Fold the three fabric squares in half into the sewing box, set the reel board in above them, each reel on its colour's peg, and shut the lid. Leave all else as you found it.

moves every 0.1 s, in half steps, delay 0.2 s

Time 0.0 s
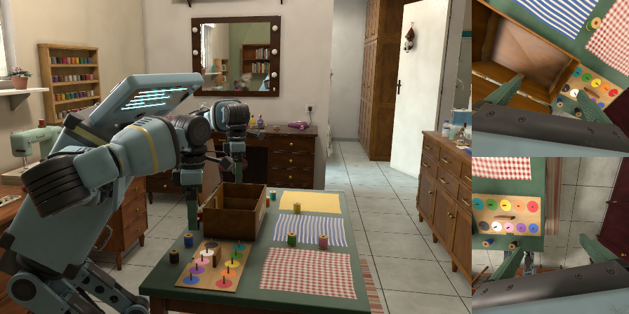C513 R474585475501600500508500400110e417549427 L500589574500600500508500400110e469550644

hold
R500496500 L500496500
R500484500e496480501 L500484500e505510496
R500468500e491460502 L499468498e506508492
R500456500e491448505 L500456500e504498489
R498454501500500500500e491450505 L498452501502500499500e501490489
R498460501e493456504 L498460501e499486493
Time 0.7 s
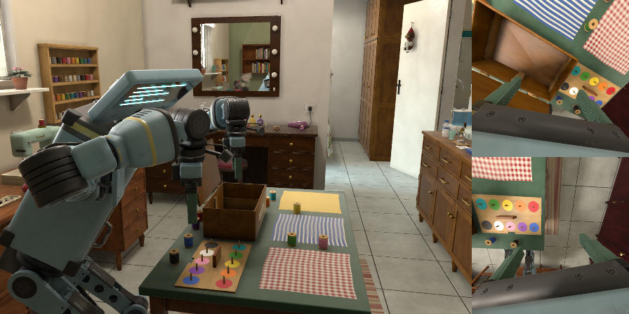C513 R474579475501600500508500400110e415542428 L500582574500600500508500400110e470550642

R500466500e493460501 L500468500e498482494
R500468500502500499500e493460501 L500468500500500500500e498480494
R500464500e491454502 L500462500e495476494
R499460498499500498500e493450504 L500460500e495472494
R500458500e494448505 L500458500e494472492
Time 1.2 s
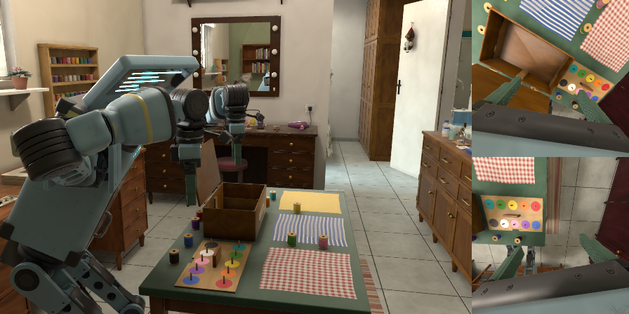C513 R474568475502600501508501400110e413530429 L500572574501600500508500400110e469545640

R500462500e493450504 L500464500e494474492
R500466500e493450504 L500466500e492474494
R500466500e493448504 L500464500e491474492
R500462500e494444505 L500462500e490474490
R500464500e492440506 L500466500e488478489
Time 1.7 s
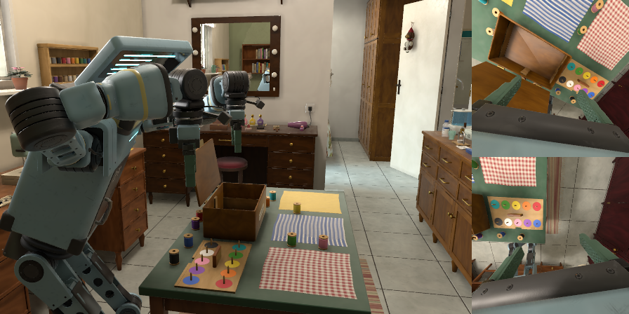C513 R474558475502600500508500400110e411515430 L500561574501600500508500400110e467537638

R501476502501500502500e495442507 L500480500e487482490
R503492500500500503500e499460506 L503498500500500503500e489492493
R502504499 L503506500
hold
R500496500
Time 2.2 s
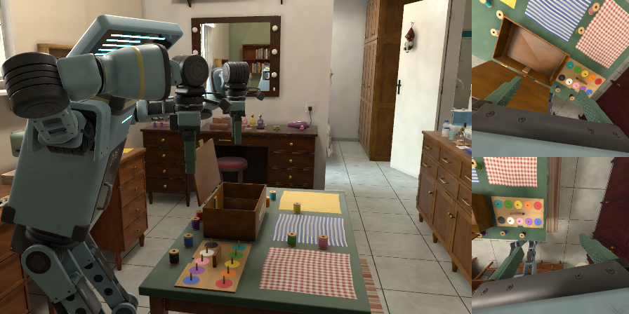C513 R474553475501600500508500400110e411504431 L500557575499600500508500400110e465534635

hold
hold
hold
B501500499
B502500498
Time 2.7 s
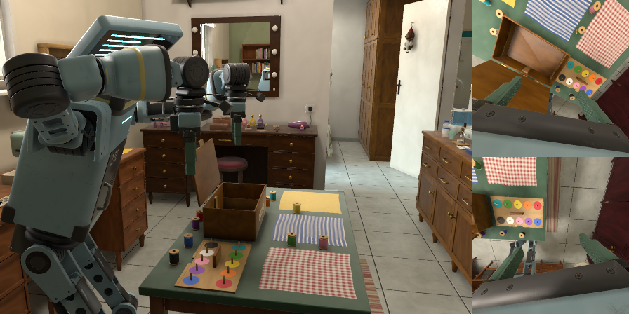C513 R474553475501600500508500400110e411504431 L500557574500600500508500400110e465534636

B503499497
B504499496
B505499495
B506499494
B506499493
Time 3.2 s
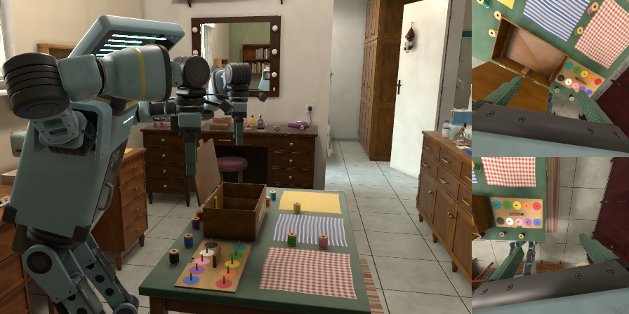C513 R475553474501600500507500400110e411504431 L502557573500600500507500400110e467534634

B507499493
R500500500 B508499492
B508499491
B509499490
L500500500 B509499490
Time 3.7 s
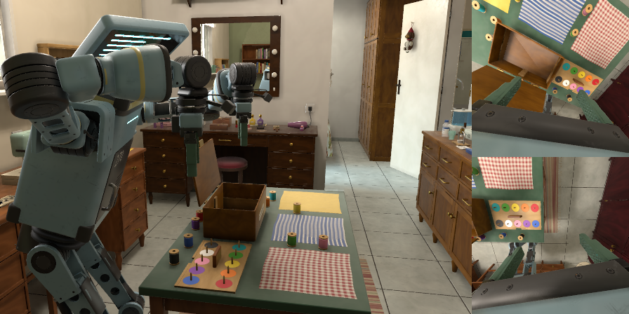C513 R476553471501600500505500400110e411504430 L505557569500600500504500400110e472534632

B510499490
B510498490
B510498489
B511498489
B511498489
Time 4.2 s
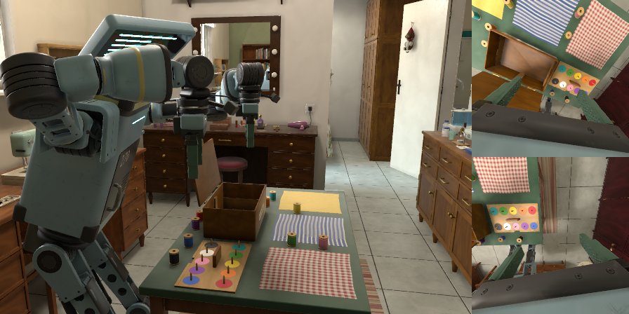C513 R478553466501600500500500400110e411504428 L511557563500600500500500400110e481534627

B511499489
B510499489
B510498489
B510498490
B510499490
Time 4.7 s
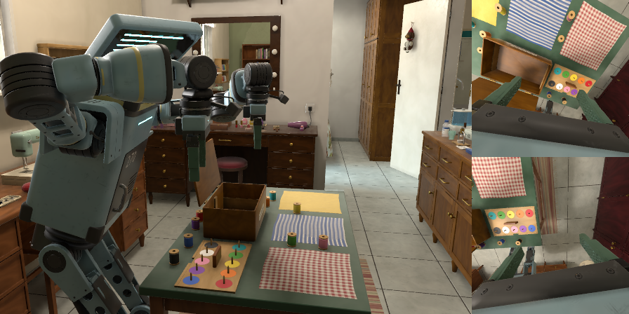C513 R479553462501600500496500400110e411504426 L517557557500600500496500400110e490534622

B509499491
B508499491
B508499492
B507499492
B506499493
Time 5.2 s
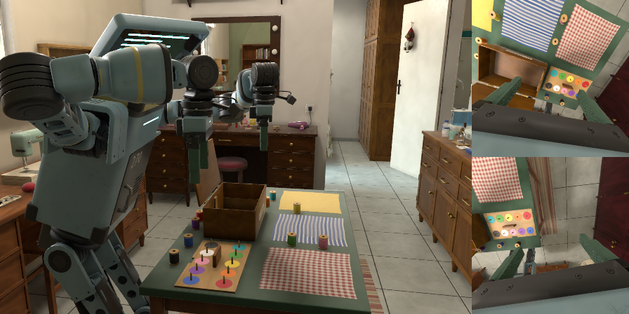C513 R481553458501600500493500400110e411504425 L521557552500600500492500400110e495534618

B506499494
B505499495
B504499496
B503499497
B502500497
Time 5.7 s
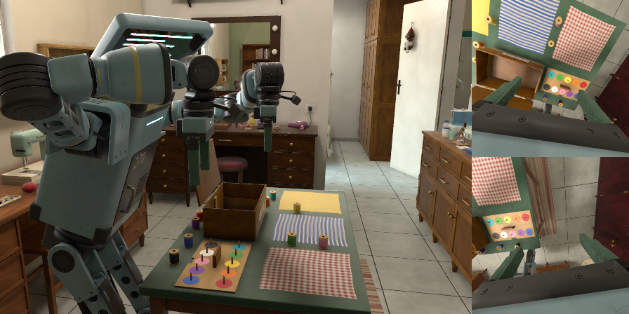C513 R481553455501600500490500400110e411504424 L524557548500600500490500401110e500534615

hold
hold
hold
hold
hold
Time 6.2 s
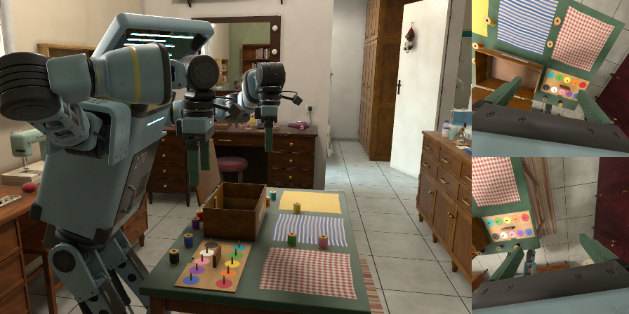C513 R481553455501600499490500401110e410504424 L524557548500600500489500401110e501534614

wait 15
B501501497
B504506486
B509514468
B515522452
B519526442
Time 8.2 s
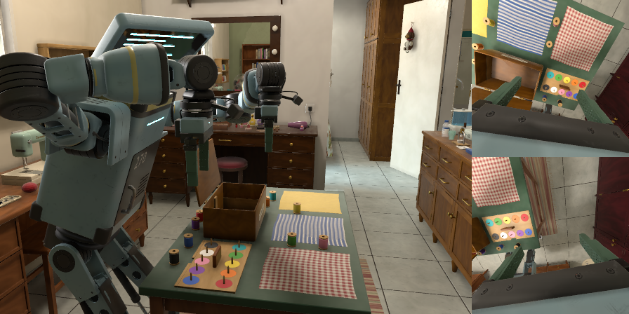C513 R480553454501600500488500401110e409504424 L525556546500600500488500401110e503534613

B520528438
B519526440
B515522450
B510515466
B505507484
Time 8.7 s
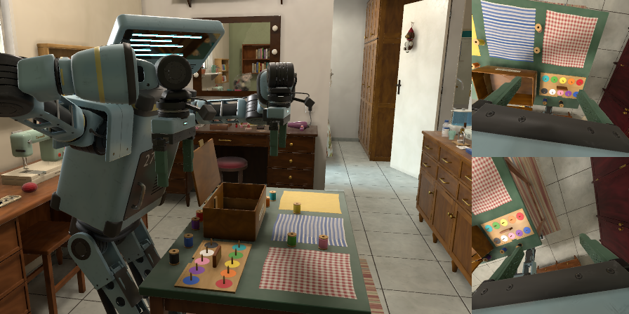C513 R466553452501600499466500406110e388504440 L531557532500600500465500406110e526534601

hold
hold
hold
hold
hold
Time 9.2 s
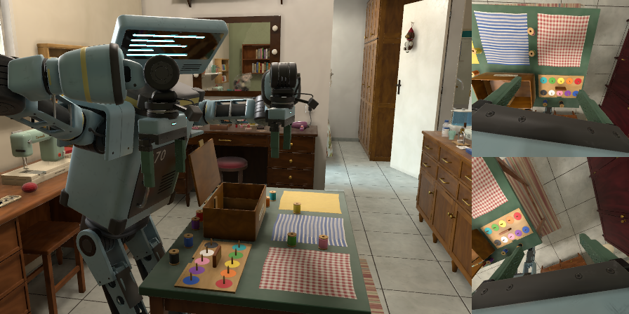C513 R463553452501600499462500408110e386504442 L531557528500600500461500408110e528534599

hold
hold
hold
hold
R499502496502502499500
R498504488503506497500
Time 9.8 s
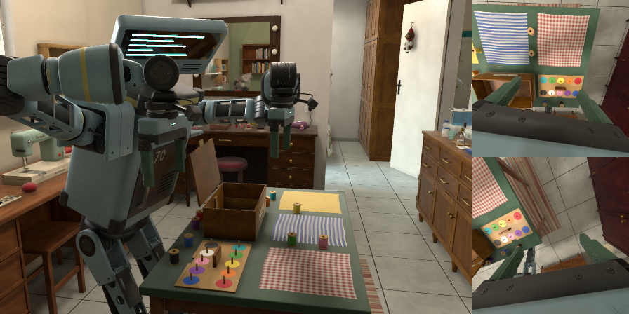C513 R463553452501600499462500408110e386504442 L531557528500600500461500408110e528534599

R496506483505512496500
R495510478506514495500e482524494
R494514474511518494500e479530494
R494520471512520493500e480540491
R495524468514522491500e478548489
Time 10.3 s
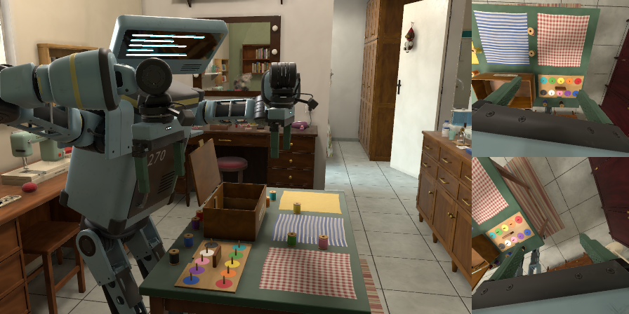C513 R462555448504600503454505412110e384508441 L531557528500600500461500408110e528534599

R495530465515524493500e480556488
R499540467518526493500e483562488
R503548469521526493500e488568489
R508554475523526494500e492576491
R514562483525524495500e502582490
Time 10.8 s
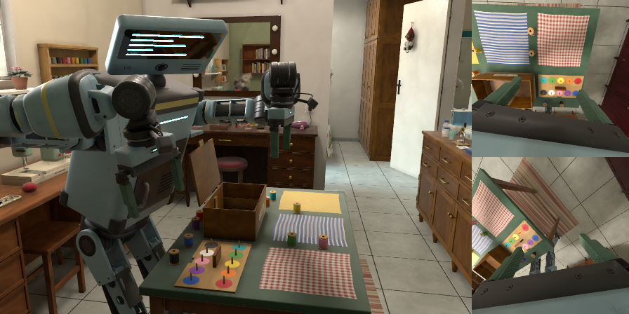C513 R461565438515597518434524428110e378526437 L531557528500600500461500408110e528534599

R524570491524522498500e513588494
R534572500526520500500e525588492 Le500498500
R546576514527518501500e539592497
R557570525524514501500e550580501
R566584542525510505500e562582503
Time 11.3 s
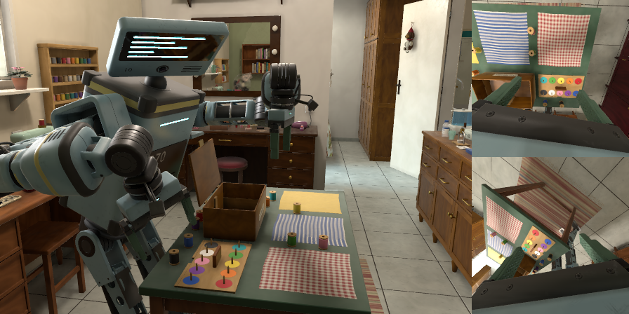C513 R468581436523591536423539449110e381545435 L531556528500600500461500408110e528535599

R578572550524508507500e575572506
R585568559521512513500e586564510
R589566564518520522500e592552515
R592564567513524525500e598542518
R591556570507522528500e603528521
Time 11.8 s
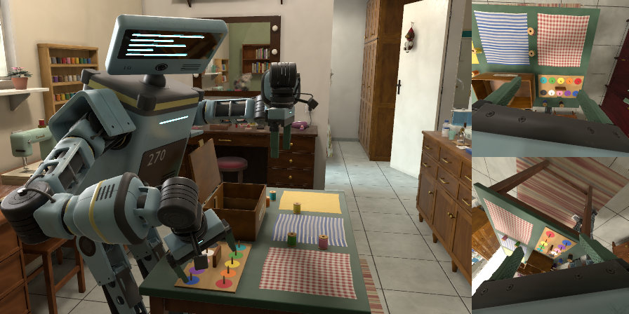C513 R490604451519582554413540471110e405569438 L531557528500600500461500408110e528533599

R590548574501520530500e607516526
R586538576496518529500e606504532
R581532576492518528500e603494534
R577524571486516524500e600486537
R573516564479516522500e594478539
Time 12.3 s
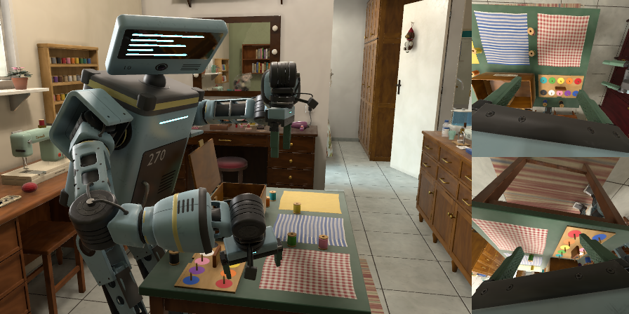C513 R515616471506585552402514489110e434572445 L531556528500600500461500408110e528533599

R567508556476514518500e588470541
R561502548473514514500e578464542
R554498541472516510500e570462544
R550494532472514507500e561462543
R548488523473514504500e554460541
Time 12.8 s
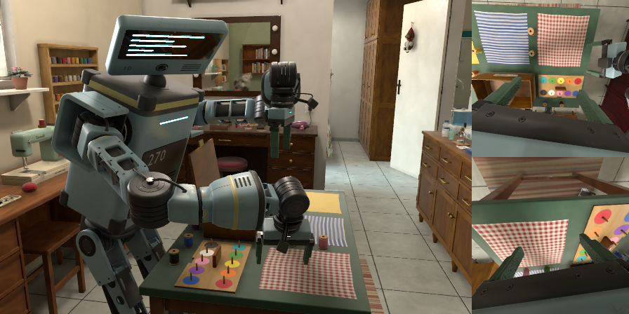C513 R532619486497595532400496502110e458564457 L531557528500600500461500408110e528533599

R541488518473514502500e546464537
R537482514476512499500e538464533
R532482507479510499500e533468530
R527486504482508497500e526476525
R521488503485506497500e517480520
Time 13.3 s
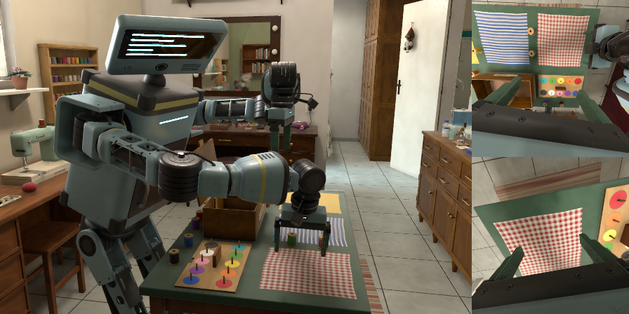C513 R544615490498600509401496515110e470554467 L531557528500600500461500408110e528534599

R515488503490506498500e513482515
R508494501493504498500
hold
hold
R500502500500500500460 L503504500500502500460
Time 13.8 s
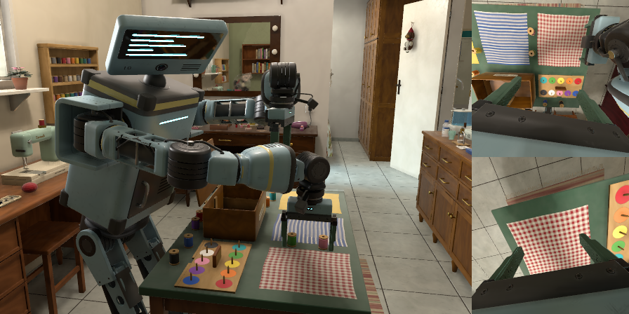C513 R547612491500600500402500520110e473550471 L531557528500600500461500408110e528533599

R500506500500500500460 L508526501500516500460e505500512
R501510502500500500460 L517552502500530500460e509498524
R501514502500500500461 L523562502500534500460e510496525
R500514500 L524562504500534500472e508498522
R500512497 L523562502500536500500e506512516
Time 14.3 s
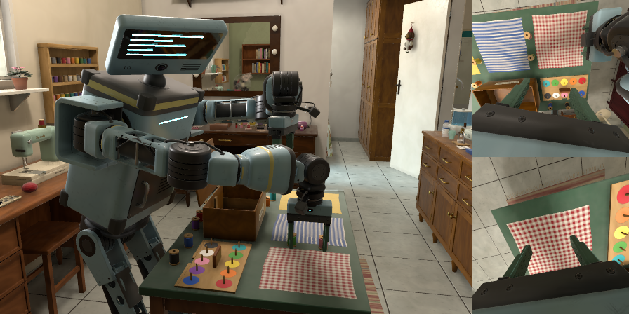C513 R547614491500600500402500520061e473551471 L534566529500600501445500416064e530533602

R502510499 L523562502500536500500e505524512
R500516500 L521566503500536500500
R502512499 L523562502500536500500
R502512499 L523562502500536500500
R500514500 L523564502498536501500
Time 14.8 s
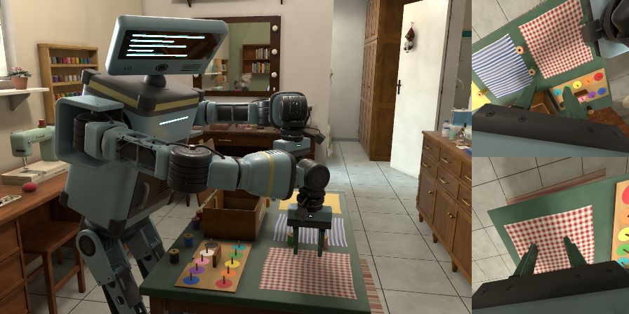C513 R548617491500600500402500520051e473553472 L541583529500600501420500439051e531539605

R501512502 L522564505500536500500
R501512502 L521562503500536500500
R500512500 L521562501499536498500
R500514500501500502500 L521564501499536498500
R500514500 L521564503500536500500
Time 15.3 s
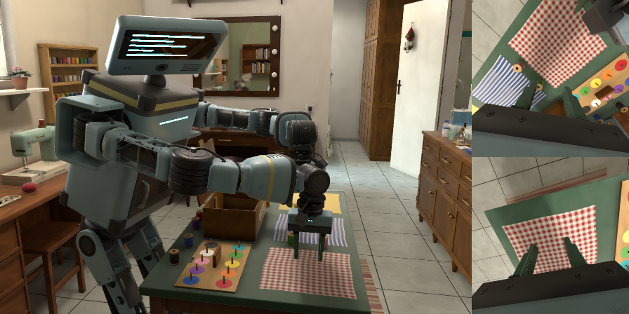C513 R548621491500600500402500520051e473555473 L547600530500600500405500470051e530548606

R502512499 L521562503500536500500
R502512499 L523562502500536500500
R500512500 L523562502500536500500
R500514500 L521562503500536500500
R502512499 L520558502499532498500
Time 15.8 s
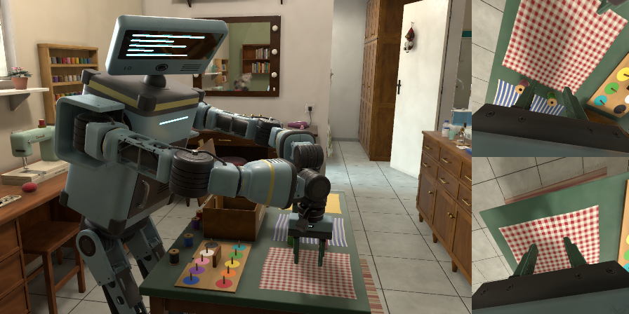C513 R548624491500600500402500520051e474557474 L553618531499600500400499504051e528556604

R500508500 L513536503499520498500
L504512502500508500500
hold
hold
R500524500 L499524498
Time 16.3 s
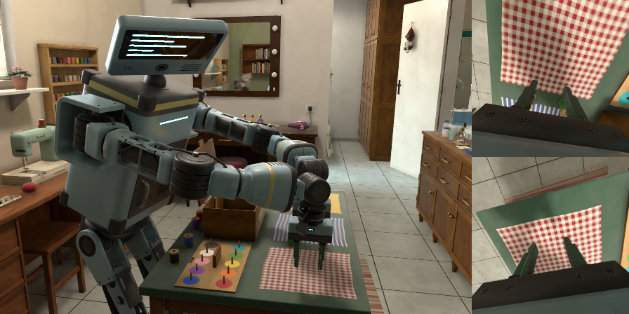C513 R548626491500600500402500520051e474557474 L555626531500600500402500520051e527560602

R500548500 L499548498
R500558500 L499560498
R502550499 L502550499
R500532500 L500532500
hold
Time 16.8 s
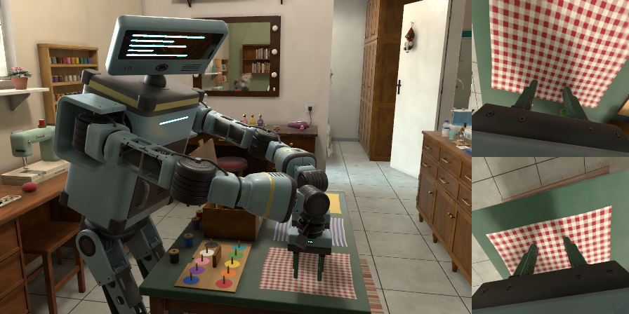C513 R548636490499600500402499520051e474562477 L555635531500600500402500520051e525564600

hold
hold
hold
R500502500 L500504500
R500506500 L500506500
R500508500 L498506501
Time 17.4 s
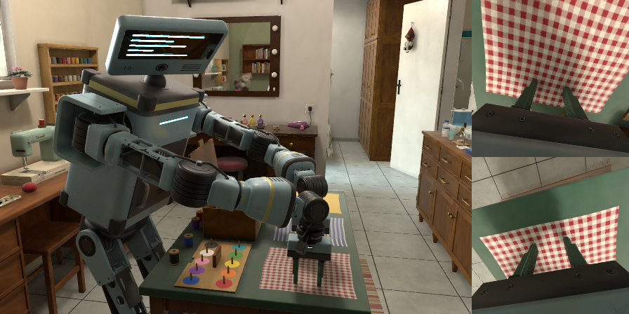C513 R548638491500600500402500520051e475564479 L555638531500600500402500520051e524566599

R500506500 L500506500
R500508500 L500508500
L500510500
L500508500
hold
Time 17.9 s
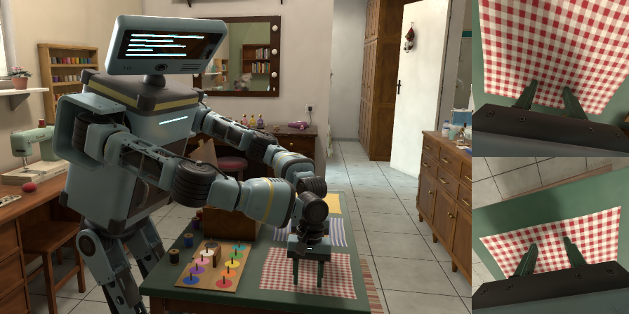C513 R548639491500600500402500520051e475564479 L555639531500600500402500520051e523567599

hold
hold
L500506500
R500506500
hold
hold
hold
R500506500500500500500
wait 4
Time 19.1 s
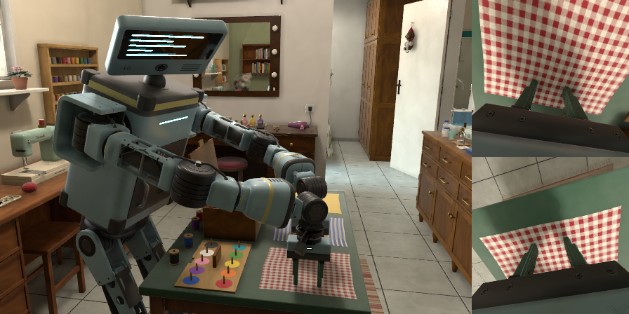C513 R548639491501600500402501520051e474564479 L555639531500600500402500520051e523567599

R500508500
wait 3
R500508500500498500494 L500506500500500500494
L500508500
R500506500501500502494 L500508500501500502494
L501508502501500502494
R500508500500500500494 L501506502
L498506501500500500494
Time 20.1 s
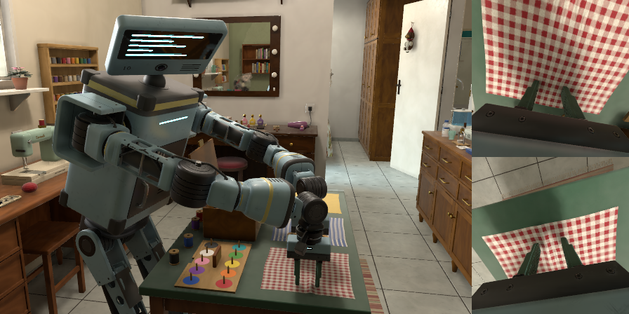C513 R548639491501600500402501520041e474564479 L555639531500600500402500520040e523567599

R499508498500500500494
L500508500501500502494
R499506498501500502494
L501508502500500500494
R500508500500500500494
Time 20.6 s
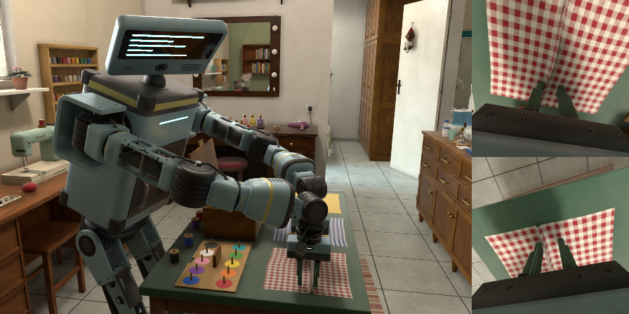C513 R548639491501600500402501520025e474564479 L555639531500600500402500520028e523567599

L498506501501500502494
R498508501500500500494
L500506500500500500494
R497508500501500502495
L498508501501500502496
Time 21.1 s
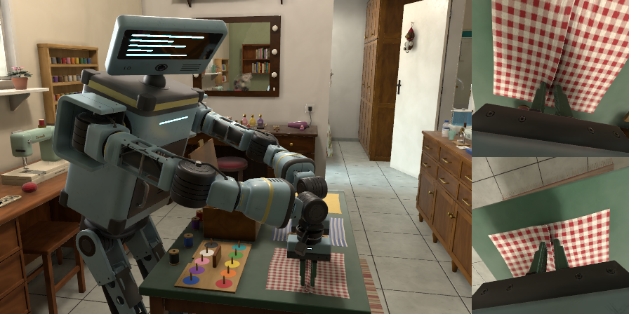C513 R548639491501600500402501520014e474564478 L555639531500600500402500520012e523567599

R497508500498500501497
L498508501501500502497
R497508500501500502497
L497506503
hold
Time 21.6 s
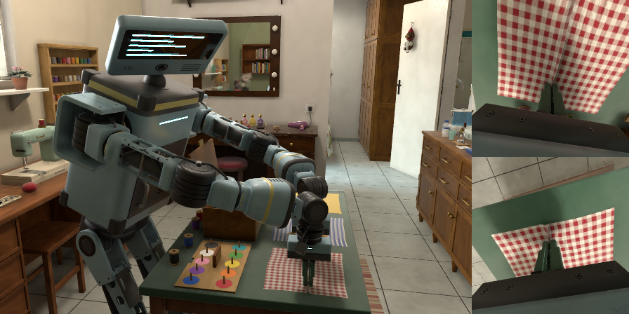C513 R548639491501600499402502520003e474564479 L556639531500600500402500520002e523567599

L498506501500500500497
L498508501
R497508500498500501504
L498508501501500502504
R497508500501500502500
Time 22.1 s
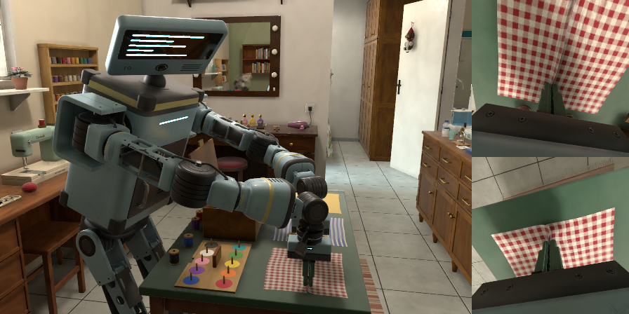C513 R548639491501600500402501520002e474564479 L555639531501600499402501520002e523567599

L498506501
hold
hold
L498508501
hold
hold
R497510500
L498506501
hold
R497508500 L498508501
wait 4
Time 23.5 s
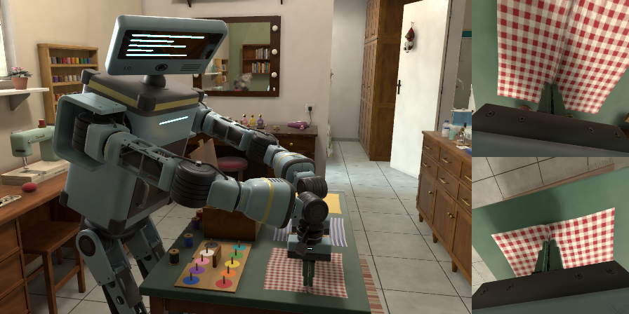C513 R548639491501600500402501519002e474564479 L555639531500600500402500520002e523567599

R497496500 L498494501
R497482500 L498482501
R500470500 L500470500
R498466501 L500468500
R497470500500500503500 L500468500
R499470498 L500470500
R500470500 L500472500
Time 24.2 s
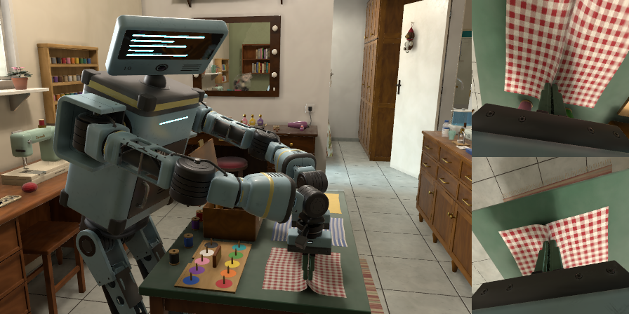C513 R548633491501600500402501520002e474560476 L555633531500600500402500520002e525564601

R500470500 L500470500
R500472500 L500470500
R500470500 L500470500
R498466501 L498466501
R500460500 L498460501
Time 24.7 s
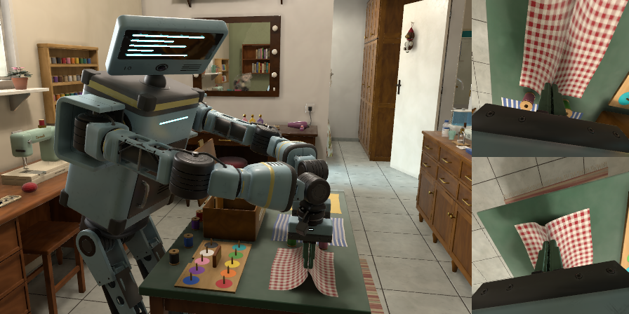C513 R548624491500600500402500520002e474556474 L555624531500600500402500520002e527560602

R500458500 L500458500
R500460500 L500460500e506474501
R500460500 L500460500
R500458500 L500458500
R497460500 L500458500
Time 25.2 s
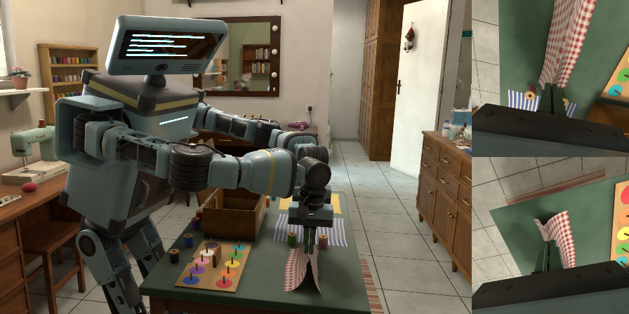C513 R548613491500600500402500520002e474550472 L555613531500600500402500520002e529554603

R499456498 L499456498
R493452501 L493452501
R487446503 L487446503
R483442504 L483444504
R483444504 L483444504
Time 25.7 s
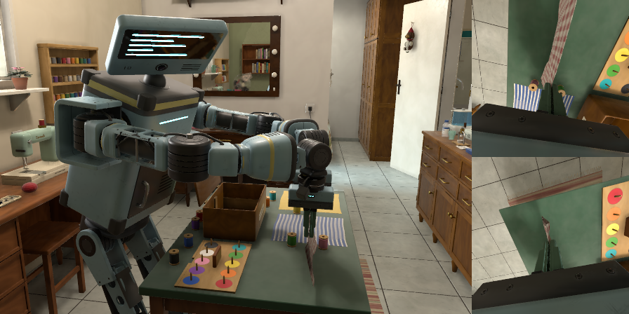C513 R547601491500600500402500520002e472544469 L554600531500600500402500520002e530548605

R484444503500500503500 L484444503e505468506
R484444503 L484444503
R483444504 L484444503
R484448503 L484446503
R490468500 L488468502
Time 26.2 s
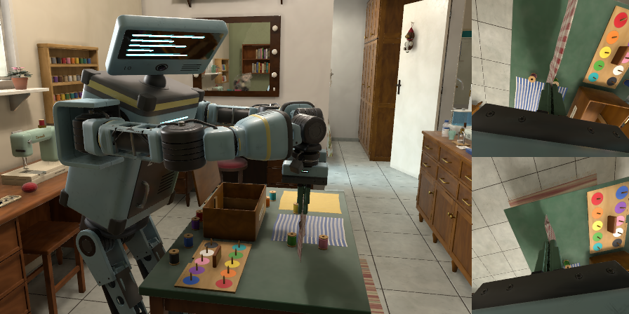C513 R542585492499600500402499520002e470537465 L550585532500600500402500520002e531541606

hold
L500502500
hold
hold
L500500500
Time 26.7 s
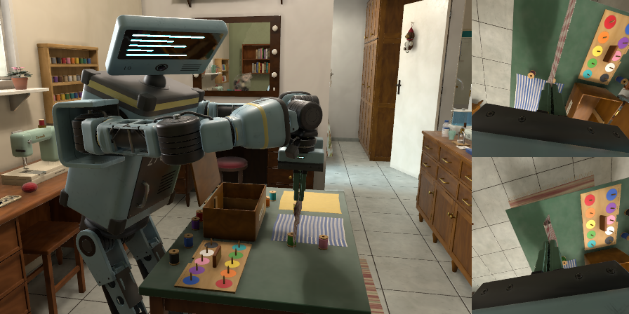C513 R541579492499600500402499520002e470535465 L548579532500600500402500520002e531539606

hold
hold
hold
hold
hold
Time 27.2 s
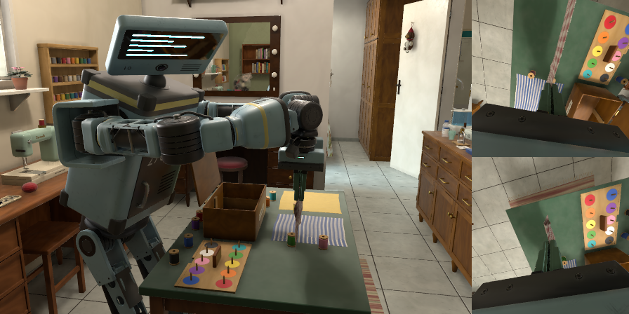C513 R541579492499600500402499520002e470535465 L548579532500600500402500520002e531539606

hold
hold
hold
hold
hold
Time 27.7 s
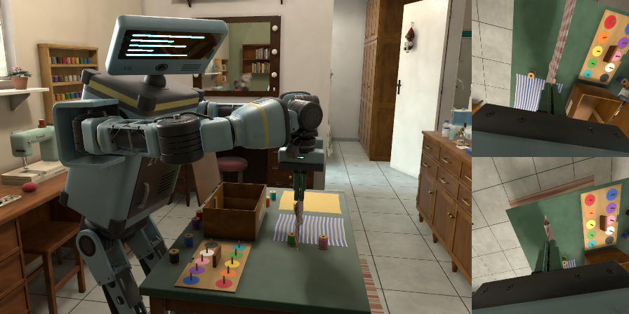C513 R541579492499600500402499520002e470535465 L548579532500600500402500520002e531539606

B499501501
B498506505
B497513511
B495520516
B494526521
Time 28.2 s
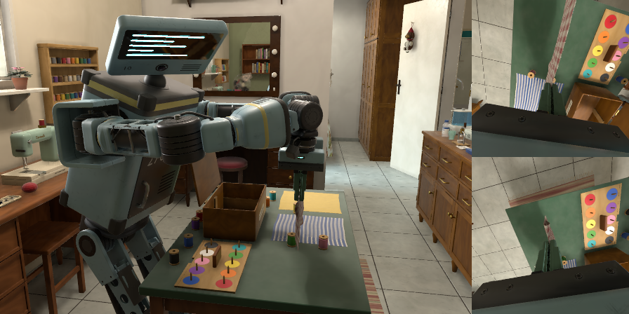C513 R541579493499600500402499519002e470535466 L548579533500600501402500519002e531539608

B493530524
B492532526
B491533527
B491533527
B492531525
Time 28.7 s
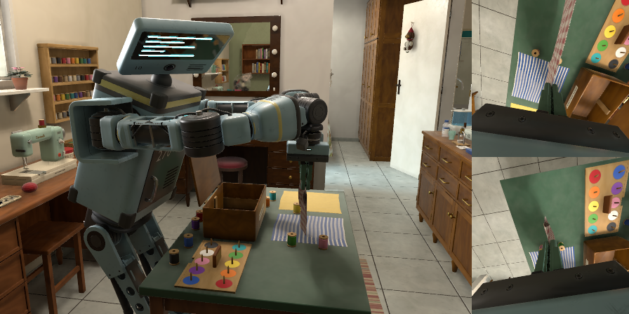C513 R550579518499600500401499511002e481535485 L553579559500600500401500511002e530539631

B493527522
B494522518
B496517514
B497510509
hold
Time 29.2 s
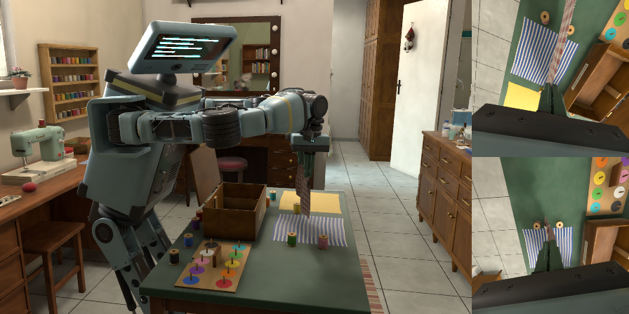C513 R556579547499600500400499502002e491535508 L556579588500600500400500502002e527539658

hold
R499500496502500499500
hold
hold
hold
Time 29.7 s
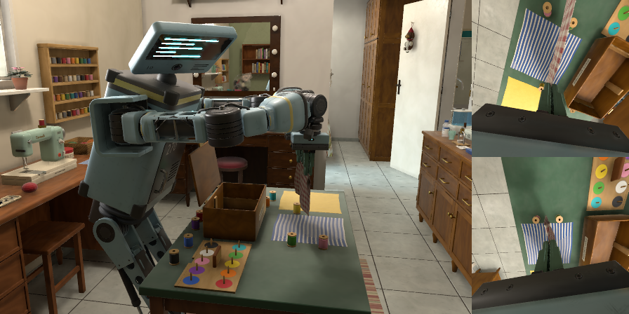C513 R557579551499600500400499501002e492535511 L556579592500600500400500501002e526539662

hold
hold
hold
hold
hold
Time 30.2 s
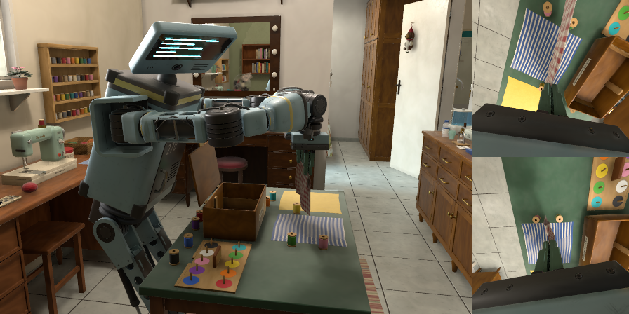C513 R557579551500600500400500501002e492535511 L556579592500600500400500501002e526539662

R478494508500504500500 L484494508500504500500
R457490517500508500500 L470490517500508500500
R448486522500510500500 L464488522500510500500
R448488522500510500500 L463488521500510500500e502488534
R450488521500510500500 L464486519500510500500e501476533
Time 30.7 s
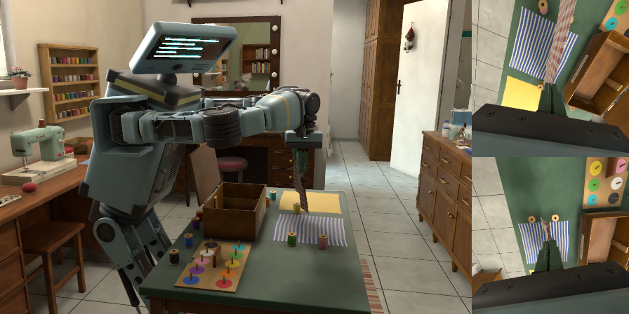C513 R549577555500600500400500506002e490534507 L551577595500600500400500506002e526539667

R450488521498510501500 L465486521500510500500e500480531
R451486522498510501500 L465486521498510501500e499490530
R451490522500510500500 L465490521500510503500e499494527
R450488521500508500500 L465488521501510502500e498484525
R450490521501508502500 L461488519500508500500e497476528
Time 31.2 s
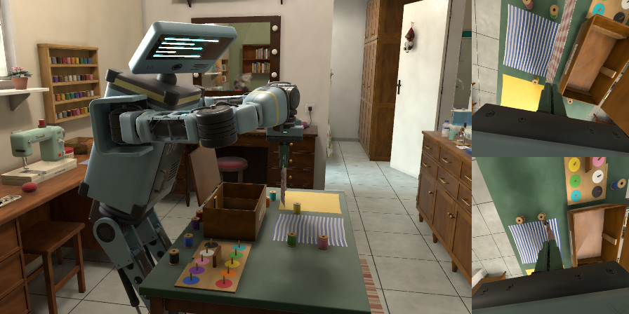C513 R536574561501600500401501516002e487533502 L541574601500600500401500515002e526535676

R448492522501506502500 L455492521500504500500e495478532
R444500523 L448498525e497496528
R445498525 L445498525e496498527
R445502525 L444502526
R445498525 L444498526
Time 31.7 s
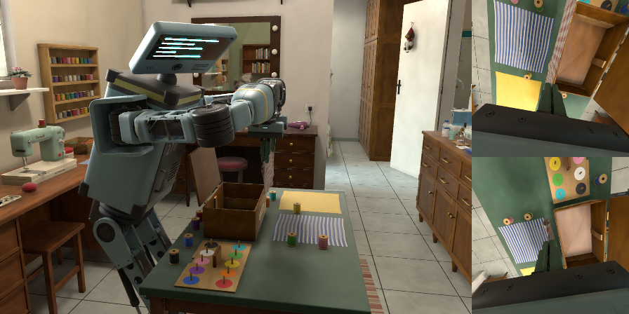C513 R523573566500600500402500519002e486532500 L530572607500600500402500519002e526531682

R444500526 L444500526
R444500526 L445500525
R444500526 L445500525
R445500525 L444500526
R448500522 L449500524
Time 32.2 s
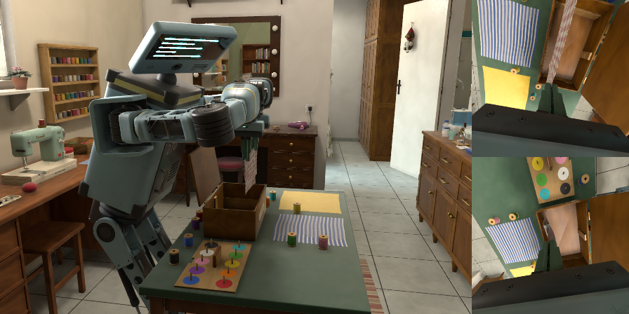C513 R507573573500600501402500519002e485532500 L515573614500600500402500519002e524531689

R467500514498500501500 L467500514
R490500503
R500500500500500500500
R502500499
hold
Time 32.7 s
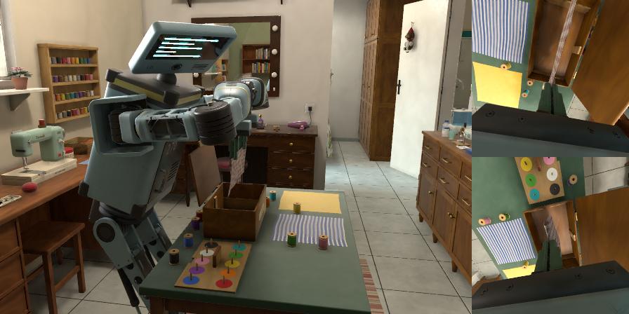C513 R499573577500600500402500519002e487531502 L506573618500600500402500519002e524531692

hold
hold
hold
hold
hold
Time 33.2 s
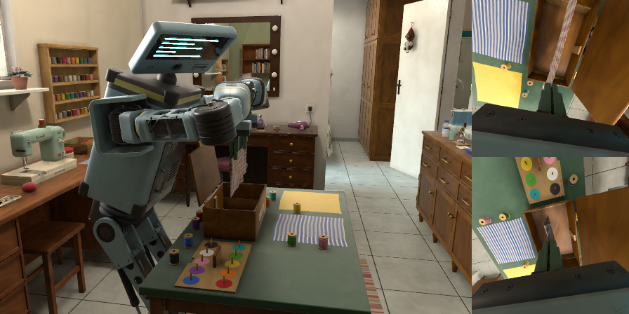C513 R499573577500600500402500519002e487531502 L506573618500600500402500519002e524531692

hold
hold
hold
hold
hold
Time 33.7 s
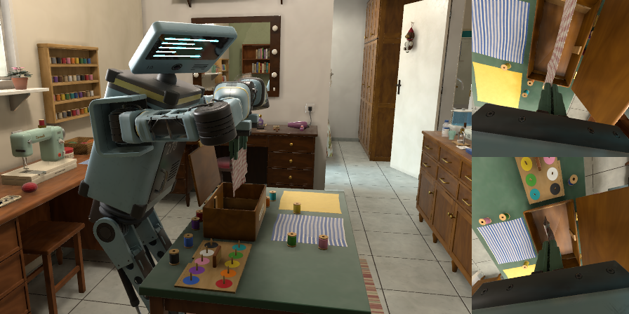C513 R499573577500600500402500519002e487531502 L506573618500600500402500519002e524531692

hold
hold
hold
hold
hold
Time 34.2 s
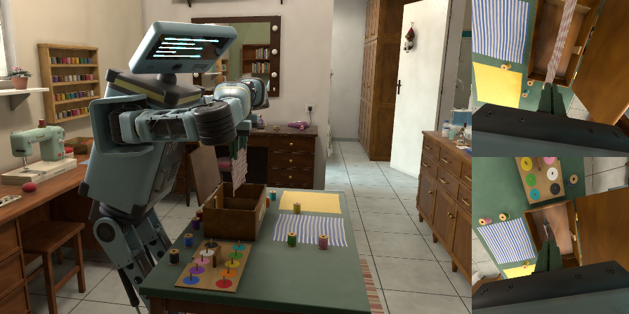C513 R499573577500600500402500519002e487531502 L506573618500600500402500519002e524531692

hold
R497502500 L498502501
R491514502499500506500 L490514503501502504500
R484526503500500510500 L483526504502502509500
R480532504503500513500 L480532504503500513500
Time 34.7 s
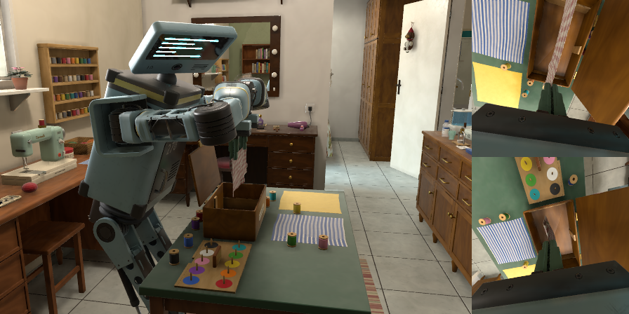C513 R498573577500600500402500519002e487531502 L506573618499600500402499519002e524531692

R480530504503500513500 L478530505503500513500
R480530504503500513500 L478530505503500513500
R480530504503500513500 L478530505503500513500e500518503
R480532504503500513500 L477532503503500513500e501518504
R480530504502500512500 L477532503502500512500
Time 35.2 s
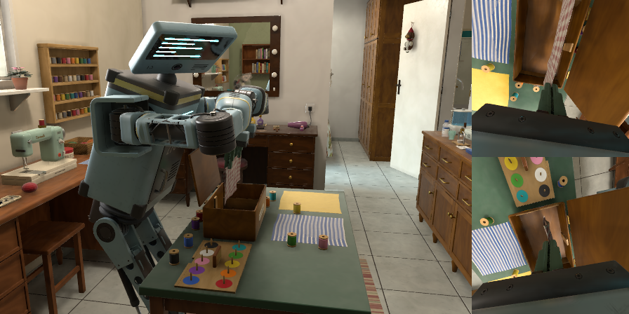C513 R493581579488599503403488519002e487537502 L500581619488599503403487520002e524538692

R480530504502500512500 L480532504502500512500
R480530504503500513500e497518500 L481528502502500512500
R484530503502500512500 L484530503502500512500
R491528502502500509500 L488530502502500509500
R491530502501500507500 L491530502502500509500
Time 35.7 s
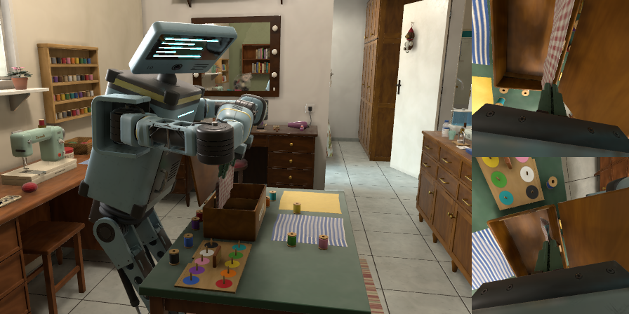C513 R487591580475597505405475519002e487545502 L494591620476597505405475519002e524545692

R493530501501502507500 L493528501501500507500
R491528502502500506500 L493530504501500507500
R491528502502500506500 L493530504501500507500
R491528502501500507500 L491530502501500507500
R493530501502500509500 L493528501502500506500
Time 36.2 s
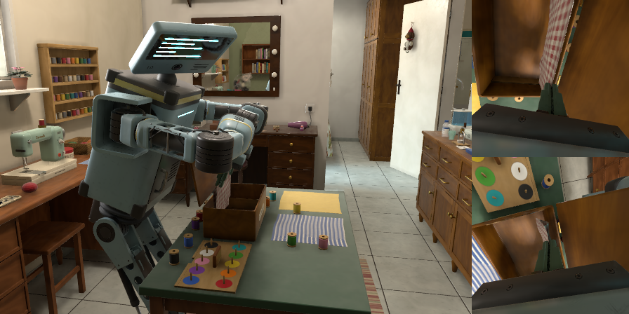C513 R485599580469595506407469518002e486551501 L491599620469595506407468519002e523551693

R493530501502500509500 L493528501502500506500
R493528501 L493528501501500507500
R503524500 L503526500500500503500
R514520499500500497500 L514520499499500496500
R520518496498500494500 L519518498499500493500
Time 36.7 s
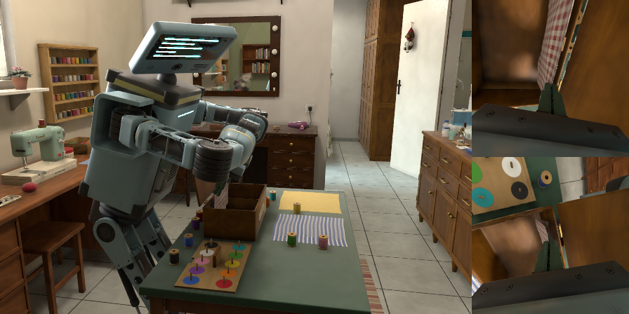C513 R483606580464593507409463518002e485555502 L490606621463593507409463518002e522556693

R519518495498500494500 L519518498499500493500
R517518496499500493500 L519518498501500494500
R519518498499500493500 L520518496499500493500
R520520496499500493500 L520520496499500493500
R522522495498500491500 L522520495498500491500
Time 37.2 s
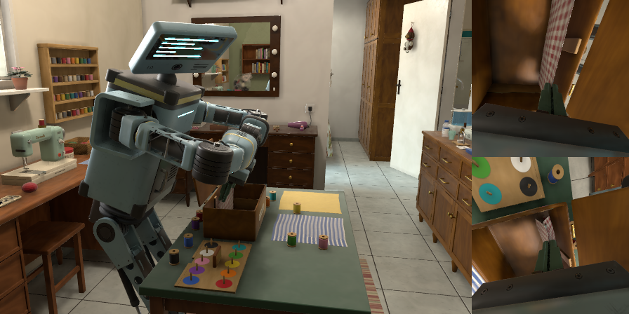C513 R489611579470595506407469519002e485557502 L495611620470595506407469519002e522558693

R523522494498500491500 L522520495498500491500
R525520495498500491500 L523520497498500491500
R523520497498500491500 L525522495498500491500
R523520497498500491500 L525522495498500491500
R522522495498500488500 L522522495497500490500e502498499
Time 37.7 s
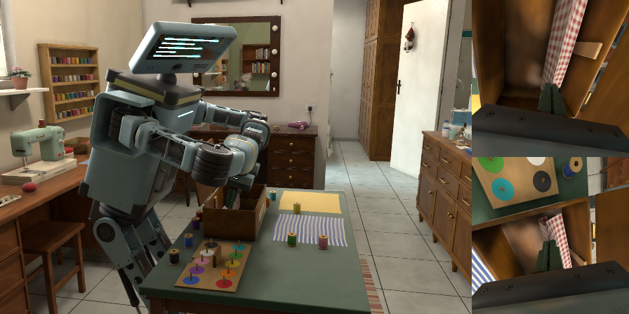C513 R495617578477597504405477519002e484559502 L502617618477597505405477519002e521559693

R522522495498500488500 L520520496498500488500
R520520496498500488500 L522518498498500488500
R522518495498500488500 L523520497498500488500
R522520495497500490500e501498502 L523522497498500488500
R520520496498500491500e503498503 L520520496497500490500
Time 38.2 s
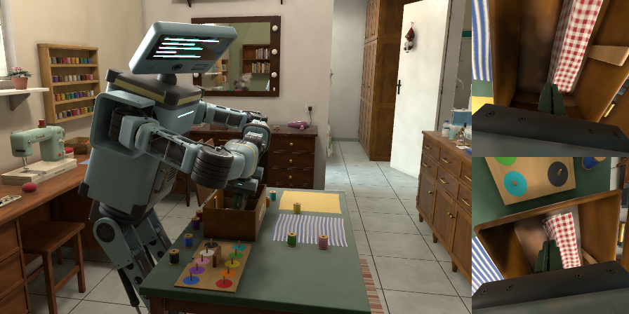C513 R501622577486599503403486519002e484560503 L507622617486599503403486520002e522559692

R519518498500500490500 L519518498498500491500
R516518497498500491500 L516518497499500493500
R515516496498500491500 L513516497499500493500
R513516497499500493500 L513516497498500491500
R513516497499500493500 L514514499498500491500
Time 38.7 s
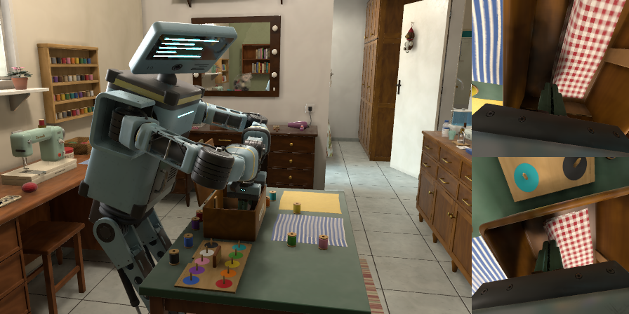C513 R506628576495600501402495519002e485561503 L512628616495600501402495520002e521561692

R512516498499500493500 L514514499499500493500
R509510498
R504502499499500498500
L500500500
hold
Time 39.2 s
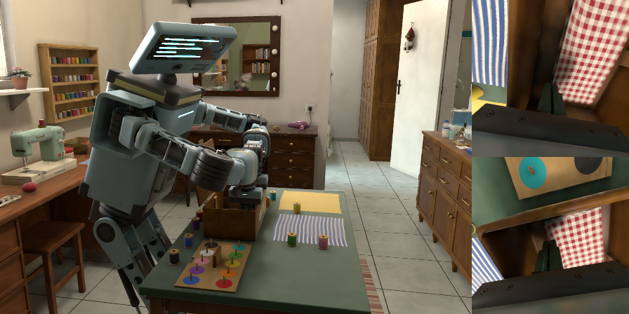C513 R509631575500600500402500519002e484562503 L515631616500600500402500520002e521562692

R500500500500500500517 L500500500500500500517
L500500500
hold
hold
hold
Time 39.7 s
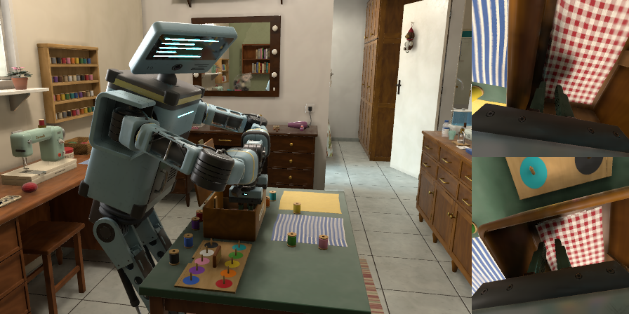C513 R509631575500600500402500519019e484562504 L515631616500600500402500520019e521562692

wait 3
R500498500 L500498500
R502488499 L502488499
R504478499 L504476499
R504472499 L504472499
R502470499 L504470499
R502456499 L503456500
R500442500 L500442500
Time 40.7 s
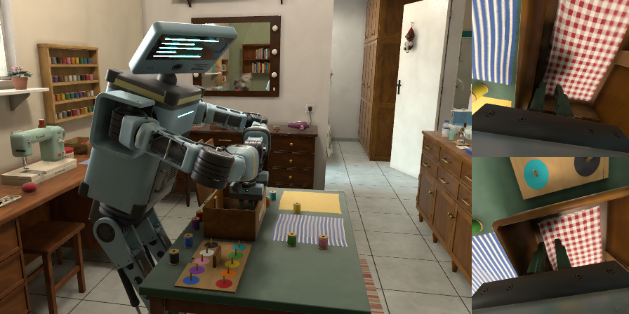C513 R509627575500600500402500519019e485560503 L516627616500600500402500520019e521560692

R500436500 L500436500
R500436500 L500436500
R502436499 L502434499e506460501
R500442500 L500440497e506462498
R500462500 L499464498
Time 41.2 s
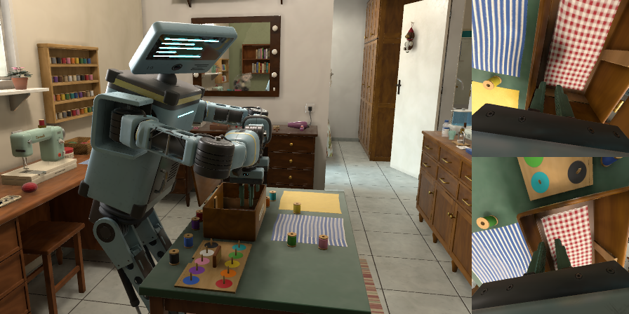C513 R510610575500600500402500519019e486551502 L516610616500600500402500520019e523551693

L498490501500500500500
hold
hold
R529502494500500500532 L529502494500500500532
R556504490 L558504489
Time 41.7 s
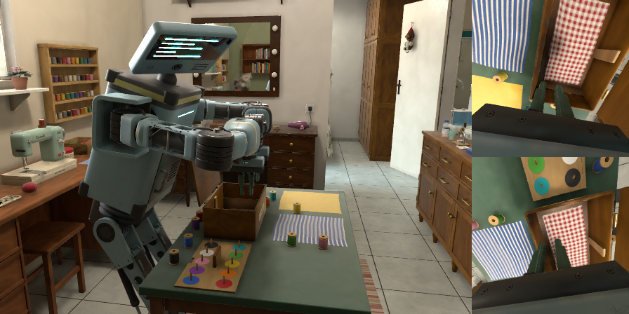C513 R510603575500600500402500519019e486548502 L516603616500600500402500520019e523548693

R569504490 L569504487
R569504490499500498500 L568504488
R568502488 L565504488
R567504487 L565506488
R567518487 L567516487
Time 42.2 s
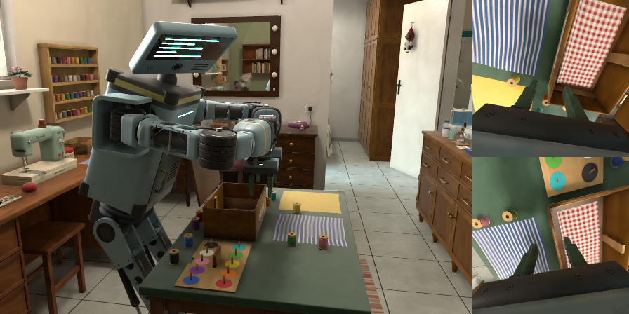C513 R525604572500600500402500519051e489548505 L531604613500600500402500520051e524548689

R567532487 L568530488e504506473
R567536487502500499500 L568536488e504508471
R568534488 L567534487e503512466
R568536488 L565536488e502516462
R565538488 L565538488e500516459
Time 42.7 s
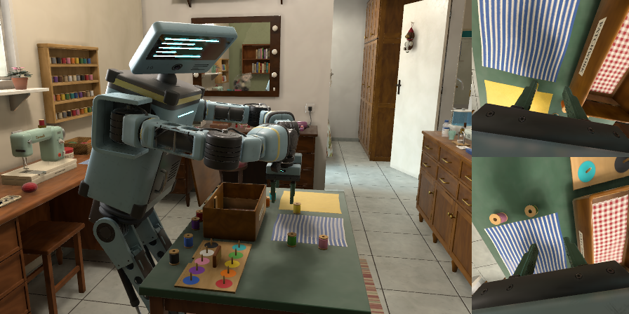C513 R544611568500600500402500519051e492551512 L550610609500600500402500520051e525551681

R556544490 L556546490
R548552492 L546554490
R542558491 L540558493
R539554494 L538552492
R523534497 L523532497
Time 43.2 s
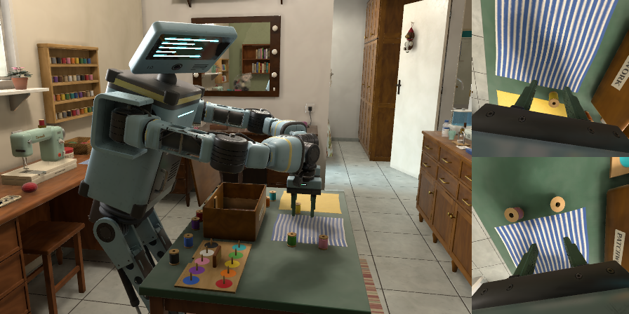C513 R559623565500600500402500519051e496557524 L565623606500600500402500520051e525557669

L509512498
hold
hold
R503520497 L502520499
R505538496 L505538496
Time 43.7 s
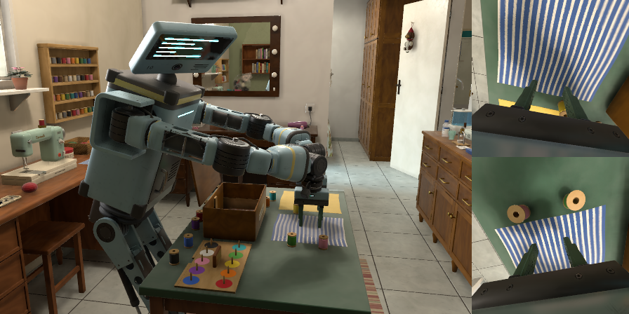C513 R563629565501600500402501519051e496559528 L569628605500600500402500520051e524559666

R505546496 L503546495
R505538496 L503540495
R500526497 L503526497
hold
hold
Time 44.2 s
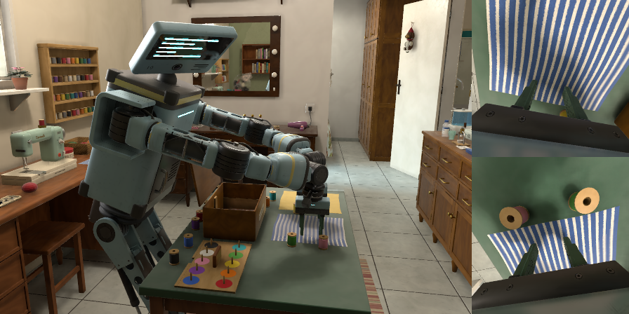C513 R564638563501600500402501519051e496564532 L570638604500600500402500520051e522564661

hold
hold
R502504499 L500502500
R502506499 L500506500
R500506500 L500508500
R498506501 L500506500
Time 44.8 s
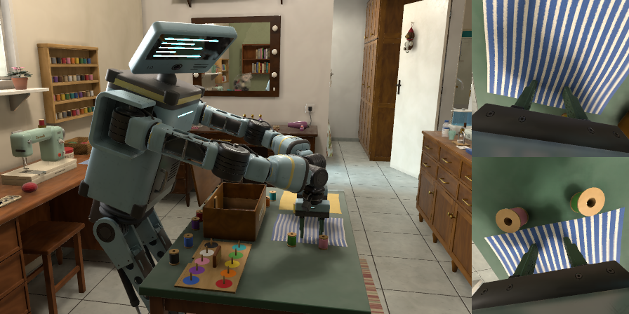C513 R564639563501600500402501519051e496564533 L571639604500600500402500520051e522564661

R500508500 L500508500
hold
hold
L500506500
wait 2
R498506501
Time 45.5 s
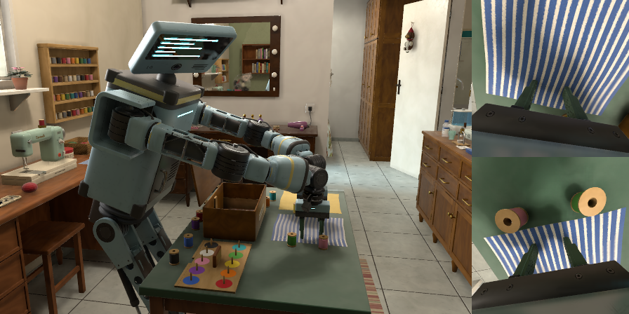C513 R564639563501600500402501519051e496564533 L571639604500600500402500520051e522565660

hold
hold
R500506500500500500494 L500506500500500500494
hold
L500506500500500500494
R500506500501500502494
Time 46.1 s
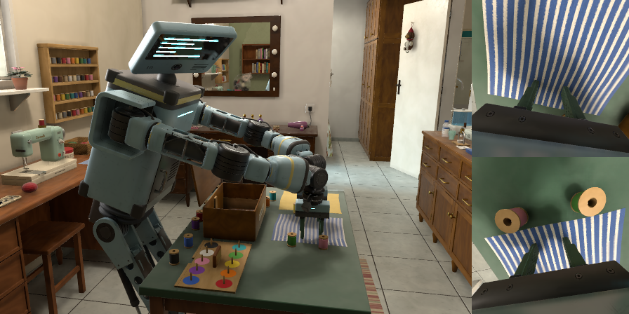C513 R564639563501600500402501519045e496564533 L570639604500600500402500520045e522565660

L500506500500500500494
R498508501500500500494
L500506500500500500494
R498508501500500500494
L501506502500500500494
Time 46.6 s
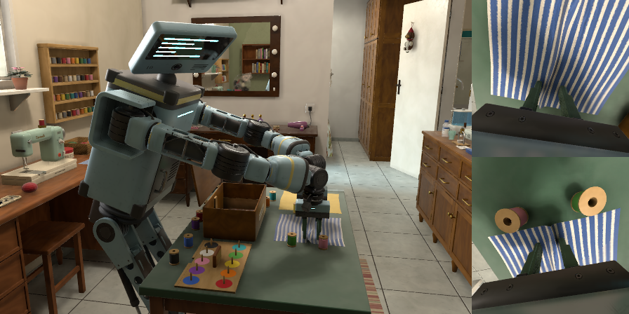C513 R564639563501600500402501519034e496564533 L570639604500600500402500520029e522565661

R500506500500500500494
L501508502501498502494
R502508499500500500494
L500506500500500500494
R500508500501500502494
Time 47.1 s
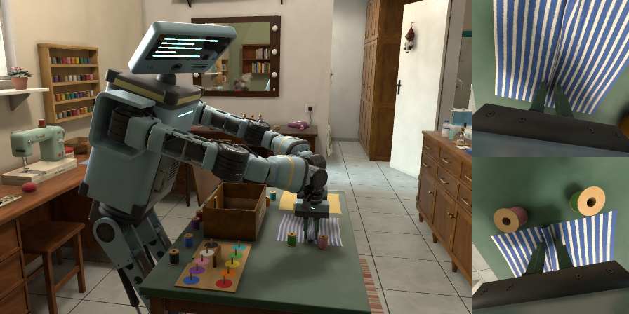C513 R564639564501600500402501519017e496564533 L570639604500600500402500519017e522565660

L498508501500500500496
R499508498500500500496
L498508501501500502497
hold
hold
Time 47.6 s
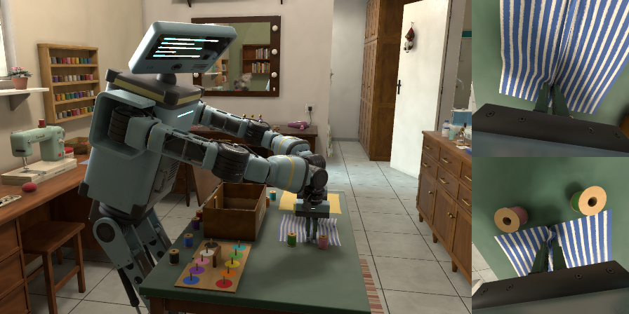C513 R564639564501600500402501519009e496564533 L570639604500600500402500519007e522565660

R499506498498500501497
L500508503500500500497
L500508503500500500504
L501508502501500502504
hold
hold
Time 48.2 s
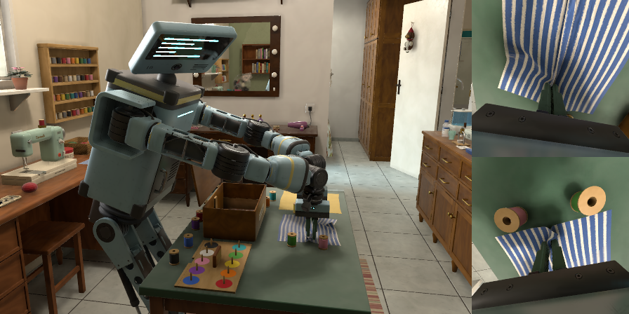C513 R564639564501600500402501519008e496564533 L570639604500600499402500520002e522565661

hold
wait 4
R499494498 L500494503
R499480498 L500482503
R502470499501502502500 L502470499
R500468500 L500468500
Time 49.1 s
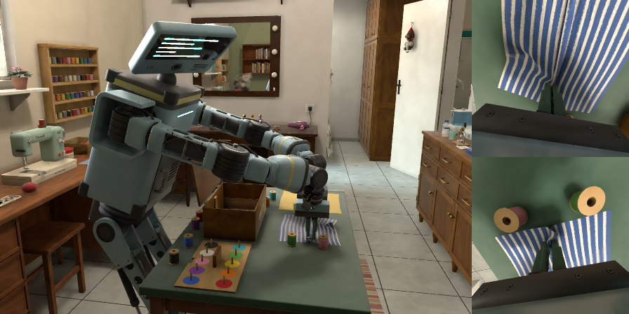C513 R564639564501600500402501519008e496564532 L570639604500600500402500520002e522565661

R499470498 L498470501
R500470500 L500470500
R500470500 L500470500
R500470500 L500470500502500499500
R499470498 L500470500
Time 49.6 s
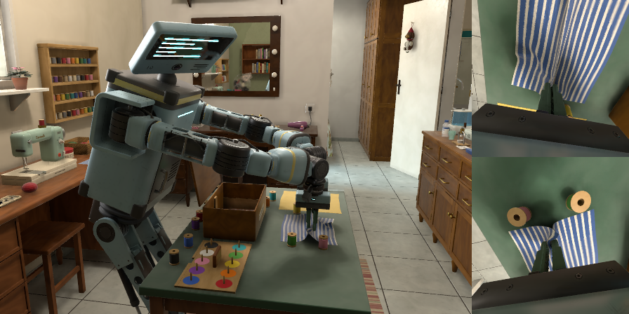C513 R564629563500600500402500520008e497559529 L571629604500600500402500520002e523560663

R499470498 L500470500
R500466500 L500466500
R500462500 L500460500
R500456500 L500456500
R500458500 L500458500e505474506
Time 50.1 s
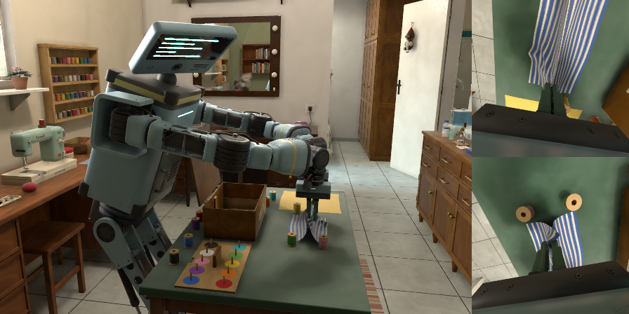C513 R564620563500600500402500520008e497554526 L571620604501600501402500520002e525555665

R500458500 L500460500e504474507
R500458500 L500458500e504476507
R499458498 L500458500e502478506
R497458500 L497458500
R484452503 L484452503
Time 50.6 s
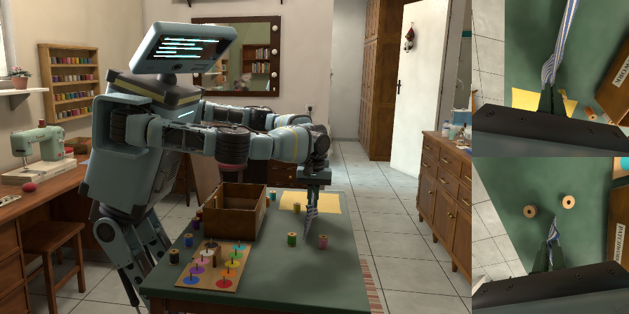C513 R564609564500600500402500520008e497550525 L571610604501600501402501520002e526550667

R471450506 L471448506
R464446506 L465446508
R464446506 L464446506
R464446506500500503500 L464446506
R465446505 L464446506
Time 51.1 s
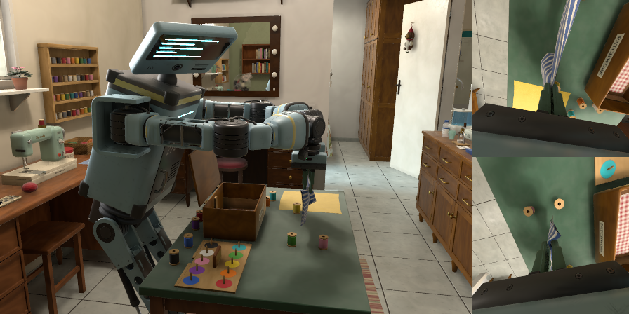C513 R558594565500600500402500520008e495542518 L564595605501600501402501520002e526543673

R464446506 L465446508e498470523
R464446506 L465446508e498468520
R464446506 L464446506
R468452505 L467452507
R481468502 L480468504498500501500
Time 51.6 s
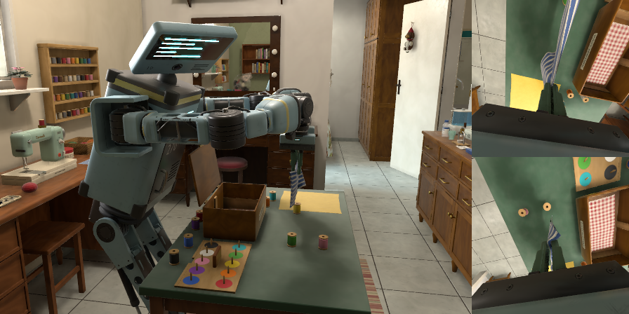C513 R549581567500600501402500520008e494536514 L556581607501600501402501520002e526537678

R493490501 L494490502
hold
L502500499
hold
hold
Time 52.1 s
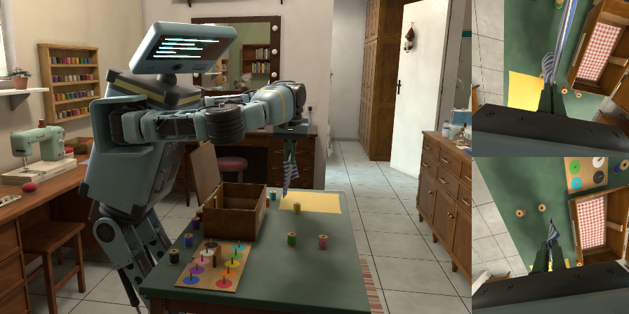C513 R544574567499600501402499520008e493533512 L551574608500600500402500520002e526534679

hold
hold
hold
hold
hold
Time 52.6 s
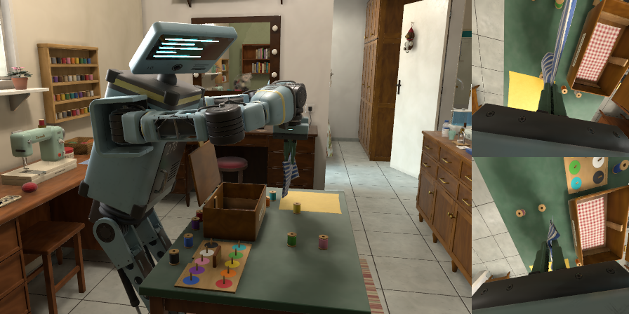C513 R544574567499600501402499520008e493533512 L551574608500600500402500520002e526534679

hold
hold
hold
hold
hold
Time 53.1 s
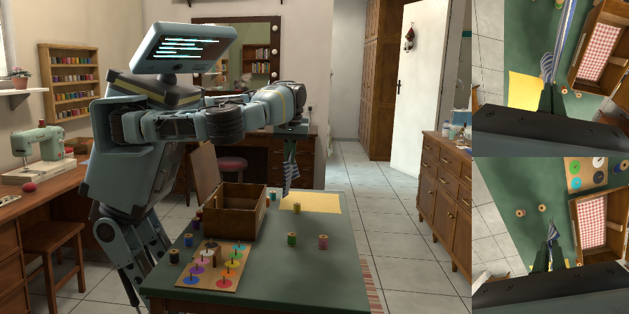C513 R544574567499600501402499520008e493533512 L551574608500600500402500520002e526534679

hold
hold
hold
hold
hold
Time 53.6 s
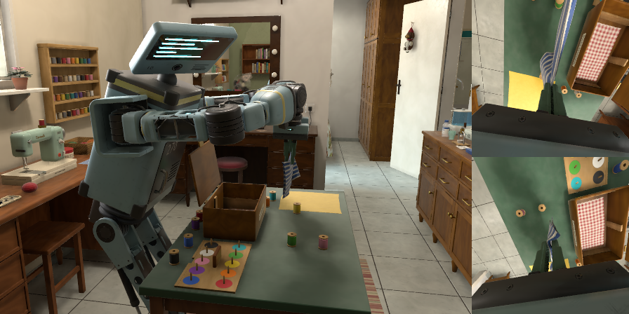C513 R544574567499600501402499520008e493533512 L551574608500600500402500520002e526534679

hold
hold
hold
hold
hold
hold
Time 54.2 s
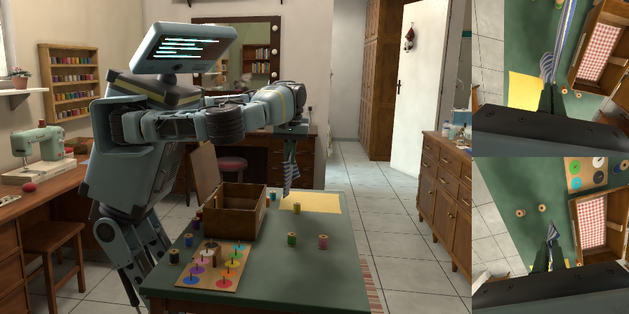C513 R544574567499600501402499520008e493533512 L551574608500600500402500520002e526534679

R487500503 L487500503
R473498504 L472500507
R465498505 L466498510
R467498504 L468498508
R467500504 L468498508
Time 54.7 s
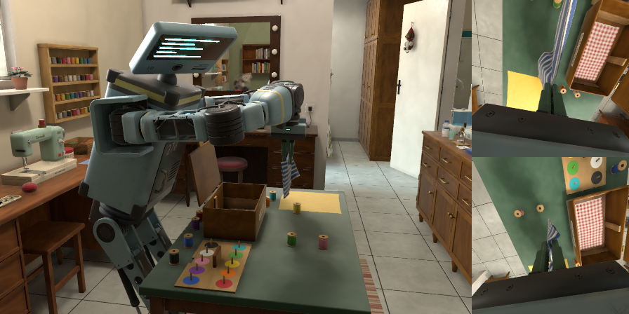C513 R541574568499600501402499520008e491533510 L547574609500600500402500520002e526534682

R467500504 L469500510
R467498504 L469500510
R468498505 L466498510
R467498504 L466498510e497492515
R468498503 L472498510
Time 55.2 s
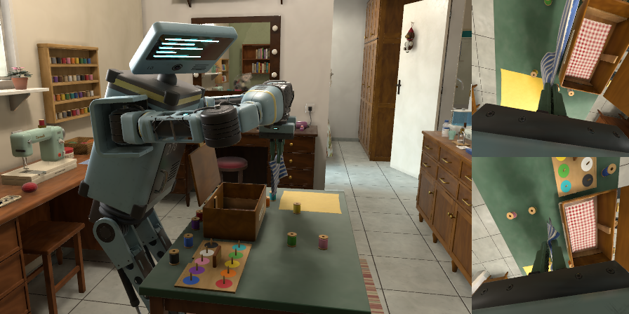C513 R531574570500600501402499520008e490534506 L538574611500600500402500520002e525535686

R482498500 L482500507
R494500499497500500500
hold
hold
R502500496500500500500
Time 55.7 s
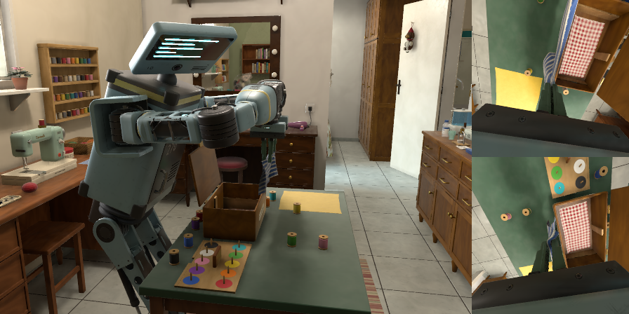C513 R526573571500600500402500520008e489534505 L533574612500600500402500520002e525534688

hold
hold
R502500499
hold
hold
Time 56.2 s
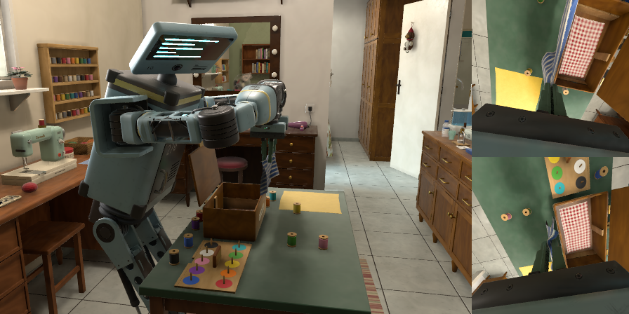C513 R526573571500600501402500520008e489534505 L533574612500600500402500520002e525534688

hold
hold
hold
hold
hold
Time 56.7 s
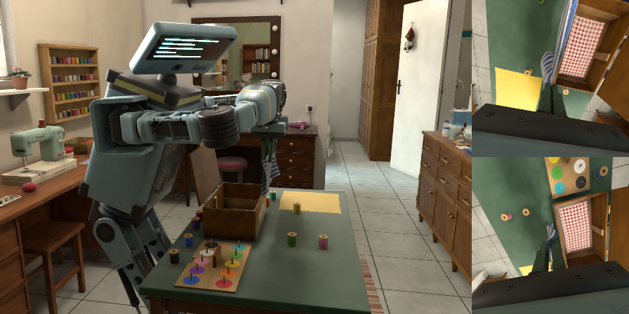C513 R526573571500600501402500520008e489534505 L533574612500600500402500520002e525534688

R483500501 L484500506
R464502506 L465502508
R455502508 L456502510
R456502510 L456502510
R458504509 L456502510
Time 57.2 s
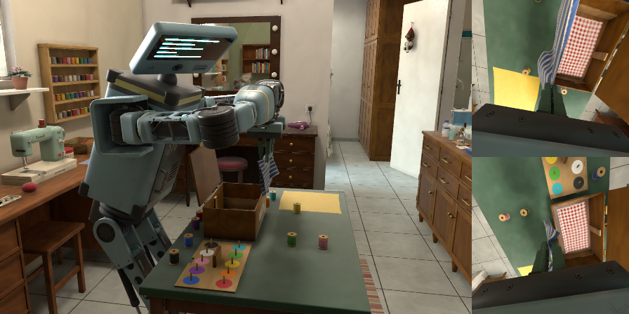C513 R521574572500600501402500520008e488534503 L528574613500600500402500520002e525534689

R458504509 L456504510
R456502510 L455504508500500500500
R456502510 L455502508
R456502510e497490500 L457502507
R458504512 L457504507
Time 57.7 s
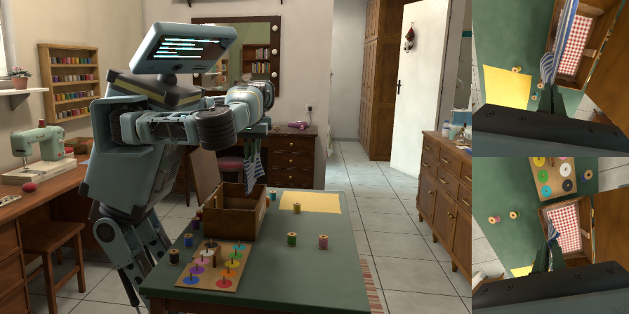C513 R511574575500600501402500520008e487534502 L517575615500600500402500520002e524535691

R458502512 L457504507
R459504510 L460504507
R477502506 L474500506
R493500501
R500500500
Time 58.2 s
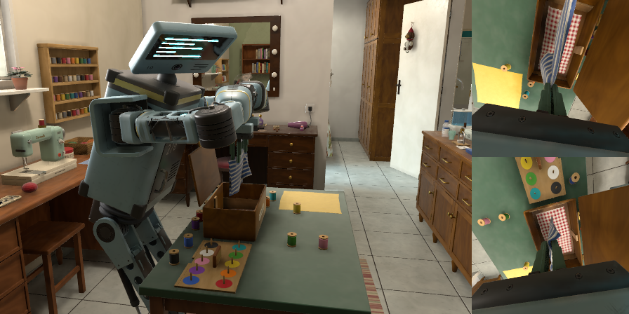C513 R498575578500600501402500520008e487533502 L505576618500600500402500520002e524535691

hold
hold
hold
hold
hold
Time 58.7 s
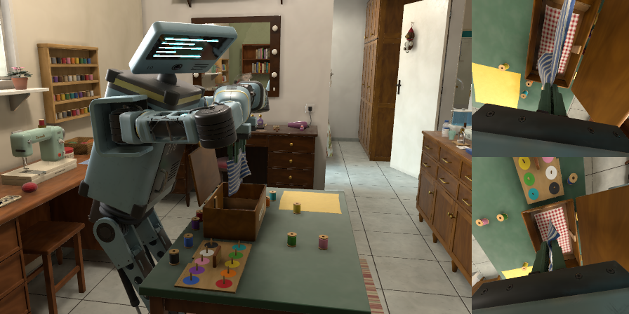C513 R498575578500600501402499520008e487533502 L504575618500600500402500520002e524535691

hold
hold
hold
hold
hold
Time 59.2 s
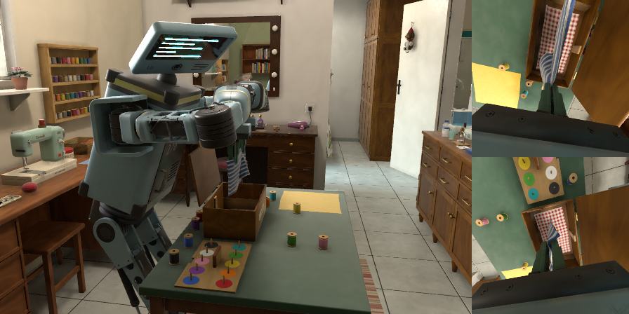C513 R498575578499600501402499520008e487533502 L504575618500600500402500520002e524535691

hold
hold
hold
hold
hold
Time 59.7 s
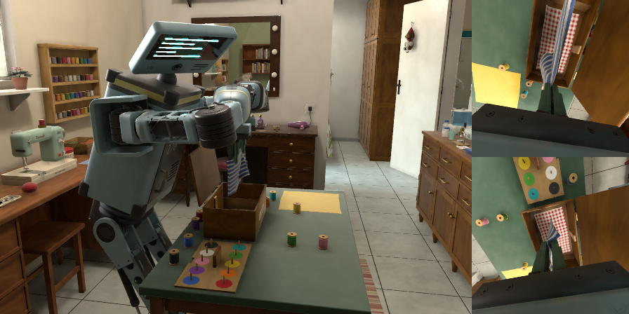C513 R498575578499600501402499520008e487533502 L504575618500600500402500520002e524535691

hold
hold
hold
R493516501500500503500 L496516501500500503500
R488532502501500507500 L488532502502500506500
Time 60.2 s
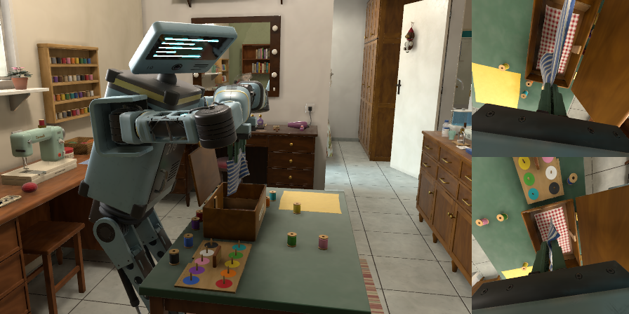C513 R498575578499600501402499520008e487533502 L504575618500600500402500520002e524535691

R487538503502500509500 L487538503502500509500
R488536502501500507500 L487536503502500509500
R488536502501500507500 L487538503501500507500
R486536501502500509500 L487538503501500507500e498518504
R486536501502500509500 L487536503502500509500
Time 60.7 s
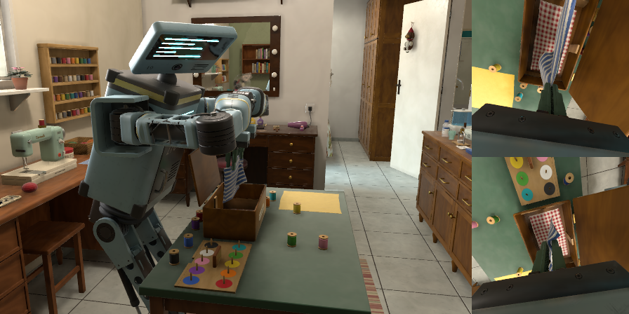C513 R495584578493600501402493520008e487540502 L502584618494600502402494520002e524541692

R487536503502500506500 L487536503502500509500
R487534503501500507500 L487534503502500509500
R488528502502500509500 L487530503502500509500
R488528502502500509500 L487528503502500509500
R486528501502500509500 L487528503502500509500
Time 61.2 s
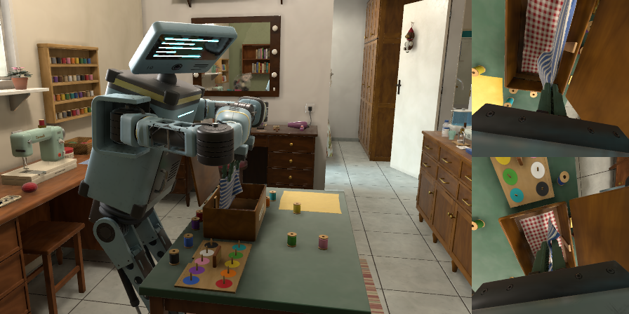C513 R492593579486599503403485520008e486546502 L498594619486599503403486519002e524547692

R487528503502500509500 L488526502502500509500
R488526502502500509500 L487528503502500509500
R487526503502500509500 L487528503502500509500
R487528503502500509500 L487528503502500509500
R487528503502500509500 L488528502502500509500
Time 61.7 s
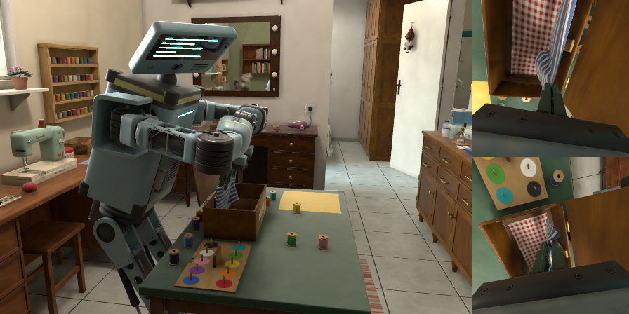C513 R488601580477597505405477519008e485552501 L494601620478597505404477519002e523553693

R488526502502500509500 L488526502501500507500
R500522500 L500522500
R512520495 L512518498
R517518496499500498500 L517518496
R517516496 L519518498
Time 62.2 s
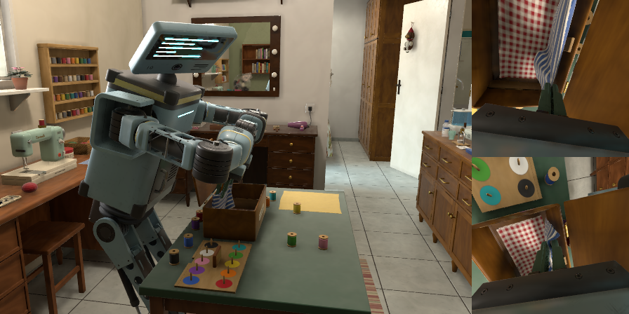C513 R486608580471596506406471519008e484557501 L493608620473596506406472519002e522557693

R519516498 L519516498
R519516498500500497500 L519516498500500497500
R519516498499500496500 L517516496499500496500
R519516495498500494500 L520516496498500494500
R522516495499500493500 L520516496499500493500
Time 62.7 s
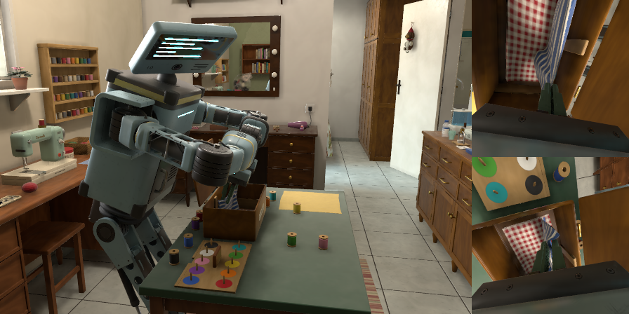C513 R491612579473596506406472519008e484559502 L498613619474596506406473519002e521559693

R522518495499500493500 L520518496499500493500
R520518496498500494500 L522518495498500494500
R520516496499500493500e501498502 L522516495498500494500
R520518496499500493500e502498499 L520516496499500493500
R519518495498502491500 L519518498500500490500e502498499
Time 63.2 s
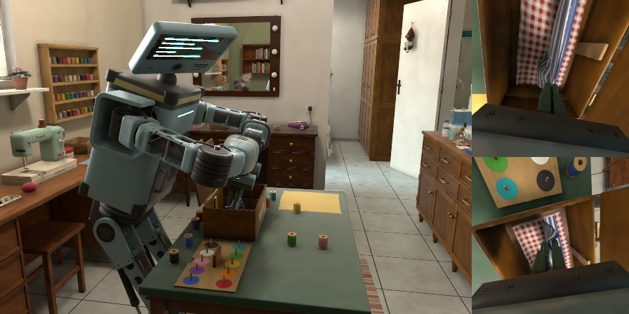C513 R497617578478598504404478519008e484559502 L504617618479598504404479519002e521560693

R517520496498500491500 L519520498498500491500
R519518498500500490500 L519518498498500491500
R519520498498500491500 L519522498498500491500
R517520496498500491500 L517518496498500491500
R515520496498500491500 L516518497498500491500
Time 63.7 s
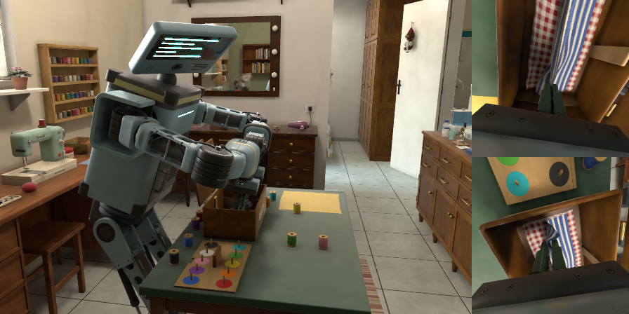C513 R502622577485599503403485520008e484560503 L508622617486599503403486520002e521561693

R513518497498500491500 L513518497500500490500
R512518498500500490500 L512518498500500490500
R510518500500500490500 L510518500498500491500
R510518497497500490500 L510518500498500491500
R512516498498500491500 L509516498498500491500
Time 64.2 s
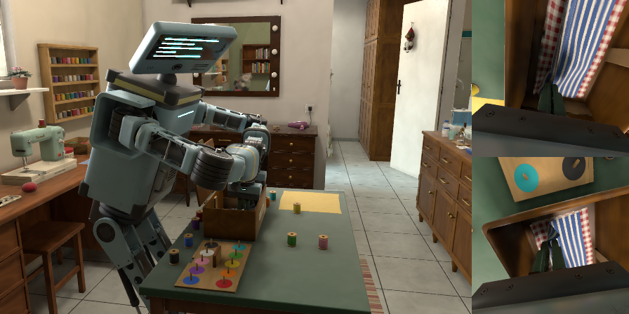C513 R506628576495600502402494520008e484562503 L513628616495600502402495520002e521563692

R507510499 L506510498
hold
R500500500499500498500
L500500500
hold
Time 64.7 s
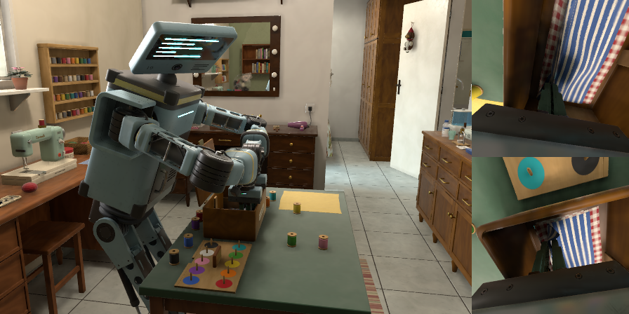C513 R508630576499600501402499520008e484563503 L514630616500600500402500520002e520564692

R500500500500500500516 L500500500500500500522
hold
hold
hold
hold
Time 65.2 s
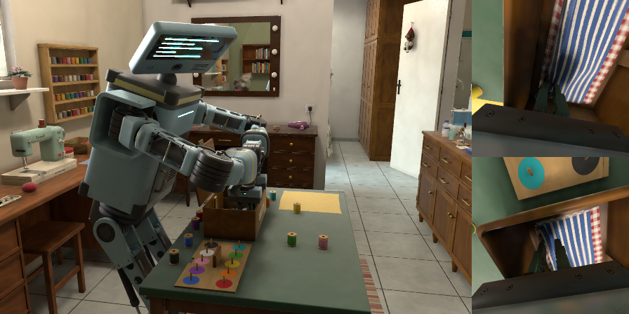C513 R508630576500600500402500520024e484563503 L514630616500600500402500520024e520564692

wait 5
R500498500 L500498500
R500488500 L501488502
R502478499 L503478500
R504472499 L503472497
R503468500 L502468499
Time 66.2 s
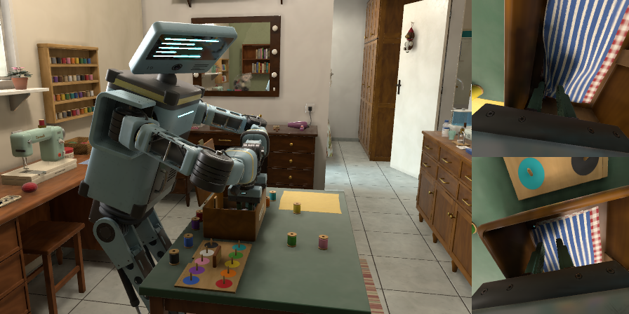C513 R508629576500600500402500520024e484563503 L514629616500600500402500520024e520564692

R502454499 L500454500
R502440499 L502440499
R500432500 L500432500e508460501
R499432498 L500432500e508458501
R500432500 L500432500e507460499
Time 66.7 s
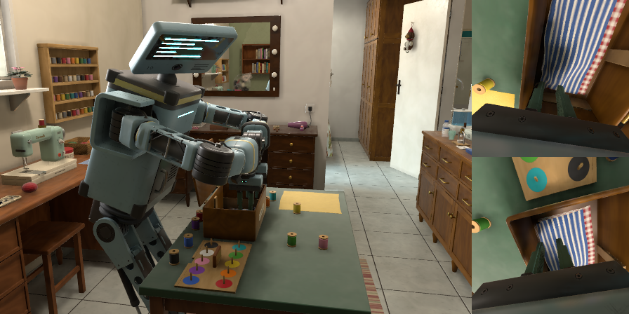C513 R509618576500600500402500520024e485557502 L515618616500600500402500520024e522558693

R500438500 L500438500
R500460500 L500460500
hold
hold
hold
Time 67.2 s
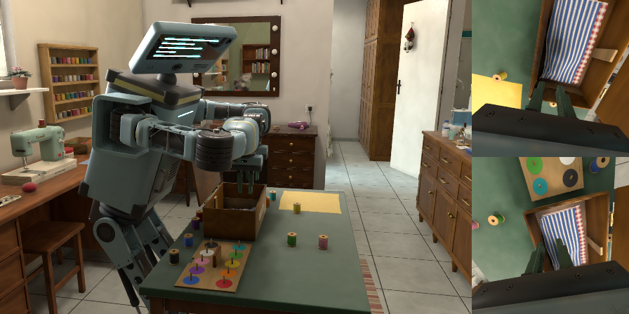C513 R508602575500600500402500520024e486548501 L515602616500600500402500520024e523549693

hold
B501503503
B502509507
B503516512
B504523517
B505528521
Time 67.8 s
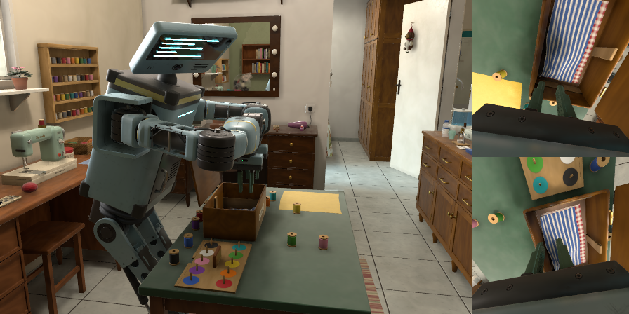C513 R509602577500600501402500519024e488548504 L515602618500600501402500519024e523549695

B506531523
B506533525
B506534526
B506534526
B505532525
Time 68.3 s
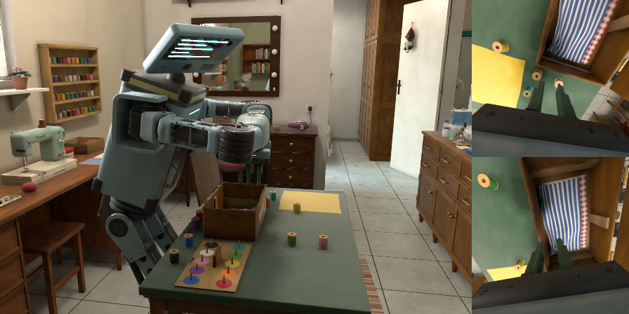C513 R518602602500600500401500510024e505548529 L521602643500600501401500510024e521549723

B505529523
B504524519
B504519515
B503513510
B501507505
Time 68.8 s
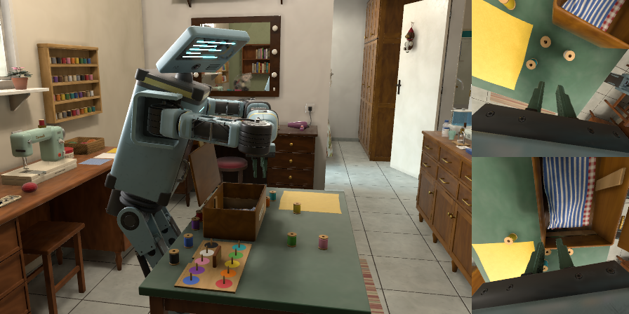C513 R524602626500600500400500502024e517548550 L523602667500600500400500502024e517549745

hold
hold
hold
hold
L501500502
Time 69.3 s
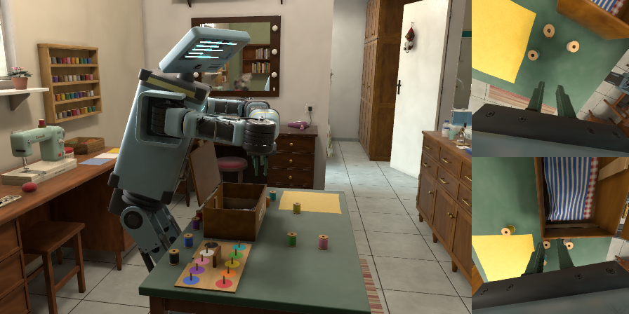C513 R525601629500600500400500500024e518548553 L523602670500600501400500500024e517549747

hold
hold
R529506507500506500519 L538506508500506500519
R558512517500510500500 L575510516500510500500
R572514521500512500500 L589514520500512500500
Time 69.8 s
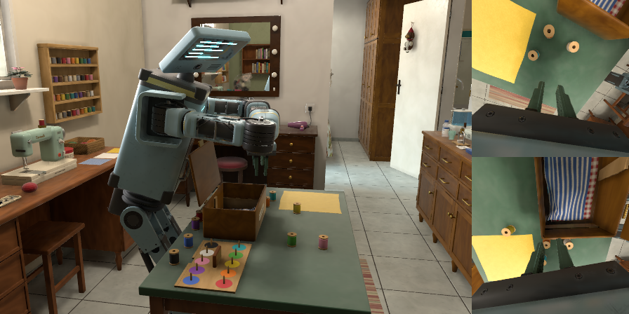C513 R525602629500600500400500500024e518548553 L523602670500600501400500500024e517549747

R572512521499512498500 L588512518500512500500
R569512521500514497500 L588512518500512500500
R568512519500514497500 L588512518499514498500
R568512519500512497500 L586514520499514498500e509496482
R569516518502512499500 L586516517500512500500
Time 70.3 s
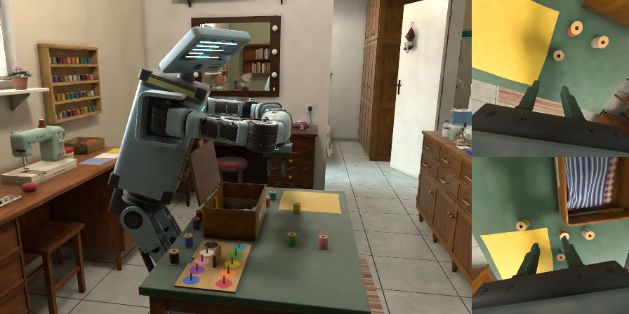C513 R544605635500600500401500513043e521550563 L548605675500600500401499512043e517550746

R571534511 L581532511
R575552503 L577552502
R575562500 L574562499
R577562499 L575562500
R572558500 L571558501
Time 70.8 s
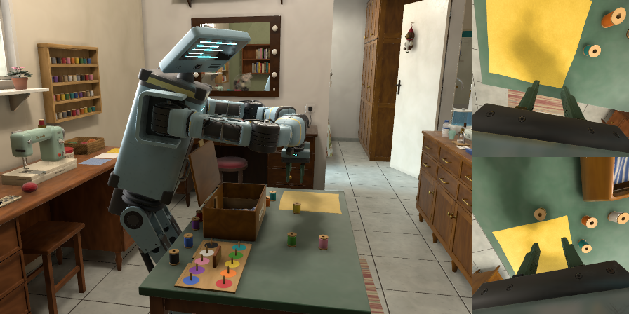C513 R564614638500600500402500520043e523554574 L571614678499600500402499519043e521553735

R568554501 L566554498
R547538500 L544538497
L519516498
L503502500
hold
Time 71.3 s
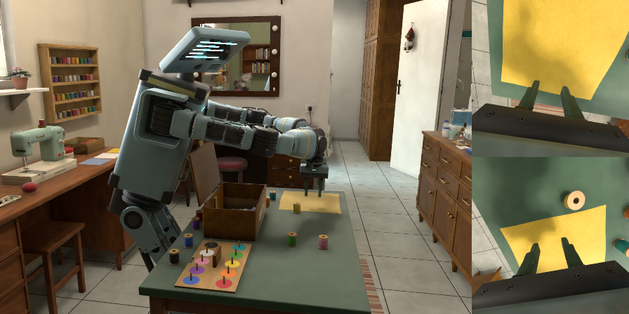C513 R580627638500600500402500519043e523559587 L586627678499600500402499519043e523558720

R500502500
hold
R500504500 L502504499
R497516500 L499516498
R497530500 L497530497
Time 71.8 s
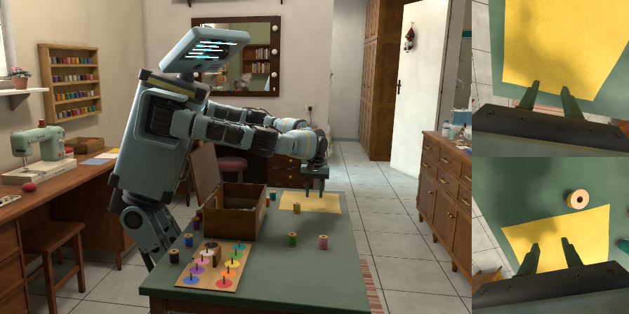C513 R580627638501600500402501519043e523559588 L587627678500600500402500519043e523559719

R499534498 L499536498
R499532498 L500532500
R496534498 L499532498
R497530500 L499530498
R500516500
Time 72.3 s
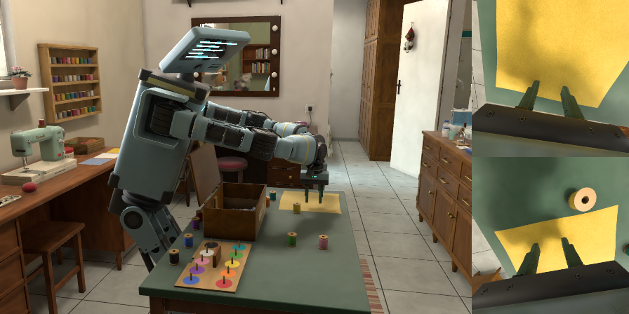C513 R580635637501600500402501519043e521563589 L586635678500600500402500519043e522563716

L500504500
hold
hold
L500502500
R500502500 L500504500
R500506500 L500506500
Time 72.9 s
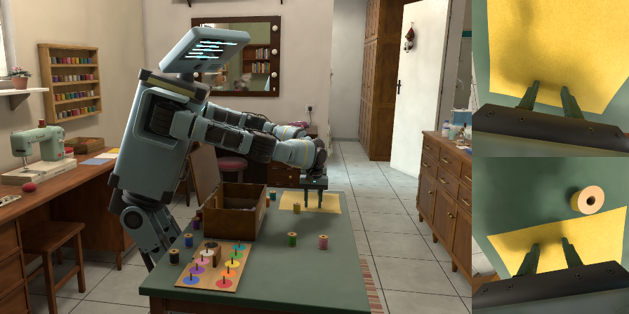C513 R580638637501600500402501519043e521564590 L586638677500600500402500519043e521564715

R500508500 L500506500
R500508500 L500506500
R500508500 L500508500
hold
hold
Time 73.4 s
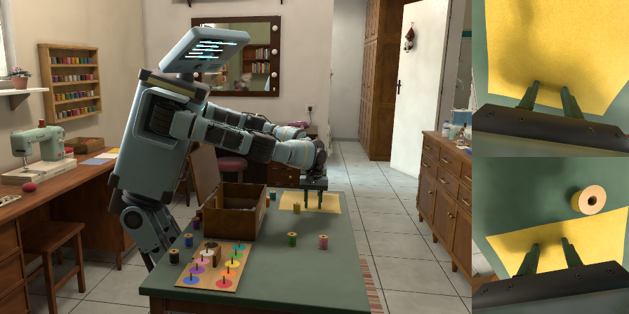C513 R580639637501600500402501519043e521565591 L586639677500600500402500519043e521565714

hold
R500506500 L500506500
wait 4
R500506500500500500494 L500506500500500500494
hold
R500506500500500500494 L500504500
R502506499500500500494
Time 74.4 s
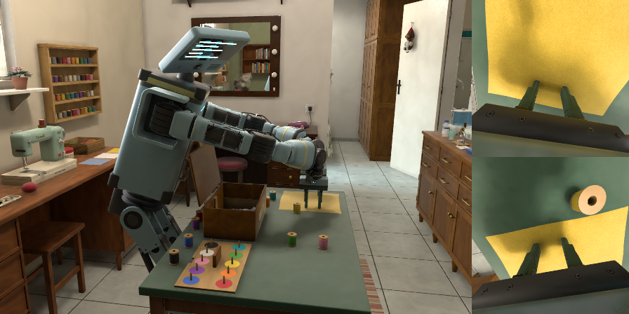C513 R580639637501600500402501519038e521565591 L586639677501600500402500519043e521565715

L500506500500500500494
R502506499500502500494 L500506500500500500494
L500506500500500500494
R500506500500500500494 L500506500501500502494
hold
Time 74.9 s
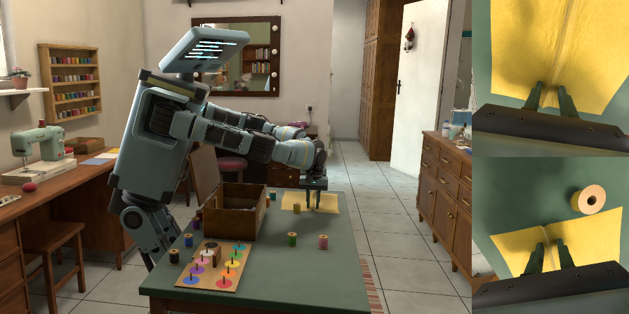C513 R580639637501600500402501520026e521565591 L586639677500600500402500519029e521565715

R502508499500500500494 L500508500500500500494
hold
R500508500500500500495 L498506501500500500494
hold
R502506499500500500497 L501508502501500502495
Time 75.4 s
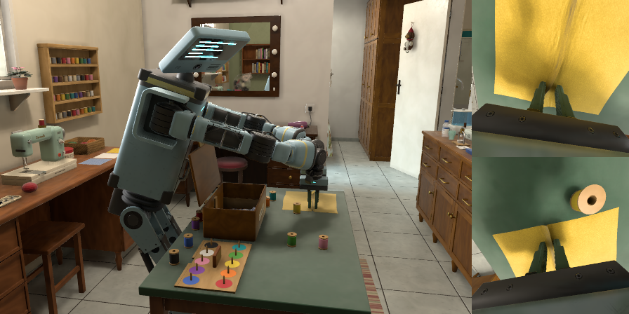C513 R580639637501600500402501519011e521565591 L586639677501600500402501519015e521565714

hold
R500506497500500503497 L501506502500500500497
hold
R502508499 L498506501500500500497
hold
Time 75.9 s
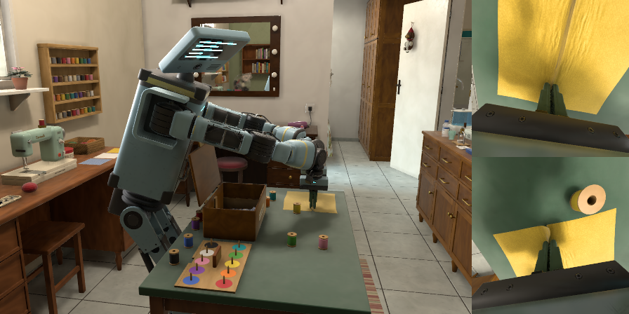C513 R580639637500600500402500519002e521565591 L586639677501600500402501519004e521565714

L498508501
R500506497500500500504
hold
L498508501500500503504
R502508499
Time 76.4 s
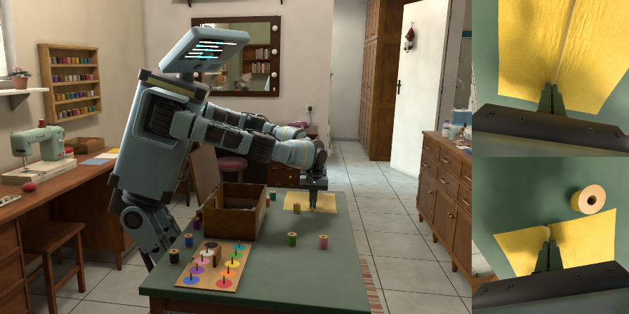C513 R580639637501600500402501519002e521565591 L586639677501600500402501519002e521565715

hold
hold
R502506499
hold
hold
L498506501
hold
hold
L498508501
hold
R502508499
hold
hold
hold
hold
R502506499
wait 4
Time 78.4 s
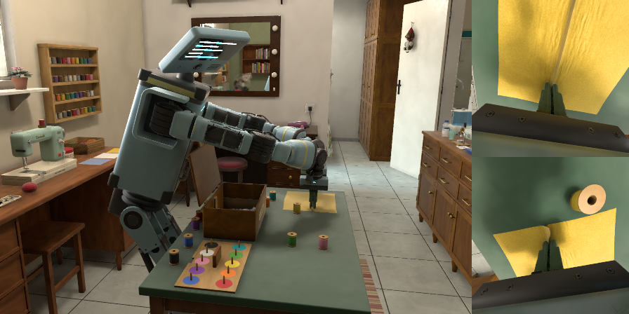C513 R580639637500600500402500519002e521565591 L586639677500600500402500519002e521565714

R502494499 L498494501
R500480497 L498482501
R502470499 L501470502
R497468500 L500468500
R497470500 L500470500
R502470499500502500500 L500470500
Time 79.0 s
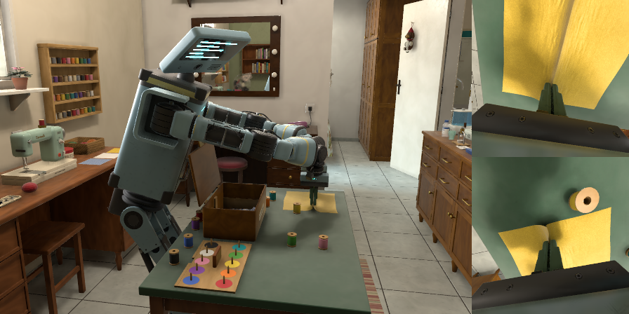C513 R580634637501600500402501519002e522562588 L586634677500600500402500519002e522563717

R500470500 L500470500
R500470500 L500472500
R500470500 L500472500
R499470498 L500468500
R500466500 L500464500
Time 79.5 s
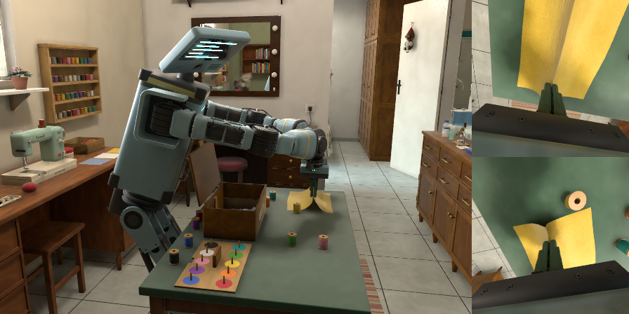C513 R580625637501600500402501520002e523558586 L586625677500600500402500519002e523559719

R500462500 L500462500
R500458500 L498460501
R500458500 L500458500
R499458498 L500458500e504472505
R499458498 L500458500
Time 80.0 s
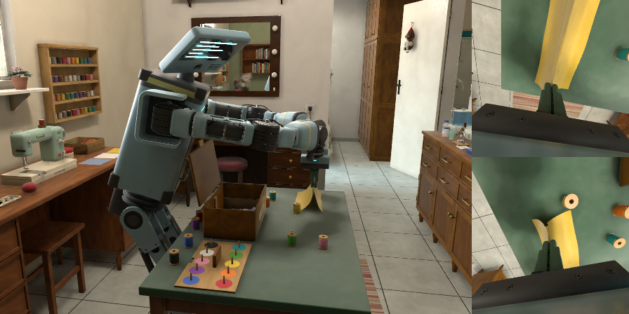C513 R580614637501600500402501520002e524553584 L586614677500600500402500519002e523554722

R500458500 L500458500
R498460501 L498458501
R493454501 L491454502
R484450503 L484450503
R480448504 L480448504
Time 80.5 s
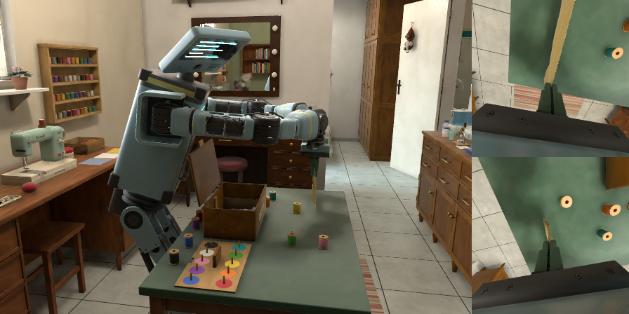C513 R579604637501600500402501520002e524548583 L586604677500600500402500519002e524549723

R480448504 L480448504
R480448504 L480448504
R480448504498500501500 L480448504
R480448504 L481448505e497470518
R480448504 L480448504
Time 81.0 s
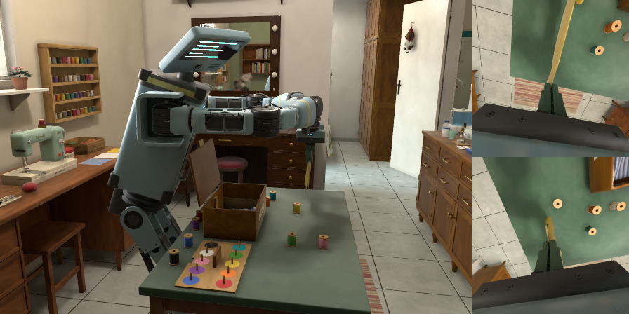C513 R573588638501600500402501520002e525539579 L580588679500600500402500519002e523542730

R481448502 L480448504
R481452502 L483452504
R488472502 L488472502
R496492501 L496492501
hold
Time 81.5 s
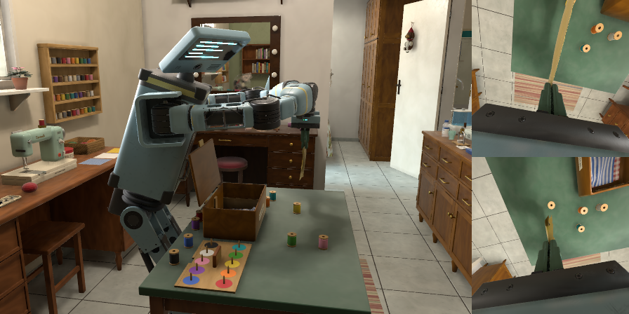C513 R569575639501600500402501520002e524533577 L575575679500600500402500519002e522535734

hold
hold
hold
hold
hold
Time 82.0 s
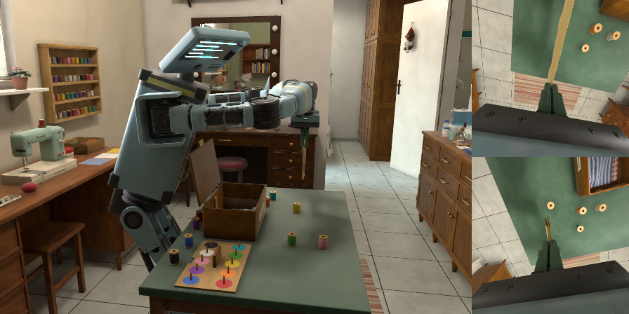C513 R569575639500600500402500520002e524533577 L575575680500600500402500519002e522535734

hold
hold
hold
hold
hold
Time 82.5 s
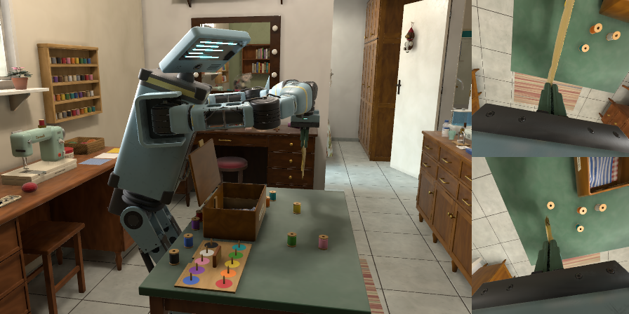C513 R569575639500600500402500520002e524533577 L575576680500600500402500519002e522535734

hold
hold
hold
hold
hold
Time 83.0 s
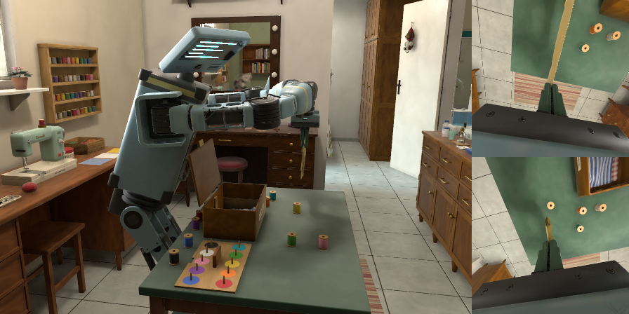C513 R569575639500600500402500520002e524533577 L575576680500600500402500519002e522535734

B500496497
B499490493
B498484488
B497478484
B497473480
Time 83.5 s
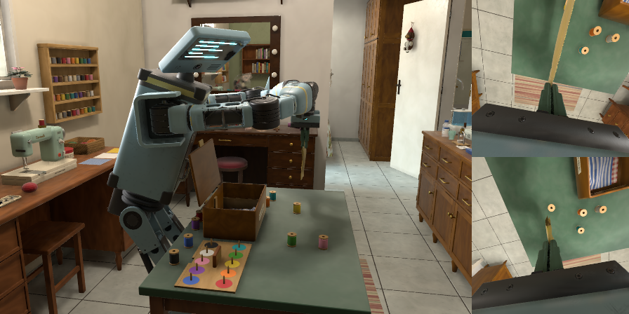C513 R568575635500600500402500521002e524533575 L576576675499600500402500521002e523535731

B496469477
B496467475
B495466474
B495467475
B496468476
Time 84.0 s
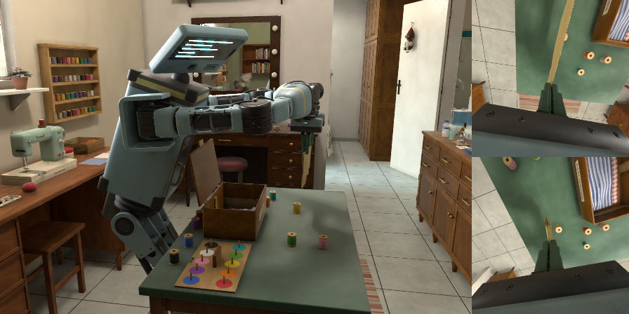C513 R564575604500600500405500531002e513533547 L575576643499600500405499530002e528535703

B497471479
B497476482
B497481485
B498487490
B499493495
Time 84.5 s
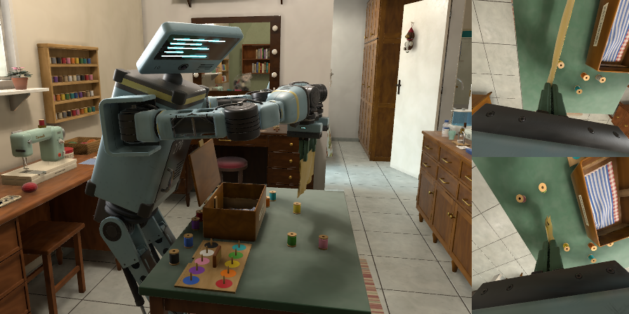C513 R558575580500600500407500537002e504533529 L572576619500600501407499536002e529535684

hold
hold
hold
hold
hold
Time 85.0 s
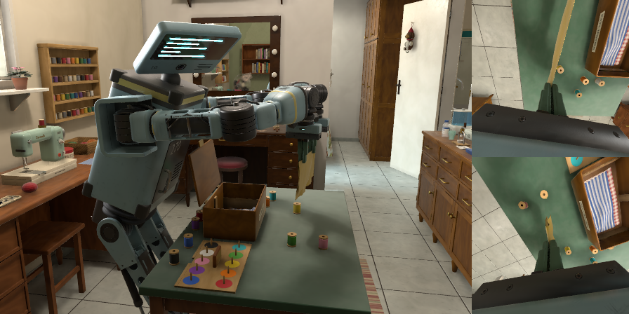C513 R557575577500600500408500539002e501533524 L571576615500600500407500538002e529535678

hold
hold
hold
R481498495500496500500 L475498498500496500500
R461496491500492500500 L450494492500492500500
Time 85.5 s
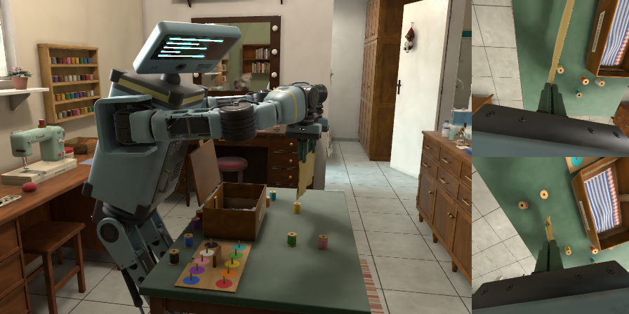C513 R557575577500600500408500539002e501533524 L571576615500600500407500538002e529535678

R451494488500490500500 L438492491500490500500
R451494488501490502500 L440494493500490500500
R454494489501488502500 L442496493500490500500
R455494490498488501500 L441494492500490500500e497484515
R455496490498490501500e485488469 L441494492500490500500e496472514
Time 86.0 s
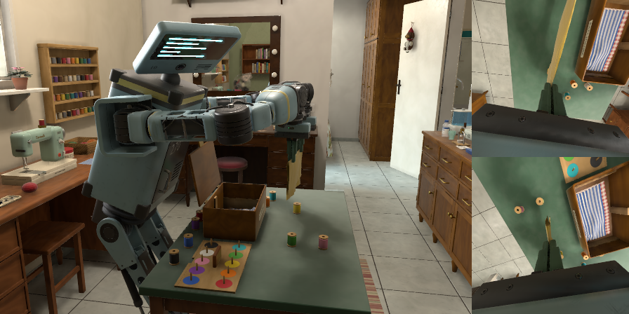C513 R545574574501600500405500530002e498534514 L556574613501600500404500529002e529537683

R454494489501490502500e482476468 L441492492498490501500e496480511
R454494489501490502500e482482468 L440494493498490501500e498492507
R454496491500490500500 L441494494500490500500e499494506
R449498498 L440498500
R444496507 L441498507
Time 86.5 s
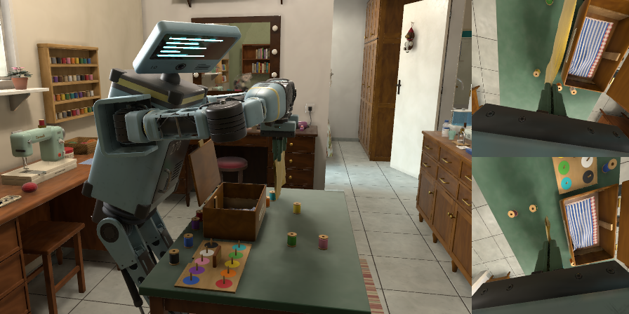C513 R532573571500600500402500520002e493531506 L539573611501600500402501520002e528532686

R441498513 L441498510
R441502513 L439500511
R441502510 L439500511
R441500510 L442500511
R439498511 L442500511
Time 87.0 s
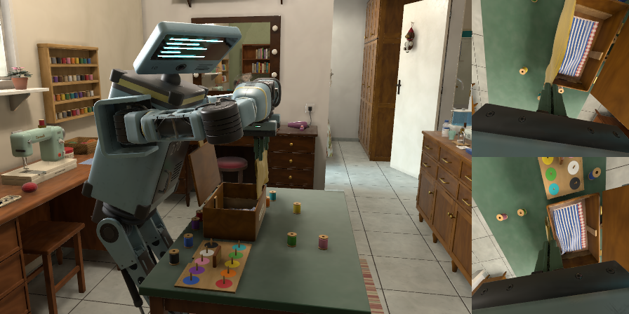C513 R516573574501600500402501520002e491531502 L523572614501600500402501519002e527532690

R439500511 L439500511e498492507
R442500511 L439500511e498490504
R446500510 L444500510e500492500
R467500507 L465500505
R488500502
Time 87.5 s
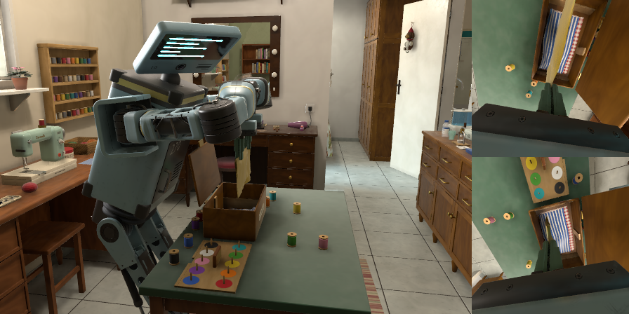C513 R500572577501600500402501520002e490530501 L507573617501600500402501519002e527531691

hold
hold
hold
hold
hold
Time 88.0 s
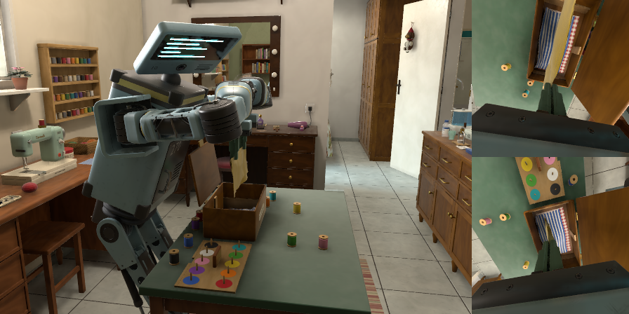C513 R499572577500600500402500520002e490530501 L505572617500600500402500520002e527530690

hold
hold
hold
hold
hold
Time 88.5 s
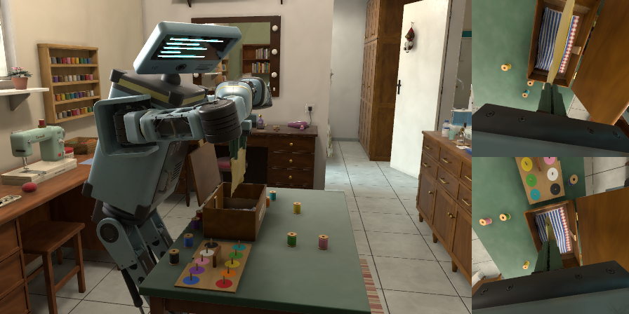C513 R499572577500600500402500520002e490530501 L505572617500600500402500520002e527530690

hold
hold
hold
hold
hold
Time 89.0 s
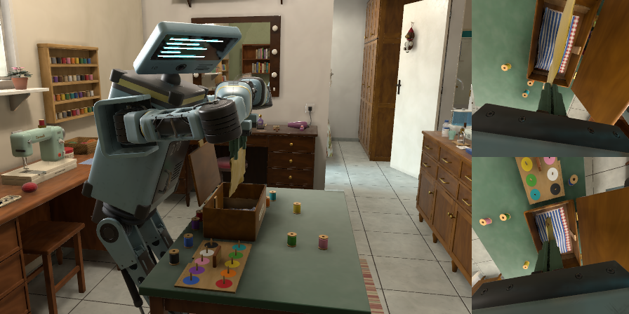C513 R499572577500600500402500520002e490530501 L505572617500600500402500520002e527530690

hold
hold
hold
R490514503499500506500 L491514502499500506500
R481526505502500512500 L483528504502500512500
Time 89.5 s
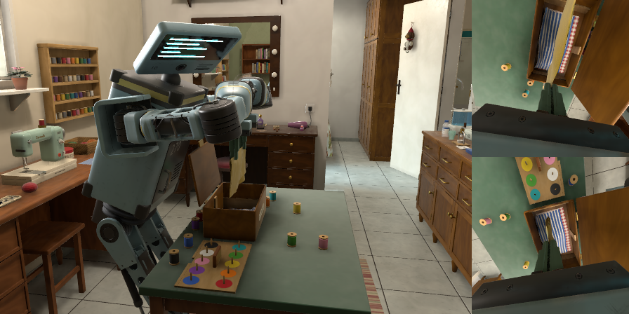C513 R499572577500600500402500520002e490530501 L505572617500600500402500520002e527530690

R478532505503498513500 L478532505503500513500
R480530504503500513500 L478530505503500513500
R478530505503500513500e499518498 L478532505503500513500
R478530505503500513500 L478532505501500514500
R478532505502500512500 L480530504500500513500
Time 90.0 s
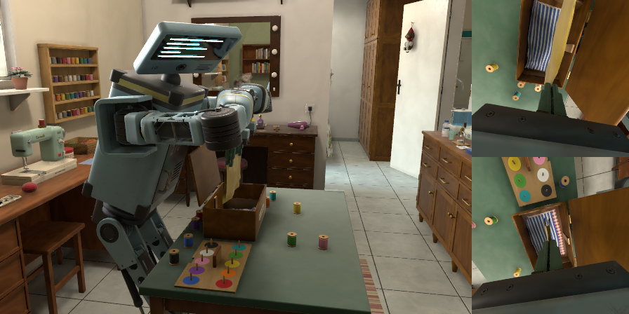C513 R494580578490599502402490520002e491535501 L500580618490599502402490519002e527535691

R478532505502500512500 L479532507502500512500
R478530505503500513500 L479532507503500513500
R480530504503500513500 L480532504503498513500
R484528503502500512500 L484530503503498510500
R490528503502500509500 L488528502502500509500
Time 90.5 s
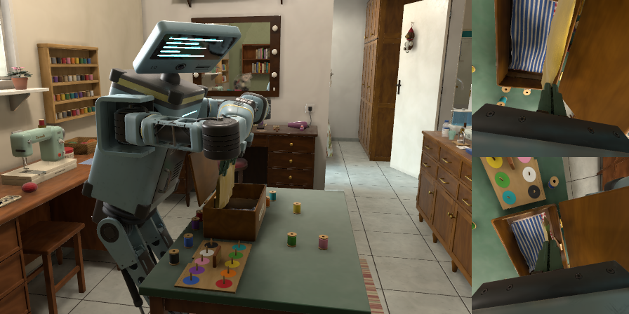C513 R488589580477597505405477519002e490542501 L494589620477597504405476519002e527544692

R491528502501500507500 L491526502501500507500
R493528501501500507500 L494526502501500507500
R494526502502500506500 L494528502501500507500
R491526502502500506500 L491528502501500507500
R491526502501500507500 L491528502501500507500
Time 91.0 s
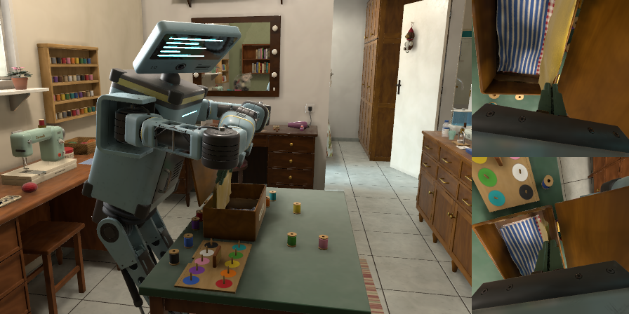C513 R485597580470595506407470518002e490548501 L492597620470595506407469518002e526550693

R491528502501500507500 L491526502501500507500
R491528502501500507500 L493526501502500506500
R496526501502500506500 L494526499502500506500
R504522499501500502500 L503524500501500502500
R513518497500500497500 L514520499499500496500
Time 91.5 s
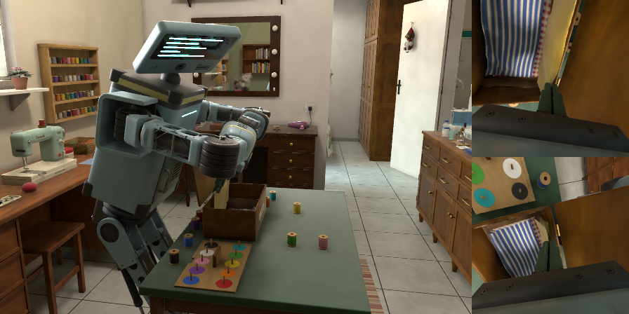C513 R483604581464593507409463518002e489554501 L490604621464593507409463518002e525556693

R517518496499500496500 L519518498498500494500
R520518496498500494500 L519518498498500494500
R519516498499500493500 L517516496499500493500
R519516498499500493500 L519516495499500493500
R520518496498500491500 L522518495499500493500
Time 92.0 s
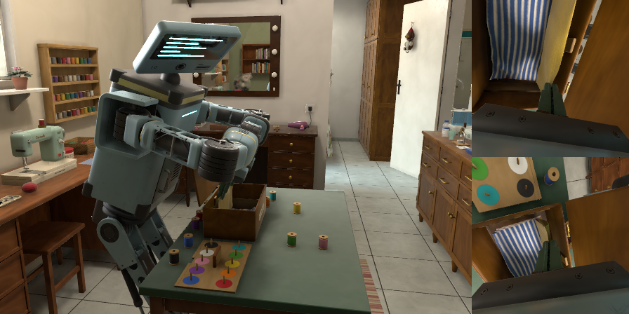C513 R487609580468595506407467518002e488556501 L494609620468595506407468518002e524558693

R522520495498500491500 L523518497498500491500e502496499
R525520495498500491500e503496500 L523518497498500491500
R525518495498500491500 L523518497498500491500
R523516497498500491500 L522520495498500491500
R522520495498500491500 L522520495498500491500
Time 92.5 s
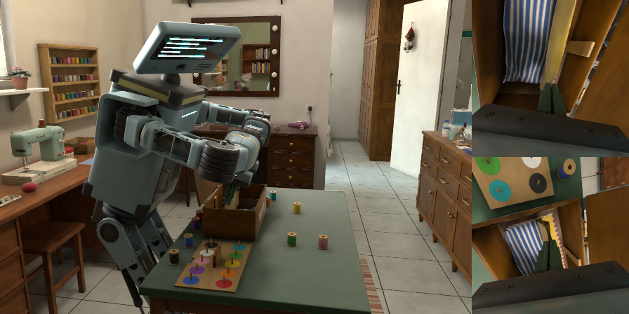C513 R494614579476597504405475519002e489556502 L500614619475597505405475518002e525558693

R522520495500500490500 L522518495498500491500
R520518496498500488500 L523518497498500488500
R520518496498500488500 L522518495498500488500
R520518496498500488500 L520518496498500488500
R522518495497500490500 L520518496498500488500
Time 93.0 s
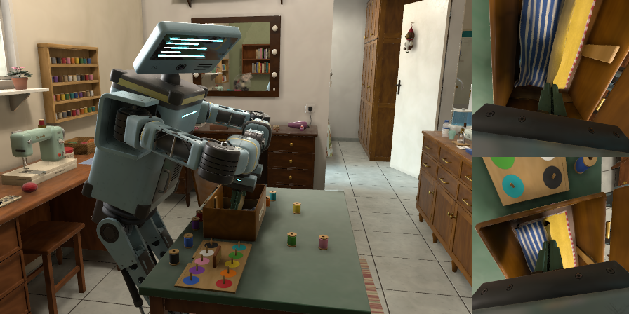C513 R499619578485599503403485519002e489557502 L506619617484599503403484519002e524559693

R520518496497500490500 L520518496497500490500
R516516497500500490500 L517516496498500491500
R514516499500500490500 L514516499498500491500
R513516497499500493500 L512516498498500491500
R512516498498500494500 L512516498499500493500
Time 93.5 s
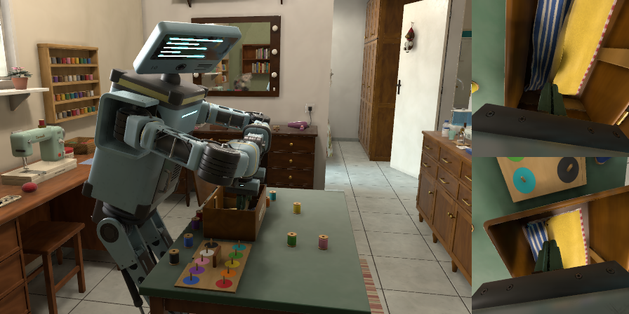C513 R504624577494600501402494519002e489558502 L511624616494600501402494519002e524561692

R512516498498500491500 L512516498499500493500
R512516498498500491500 L512514498499500493500
L507508499499500496500
hold
R500500500
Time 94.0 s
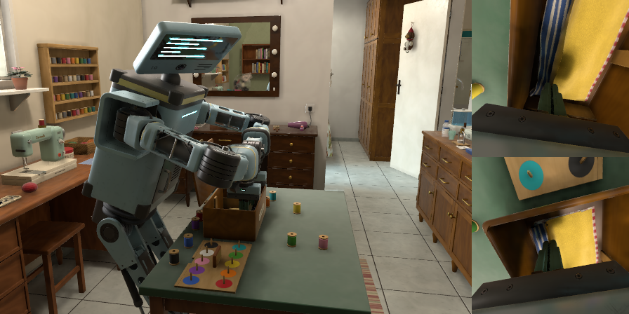C513 R507628576500600499402500519002e488560503 L514628616499600500402499519002e524562692

hold
hold
R504502499 L504502499
R509504498 L509504498
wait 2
L500500500
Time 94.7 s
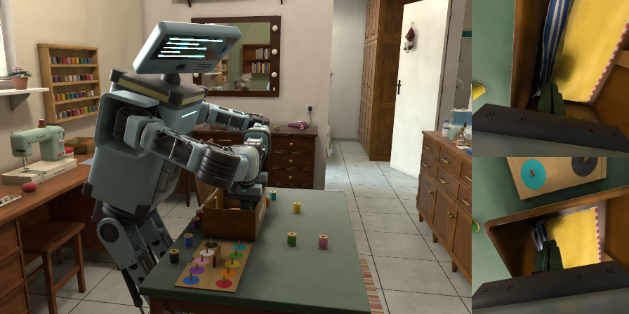C513 R508628576500600499402500519002e488560503 L515628616499600500402499519002e524562692

hold
R502500499500500500515 L500500500500500500515
L502500499
R503500500
R503500500 L503500500
R503500500 L503500500
L503500500
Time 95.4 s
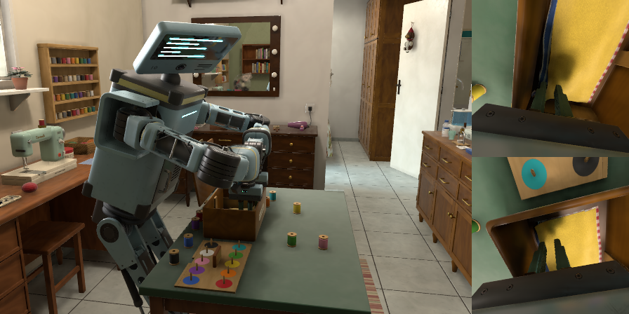C513 R509628576500600499402500519017e489560503 L515628616499600500402499519017e524562692

R503498500 L502498499
R504488499 L504490499
R504480499 L504480499
R503476497 L504474499
R503472500 L504472499
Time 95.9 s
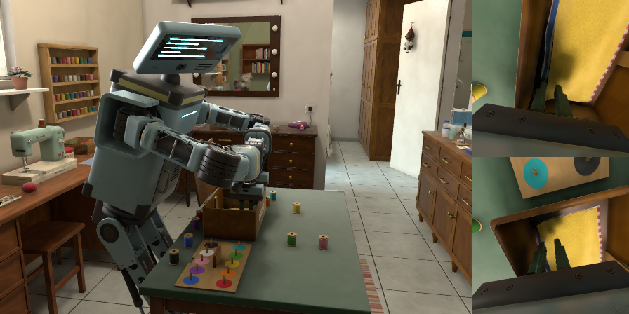C513 R510627576500600499402500519017e489559503 L516628616499600500402499519017e524562692

R503456500 L502456499
R500440500 L500440500e507462502
R499432498 L498432501e508456501
R499432498 L497432500
R497434500 L497432500
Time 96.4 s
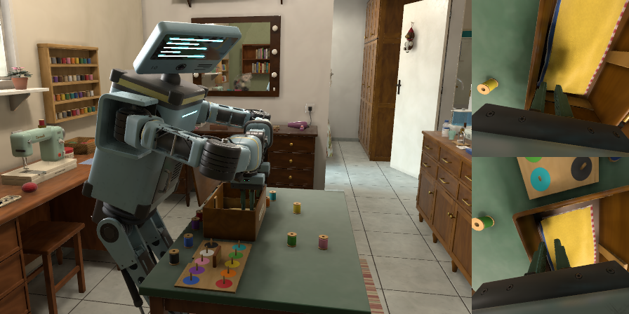C513 R510615576500600500402500519017e490552502 L517615615500600500402500519017e526553692

R498436501 L500436500
R498462501e503472500 L500462500
R500488500 L500488500
hold
hold
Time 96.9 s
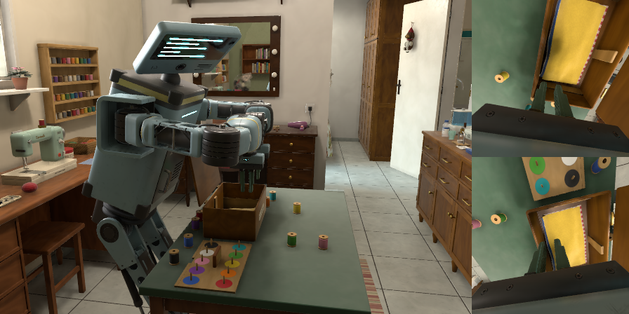C513 R510600576500600500402500519017e490545501 L516600616500600500402500519017e527547692

R533502483500500500529 L514502530500500500529
R567506468 L528506560
R582508461 L536508572
R579508461 L534508570
R578508459 L533506569
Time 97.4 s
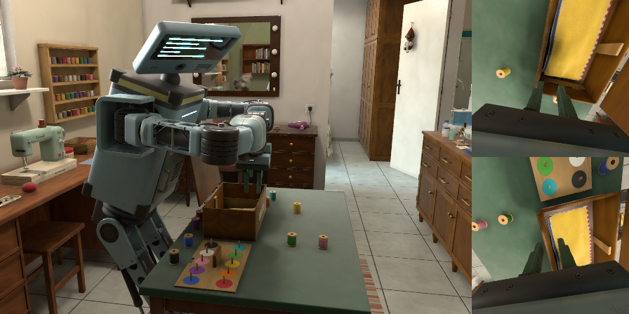C513 R517601572500600500402500519037e490545500 L519601622500600500402500519034e524547699

R579508461502500499500 L533506569
R579506461 L533506569e466490559
R578508462 L532510567
R571524467500502500500 L527524558
R564540473 L520540546
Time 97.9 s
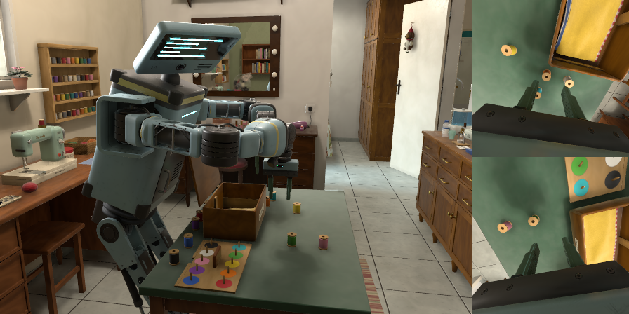C513 R538603561500600500402500519046e490546501 L529603640499600500402499519046e516546717

R561548476 L518546537
R561546476 L516546536
R559548477 L515546537
R559546477 L516546538
R559548477502500499500 L516546538
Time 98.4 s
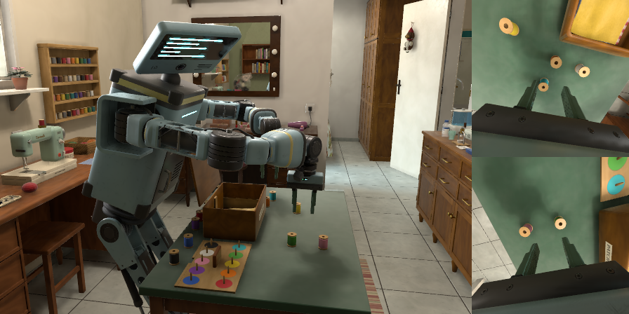C513 R556613553499600500402499520046e494550509 L535613653499600500402499519046e509549726

R556544480 L516544536
R534528488 L509528521
R512508495 L504508507502500499500
hold
hold
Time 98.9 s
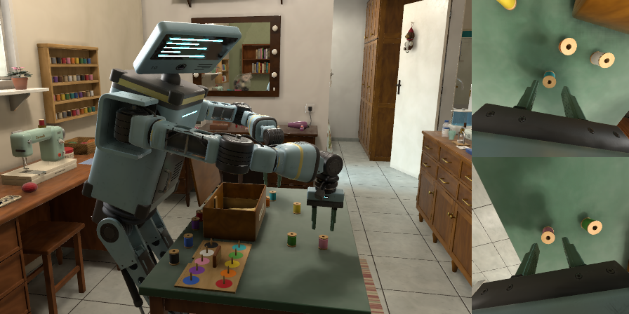C513 R571624547499600501402499520046e499556522 L539624662499600500402499519046e505553730

R502518499 L499520498
R502538499 L502538499
R500546497 L502546499e505512493
R502542496 L502542499
R501542494 L502542499
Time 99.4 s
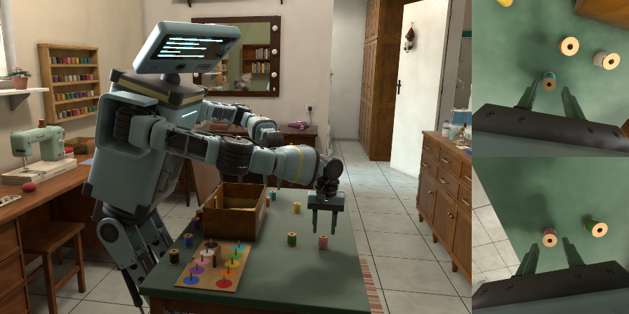C513 R570628547499600500402499520046e499558523 L539628662500600500402500519046e505554729

R500540497 L501540502
R502524499 L500524500
R500510500 L500508500
hold
L500500500
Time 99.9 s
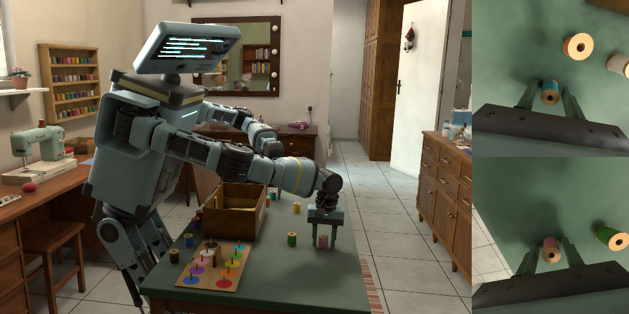C513 R571638546500600500402499520046e499563527 L539638662500600500402500519046e506558727

R500500500500500500497 L500500500500500500497
R500500500500500500497
R500500500500500500497 L500500500500500500497
hold
R500498500500500500497 L500500500500500500497
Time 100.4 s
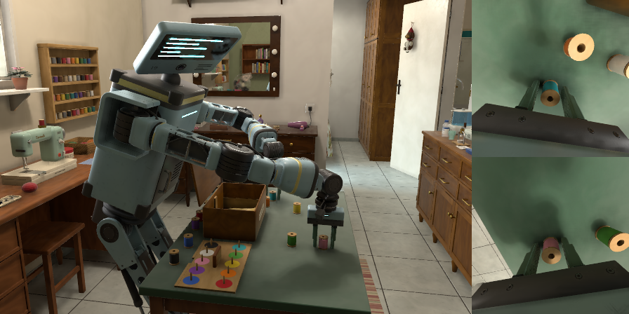C513 R571638546500600500402500520040e499563527 L539638662500600500402500519040e506558727

hold
R500500500500500500497 L500500500500500500497
hold
R500500500500500500497 L500500500500500500497
hold
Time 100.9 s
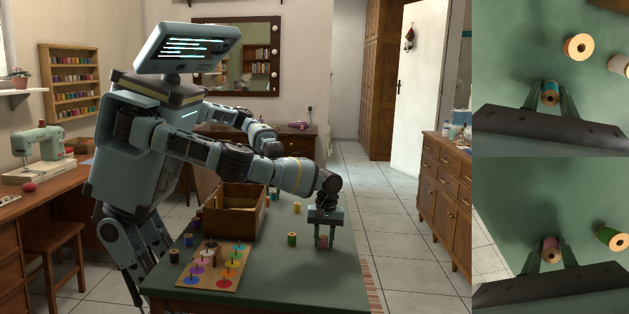C513 R571638546500600500402500520034e499563527 L539638662500600500402500519034e506558727

R500500500500500500497 L500500500500500500497
hold
R500500500500500500497 L500500500500500500497
hold
R500500500500500500497 L500500500500500500497
R500500500500500500497 L500500500500500500497
R500500500500500500497 L500500500500500500497
R500500500500500500497 L500500500500500500497
R500500500500500500497 L500500500500500500497
R500496500500500500497 L500494500500500500497
R500472500500500500497 L500468500500500500497
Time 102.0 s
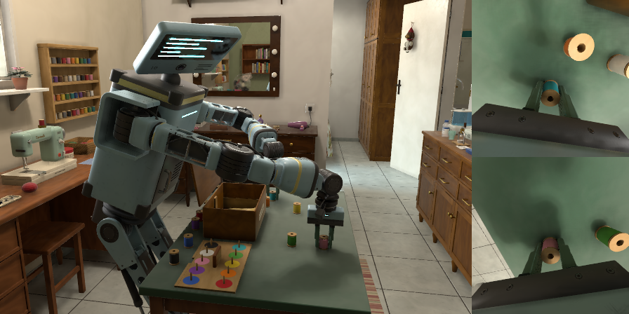C513 R571638546500600500402500520030e499563527 L539638662500600500402500519029e506558727

R498444501500500500497 L500440500500500500497
R497432500500500500497 L500428500500500500497
R491436502500500500497 L499428498500500500497
R473452502500500500497 L495432494500500500497e501470504
R453468503500500500497 L490434488500500500497e503470503
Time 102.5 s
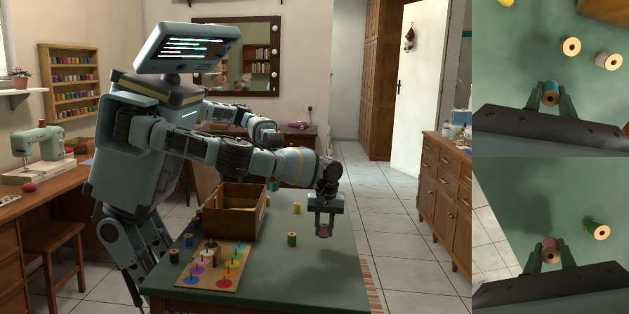C513 R570625546500600500402500520030e498556520 L539624662500600500402500519029e505553730

R442478502500500500497 L487436487500500500497
R441478504500500500497 L487436487500500500497
R443478506500500503497 L487436487498500501497
R447480505500500503497 L488440489500500503497
R467488504501500502497 L494462492500500500497
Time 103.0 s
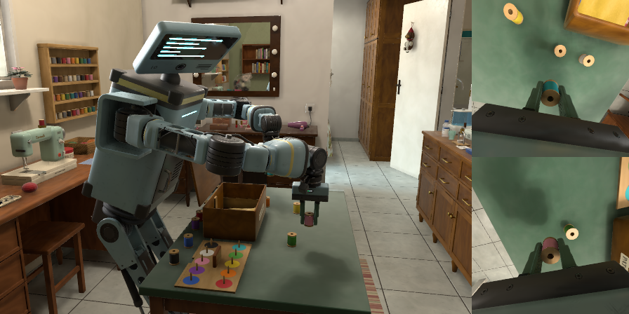C513 R557618547501600500402501520030e493553507 L536607659501600500402501519029e505547730

R490494500500500500497e496490493 L499488496500500500497
R500500500500500500497 L500500500500500500497
R501500502500500500497 L501502502500500500497
R500502500501500502497 L501502502500500500497
R500500500501500502497 L500500500500500500497 B501497497
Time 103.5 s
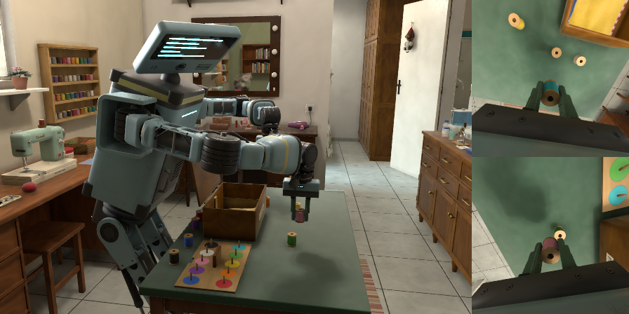C513 R551616548500600500402500520030e490551502 L535601658500600500402500519029e506544730

R500500500500500500497 L500500500500500500497 B502490492
R500500497500500500497 L500500497500500500497 B502483486
L501498494501500502497 B503477480
R499500496500500500497 L499498496501500502497 B504471476
R500500497500500500497 L500500497502500499497 B505468474
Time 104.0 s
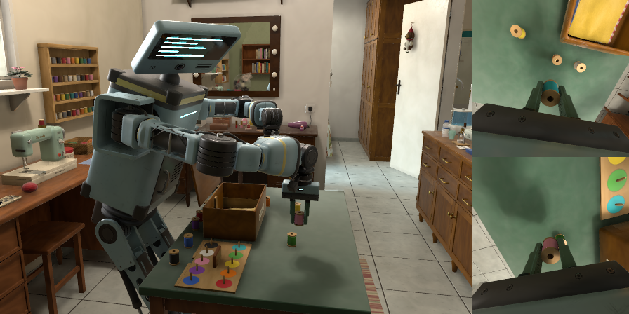C513 R548616536500600500403500524030e485551493 L536601647500600500403500523029e510544720

L499500498502500499497 B505467473
R500502500500500500497 L500500500500500500497 B504467472
R500500503500500500497 L500500500500500500497 B504468473
R498500501500500500497 L498500501500500500497 B504471476
R500500500500500500497 L500500500500500500497 B503476480
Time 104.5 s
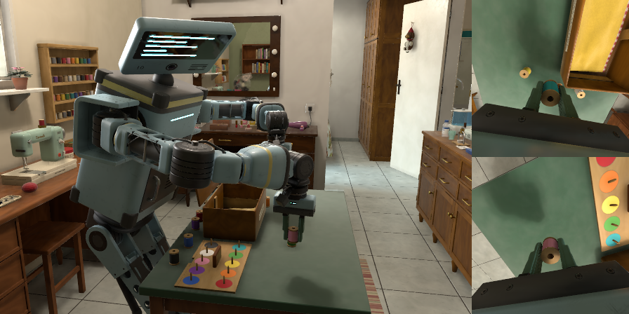C513 R538616506500600500406500533030e471551469 L538601617500600500406500533029e519544692

R501500502500500500497 L501500502498500501497 B502482485
R501498504500500500497 L501500504497500500497 B502489491
R501498504500500500497 L499500506499500498497
R501500504498500501497 L501502504500500500497
R500500503498500501497 L501502502500500500497
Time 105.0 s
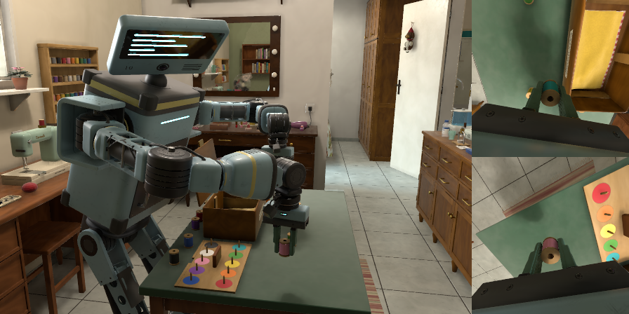C513 R532616491500600501408500538030e463551458 L537601602500600500407500538029e522544679

R500498500499500498497 L500500500500500500497
R500500497500500500497 L499498498500500500497
R499500498500500500497 L499498498500500500497
R500500500500500500497 L500500500500500500497
R500500500500500500497 L501500502500500500497
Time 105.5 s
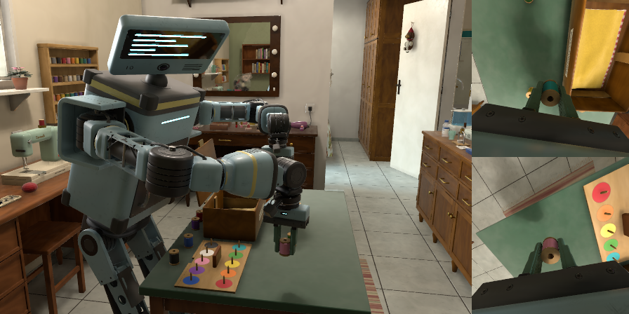C513 R532616492500600500407500538030e464551459 L537601603500600500407500538029e522544679

R500500500500500500497 L500500500500500500497
R500500500500500500497 L500500500500500500497
R494500502500500500497 L499500498500500500497
R464506519500496500497 L496500493500496500497
R428512536500492500497 L493500485500494500497
R412514544500492500500 L492500481500492500497
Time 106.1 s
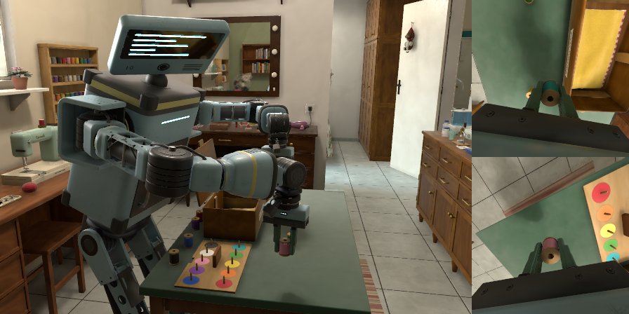C513 R531616492500600500407500538030e462551457 L537601603500600500407500537029e523544679

R412512544500492500500 L491498479500492500497
R413512546501492502500 L492500481500492500497
R413512546501492502500 L492500481500492500497
R412512544500492500500 L492500481500490500497
R412514544500492500500 L492500481500490500497
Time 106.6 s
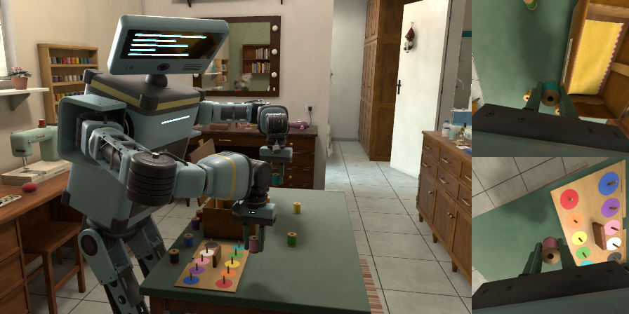C513 R508620505500600500405500530030e453554450 L535601598500600500405500530029e525545674

R413514546498490501500e491510495 L490500482500492500497
R415512544498490501500e494510499 L490500482500492500497
R415512544501492502500e496516501 L492500481500492500497
R418512542501494502500e498520504 L493500482500492500497
R449508526500496500497 L495500488500496500497
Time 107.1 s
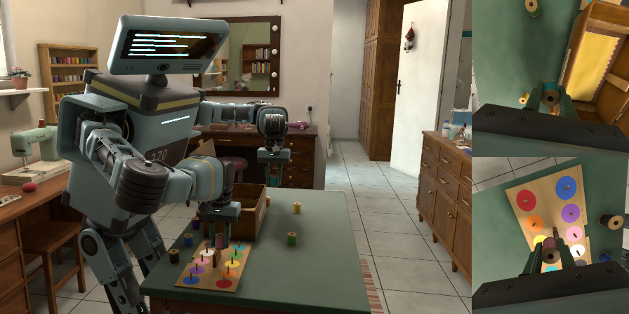C513 R484623517500600500402501522030e450558449 L532601593500600500402500522029e528546669

R484502508500498500497 L499498496500500500497
R498502501501500502497
R503500500501500502497
R502500499500500500497
R500500500500500500497
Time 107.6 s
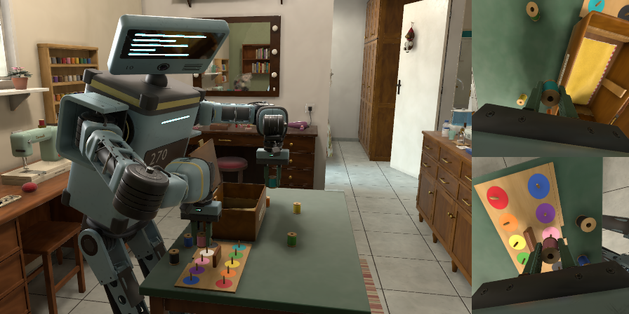C513 R475625522500600500402500520030e450560449 L532601591500600500402500520029e528546668

R500500500500500500497
R500500500500500500497
R500500500500500500497
R500500500500500500497
R500508500500500500497
R498518501500500500497 L500500500500498500497
R498522501500500500497 L500500500500498500497
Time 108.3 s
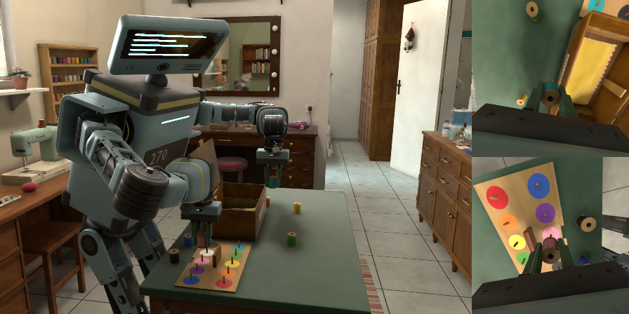C513 R475625522500600500402500520030e450560450 L532601591500600500402500520029e528546668

R498520501500500500497 L500500500500500500497
R498514501500500500497 L500500500500500500497
R498506501500500500497 L500500500500500500497
R501500502500500500497 L500500500500500500497
R501498502500500500497 L500500500500500500497
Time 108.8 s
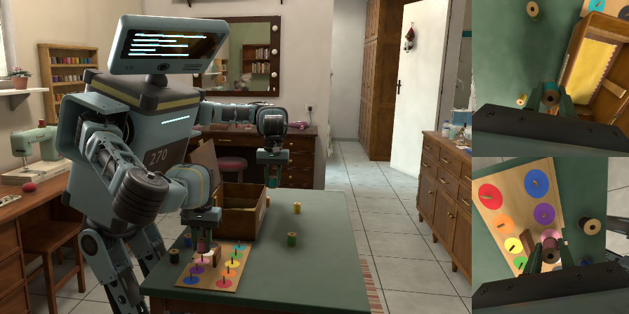C513 R475629522500600500402500520030e449563450 L532601591500600500402500519029e528546668

R500500500500500500497 L500500500500500500497
R500504500500500500497 L500500500500500500497
R500510500500500500497 L500500500500500500497
R500512500500500500497 L500500500500500500497
R500512500500500500497 L500500500500500500497
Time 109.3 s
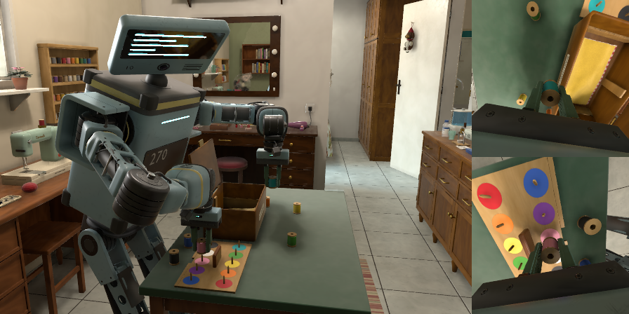C513 R475630522500600500402500520030e450563450 L532601591500600500402500519029e528546668

R500510500500500500497 L500500500500500500497
R500510500500500500497 L500500500500500500497
R500512500500500500497 L500500500500500500497
R500512500500500500497 L500500500500500500497
R500510500500500500497 L500500500500500500497
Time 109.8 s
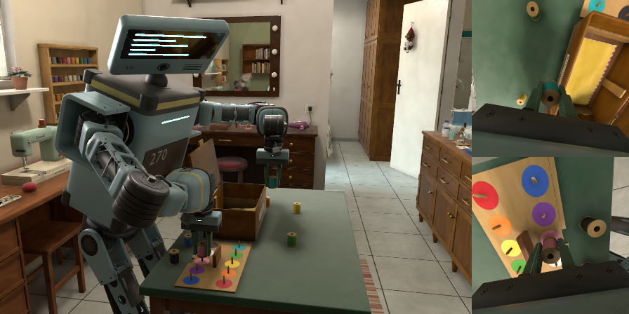C513 R475633522500600500402500520030e449565451 L532601591500600500402500519029e528546668

R500510500500500500497 L500500500500500500497
R499512498500500500497 L500500500500500500497
R500512500500500500497 L500500500500500500497
R500508500500500500497 L500500500500500500497
R500504500500500500497 L500500500500500500497
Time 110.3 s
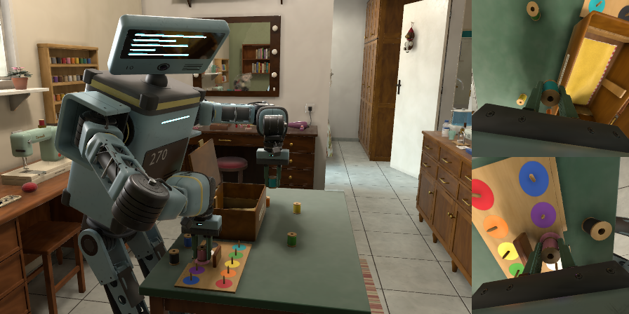C513 R475636522500600500402500520030e449566451 L532601591500600500402500519029e528546668

R500500500 L500500500500500500497
L500500500500500500497
L500500500500500500497
L500500500500500500497
R500500500500500500497 L500500500500500500497
R500500500500500500497 L500500500500500500497
R500500500500500500514 L500500500500500500497
L500500500500500500497
L500500500500500500497
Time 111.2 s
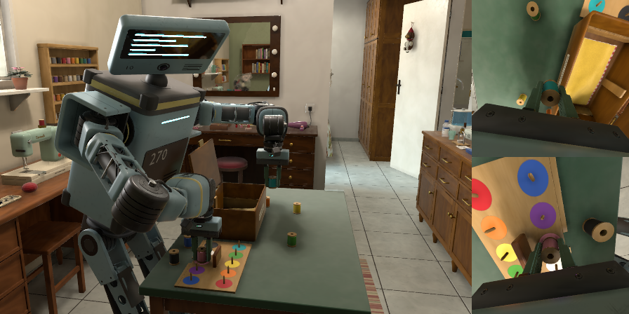C513 R475637522500600500402500520031e449567451 L532601591500600500402500519029e528546668

L500500500500500500497
L500500500500500500497
L500500500500500500497
L500500500500500500497
L500500500500500500497
L500500500500500500497
R500494500 L500500500500500500497
R500470500 L500500500500500500497
R500448500 L500500500500500500497
R500438500499498498500 L500498500500500500497
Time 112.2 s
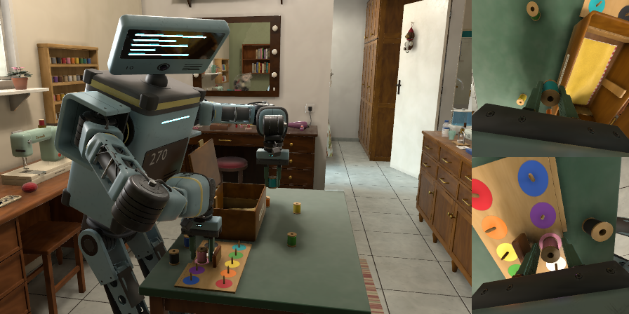C513 R475634522500600500402500520044e449565451 L532601591500600500402500519029e528546668

R508444501 L500500500500500500497
R538464508 L500500500500500500497
R568482516 L500500500500500500497
R583490519 L501500502500500500497
R585492518 L501500502500500500497
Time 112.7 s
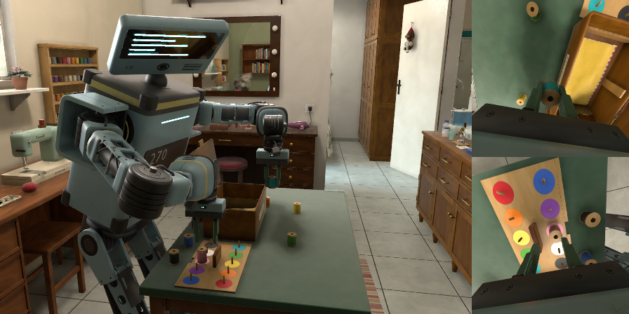C513 R480623523501600500402501519044e452560451 L531601590500600500402500519029e528546668

R582492518e542488535 L500500500500500500497
R582492518e541486537 L499500498500500500497
R582492518e539490538 L500500500500500500497
R582492518 L500502500500500500497
R583492519502500499500 L500500500500500500497
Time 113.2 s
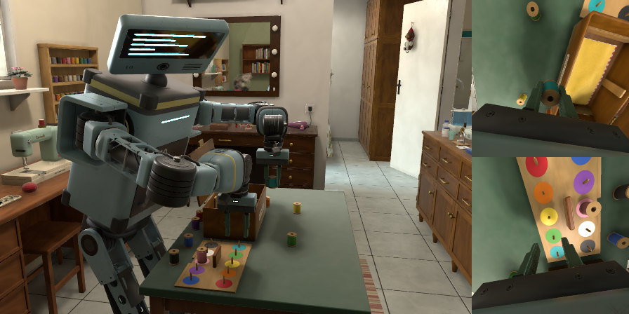C513 R505620529500600499402500519044e466557463 L532601591500600500402500519029e528546668

R583494522 L500498500500500500497
R579504536 L500500500500500500497
R579512552 L500500500500500500497
R578516560 L500500500500500500497
R577518561 L500500500500500500497
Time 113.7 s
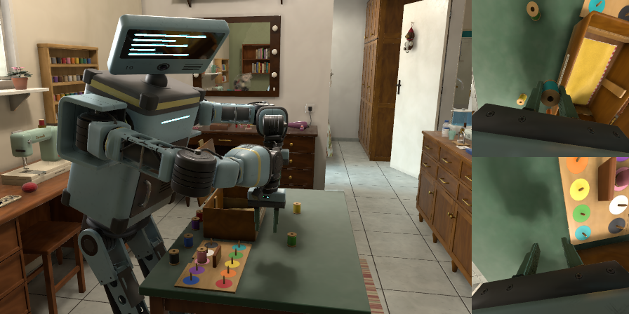C513 R528620537500600500402500519044e478557479 L532601590500600500402500519029e528546668

R575518560 L500500500500500500497
R570516554 L500500500500500500497
R542508532 L500500500500500500497
L500500500500500500497
L499500498500500500497
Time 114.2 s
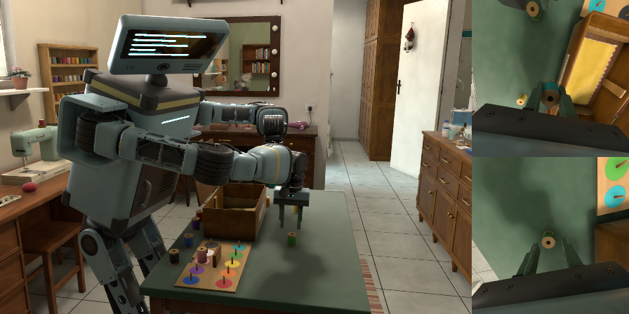C513 R546624551500600500402500519044e485558504 L532601591500600500402500519029e528546668

R499502498 L500500500500500500497
L501500502500500500497
L501500502500500500497
L500500500500500500497
R501502502 L499500498500500500497
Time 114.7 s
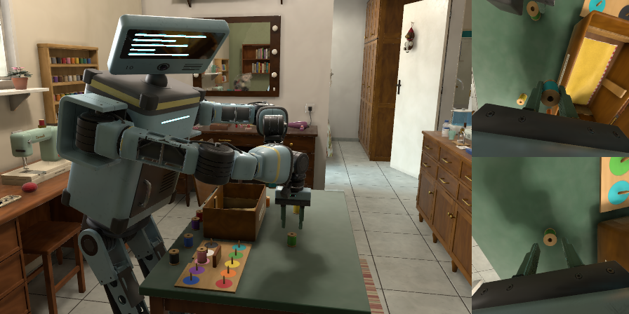C513 R546624551501600500402501519044e485558504 L532601591500600500402500519029e528546668

L499500498500500500497
L500500500500500500497
L500500500500500500497
L500500500500500500497
R499510498 L500500500500500500497
R500528500 L500500500500500500497
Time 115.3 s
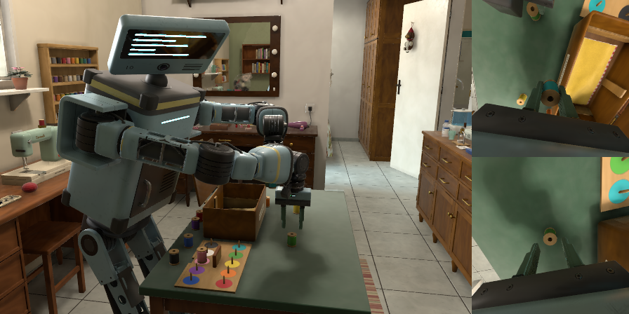C513 R546624551501600500402501519044e485558505 L532601591500600500402500519029e528546668

R500542500 L500500500500500500497
R501544502 L500500500500500500497
R501542502 L500500500500500500497
R500542503 L500500500500500500497
R500532500 L500500500500500500497
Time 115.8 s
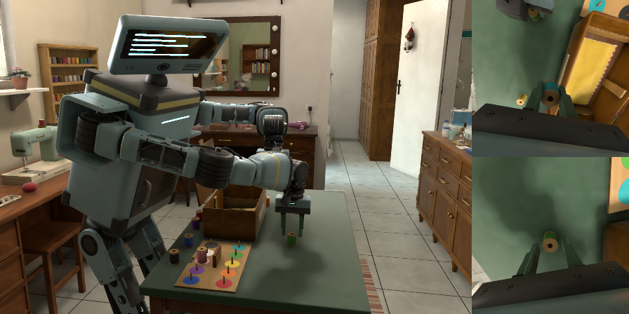C513 R546633551500600500402501519044e485563508 L532601590500600500402500519029e528546668

L500500500500500500497
L500500500500500500497
R500500500 L500500500500500500497
L500500500500500500497
R500500500 L500500500500500500497
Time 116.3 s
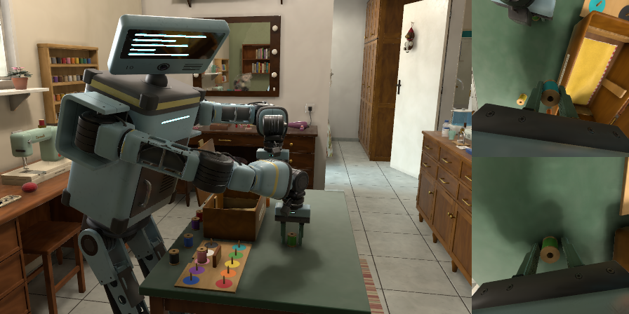C513 R546638551501600500402501519044e484565509 L532601590500600500402500519029e528546668

L500500500500500500497
R500498497 L500500500500500500497
L500500500500500500497
R500498500 L500500500500500500497
L500500500500500500497
L500500500500500500497
R500500500500500500497 L500500500500500500497
R500500500500500500497 L500500500500500500497
L500500500500500500497
R500500500500500500497 L500500500500500500497
L500500500500500500497
L500500500500500500497
R500500500500500500497 L500500500500500500497
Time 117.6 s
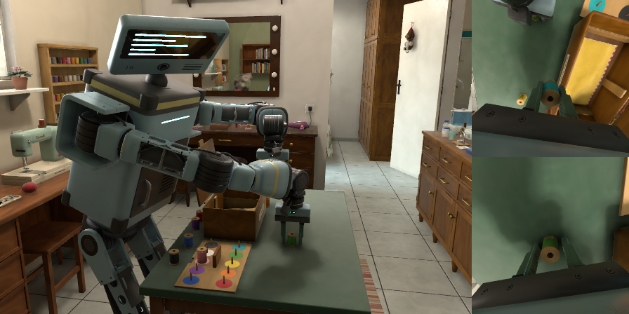C513 R546638551501600500402501519044e484565509 L532601590500600500402500519029e528546668

R500500500500500500497 L500500500500500500497
R500500500500500500497 L500500500500500500497
R500500500500500500497 L500500500500500500497
R500500500500500500497 L500500500500500500497
R500500500500500500497 L500500500500500500497
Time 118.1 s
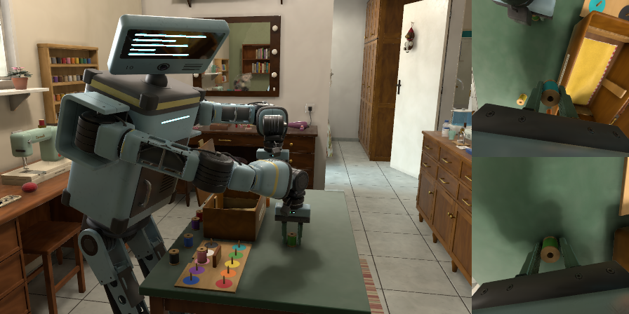C513 R546638551501600500402501519035e484565509 L532601590500600500402500519029e528546668

R500500500500500500497 L500500500500500500497
R500500500500500500497 L500498500500500500497
R500500500500500500497 L500498500500500500497
R500500500500500500497 L500500500500500500497
R500500500500500500497 L500500500500500500497
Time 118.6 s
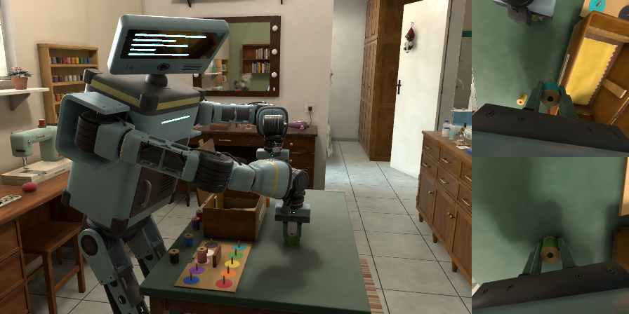C513 R546638551501600500402501519030e484565509 L532601590500600500402500519029e528546668

R500500500500500500497 L500500500500500500497
R500500500500500500497 L500500500500500500497
R500500500500500500497 L500500500500500500497
R500500500500500500497 L500500500500500500497
R500494500500500500497 L500500500500500500497
R500470500500500500497 L500500500500500500497
R502444499500500500497 L500500500500500500497
R502434499500500500497 L500500500500500500497
R493440495501500502497 L500500500500500500497
R468460474501500502497 L500500500500500500497
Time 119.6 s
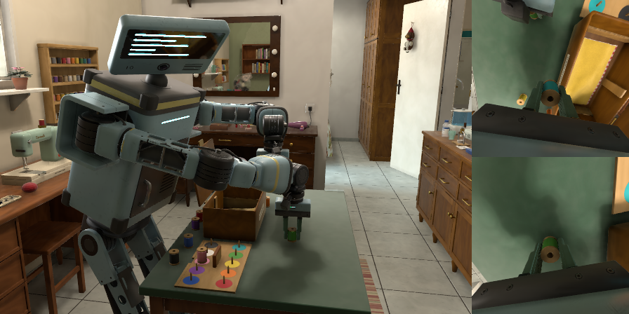C513 R546632551501600500402501519029e485562506 L532601590500600500402500519029e528546668

R445482455500500500497 L500500500500500500497
R434492445498500501497 L500500500500500500497
R433492444498500501497 L500500500500500500497
R434492445500500500497 L500500500500500500497
R434496451501500502497 L500500500500500500497
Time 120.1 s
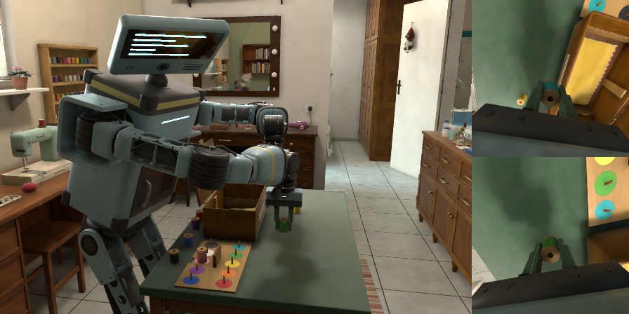C513 R534622542501600500402501519029e480557485 L532601590500600500402500519029e528546668

R429502468501500502497 L500500500500500500497
R426508483498500501497 L500500500500500500497
R426508491498500501500 L498500501500500500497
R427510493 L498500501500500500497
R428510492 L500500500500500500497
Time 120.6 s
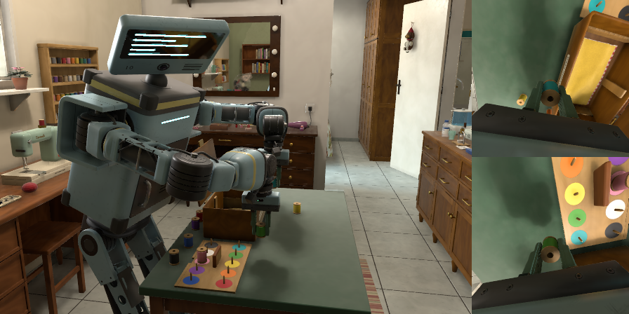C513 R515622533501600500402501519029e471558469 L532601590500600500402500519029e528546668

R434508492 L502500499500500500497
R461504496 L500500500500500500497
R486502499 L500500500500500500497
R500500500500500500497 L501500502500500500497
R502500499500500500497 L500500500500500500497
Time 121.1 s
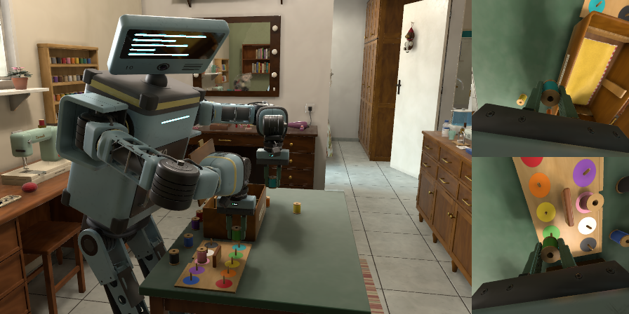C513 R500624531501600500402501519029e465559463 L532601590500600500402500519029e528546668

R500500500500500500497 L500500500500500500497
R500500500500500500497 L500500500500500500497
R501500502500500500497 L500500500500500500497
R500500500500500500497 L500500500500500500497
R500500500500500500497 L500500500500500500497
R500500500500500500497 L500500500500500500497
R500502500500500500497 L500500500500500500497
R500512500500500500497 L500500500500500500497
R498522501500500500497 L500500500500500500497
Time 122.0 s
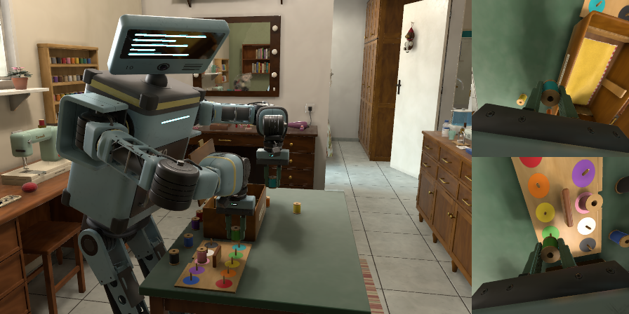C513 R500624531501600500402501519029e465560463 L532601591500600500402500519029e528546668

R498524501500500500497 L500500500500500500497
R500522503500500500497 L500500500500500500497
R501512502500500500497 L500500500500500500497
R500504500500500500497 L500500500500500500497
R500500500500500500497 L500500500500500500497
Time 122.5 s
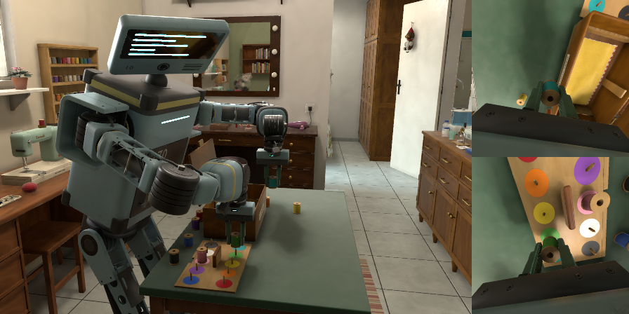C513 R500629531501600500402501519029e465562464 L532601591500600500402500519029e528546668

R500500500500500500497 L500500500500500500497
R500500500500500500497 L500500500500500500497
R500504500500500500497 L500500500500500500497
R500510500500500500497 L500500500500500500497
R500512500500500500497 L500500500500500500497
R500512500500500500497 L500500500500500500497
R500512500500500500497 L500500500500500500497
R500512500500500500497 L500500500500500500497
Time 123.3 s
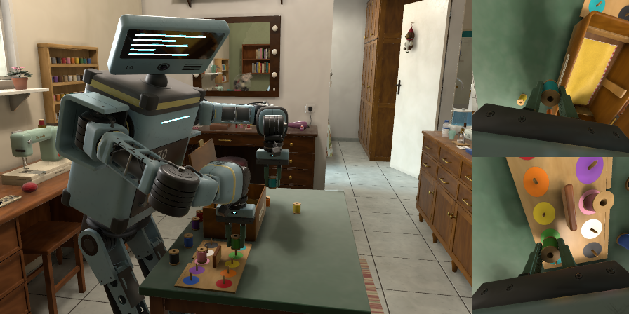C513 R500631531501600500402501519029e465564464 L532601591500600500402500519029e528546668

R500510500500500500497 L500500500500500500497
R500510500500500500497 L500500500500500500497
R500510500500500500497 L500498500500500500497
R500512500500500500497 L500500500500500500497
R500512500500500500497 L500500500500500500497
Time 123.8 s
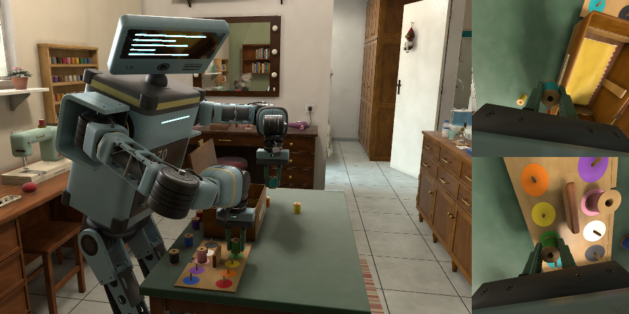C513 R500634531500600500402500519029e465565464 L532601591500600500402500519029e528546668

R498510501500500500497 L500500500500500500497
R498508501500500500497 L500500500500500500497
R500504500500500500497 L500500500500500500497
R500500500 L500500500500500500497
L500500500500500500497
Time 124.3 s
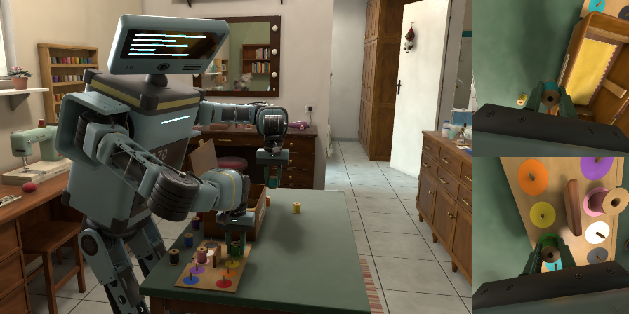C513 R500637531500600500402501519029e464566465 L532601591500600500402500519029e528546668

L500500500500500500497
R500500500500500500497 L500500500500500500497
R500500500500500500497 L500500500500500500497
R500500500500500500497 L500500500500500500497
R500500500500500500514 L500500500500500500497
R502500499 L500500500500500500497
L500500500500500500497
L500500500500500500497
L500500500500500500497
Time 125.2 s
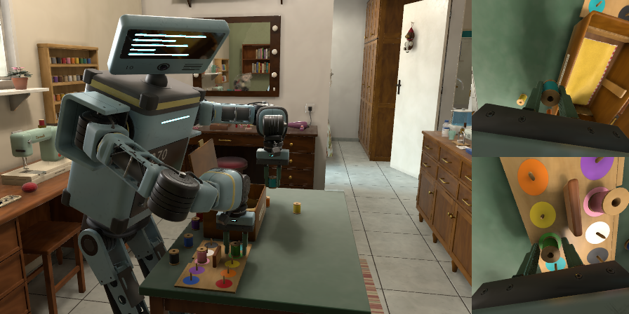C513 R500637531500600500402500519043e464566465 L532601591500600500402500519029e528546668

L500500500500500500497
L500500500500500500497
L500500500500500500497
L500500500500500500497
R500498500 L500500500500500500497
R500476500 L500500500500500500497
R500448500 L500500500500500500497
R498434501 L500498500500500500497
R499434498 L500500500500500500497
R491450471501500502500 L491500486500500500497
R481474436 L481500471500500500497
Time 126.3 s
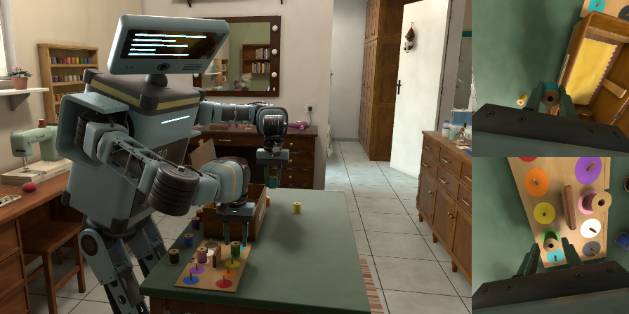C513 R500627531501600500402501519043e465562463 L532601591500600500402500519029e528546668

R476486414 L475500461500500500497
R473488411 L474500459500500500497
R474488415 L475500461500500500497
R474488415 L475500461500500500497
R476486414e426474455 L475500461500500500497
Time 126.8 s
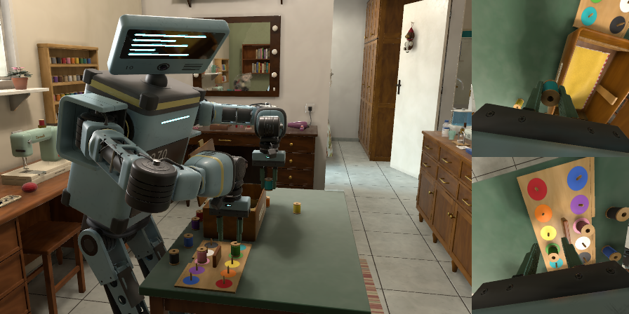C513 R494619512500600501402500519043e449555448 L526601582500600500402500519029e532547658

R476486414e426474460 L474500459500500500497
R473492416e425480466 L472504453500500500497
R471498420 L468510446500500500497
R470500423 L467510441500500500497
R470500423 L466510440498500501497e504504432
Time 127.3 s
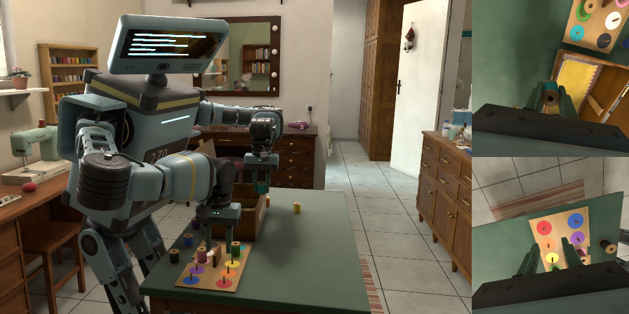C513 R487616489500600500402500519043e428550437 L519601570500600500402500519029e535549644

R469500422 L466512440498500501497
R471500420 L468510439500500500497
R472502422 L466512440500500500497
R472500425 L467514441499500498497
R481500448 L472534456499500498497
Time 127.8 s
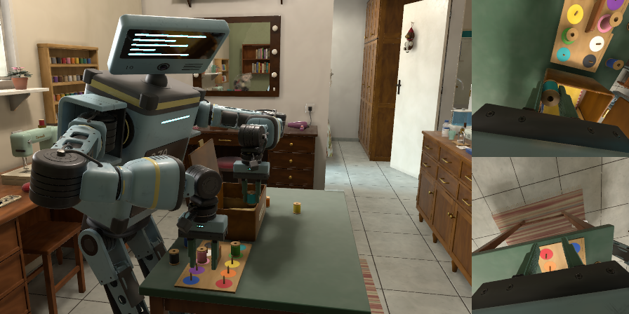C513 R479616468500600500402500519043e409547434 L510604554500600500402500519029e535552625

R492500481 L478562477500500500497
L483578488
L482578491e489538486
L486552493
L493520495
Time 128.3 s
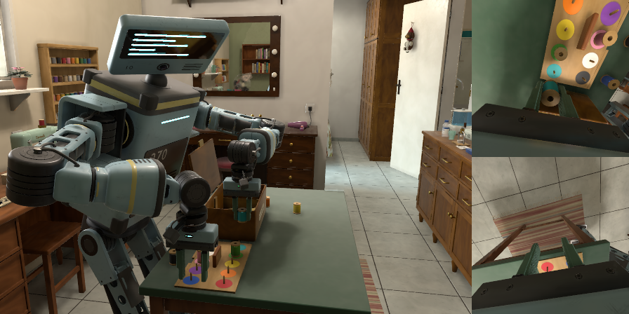C513 R475616459500600500402500519043e404546434 L503619545500600500402500519029e531560616

hold
hold
L500512500
L497524500
L496528498500500500497
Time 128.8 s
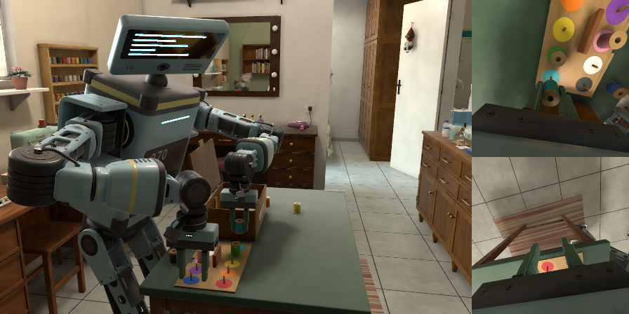C513 R475616459500600500402500519043e404546434 L502623544500600500402500519029e531562616

L499526498500500500497
L499516498500500500497
L498504501500500500497
L500500500500500500497
L500500500500500500497
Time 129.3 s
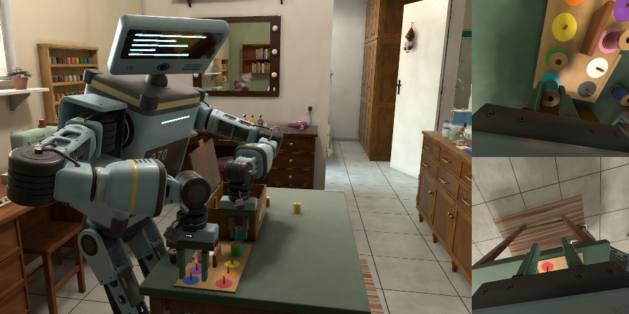C513 R475616459500600500402500519043e404546434 L501629544500600500402500519029e530565615

L500500500500500500497
L500500500500500500497
L500500500500500500497
L500500500500500500497
L500500500500500500497
L500500500500500500497
L500504500500500500497
L500508500500500500497
L500512500500500500497
L500512500500500500497
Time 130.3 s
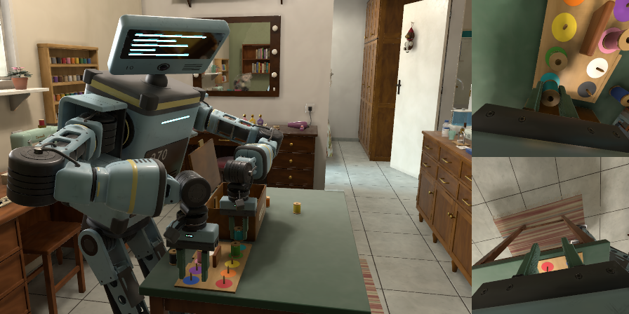C513 R475616459500600500402500519043e404546434 L501630544500600500402500519029e530565615

L500512500
L500512500500500500497
L500512500500500500497
L500510500
L500510500500500500497
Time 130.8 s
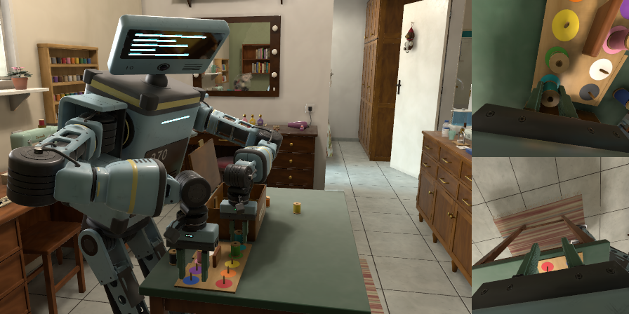C513 R475616459500600500402500519043e404546434 L501633544500600500402500519028e529567615

L500512500500500500497
L500512500500500500497
L500510500499500498497
L500508500499500498497
L500500500500500500500
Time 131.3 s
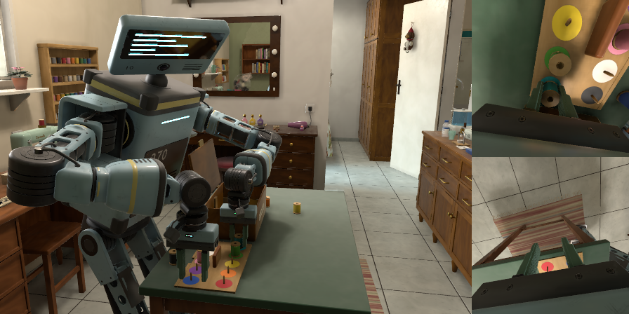C513 R475616459500600500402500519043e404546434 L501636544500600500402500519028e528569615

hold
hold
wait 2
L500500500500500500497
L500500500500500500515
hold
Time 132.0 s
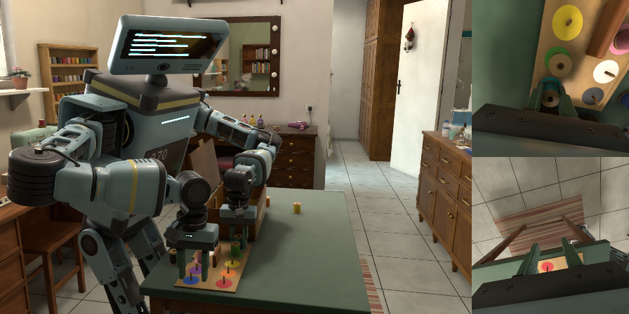C513 R475616459500600500402500519043e404546434 L501636544501600500402501519028e528569615

hold
hold
hold
hold
L500470500
L500442500500500503500
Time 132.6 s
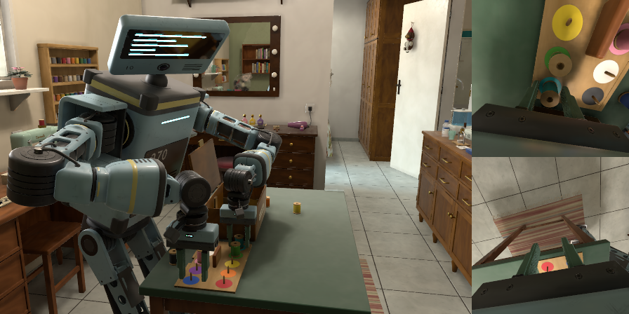C513 R475616459500600500402500519043e404546434 L501636544501600500402501519043e528569615

L500430500
L500432500
L507430505
L511430514
L514430517
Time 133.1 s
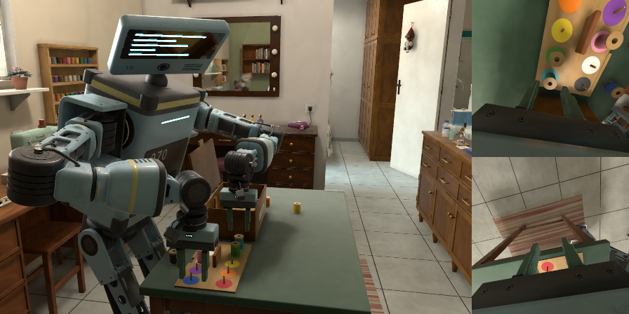C513 R475616459500600500402500519043e404546434 L501621544500600500402500519043e531563616

L515432521e513458523
L525458549e513468554
L534484579e513484588
L539496595
L540498596
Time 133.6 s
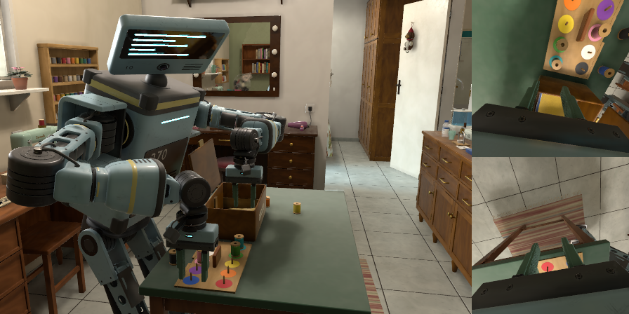C513 R475616459500600500402500519043e404546434 L507605553500600500402500519043e534553623

L538496593
L536496594
L539496595
L536498594e469482604
L528500594
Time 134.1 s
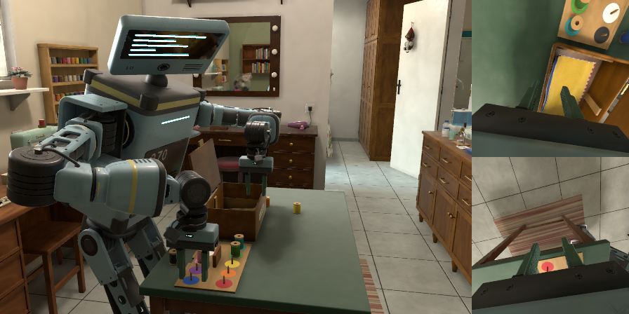C513 R475616459500600500402500519043e404546434 L518604582499600500402500519043e531550659

L520502593
L514504592
L512506594
L512506594
L514504592
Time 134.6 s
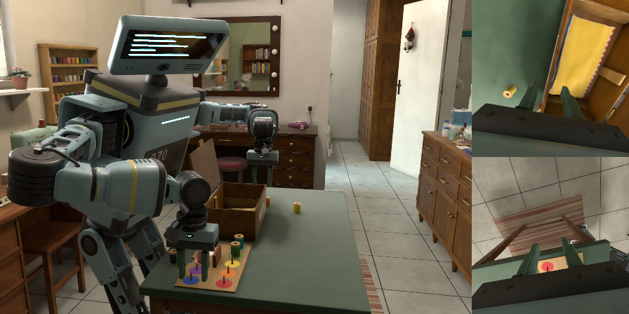C513 R475616459500600500402500519043e404546434 L524605608499600500402499519043e518547685

L513504591
L512504594
L512504594
L509508589
L489522569
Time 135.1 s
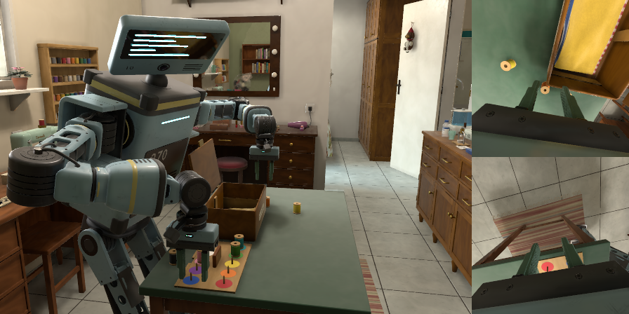C513 R475616459500600500402500519043e404546434 L528606633499600499402499519043e498542704

L466540546
L455546537
L454548535
L446554526
L439554517
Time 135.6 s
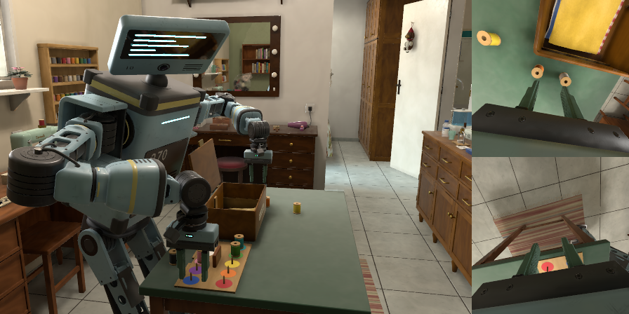C513 R475616459500600500402500519043e404546434 L521615646499600499402500519043e485539710

L460534507
hold
hold
L500500500
L500504500
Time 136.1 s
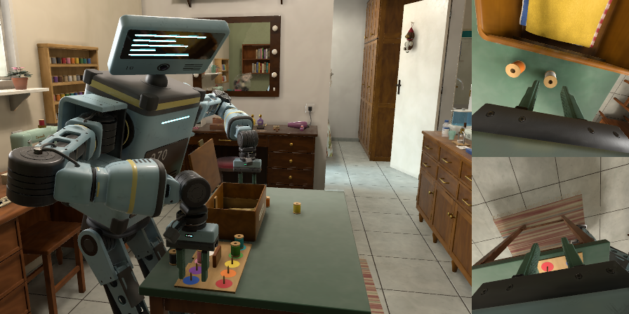C513 R475616459500600500402500519043e404546434 L511624649499600499402500519043e480537713

L500518500
L500534500
L499544498
L499544498500502500500
L497542500
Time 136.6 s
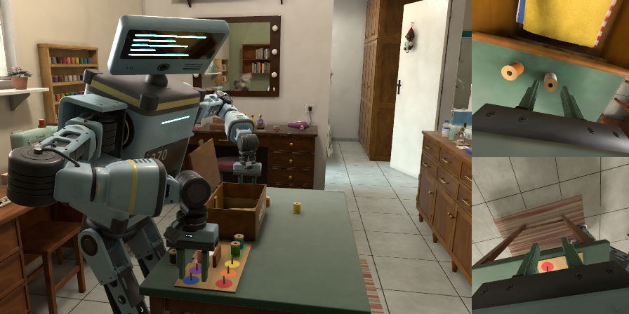C513 R475616459500600500402500519043e404546434 L511630649499600499402499519043e483539712

L497540500
L499524498
L500508500
hold
hold
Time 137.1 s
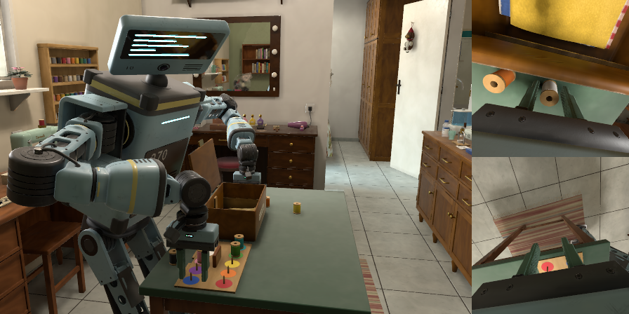C513 R475616459500600500402500519043e404546434 L511638649499600499402499520043e486542710

L500500500500500500497
L500500500500500500497
L500500500500500500497
hold
L500500500500500500497
hold
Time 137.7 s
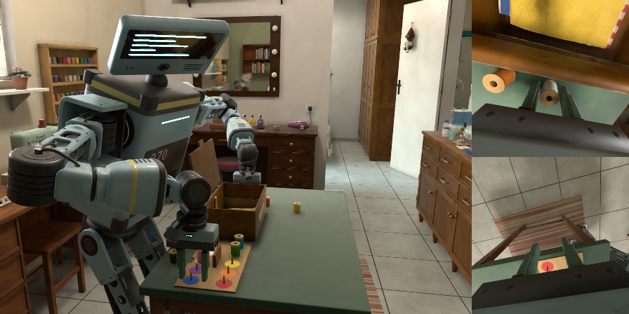C513 R475616459500600500402500519043e404546434 L511638649499600499402499520037e486542710

L500500500500500500497
hold
L500500500500500500497
hold
L500500500500500500497
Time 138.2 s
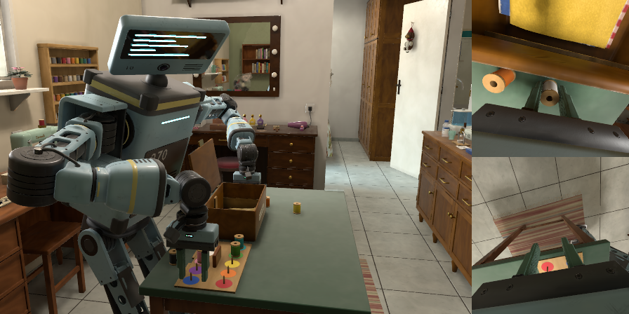C513 R475616459500600500402500519043e404546434 L511638649499600499402499520028e486542710

hold
L500500500500500500497
L500500500500500500497
L500500500500500500497
L500500500500500500497
L500500500500500500497
L500494500500500500497
L500470500500500500497
L500444500500500500497
L500432500500500500497e467484514
L506432498500500500497e469488513
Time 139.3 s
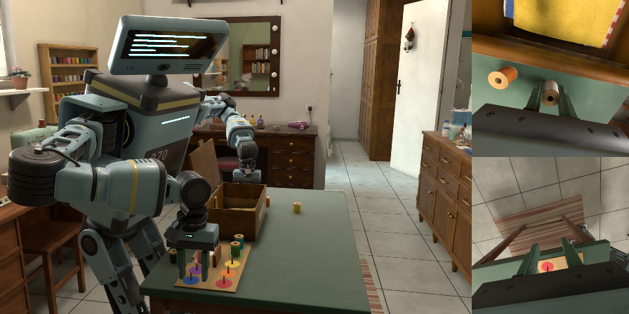C513 R475616459500600500402500519043e404546434 L511634649499600499402499520028e485541711

L532434495e490496503
L556436490
L562440478
L556440467
L549444462
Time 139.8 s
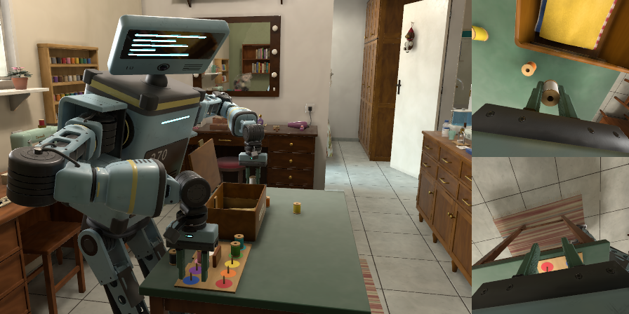C513 R475616459500600500402500519043e404546434 L520614646499600499402499520028e483539711

L544448459
L522468438
L499488418
L486498408
L485500406e577512439
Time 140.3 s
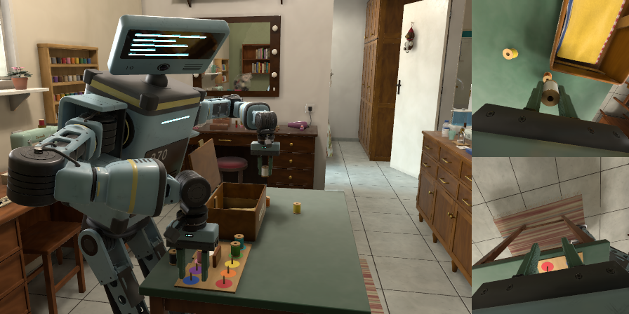C513 R475616459500600500402500519043e404546434 L528603634499600500402500520028e495541705

L485500406
L488498406
L486500408
L486500408
L485498406
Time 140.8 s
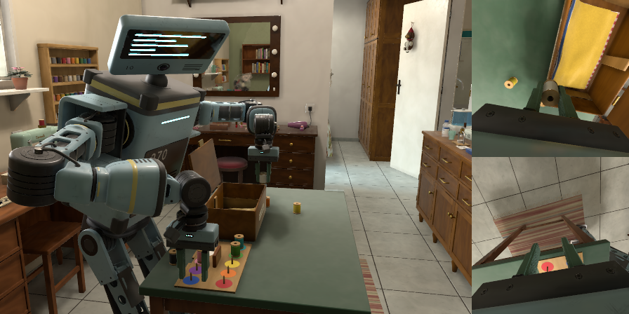C513 R475616459500600500402500519043e404546434 L524603606500600500402499520028e519547683

L483498407e549506408
L473500414e540504410
L462502420e531508412
L458504423e524512413
L456504422e520510408
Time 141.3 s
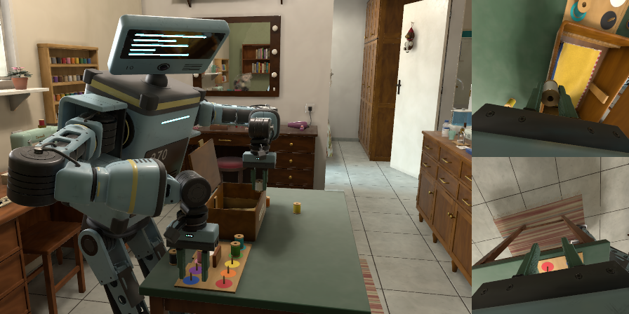C513 R475616459500600500402500519043e404546434 L517603582500600500402500520028e532549658

L456504422
L458502423
L459500422
L458502421
L456504422
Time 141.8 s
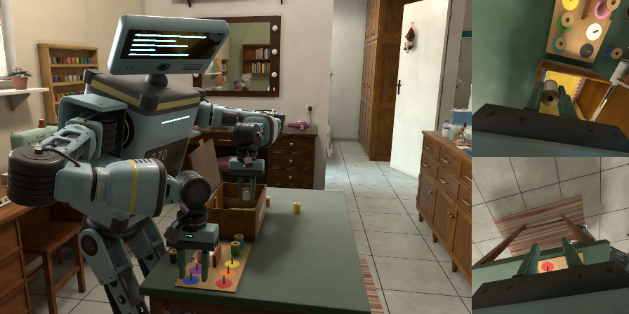C513 R475616459500600500402500519043e404546434 L506603561500600501402500520028e535552632

L459504428
L476500455
L493500485
hold
L500500503498498501500
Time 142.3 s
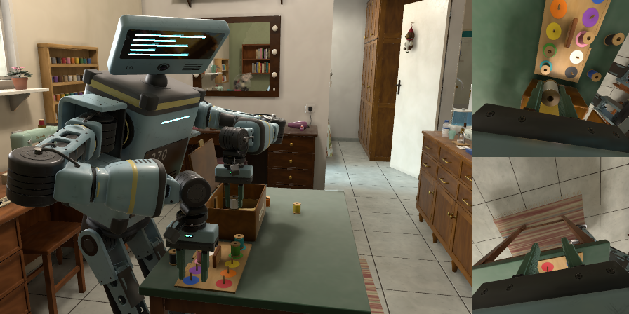C513 R475616459500600500402500519043e404546434 L497604546500600500402500520028e533553615

hold
L500500500500500500500
L496504498
L473524486e492508475
L447548471
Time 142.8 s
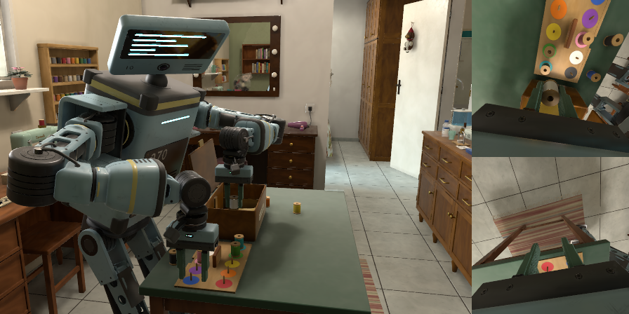C513 R475616459500600500402500519043e404546434 L497604546499600500402499519028e533554615

L434558464
L431558464
L434558464
L439554467
L461534481
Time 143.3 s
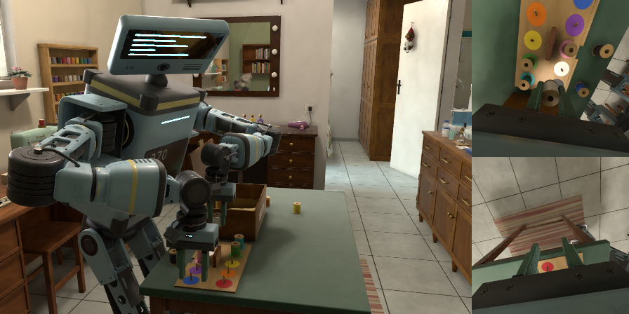C513 R475616459500600500402500519043e404546434 L482617538499600500402499519028e527561604

hold
hold
hold
hold
hold
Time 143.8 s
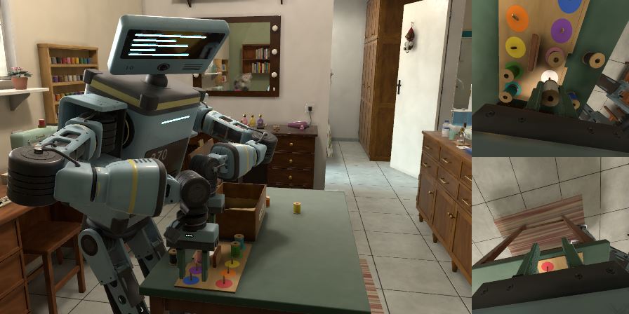C513 R475616459500600500402500519043e404546434 L476623535499600500402500519028e523566597

L501512502
L503522503
L501528504
L501526504
L501516502
hold
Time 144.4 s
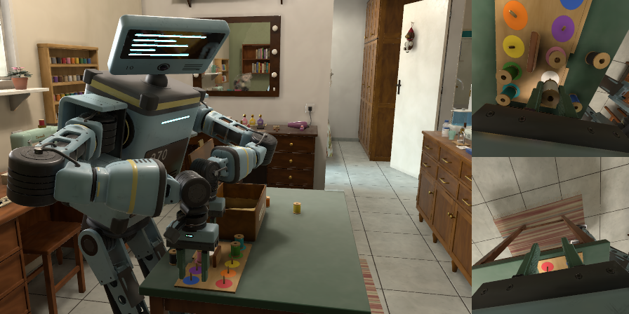C513 R475616459500600500402500519043e404546434 L476627536499600500402499519028e522568598

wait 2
L500502500
L500506500
L500510500
L500512500
L500512500
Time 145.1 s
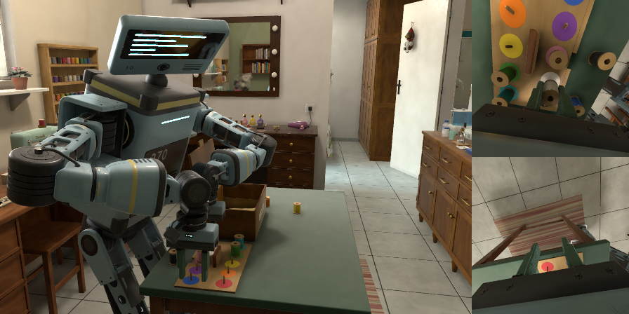C513 R475616459500600500402500519043e404546434 L476630536499600500402499519028e522569598

L500512500
L500510500
L500510500
L500512500
L500512500
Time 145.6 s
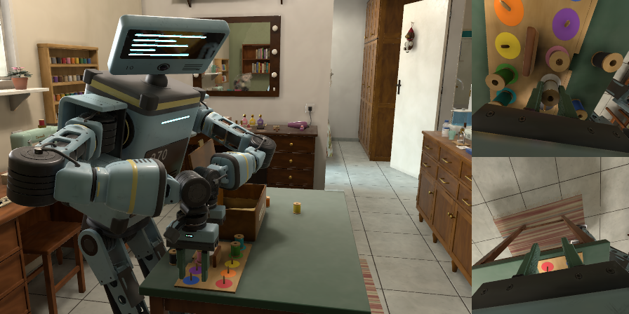C513 R475616459500600500402500519043e404546434 L476633536499600500402499519028e521571598

L500510500
L500510500
L500512500
hold
L500500500
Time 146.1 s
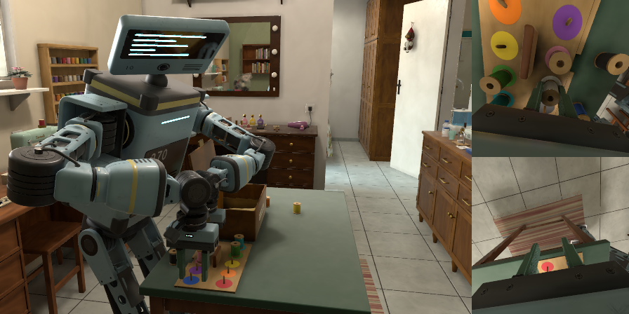C513 R475616459500600500402500519043e404546434 L476636536499600500402499519028e521573599

hold
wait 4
L500500500500500500515
hold
hold
hold
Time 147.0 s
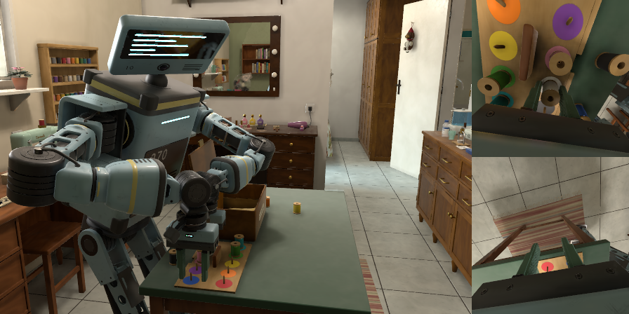C513 R475616459500600500402500519043e404546434 L476636536499600500402499519040e521573599

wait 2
L500470500
L500442500
L500430500
L503434503502500499500
L521440513
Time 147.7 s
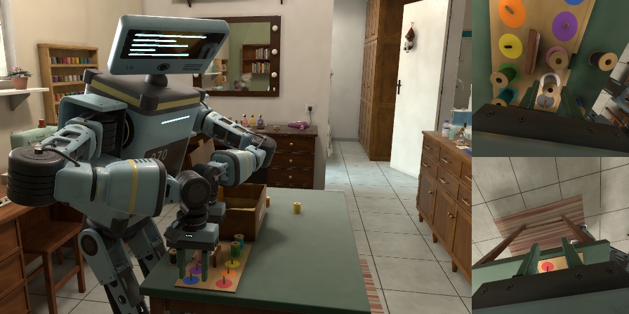C513 R475616459500600500402500519043e404546434 L476626536499600500402500519043e522568598

L542448525
L551452533
L551454533
L550454532
L549456535
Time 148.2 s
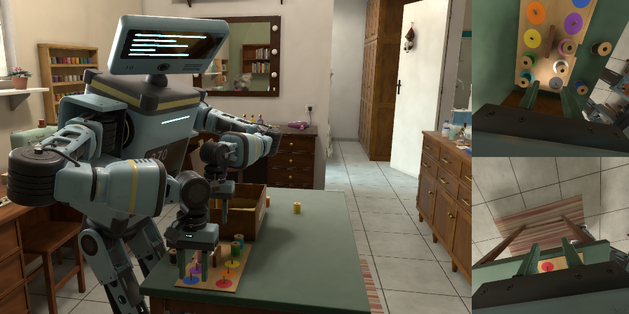C513 R475616459500600500402500519043e404546434 L486612542500600500402500519043e529560607

L550472552e522474567
L553488570e522482586
L552496579e515490597
L551498580e509492599
L552496579
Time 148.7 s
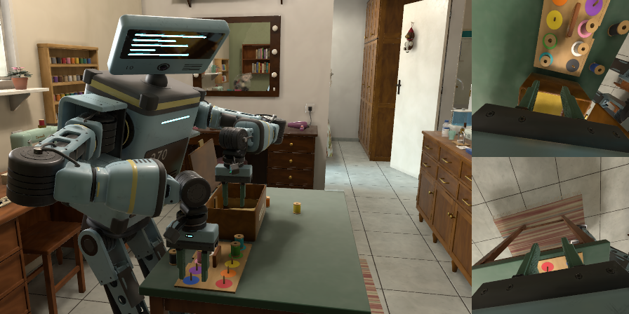C513 R475616459500600500402500519043e404546434 L499605556500600500402500519043e534555622

L551498577
L554496578
L552498579
L552498579
L549498579
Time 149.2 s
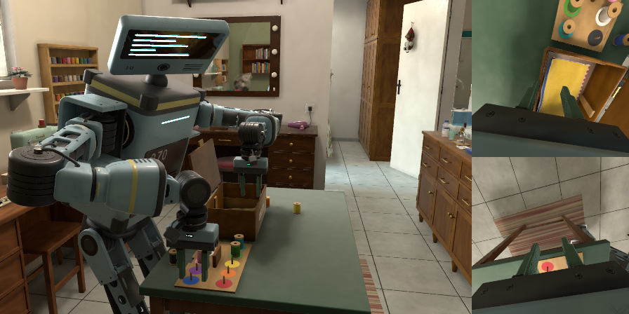C513 R475616459500600500402500519043e404546434 L515604579500600500402500519043e532552655

L536500584e464482592
L523504590
L515506594
L514506592
L515506594
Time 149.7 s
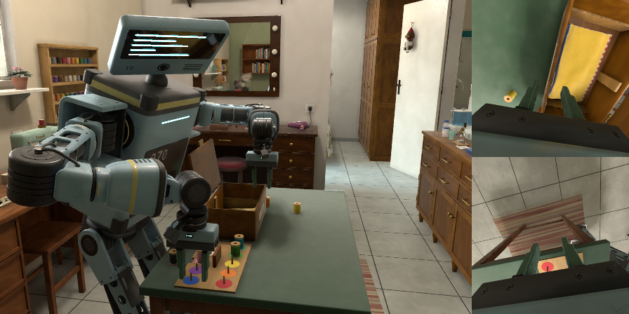C513 R475616459500600500402500519043e404546434 L523605600500600500402500519043e524549675

L517506593
L515504591
L514504592
L515506594
L514510587
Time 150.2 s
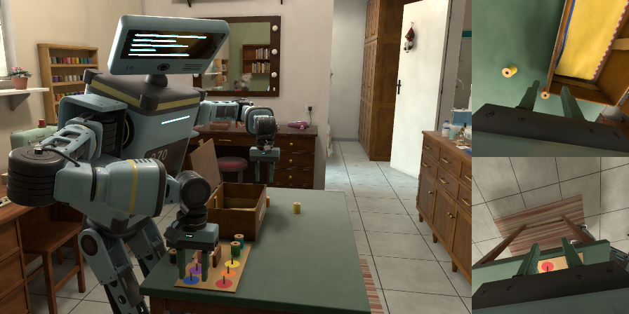C513 R475616459500600500402500519043e404546434 L528606628500600499402500519043e502544701

L508536560
L504562533502500499500
L502576519
L501572514
L499544508
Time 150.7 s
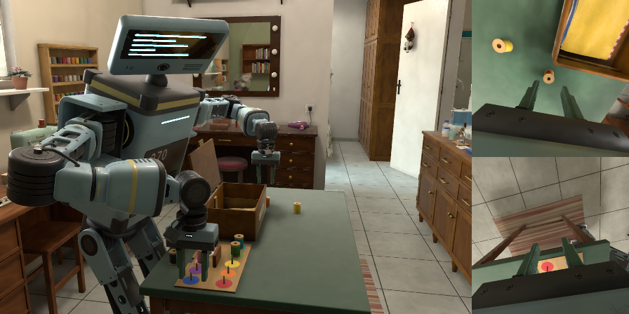C513 R475616459500600500402500519043e404546434 L530618642500600500402500519043e493543707

L500514503
hold
hold
L500518500
L501536502
L503542500
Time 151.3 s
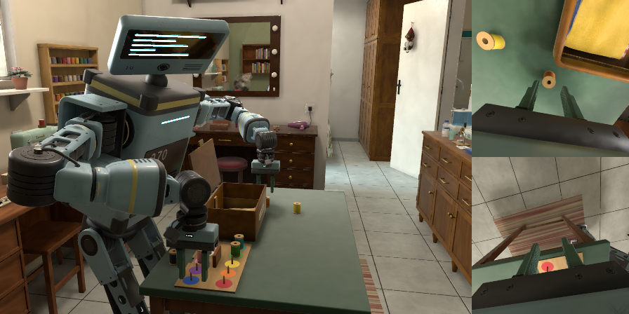C513 R475616459500600500402500519043e404546434 L530624643500600500402500519043e493544706

L502542499
L501544502
L501540502
L500524500
L500508500
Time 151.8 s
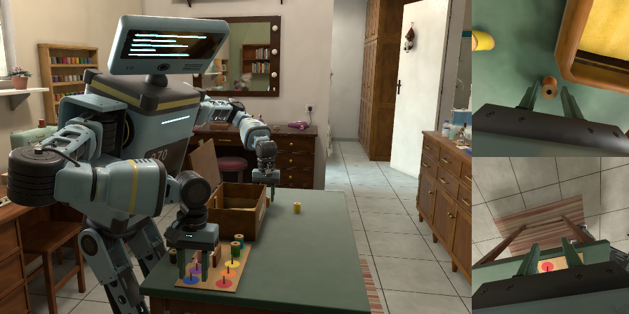C513 R475616459500600500402500519043e404546434 L530636644500600500402500519043e497548704

hold
hold
L500500500500500500497
L500500500500500500497
L500500500500500500497
hold
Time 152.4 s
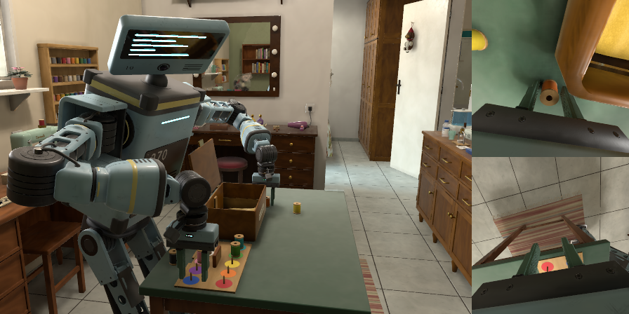C513 R475616459500600500402500519043e404546434 L530638643500600500402500519040e497548704

L500500500500500500497
hold
L500500500500500500497
hold
L500500500500500500497
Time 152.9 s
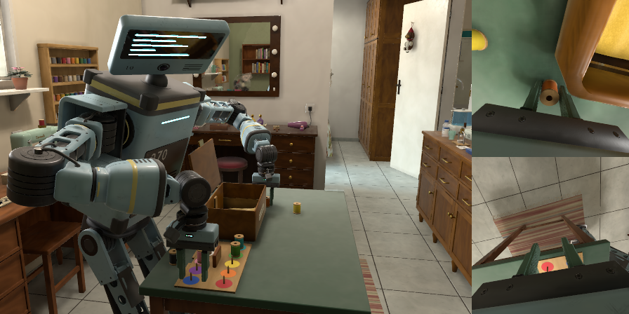C513 R475616459500600500402500519043e404546434 L530638643500600500402500519031e497548704

hold
L500500500500500500497
hold
L500500500500500500497
L500500500500500500497
L500500500500500500497
L500500500500500500497
L500500500500500500497
R500498500 L500498500500500500497
R502482499499500498500e493504504 L504484499499500498497e496490501
R504462499499500496500e488502510 L506462498499500496497e488480502
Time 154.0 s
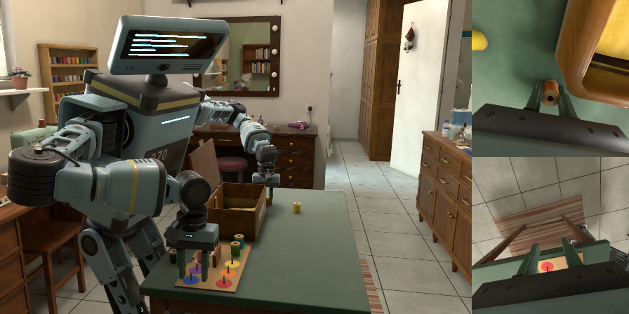C513 R475616459500600500402500519043e404546434 L530638644500600500402500519028e497548704

R504450499e487492513 L504450499500500497497e483476501
R500458500e490492516 L500458500e483482501
R498476501500500503500e494502518 L497476503e483494498
R496498501501500504500e497516515 L493494504501500504500e486508499
R494510502e499518508 L493508504e493514498
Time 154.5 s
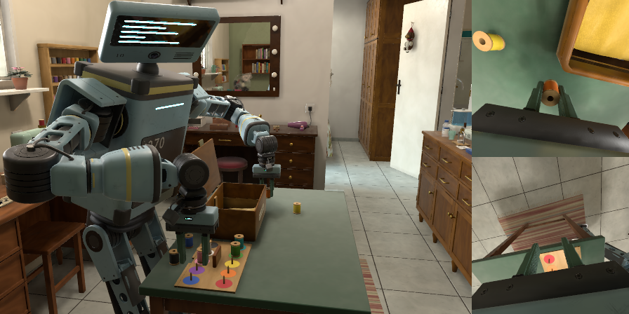C513 R476604459502600499402502519043e401545437 L532627643502600499402502519028e492543705

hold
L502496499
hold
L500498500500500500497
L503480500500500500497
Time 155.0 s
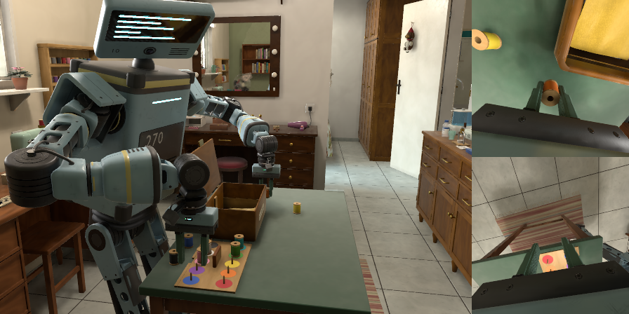C513 R475606459500600500402500519043e401548438 L530628643500600500402500519028e491545704

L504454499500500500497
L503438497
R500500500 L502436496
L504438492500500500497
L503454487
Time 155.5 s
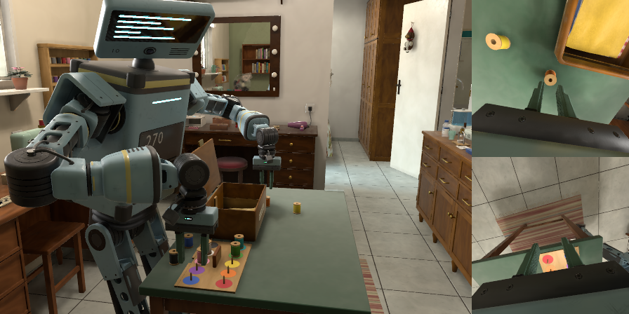C513 R475606459500600500402500519043e401548438 L531616643500600500402500519025e491540706

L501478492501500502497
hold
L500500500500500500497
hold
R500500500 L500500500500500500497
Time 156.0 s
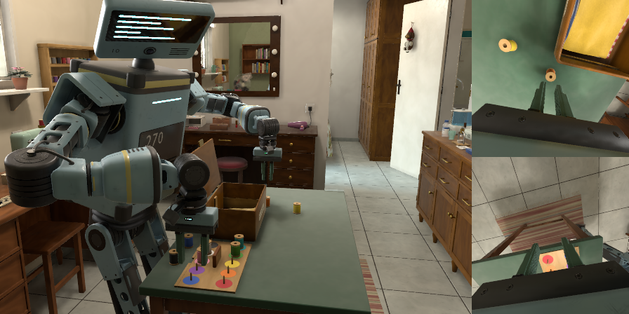C513 R475606459500600500402500519043e401548438 L531610641500600500402500520016e491540706

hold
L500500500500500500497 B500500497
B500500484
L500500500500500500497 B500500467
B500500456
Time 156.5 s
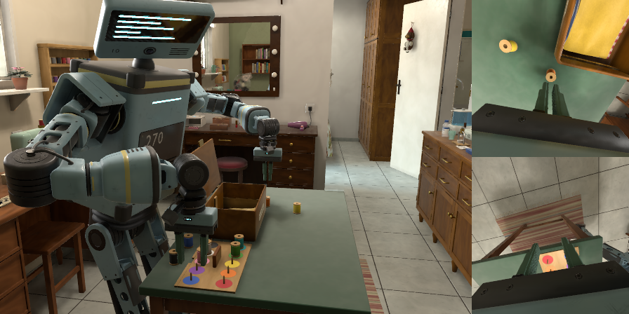C513 R473606458500600500402500521043e399548439 L532610640500600500402500521009e493540704

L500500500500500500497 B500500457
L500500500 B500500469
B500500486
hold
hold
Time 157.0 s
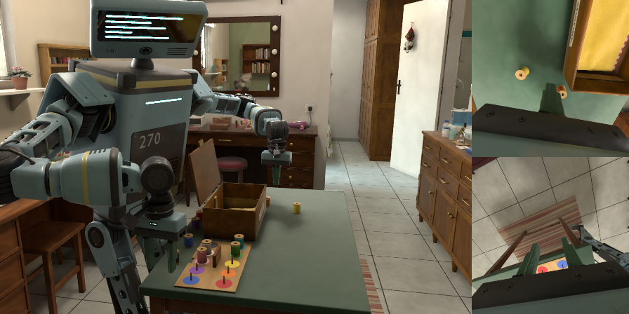C513 R457606452500600500406500533043e381548442 L539610625500600500406500533000e509540694

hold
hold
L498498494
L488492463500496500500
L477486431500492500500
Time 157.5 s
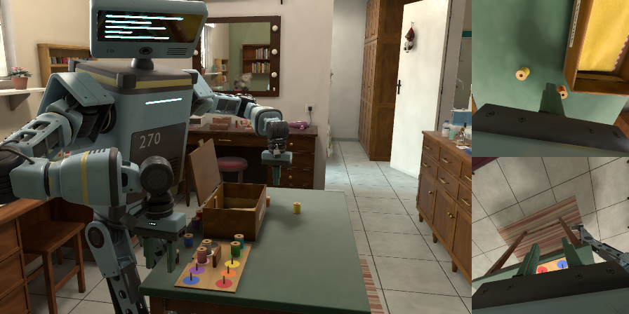C513 R458606452500600500405500533043e381548442 L539610625500600500406500533000e508540694

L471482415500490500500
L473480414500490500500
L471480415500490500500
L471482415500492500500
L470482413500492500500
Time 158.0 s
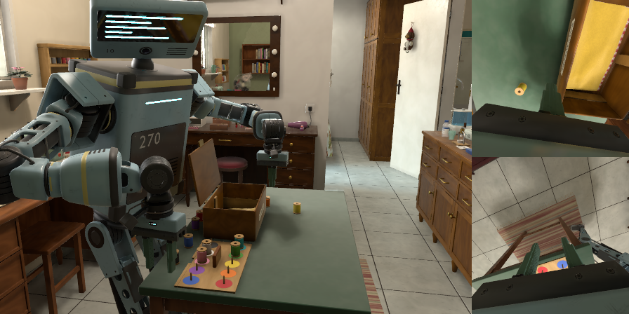C513 R458606452500600500406500533043e381548442 L532605604500600500403500525000e518552680

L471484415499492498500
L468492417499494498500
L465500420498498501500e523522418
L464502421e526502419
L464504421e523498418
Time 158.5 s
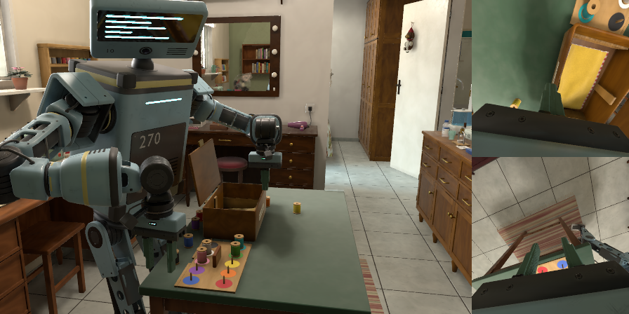C513 R458606452500600500406500533043e381548442 L523602581500600500402500520000e526562657

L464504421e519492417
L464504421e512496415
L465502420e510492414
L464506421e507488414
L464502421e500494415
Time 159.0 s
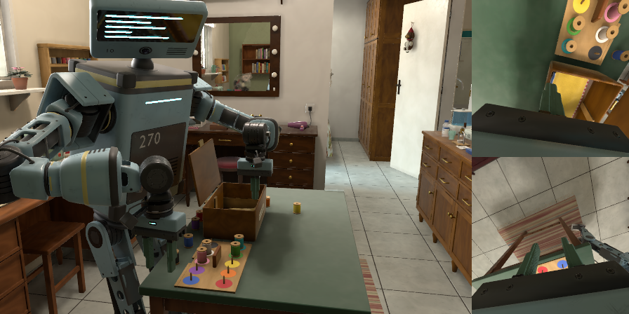C513 R458606452500600500406500533043e381547442 L514603561500600500402500520000e530561638

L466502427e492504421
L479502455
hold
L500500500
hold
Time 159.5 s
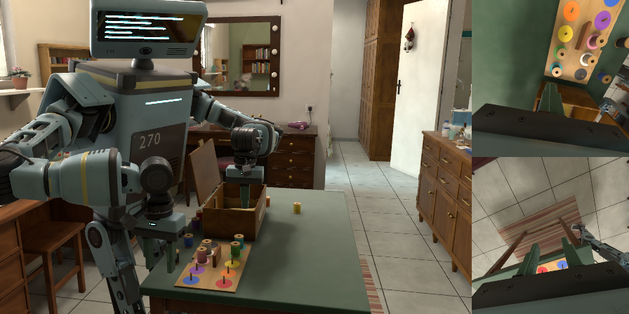C513 R458606452500600500406500533043e381548442 L506604545500600500402500520000e530560618

L502500506500500500540
L514500533500500500540
L527500564500500500539
L533500581
L532500583
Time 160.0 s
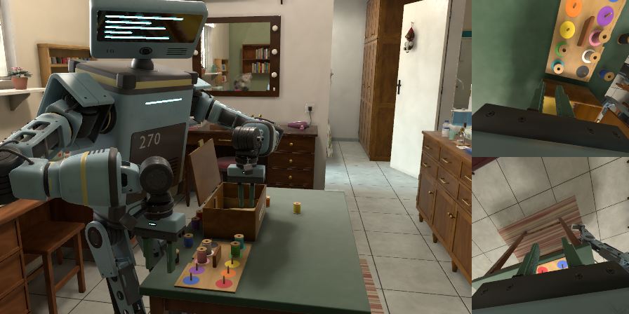C513 R458606452500600500406500533043e381548442 L509604552500600500402500520035e531560625

L531500581
L532500580
L532500580
L531500581
L532500580
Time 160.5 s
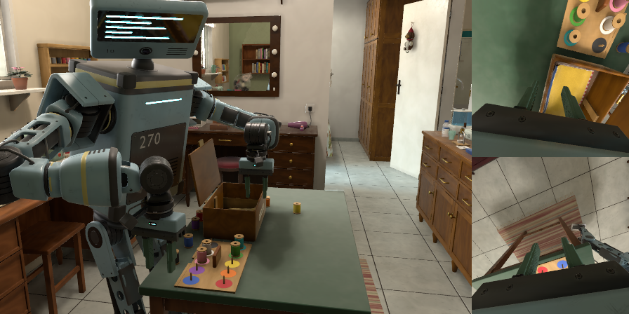C513 R458606452500600500406500533043e381548442 L518604574500600500402500520045e531556650

L531500581
L524502586
L517504590
L515504594
L514506592
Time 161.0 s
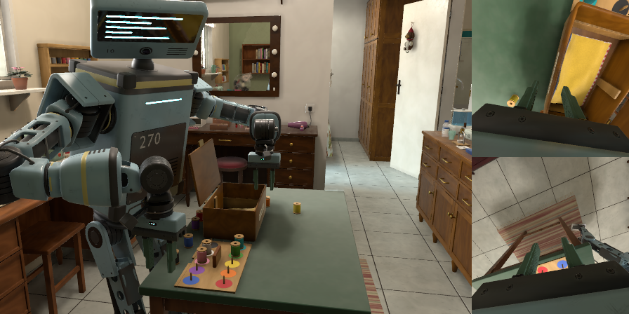C513 R458606452500600500406500533043e381548442 L525604594500600500402500520045e525551669

L514506592
L515506594
L514504592
L514504592
L514504592
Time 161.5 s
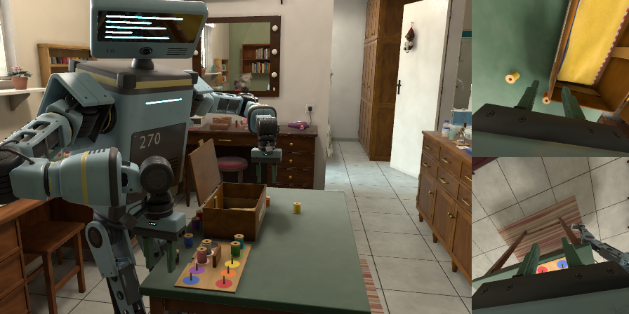C513 R458606452500600500406500533043e381548442 L529606622500600499402500520045e508536695

L513510588
L508536563
L499564537
L498576523
L497570518
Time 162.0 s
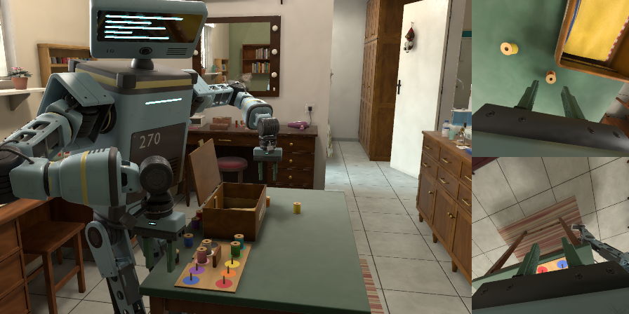C513 R458606452500600500406500533043e381548442 L531614641500600499402500519045e497527703

L496542511502500499500
hold
L500500500
L500500500
L500504500
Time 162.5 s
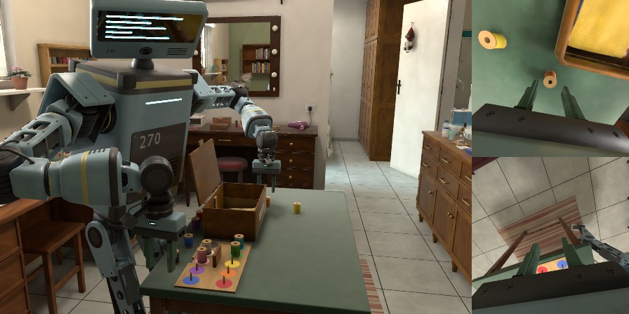C513 R458606452500600500406500533043e381548442 L531624644500600500402500519045e499529702

L500518500
L500534500
L500542500
L499544498
L500544500
L500540500
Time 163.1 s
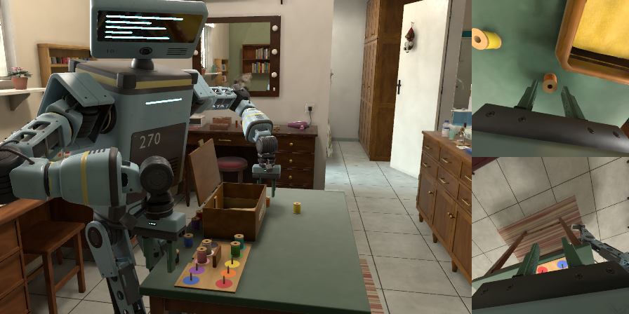C513 R458606452500600500406500533043e381548442 L531630644500600500402500519045e501532701

L500524500
hold
L500500500
hold
L500500500500500500493
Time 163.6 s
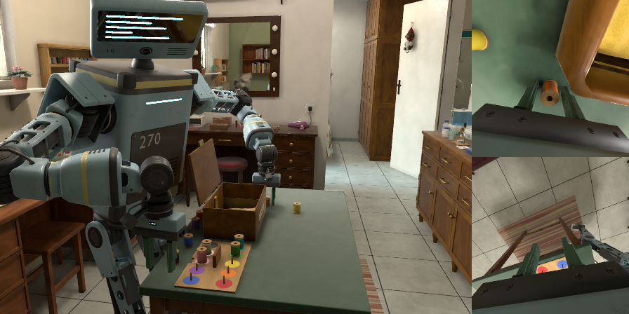C513 R458606452500600500406500533043e381548442 L531638644500600500402500519045e503537699

hold
L500500500500500500493
hold
L500500500500500500493
hold
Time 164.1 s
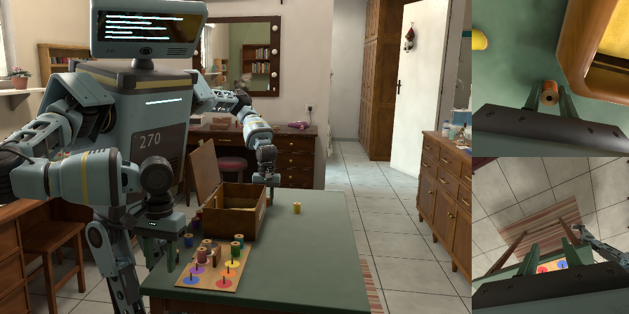C513 R458606452500600500406500533043e381548442 L531638644500600500402500519031e503537699

L500500500500500500493
hold
hold
L500500500500500500504
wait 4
L500480500
L500460500
L500454500
L500454500
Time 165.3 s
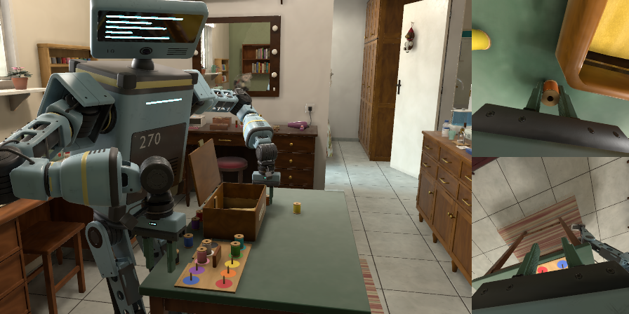C513 R458606452500600500406500533043e381548442 L531634644500600500402500519027e502534700

L500454500
L500454500
L502448493
L505440488
L506438485
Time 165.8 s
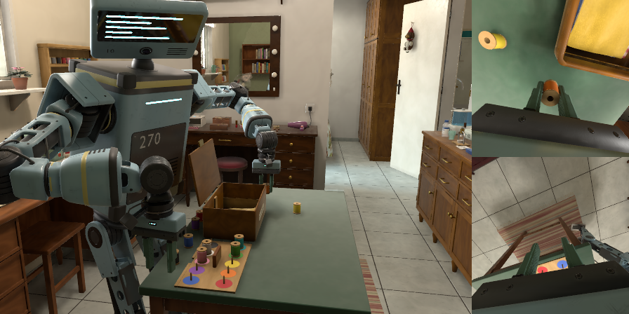C513 R458606452500600500406500533043e381548442 L531621643500600500402500519027e498528703

L506440485
L506440485e491498508
L503442479
L499462452
L492490421
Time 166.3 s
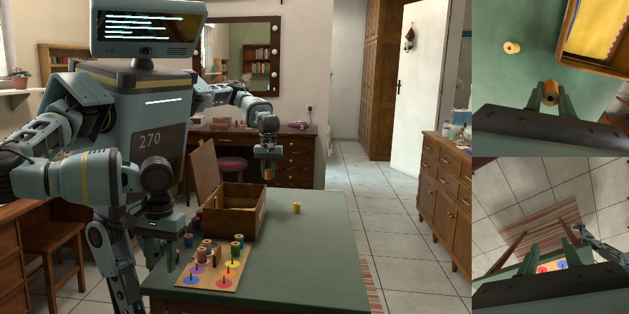C513 R458606452500600500406500533043e381547442 L532604639501600500402501519027e496526704

L490500407
L491500404
L489500405
L488500406
L489500408
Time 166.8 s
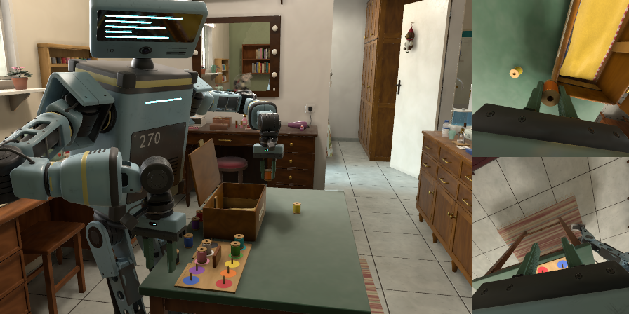C513 R458606452500600500406500533043e381547442 L530602618500600500402500520027e509536694

L490500407498500501500
L490500407
L486500408
L477502413
L468504417
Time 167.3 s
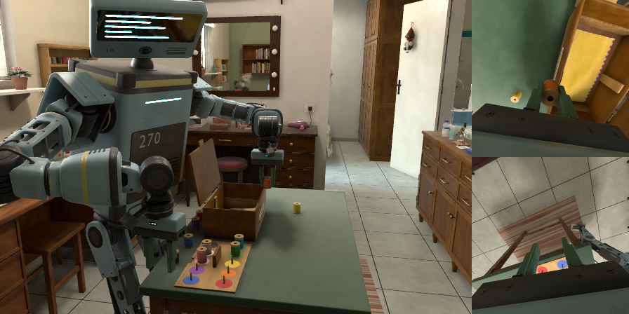C513 R458606452500600500406500533043e381547442 L526602590500600500402500520027e526550667

L465504423
L465502423e518518415
L464502421e514514413
L464504421
L464504421
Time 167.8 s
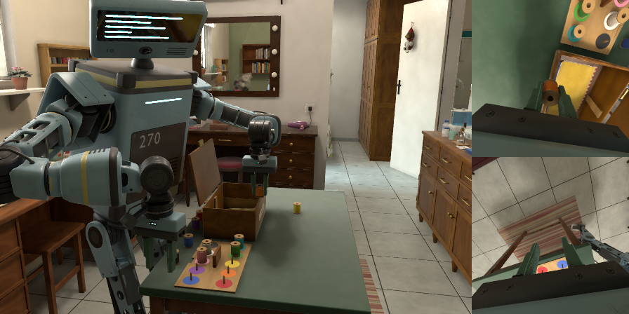C513 R458606452500600500405500533043e381548442 L517603568500600500402500520027e532557643

L464506421
L464504421
L466502427
L479502455
L493500485
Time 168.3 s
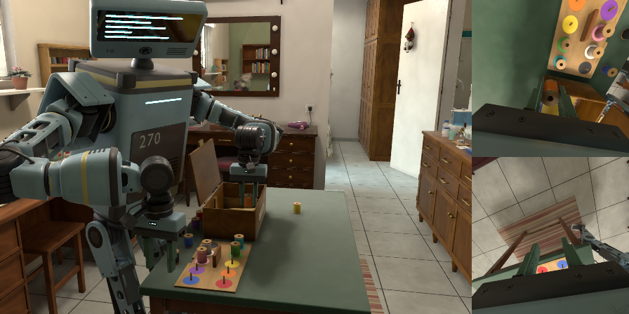C513 R458606452500600500406500533043e381548442 L507604547500600501402500520027e530561620

hold
hold
L500500500
hold
L493508479
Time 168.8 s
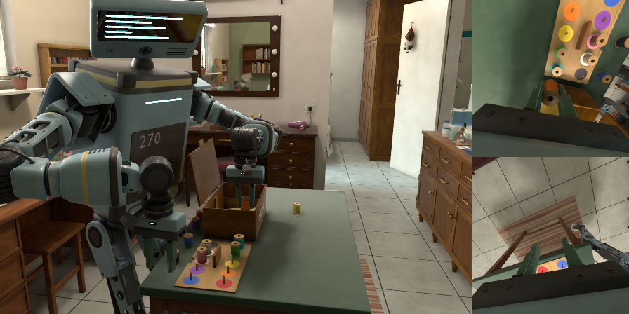C513 R458606452500600500405500533043e381548442 L506604545500600500402500520027e530561618

L481524443
L473534416
L470536408
L470536408
L470536408
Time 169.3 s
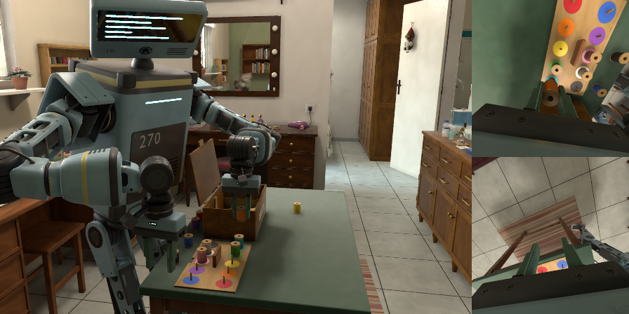C513 R458606452500600500406500533043e381548442 L502609532500600501402500520027e526563607

L475536419
L481534436
L485534447
L486534452
L489526462
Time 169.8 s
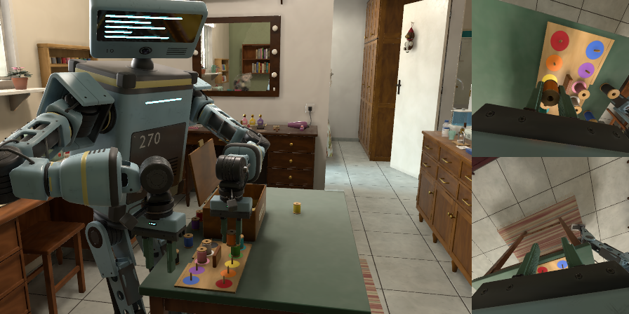C513 R458606452500600500406500533043e381548442 L495619510500600500402500520027e514565587

L495512481
Le503494497
hold
hold
L500500500
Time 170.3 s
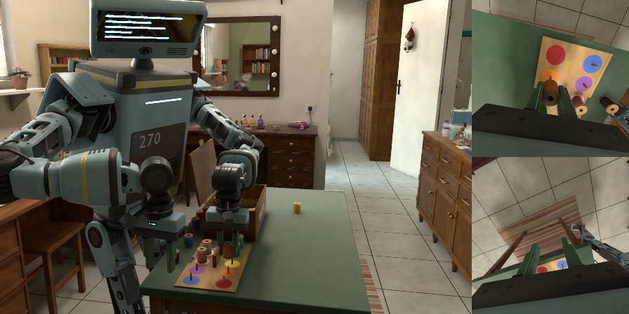C513 R458606452500600500405500533043e381548442 L493623504500600500402500520027e508565580

L500506500
L500516500
L499524498
L500526497
L500520497
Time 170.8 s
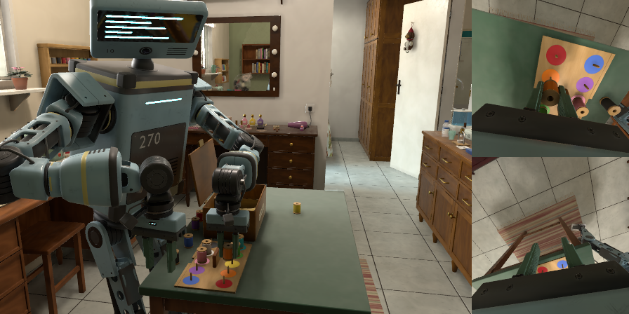C513 R458606452500600500406500533043e381548442 L493626504500600500402500520027e508565580

L499510498
hold
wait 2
L500502500
L500506500
L500510500
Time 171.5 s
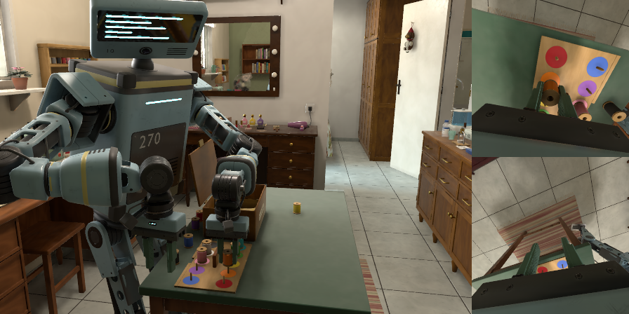C513 R458606452500600500406500533043e381548442 L493629504500600500402500520027e507567580

L500512500
L500512500
L500512500
L500512500
L500512500
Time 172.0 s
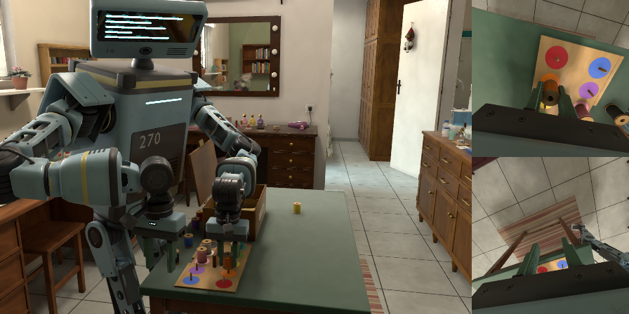C513 R458606452500600500406500533043e381548442 L493632504500600500402500520027e506568580

L500510500
L500510500
L500512500
L500512500
L500510500
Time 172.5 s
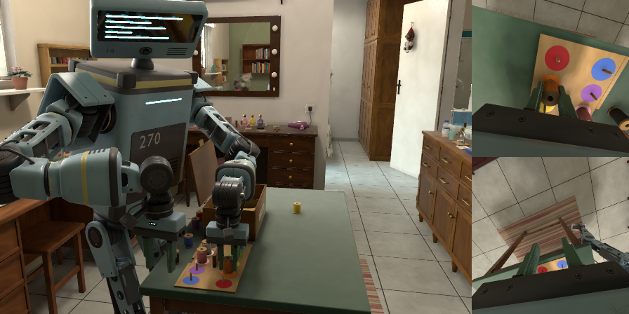C513 R458606452500600500406500533043e381548442 L493635504500600500402500520027e504569580

L500506500
L500500500
hold
hold
hold
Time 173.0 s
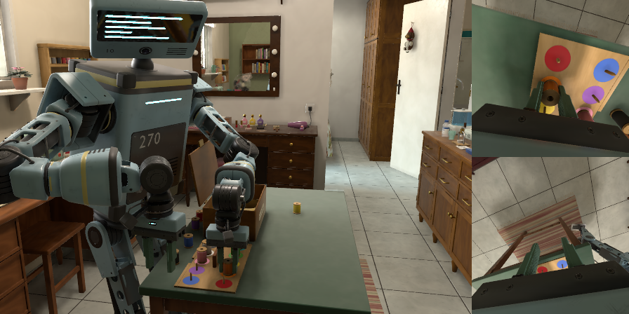C513 R458606452500600500406500533043e381548442 L493636504500600500402500520027e504570580

hold
hold
L500500500500500500516
hold
hold
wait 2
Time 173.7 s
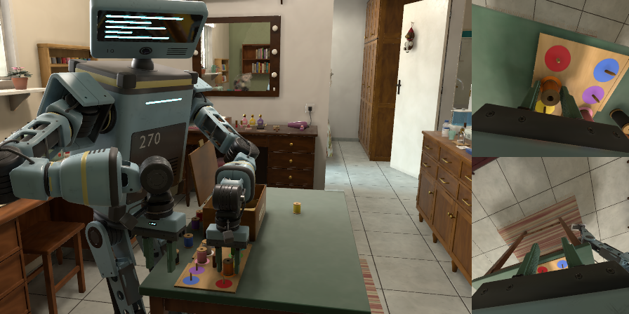C513 R458606452500600500406500533043e381548442 L493636504500600500402500520043e504570580

hold
L500470500
L500442500
L502430499
L505436506
L529452528
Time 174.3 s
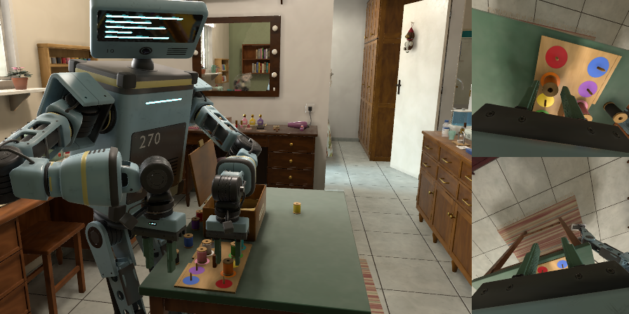C513 R458606452500600500406500533043e381548442 L493626504500600500402500520043e507566580

L555474554
L569482565500498500500
L568482566e550490567
L566482565e546486566
L568484566
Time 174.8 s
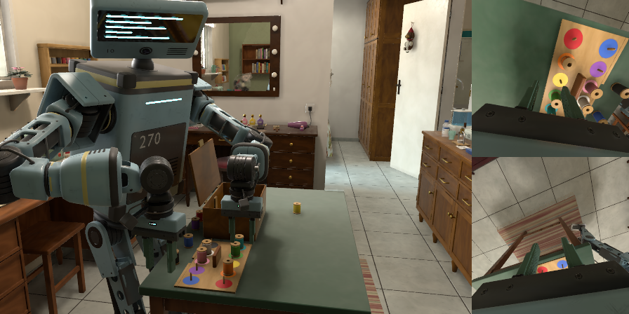C513 R458606452500600500405500533043e381548442 L505618515500600499402500519043e516565590

L568484566
L565484566
L554490572
L542498577
L535502577
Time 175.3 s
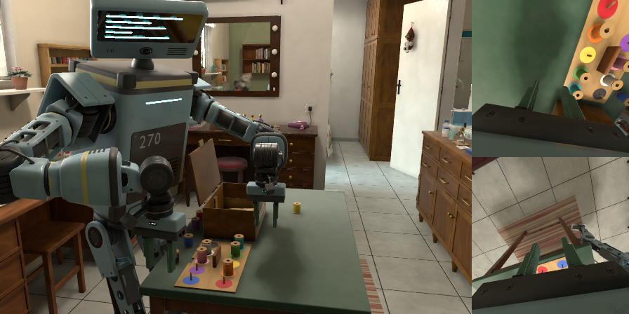C513 R458606452500600500406500533043e381548442 L523613533500600499402500519043e527561609

L538502578
L536504579e510488575
L536504579
L536502579
L536502579
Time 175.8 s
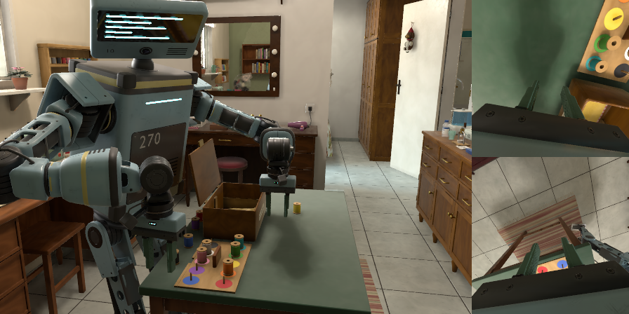C513 R458606452500600500406500533043e381548442 L534614557500600500402500519043e531559634

L535500577
L536500579
L536502579
L536504579
L532510583
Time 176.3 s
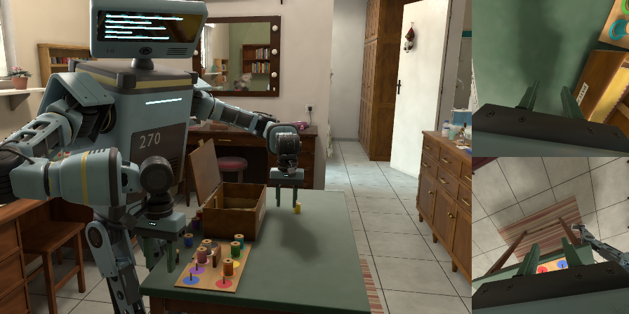C513 R458606452500600500406500533043e381548442 L543614576500600500402500519043e530557651

L528518588
L528520594
L528520594e474474563
L527520592
L527520592
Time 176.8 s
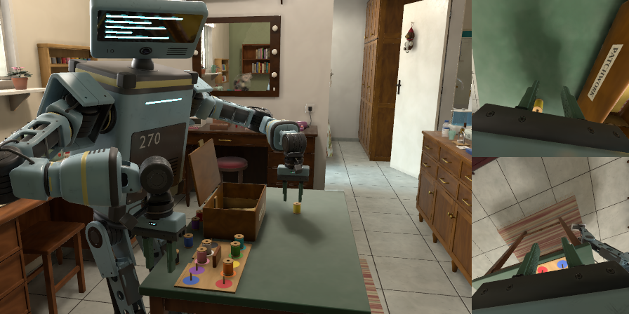C513 R458606452500600500406500533043e381548442 L552618600500600499402500519043e524553669

L528522594
L527518586502500499500
L515512553
L506504516
hold
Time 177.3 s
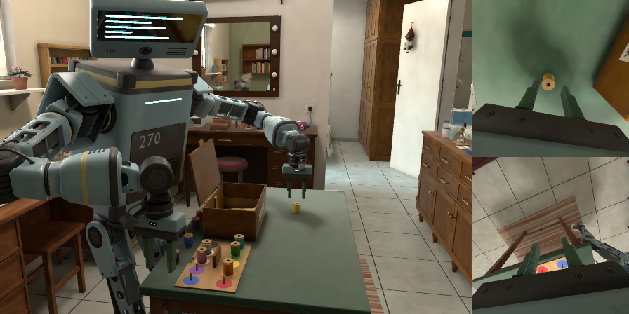C513 R458606452500600500406500533043e381548442 L559623624500600500402500519043e517546684

hold
L500500500
hold
L500510500
L502528499
L500540497
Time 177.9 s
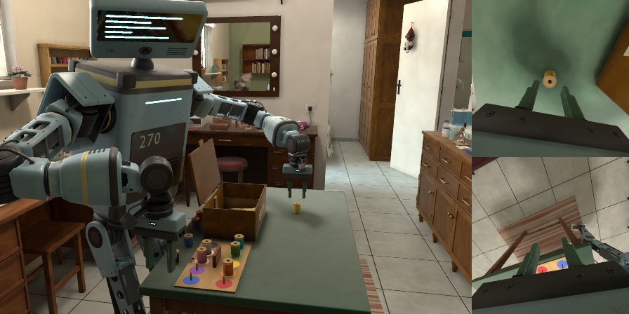C513 R458606452500600500406500533043e381548442 L560624624501600500402501519043e516546684

L502544499
L502544499
L502542499
L500532500
L499516498
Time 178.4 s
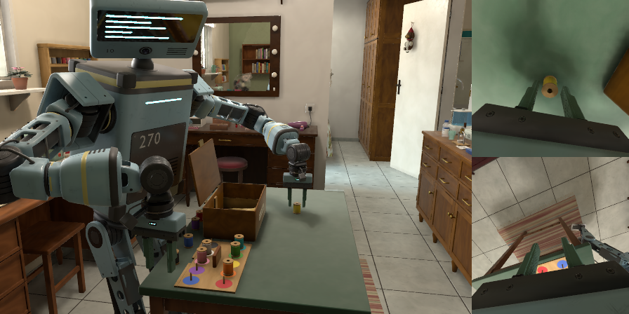C513 R458606452500600500406500533043e381548442 L560635624500600500402500519043e517551681

hold
hold
hold
L501500502500500500493
hold
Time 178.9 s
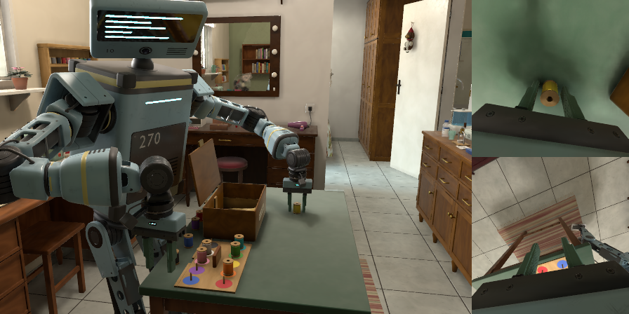C513 R458606452500600500406500533043e381548442 L560638623500600500402500519043e517552681

L500500500500500500493
hold
L500500500500500500493
hold
hold
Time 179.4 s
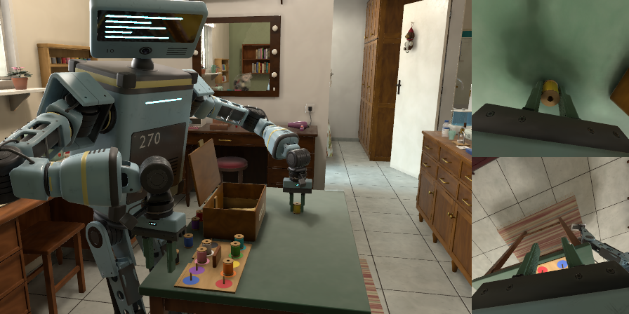C513 R458606452500600500406500533043e381548442 L560638624500600500402500519029e517552681

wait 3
L500480500
L500460500
L500452500
L499456498
L500456500
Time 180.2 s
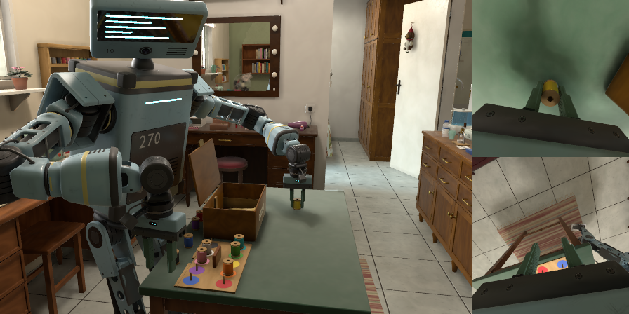C513 R458606452500600500406500533043e381548442 L560631624501600500402501519029e517550682

L498456494
L487466462e513494487
L477478425e526508466
L473484408
L473484408
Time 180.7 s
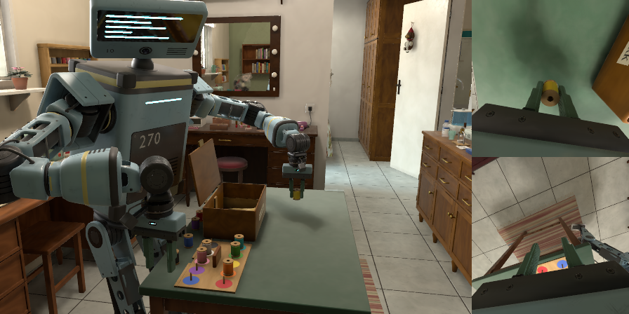C513 R458606452500600500406500533043e381548442 L558622618501600500402501519029e517547683

L472484409
L470486408
L470484408
L470484408
L469490409e521514425
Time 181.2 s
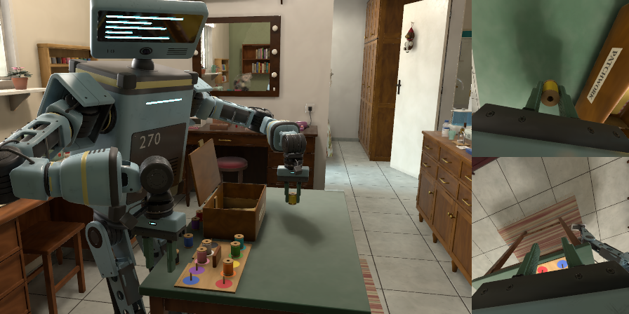C513 R458606452500600500406500533043e381548442 L549617591500600500402500519029e527554664

L465498410e517514424
L462502410e513516422
L460502411
L462498410
L462500410
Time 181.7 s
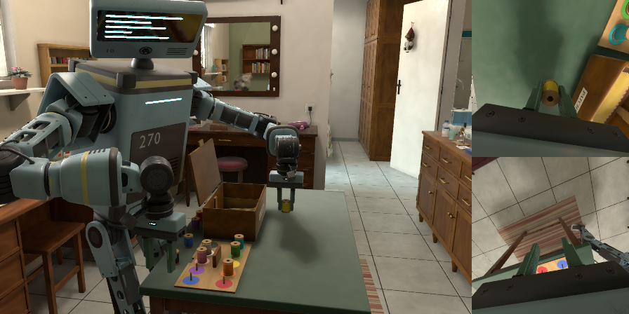C513 R458606452500600500406500533043e381548442 L539616566500600501402500519029e531558643

L462502410
L462500410
L462500410498500501500
L460502414
L448508431
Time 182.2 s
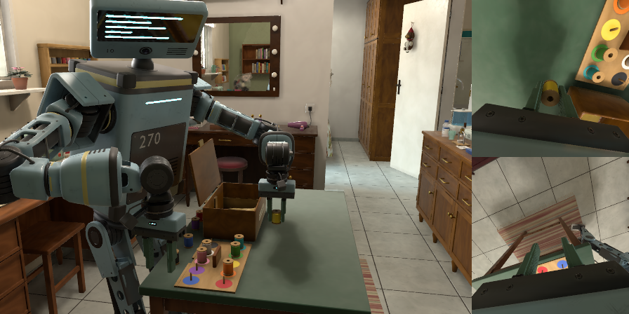C513 R458606452500600500406500533043e381548442 L529616541500600500402500519029e529562618

L438512453e482508450
L431516461
L431516461
L431518461
L433518462
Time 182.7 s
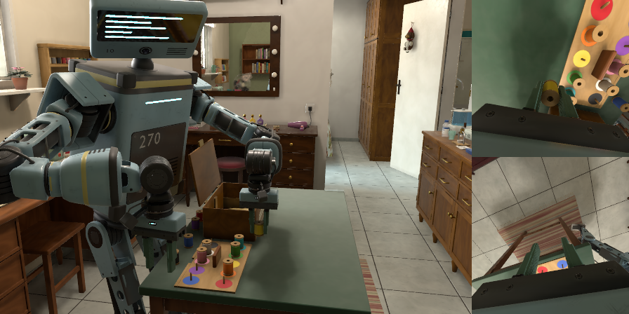C513 R458606452500600500406500533043e381548442 L512619527500600500402500519029e523565603

L433518462
L435516463
L461510478
L486504493
L500500500
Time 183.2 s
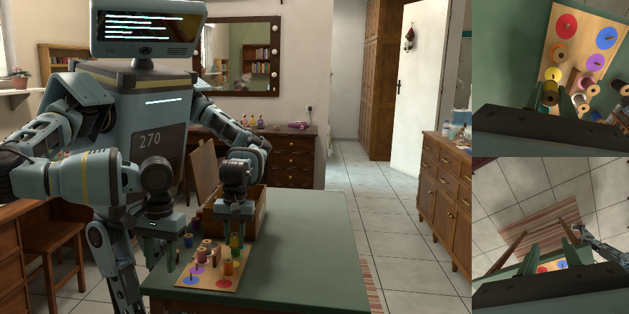C513 R458606452500600500406500533043e381548442 L496623517500600500402500519029e515569593

hold
L500500500
L499510498
L500522497
L500526497
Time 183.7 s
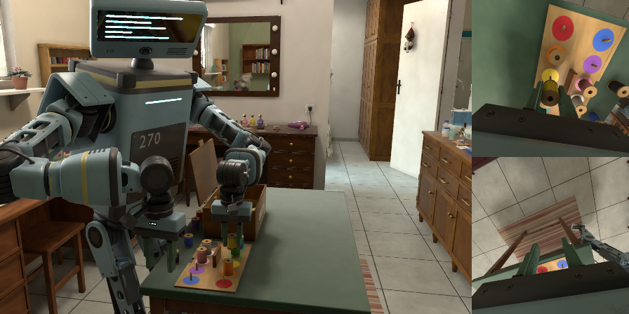C513 R458606452500600500406500533043e381548442 L496623517500600500402500519029e515569593

L500524497
hold
L500504500
hold
hold
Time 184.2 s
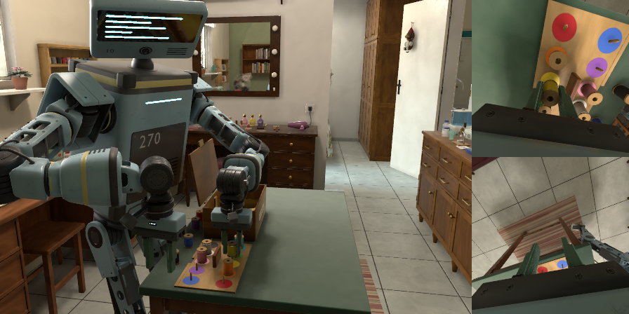C513 R458606452500600500406500533043e381548442 L496629517500600500402500519029e514571592

L500504500
L500508500
L498510501
L498510501
L500512500
L500512500
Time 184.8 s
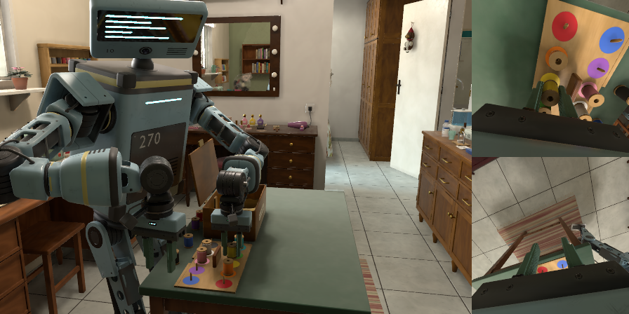C513 R458606452500600500406500533043e381548442 L496631517500600500402500519029e513572592

L500510500
L502510499
L502512499
L500512500
L500510500
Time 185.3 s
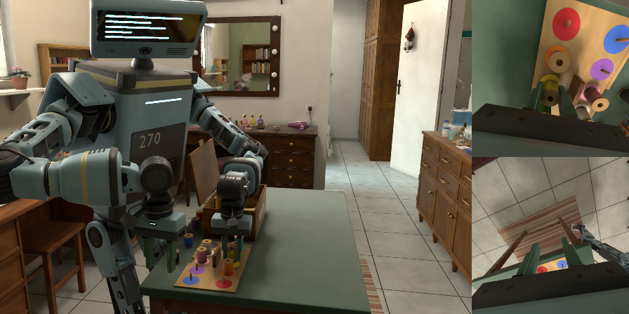C513 R458606452500600500406500533043e381548442 L496634517500600500402500519029e512573592

L500510500
L500510500
L500508500
L500500500
hold
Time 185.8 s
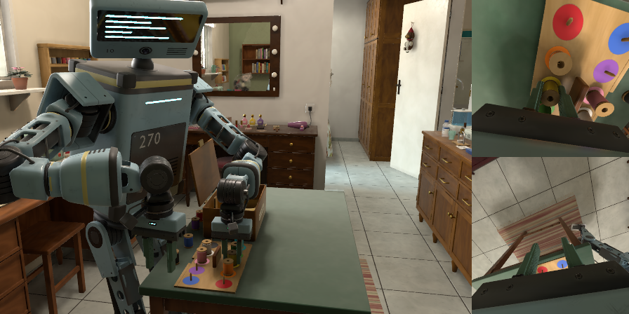C513 R458606452500600500406500533043e381548442 L496636517500600500402500519029e512574592

hold
hold
hold
hold
L500500500500500500514
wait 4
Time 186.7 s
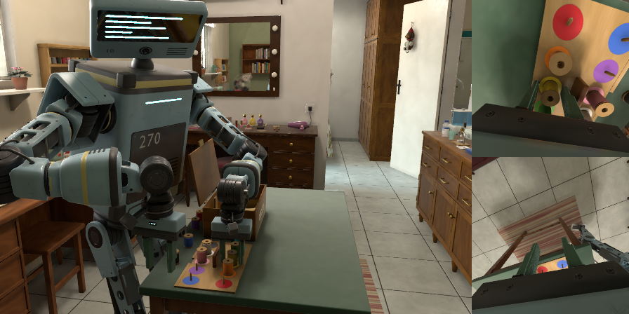C513 R458606452500600500406500533043e381548442 L496636517500600500402500519043e512574592

hold
L500470500
L500442500
L500430500
L503432503502502499500
L518430522
L534428544500500500500
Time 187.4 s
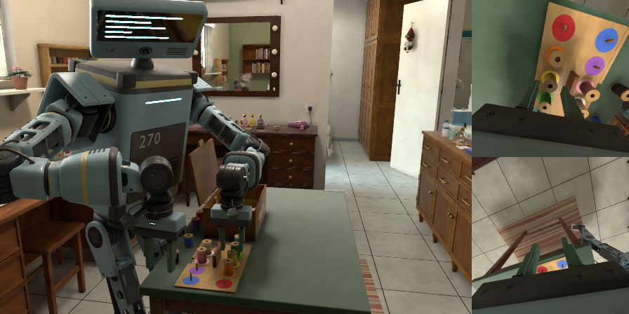C513 R458606452500600500406500533043e381548442 L496622517500600500402500520043e515569592

L541426557
L541426557e544462550
L540428555e548442549
L541430557e545438554
L543446568501504502500e540440568
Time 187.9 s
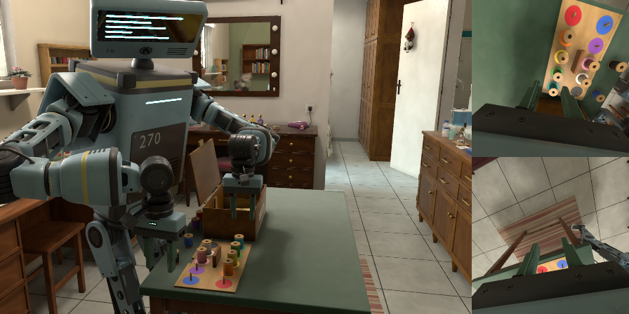C513 R458606452500600500405500533043e381548442 L505604530500600500402501520043e524562602

L542466579501510502500e533454581
L544476585500510500500
L544476585500510500500
L544474585502512499500
L544474585503512500500
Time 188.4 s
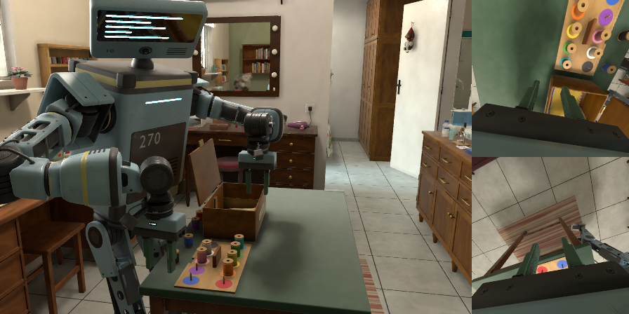C513 R458606452500600500405500533043e381548442 L517593550500600500403500526043e534549622

L544474585501510502500
L546474587500510500500
L544476588500510500500
L543476587500510500500
L544474585502512499500
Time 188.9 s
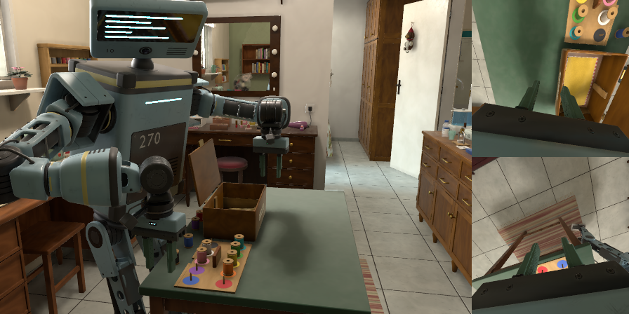C513 R458606452500600500406500533043e381548442 L529586573500600500407500536043e534544647

L544474585503512500500e476470577
L544474585501510502500
L544474585500510500500
L544474585500510500500
L541478581502510499500
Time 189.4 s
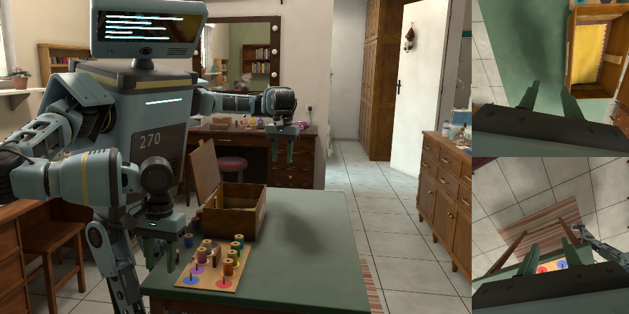C513 R458606452500600500406500533043e381548442 L543578599500600500411500546043e526536674

L525486549502506499500
L508494516
hold
L500500497500500500500
hold
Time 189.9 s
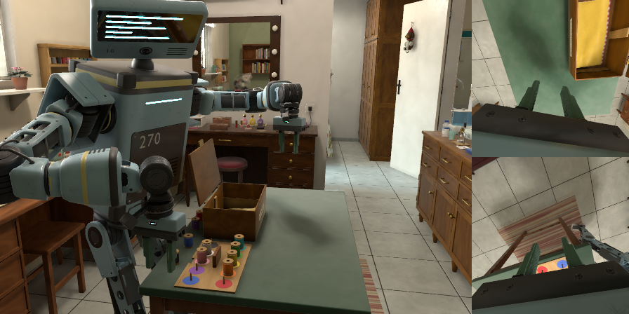C513 R458606452500600500406500533043e381548442 L548575610500600500414500550043e521534681

B494502505
B483507514
B470511523
B459515531
B450518538
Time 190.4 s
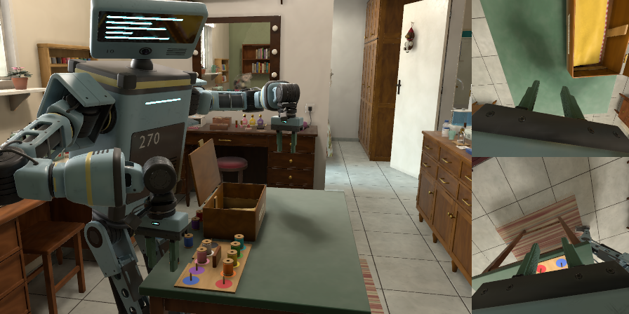C513 R459607459500600500404500529043e382548446 L543575620500600501412500547043e513534690

B444519544
L498500501 B441520546
B441520547
B443520545
B447518541
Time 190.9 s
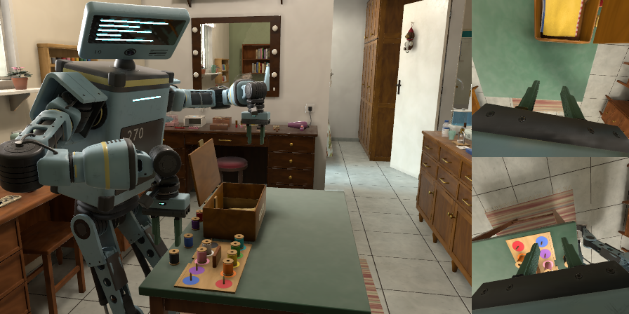C513 R456606487500600500401500515043e383548461 L516575659500600500406500534043e481534720

B455516535
B465512528
B476509520
B488504510
hold
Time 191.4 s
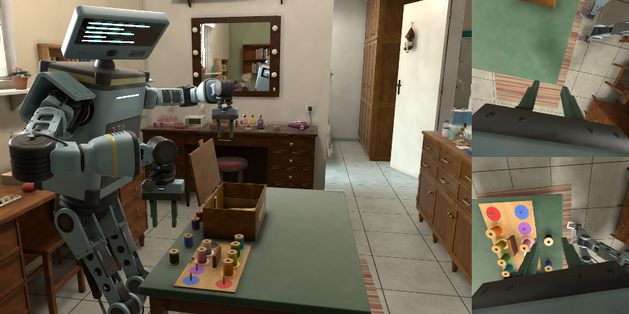C513 R449606514500600500400500501043e381548480 L485575693501600500402501520043e437534751

hold
hold
hold
hold
hold
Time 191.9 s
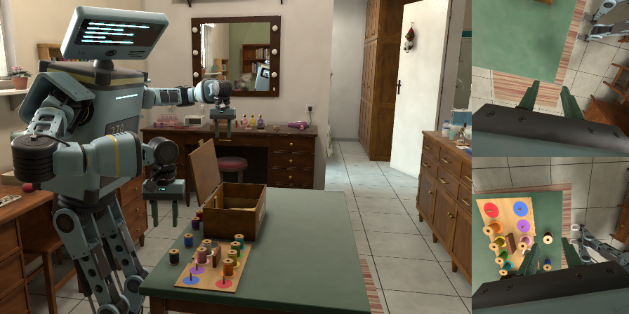C513 R450606514500600500400500500043e381548480 L485575692500600500402500520043e436534751

hold
R501506502500502500500
R507534515500510500500
R514566530500520500500
R519582536500524500500
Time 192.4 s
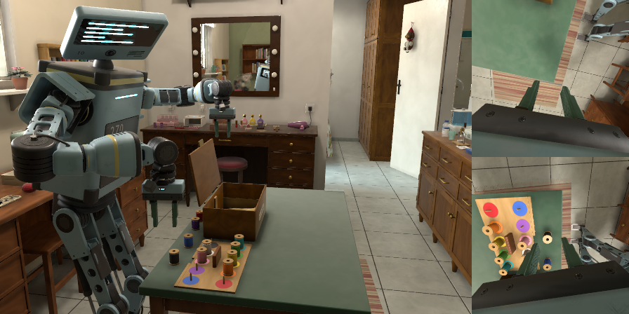C513 R450609515500600500400500504043e382549480 L484575693500600500402500520043e436534751

R518578534500524500500
R509548521500514500500
hold
hold
R500500500500500500500
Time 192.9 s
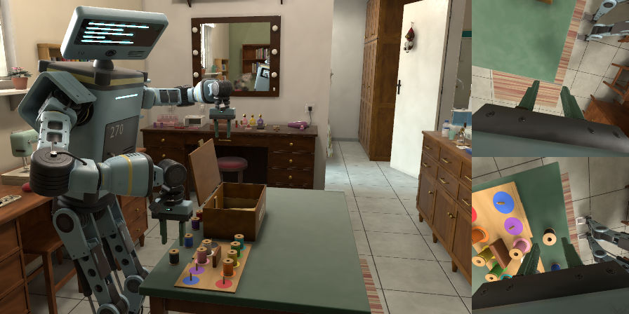C513 R454624522500600500402500519043e387558485 L485575693500600500402500520043e436534751

R500504500
R500518500
R503534500
R503542500
R502544499
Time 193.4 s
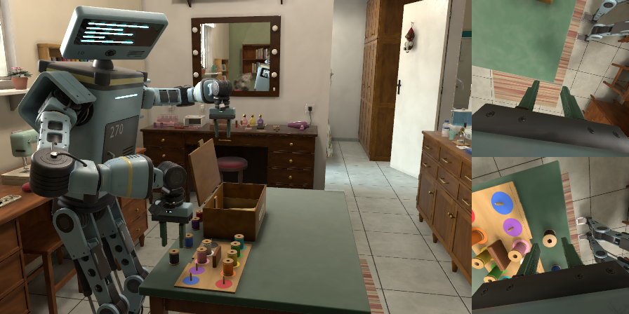C513 R454628522500600500402500519043e387559486 L484575693500600500402500520043e436534751

R502542499
R500538500
R500526500
hold
hold
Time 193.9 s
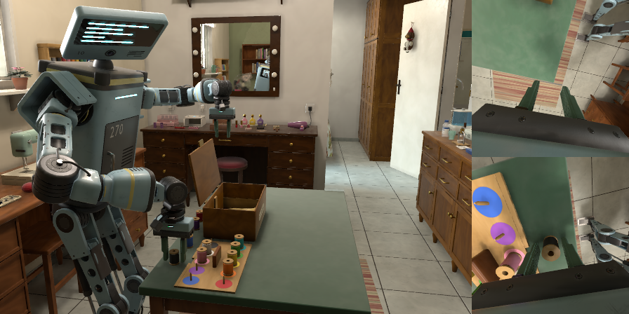C513 R454638522500600500402500519043e388563487 L484575693500600500402500520043e436534751

hold
R500500500500500500493
hold
R500500500500500500493
hold
R500498500500500500493
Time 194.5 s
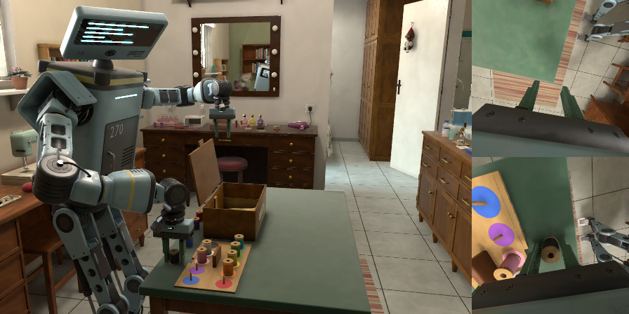C513 R454638522500600500402500519031e388564488 L484575693500600500402500520043e436534751

hold
hold
hold
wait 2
R500480500
R500460500
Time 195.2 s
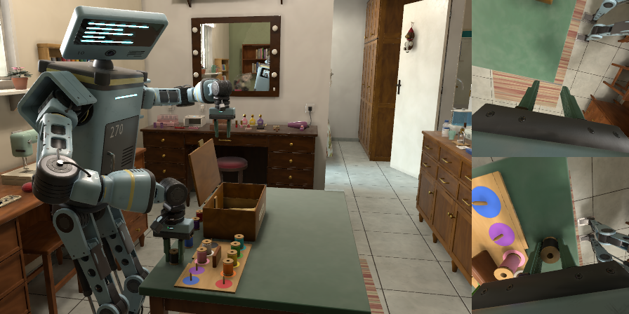C513 R454638522500600500402500519029e388563488 L484575693500600500402500520043e436534751

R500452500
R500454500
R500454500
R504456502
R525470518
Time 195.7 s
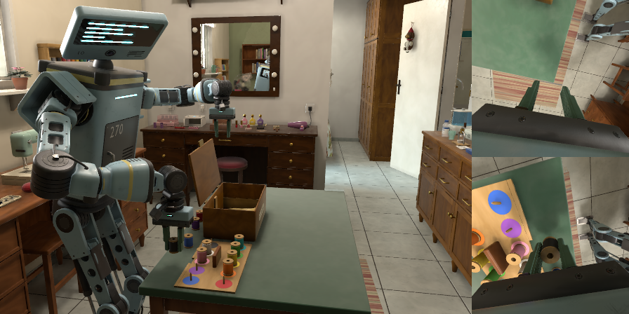C513 R454626522500600500402500519029e387559485 L484575693500600500402500520043e436534751

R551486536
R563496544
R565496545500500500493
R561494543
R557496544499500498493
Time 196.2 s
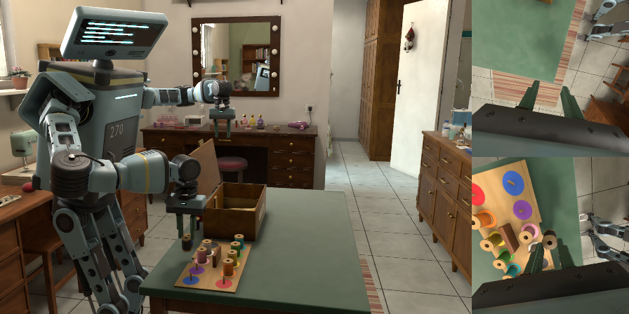C513 R467622531499600500402499519020e400562492 L485575693500600500402500520043e436534751

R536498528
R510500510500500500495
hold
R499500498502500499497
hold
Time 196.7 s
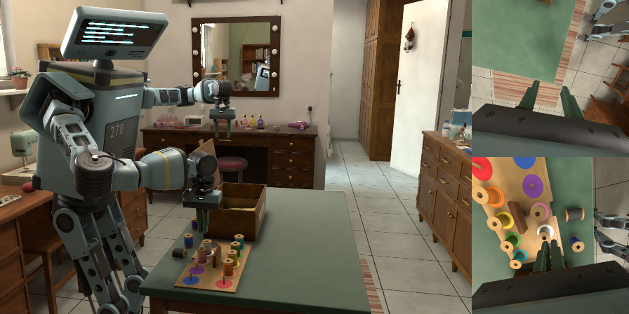C513 R474621536499600500402499519006e408563498 L485575693500600500402500520043e436534751

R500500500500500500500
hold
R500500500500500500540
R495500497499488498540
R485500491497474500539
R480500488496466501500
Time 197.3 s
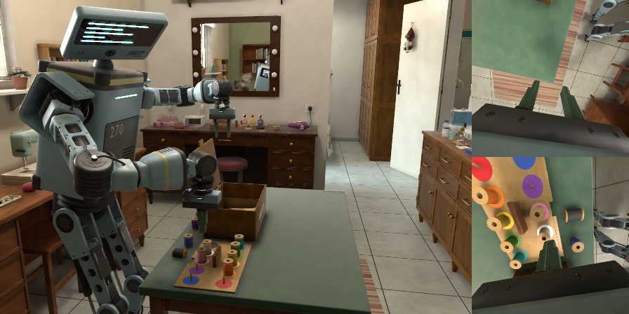C513 R474621536500600500402500518012e407563497 L484575693500600500402500520043e436534751

R480500488494464499500
R481502490496462498500
R480502488497462500500
R480500488496464501500
R481500490494464499500
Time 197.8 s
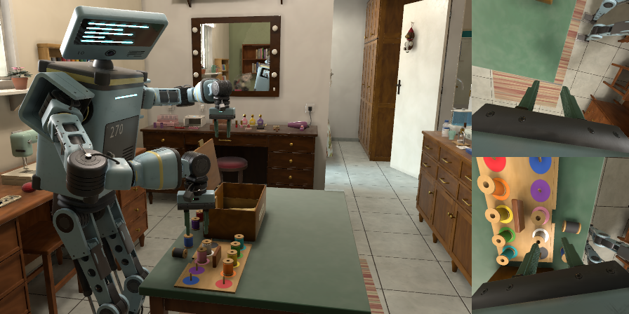C513 R469621533501600496401501485044e403561493 L484575693500600500402500520043e436534751

R483502496495464497500
R487502503495466497500
R488500505495466497500
R489500506493466495500
R491502508493466495500
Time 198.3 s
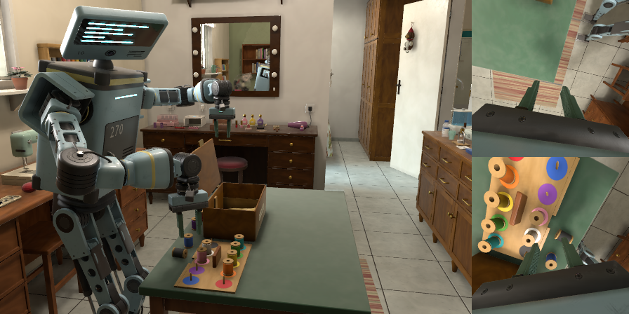C513 R465621532505600492410501456044e400559491 L484575693500600500402500520043e436534751

R491502508495466494500
R491502508495466494500
R489502509493466495500
R489500509493466495500
R491500508493466495500
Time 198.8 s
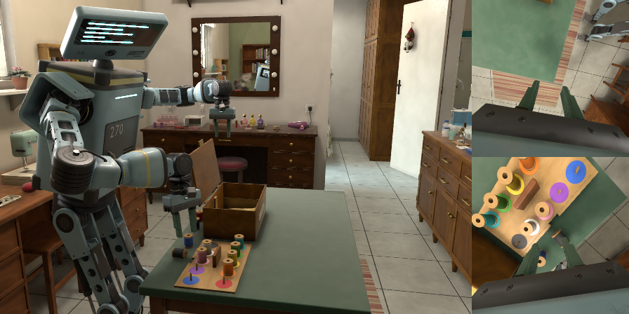C513 R462622534513599489429501429044e398558489 L484575693500600500402500520043e436534751

R492502512495466494500
R494504521497466490500
R495504522498468488500
R496504524498470488500
R495504525498468488500
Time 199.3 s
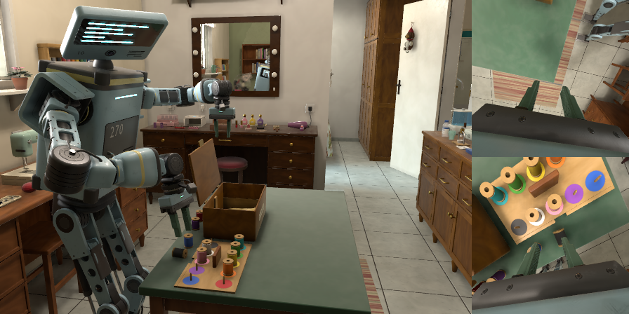C513 R460622538524596490459501409044e395558488 L485575693500600500402500520043e436534751

R495504525498468488500
R495504525497468490500
R495504525497468490500
R495504525498468488500
R493504524500470490500
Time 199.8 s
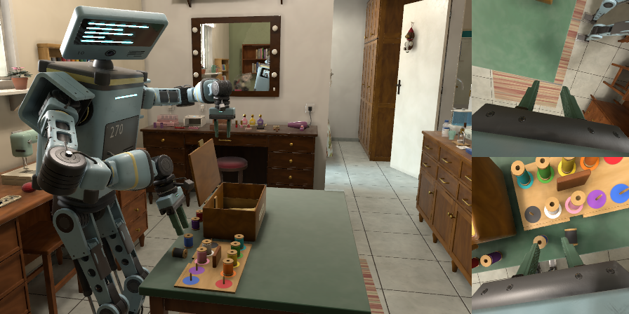C513 R458623545536593497488501401044e392558487 L484575693500600500402500520043e436534751

R497502515499480493500
R499500508
R500500503500498500500
R500500500
hold
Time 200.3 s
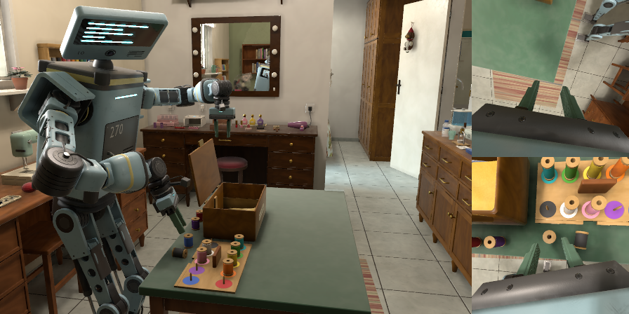C513 R457624549542591503506500400044e391558486 L484575693500600500402500520043e436534751

hold
R504508499
R510522500
R514530501
R514530501
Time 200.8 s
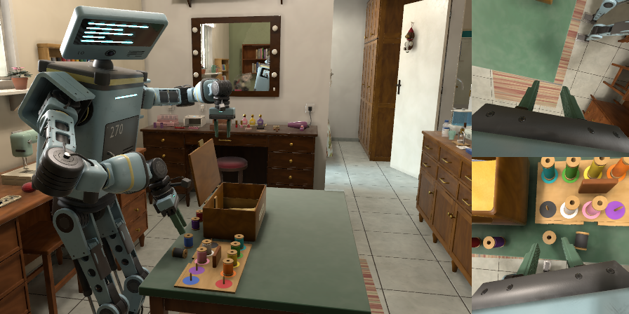C513 R458625549542591503507500400044e391558486 L484575693500600500402500520043e436534751

R513530500
R513530500
R514530501
R514530501
R508520501
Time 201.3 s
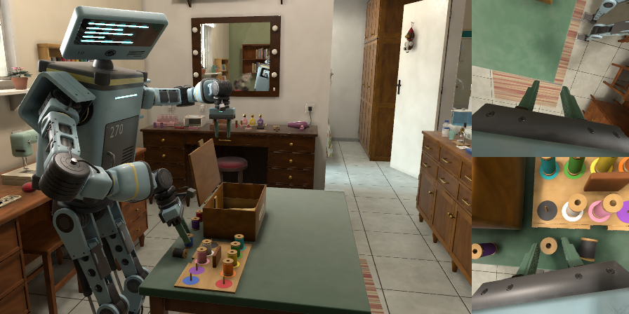C513 R462634549542591503507500400044e393562489 L484575693500600500402500520043e436534751

R503508500
hold
hold
R500500500500500500493
hold
R500500500500500500493
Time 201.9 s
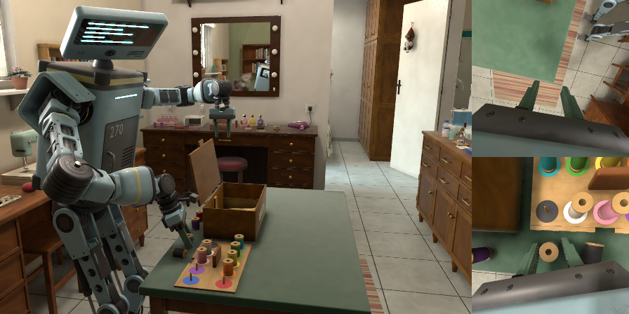C513 R463637550542591503507500400044e394565491 L484575693500600500402500520043e436534751

R500500500500500500493
R500498500500500500493
R500500500500500500493
hold
R500500500
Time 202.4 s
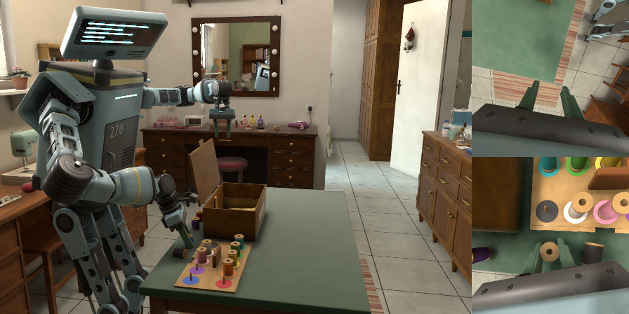C513 R463637550542591503507500400028e394564491 L484575693500600500402500520043e436534751

R500500500500500500493
R500500500500500500504
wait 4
R497488500
R493478498
R492474496
R493476495
R496476483500506500500
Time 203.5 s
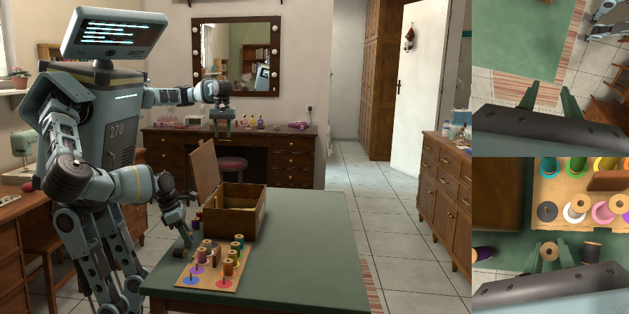C513 R462634549542591503507500400027e393563489 L485575693500600500402500520043e436534751

R497476468500512500500
R498476460500516500500
R499476462500516500500
R499476462500516500500
R499478462500516500500
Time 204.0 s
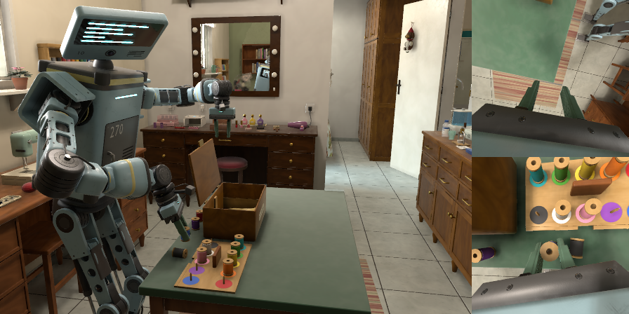C513 R461628542542591499497500400027e389558486 L484575693500600500402500520043e436534751

R503488459500522500500
R508498457497530500500
R510502455497532500500
R513502456500532500500
R511502454500534500500
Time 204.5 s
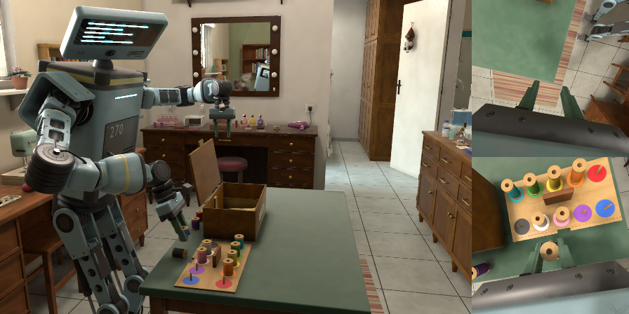C513 R462624531541591490476500403027e387556484 L484575693500600500402500520043e436534751

R510502455500534500500
R510502455500532500500
R511502457500532500500e508494501
R510502455500534500500
R510500455500534500500
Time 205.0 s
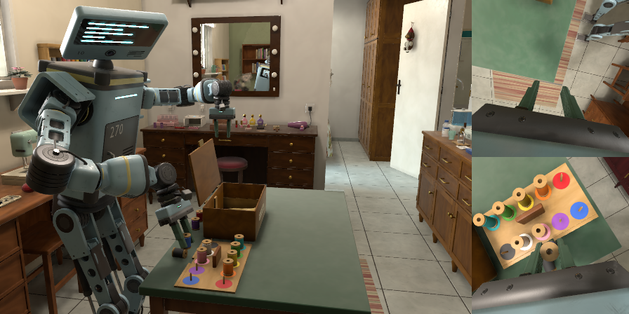C513 R465625519536591478447500415027e388556484 L484575693500600500402500520043e436534751

R508500457500534500500
R510500458497532500500
R510502458497532500500
R510502455500532500500
R510502455500532500500
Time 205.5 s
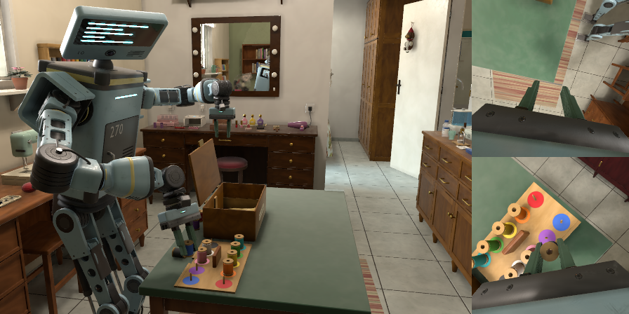C513 R468625508528591469425500433027e389556485 L484575693500600500402500520043e436534751

R508502457500534500500
R508502460500534500500
R508500462500530500500
R505500475500518500500
hold
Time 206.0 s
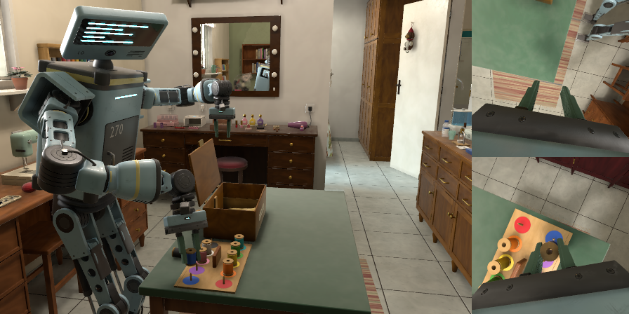C513 R470625496517591462408500460027e393557487 L484575693500600500402500520043e436534751

hold
hold
R497510497
R495520494
R495516494
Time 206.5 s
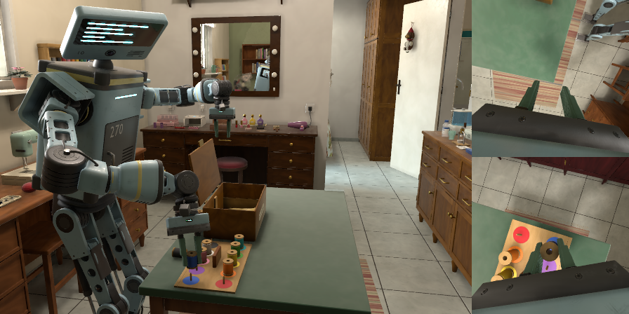C513 R471626493514591460405500467027e394557487 L484575693500600500402500520043e435534751

R499504498
hold
hold
hold
R500504500
R500510500
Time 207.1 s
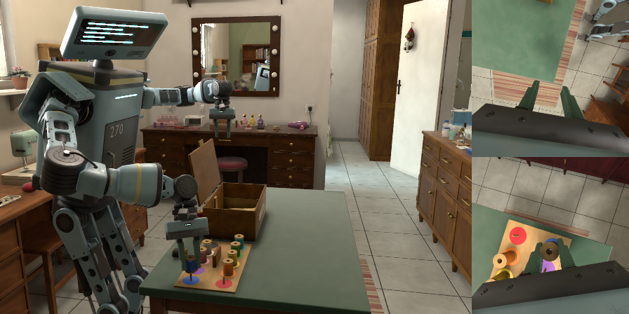C513 R470628492514591460405500467027e393558487 L485575693500600500402500520043e436534751

R500512500
R500512500
R500512500
R500500500
hold
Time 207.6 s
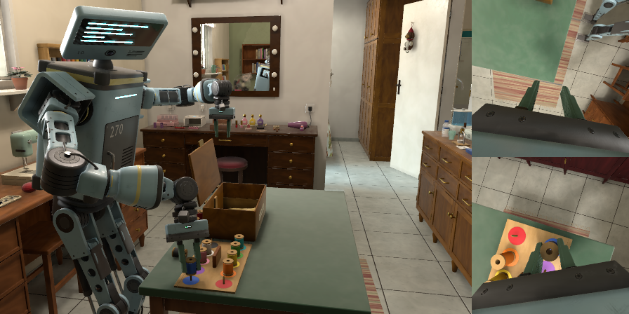C513 R470630492514591460405500467027e393559488 L484575693500600500402500520043e435534751

hold
hold
hold
hold
hold
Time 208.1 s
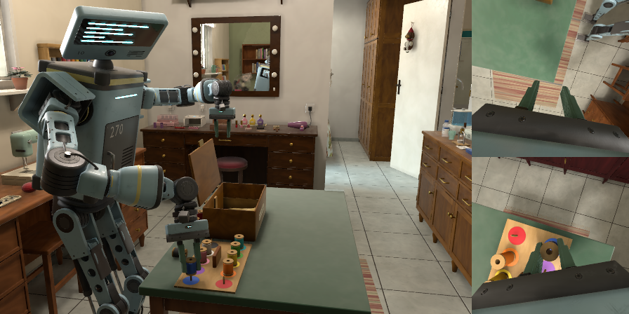C513 R470630492514591460405500467027e393559487 L484575693500600500402500520043e436534751

R498500504
R495502507498502501500
R497506505
R500510503
R500512500
R500512500
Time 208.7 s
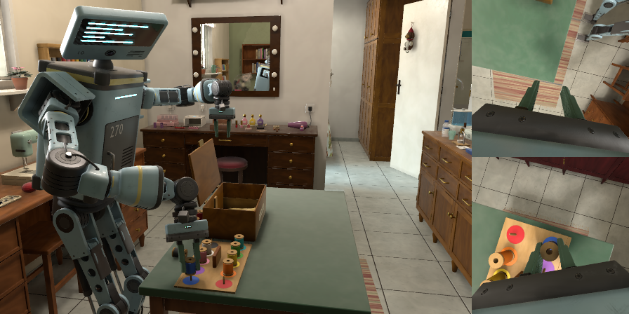C513 R470631493513591460405499468027e394559488 L484575693500600500402500520043e435534751

R500510500
R500510500
R500512500
R500512500
R500510500
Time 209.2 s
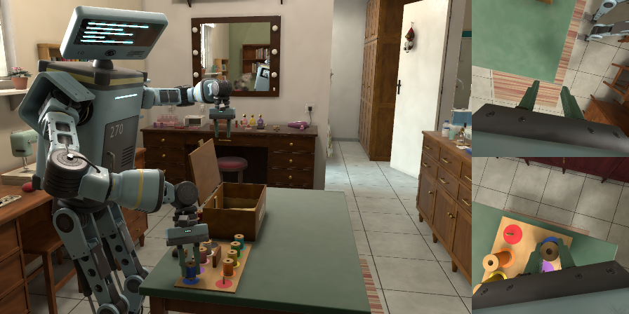C513 R470634493513591460405499468027e394560488 L484575693500600500402500520043e436534751

R500510500
hold
hold
R500500500
hold
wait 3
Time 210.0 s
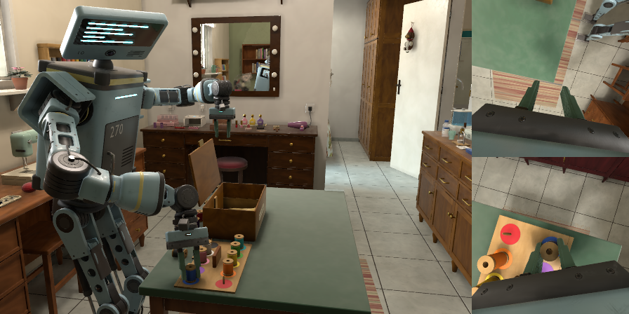C513 R470636493513591460405499468027e394561489 L484575693500600500402500520043e436534751

hold
R500500500500500500517
hold
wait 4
R500484500
R500470500
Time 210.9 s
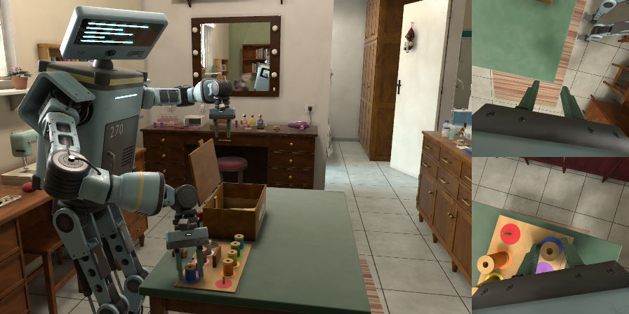C513 R470636493513591460405499468044e394561489 L484575693500600500402500520043e436534751

R502462499
R500464500
R500464500
R500466500500502500500
R496478508502516499500
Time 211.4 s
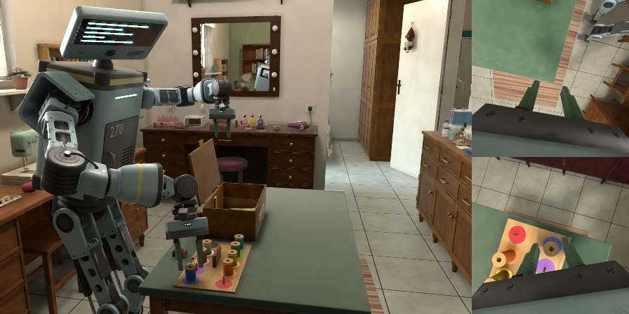C513 R470626493513591460405499468044e393558487 L484575693500600500402500520043e436534751

R493492516502530499500
R491498520500536500500
R491498520500536500500
R491498520502538499500
R489498522503538500500
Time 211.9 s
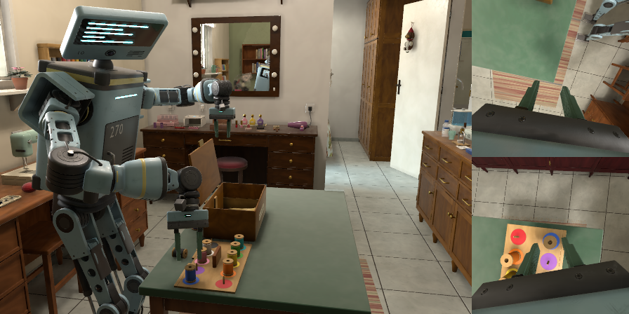C513 R468623496505591458401500490044e396558488 L485575693500600500402500520043e436534751

R489498522503536500500
R491498520500536500500
R491498520500538500500
R489498522502538499500
R491498520502536499500
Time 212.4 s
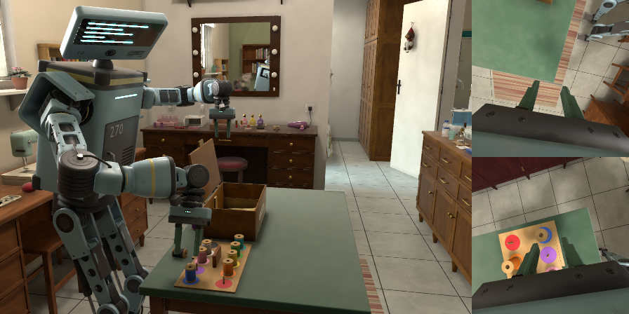C513 R465623503489592461404501529044e401562493 L484575693500600500402500520043e436534751

R492496522503536500500
R491496523503536500500e515498509
R491498523502536499500e515490506
R492498522500536500500e515486503
R491500523501536502500e517482502
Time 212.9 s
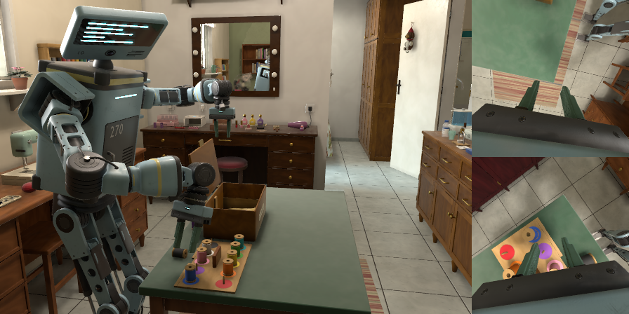C513 R463622509478593469420501560044e404562495 L485575693500600500402500520043e435534751

R492500522501536502500e517484502
R494498521500536503500e517486504
R492502522499536506500e519490508
R493502524499536506500e518488506
R492504522499534506500e515488506
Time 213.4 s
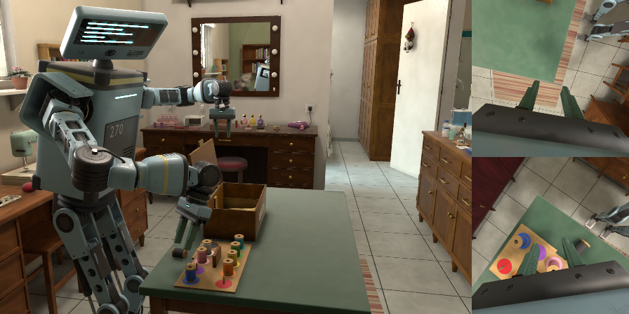C513 R461622515467592479445499583044e409558496 L484575693500600500402500520043e436534751

R492502522498534504500e512488505
R493500524498536504500e512490505
R493502524499536506500e509498505
R495504522499534506500
R495502522498534504500
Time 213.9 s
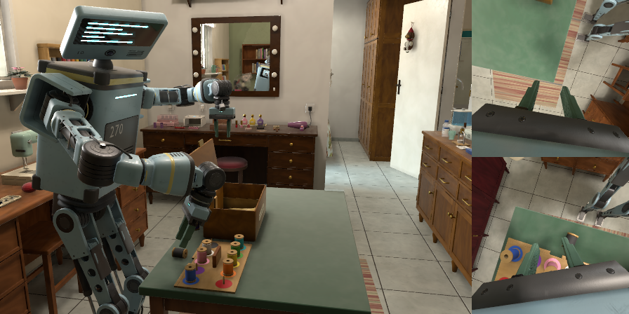C513 R459623521457590491476498597044e413556498 L484575693500600500402500520043e436534751

R493502524498536504500
R493502524499536506500
R493502524499534506500
R495502522498534504500
R495502522498536504500
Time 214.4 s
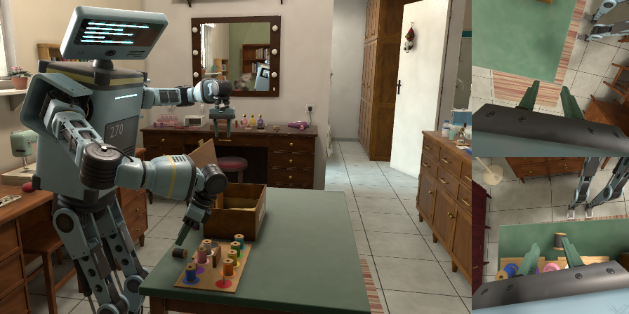C513 R457623527453588504506499600044e413558499 L484575693500600500402500520043e436534751

R495502522499534506500
R499502514500520503500
hold
hold
hold
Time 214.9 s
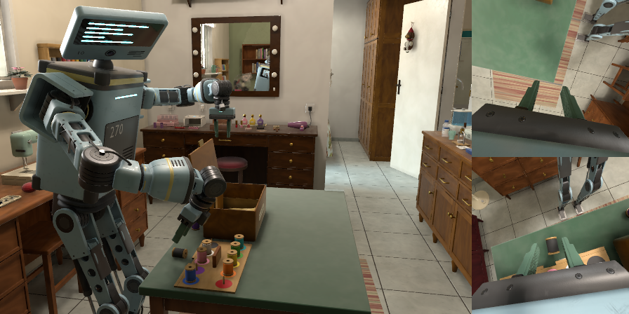C513 R456624532452587515531501595044e411560499 L484575693500600500402500520043e436534751

R500514500
R502530499
R502536499
R503536497
R503536497
R503532500
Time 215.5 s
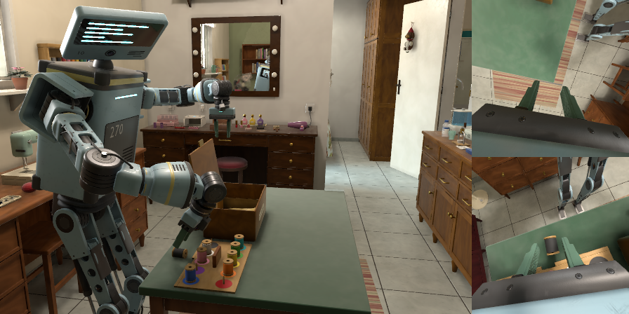C513 R457630532452587515531501595044e412563501 L485575693500600500402500520043e436534751

R501520502
hold
hold
hold
R502502499
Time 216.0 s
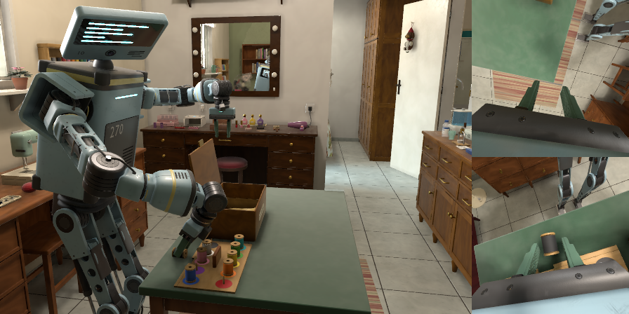C513 R457635532452587515531501595044e413565503 L484575693500600500402500520043e436534751

R502508499
R500510500
R498512501
R500508500
R500504500
hold
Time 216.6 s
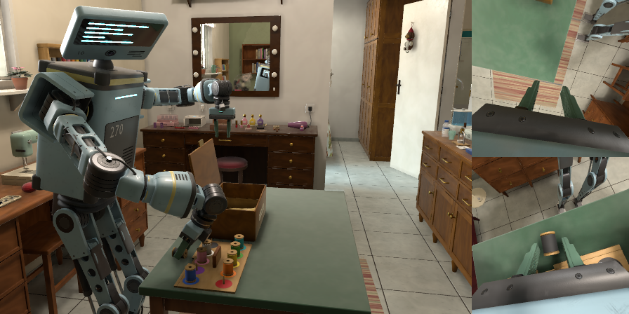C513 R457637531452587515531501595044e413565503 L485575693500600500402500520043e436534751

hold
R500500500500500500493
hold
R500500500500500500493
R500500500500500500493
R500500500500500500493
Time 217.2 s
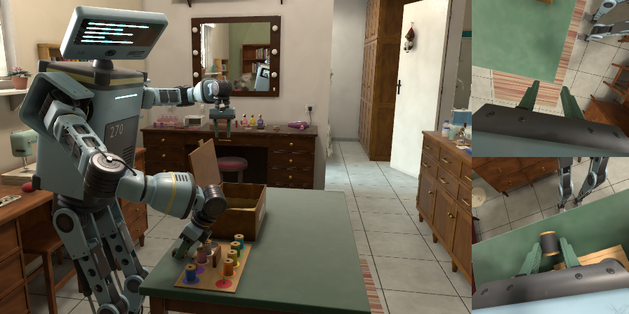C513 R457638531452587515531501595033e413566503 L484575693500600500402500520043e436534751

R500500500500500500493
R500500500500500500493
hold
R500500500500500500493
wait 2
R500492500
R500484500
R500478500
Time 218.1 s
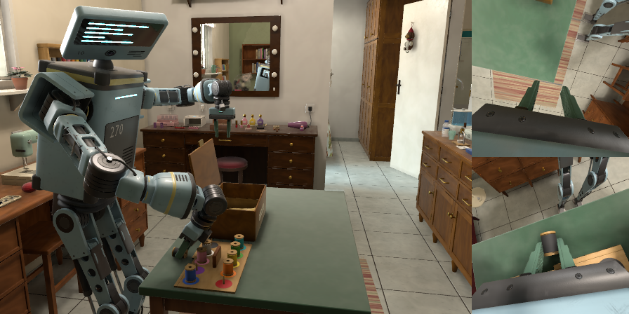C513 R457637531452587515531501595027e413565503 L485575693500600500402500520043e436534751

R500480500
R500480500
R500482500500500497500
R501486502498496488500
R503492503497492477500
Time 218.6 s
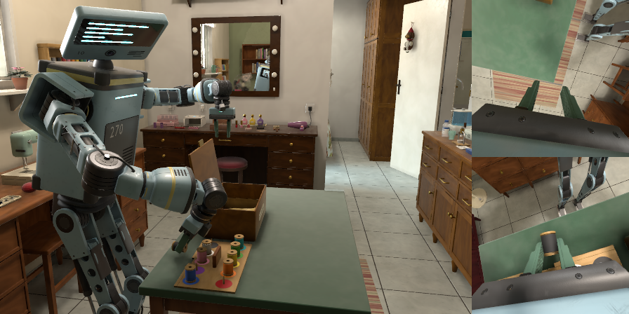C513 R457632531453587515531501595027e413564502 L485575693500600500402500520043e436534751

R503494503494490471500
R503494503496490470500
R504494505496490470500
R504492505494488471500
R504492505494488471500
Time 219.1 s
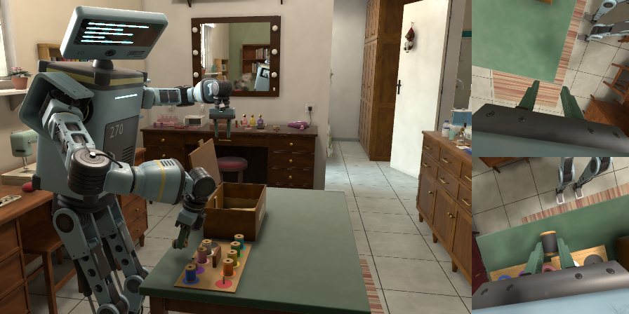C513 R458630532476597507522498598027e404561494 L484575693500600500402500520043e436534751

R504492505495490468500
R504492505495490468500
R504492505494490471500
R504492505494488471500
R505490506496490470500
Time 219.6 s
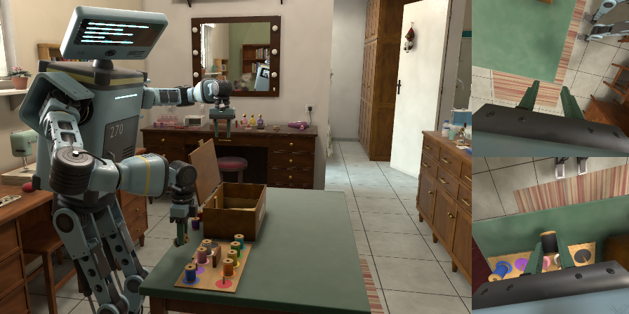C513 R459627534504600501511499599027e396558489 L484575693500600500402500520043e436534751

R508494509499490470500
R513498513500490472500
R514498514501492470500
R514498514501492470500
R511498514501492470500
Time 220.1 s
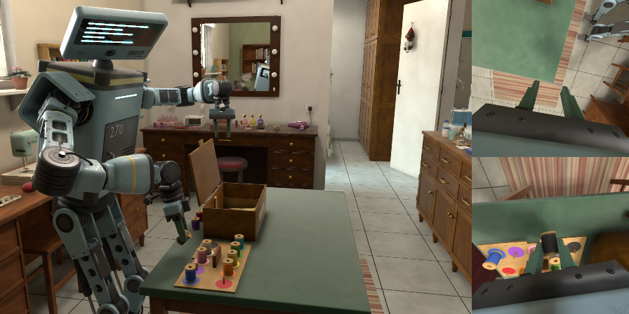C513 R462626537531595500501499600027e389558486 L484575693500600500402500520043e436534751

R513498515501492470500
R513498515503492472500
R513496515503492472500
R513496515501490470500
R512496518501490470500
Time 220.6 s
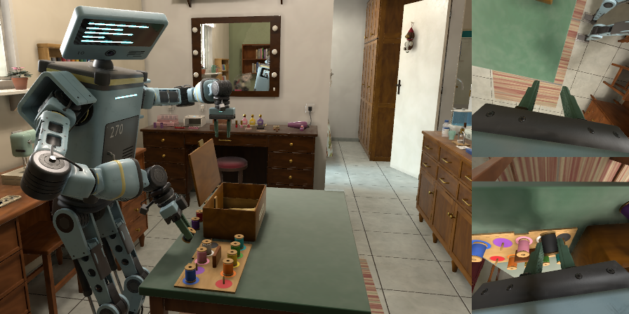C513 R465625541556583505493498600027e382561485 L485575693500600500402500520043e436534751

R512494524502490477500e472538513
R509494521503494487500e456564526
R503500503501498492500e440576534
R502500496500500490500e438574541
R503498503501498489500e444572549
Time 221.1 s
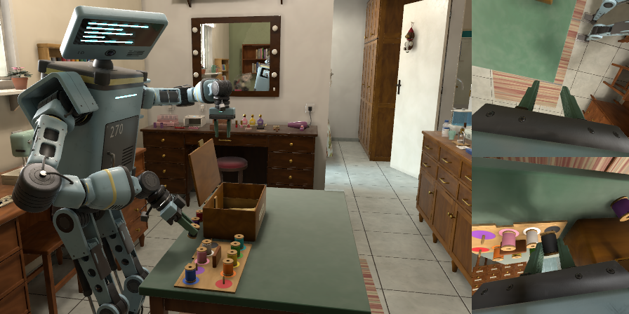C513 R468624545569572511485499599027e372573489 L485575693500600500402500520043e435534751

R504496502500498490500e446568555
R509502498500502490500e453570565
R523500502500504487500e463578585
R529500507501504486500e473584608
R532498507501504486500e480578620
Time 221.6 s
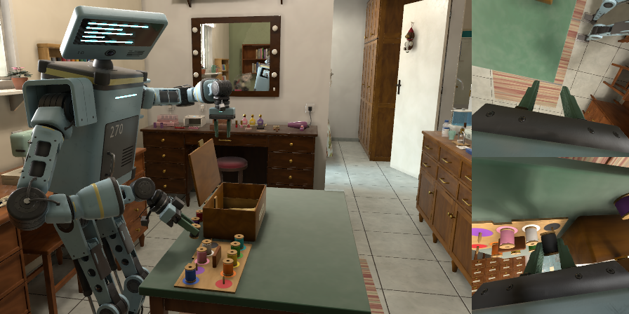C513 R470624545576564511485500599027e359592506 L484575693500600500402500520043e436534751

R530498509501504486500e490564623
R532498510501504486500e499550615
R532500510501504486500e506536601
R532500510501504486500e510524585
R522498508501504489500e509514555
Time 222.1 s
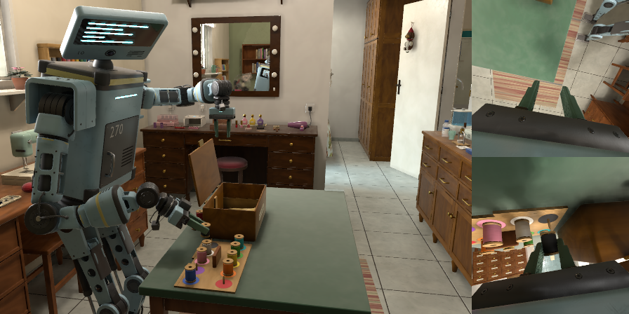C513 R479624548584554509489500599027e357608537 L484575693500600500402500520043e436534751

Re503506523
R501500502
hold
hold
R500502500
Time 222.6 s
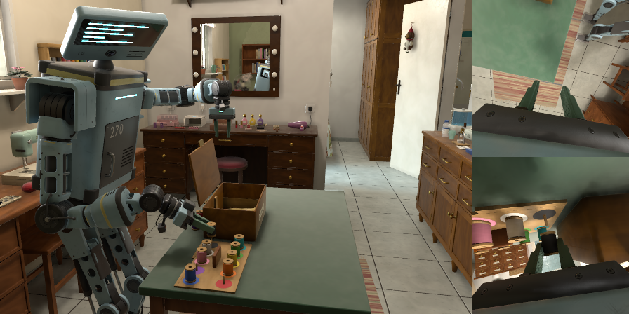C513 R482623549586550508491500600027e358610544 L484575693500600500402500520043e436534751

R500506500
R501508502
R501510502
R501510502
R500510500
R500508500
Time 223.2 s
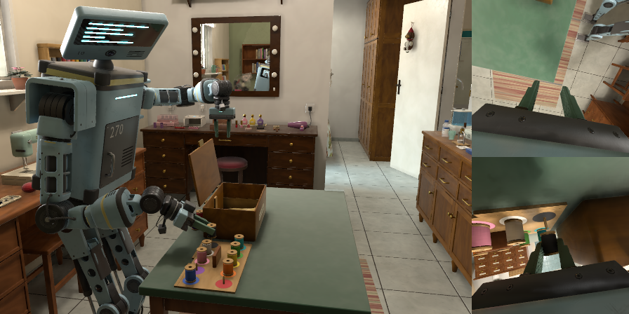C513 R482625549586550508491500600027e358610544 L484575693500600500402500520043e436534751

R500510500
R500510500
R500512500
R500510500
R500510500
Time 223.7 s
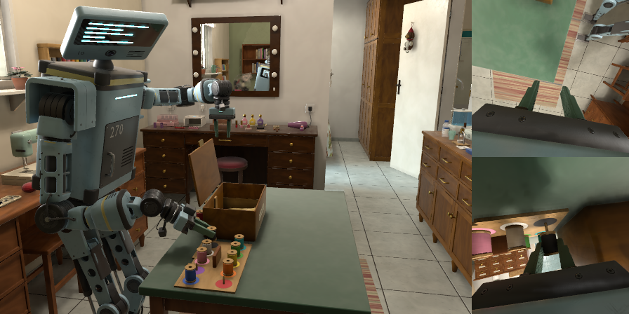C513 R482628549586550508491500600027e358610544 L484575693500600500402500520043e436534751

R500510500
R500512500
R500510500
R500510500
R500510500
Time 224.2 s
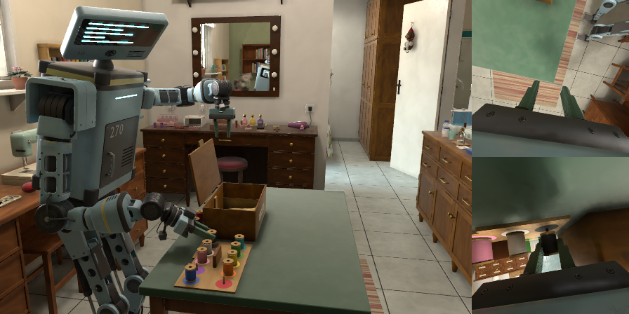C513 R482631549586550508491500600027e357610545 L484575693500600500402500520043e436534751

R500510500
R500508500
hold
R500500500
hold
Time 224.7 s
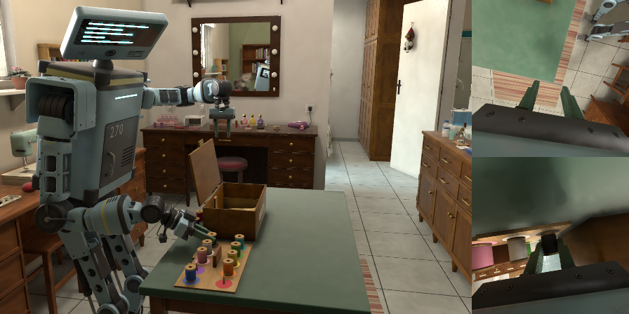C513 R482632549587549508491500600027e357610545 L484575693500600500402500520043e436534751

hold
hold
hold
hold
R500500500500500500510
hold
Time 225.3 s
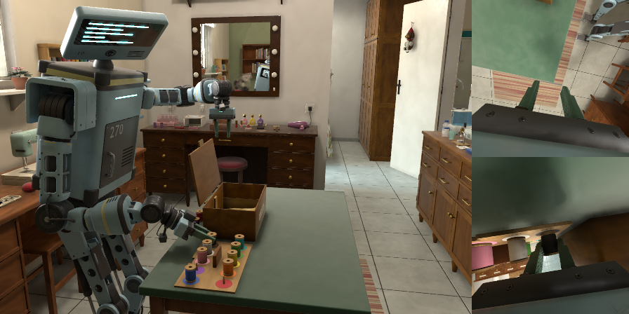C513 R482632549586550508491500600027e357610545 L484575693500600500402500520043e436534751

hold
hold
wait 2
R486488499500498500500
R470476499
R463470496
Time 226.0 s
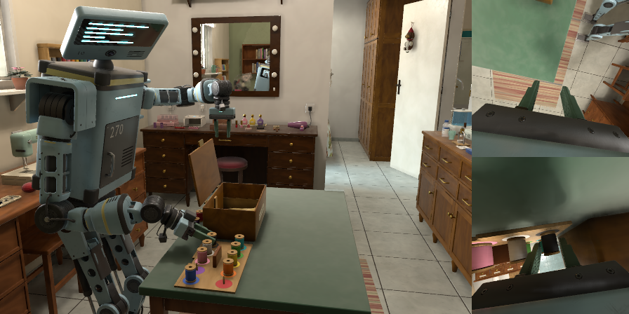C513 R482632549586550508490500600037e357610545 L485575693500600500402500520043e436534751

R465472495498498501500
R469480497491492508500
R474492500483486511500
R476496502479484515500
R474496500480484517500
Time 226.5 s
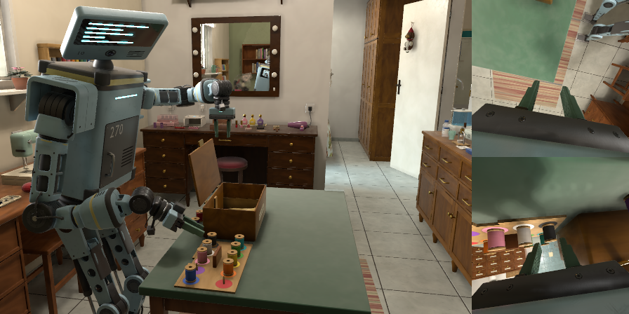C513 R472625548583555510484506599037e350608539 L484575693500600500402500520043e436534751

R474494500479482515500
R474496500477482516500
R473496499478484518500
R473496499480484517500
R476496499479482515500
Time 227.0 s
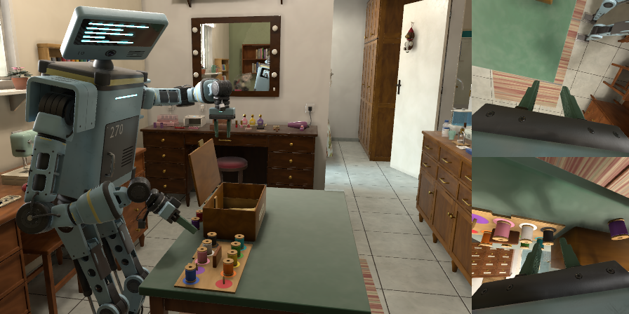C513 R465624548573567510469521593037e351606531 L484575693500600500402500520043e436534751

R476496499479482515500
R478496502479478512500
R484498506479472509500
R487500506479470507500
R488500505478470505500
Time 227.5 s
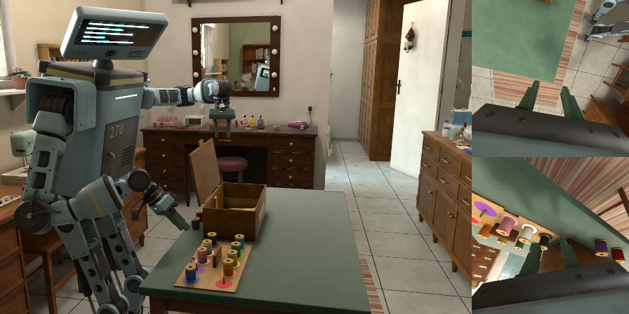C513 R459623549562578507449533579037e354602522 L484575693500600500402500520043e436534751

R487500506479470507500
R487500506479470507500
R487500506481470505500
R488500505481470505500
R488500505479470507500
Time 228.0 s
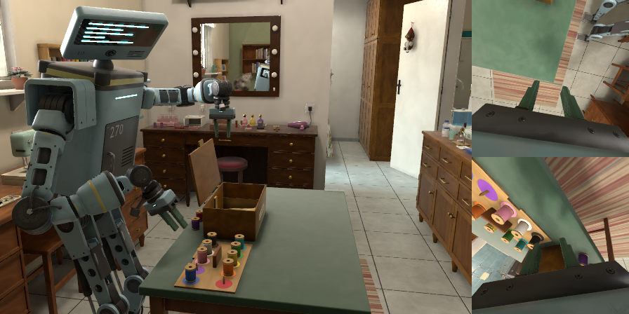C513 R455623550555583508426544551037e359596511 L485575693500600500402500520043e436534751

R487500506479470507500
R487500506479470507500
R487498503478470505500
R487498503478470505500
R487500503481472505500
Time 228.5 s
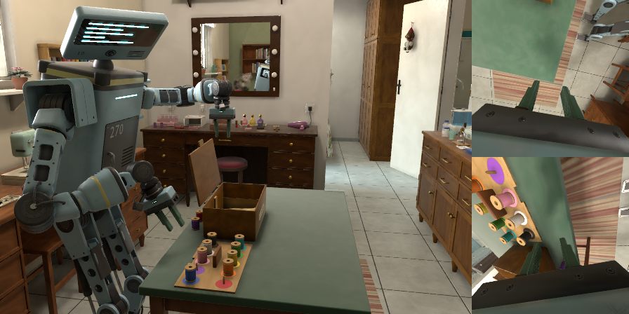C513 R452623552548587505414547519037e364592505 L484575693500600500402500520043e436534751

R493500504488482505500
hold
hold
hold
R500500510493486501507
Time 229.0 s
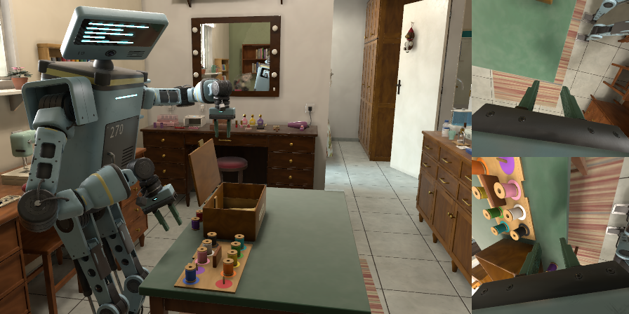C513 R450623552545589503411545502037e366590503 L485575693500600500402500520043e436534751

R499500521486472501500
R500500526483468501500
R500502526483468501500
R500500526482468500500
R498500525482468500500
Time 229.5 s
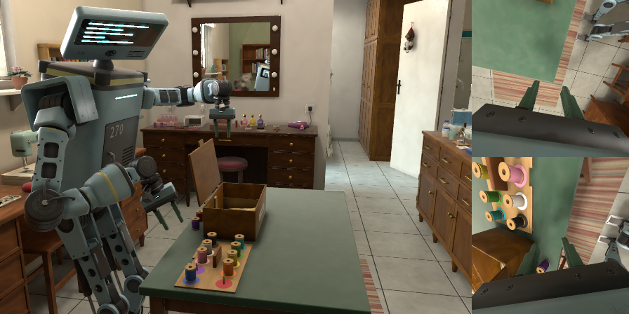C513 R450623557544590502413543477044e372590504 L485575693500600500402500520043e436534751

R499500527483468501500
R500500526481468502500e526506512
R500500526481468502500
R499502524483468501500
R499502524483466501500
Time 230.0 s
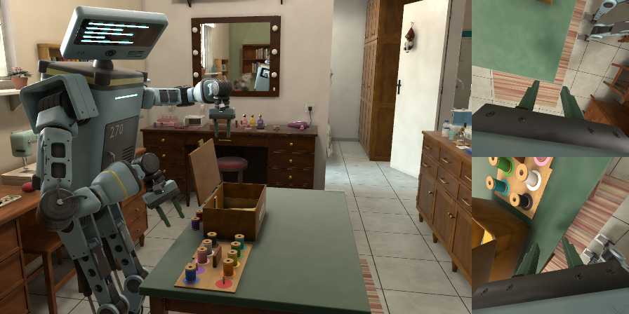C513 R450623564542591499424535445044e379591506 L485575693500600500402500520043e436534751

R500500526483468501500
R507500528483470501500
R514502530484472503500e547496516
R517502533484474503500e558486514
R518500532486476501500e561480512
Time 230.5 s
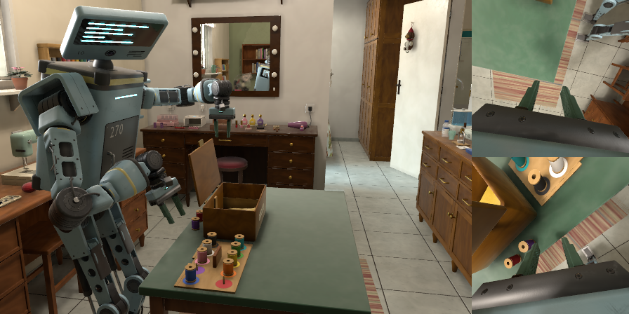C513 R451624572542591496444523420044e389590509 L484575693500600500402500520043e436534751

R518500532486474501500e561476512
R518502532485474504500e560474513
R518500532487474503500e560472516
R518500532486474501500e558470517
R515502531486474501500e558468520
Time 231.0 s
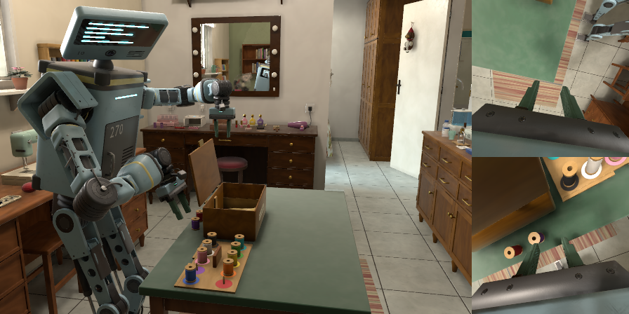C513 R456624579541591494463510408044e402585512 L484575693501600500402500520043e436534751

R517498530486476501500e553468521
R510500518491486502500e531480513
hold
R500500500
hold
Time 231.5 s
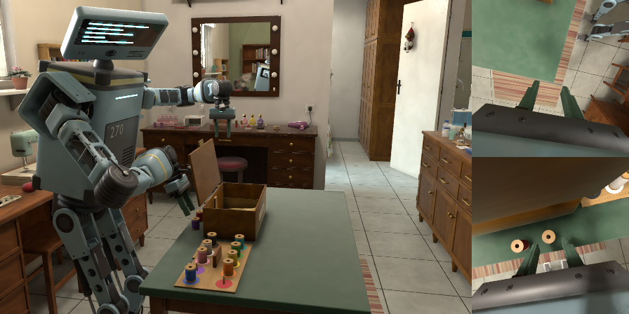C513 R460624586541591491481499402044e416577517 L485575693500600500402500520043e436534751

R502502499
R506512501
R512524498
R513530497
R514530499
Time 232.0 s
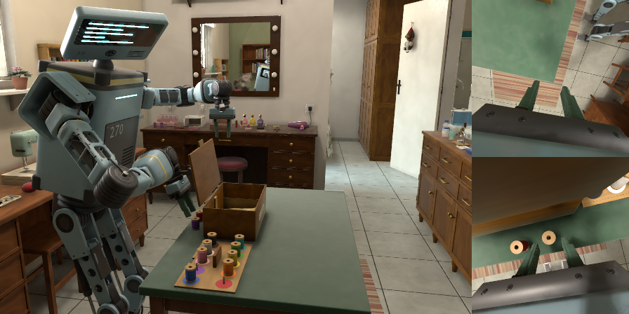C513 R461627586541591491480499402044e416578517 L484575693500600500402500520043e436534751

R514530499
R514530499
R513530497
R512528498
R507518499
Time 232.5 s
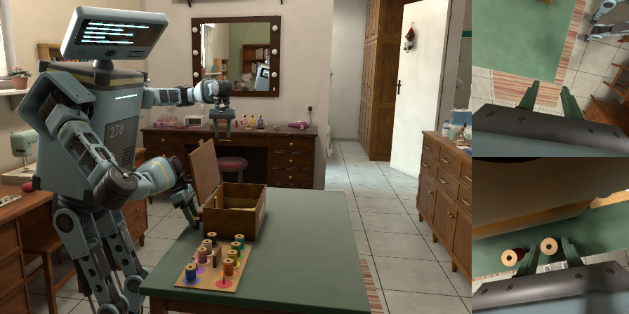C513 R465635585541591491481499402044e415580518 L484575693500600500402500520043e436534751

hold
hold
hold
R500500500500500500493
hold
R500500500500500500493
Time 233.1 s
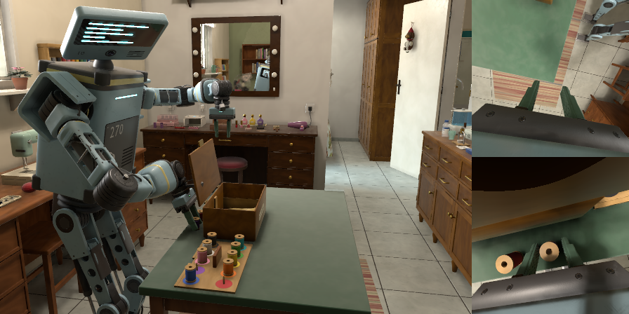C513 R466637585541591491481500402043e415580519 L484575693500600500402500520043e436534751

hold
R500500500500500500493
hold
R500500500500500500493
hold
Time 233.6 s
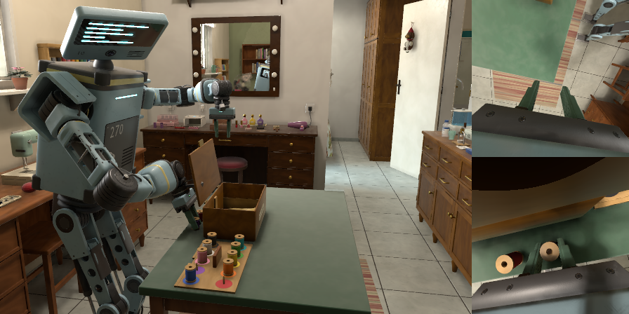C513 R466637585541591491481500402029e415580519 L484575693500600500402500520043e436534751

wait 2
R497490500
R494480499
R493476501
R489478499
R485476481
R481474461
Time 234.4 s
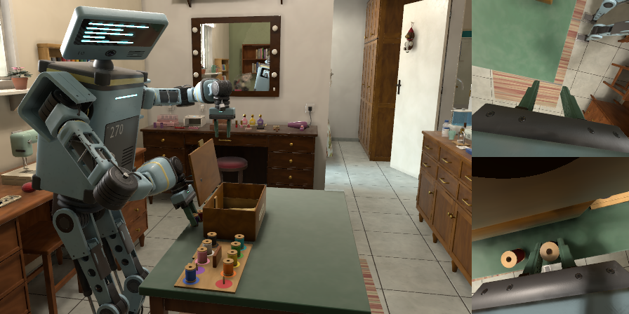C513 R464633585541591491481500402029e415579517 L485575693500600500402500520043e436534751

R478474451
R478476448
R485482437500502500500
R491490427500504500500
R493494420500506500500
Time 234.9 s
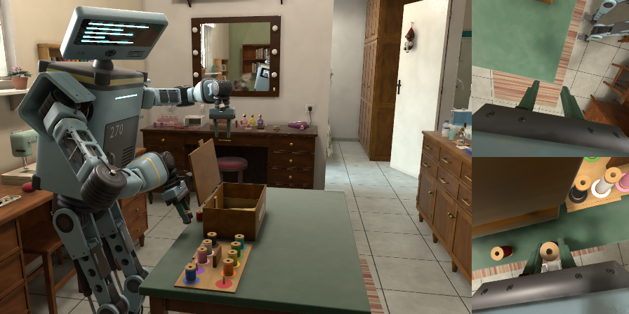C513 R459626572542591491480500402029e408573505 L484575693500600500402500520043e436534751

R493494420498506501500
R493492420498506501500
R496492423500508500500
R505496434500518500500
R513500450500528500500
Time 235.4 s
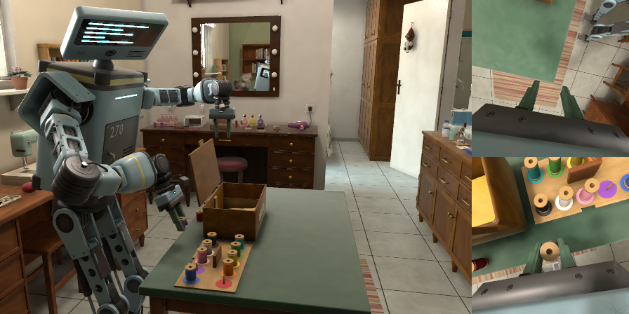C513 R457624550541591489474499403029e395564491 L484575693500600500402500520043e436534751

R518502456500532500500
R517502458500534500500
R516502456500534500500
R517502458500532500500
R517500458497532500500
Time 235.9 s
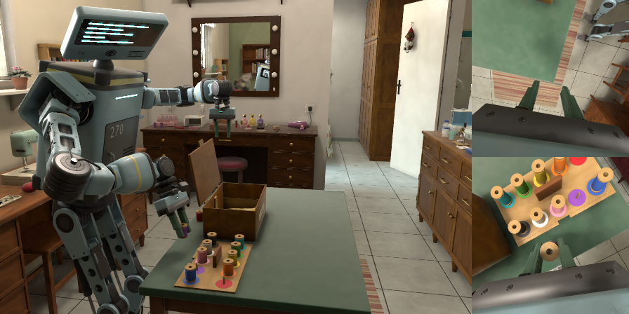C513 R461624537536591478447500415029e394563490 L485575693500600500402500520043e436534751

R518500459497532500500
R517502458500532500500
R517502458500532500500
R515500459500532500500
R515500459500532500500
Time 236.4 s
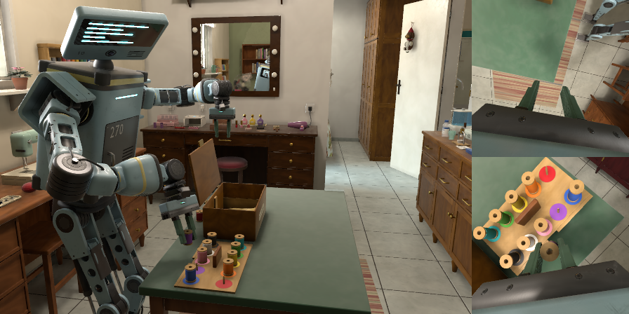C513 R465625526528591469426500433029e395563490 L485575693500600500402500520043e436534751

R517500458500532500500
R517502458500532500500
R515500459499532498500
R517500460499532498500
R517500460500532500500
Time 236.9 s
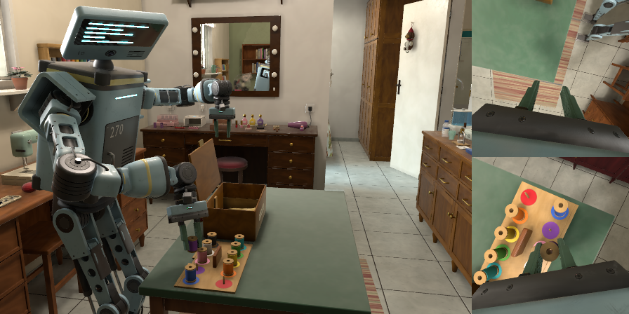C513 R470625514516591461408500461029e398563492 L485575693500600500402500520043e436534751

R515500462500530500500
R508500478500518500500
R502500493
hold
hold
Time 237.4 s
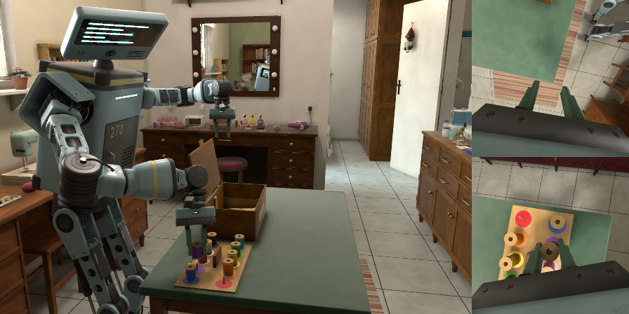C513 R473625506508591459402500481029e401564493 L485575693500600500402500520043e436534751

R498512501
R497520500
R497516500
R500504500
hold
hold
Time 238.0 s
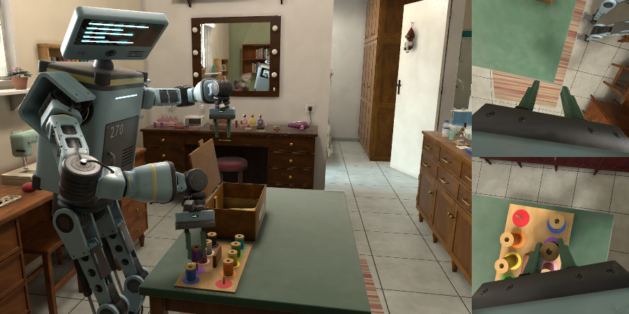C513 R472628506508591459402500480029e401565494 L485575693500600500402500520043e436534751

R500502500
R500508500500502500500
R500512500
R500512500
R500510500
R500510500
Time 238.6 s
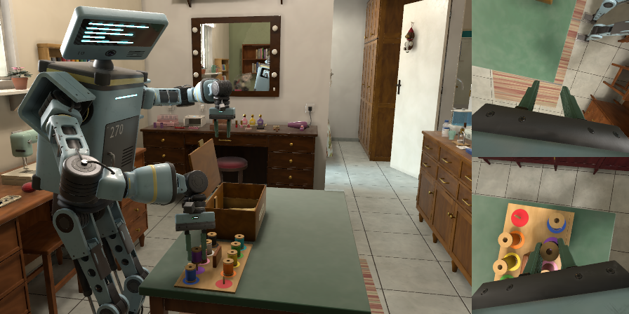C513 R473630506508591459402500481029e401565494 L484575693500600500402500520043e436534751

R500512500
R500512500
R500512500
R501510502
R498510501
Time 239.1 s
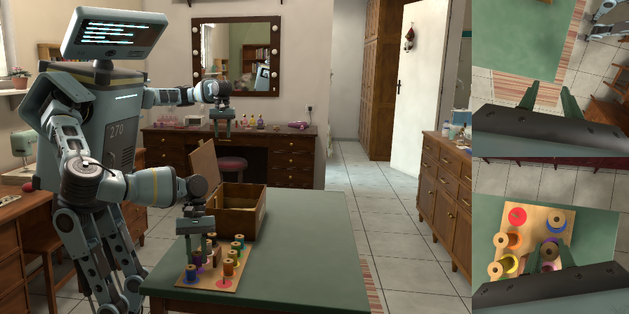C513 R473633506508591459402500481029e401567495 L484575693500600500402500520043e436534751

R500510500
R500512500
R500510500
hold
hold
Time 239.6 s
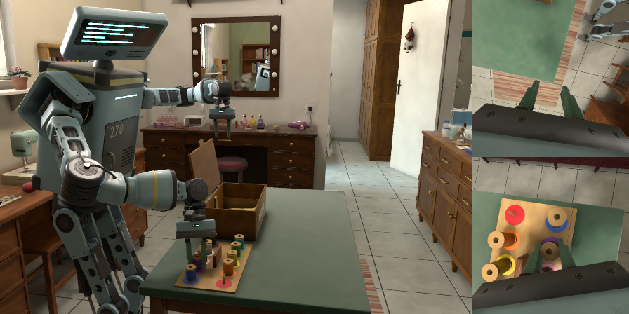C513 R473635506508591459402500481029e401567496 L484575693500600500402500520043e436534751

R500502500500500500510
hold
hold
hold
hold
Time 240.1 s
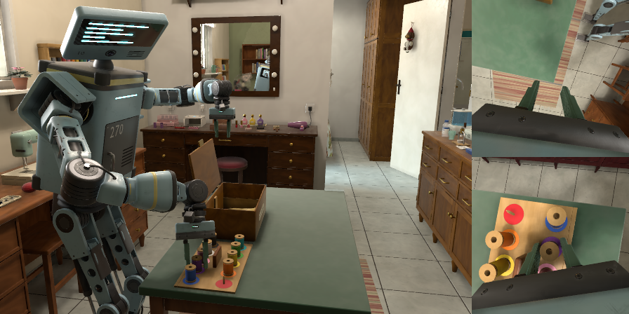C513 R472636506508591458402500481039e401568496 L485575693500600500402500520043e436534751

hold
R500484500
R500468500
R502460499
R500462500
R500464500e498492494
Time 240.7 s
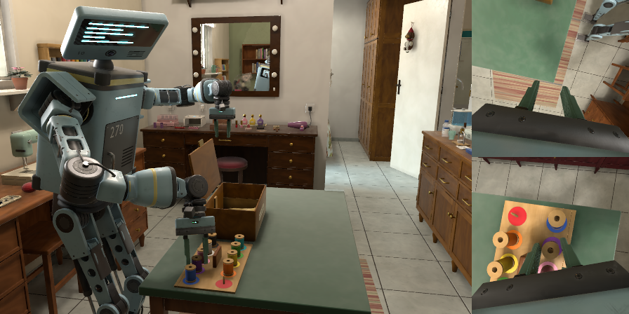C513 R473630506508591459402500481039e401566494 L484575693500600500402500520043e436534751

R498466501500498500500e496494495
R493478516500486500500
R488492533500474500500
R485500541500468503500
R485500541500468500500
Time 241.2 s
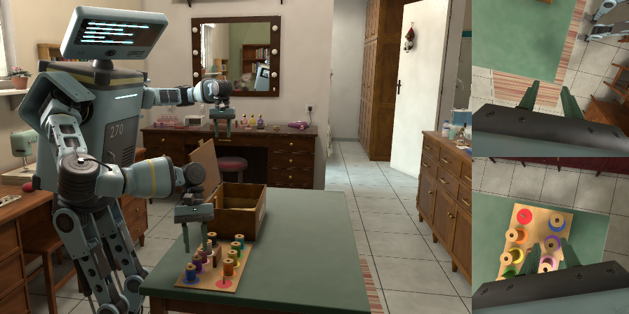C513 R471623510512591460404500471039e399564493 L484575693500600500402500520043e436534751

R485500541500468500500
R482500541500466500500
R485500541500466500500
R485500541500468500500
R485500541501468502500
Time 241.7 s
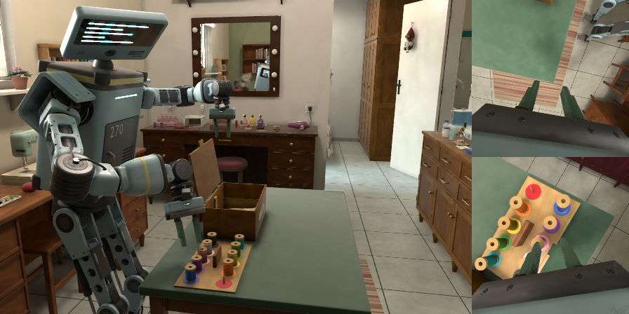C513 R467623522524590465418500443039e396563491 L484575693500600500402500520043e436534751

R485498541501468502500
R485500541500468500500
R483500542500468500500
R483500542500468500500
R484498544500468500500
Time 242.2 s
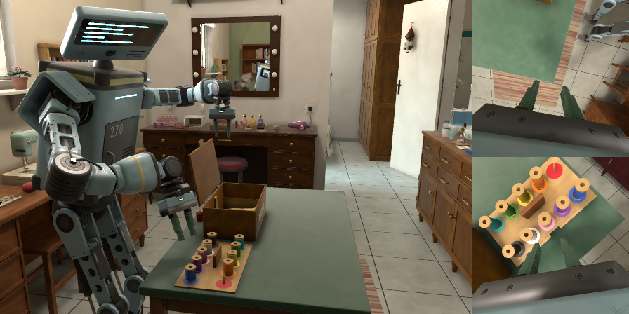C513 R463623533533591474439499421039e394563490 L484575693500600500402500520043e436534751

R483500542500468500500
R483500542502468499500
R483500542502468499500
R485500541501470502500
R490500526501480502500
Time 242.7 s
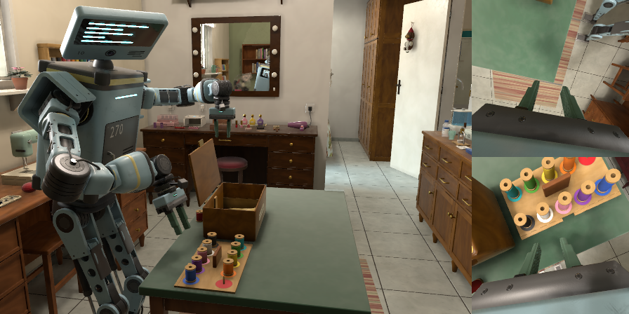C513 R458623545540590485466500406039e393563490 L484575693500600500402500520043e436534751

hold
R500500500500500500500
hold
R499500506500500500505
R501500538500498500500
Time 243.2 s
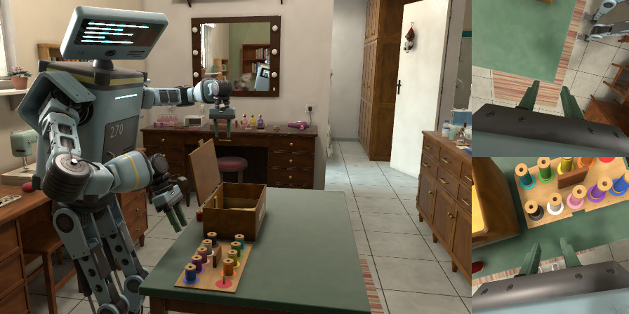C513 R457623548541591489474500403039e394563490 L484575693500600500402500520043e436534751

R503502576500496500500
R504502593500494500500
R502502594500494500500
R501502592500494500500
R503502591500494500500
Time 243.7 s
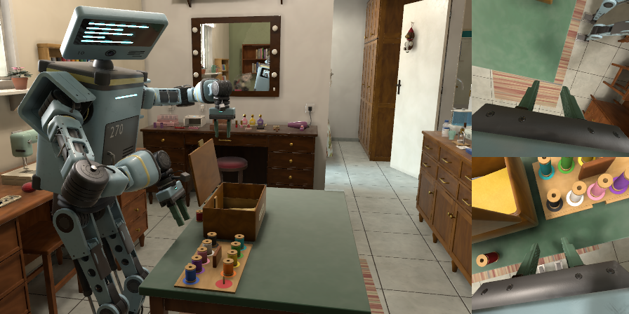C513 R457623564541591490478500403044e402569498 L485575693500600500402500520043e436534751

R507500587
R511502582e553512570
R512502581e562492568
R514500579e564478569
R514500579e563470570
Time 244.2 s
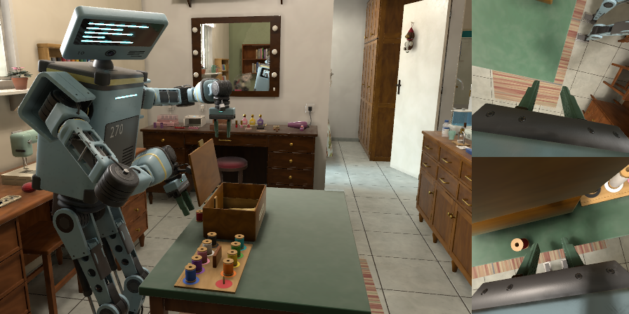C513 R459624591541591491480500402044e420575520 L484575693500600500402500520043e436534751

R513502572e549478569
R508502545
hold
hold
hold
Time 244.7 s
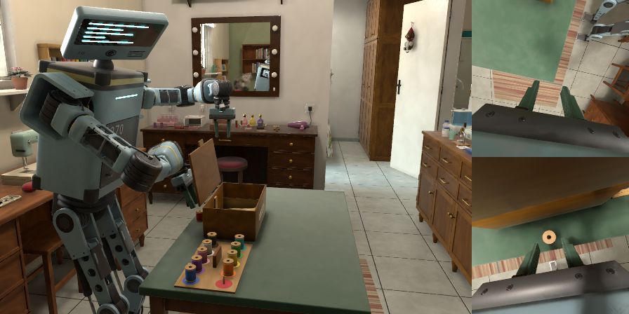C513 R462624605541591491480500402044e430571533 L485575693500600500402500520043e436534751

hold
hold
R506512501
R512524498
R513530497
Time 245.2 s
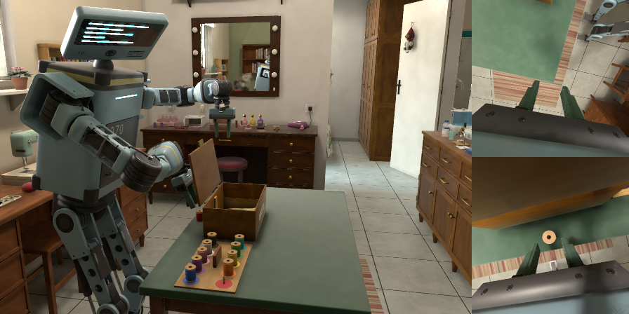C513 R463625605541591492480500402044e430572533 L484575693500600500402500520043e436534751

R513530497
R513530497
R513530497
R513530497
R512528498
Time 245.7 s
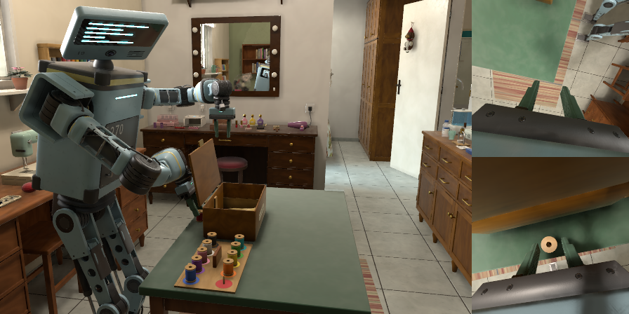C513 R466633604541591492481500402044e429574534 L484575693500600500402500520043e436534751

R507516499
hold
R500500500
hold
R499500498500500500493
hold
R500500500500500500493
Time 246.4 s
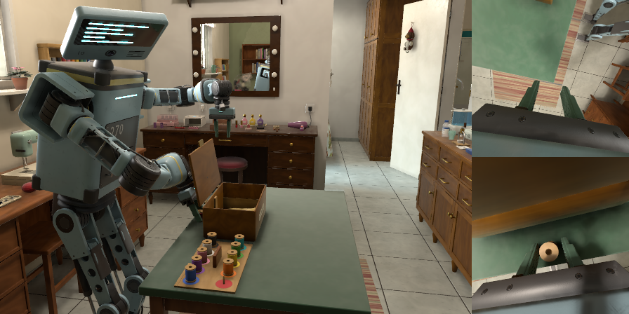C513 R468637604541591492481500402043e428575534 L484575693500600500402500520043e436534751

hold
R500500500500500500493
R500500500
R500500500500500500493
hold
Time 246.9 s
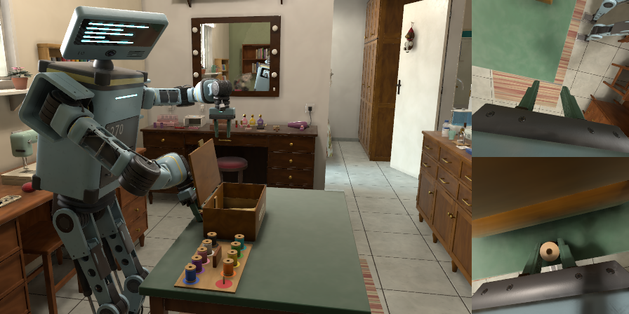C513 R468637604541591492481500402029e428575534 L484575693500600500402500520043e436534751

hold
R497490500
R493480501
R491476502
R492478496
R486476470
R479476443
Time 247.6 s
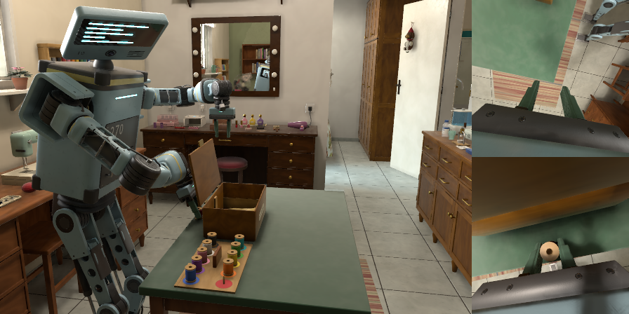C513 R466633604541591492481500402029e429573533 L484575693500600500402500520043e436534751

R476476429
R476476427e470484429
R481482420498502501500e461482428
R486490413498504501500
R489492408500504500500
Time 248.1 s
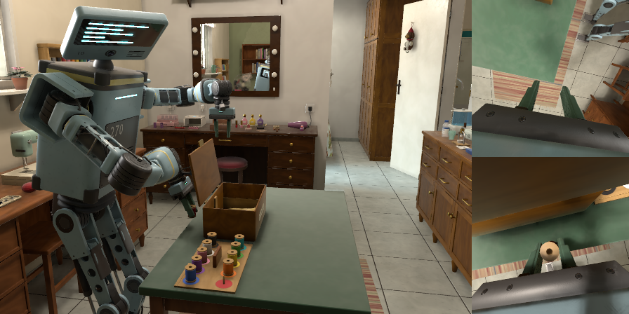C513 R461627588541591492481500402029e422568515 L484575693500600500402500520043e436534751

R487494409500504500500
R487492409500504500500
R487492409500506500500
R489492408
R494494411498508501500
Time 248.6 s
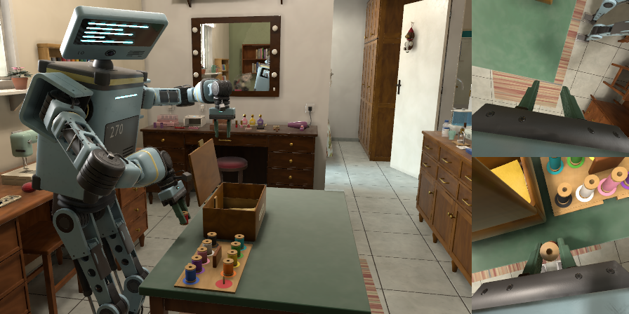C513 R457624565541591490477500403029e410562499 L485575693500600500402500520043e435534751

R512494420498520501500
R531496428499532498500
R541498433499536498500
R541500433500538500500
R541498433500538500500
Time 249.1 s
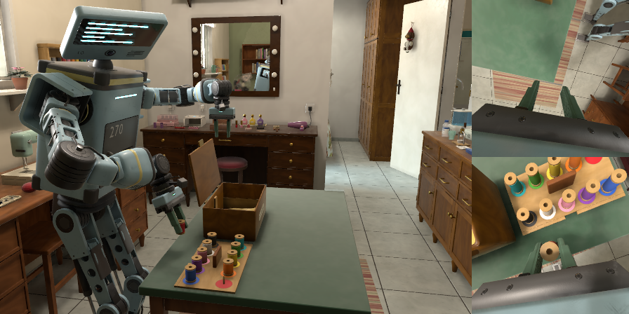C513 R460623540539591482459500409029e398554488 L484575693500600500402500520043e435534751

R541498433500538500500
R539498434500536500500
R540498436500536500500
R540498436498538501500
R539498437497538500500
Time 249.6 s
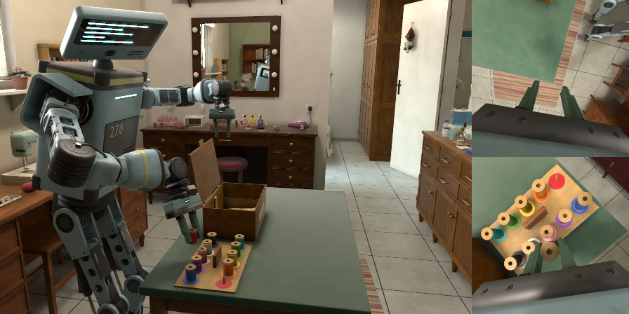C513 R470622524531591472433500426029e399553488 L484575693500600500402500520043e436534751

R537502438499534498500
R537504444500532500500
R535504448500530500500
R536504449499530498500
R536504447499530498500
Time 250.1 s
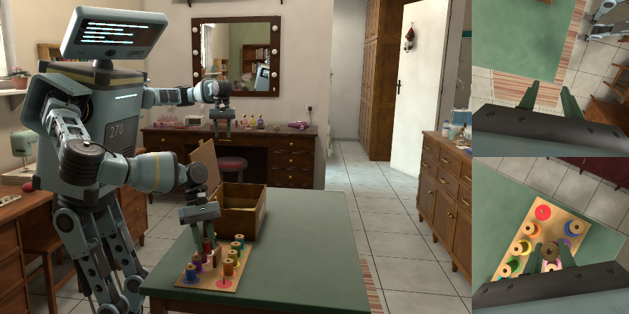C513 R481623505518591462410499456029e406554492 L484575693500600500402500520043e436534751

R535506448500530500500
R535506448500530500500
R533504452500528500500
R520502471499518498500
hold
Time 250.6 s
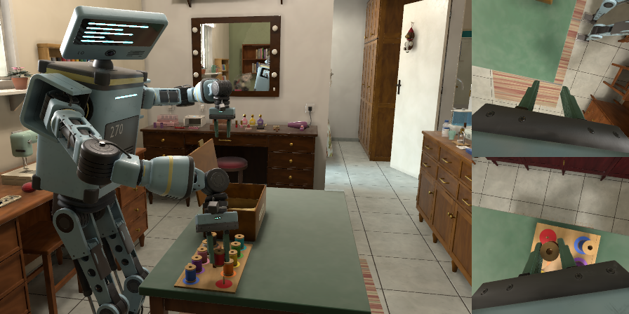C513 R491624491506591459401499483029e415555500 L484575693500600500402500520043e436534751

hold
R500500500
hold
R500502500
R498512501
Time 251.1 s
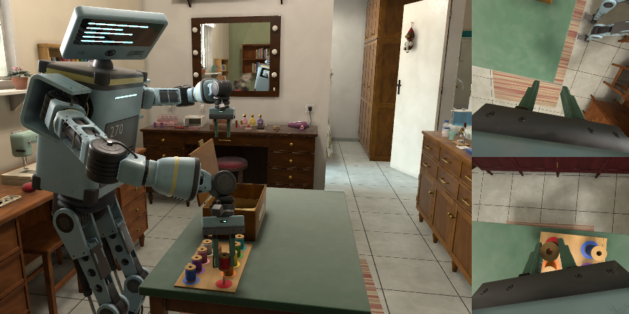C513 R492624488505590458401500488029e416555500 L484575693500600500402500520043e436534751

R497522500
R497518500
hold
hold
hold
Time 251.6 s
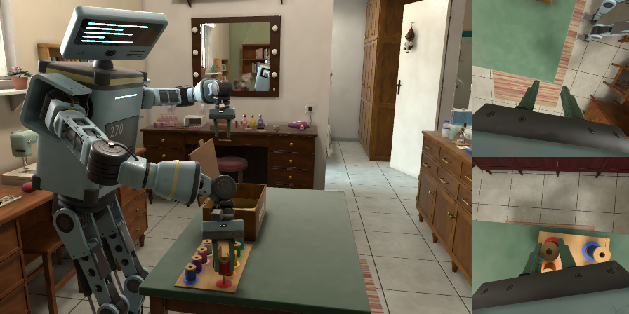C513 R492628488505590458401500488029e416556501 L484575693500600500402500520043e436534751

R500502500
R500508500
R500512500
R500512500
R500510500
R500510500
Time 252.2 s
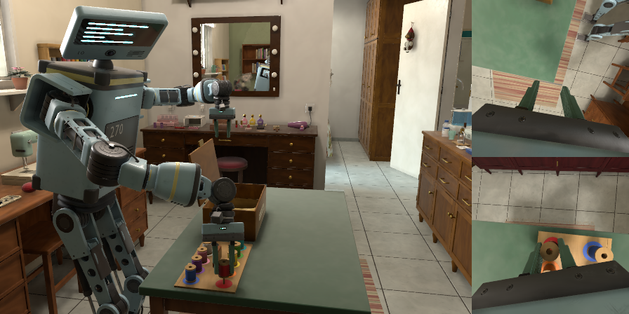C513 R492630488505591458401500488029e416557502 L485575693500600500402500520043e436534751

R500510500
R500510500
R500512500
R500512500
R498512501
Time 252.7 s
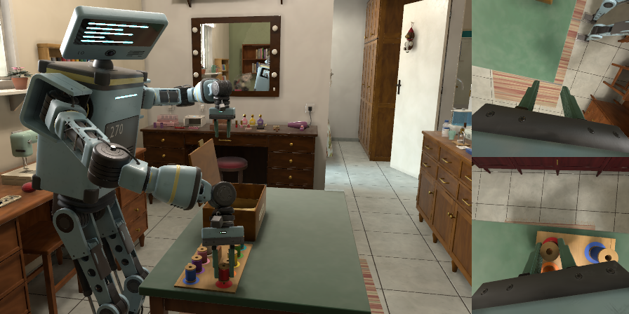C513 R492632488505590458401500488029e417558502 L484575693500600500402500520043e436534751

R500510500
R500510500
R500506500
hold
hold
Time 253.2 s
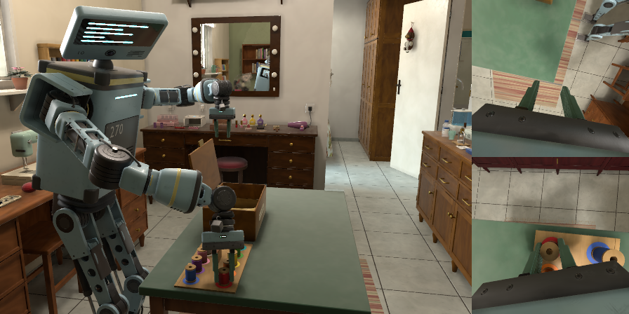C513 R492635488505591458401500488029e417560504 L484575693500600500402500520043e436534751

R500502500500500500513
hold
hold
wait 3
R500482500
R500466500
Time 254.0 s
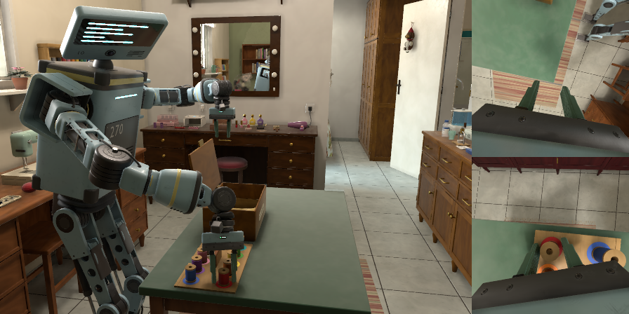C513 R492636488505590458401500488042e417560504 L484575693500600500402500520043e436534751

R502460499
R500464500
R500462500
R500464500
R500478500
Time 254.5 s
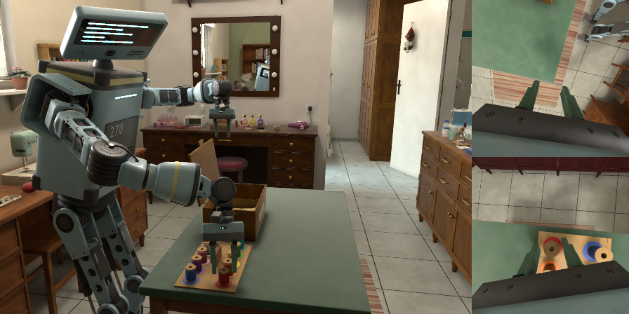C513 R492627488505590458401500488042e416555500 L484575693500600500402500520043e436534751

hold
hold
hold
R493500524510506500497
R490498547520514499497
R487498557523516499497
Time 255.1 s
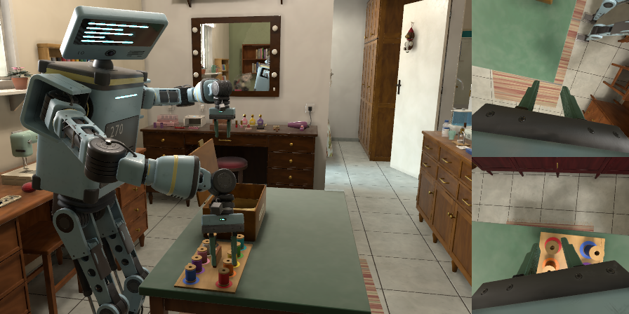C513 R492623489505591459401500489042e415554499 L485575693500600500402500520043e436534751

R487500557524516501497
R489500556524516501497
R489498556523516499497
R487498557523516499497
R489498556523518499497
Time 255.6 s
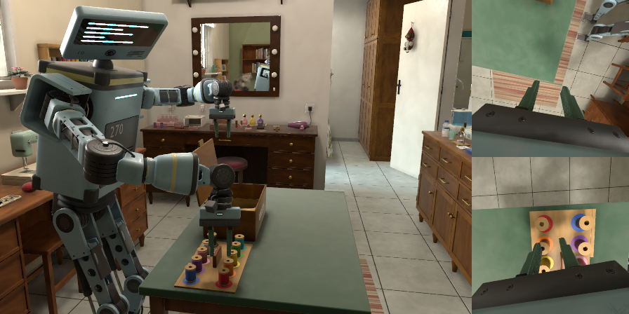C513 R489623504501598479400501504033e414556499 L485575693500600500402500520043e436534751

R489498556523518499496
R489498553523514499500
R493498532514508501500
hold
hold
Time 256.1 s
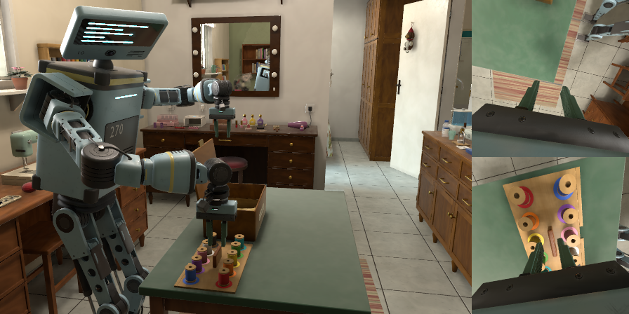C513 R486622518500600498402500518028e412558498 L485575693500600500402500520043e436534751

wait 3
R498500501
R497500503 B502500500
R493502501 B504500500
R490502500 B505500500
R488502502 B506500500
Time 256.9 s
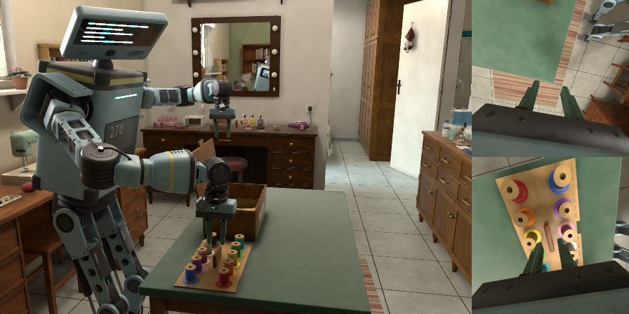C513 R486622519499600500402499519028e413558498 L485575693500600500402500520043e436534751

R484500503 B508500500
R483498504 B509500500
R483500504 B510500500
R480500504 B511500500
R477500503 B512500500
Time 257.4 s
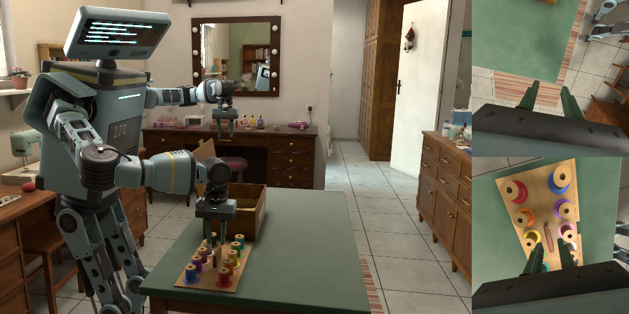C513 R485622519499600500402499519028e413558495 L488575692500600500402500520043e439534751

R475500505 B512500500
R473500504 B513500500
R471500506 B515500500
R471500506 B516500500
R469502507 B516500500
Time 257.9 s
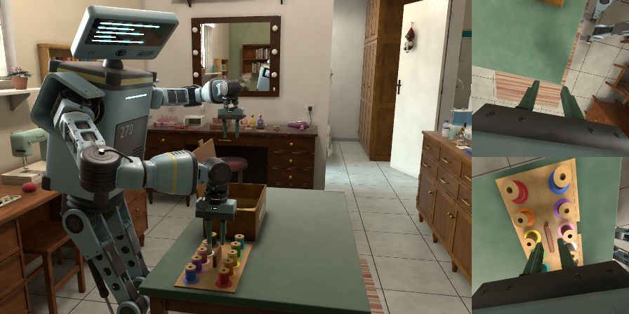C513 R485622519499600500402499519028e415558491 L495575691500600500402500520043e446534749

R468502505 B516500500
R467500507 B516500500
R467500507 B516500500
R467500507 B517501500
R468500505 B517501500
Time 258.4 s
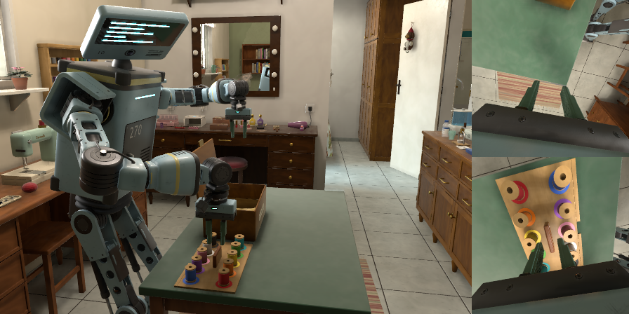C513 R485622519499600500402499519028e418557484 L504575689500600500402500520043e456534747

R469500507 B516500500
R468500505 B516500500
R467500504 B516500500
R470500504 B515500501
R472500507500500500500 B514500501
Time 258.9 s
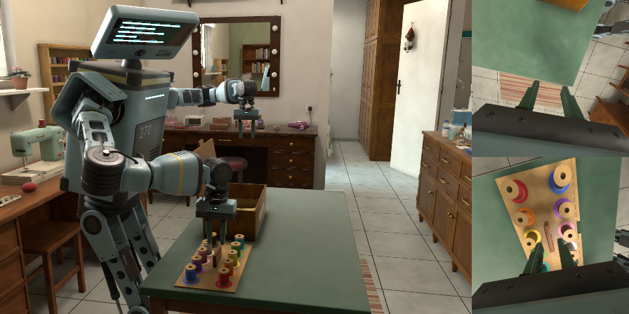C513 R485622519499600500402499519028e420556480 L513575687500600500402500520043e465534746

R471500506 B514500500
R473500504 B514500499
R477500503 B512500500
R480500504 B511500500
R478500505 B510500500
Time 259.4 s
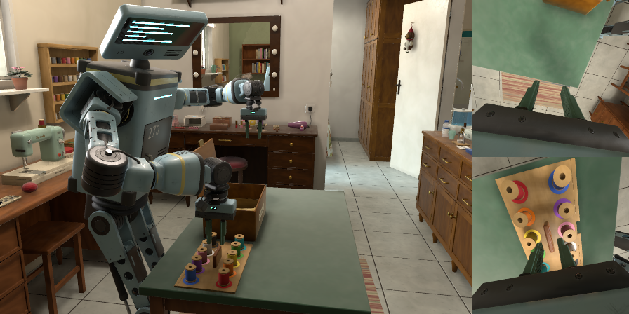C513 R485622519500600500402500519028e422555477 L520575686500600500402500520043e471534744

R481500502 B509500500
R486500501 B508500500
R488500502 B506500500
R490500503 B505500500
R491500502 B504500500
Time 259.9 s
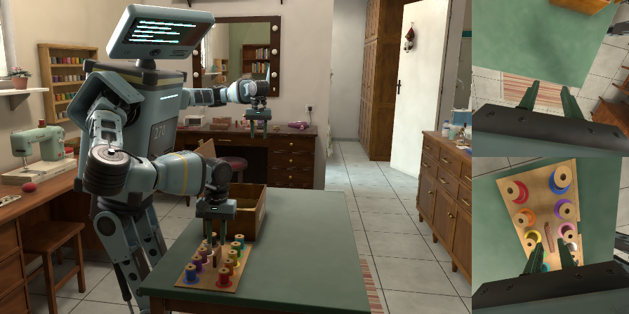C513 R486622519499600500402499519028e424554474 L525575685500600500402500520043e476534743

R496500501
hold
hold
R500512500500500500497
R501526502500502500500
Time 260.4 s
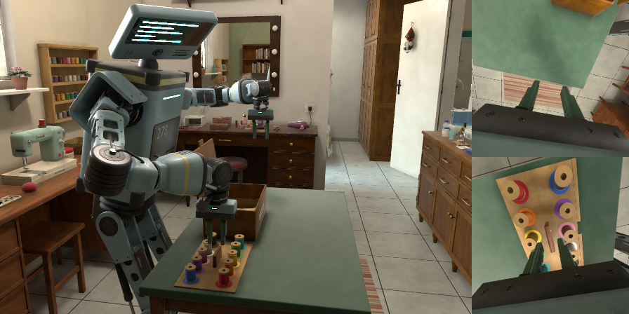C513 R486622519499600500402499519028e425554474 L527575685500600500402500520043e478534743

R501534502500502500497
R503530500
R501518502
hold
hold
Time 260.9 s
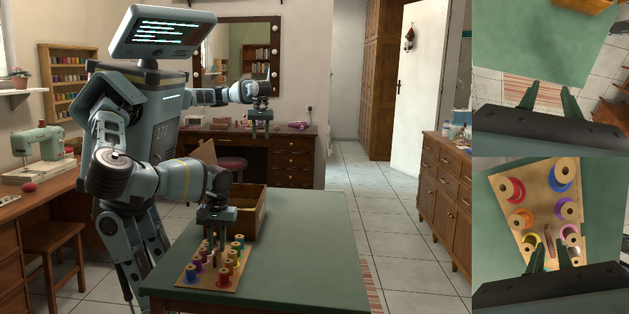C513 R486629519499600500402499520023e426557475 L527575685500600500402500520043e478534743

hold
R502502499
R500508500
R500512500
R500512500
R500510500
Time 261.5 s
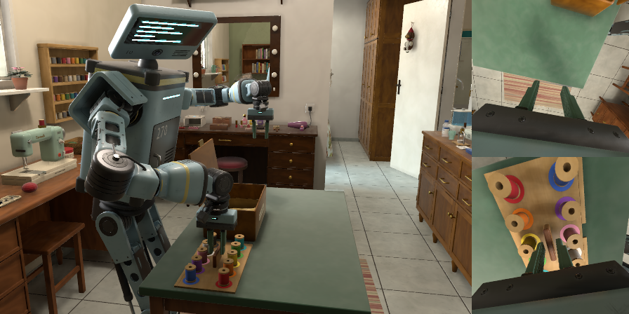C513 R486631519499600500402499520023e426558475 L527575685500600500402500520043e478534743

R500510500
R500512500
R500512500
R500512500
R500510500
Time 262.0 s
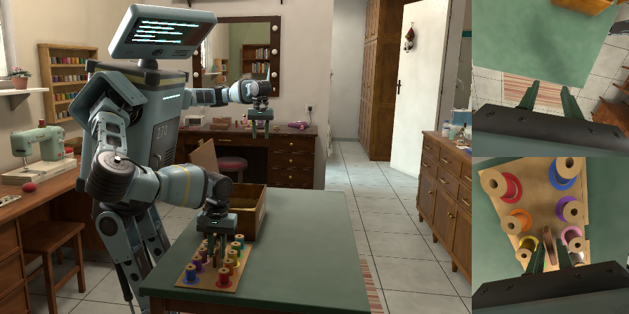C513 R486634519499600500402499520023e426559476 L527575685500600500402500520043e478534743

R500510500
R500510500
hold
hold
hold
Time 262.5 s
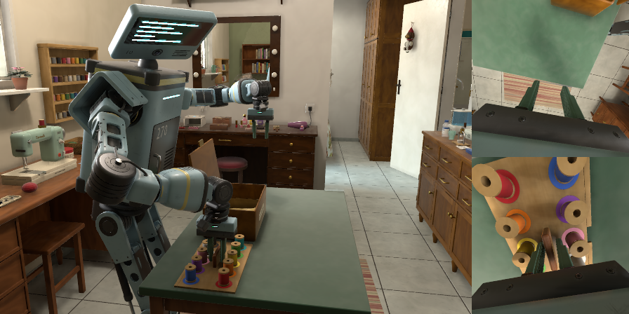C513 R486636519499600500402499519023e426560476 L527575685500600500402500520043e478534743

R500500500499502498477
hold
R500500500500500500500
hold
hold
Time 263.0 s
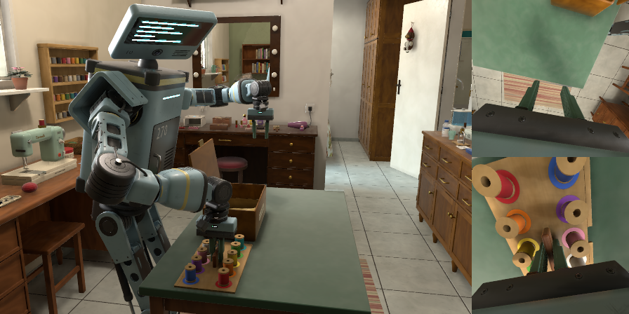C513 R486636519500600499402501520012e426560476 L527575685500600500402500520043e478534743

hold
R500494500
R500488500
R501484502
R501480502
R500466500
R500452497
R500446497
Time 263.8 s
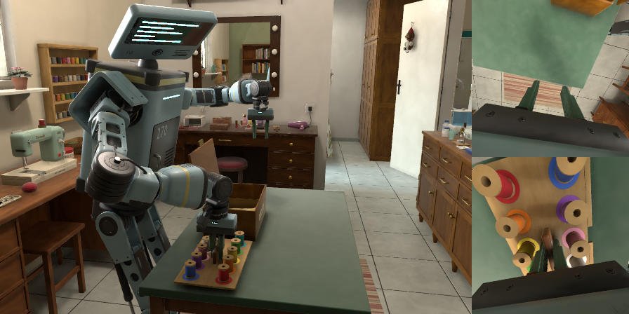C513 R486631519500600500402500520012e426558475 L527575685500600500402500520043e478534743

R500444497
R500446497
R502446496
R502446499
R501448502
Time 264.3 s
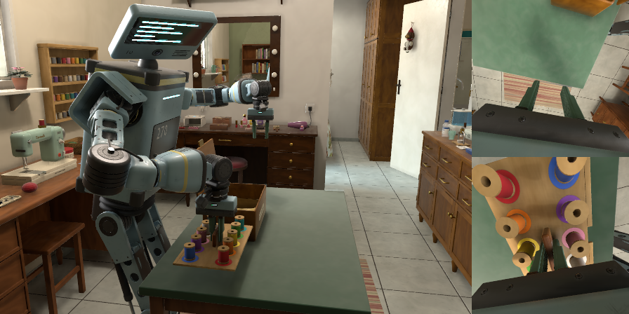C513 R486617519500600500402500520012e425553473 L527575685500600500402500520043e478534743

R505452509
R508456516
R511460522
R511464522
R506478513
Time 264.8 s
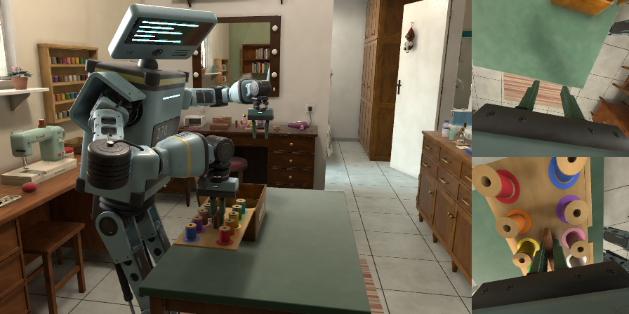C513 R487605521500600500402500520012e426550473 L527575685500600500402500520043e478534743

R501492504
hold
hold
R506498529
R512498555
R513498567e554516525
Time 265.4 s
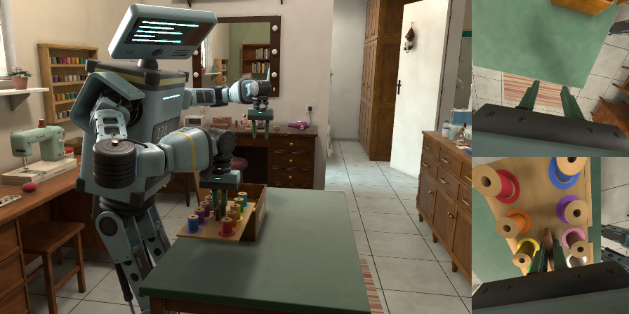C513 R489602524500600500402500521012e431551475 L527575685500600500402500520043e478534743

R513498567
R513498567
R512498565
R512498565
R513498567
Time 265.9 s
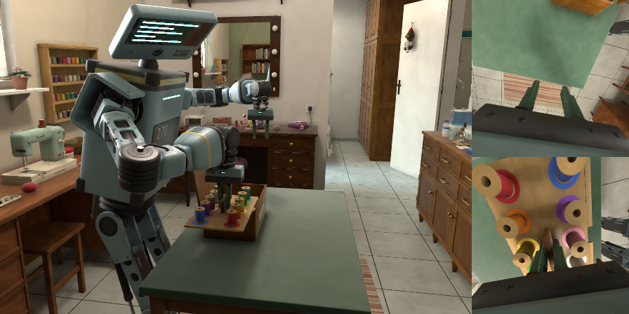C513 R492602542500600500402500520012e446556483 L527575685500600500402500520043e478534743

R513498567
R512498565
R512498565e550494542
R512498565e550486542
R512498565e545494548
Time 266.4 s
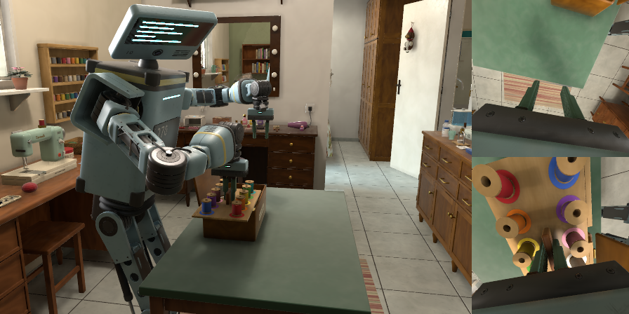C513 R496602560500600500402500520012e460559495 L527575685500600500402500520043e478534743

R512498565e542502551
R512498565e544486550
R512500565e542482548
R509500558e533490546
R504504551
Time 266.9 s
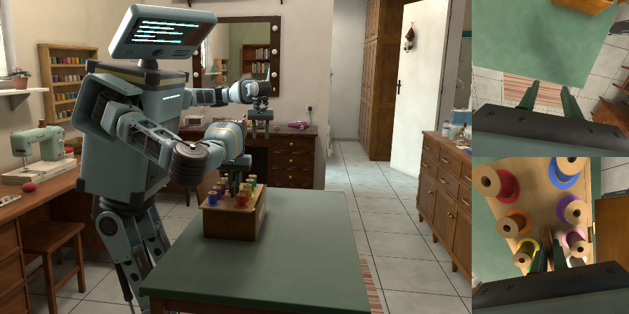C513 R499602578500600500402500520012e472556509 L527575685500600500402500520043e478534743

R503504547
R504506546
R503506547500498500500
R503504544
R502502527
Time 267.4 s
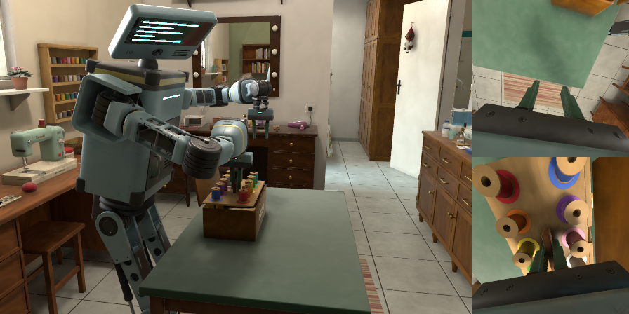C513 R501603592500600500402500520012e478557520 L527575685500600500402500520043e478534743

hold
hold
hold
hold
R500502503
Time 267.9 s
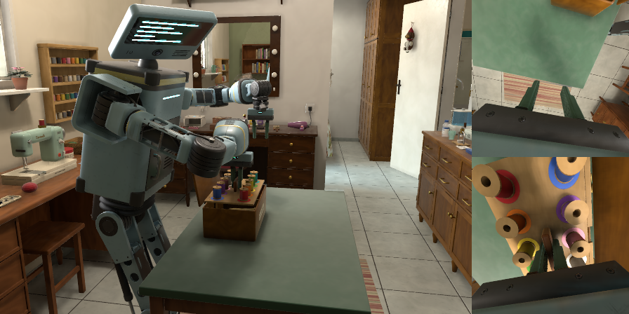C513 R501604597500600500402500520012e479558523 L527575685500600500402500520043e478534743

R500506503
R500508503
R500508503
R498508501
R500508500
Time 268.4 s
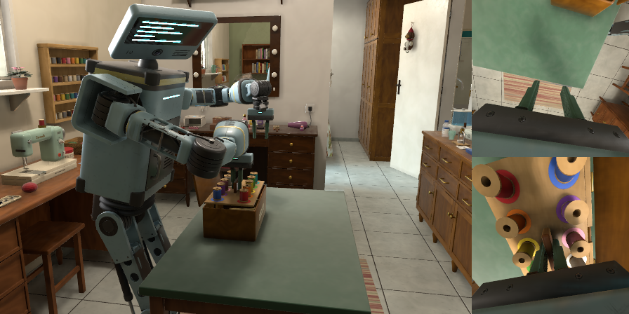C513 R501606597500600500402500520012e479559524 L527575685500600500402500520043e478534743

R500510500
R500510500
R500510500
R500510500
R500510500
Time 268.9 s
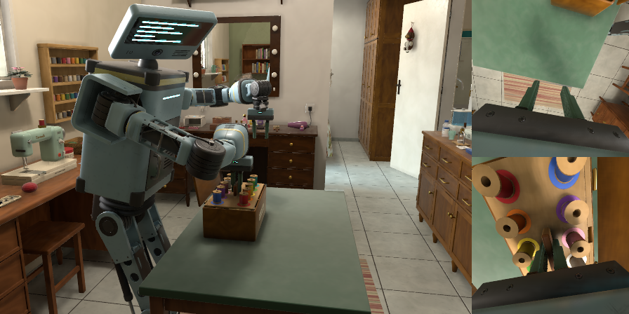C513 R501609597500600500402500519012e478560524 L527575685500600500402500520043e478534743

R500510500
R500510500
R500508500
R500508500
R500510500
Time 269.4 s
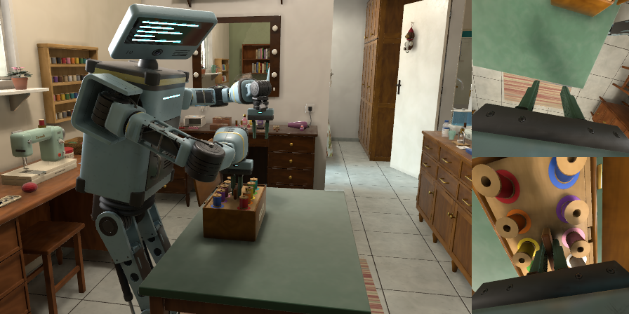C513 R501612597500600500402500520012e478561524 L527575685500600500402500520043e478534743

R500510500
R500510500
R500510500
R500510500
R500510500
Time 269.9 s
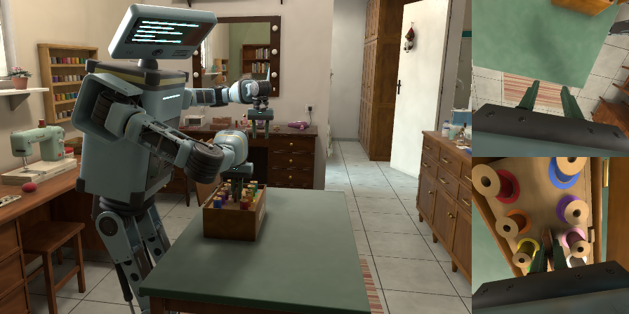C513 R501615597500600500402500520012e477563524 L527575685500600500402500520043e478534743

R500510500
R500508500
R500508500
R500510500
R498510501
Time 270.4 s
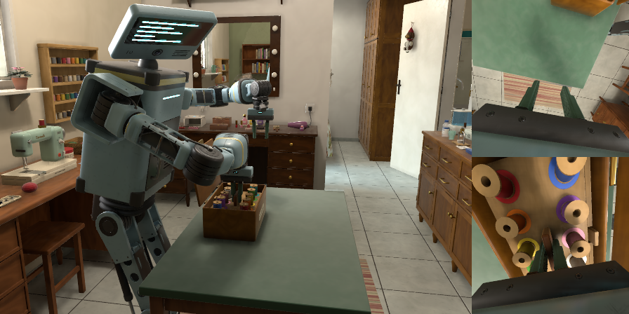C513 R501618597500600500402500519012e476564524 L527575685500600500402500520043e478534743

R498510501
R500510500
R500510500
R500510500
R500510500
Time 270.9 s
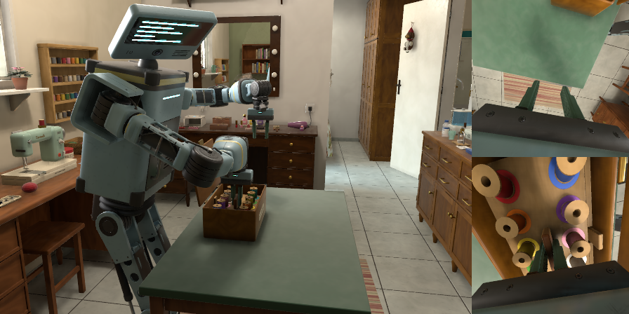C513 R501621597500600500402500519012e476565525 L527575685500600500402500520043e478534743

R500508500
R500508500
R500508500
R500498500500500500500
hold
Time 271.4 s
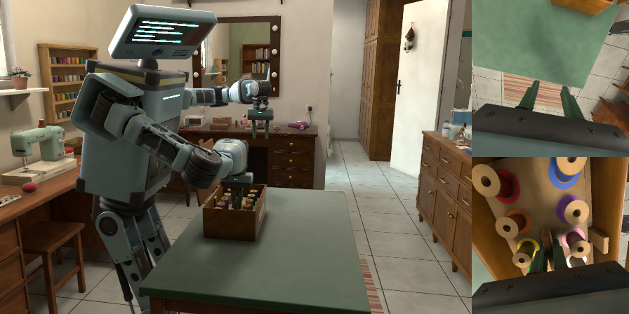C513 R501624597501600500402501520012e475566525 L527575685500600500402500520043e478534743

hold
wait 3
R500500500
hold
hold
hold
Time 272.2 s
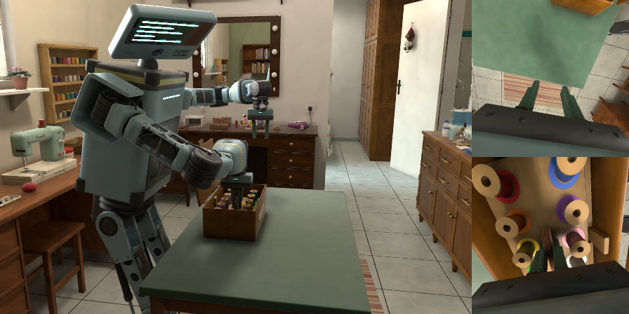C513 R501624597501600500402501520012e475566525 L527575685500600500402500520043e478534743

hold
hold
hold
R500502500501500502510
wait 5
R499480498
R499458498
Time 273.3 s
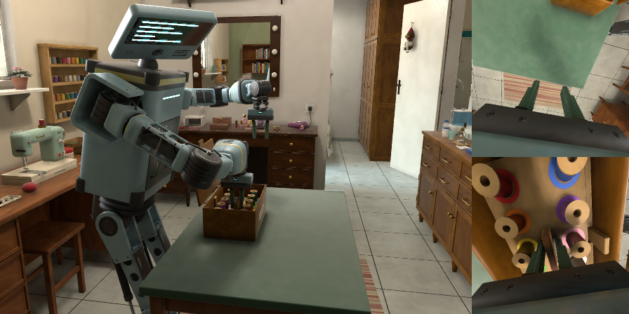C513 R501624597500600500402500520022e475567525 L527575685500600500402500520043e478534743

R500448500
R500450500498500501500
R500448500
R500448500
R500450500
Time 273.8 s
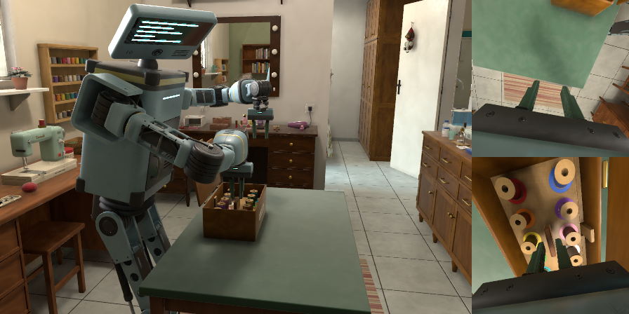C513 R501613597500600500402500520022e477562524 L527575685500600500402500520043e478534743

R500450500
R500450500e514464499
R500454500e516452497
R500472500e509466498
R500490500
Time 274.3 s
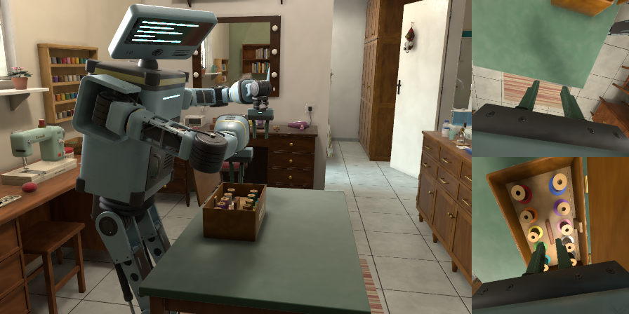C513 R501598597500600500402500520022e481552523 L527575685500600500402500520043e478534743

R500500500
hold
R500494500
R493468501e507476499
R484440503e513446497
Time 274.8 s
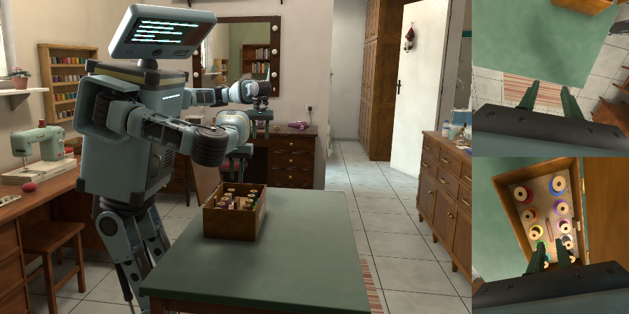C513 R501596597500600500402500520022e481550523 L527575685500600500402500520043e478534743

R480428504e512440498
R480426504e510436500
R480426504e508430501
R480428504e506422501
R468430505e501424502
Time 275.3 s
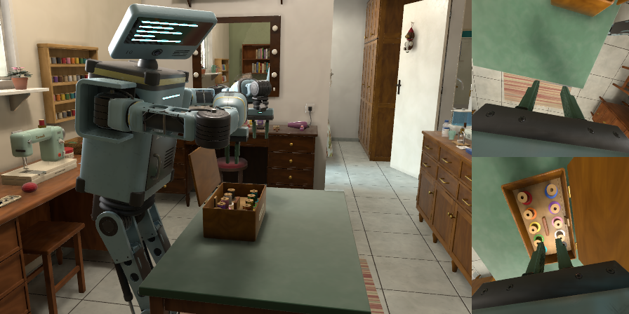C513 R496577598500600500402500520022e484534523 L527575685500600500402500520043e478534743

R455432508e499440506
R451432509
R448436509e498444510
R441462510e495442509
R433488513e499462514
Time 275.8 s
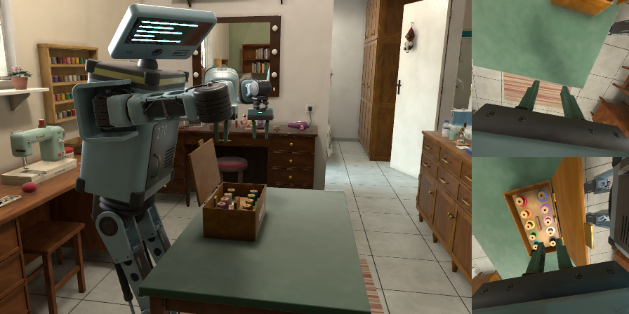C513 R486560600500600500402500520022e484520524 L527575685500600500402500520043e478534743

R429502514e501482520
R433504513
R460500507
hold
hold
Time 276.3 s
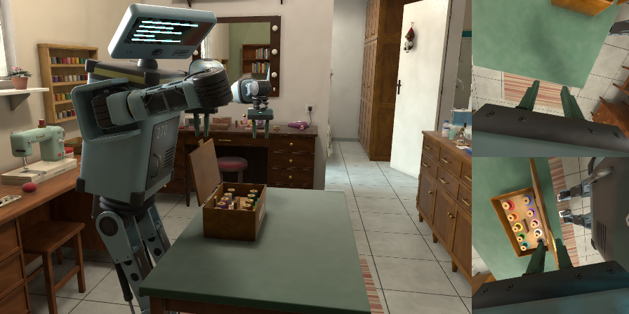C513 R468557604500600500402500519022e484510528 L527575685501600500402500520043e478533743

R502500499
R500502500498500501497
R500510503500500500497
R499518506500500500497
R501514504
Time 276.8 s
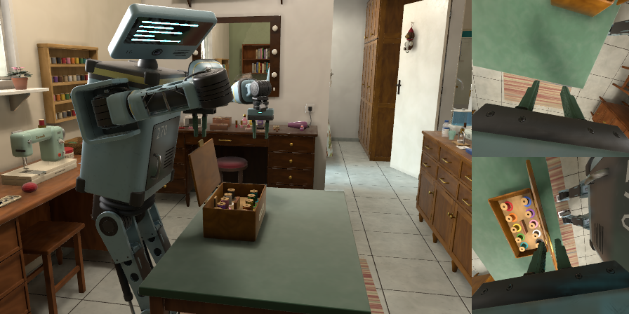C513 R468558604499600500402499520019e484510529 L527575685500600500402500520043e478534743

hold
R500500500
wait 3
R500502500
R500508500
R500512500
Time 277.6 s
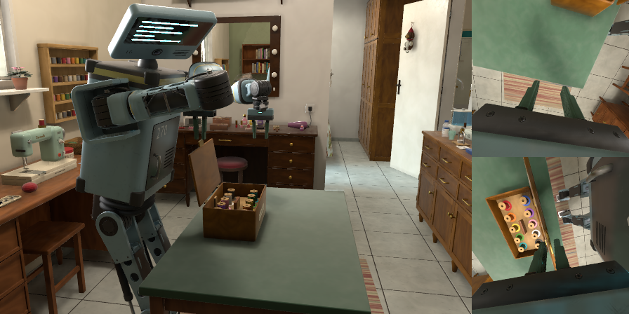C513 R468560605499600500402499520016e485512529 L527575685500600500402500520043e478534743

R500512500
R500510500
R500510500
R500512500
R500512500
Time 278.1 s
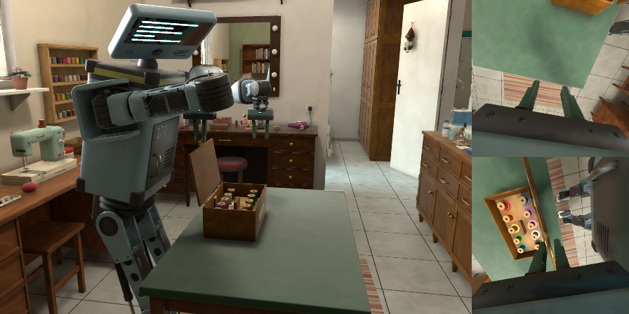C513 R468563604499600500402499520016e485514529 L527575685500600500402500520043e478534743

R500510500
hold
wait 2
R503498500
R507498499
R510498497
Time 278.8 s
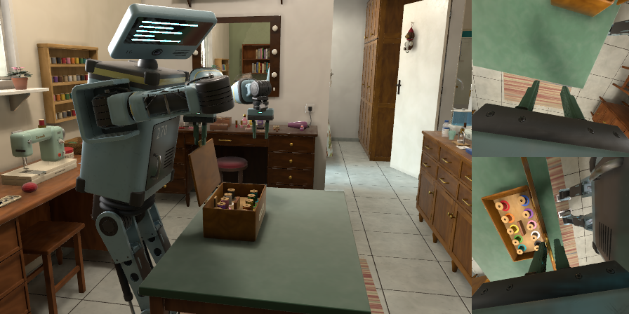C513 R468565604499600500402499520016e485515529 L527575685500600500402500520043e478534743

R512498498
R512498498
R512498498
R512500498
R512500498
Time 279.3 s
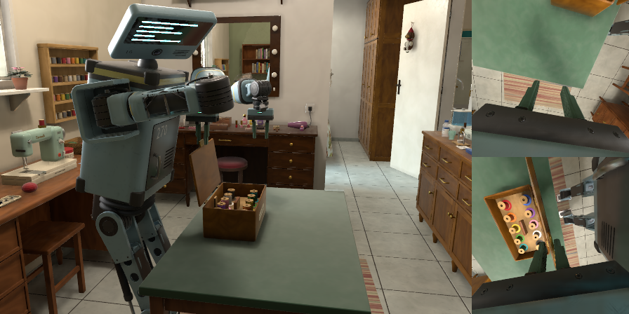C513 R470565604499600500402499520016e485515528 L527575685500600500402500520043e478534743

R513500497
R513498497
R510498497
R510498497
R512500498
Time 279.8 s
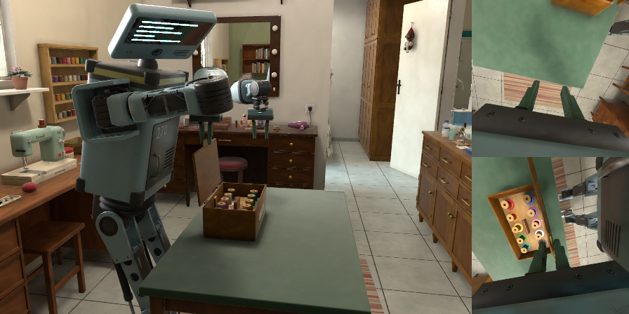C513 R474564603499600500402499520016e485515527 L527575685500600500402500520043e478534743

R512500498
R512500498
R512500498
R512500498
R512500498
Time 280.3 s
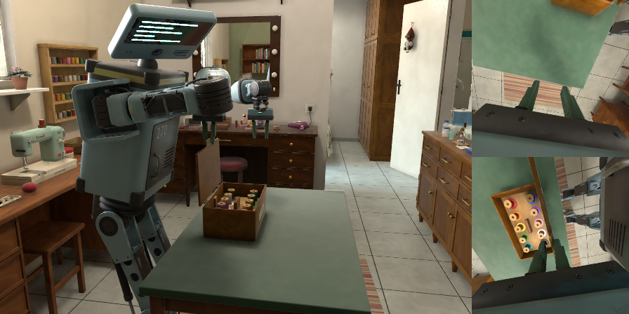C513 R477564603499600500402499520016e485516526 L527575685500600500402500520043e478534743

R512500498501500502500
R512500498501500504500
R509500498
R509500498
R512502498501500502500
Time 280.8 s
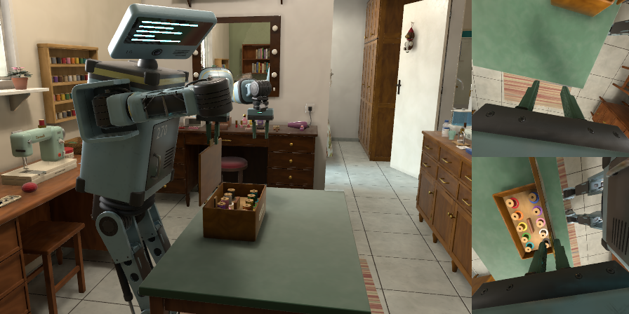C513 R480564602497600500402497520016e484517525 L527575685500600500402500520043e478534743

R512502498501500504500
R512502498
R512500498500500503500
R510500500
R509502498501500502500
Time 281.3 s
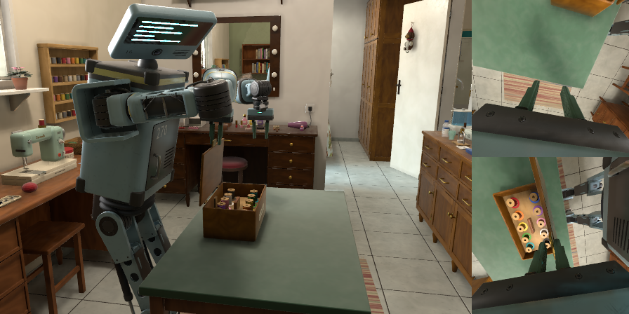C513 R483565602495600501402495519016e484518525 L527575685500600500402500520043e478534743

R510502497501500502500
R512502498500500503500
R512502498500500503500
R510502500
R510502497501500502500
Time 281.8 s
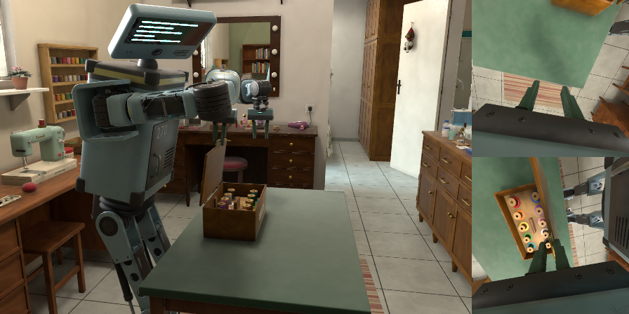C513 R486565601492600501402492519016e484519524 L527575685500600500402500520043e478534743

R510504497501500504500
R510504497
R510502500
R510502500501500502500
R510502500
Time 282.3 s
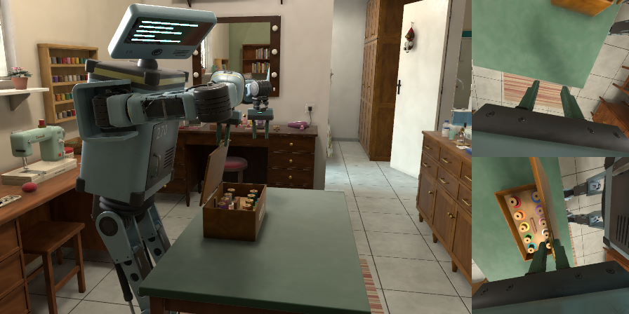C513 R488566600490599502402490519016e484520524 L527575685500600500402500520043e478534743

R510502497500500503500
R510504497500500503500
R512504498
R512504498501500502500
R510504500500500503500
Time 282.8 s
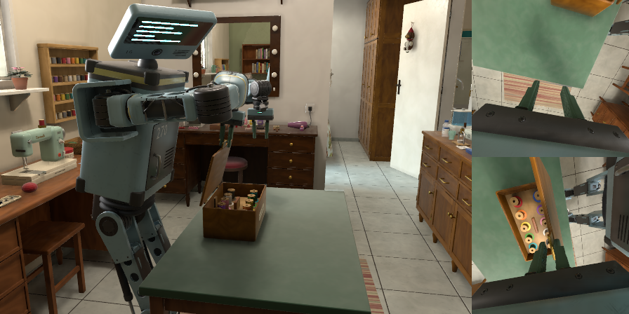C513 R491566600488599502403488519016e484521523 L527575685500600500402500520043e478534743

R509504498500500503500
R507502499
hold
hold
R502500499501500502508
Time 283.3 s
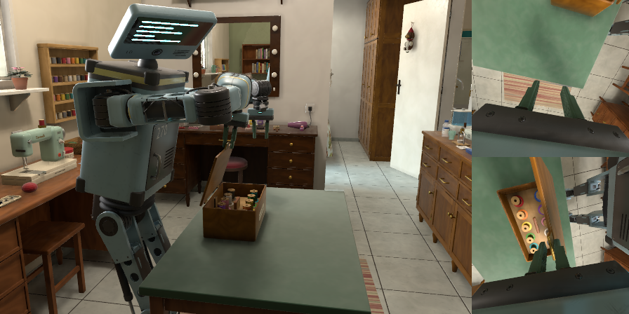C513 R493567600486599502403486519016e484522524 L527575685500600500402500520043e478534743

R509504498501500504500
R519510498501500504500
R525514495501500507500
R529516494502500509500
R531520493502500509500
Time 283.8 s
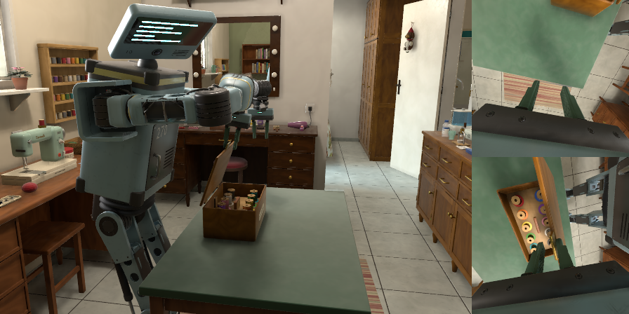C513 R496568599483599503403483519024e485524524 L527575685500600500402500520043e478533743

R532524495502500509500
R530526496502500509500
R527528496502500509500
R527530496499500508500
R526532497499500508500
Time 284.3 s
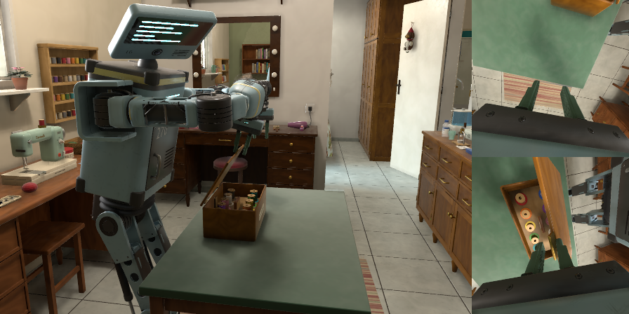C513 R505573597475597505405474519024e485528526 L527575685500600500402500520043e478534743

R523534497502500509500
R525532495502500509500
R525526495501500507500
R520526496502500506500
R517522496502500506500
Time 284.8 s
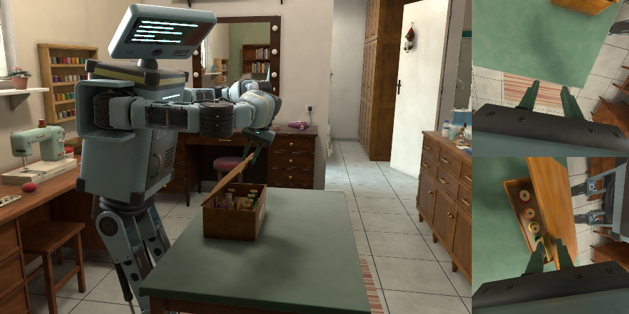C513 R512581596467594506408466519024e486533530 L527575685500600500402500520043e478534743

R513518497501500504500
R507512499
hold
hold
hold
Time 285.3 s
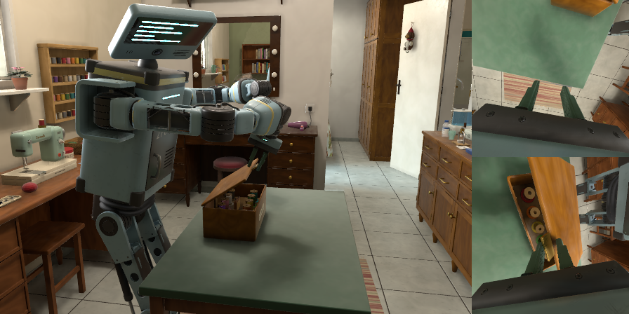C513 R516586595463593507409462518024e487536532 L527575685500600500402500520043e478534743

R500506500500500503516
R501512502501500504500
R506520501502500506500
R512526498502500509500
R513532497502500509500
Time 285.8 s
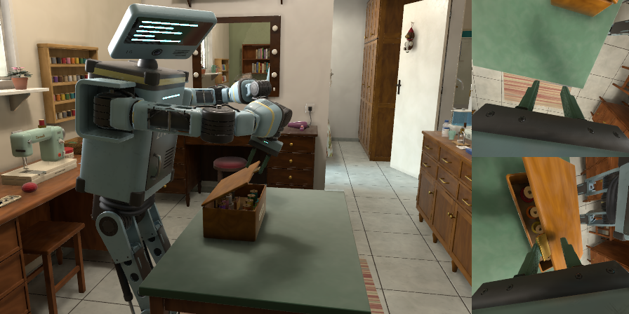C513 R517588595461592508410460518040e487537533 L527575685500600500402500520043e478534743

R512532498501500507500
R512532498501500507500
R512532498502500509500
R509532498502500509500
R509530498502500506500
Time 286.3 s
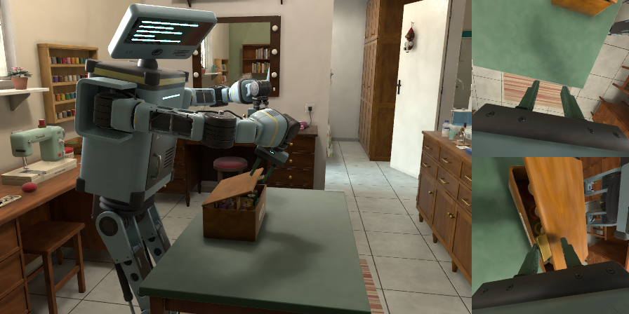C513 R520597594453588509414452517040e487542540 L527575685500600500402500520043e478534743

R507528499501500504500
R506528501499500506500
R504524499501500504500
R503520500501500504500
R502516499501500504500
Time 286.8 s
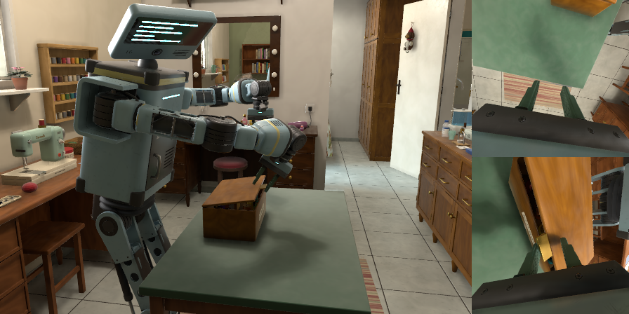C513 R522605594448585510417447517040e487546546 L527575685500600500402500520043e478534743

R500512500
R500506500
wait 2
R500502500
R501506502500500503500
R501510502
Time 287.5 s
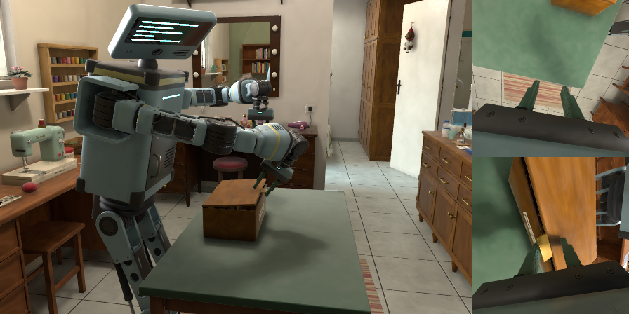C513 R522607594447584510418446516040e487548548 L527575685500600500402500520043e478534743

R500512500501500502500
R500510500501500502500
R500508500500500503500
R500508500500500503500
R500508500
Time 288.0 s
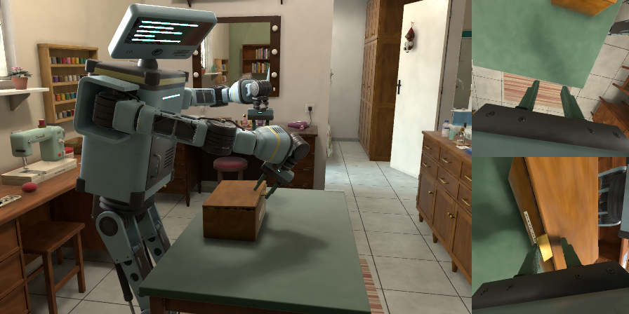C513 R522610594445583511419444516040e487549552 L527575685500600500402500520043e478534743

R500508500501500502500
R500506500
R500506500
R500506500500500503500
hold
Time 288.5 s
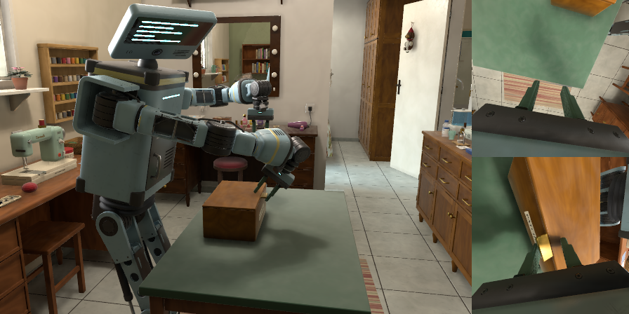C513 R522612594444582511420443516040e486550554 L527575685500600500402500520043e478534743

R500502500
hold
hold
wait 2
R507490499500500500537
R514480499
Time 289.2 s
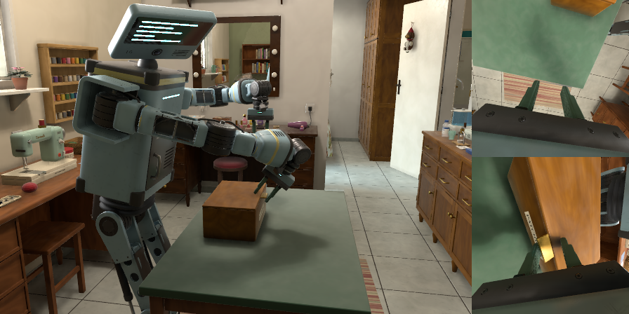C513 R522612594443581511420442516040e486550556 L527575685500600500402500520043e478534743

R517476499
R516476497
R517476496
R516478497e499484537
R512476498499500496500e508486481
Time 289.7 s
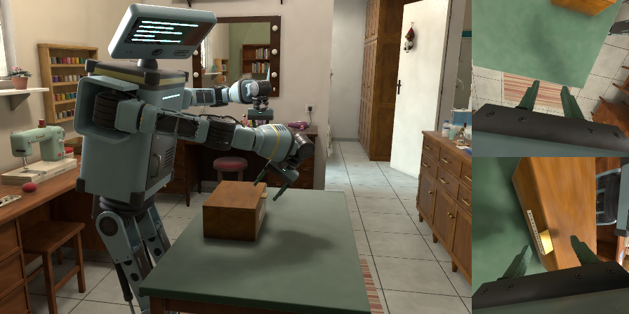C513 R527606593442581511421441516077e486546565 L527575685500600500402500520043e478534743

R506476495499500493500e512488439
R504470492498500491500
R501476492499500493500
R503466495498500491500
R505452491497500487500
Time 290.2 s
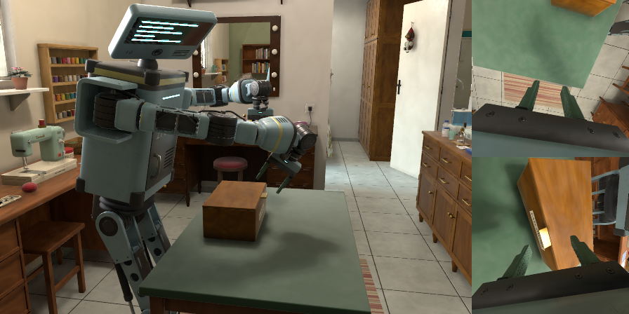C513 R528600592447584510417446516077e488542554 L527575684500600500402500520043e478534743

R493456479497500484500
R474472465497500484500
R462480457499500486500
R456478450499500486500
R454478447497500484500
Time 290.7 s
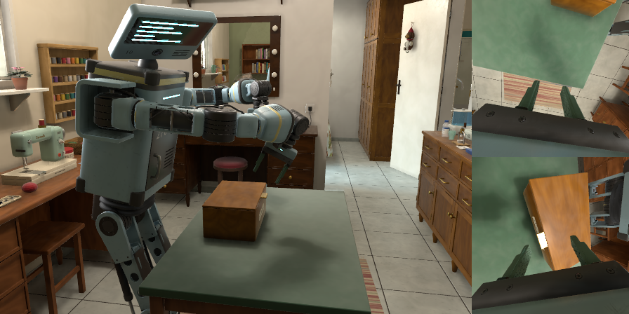C513 R524590585460591508411459518077e487536532 L527575685500600500402500520043e478534743

R450478445496500483500
R450478445496500483500
R451476447496500483500
R451476447497500484500
R453476446497500484500
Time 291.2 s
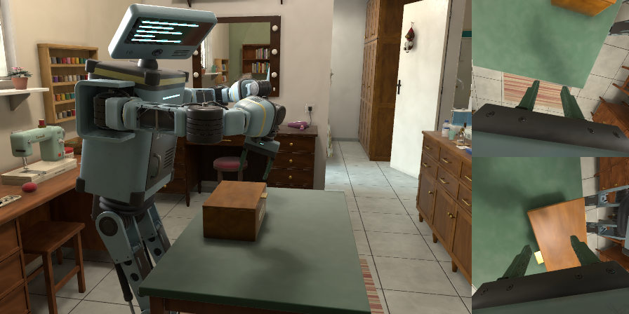C513 R513585572474596505405474519077e479533511 L527575685500600500402500520043e478534743

R453476446496500483500
R454476447496500483500
R453478446494500484500
R453476446496500485500
R459478453497498487500
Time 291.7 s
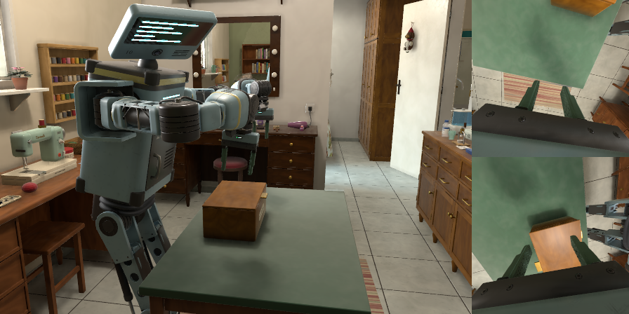C513 R498577556493600501402493520077e462528489 L527575685500600500402500520043e478534743

R477488475498500491500
hold
hold
hold
hold
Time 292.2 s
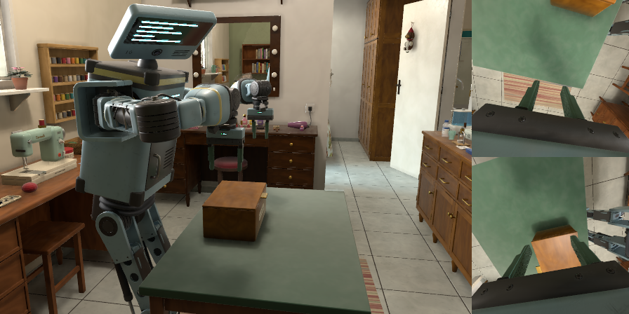C513 R493575550500600500402500520077e454526483 L527575685500600500402500520043e478534743

R499500498
hold
hold
hold
hold
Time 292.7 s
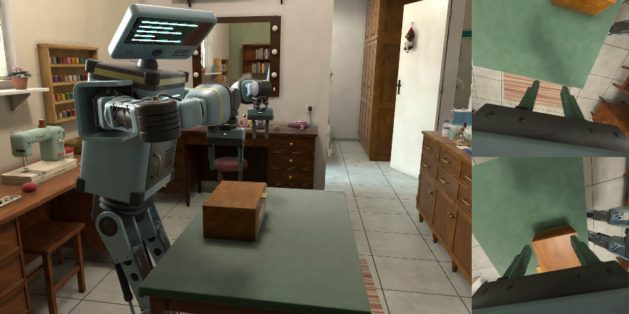C513 R493575550499600500402500520077e455526483 L527575685500600500402500520043e478534743

hold
hold
hold
hold
hold
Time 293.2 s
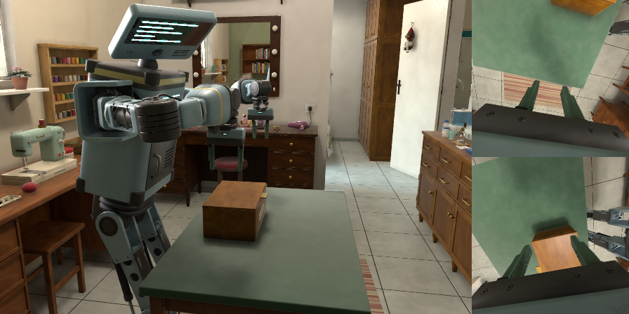C513 R493575549499600500402499520077e455526483 L527575685500600500402500520043e478534743

done
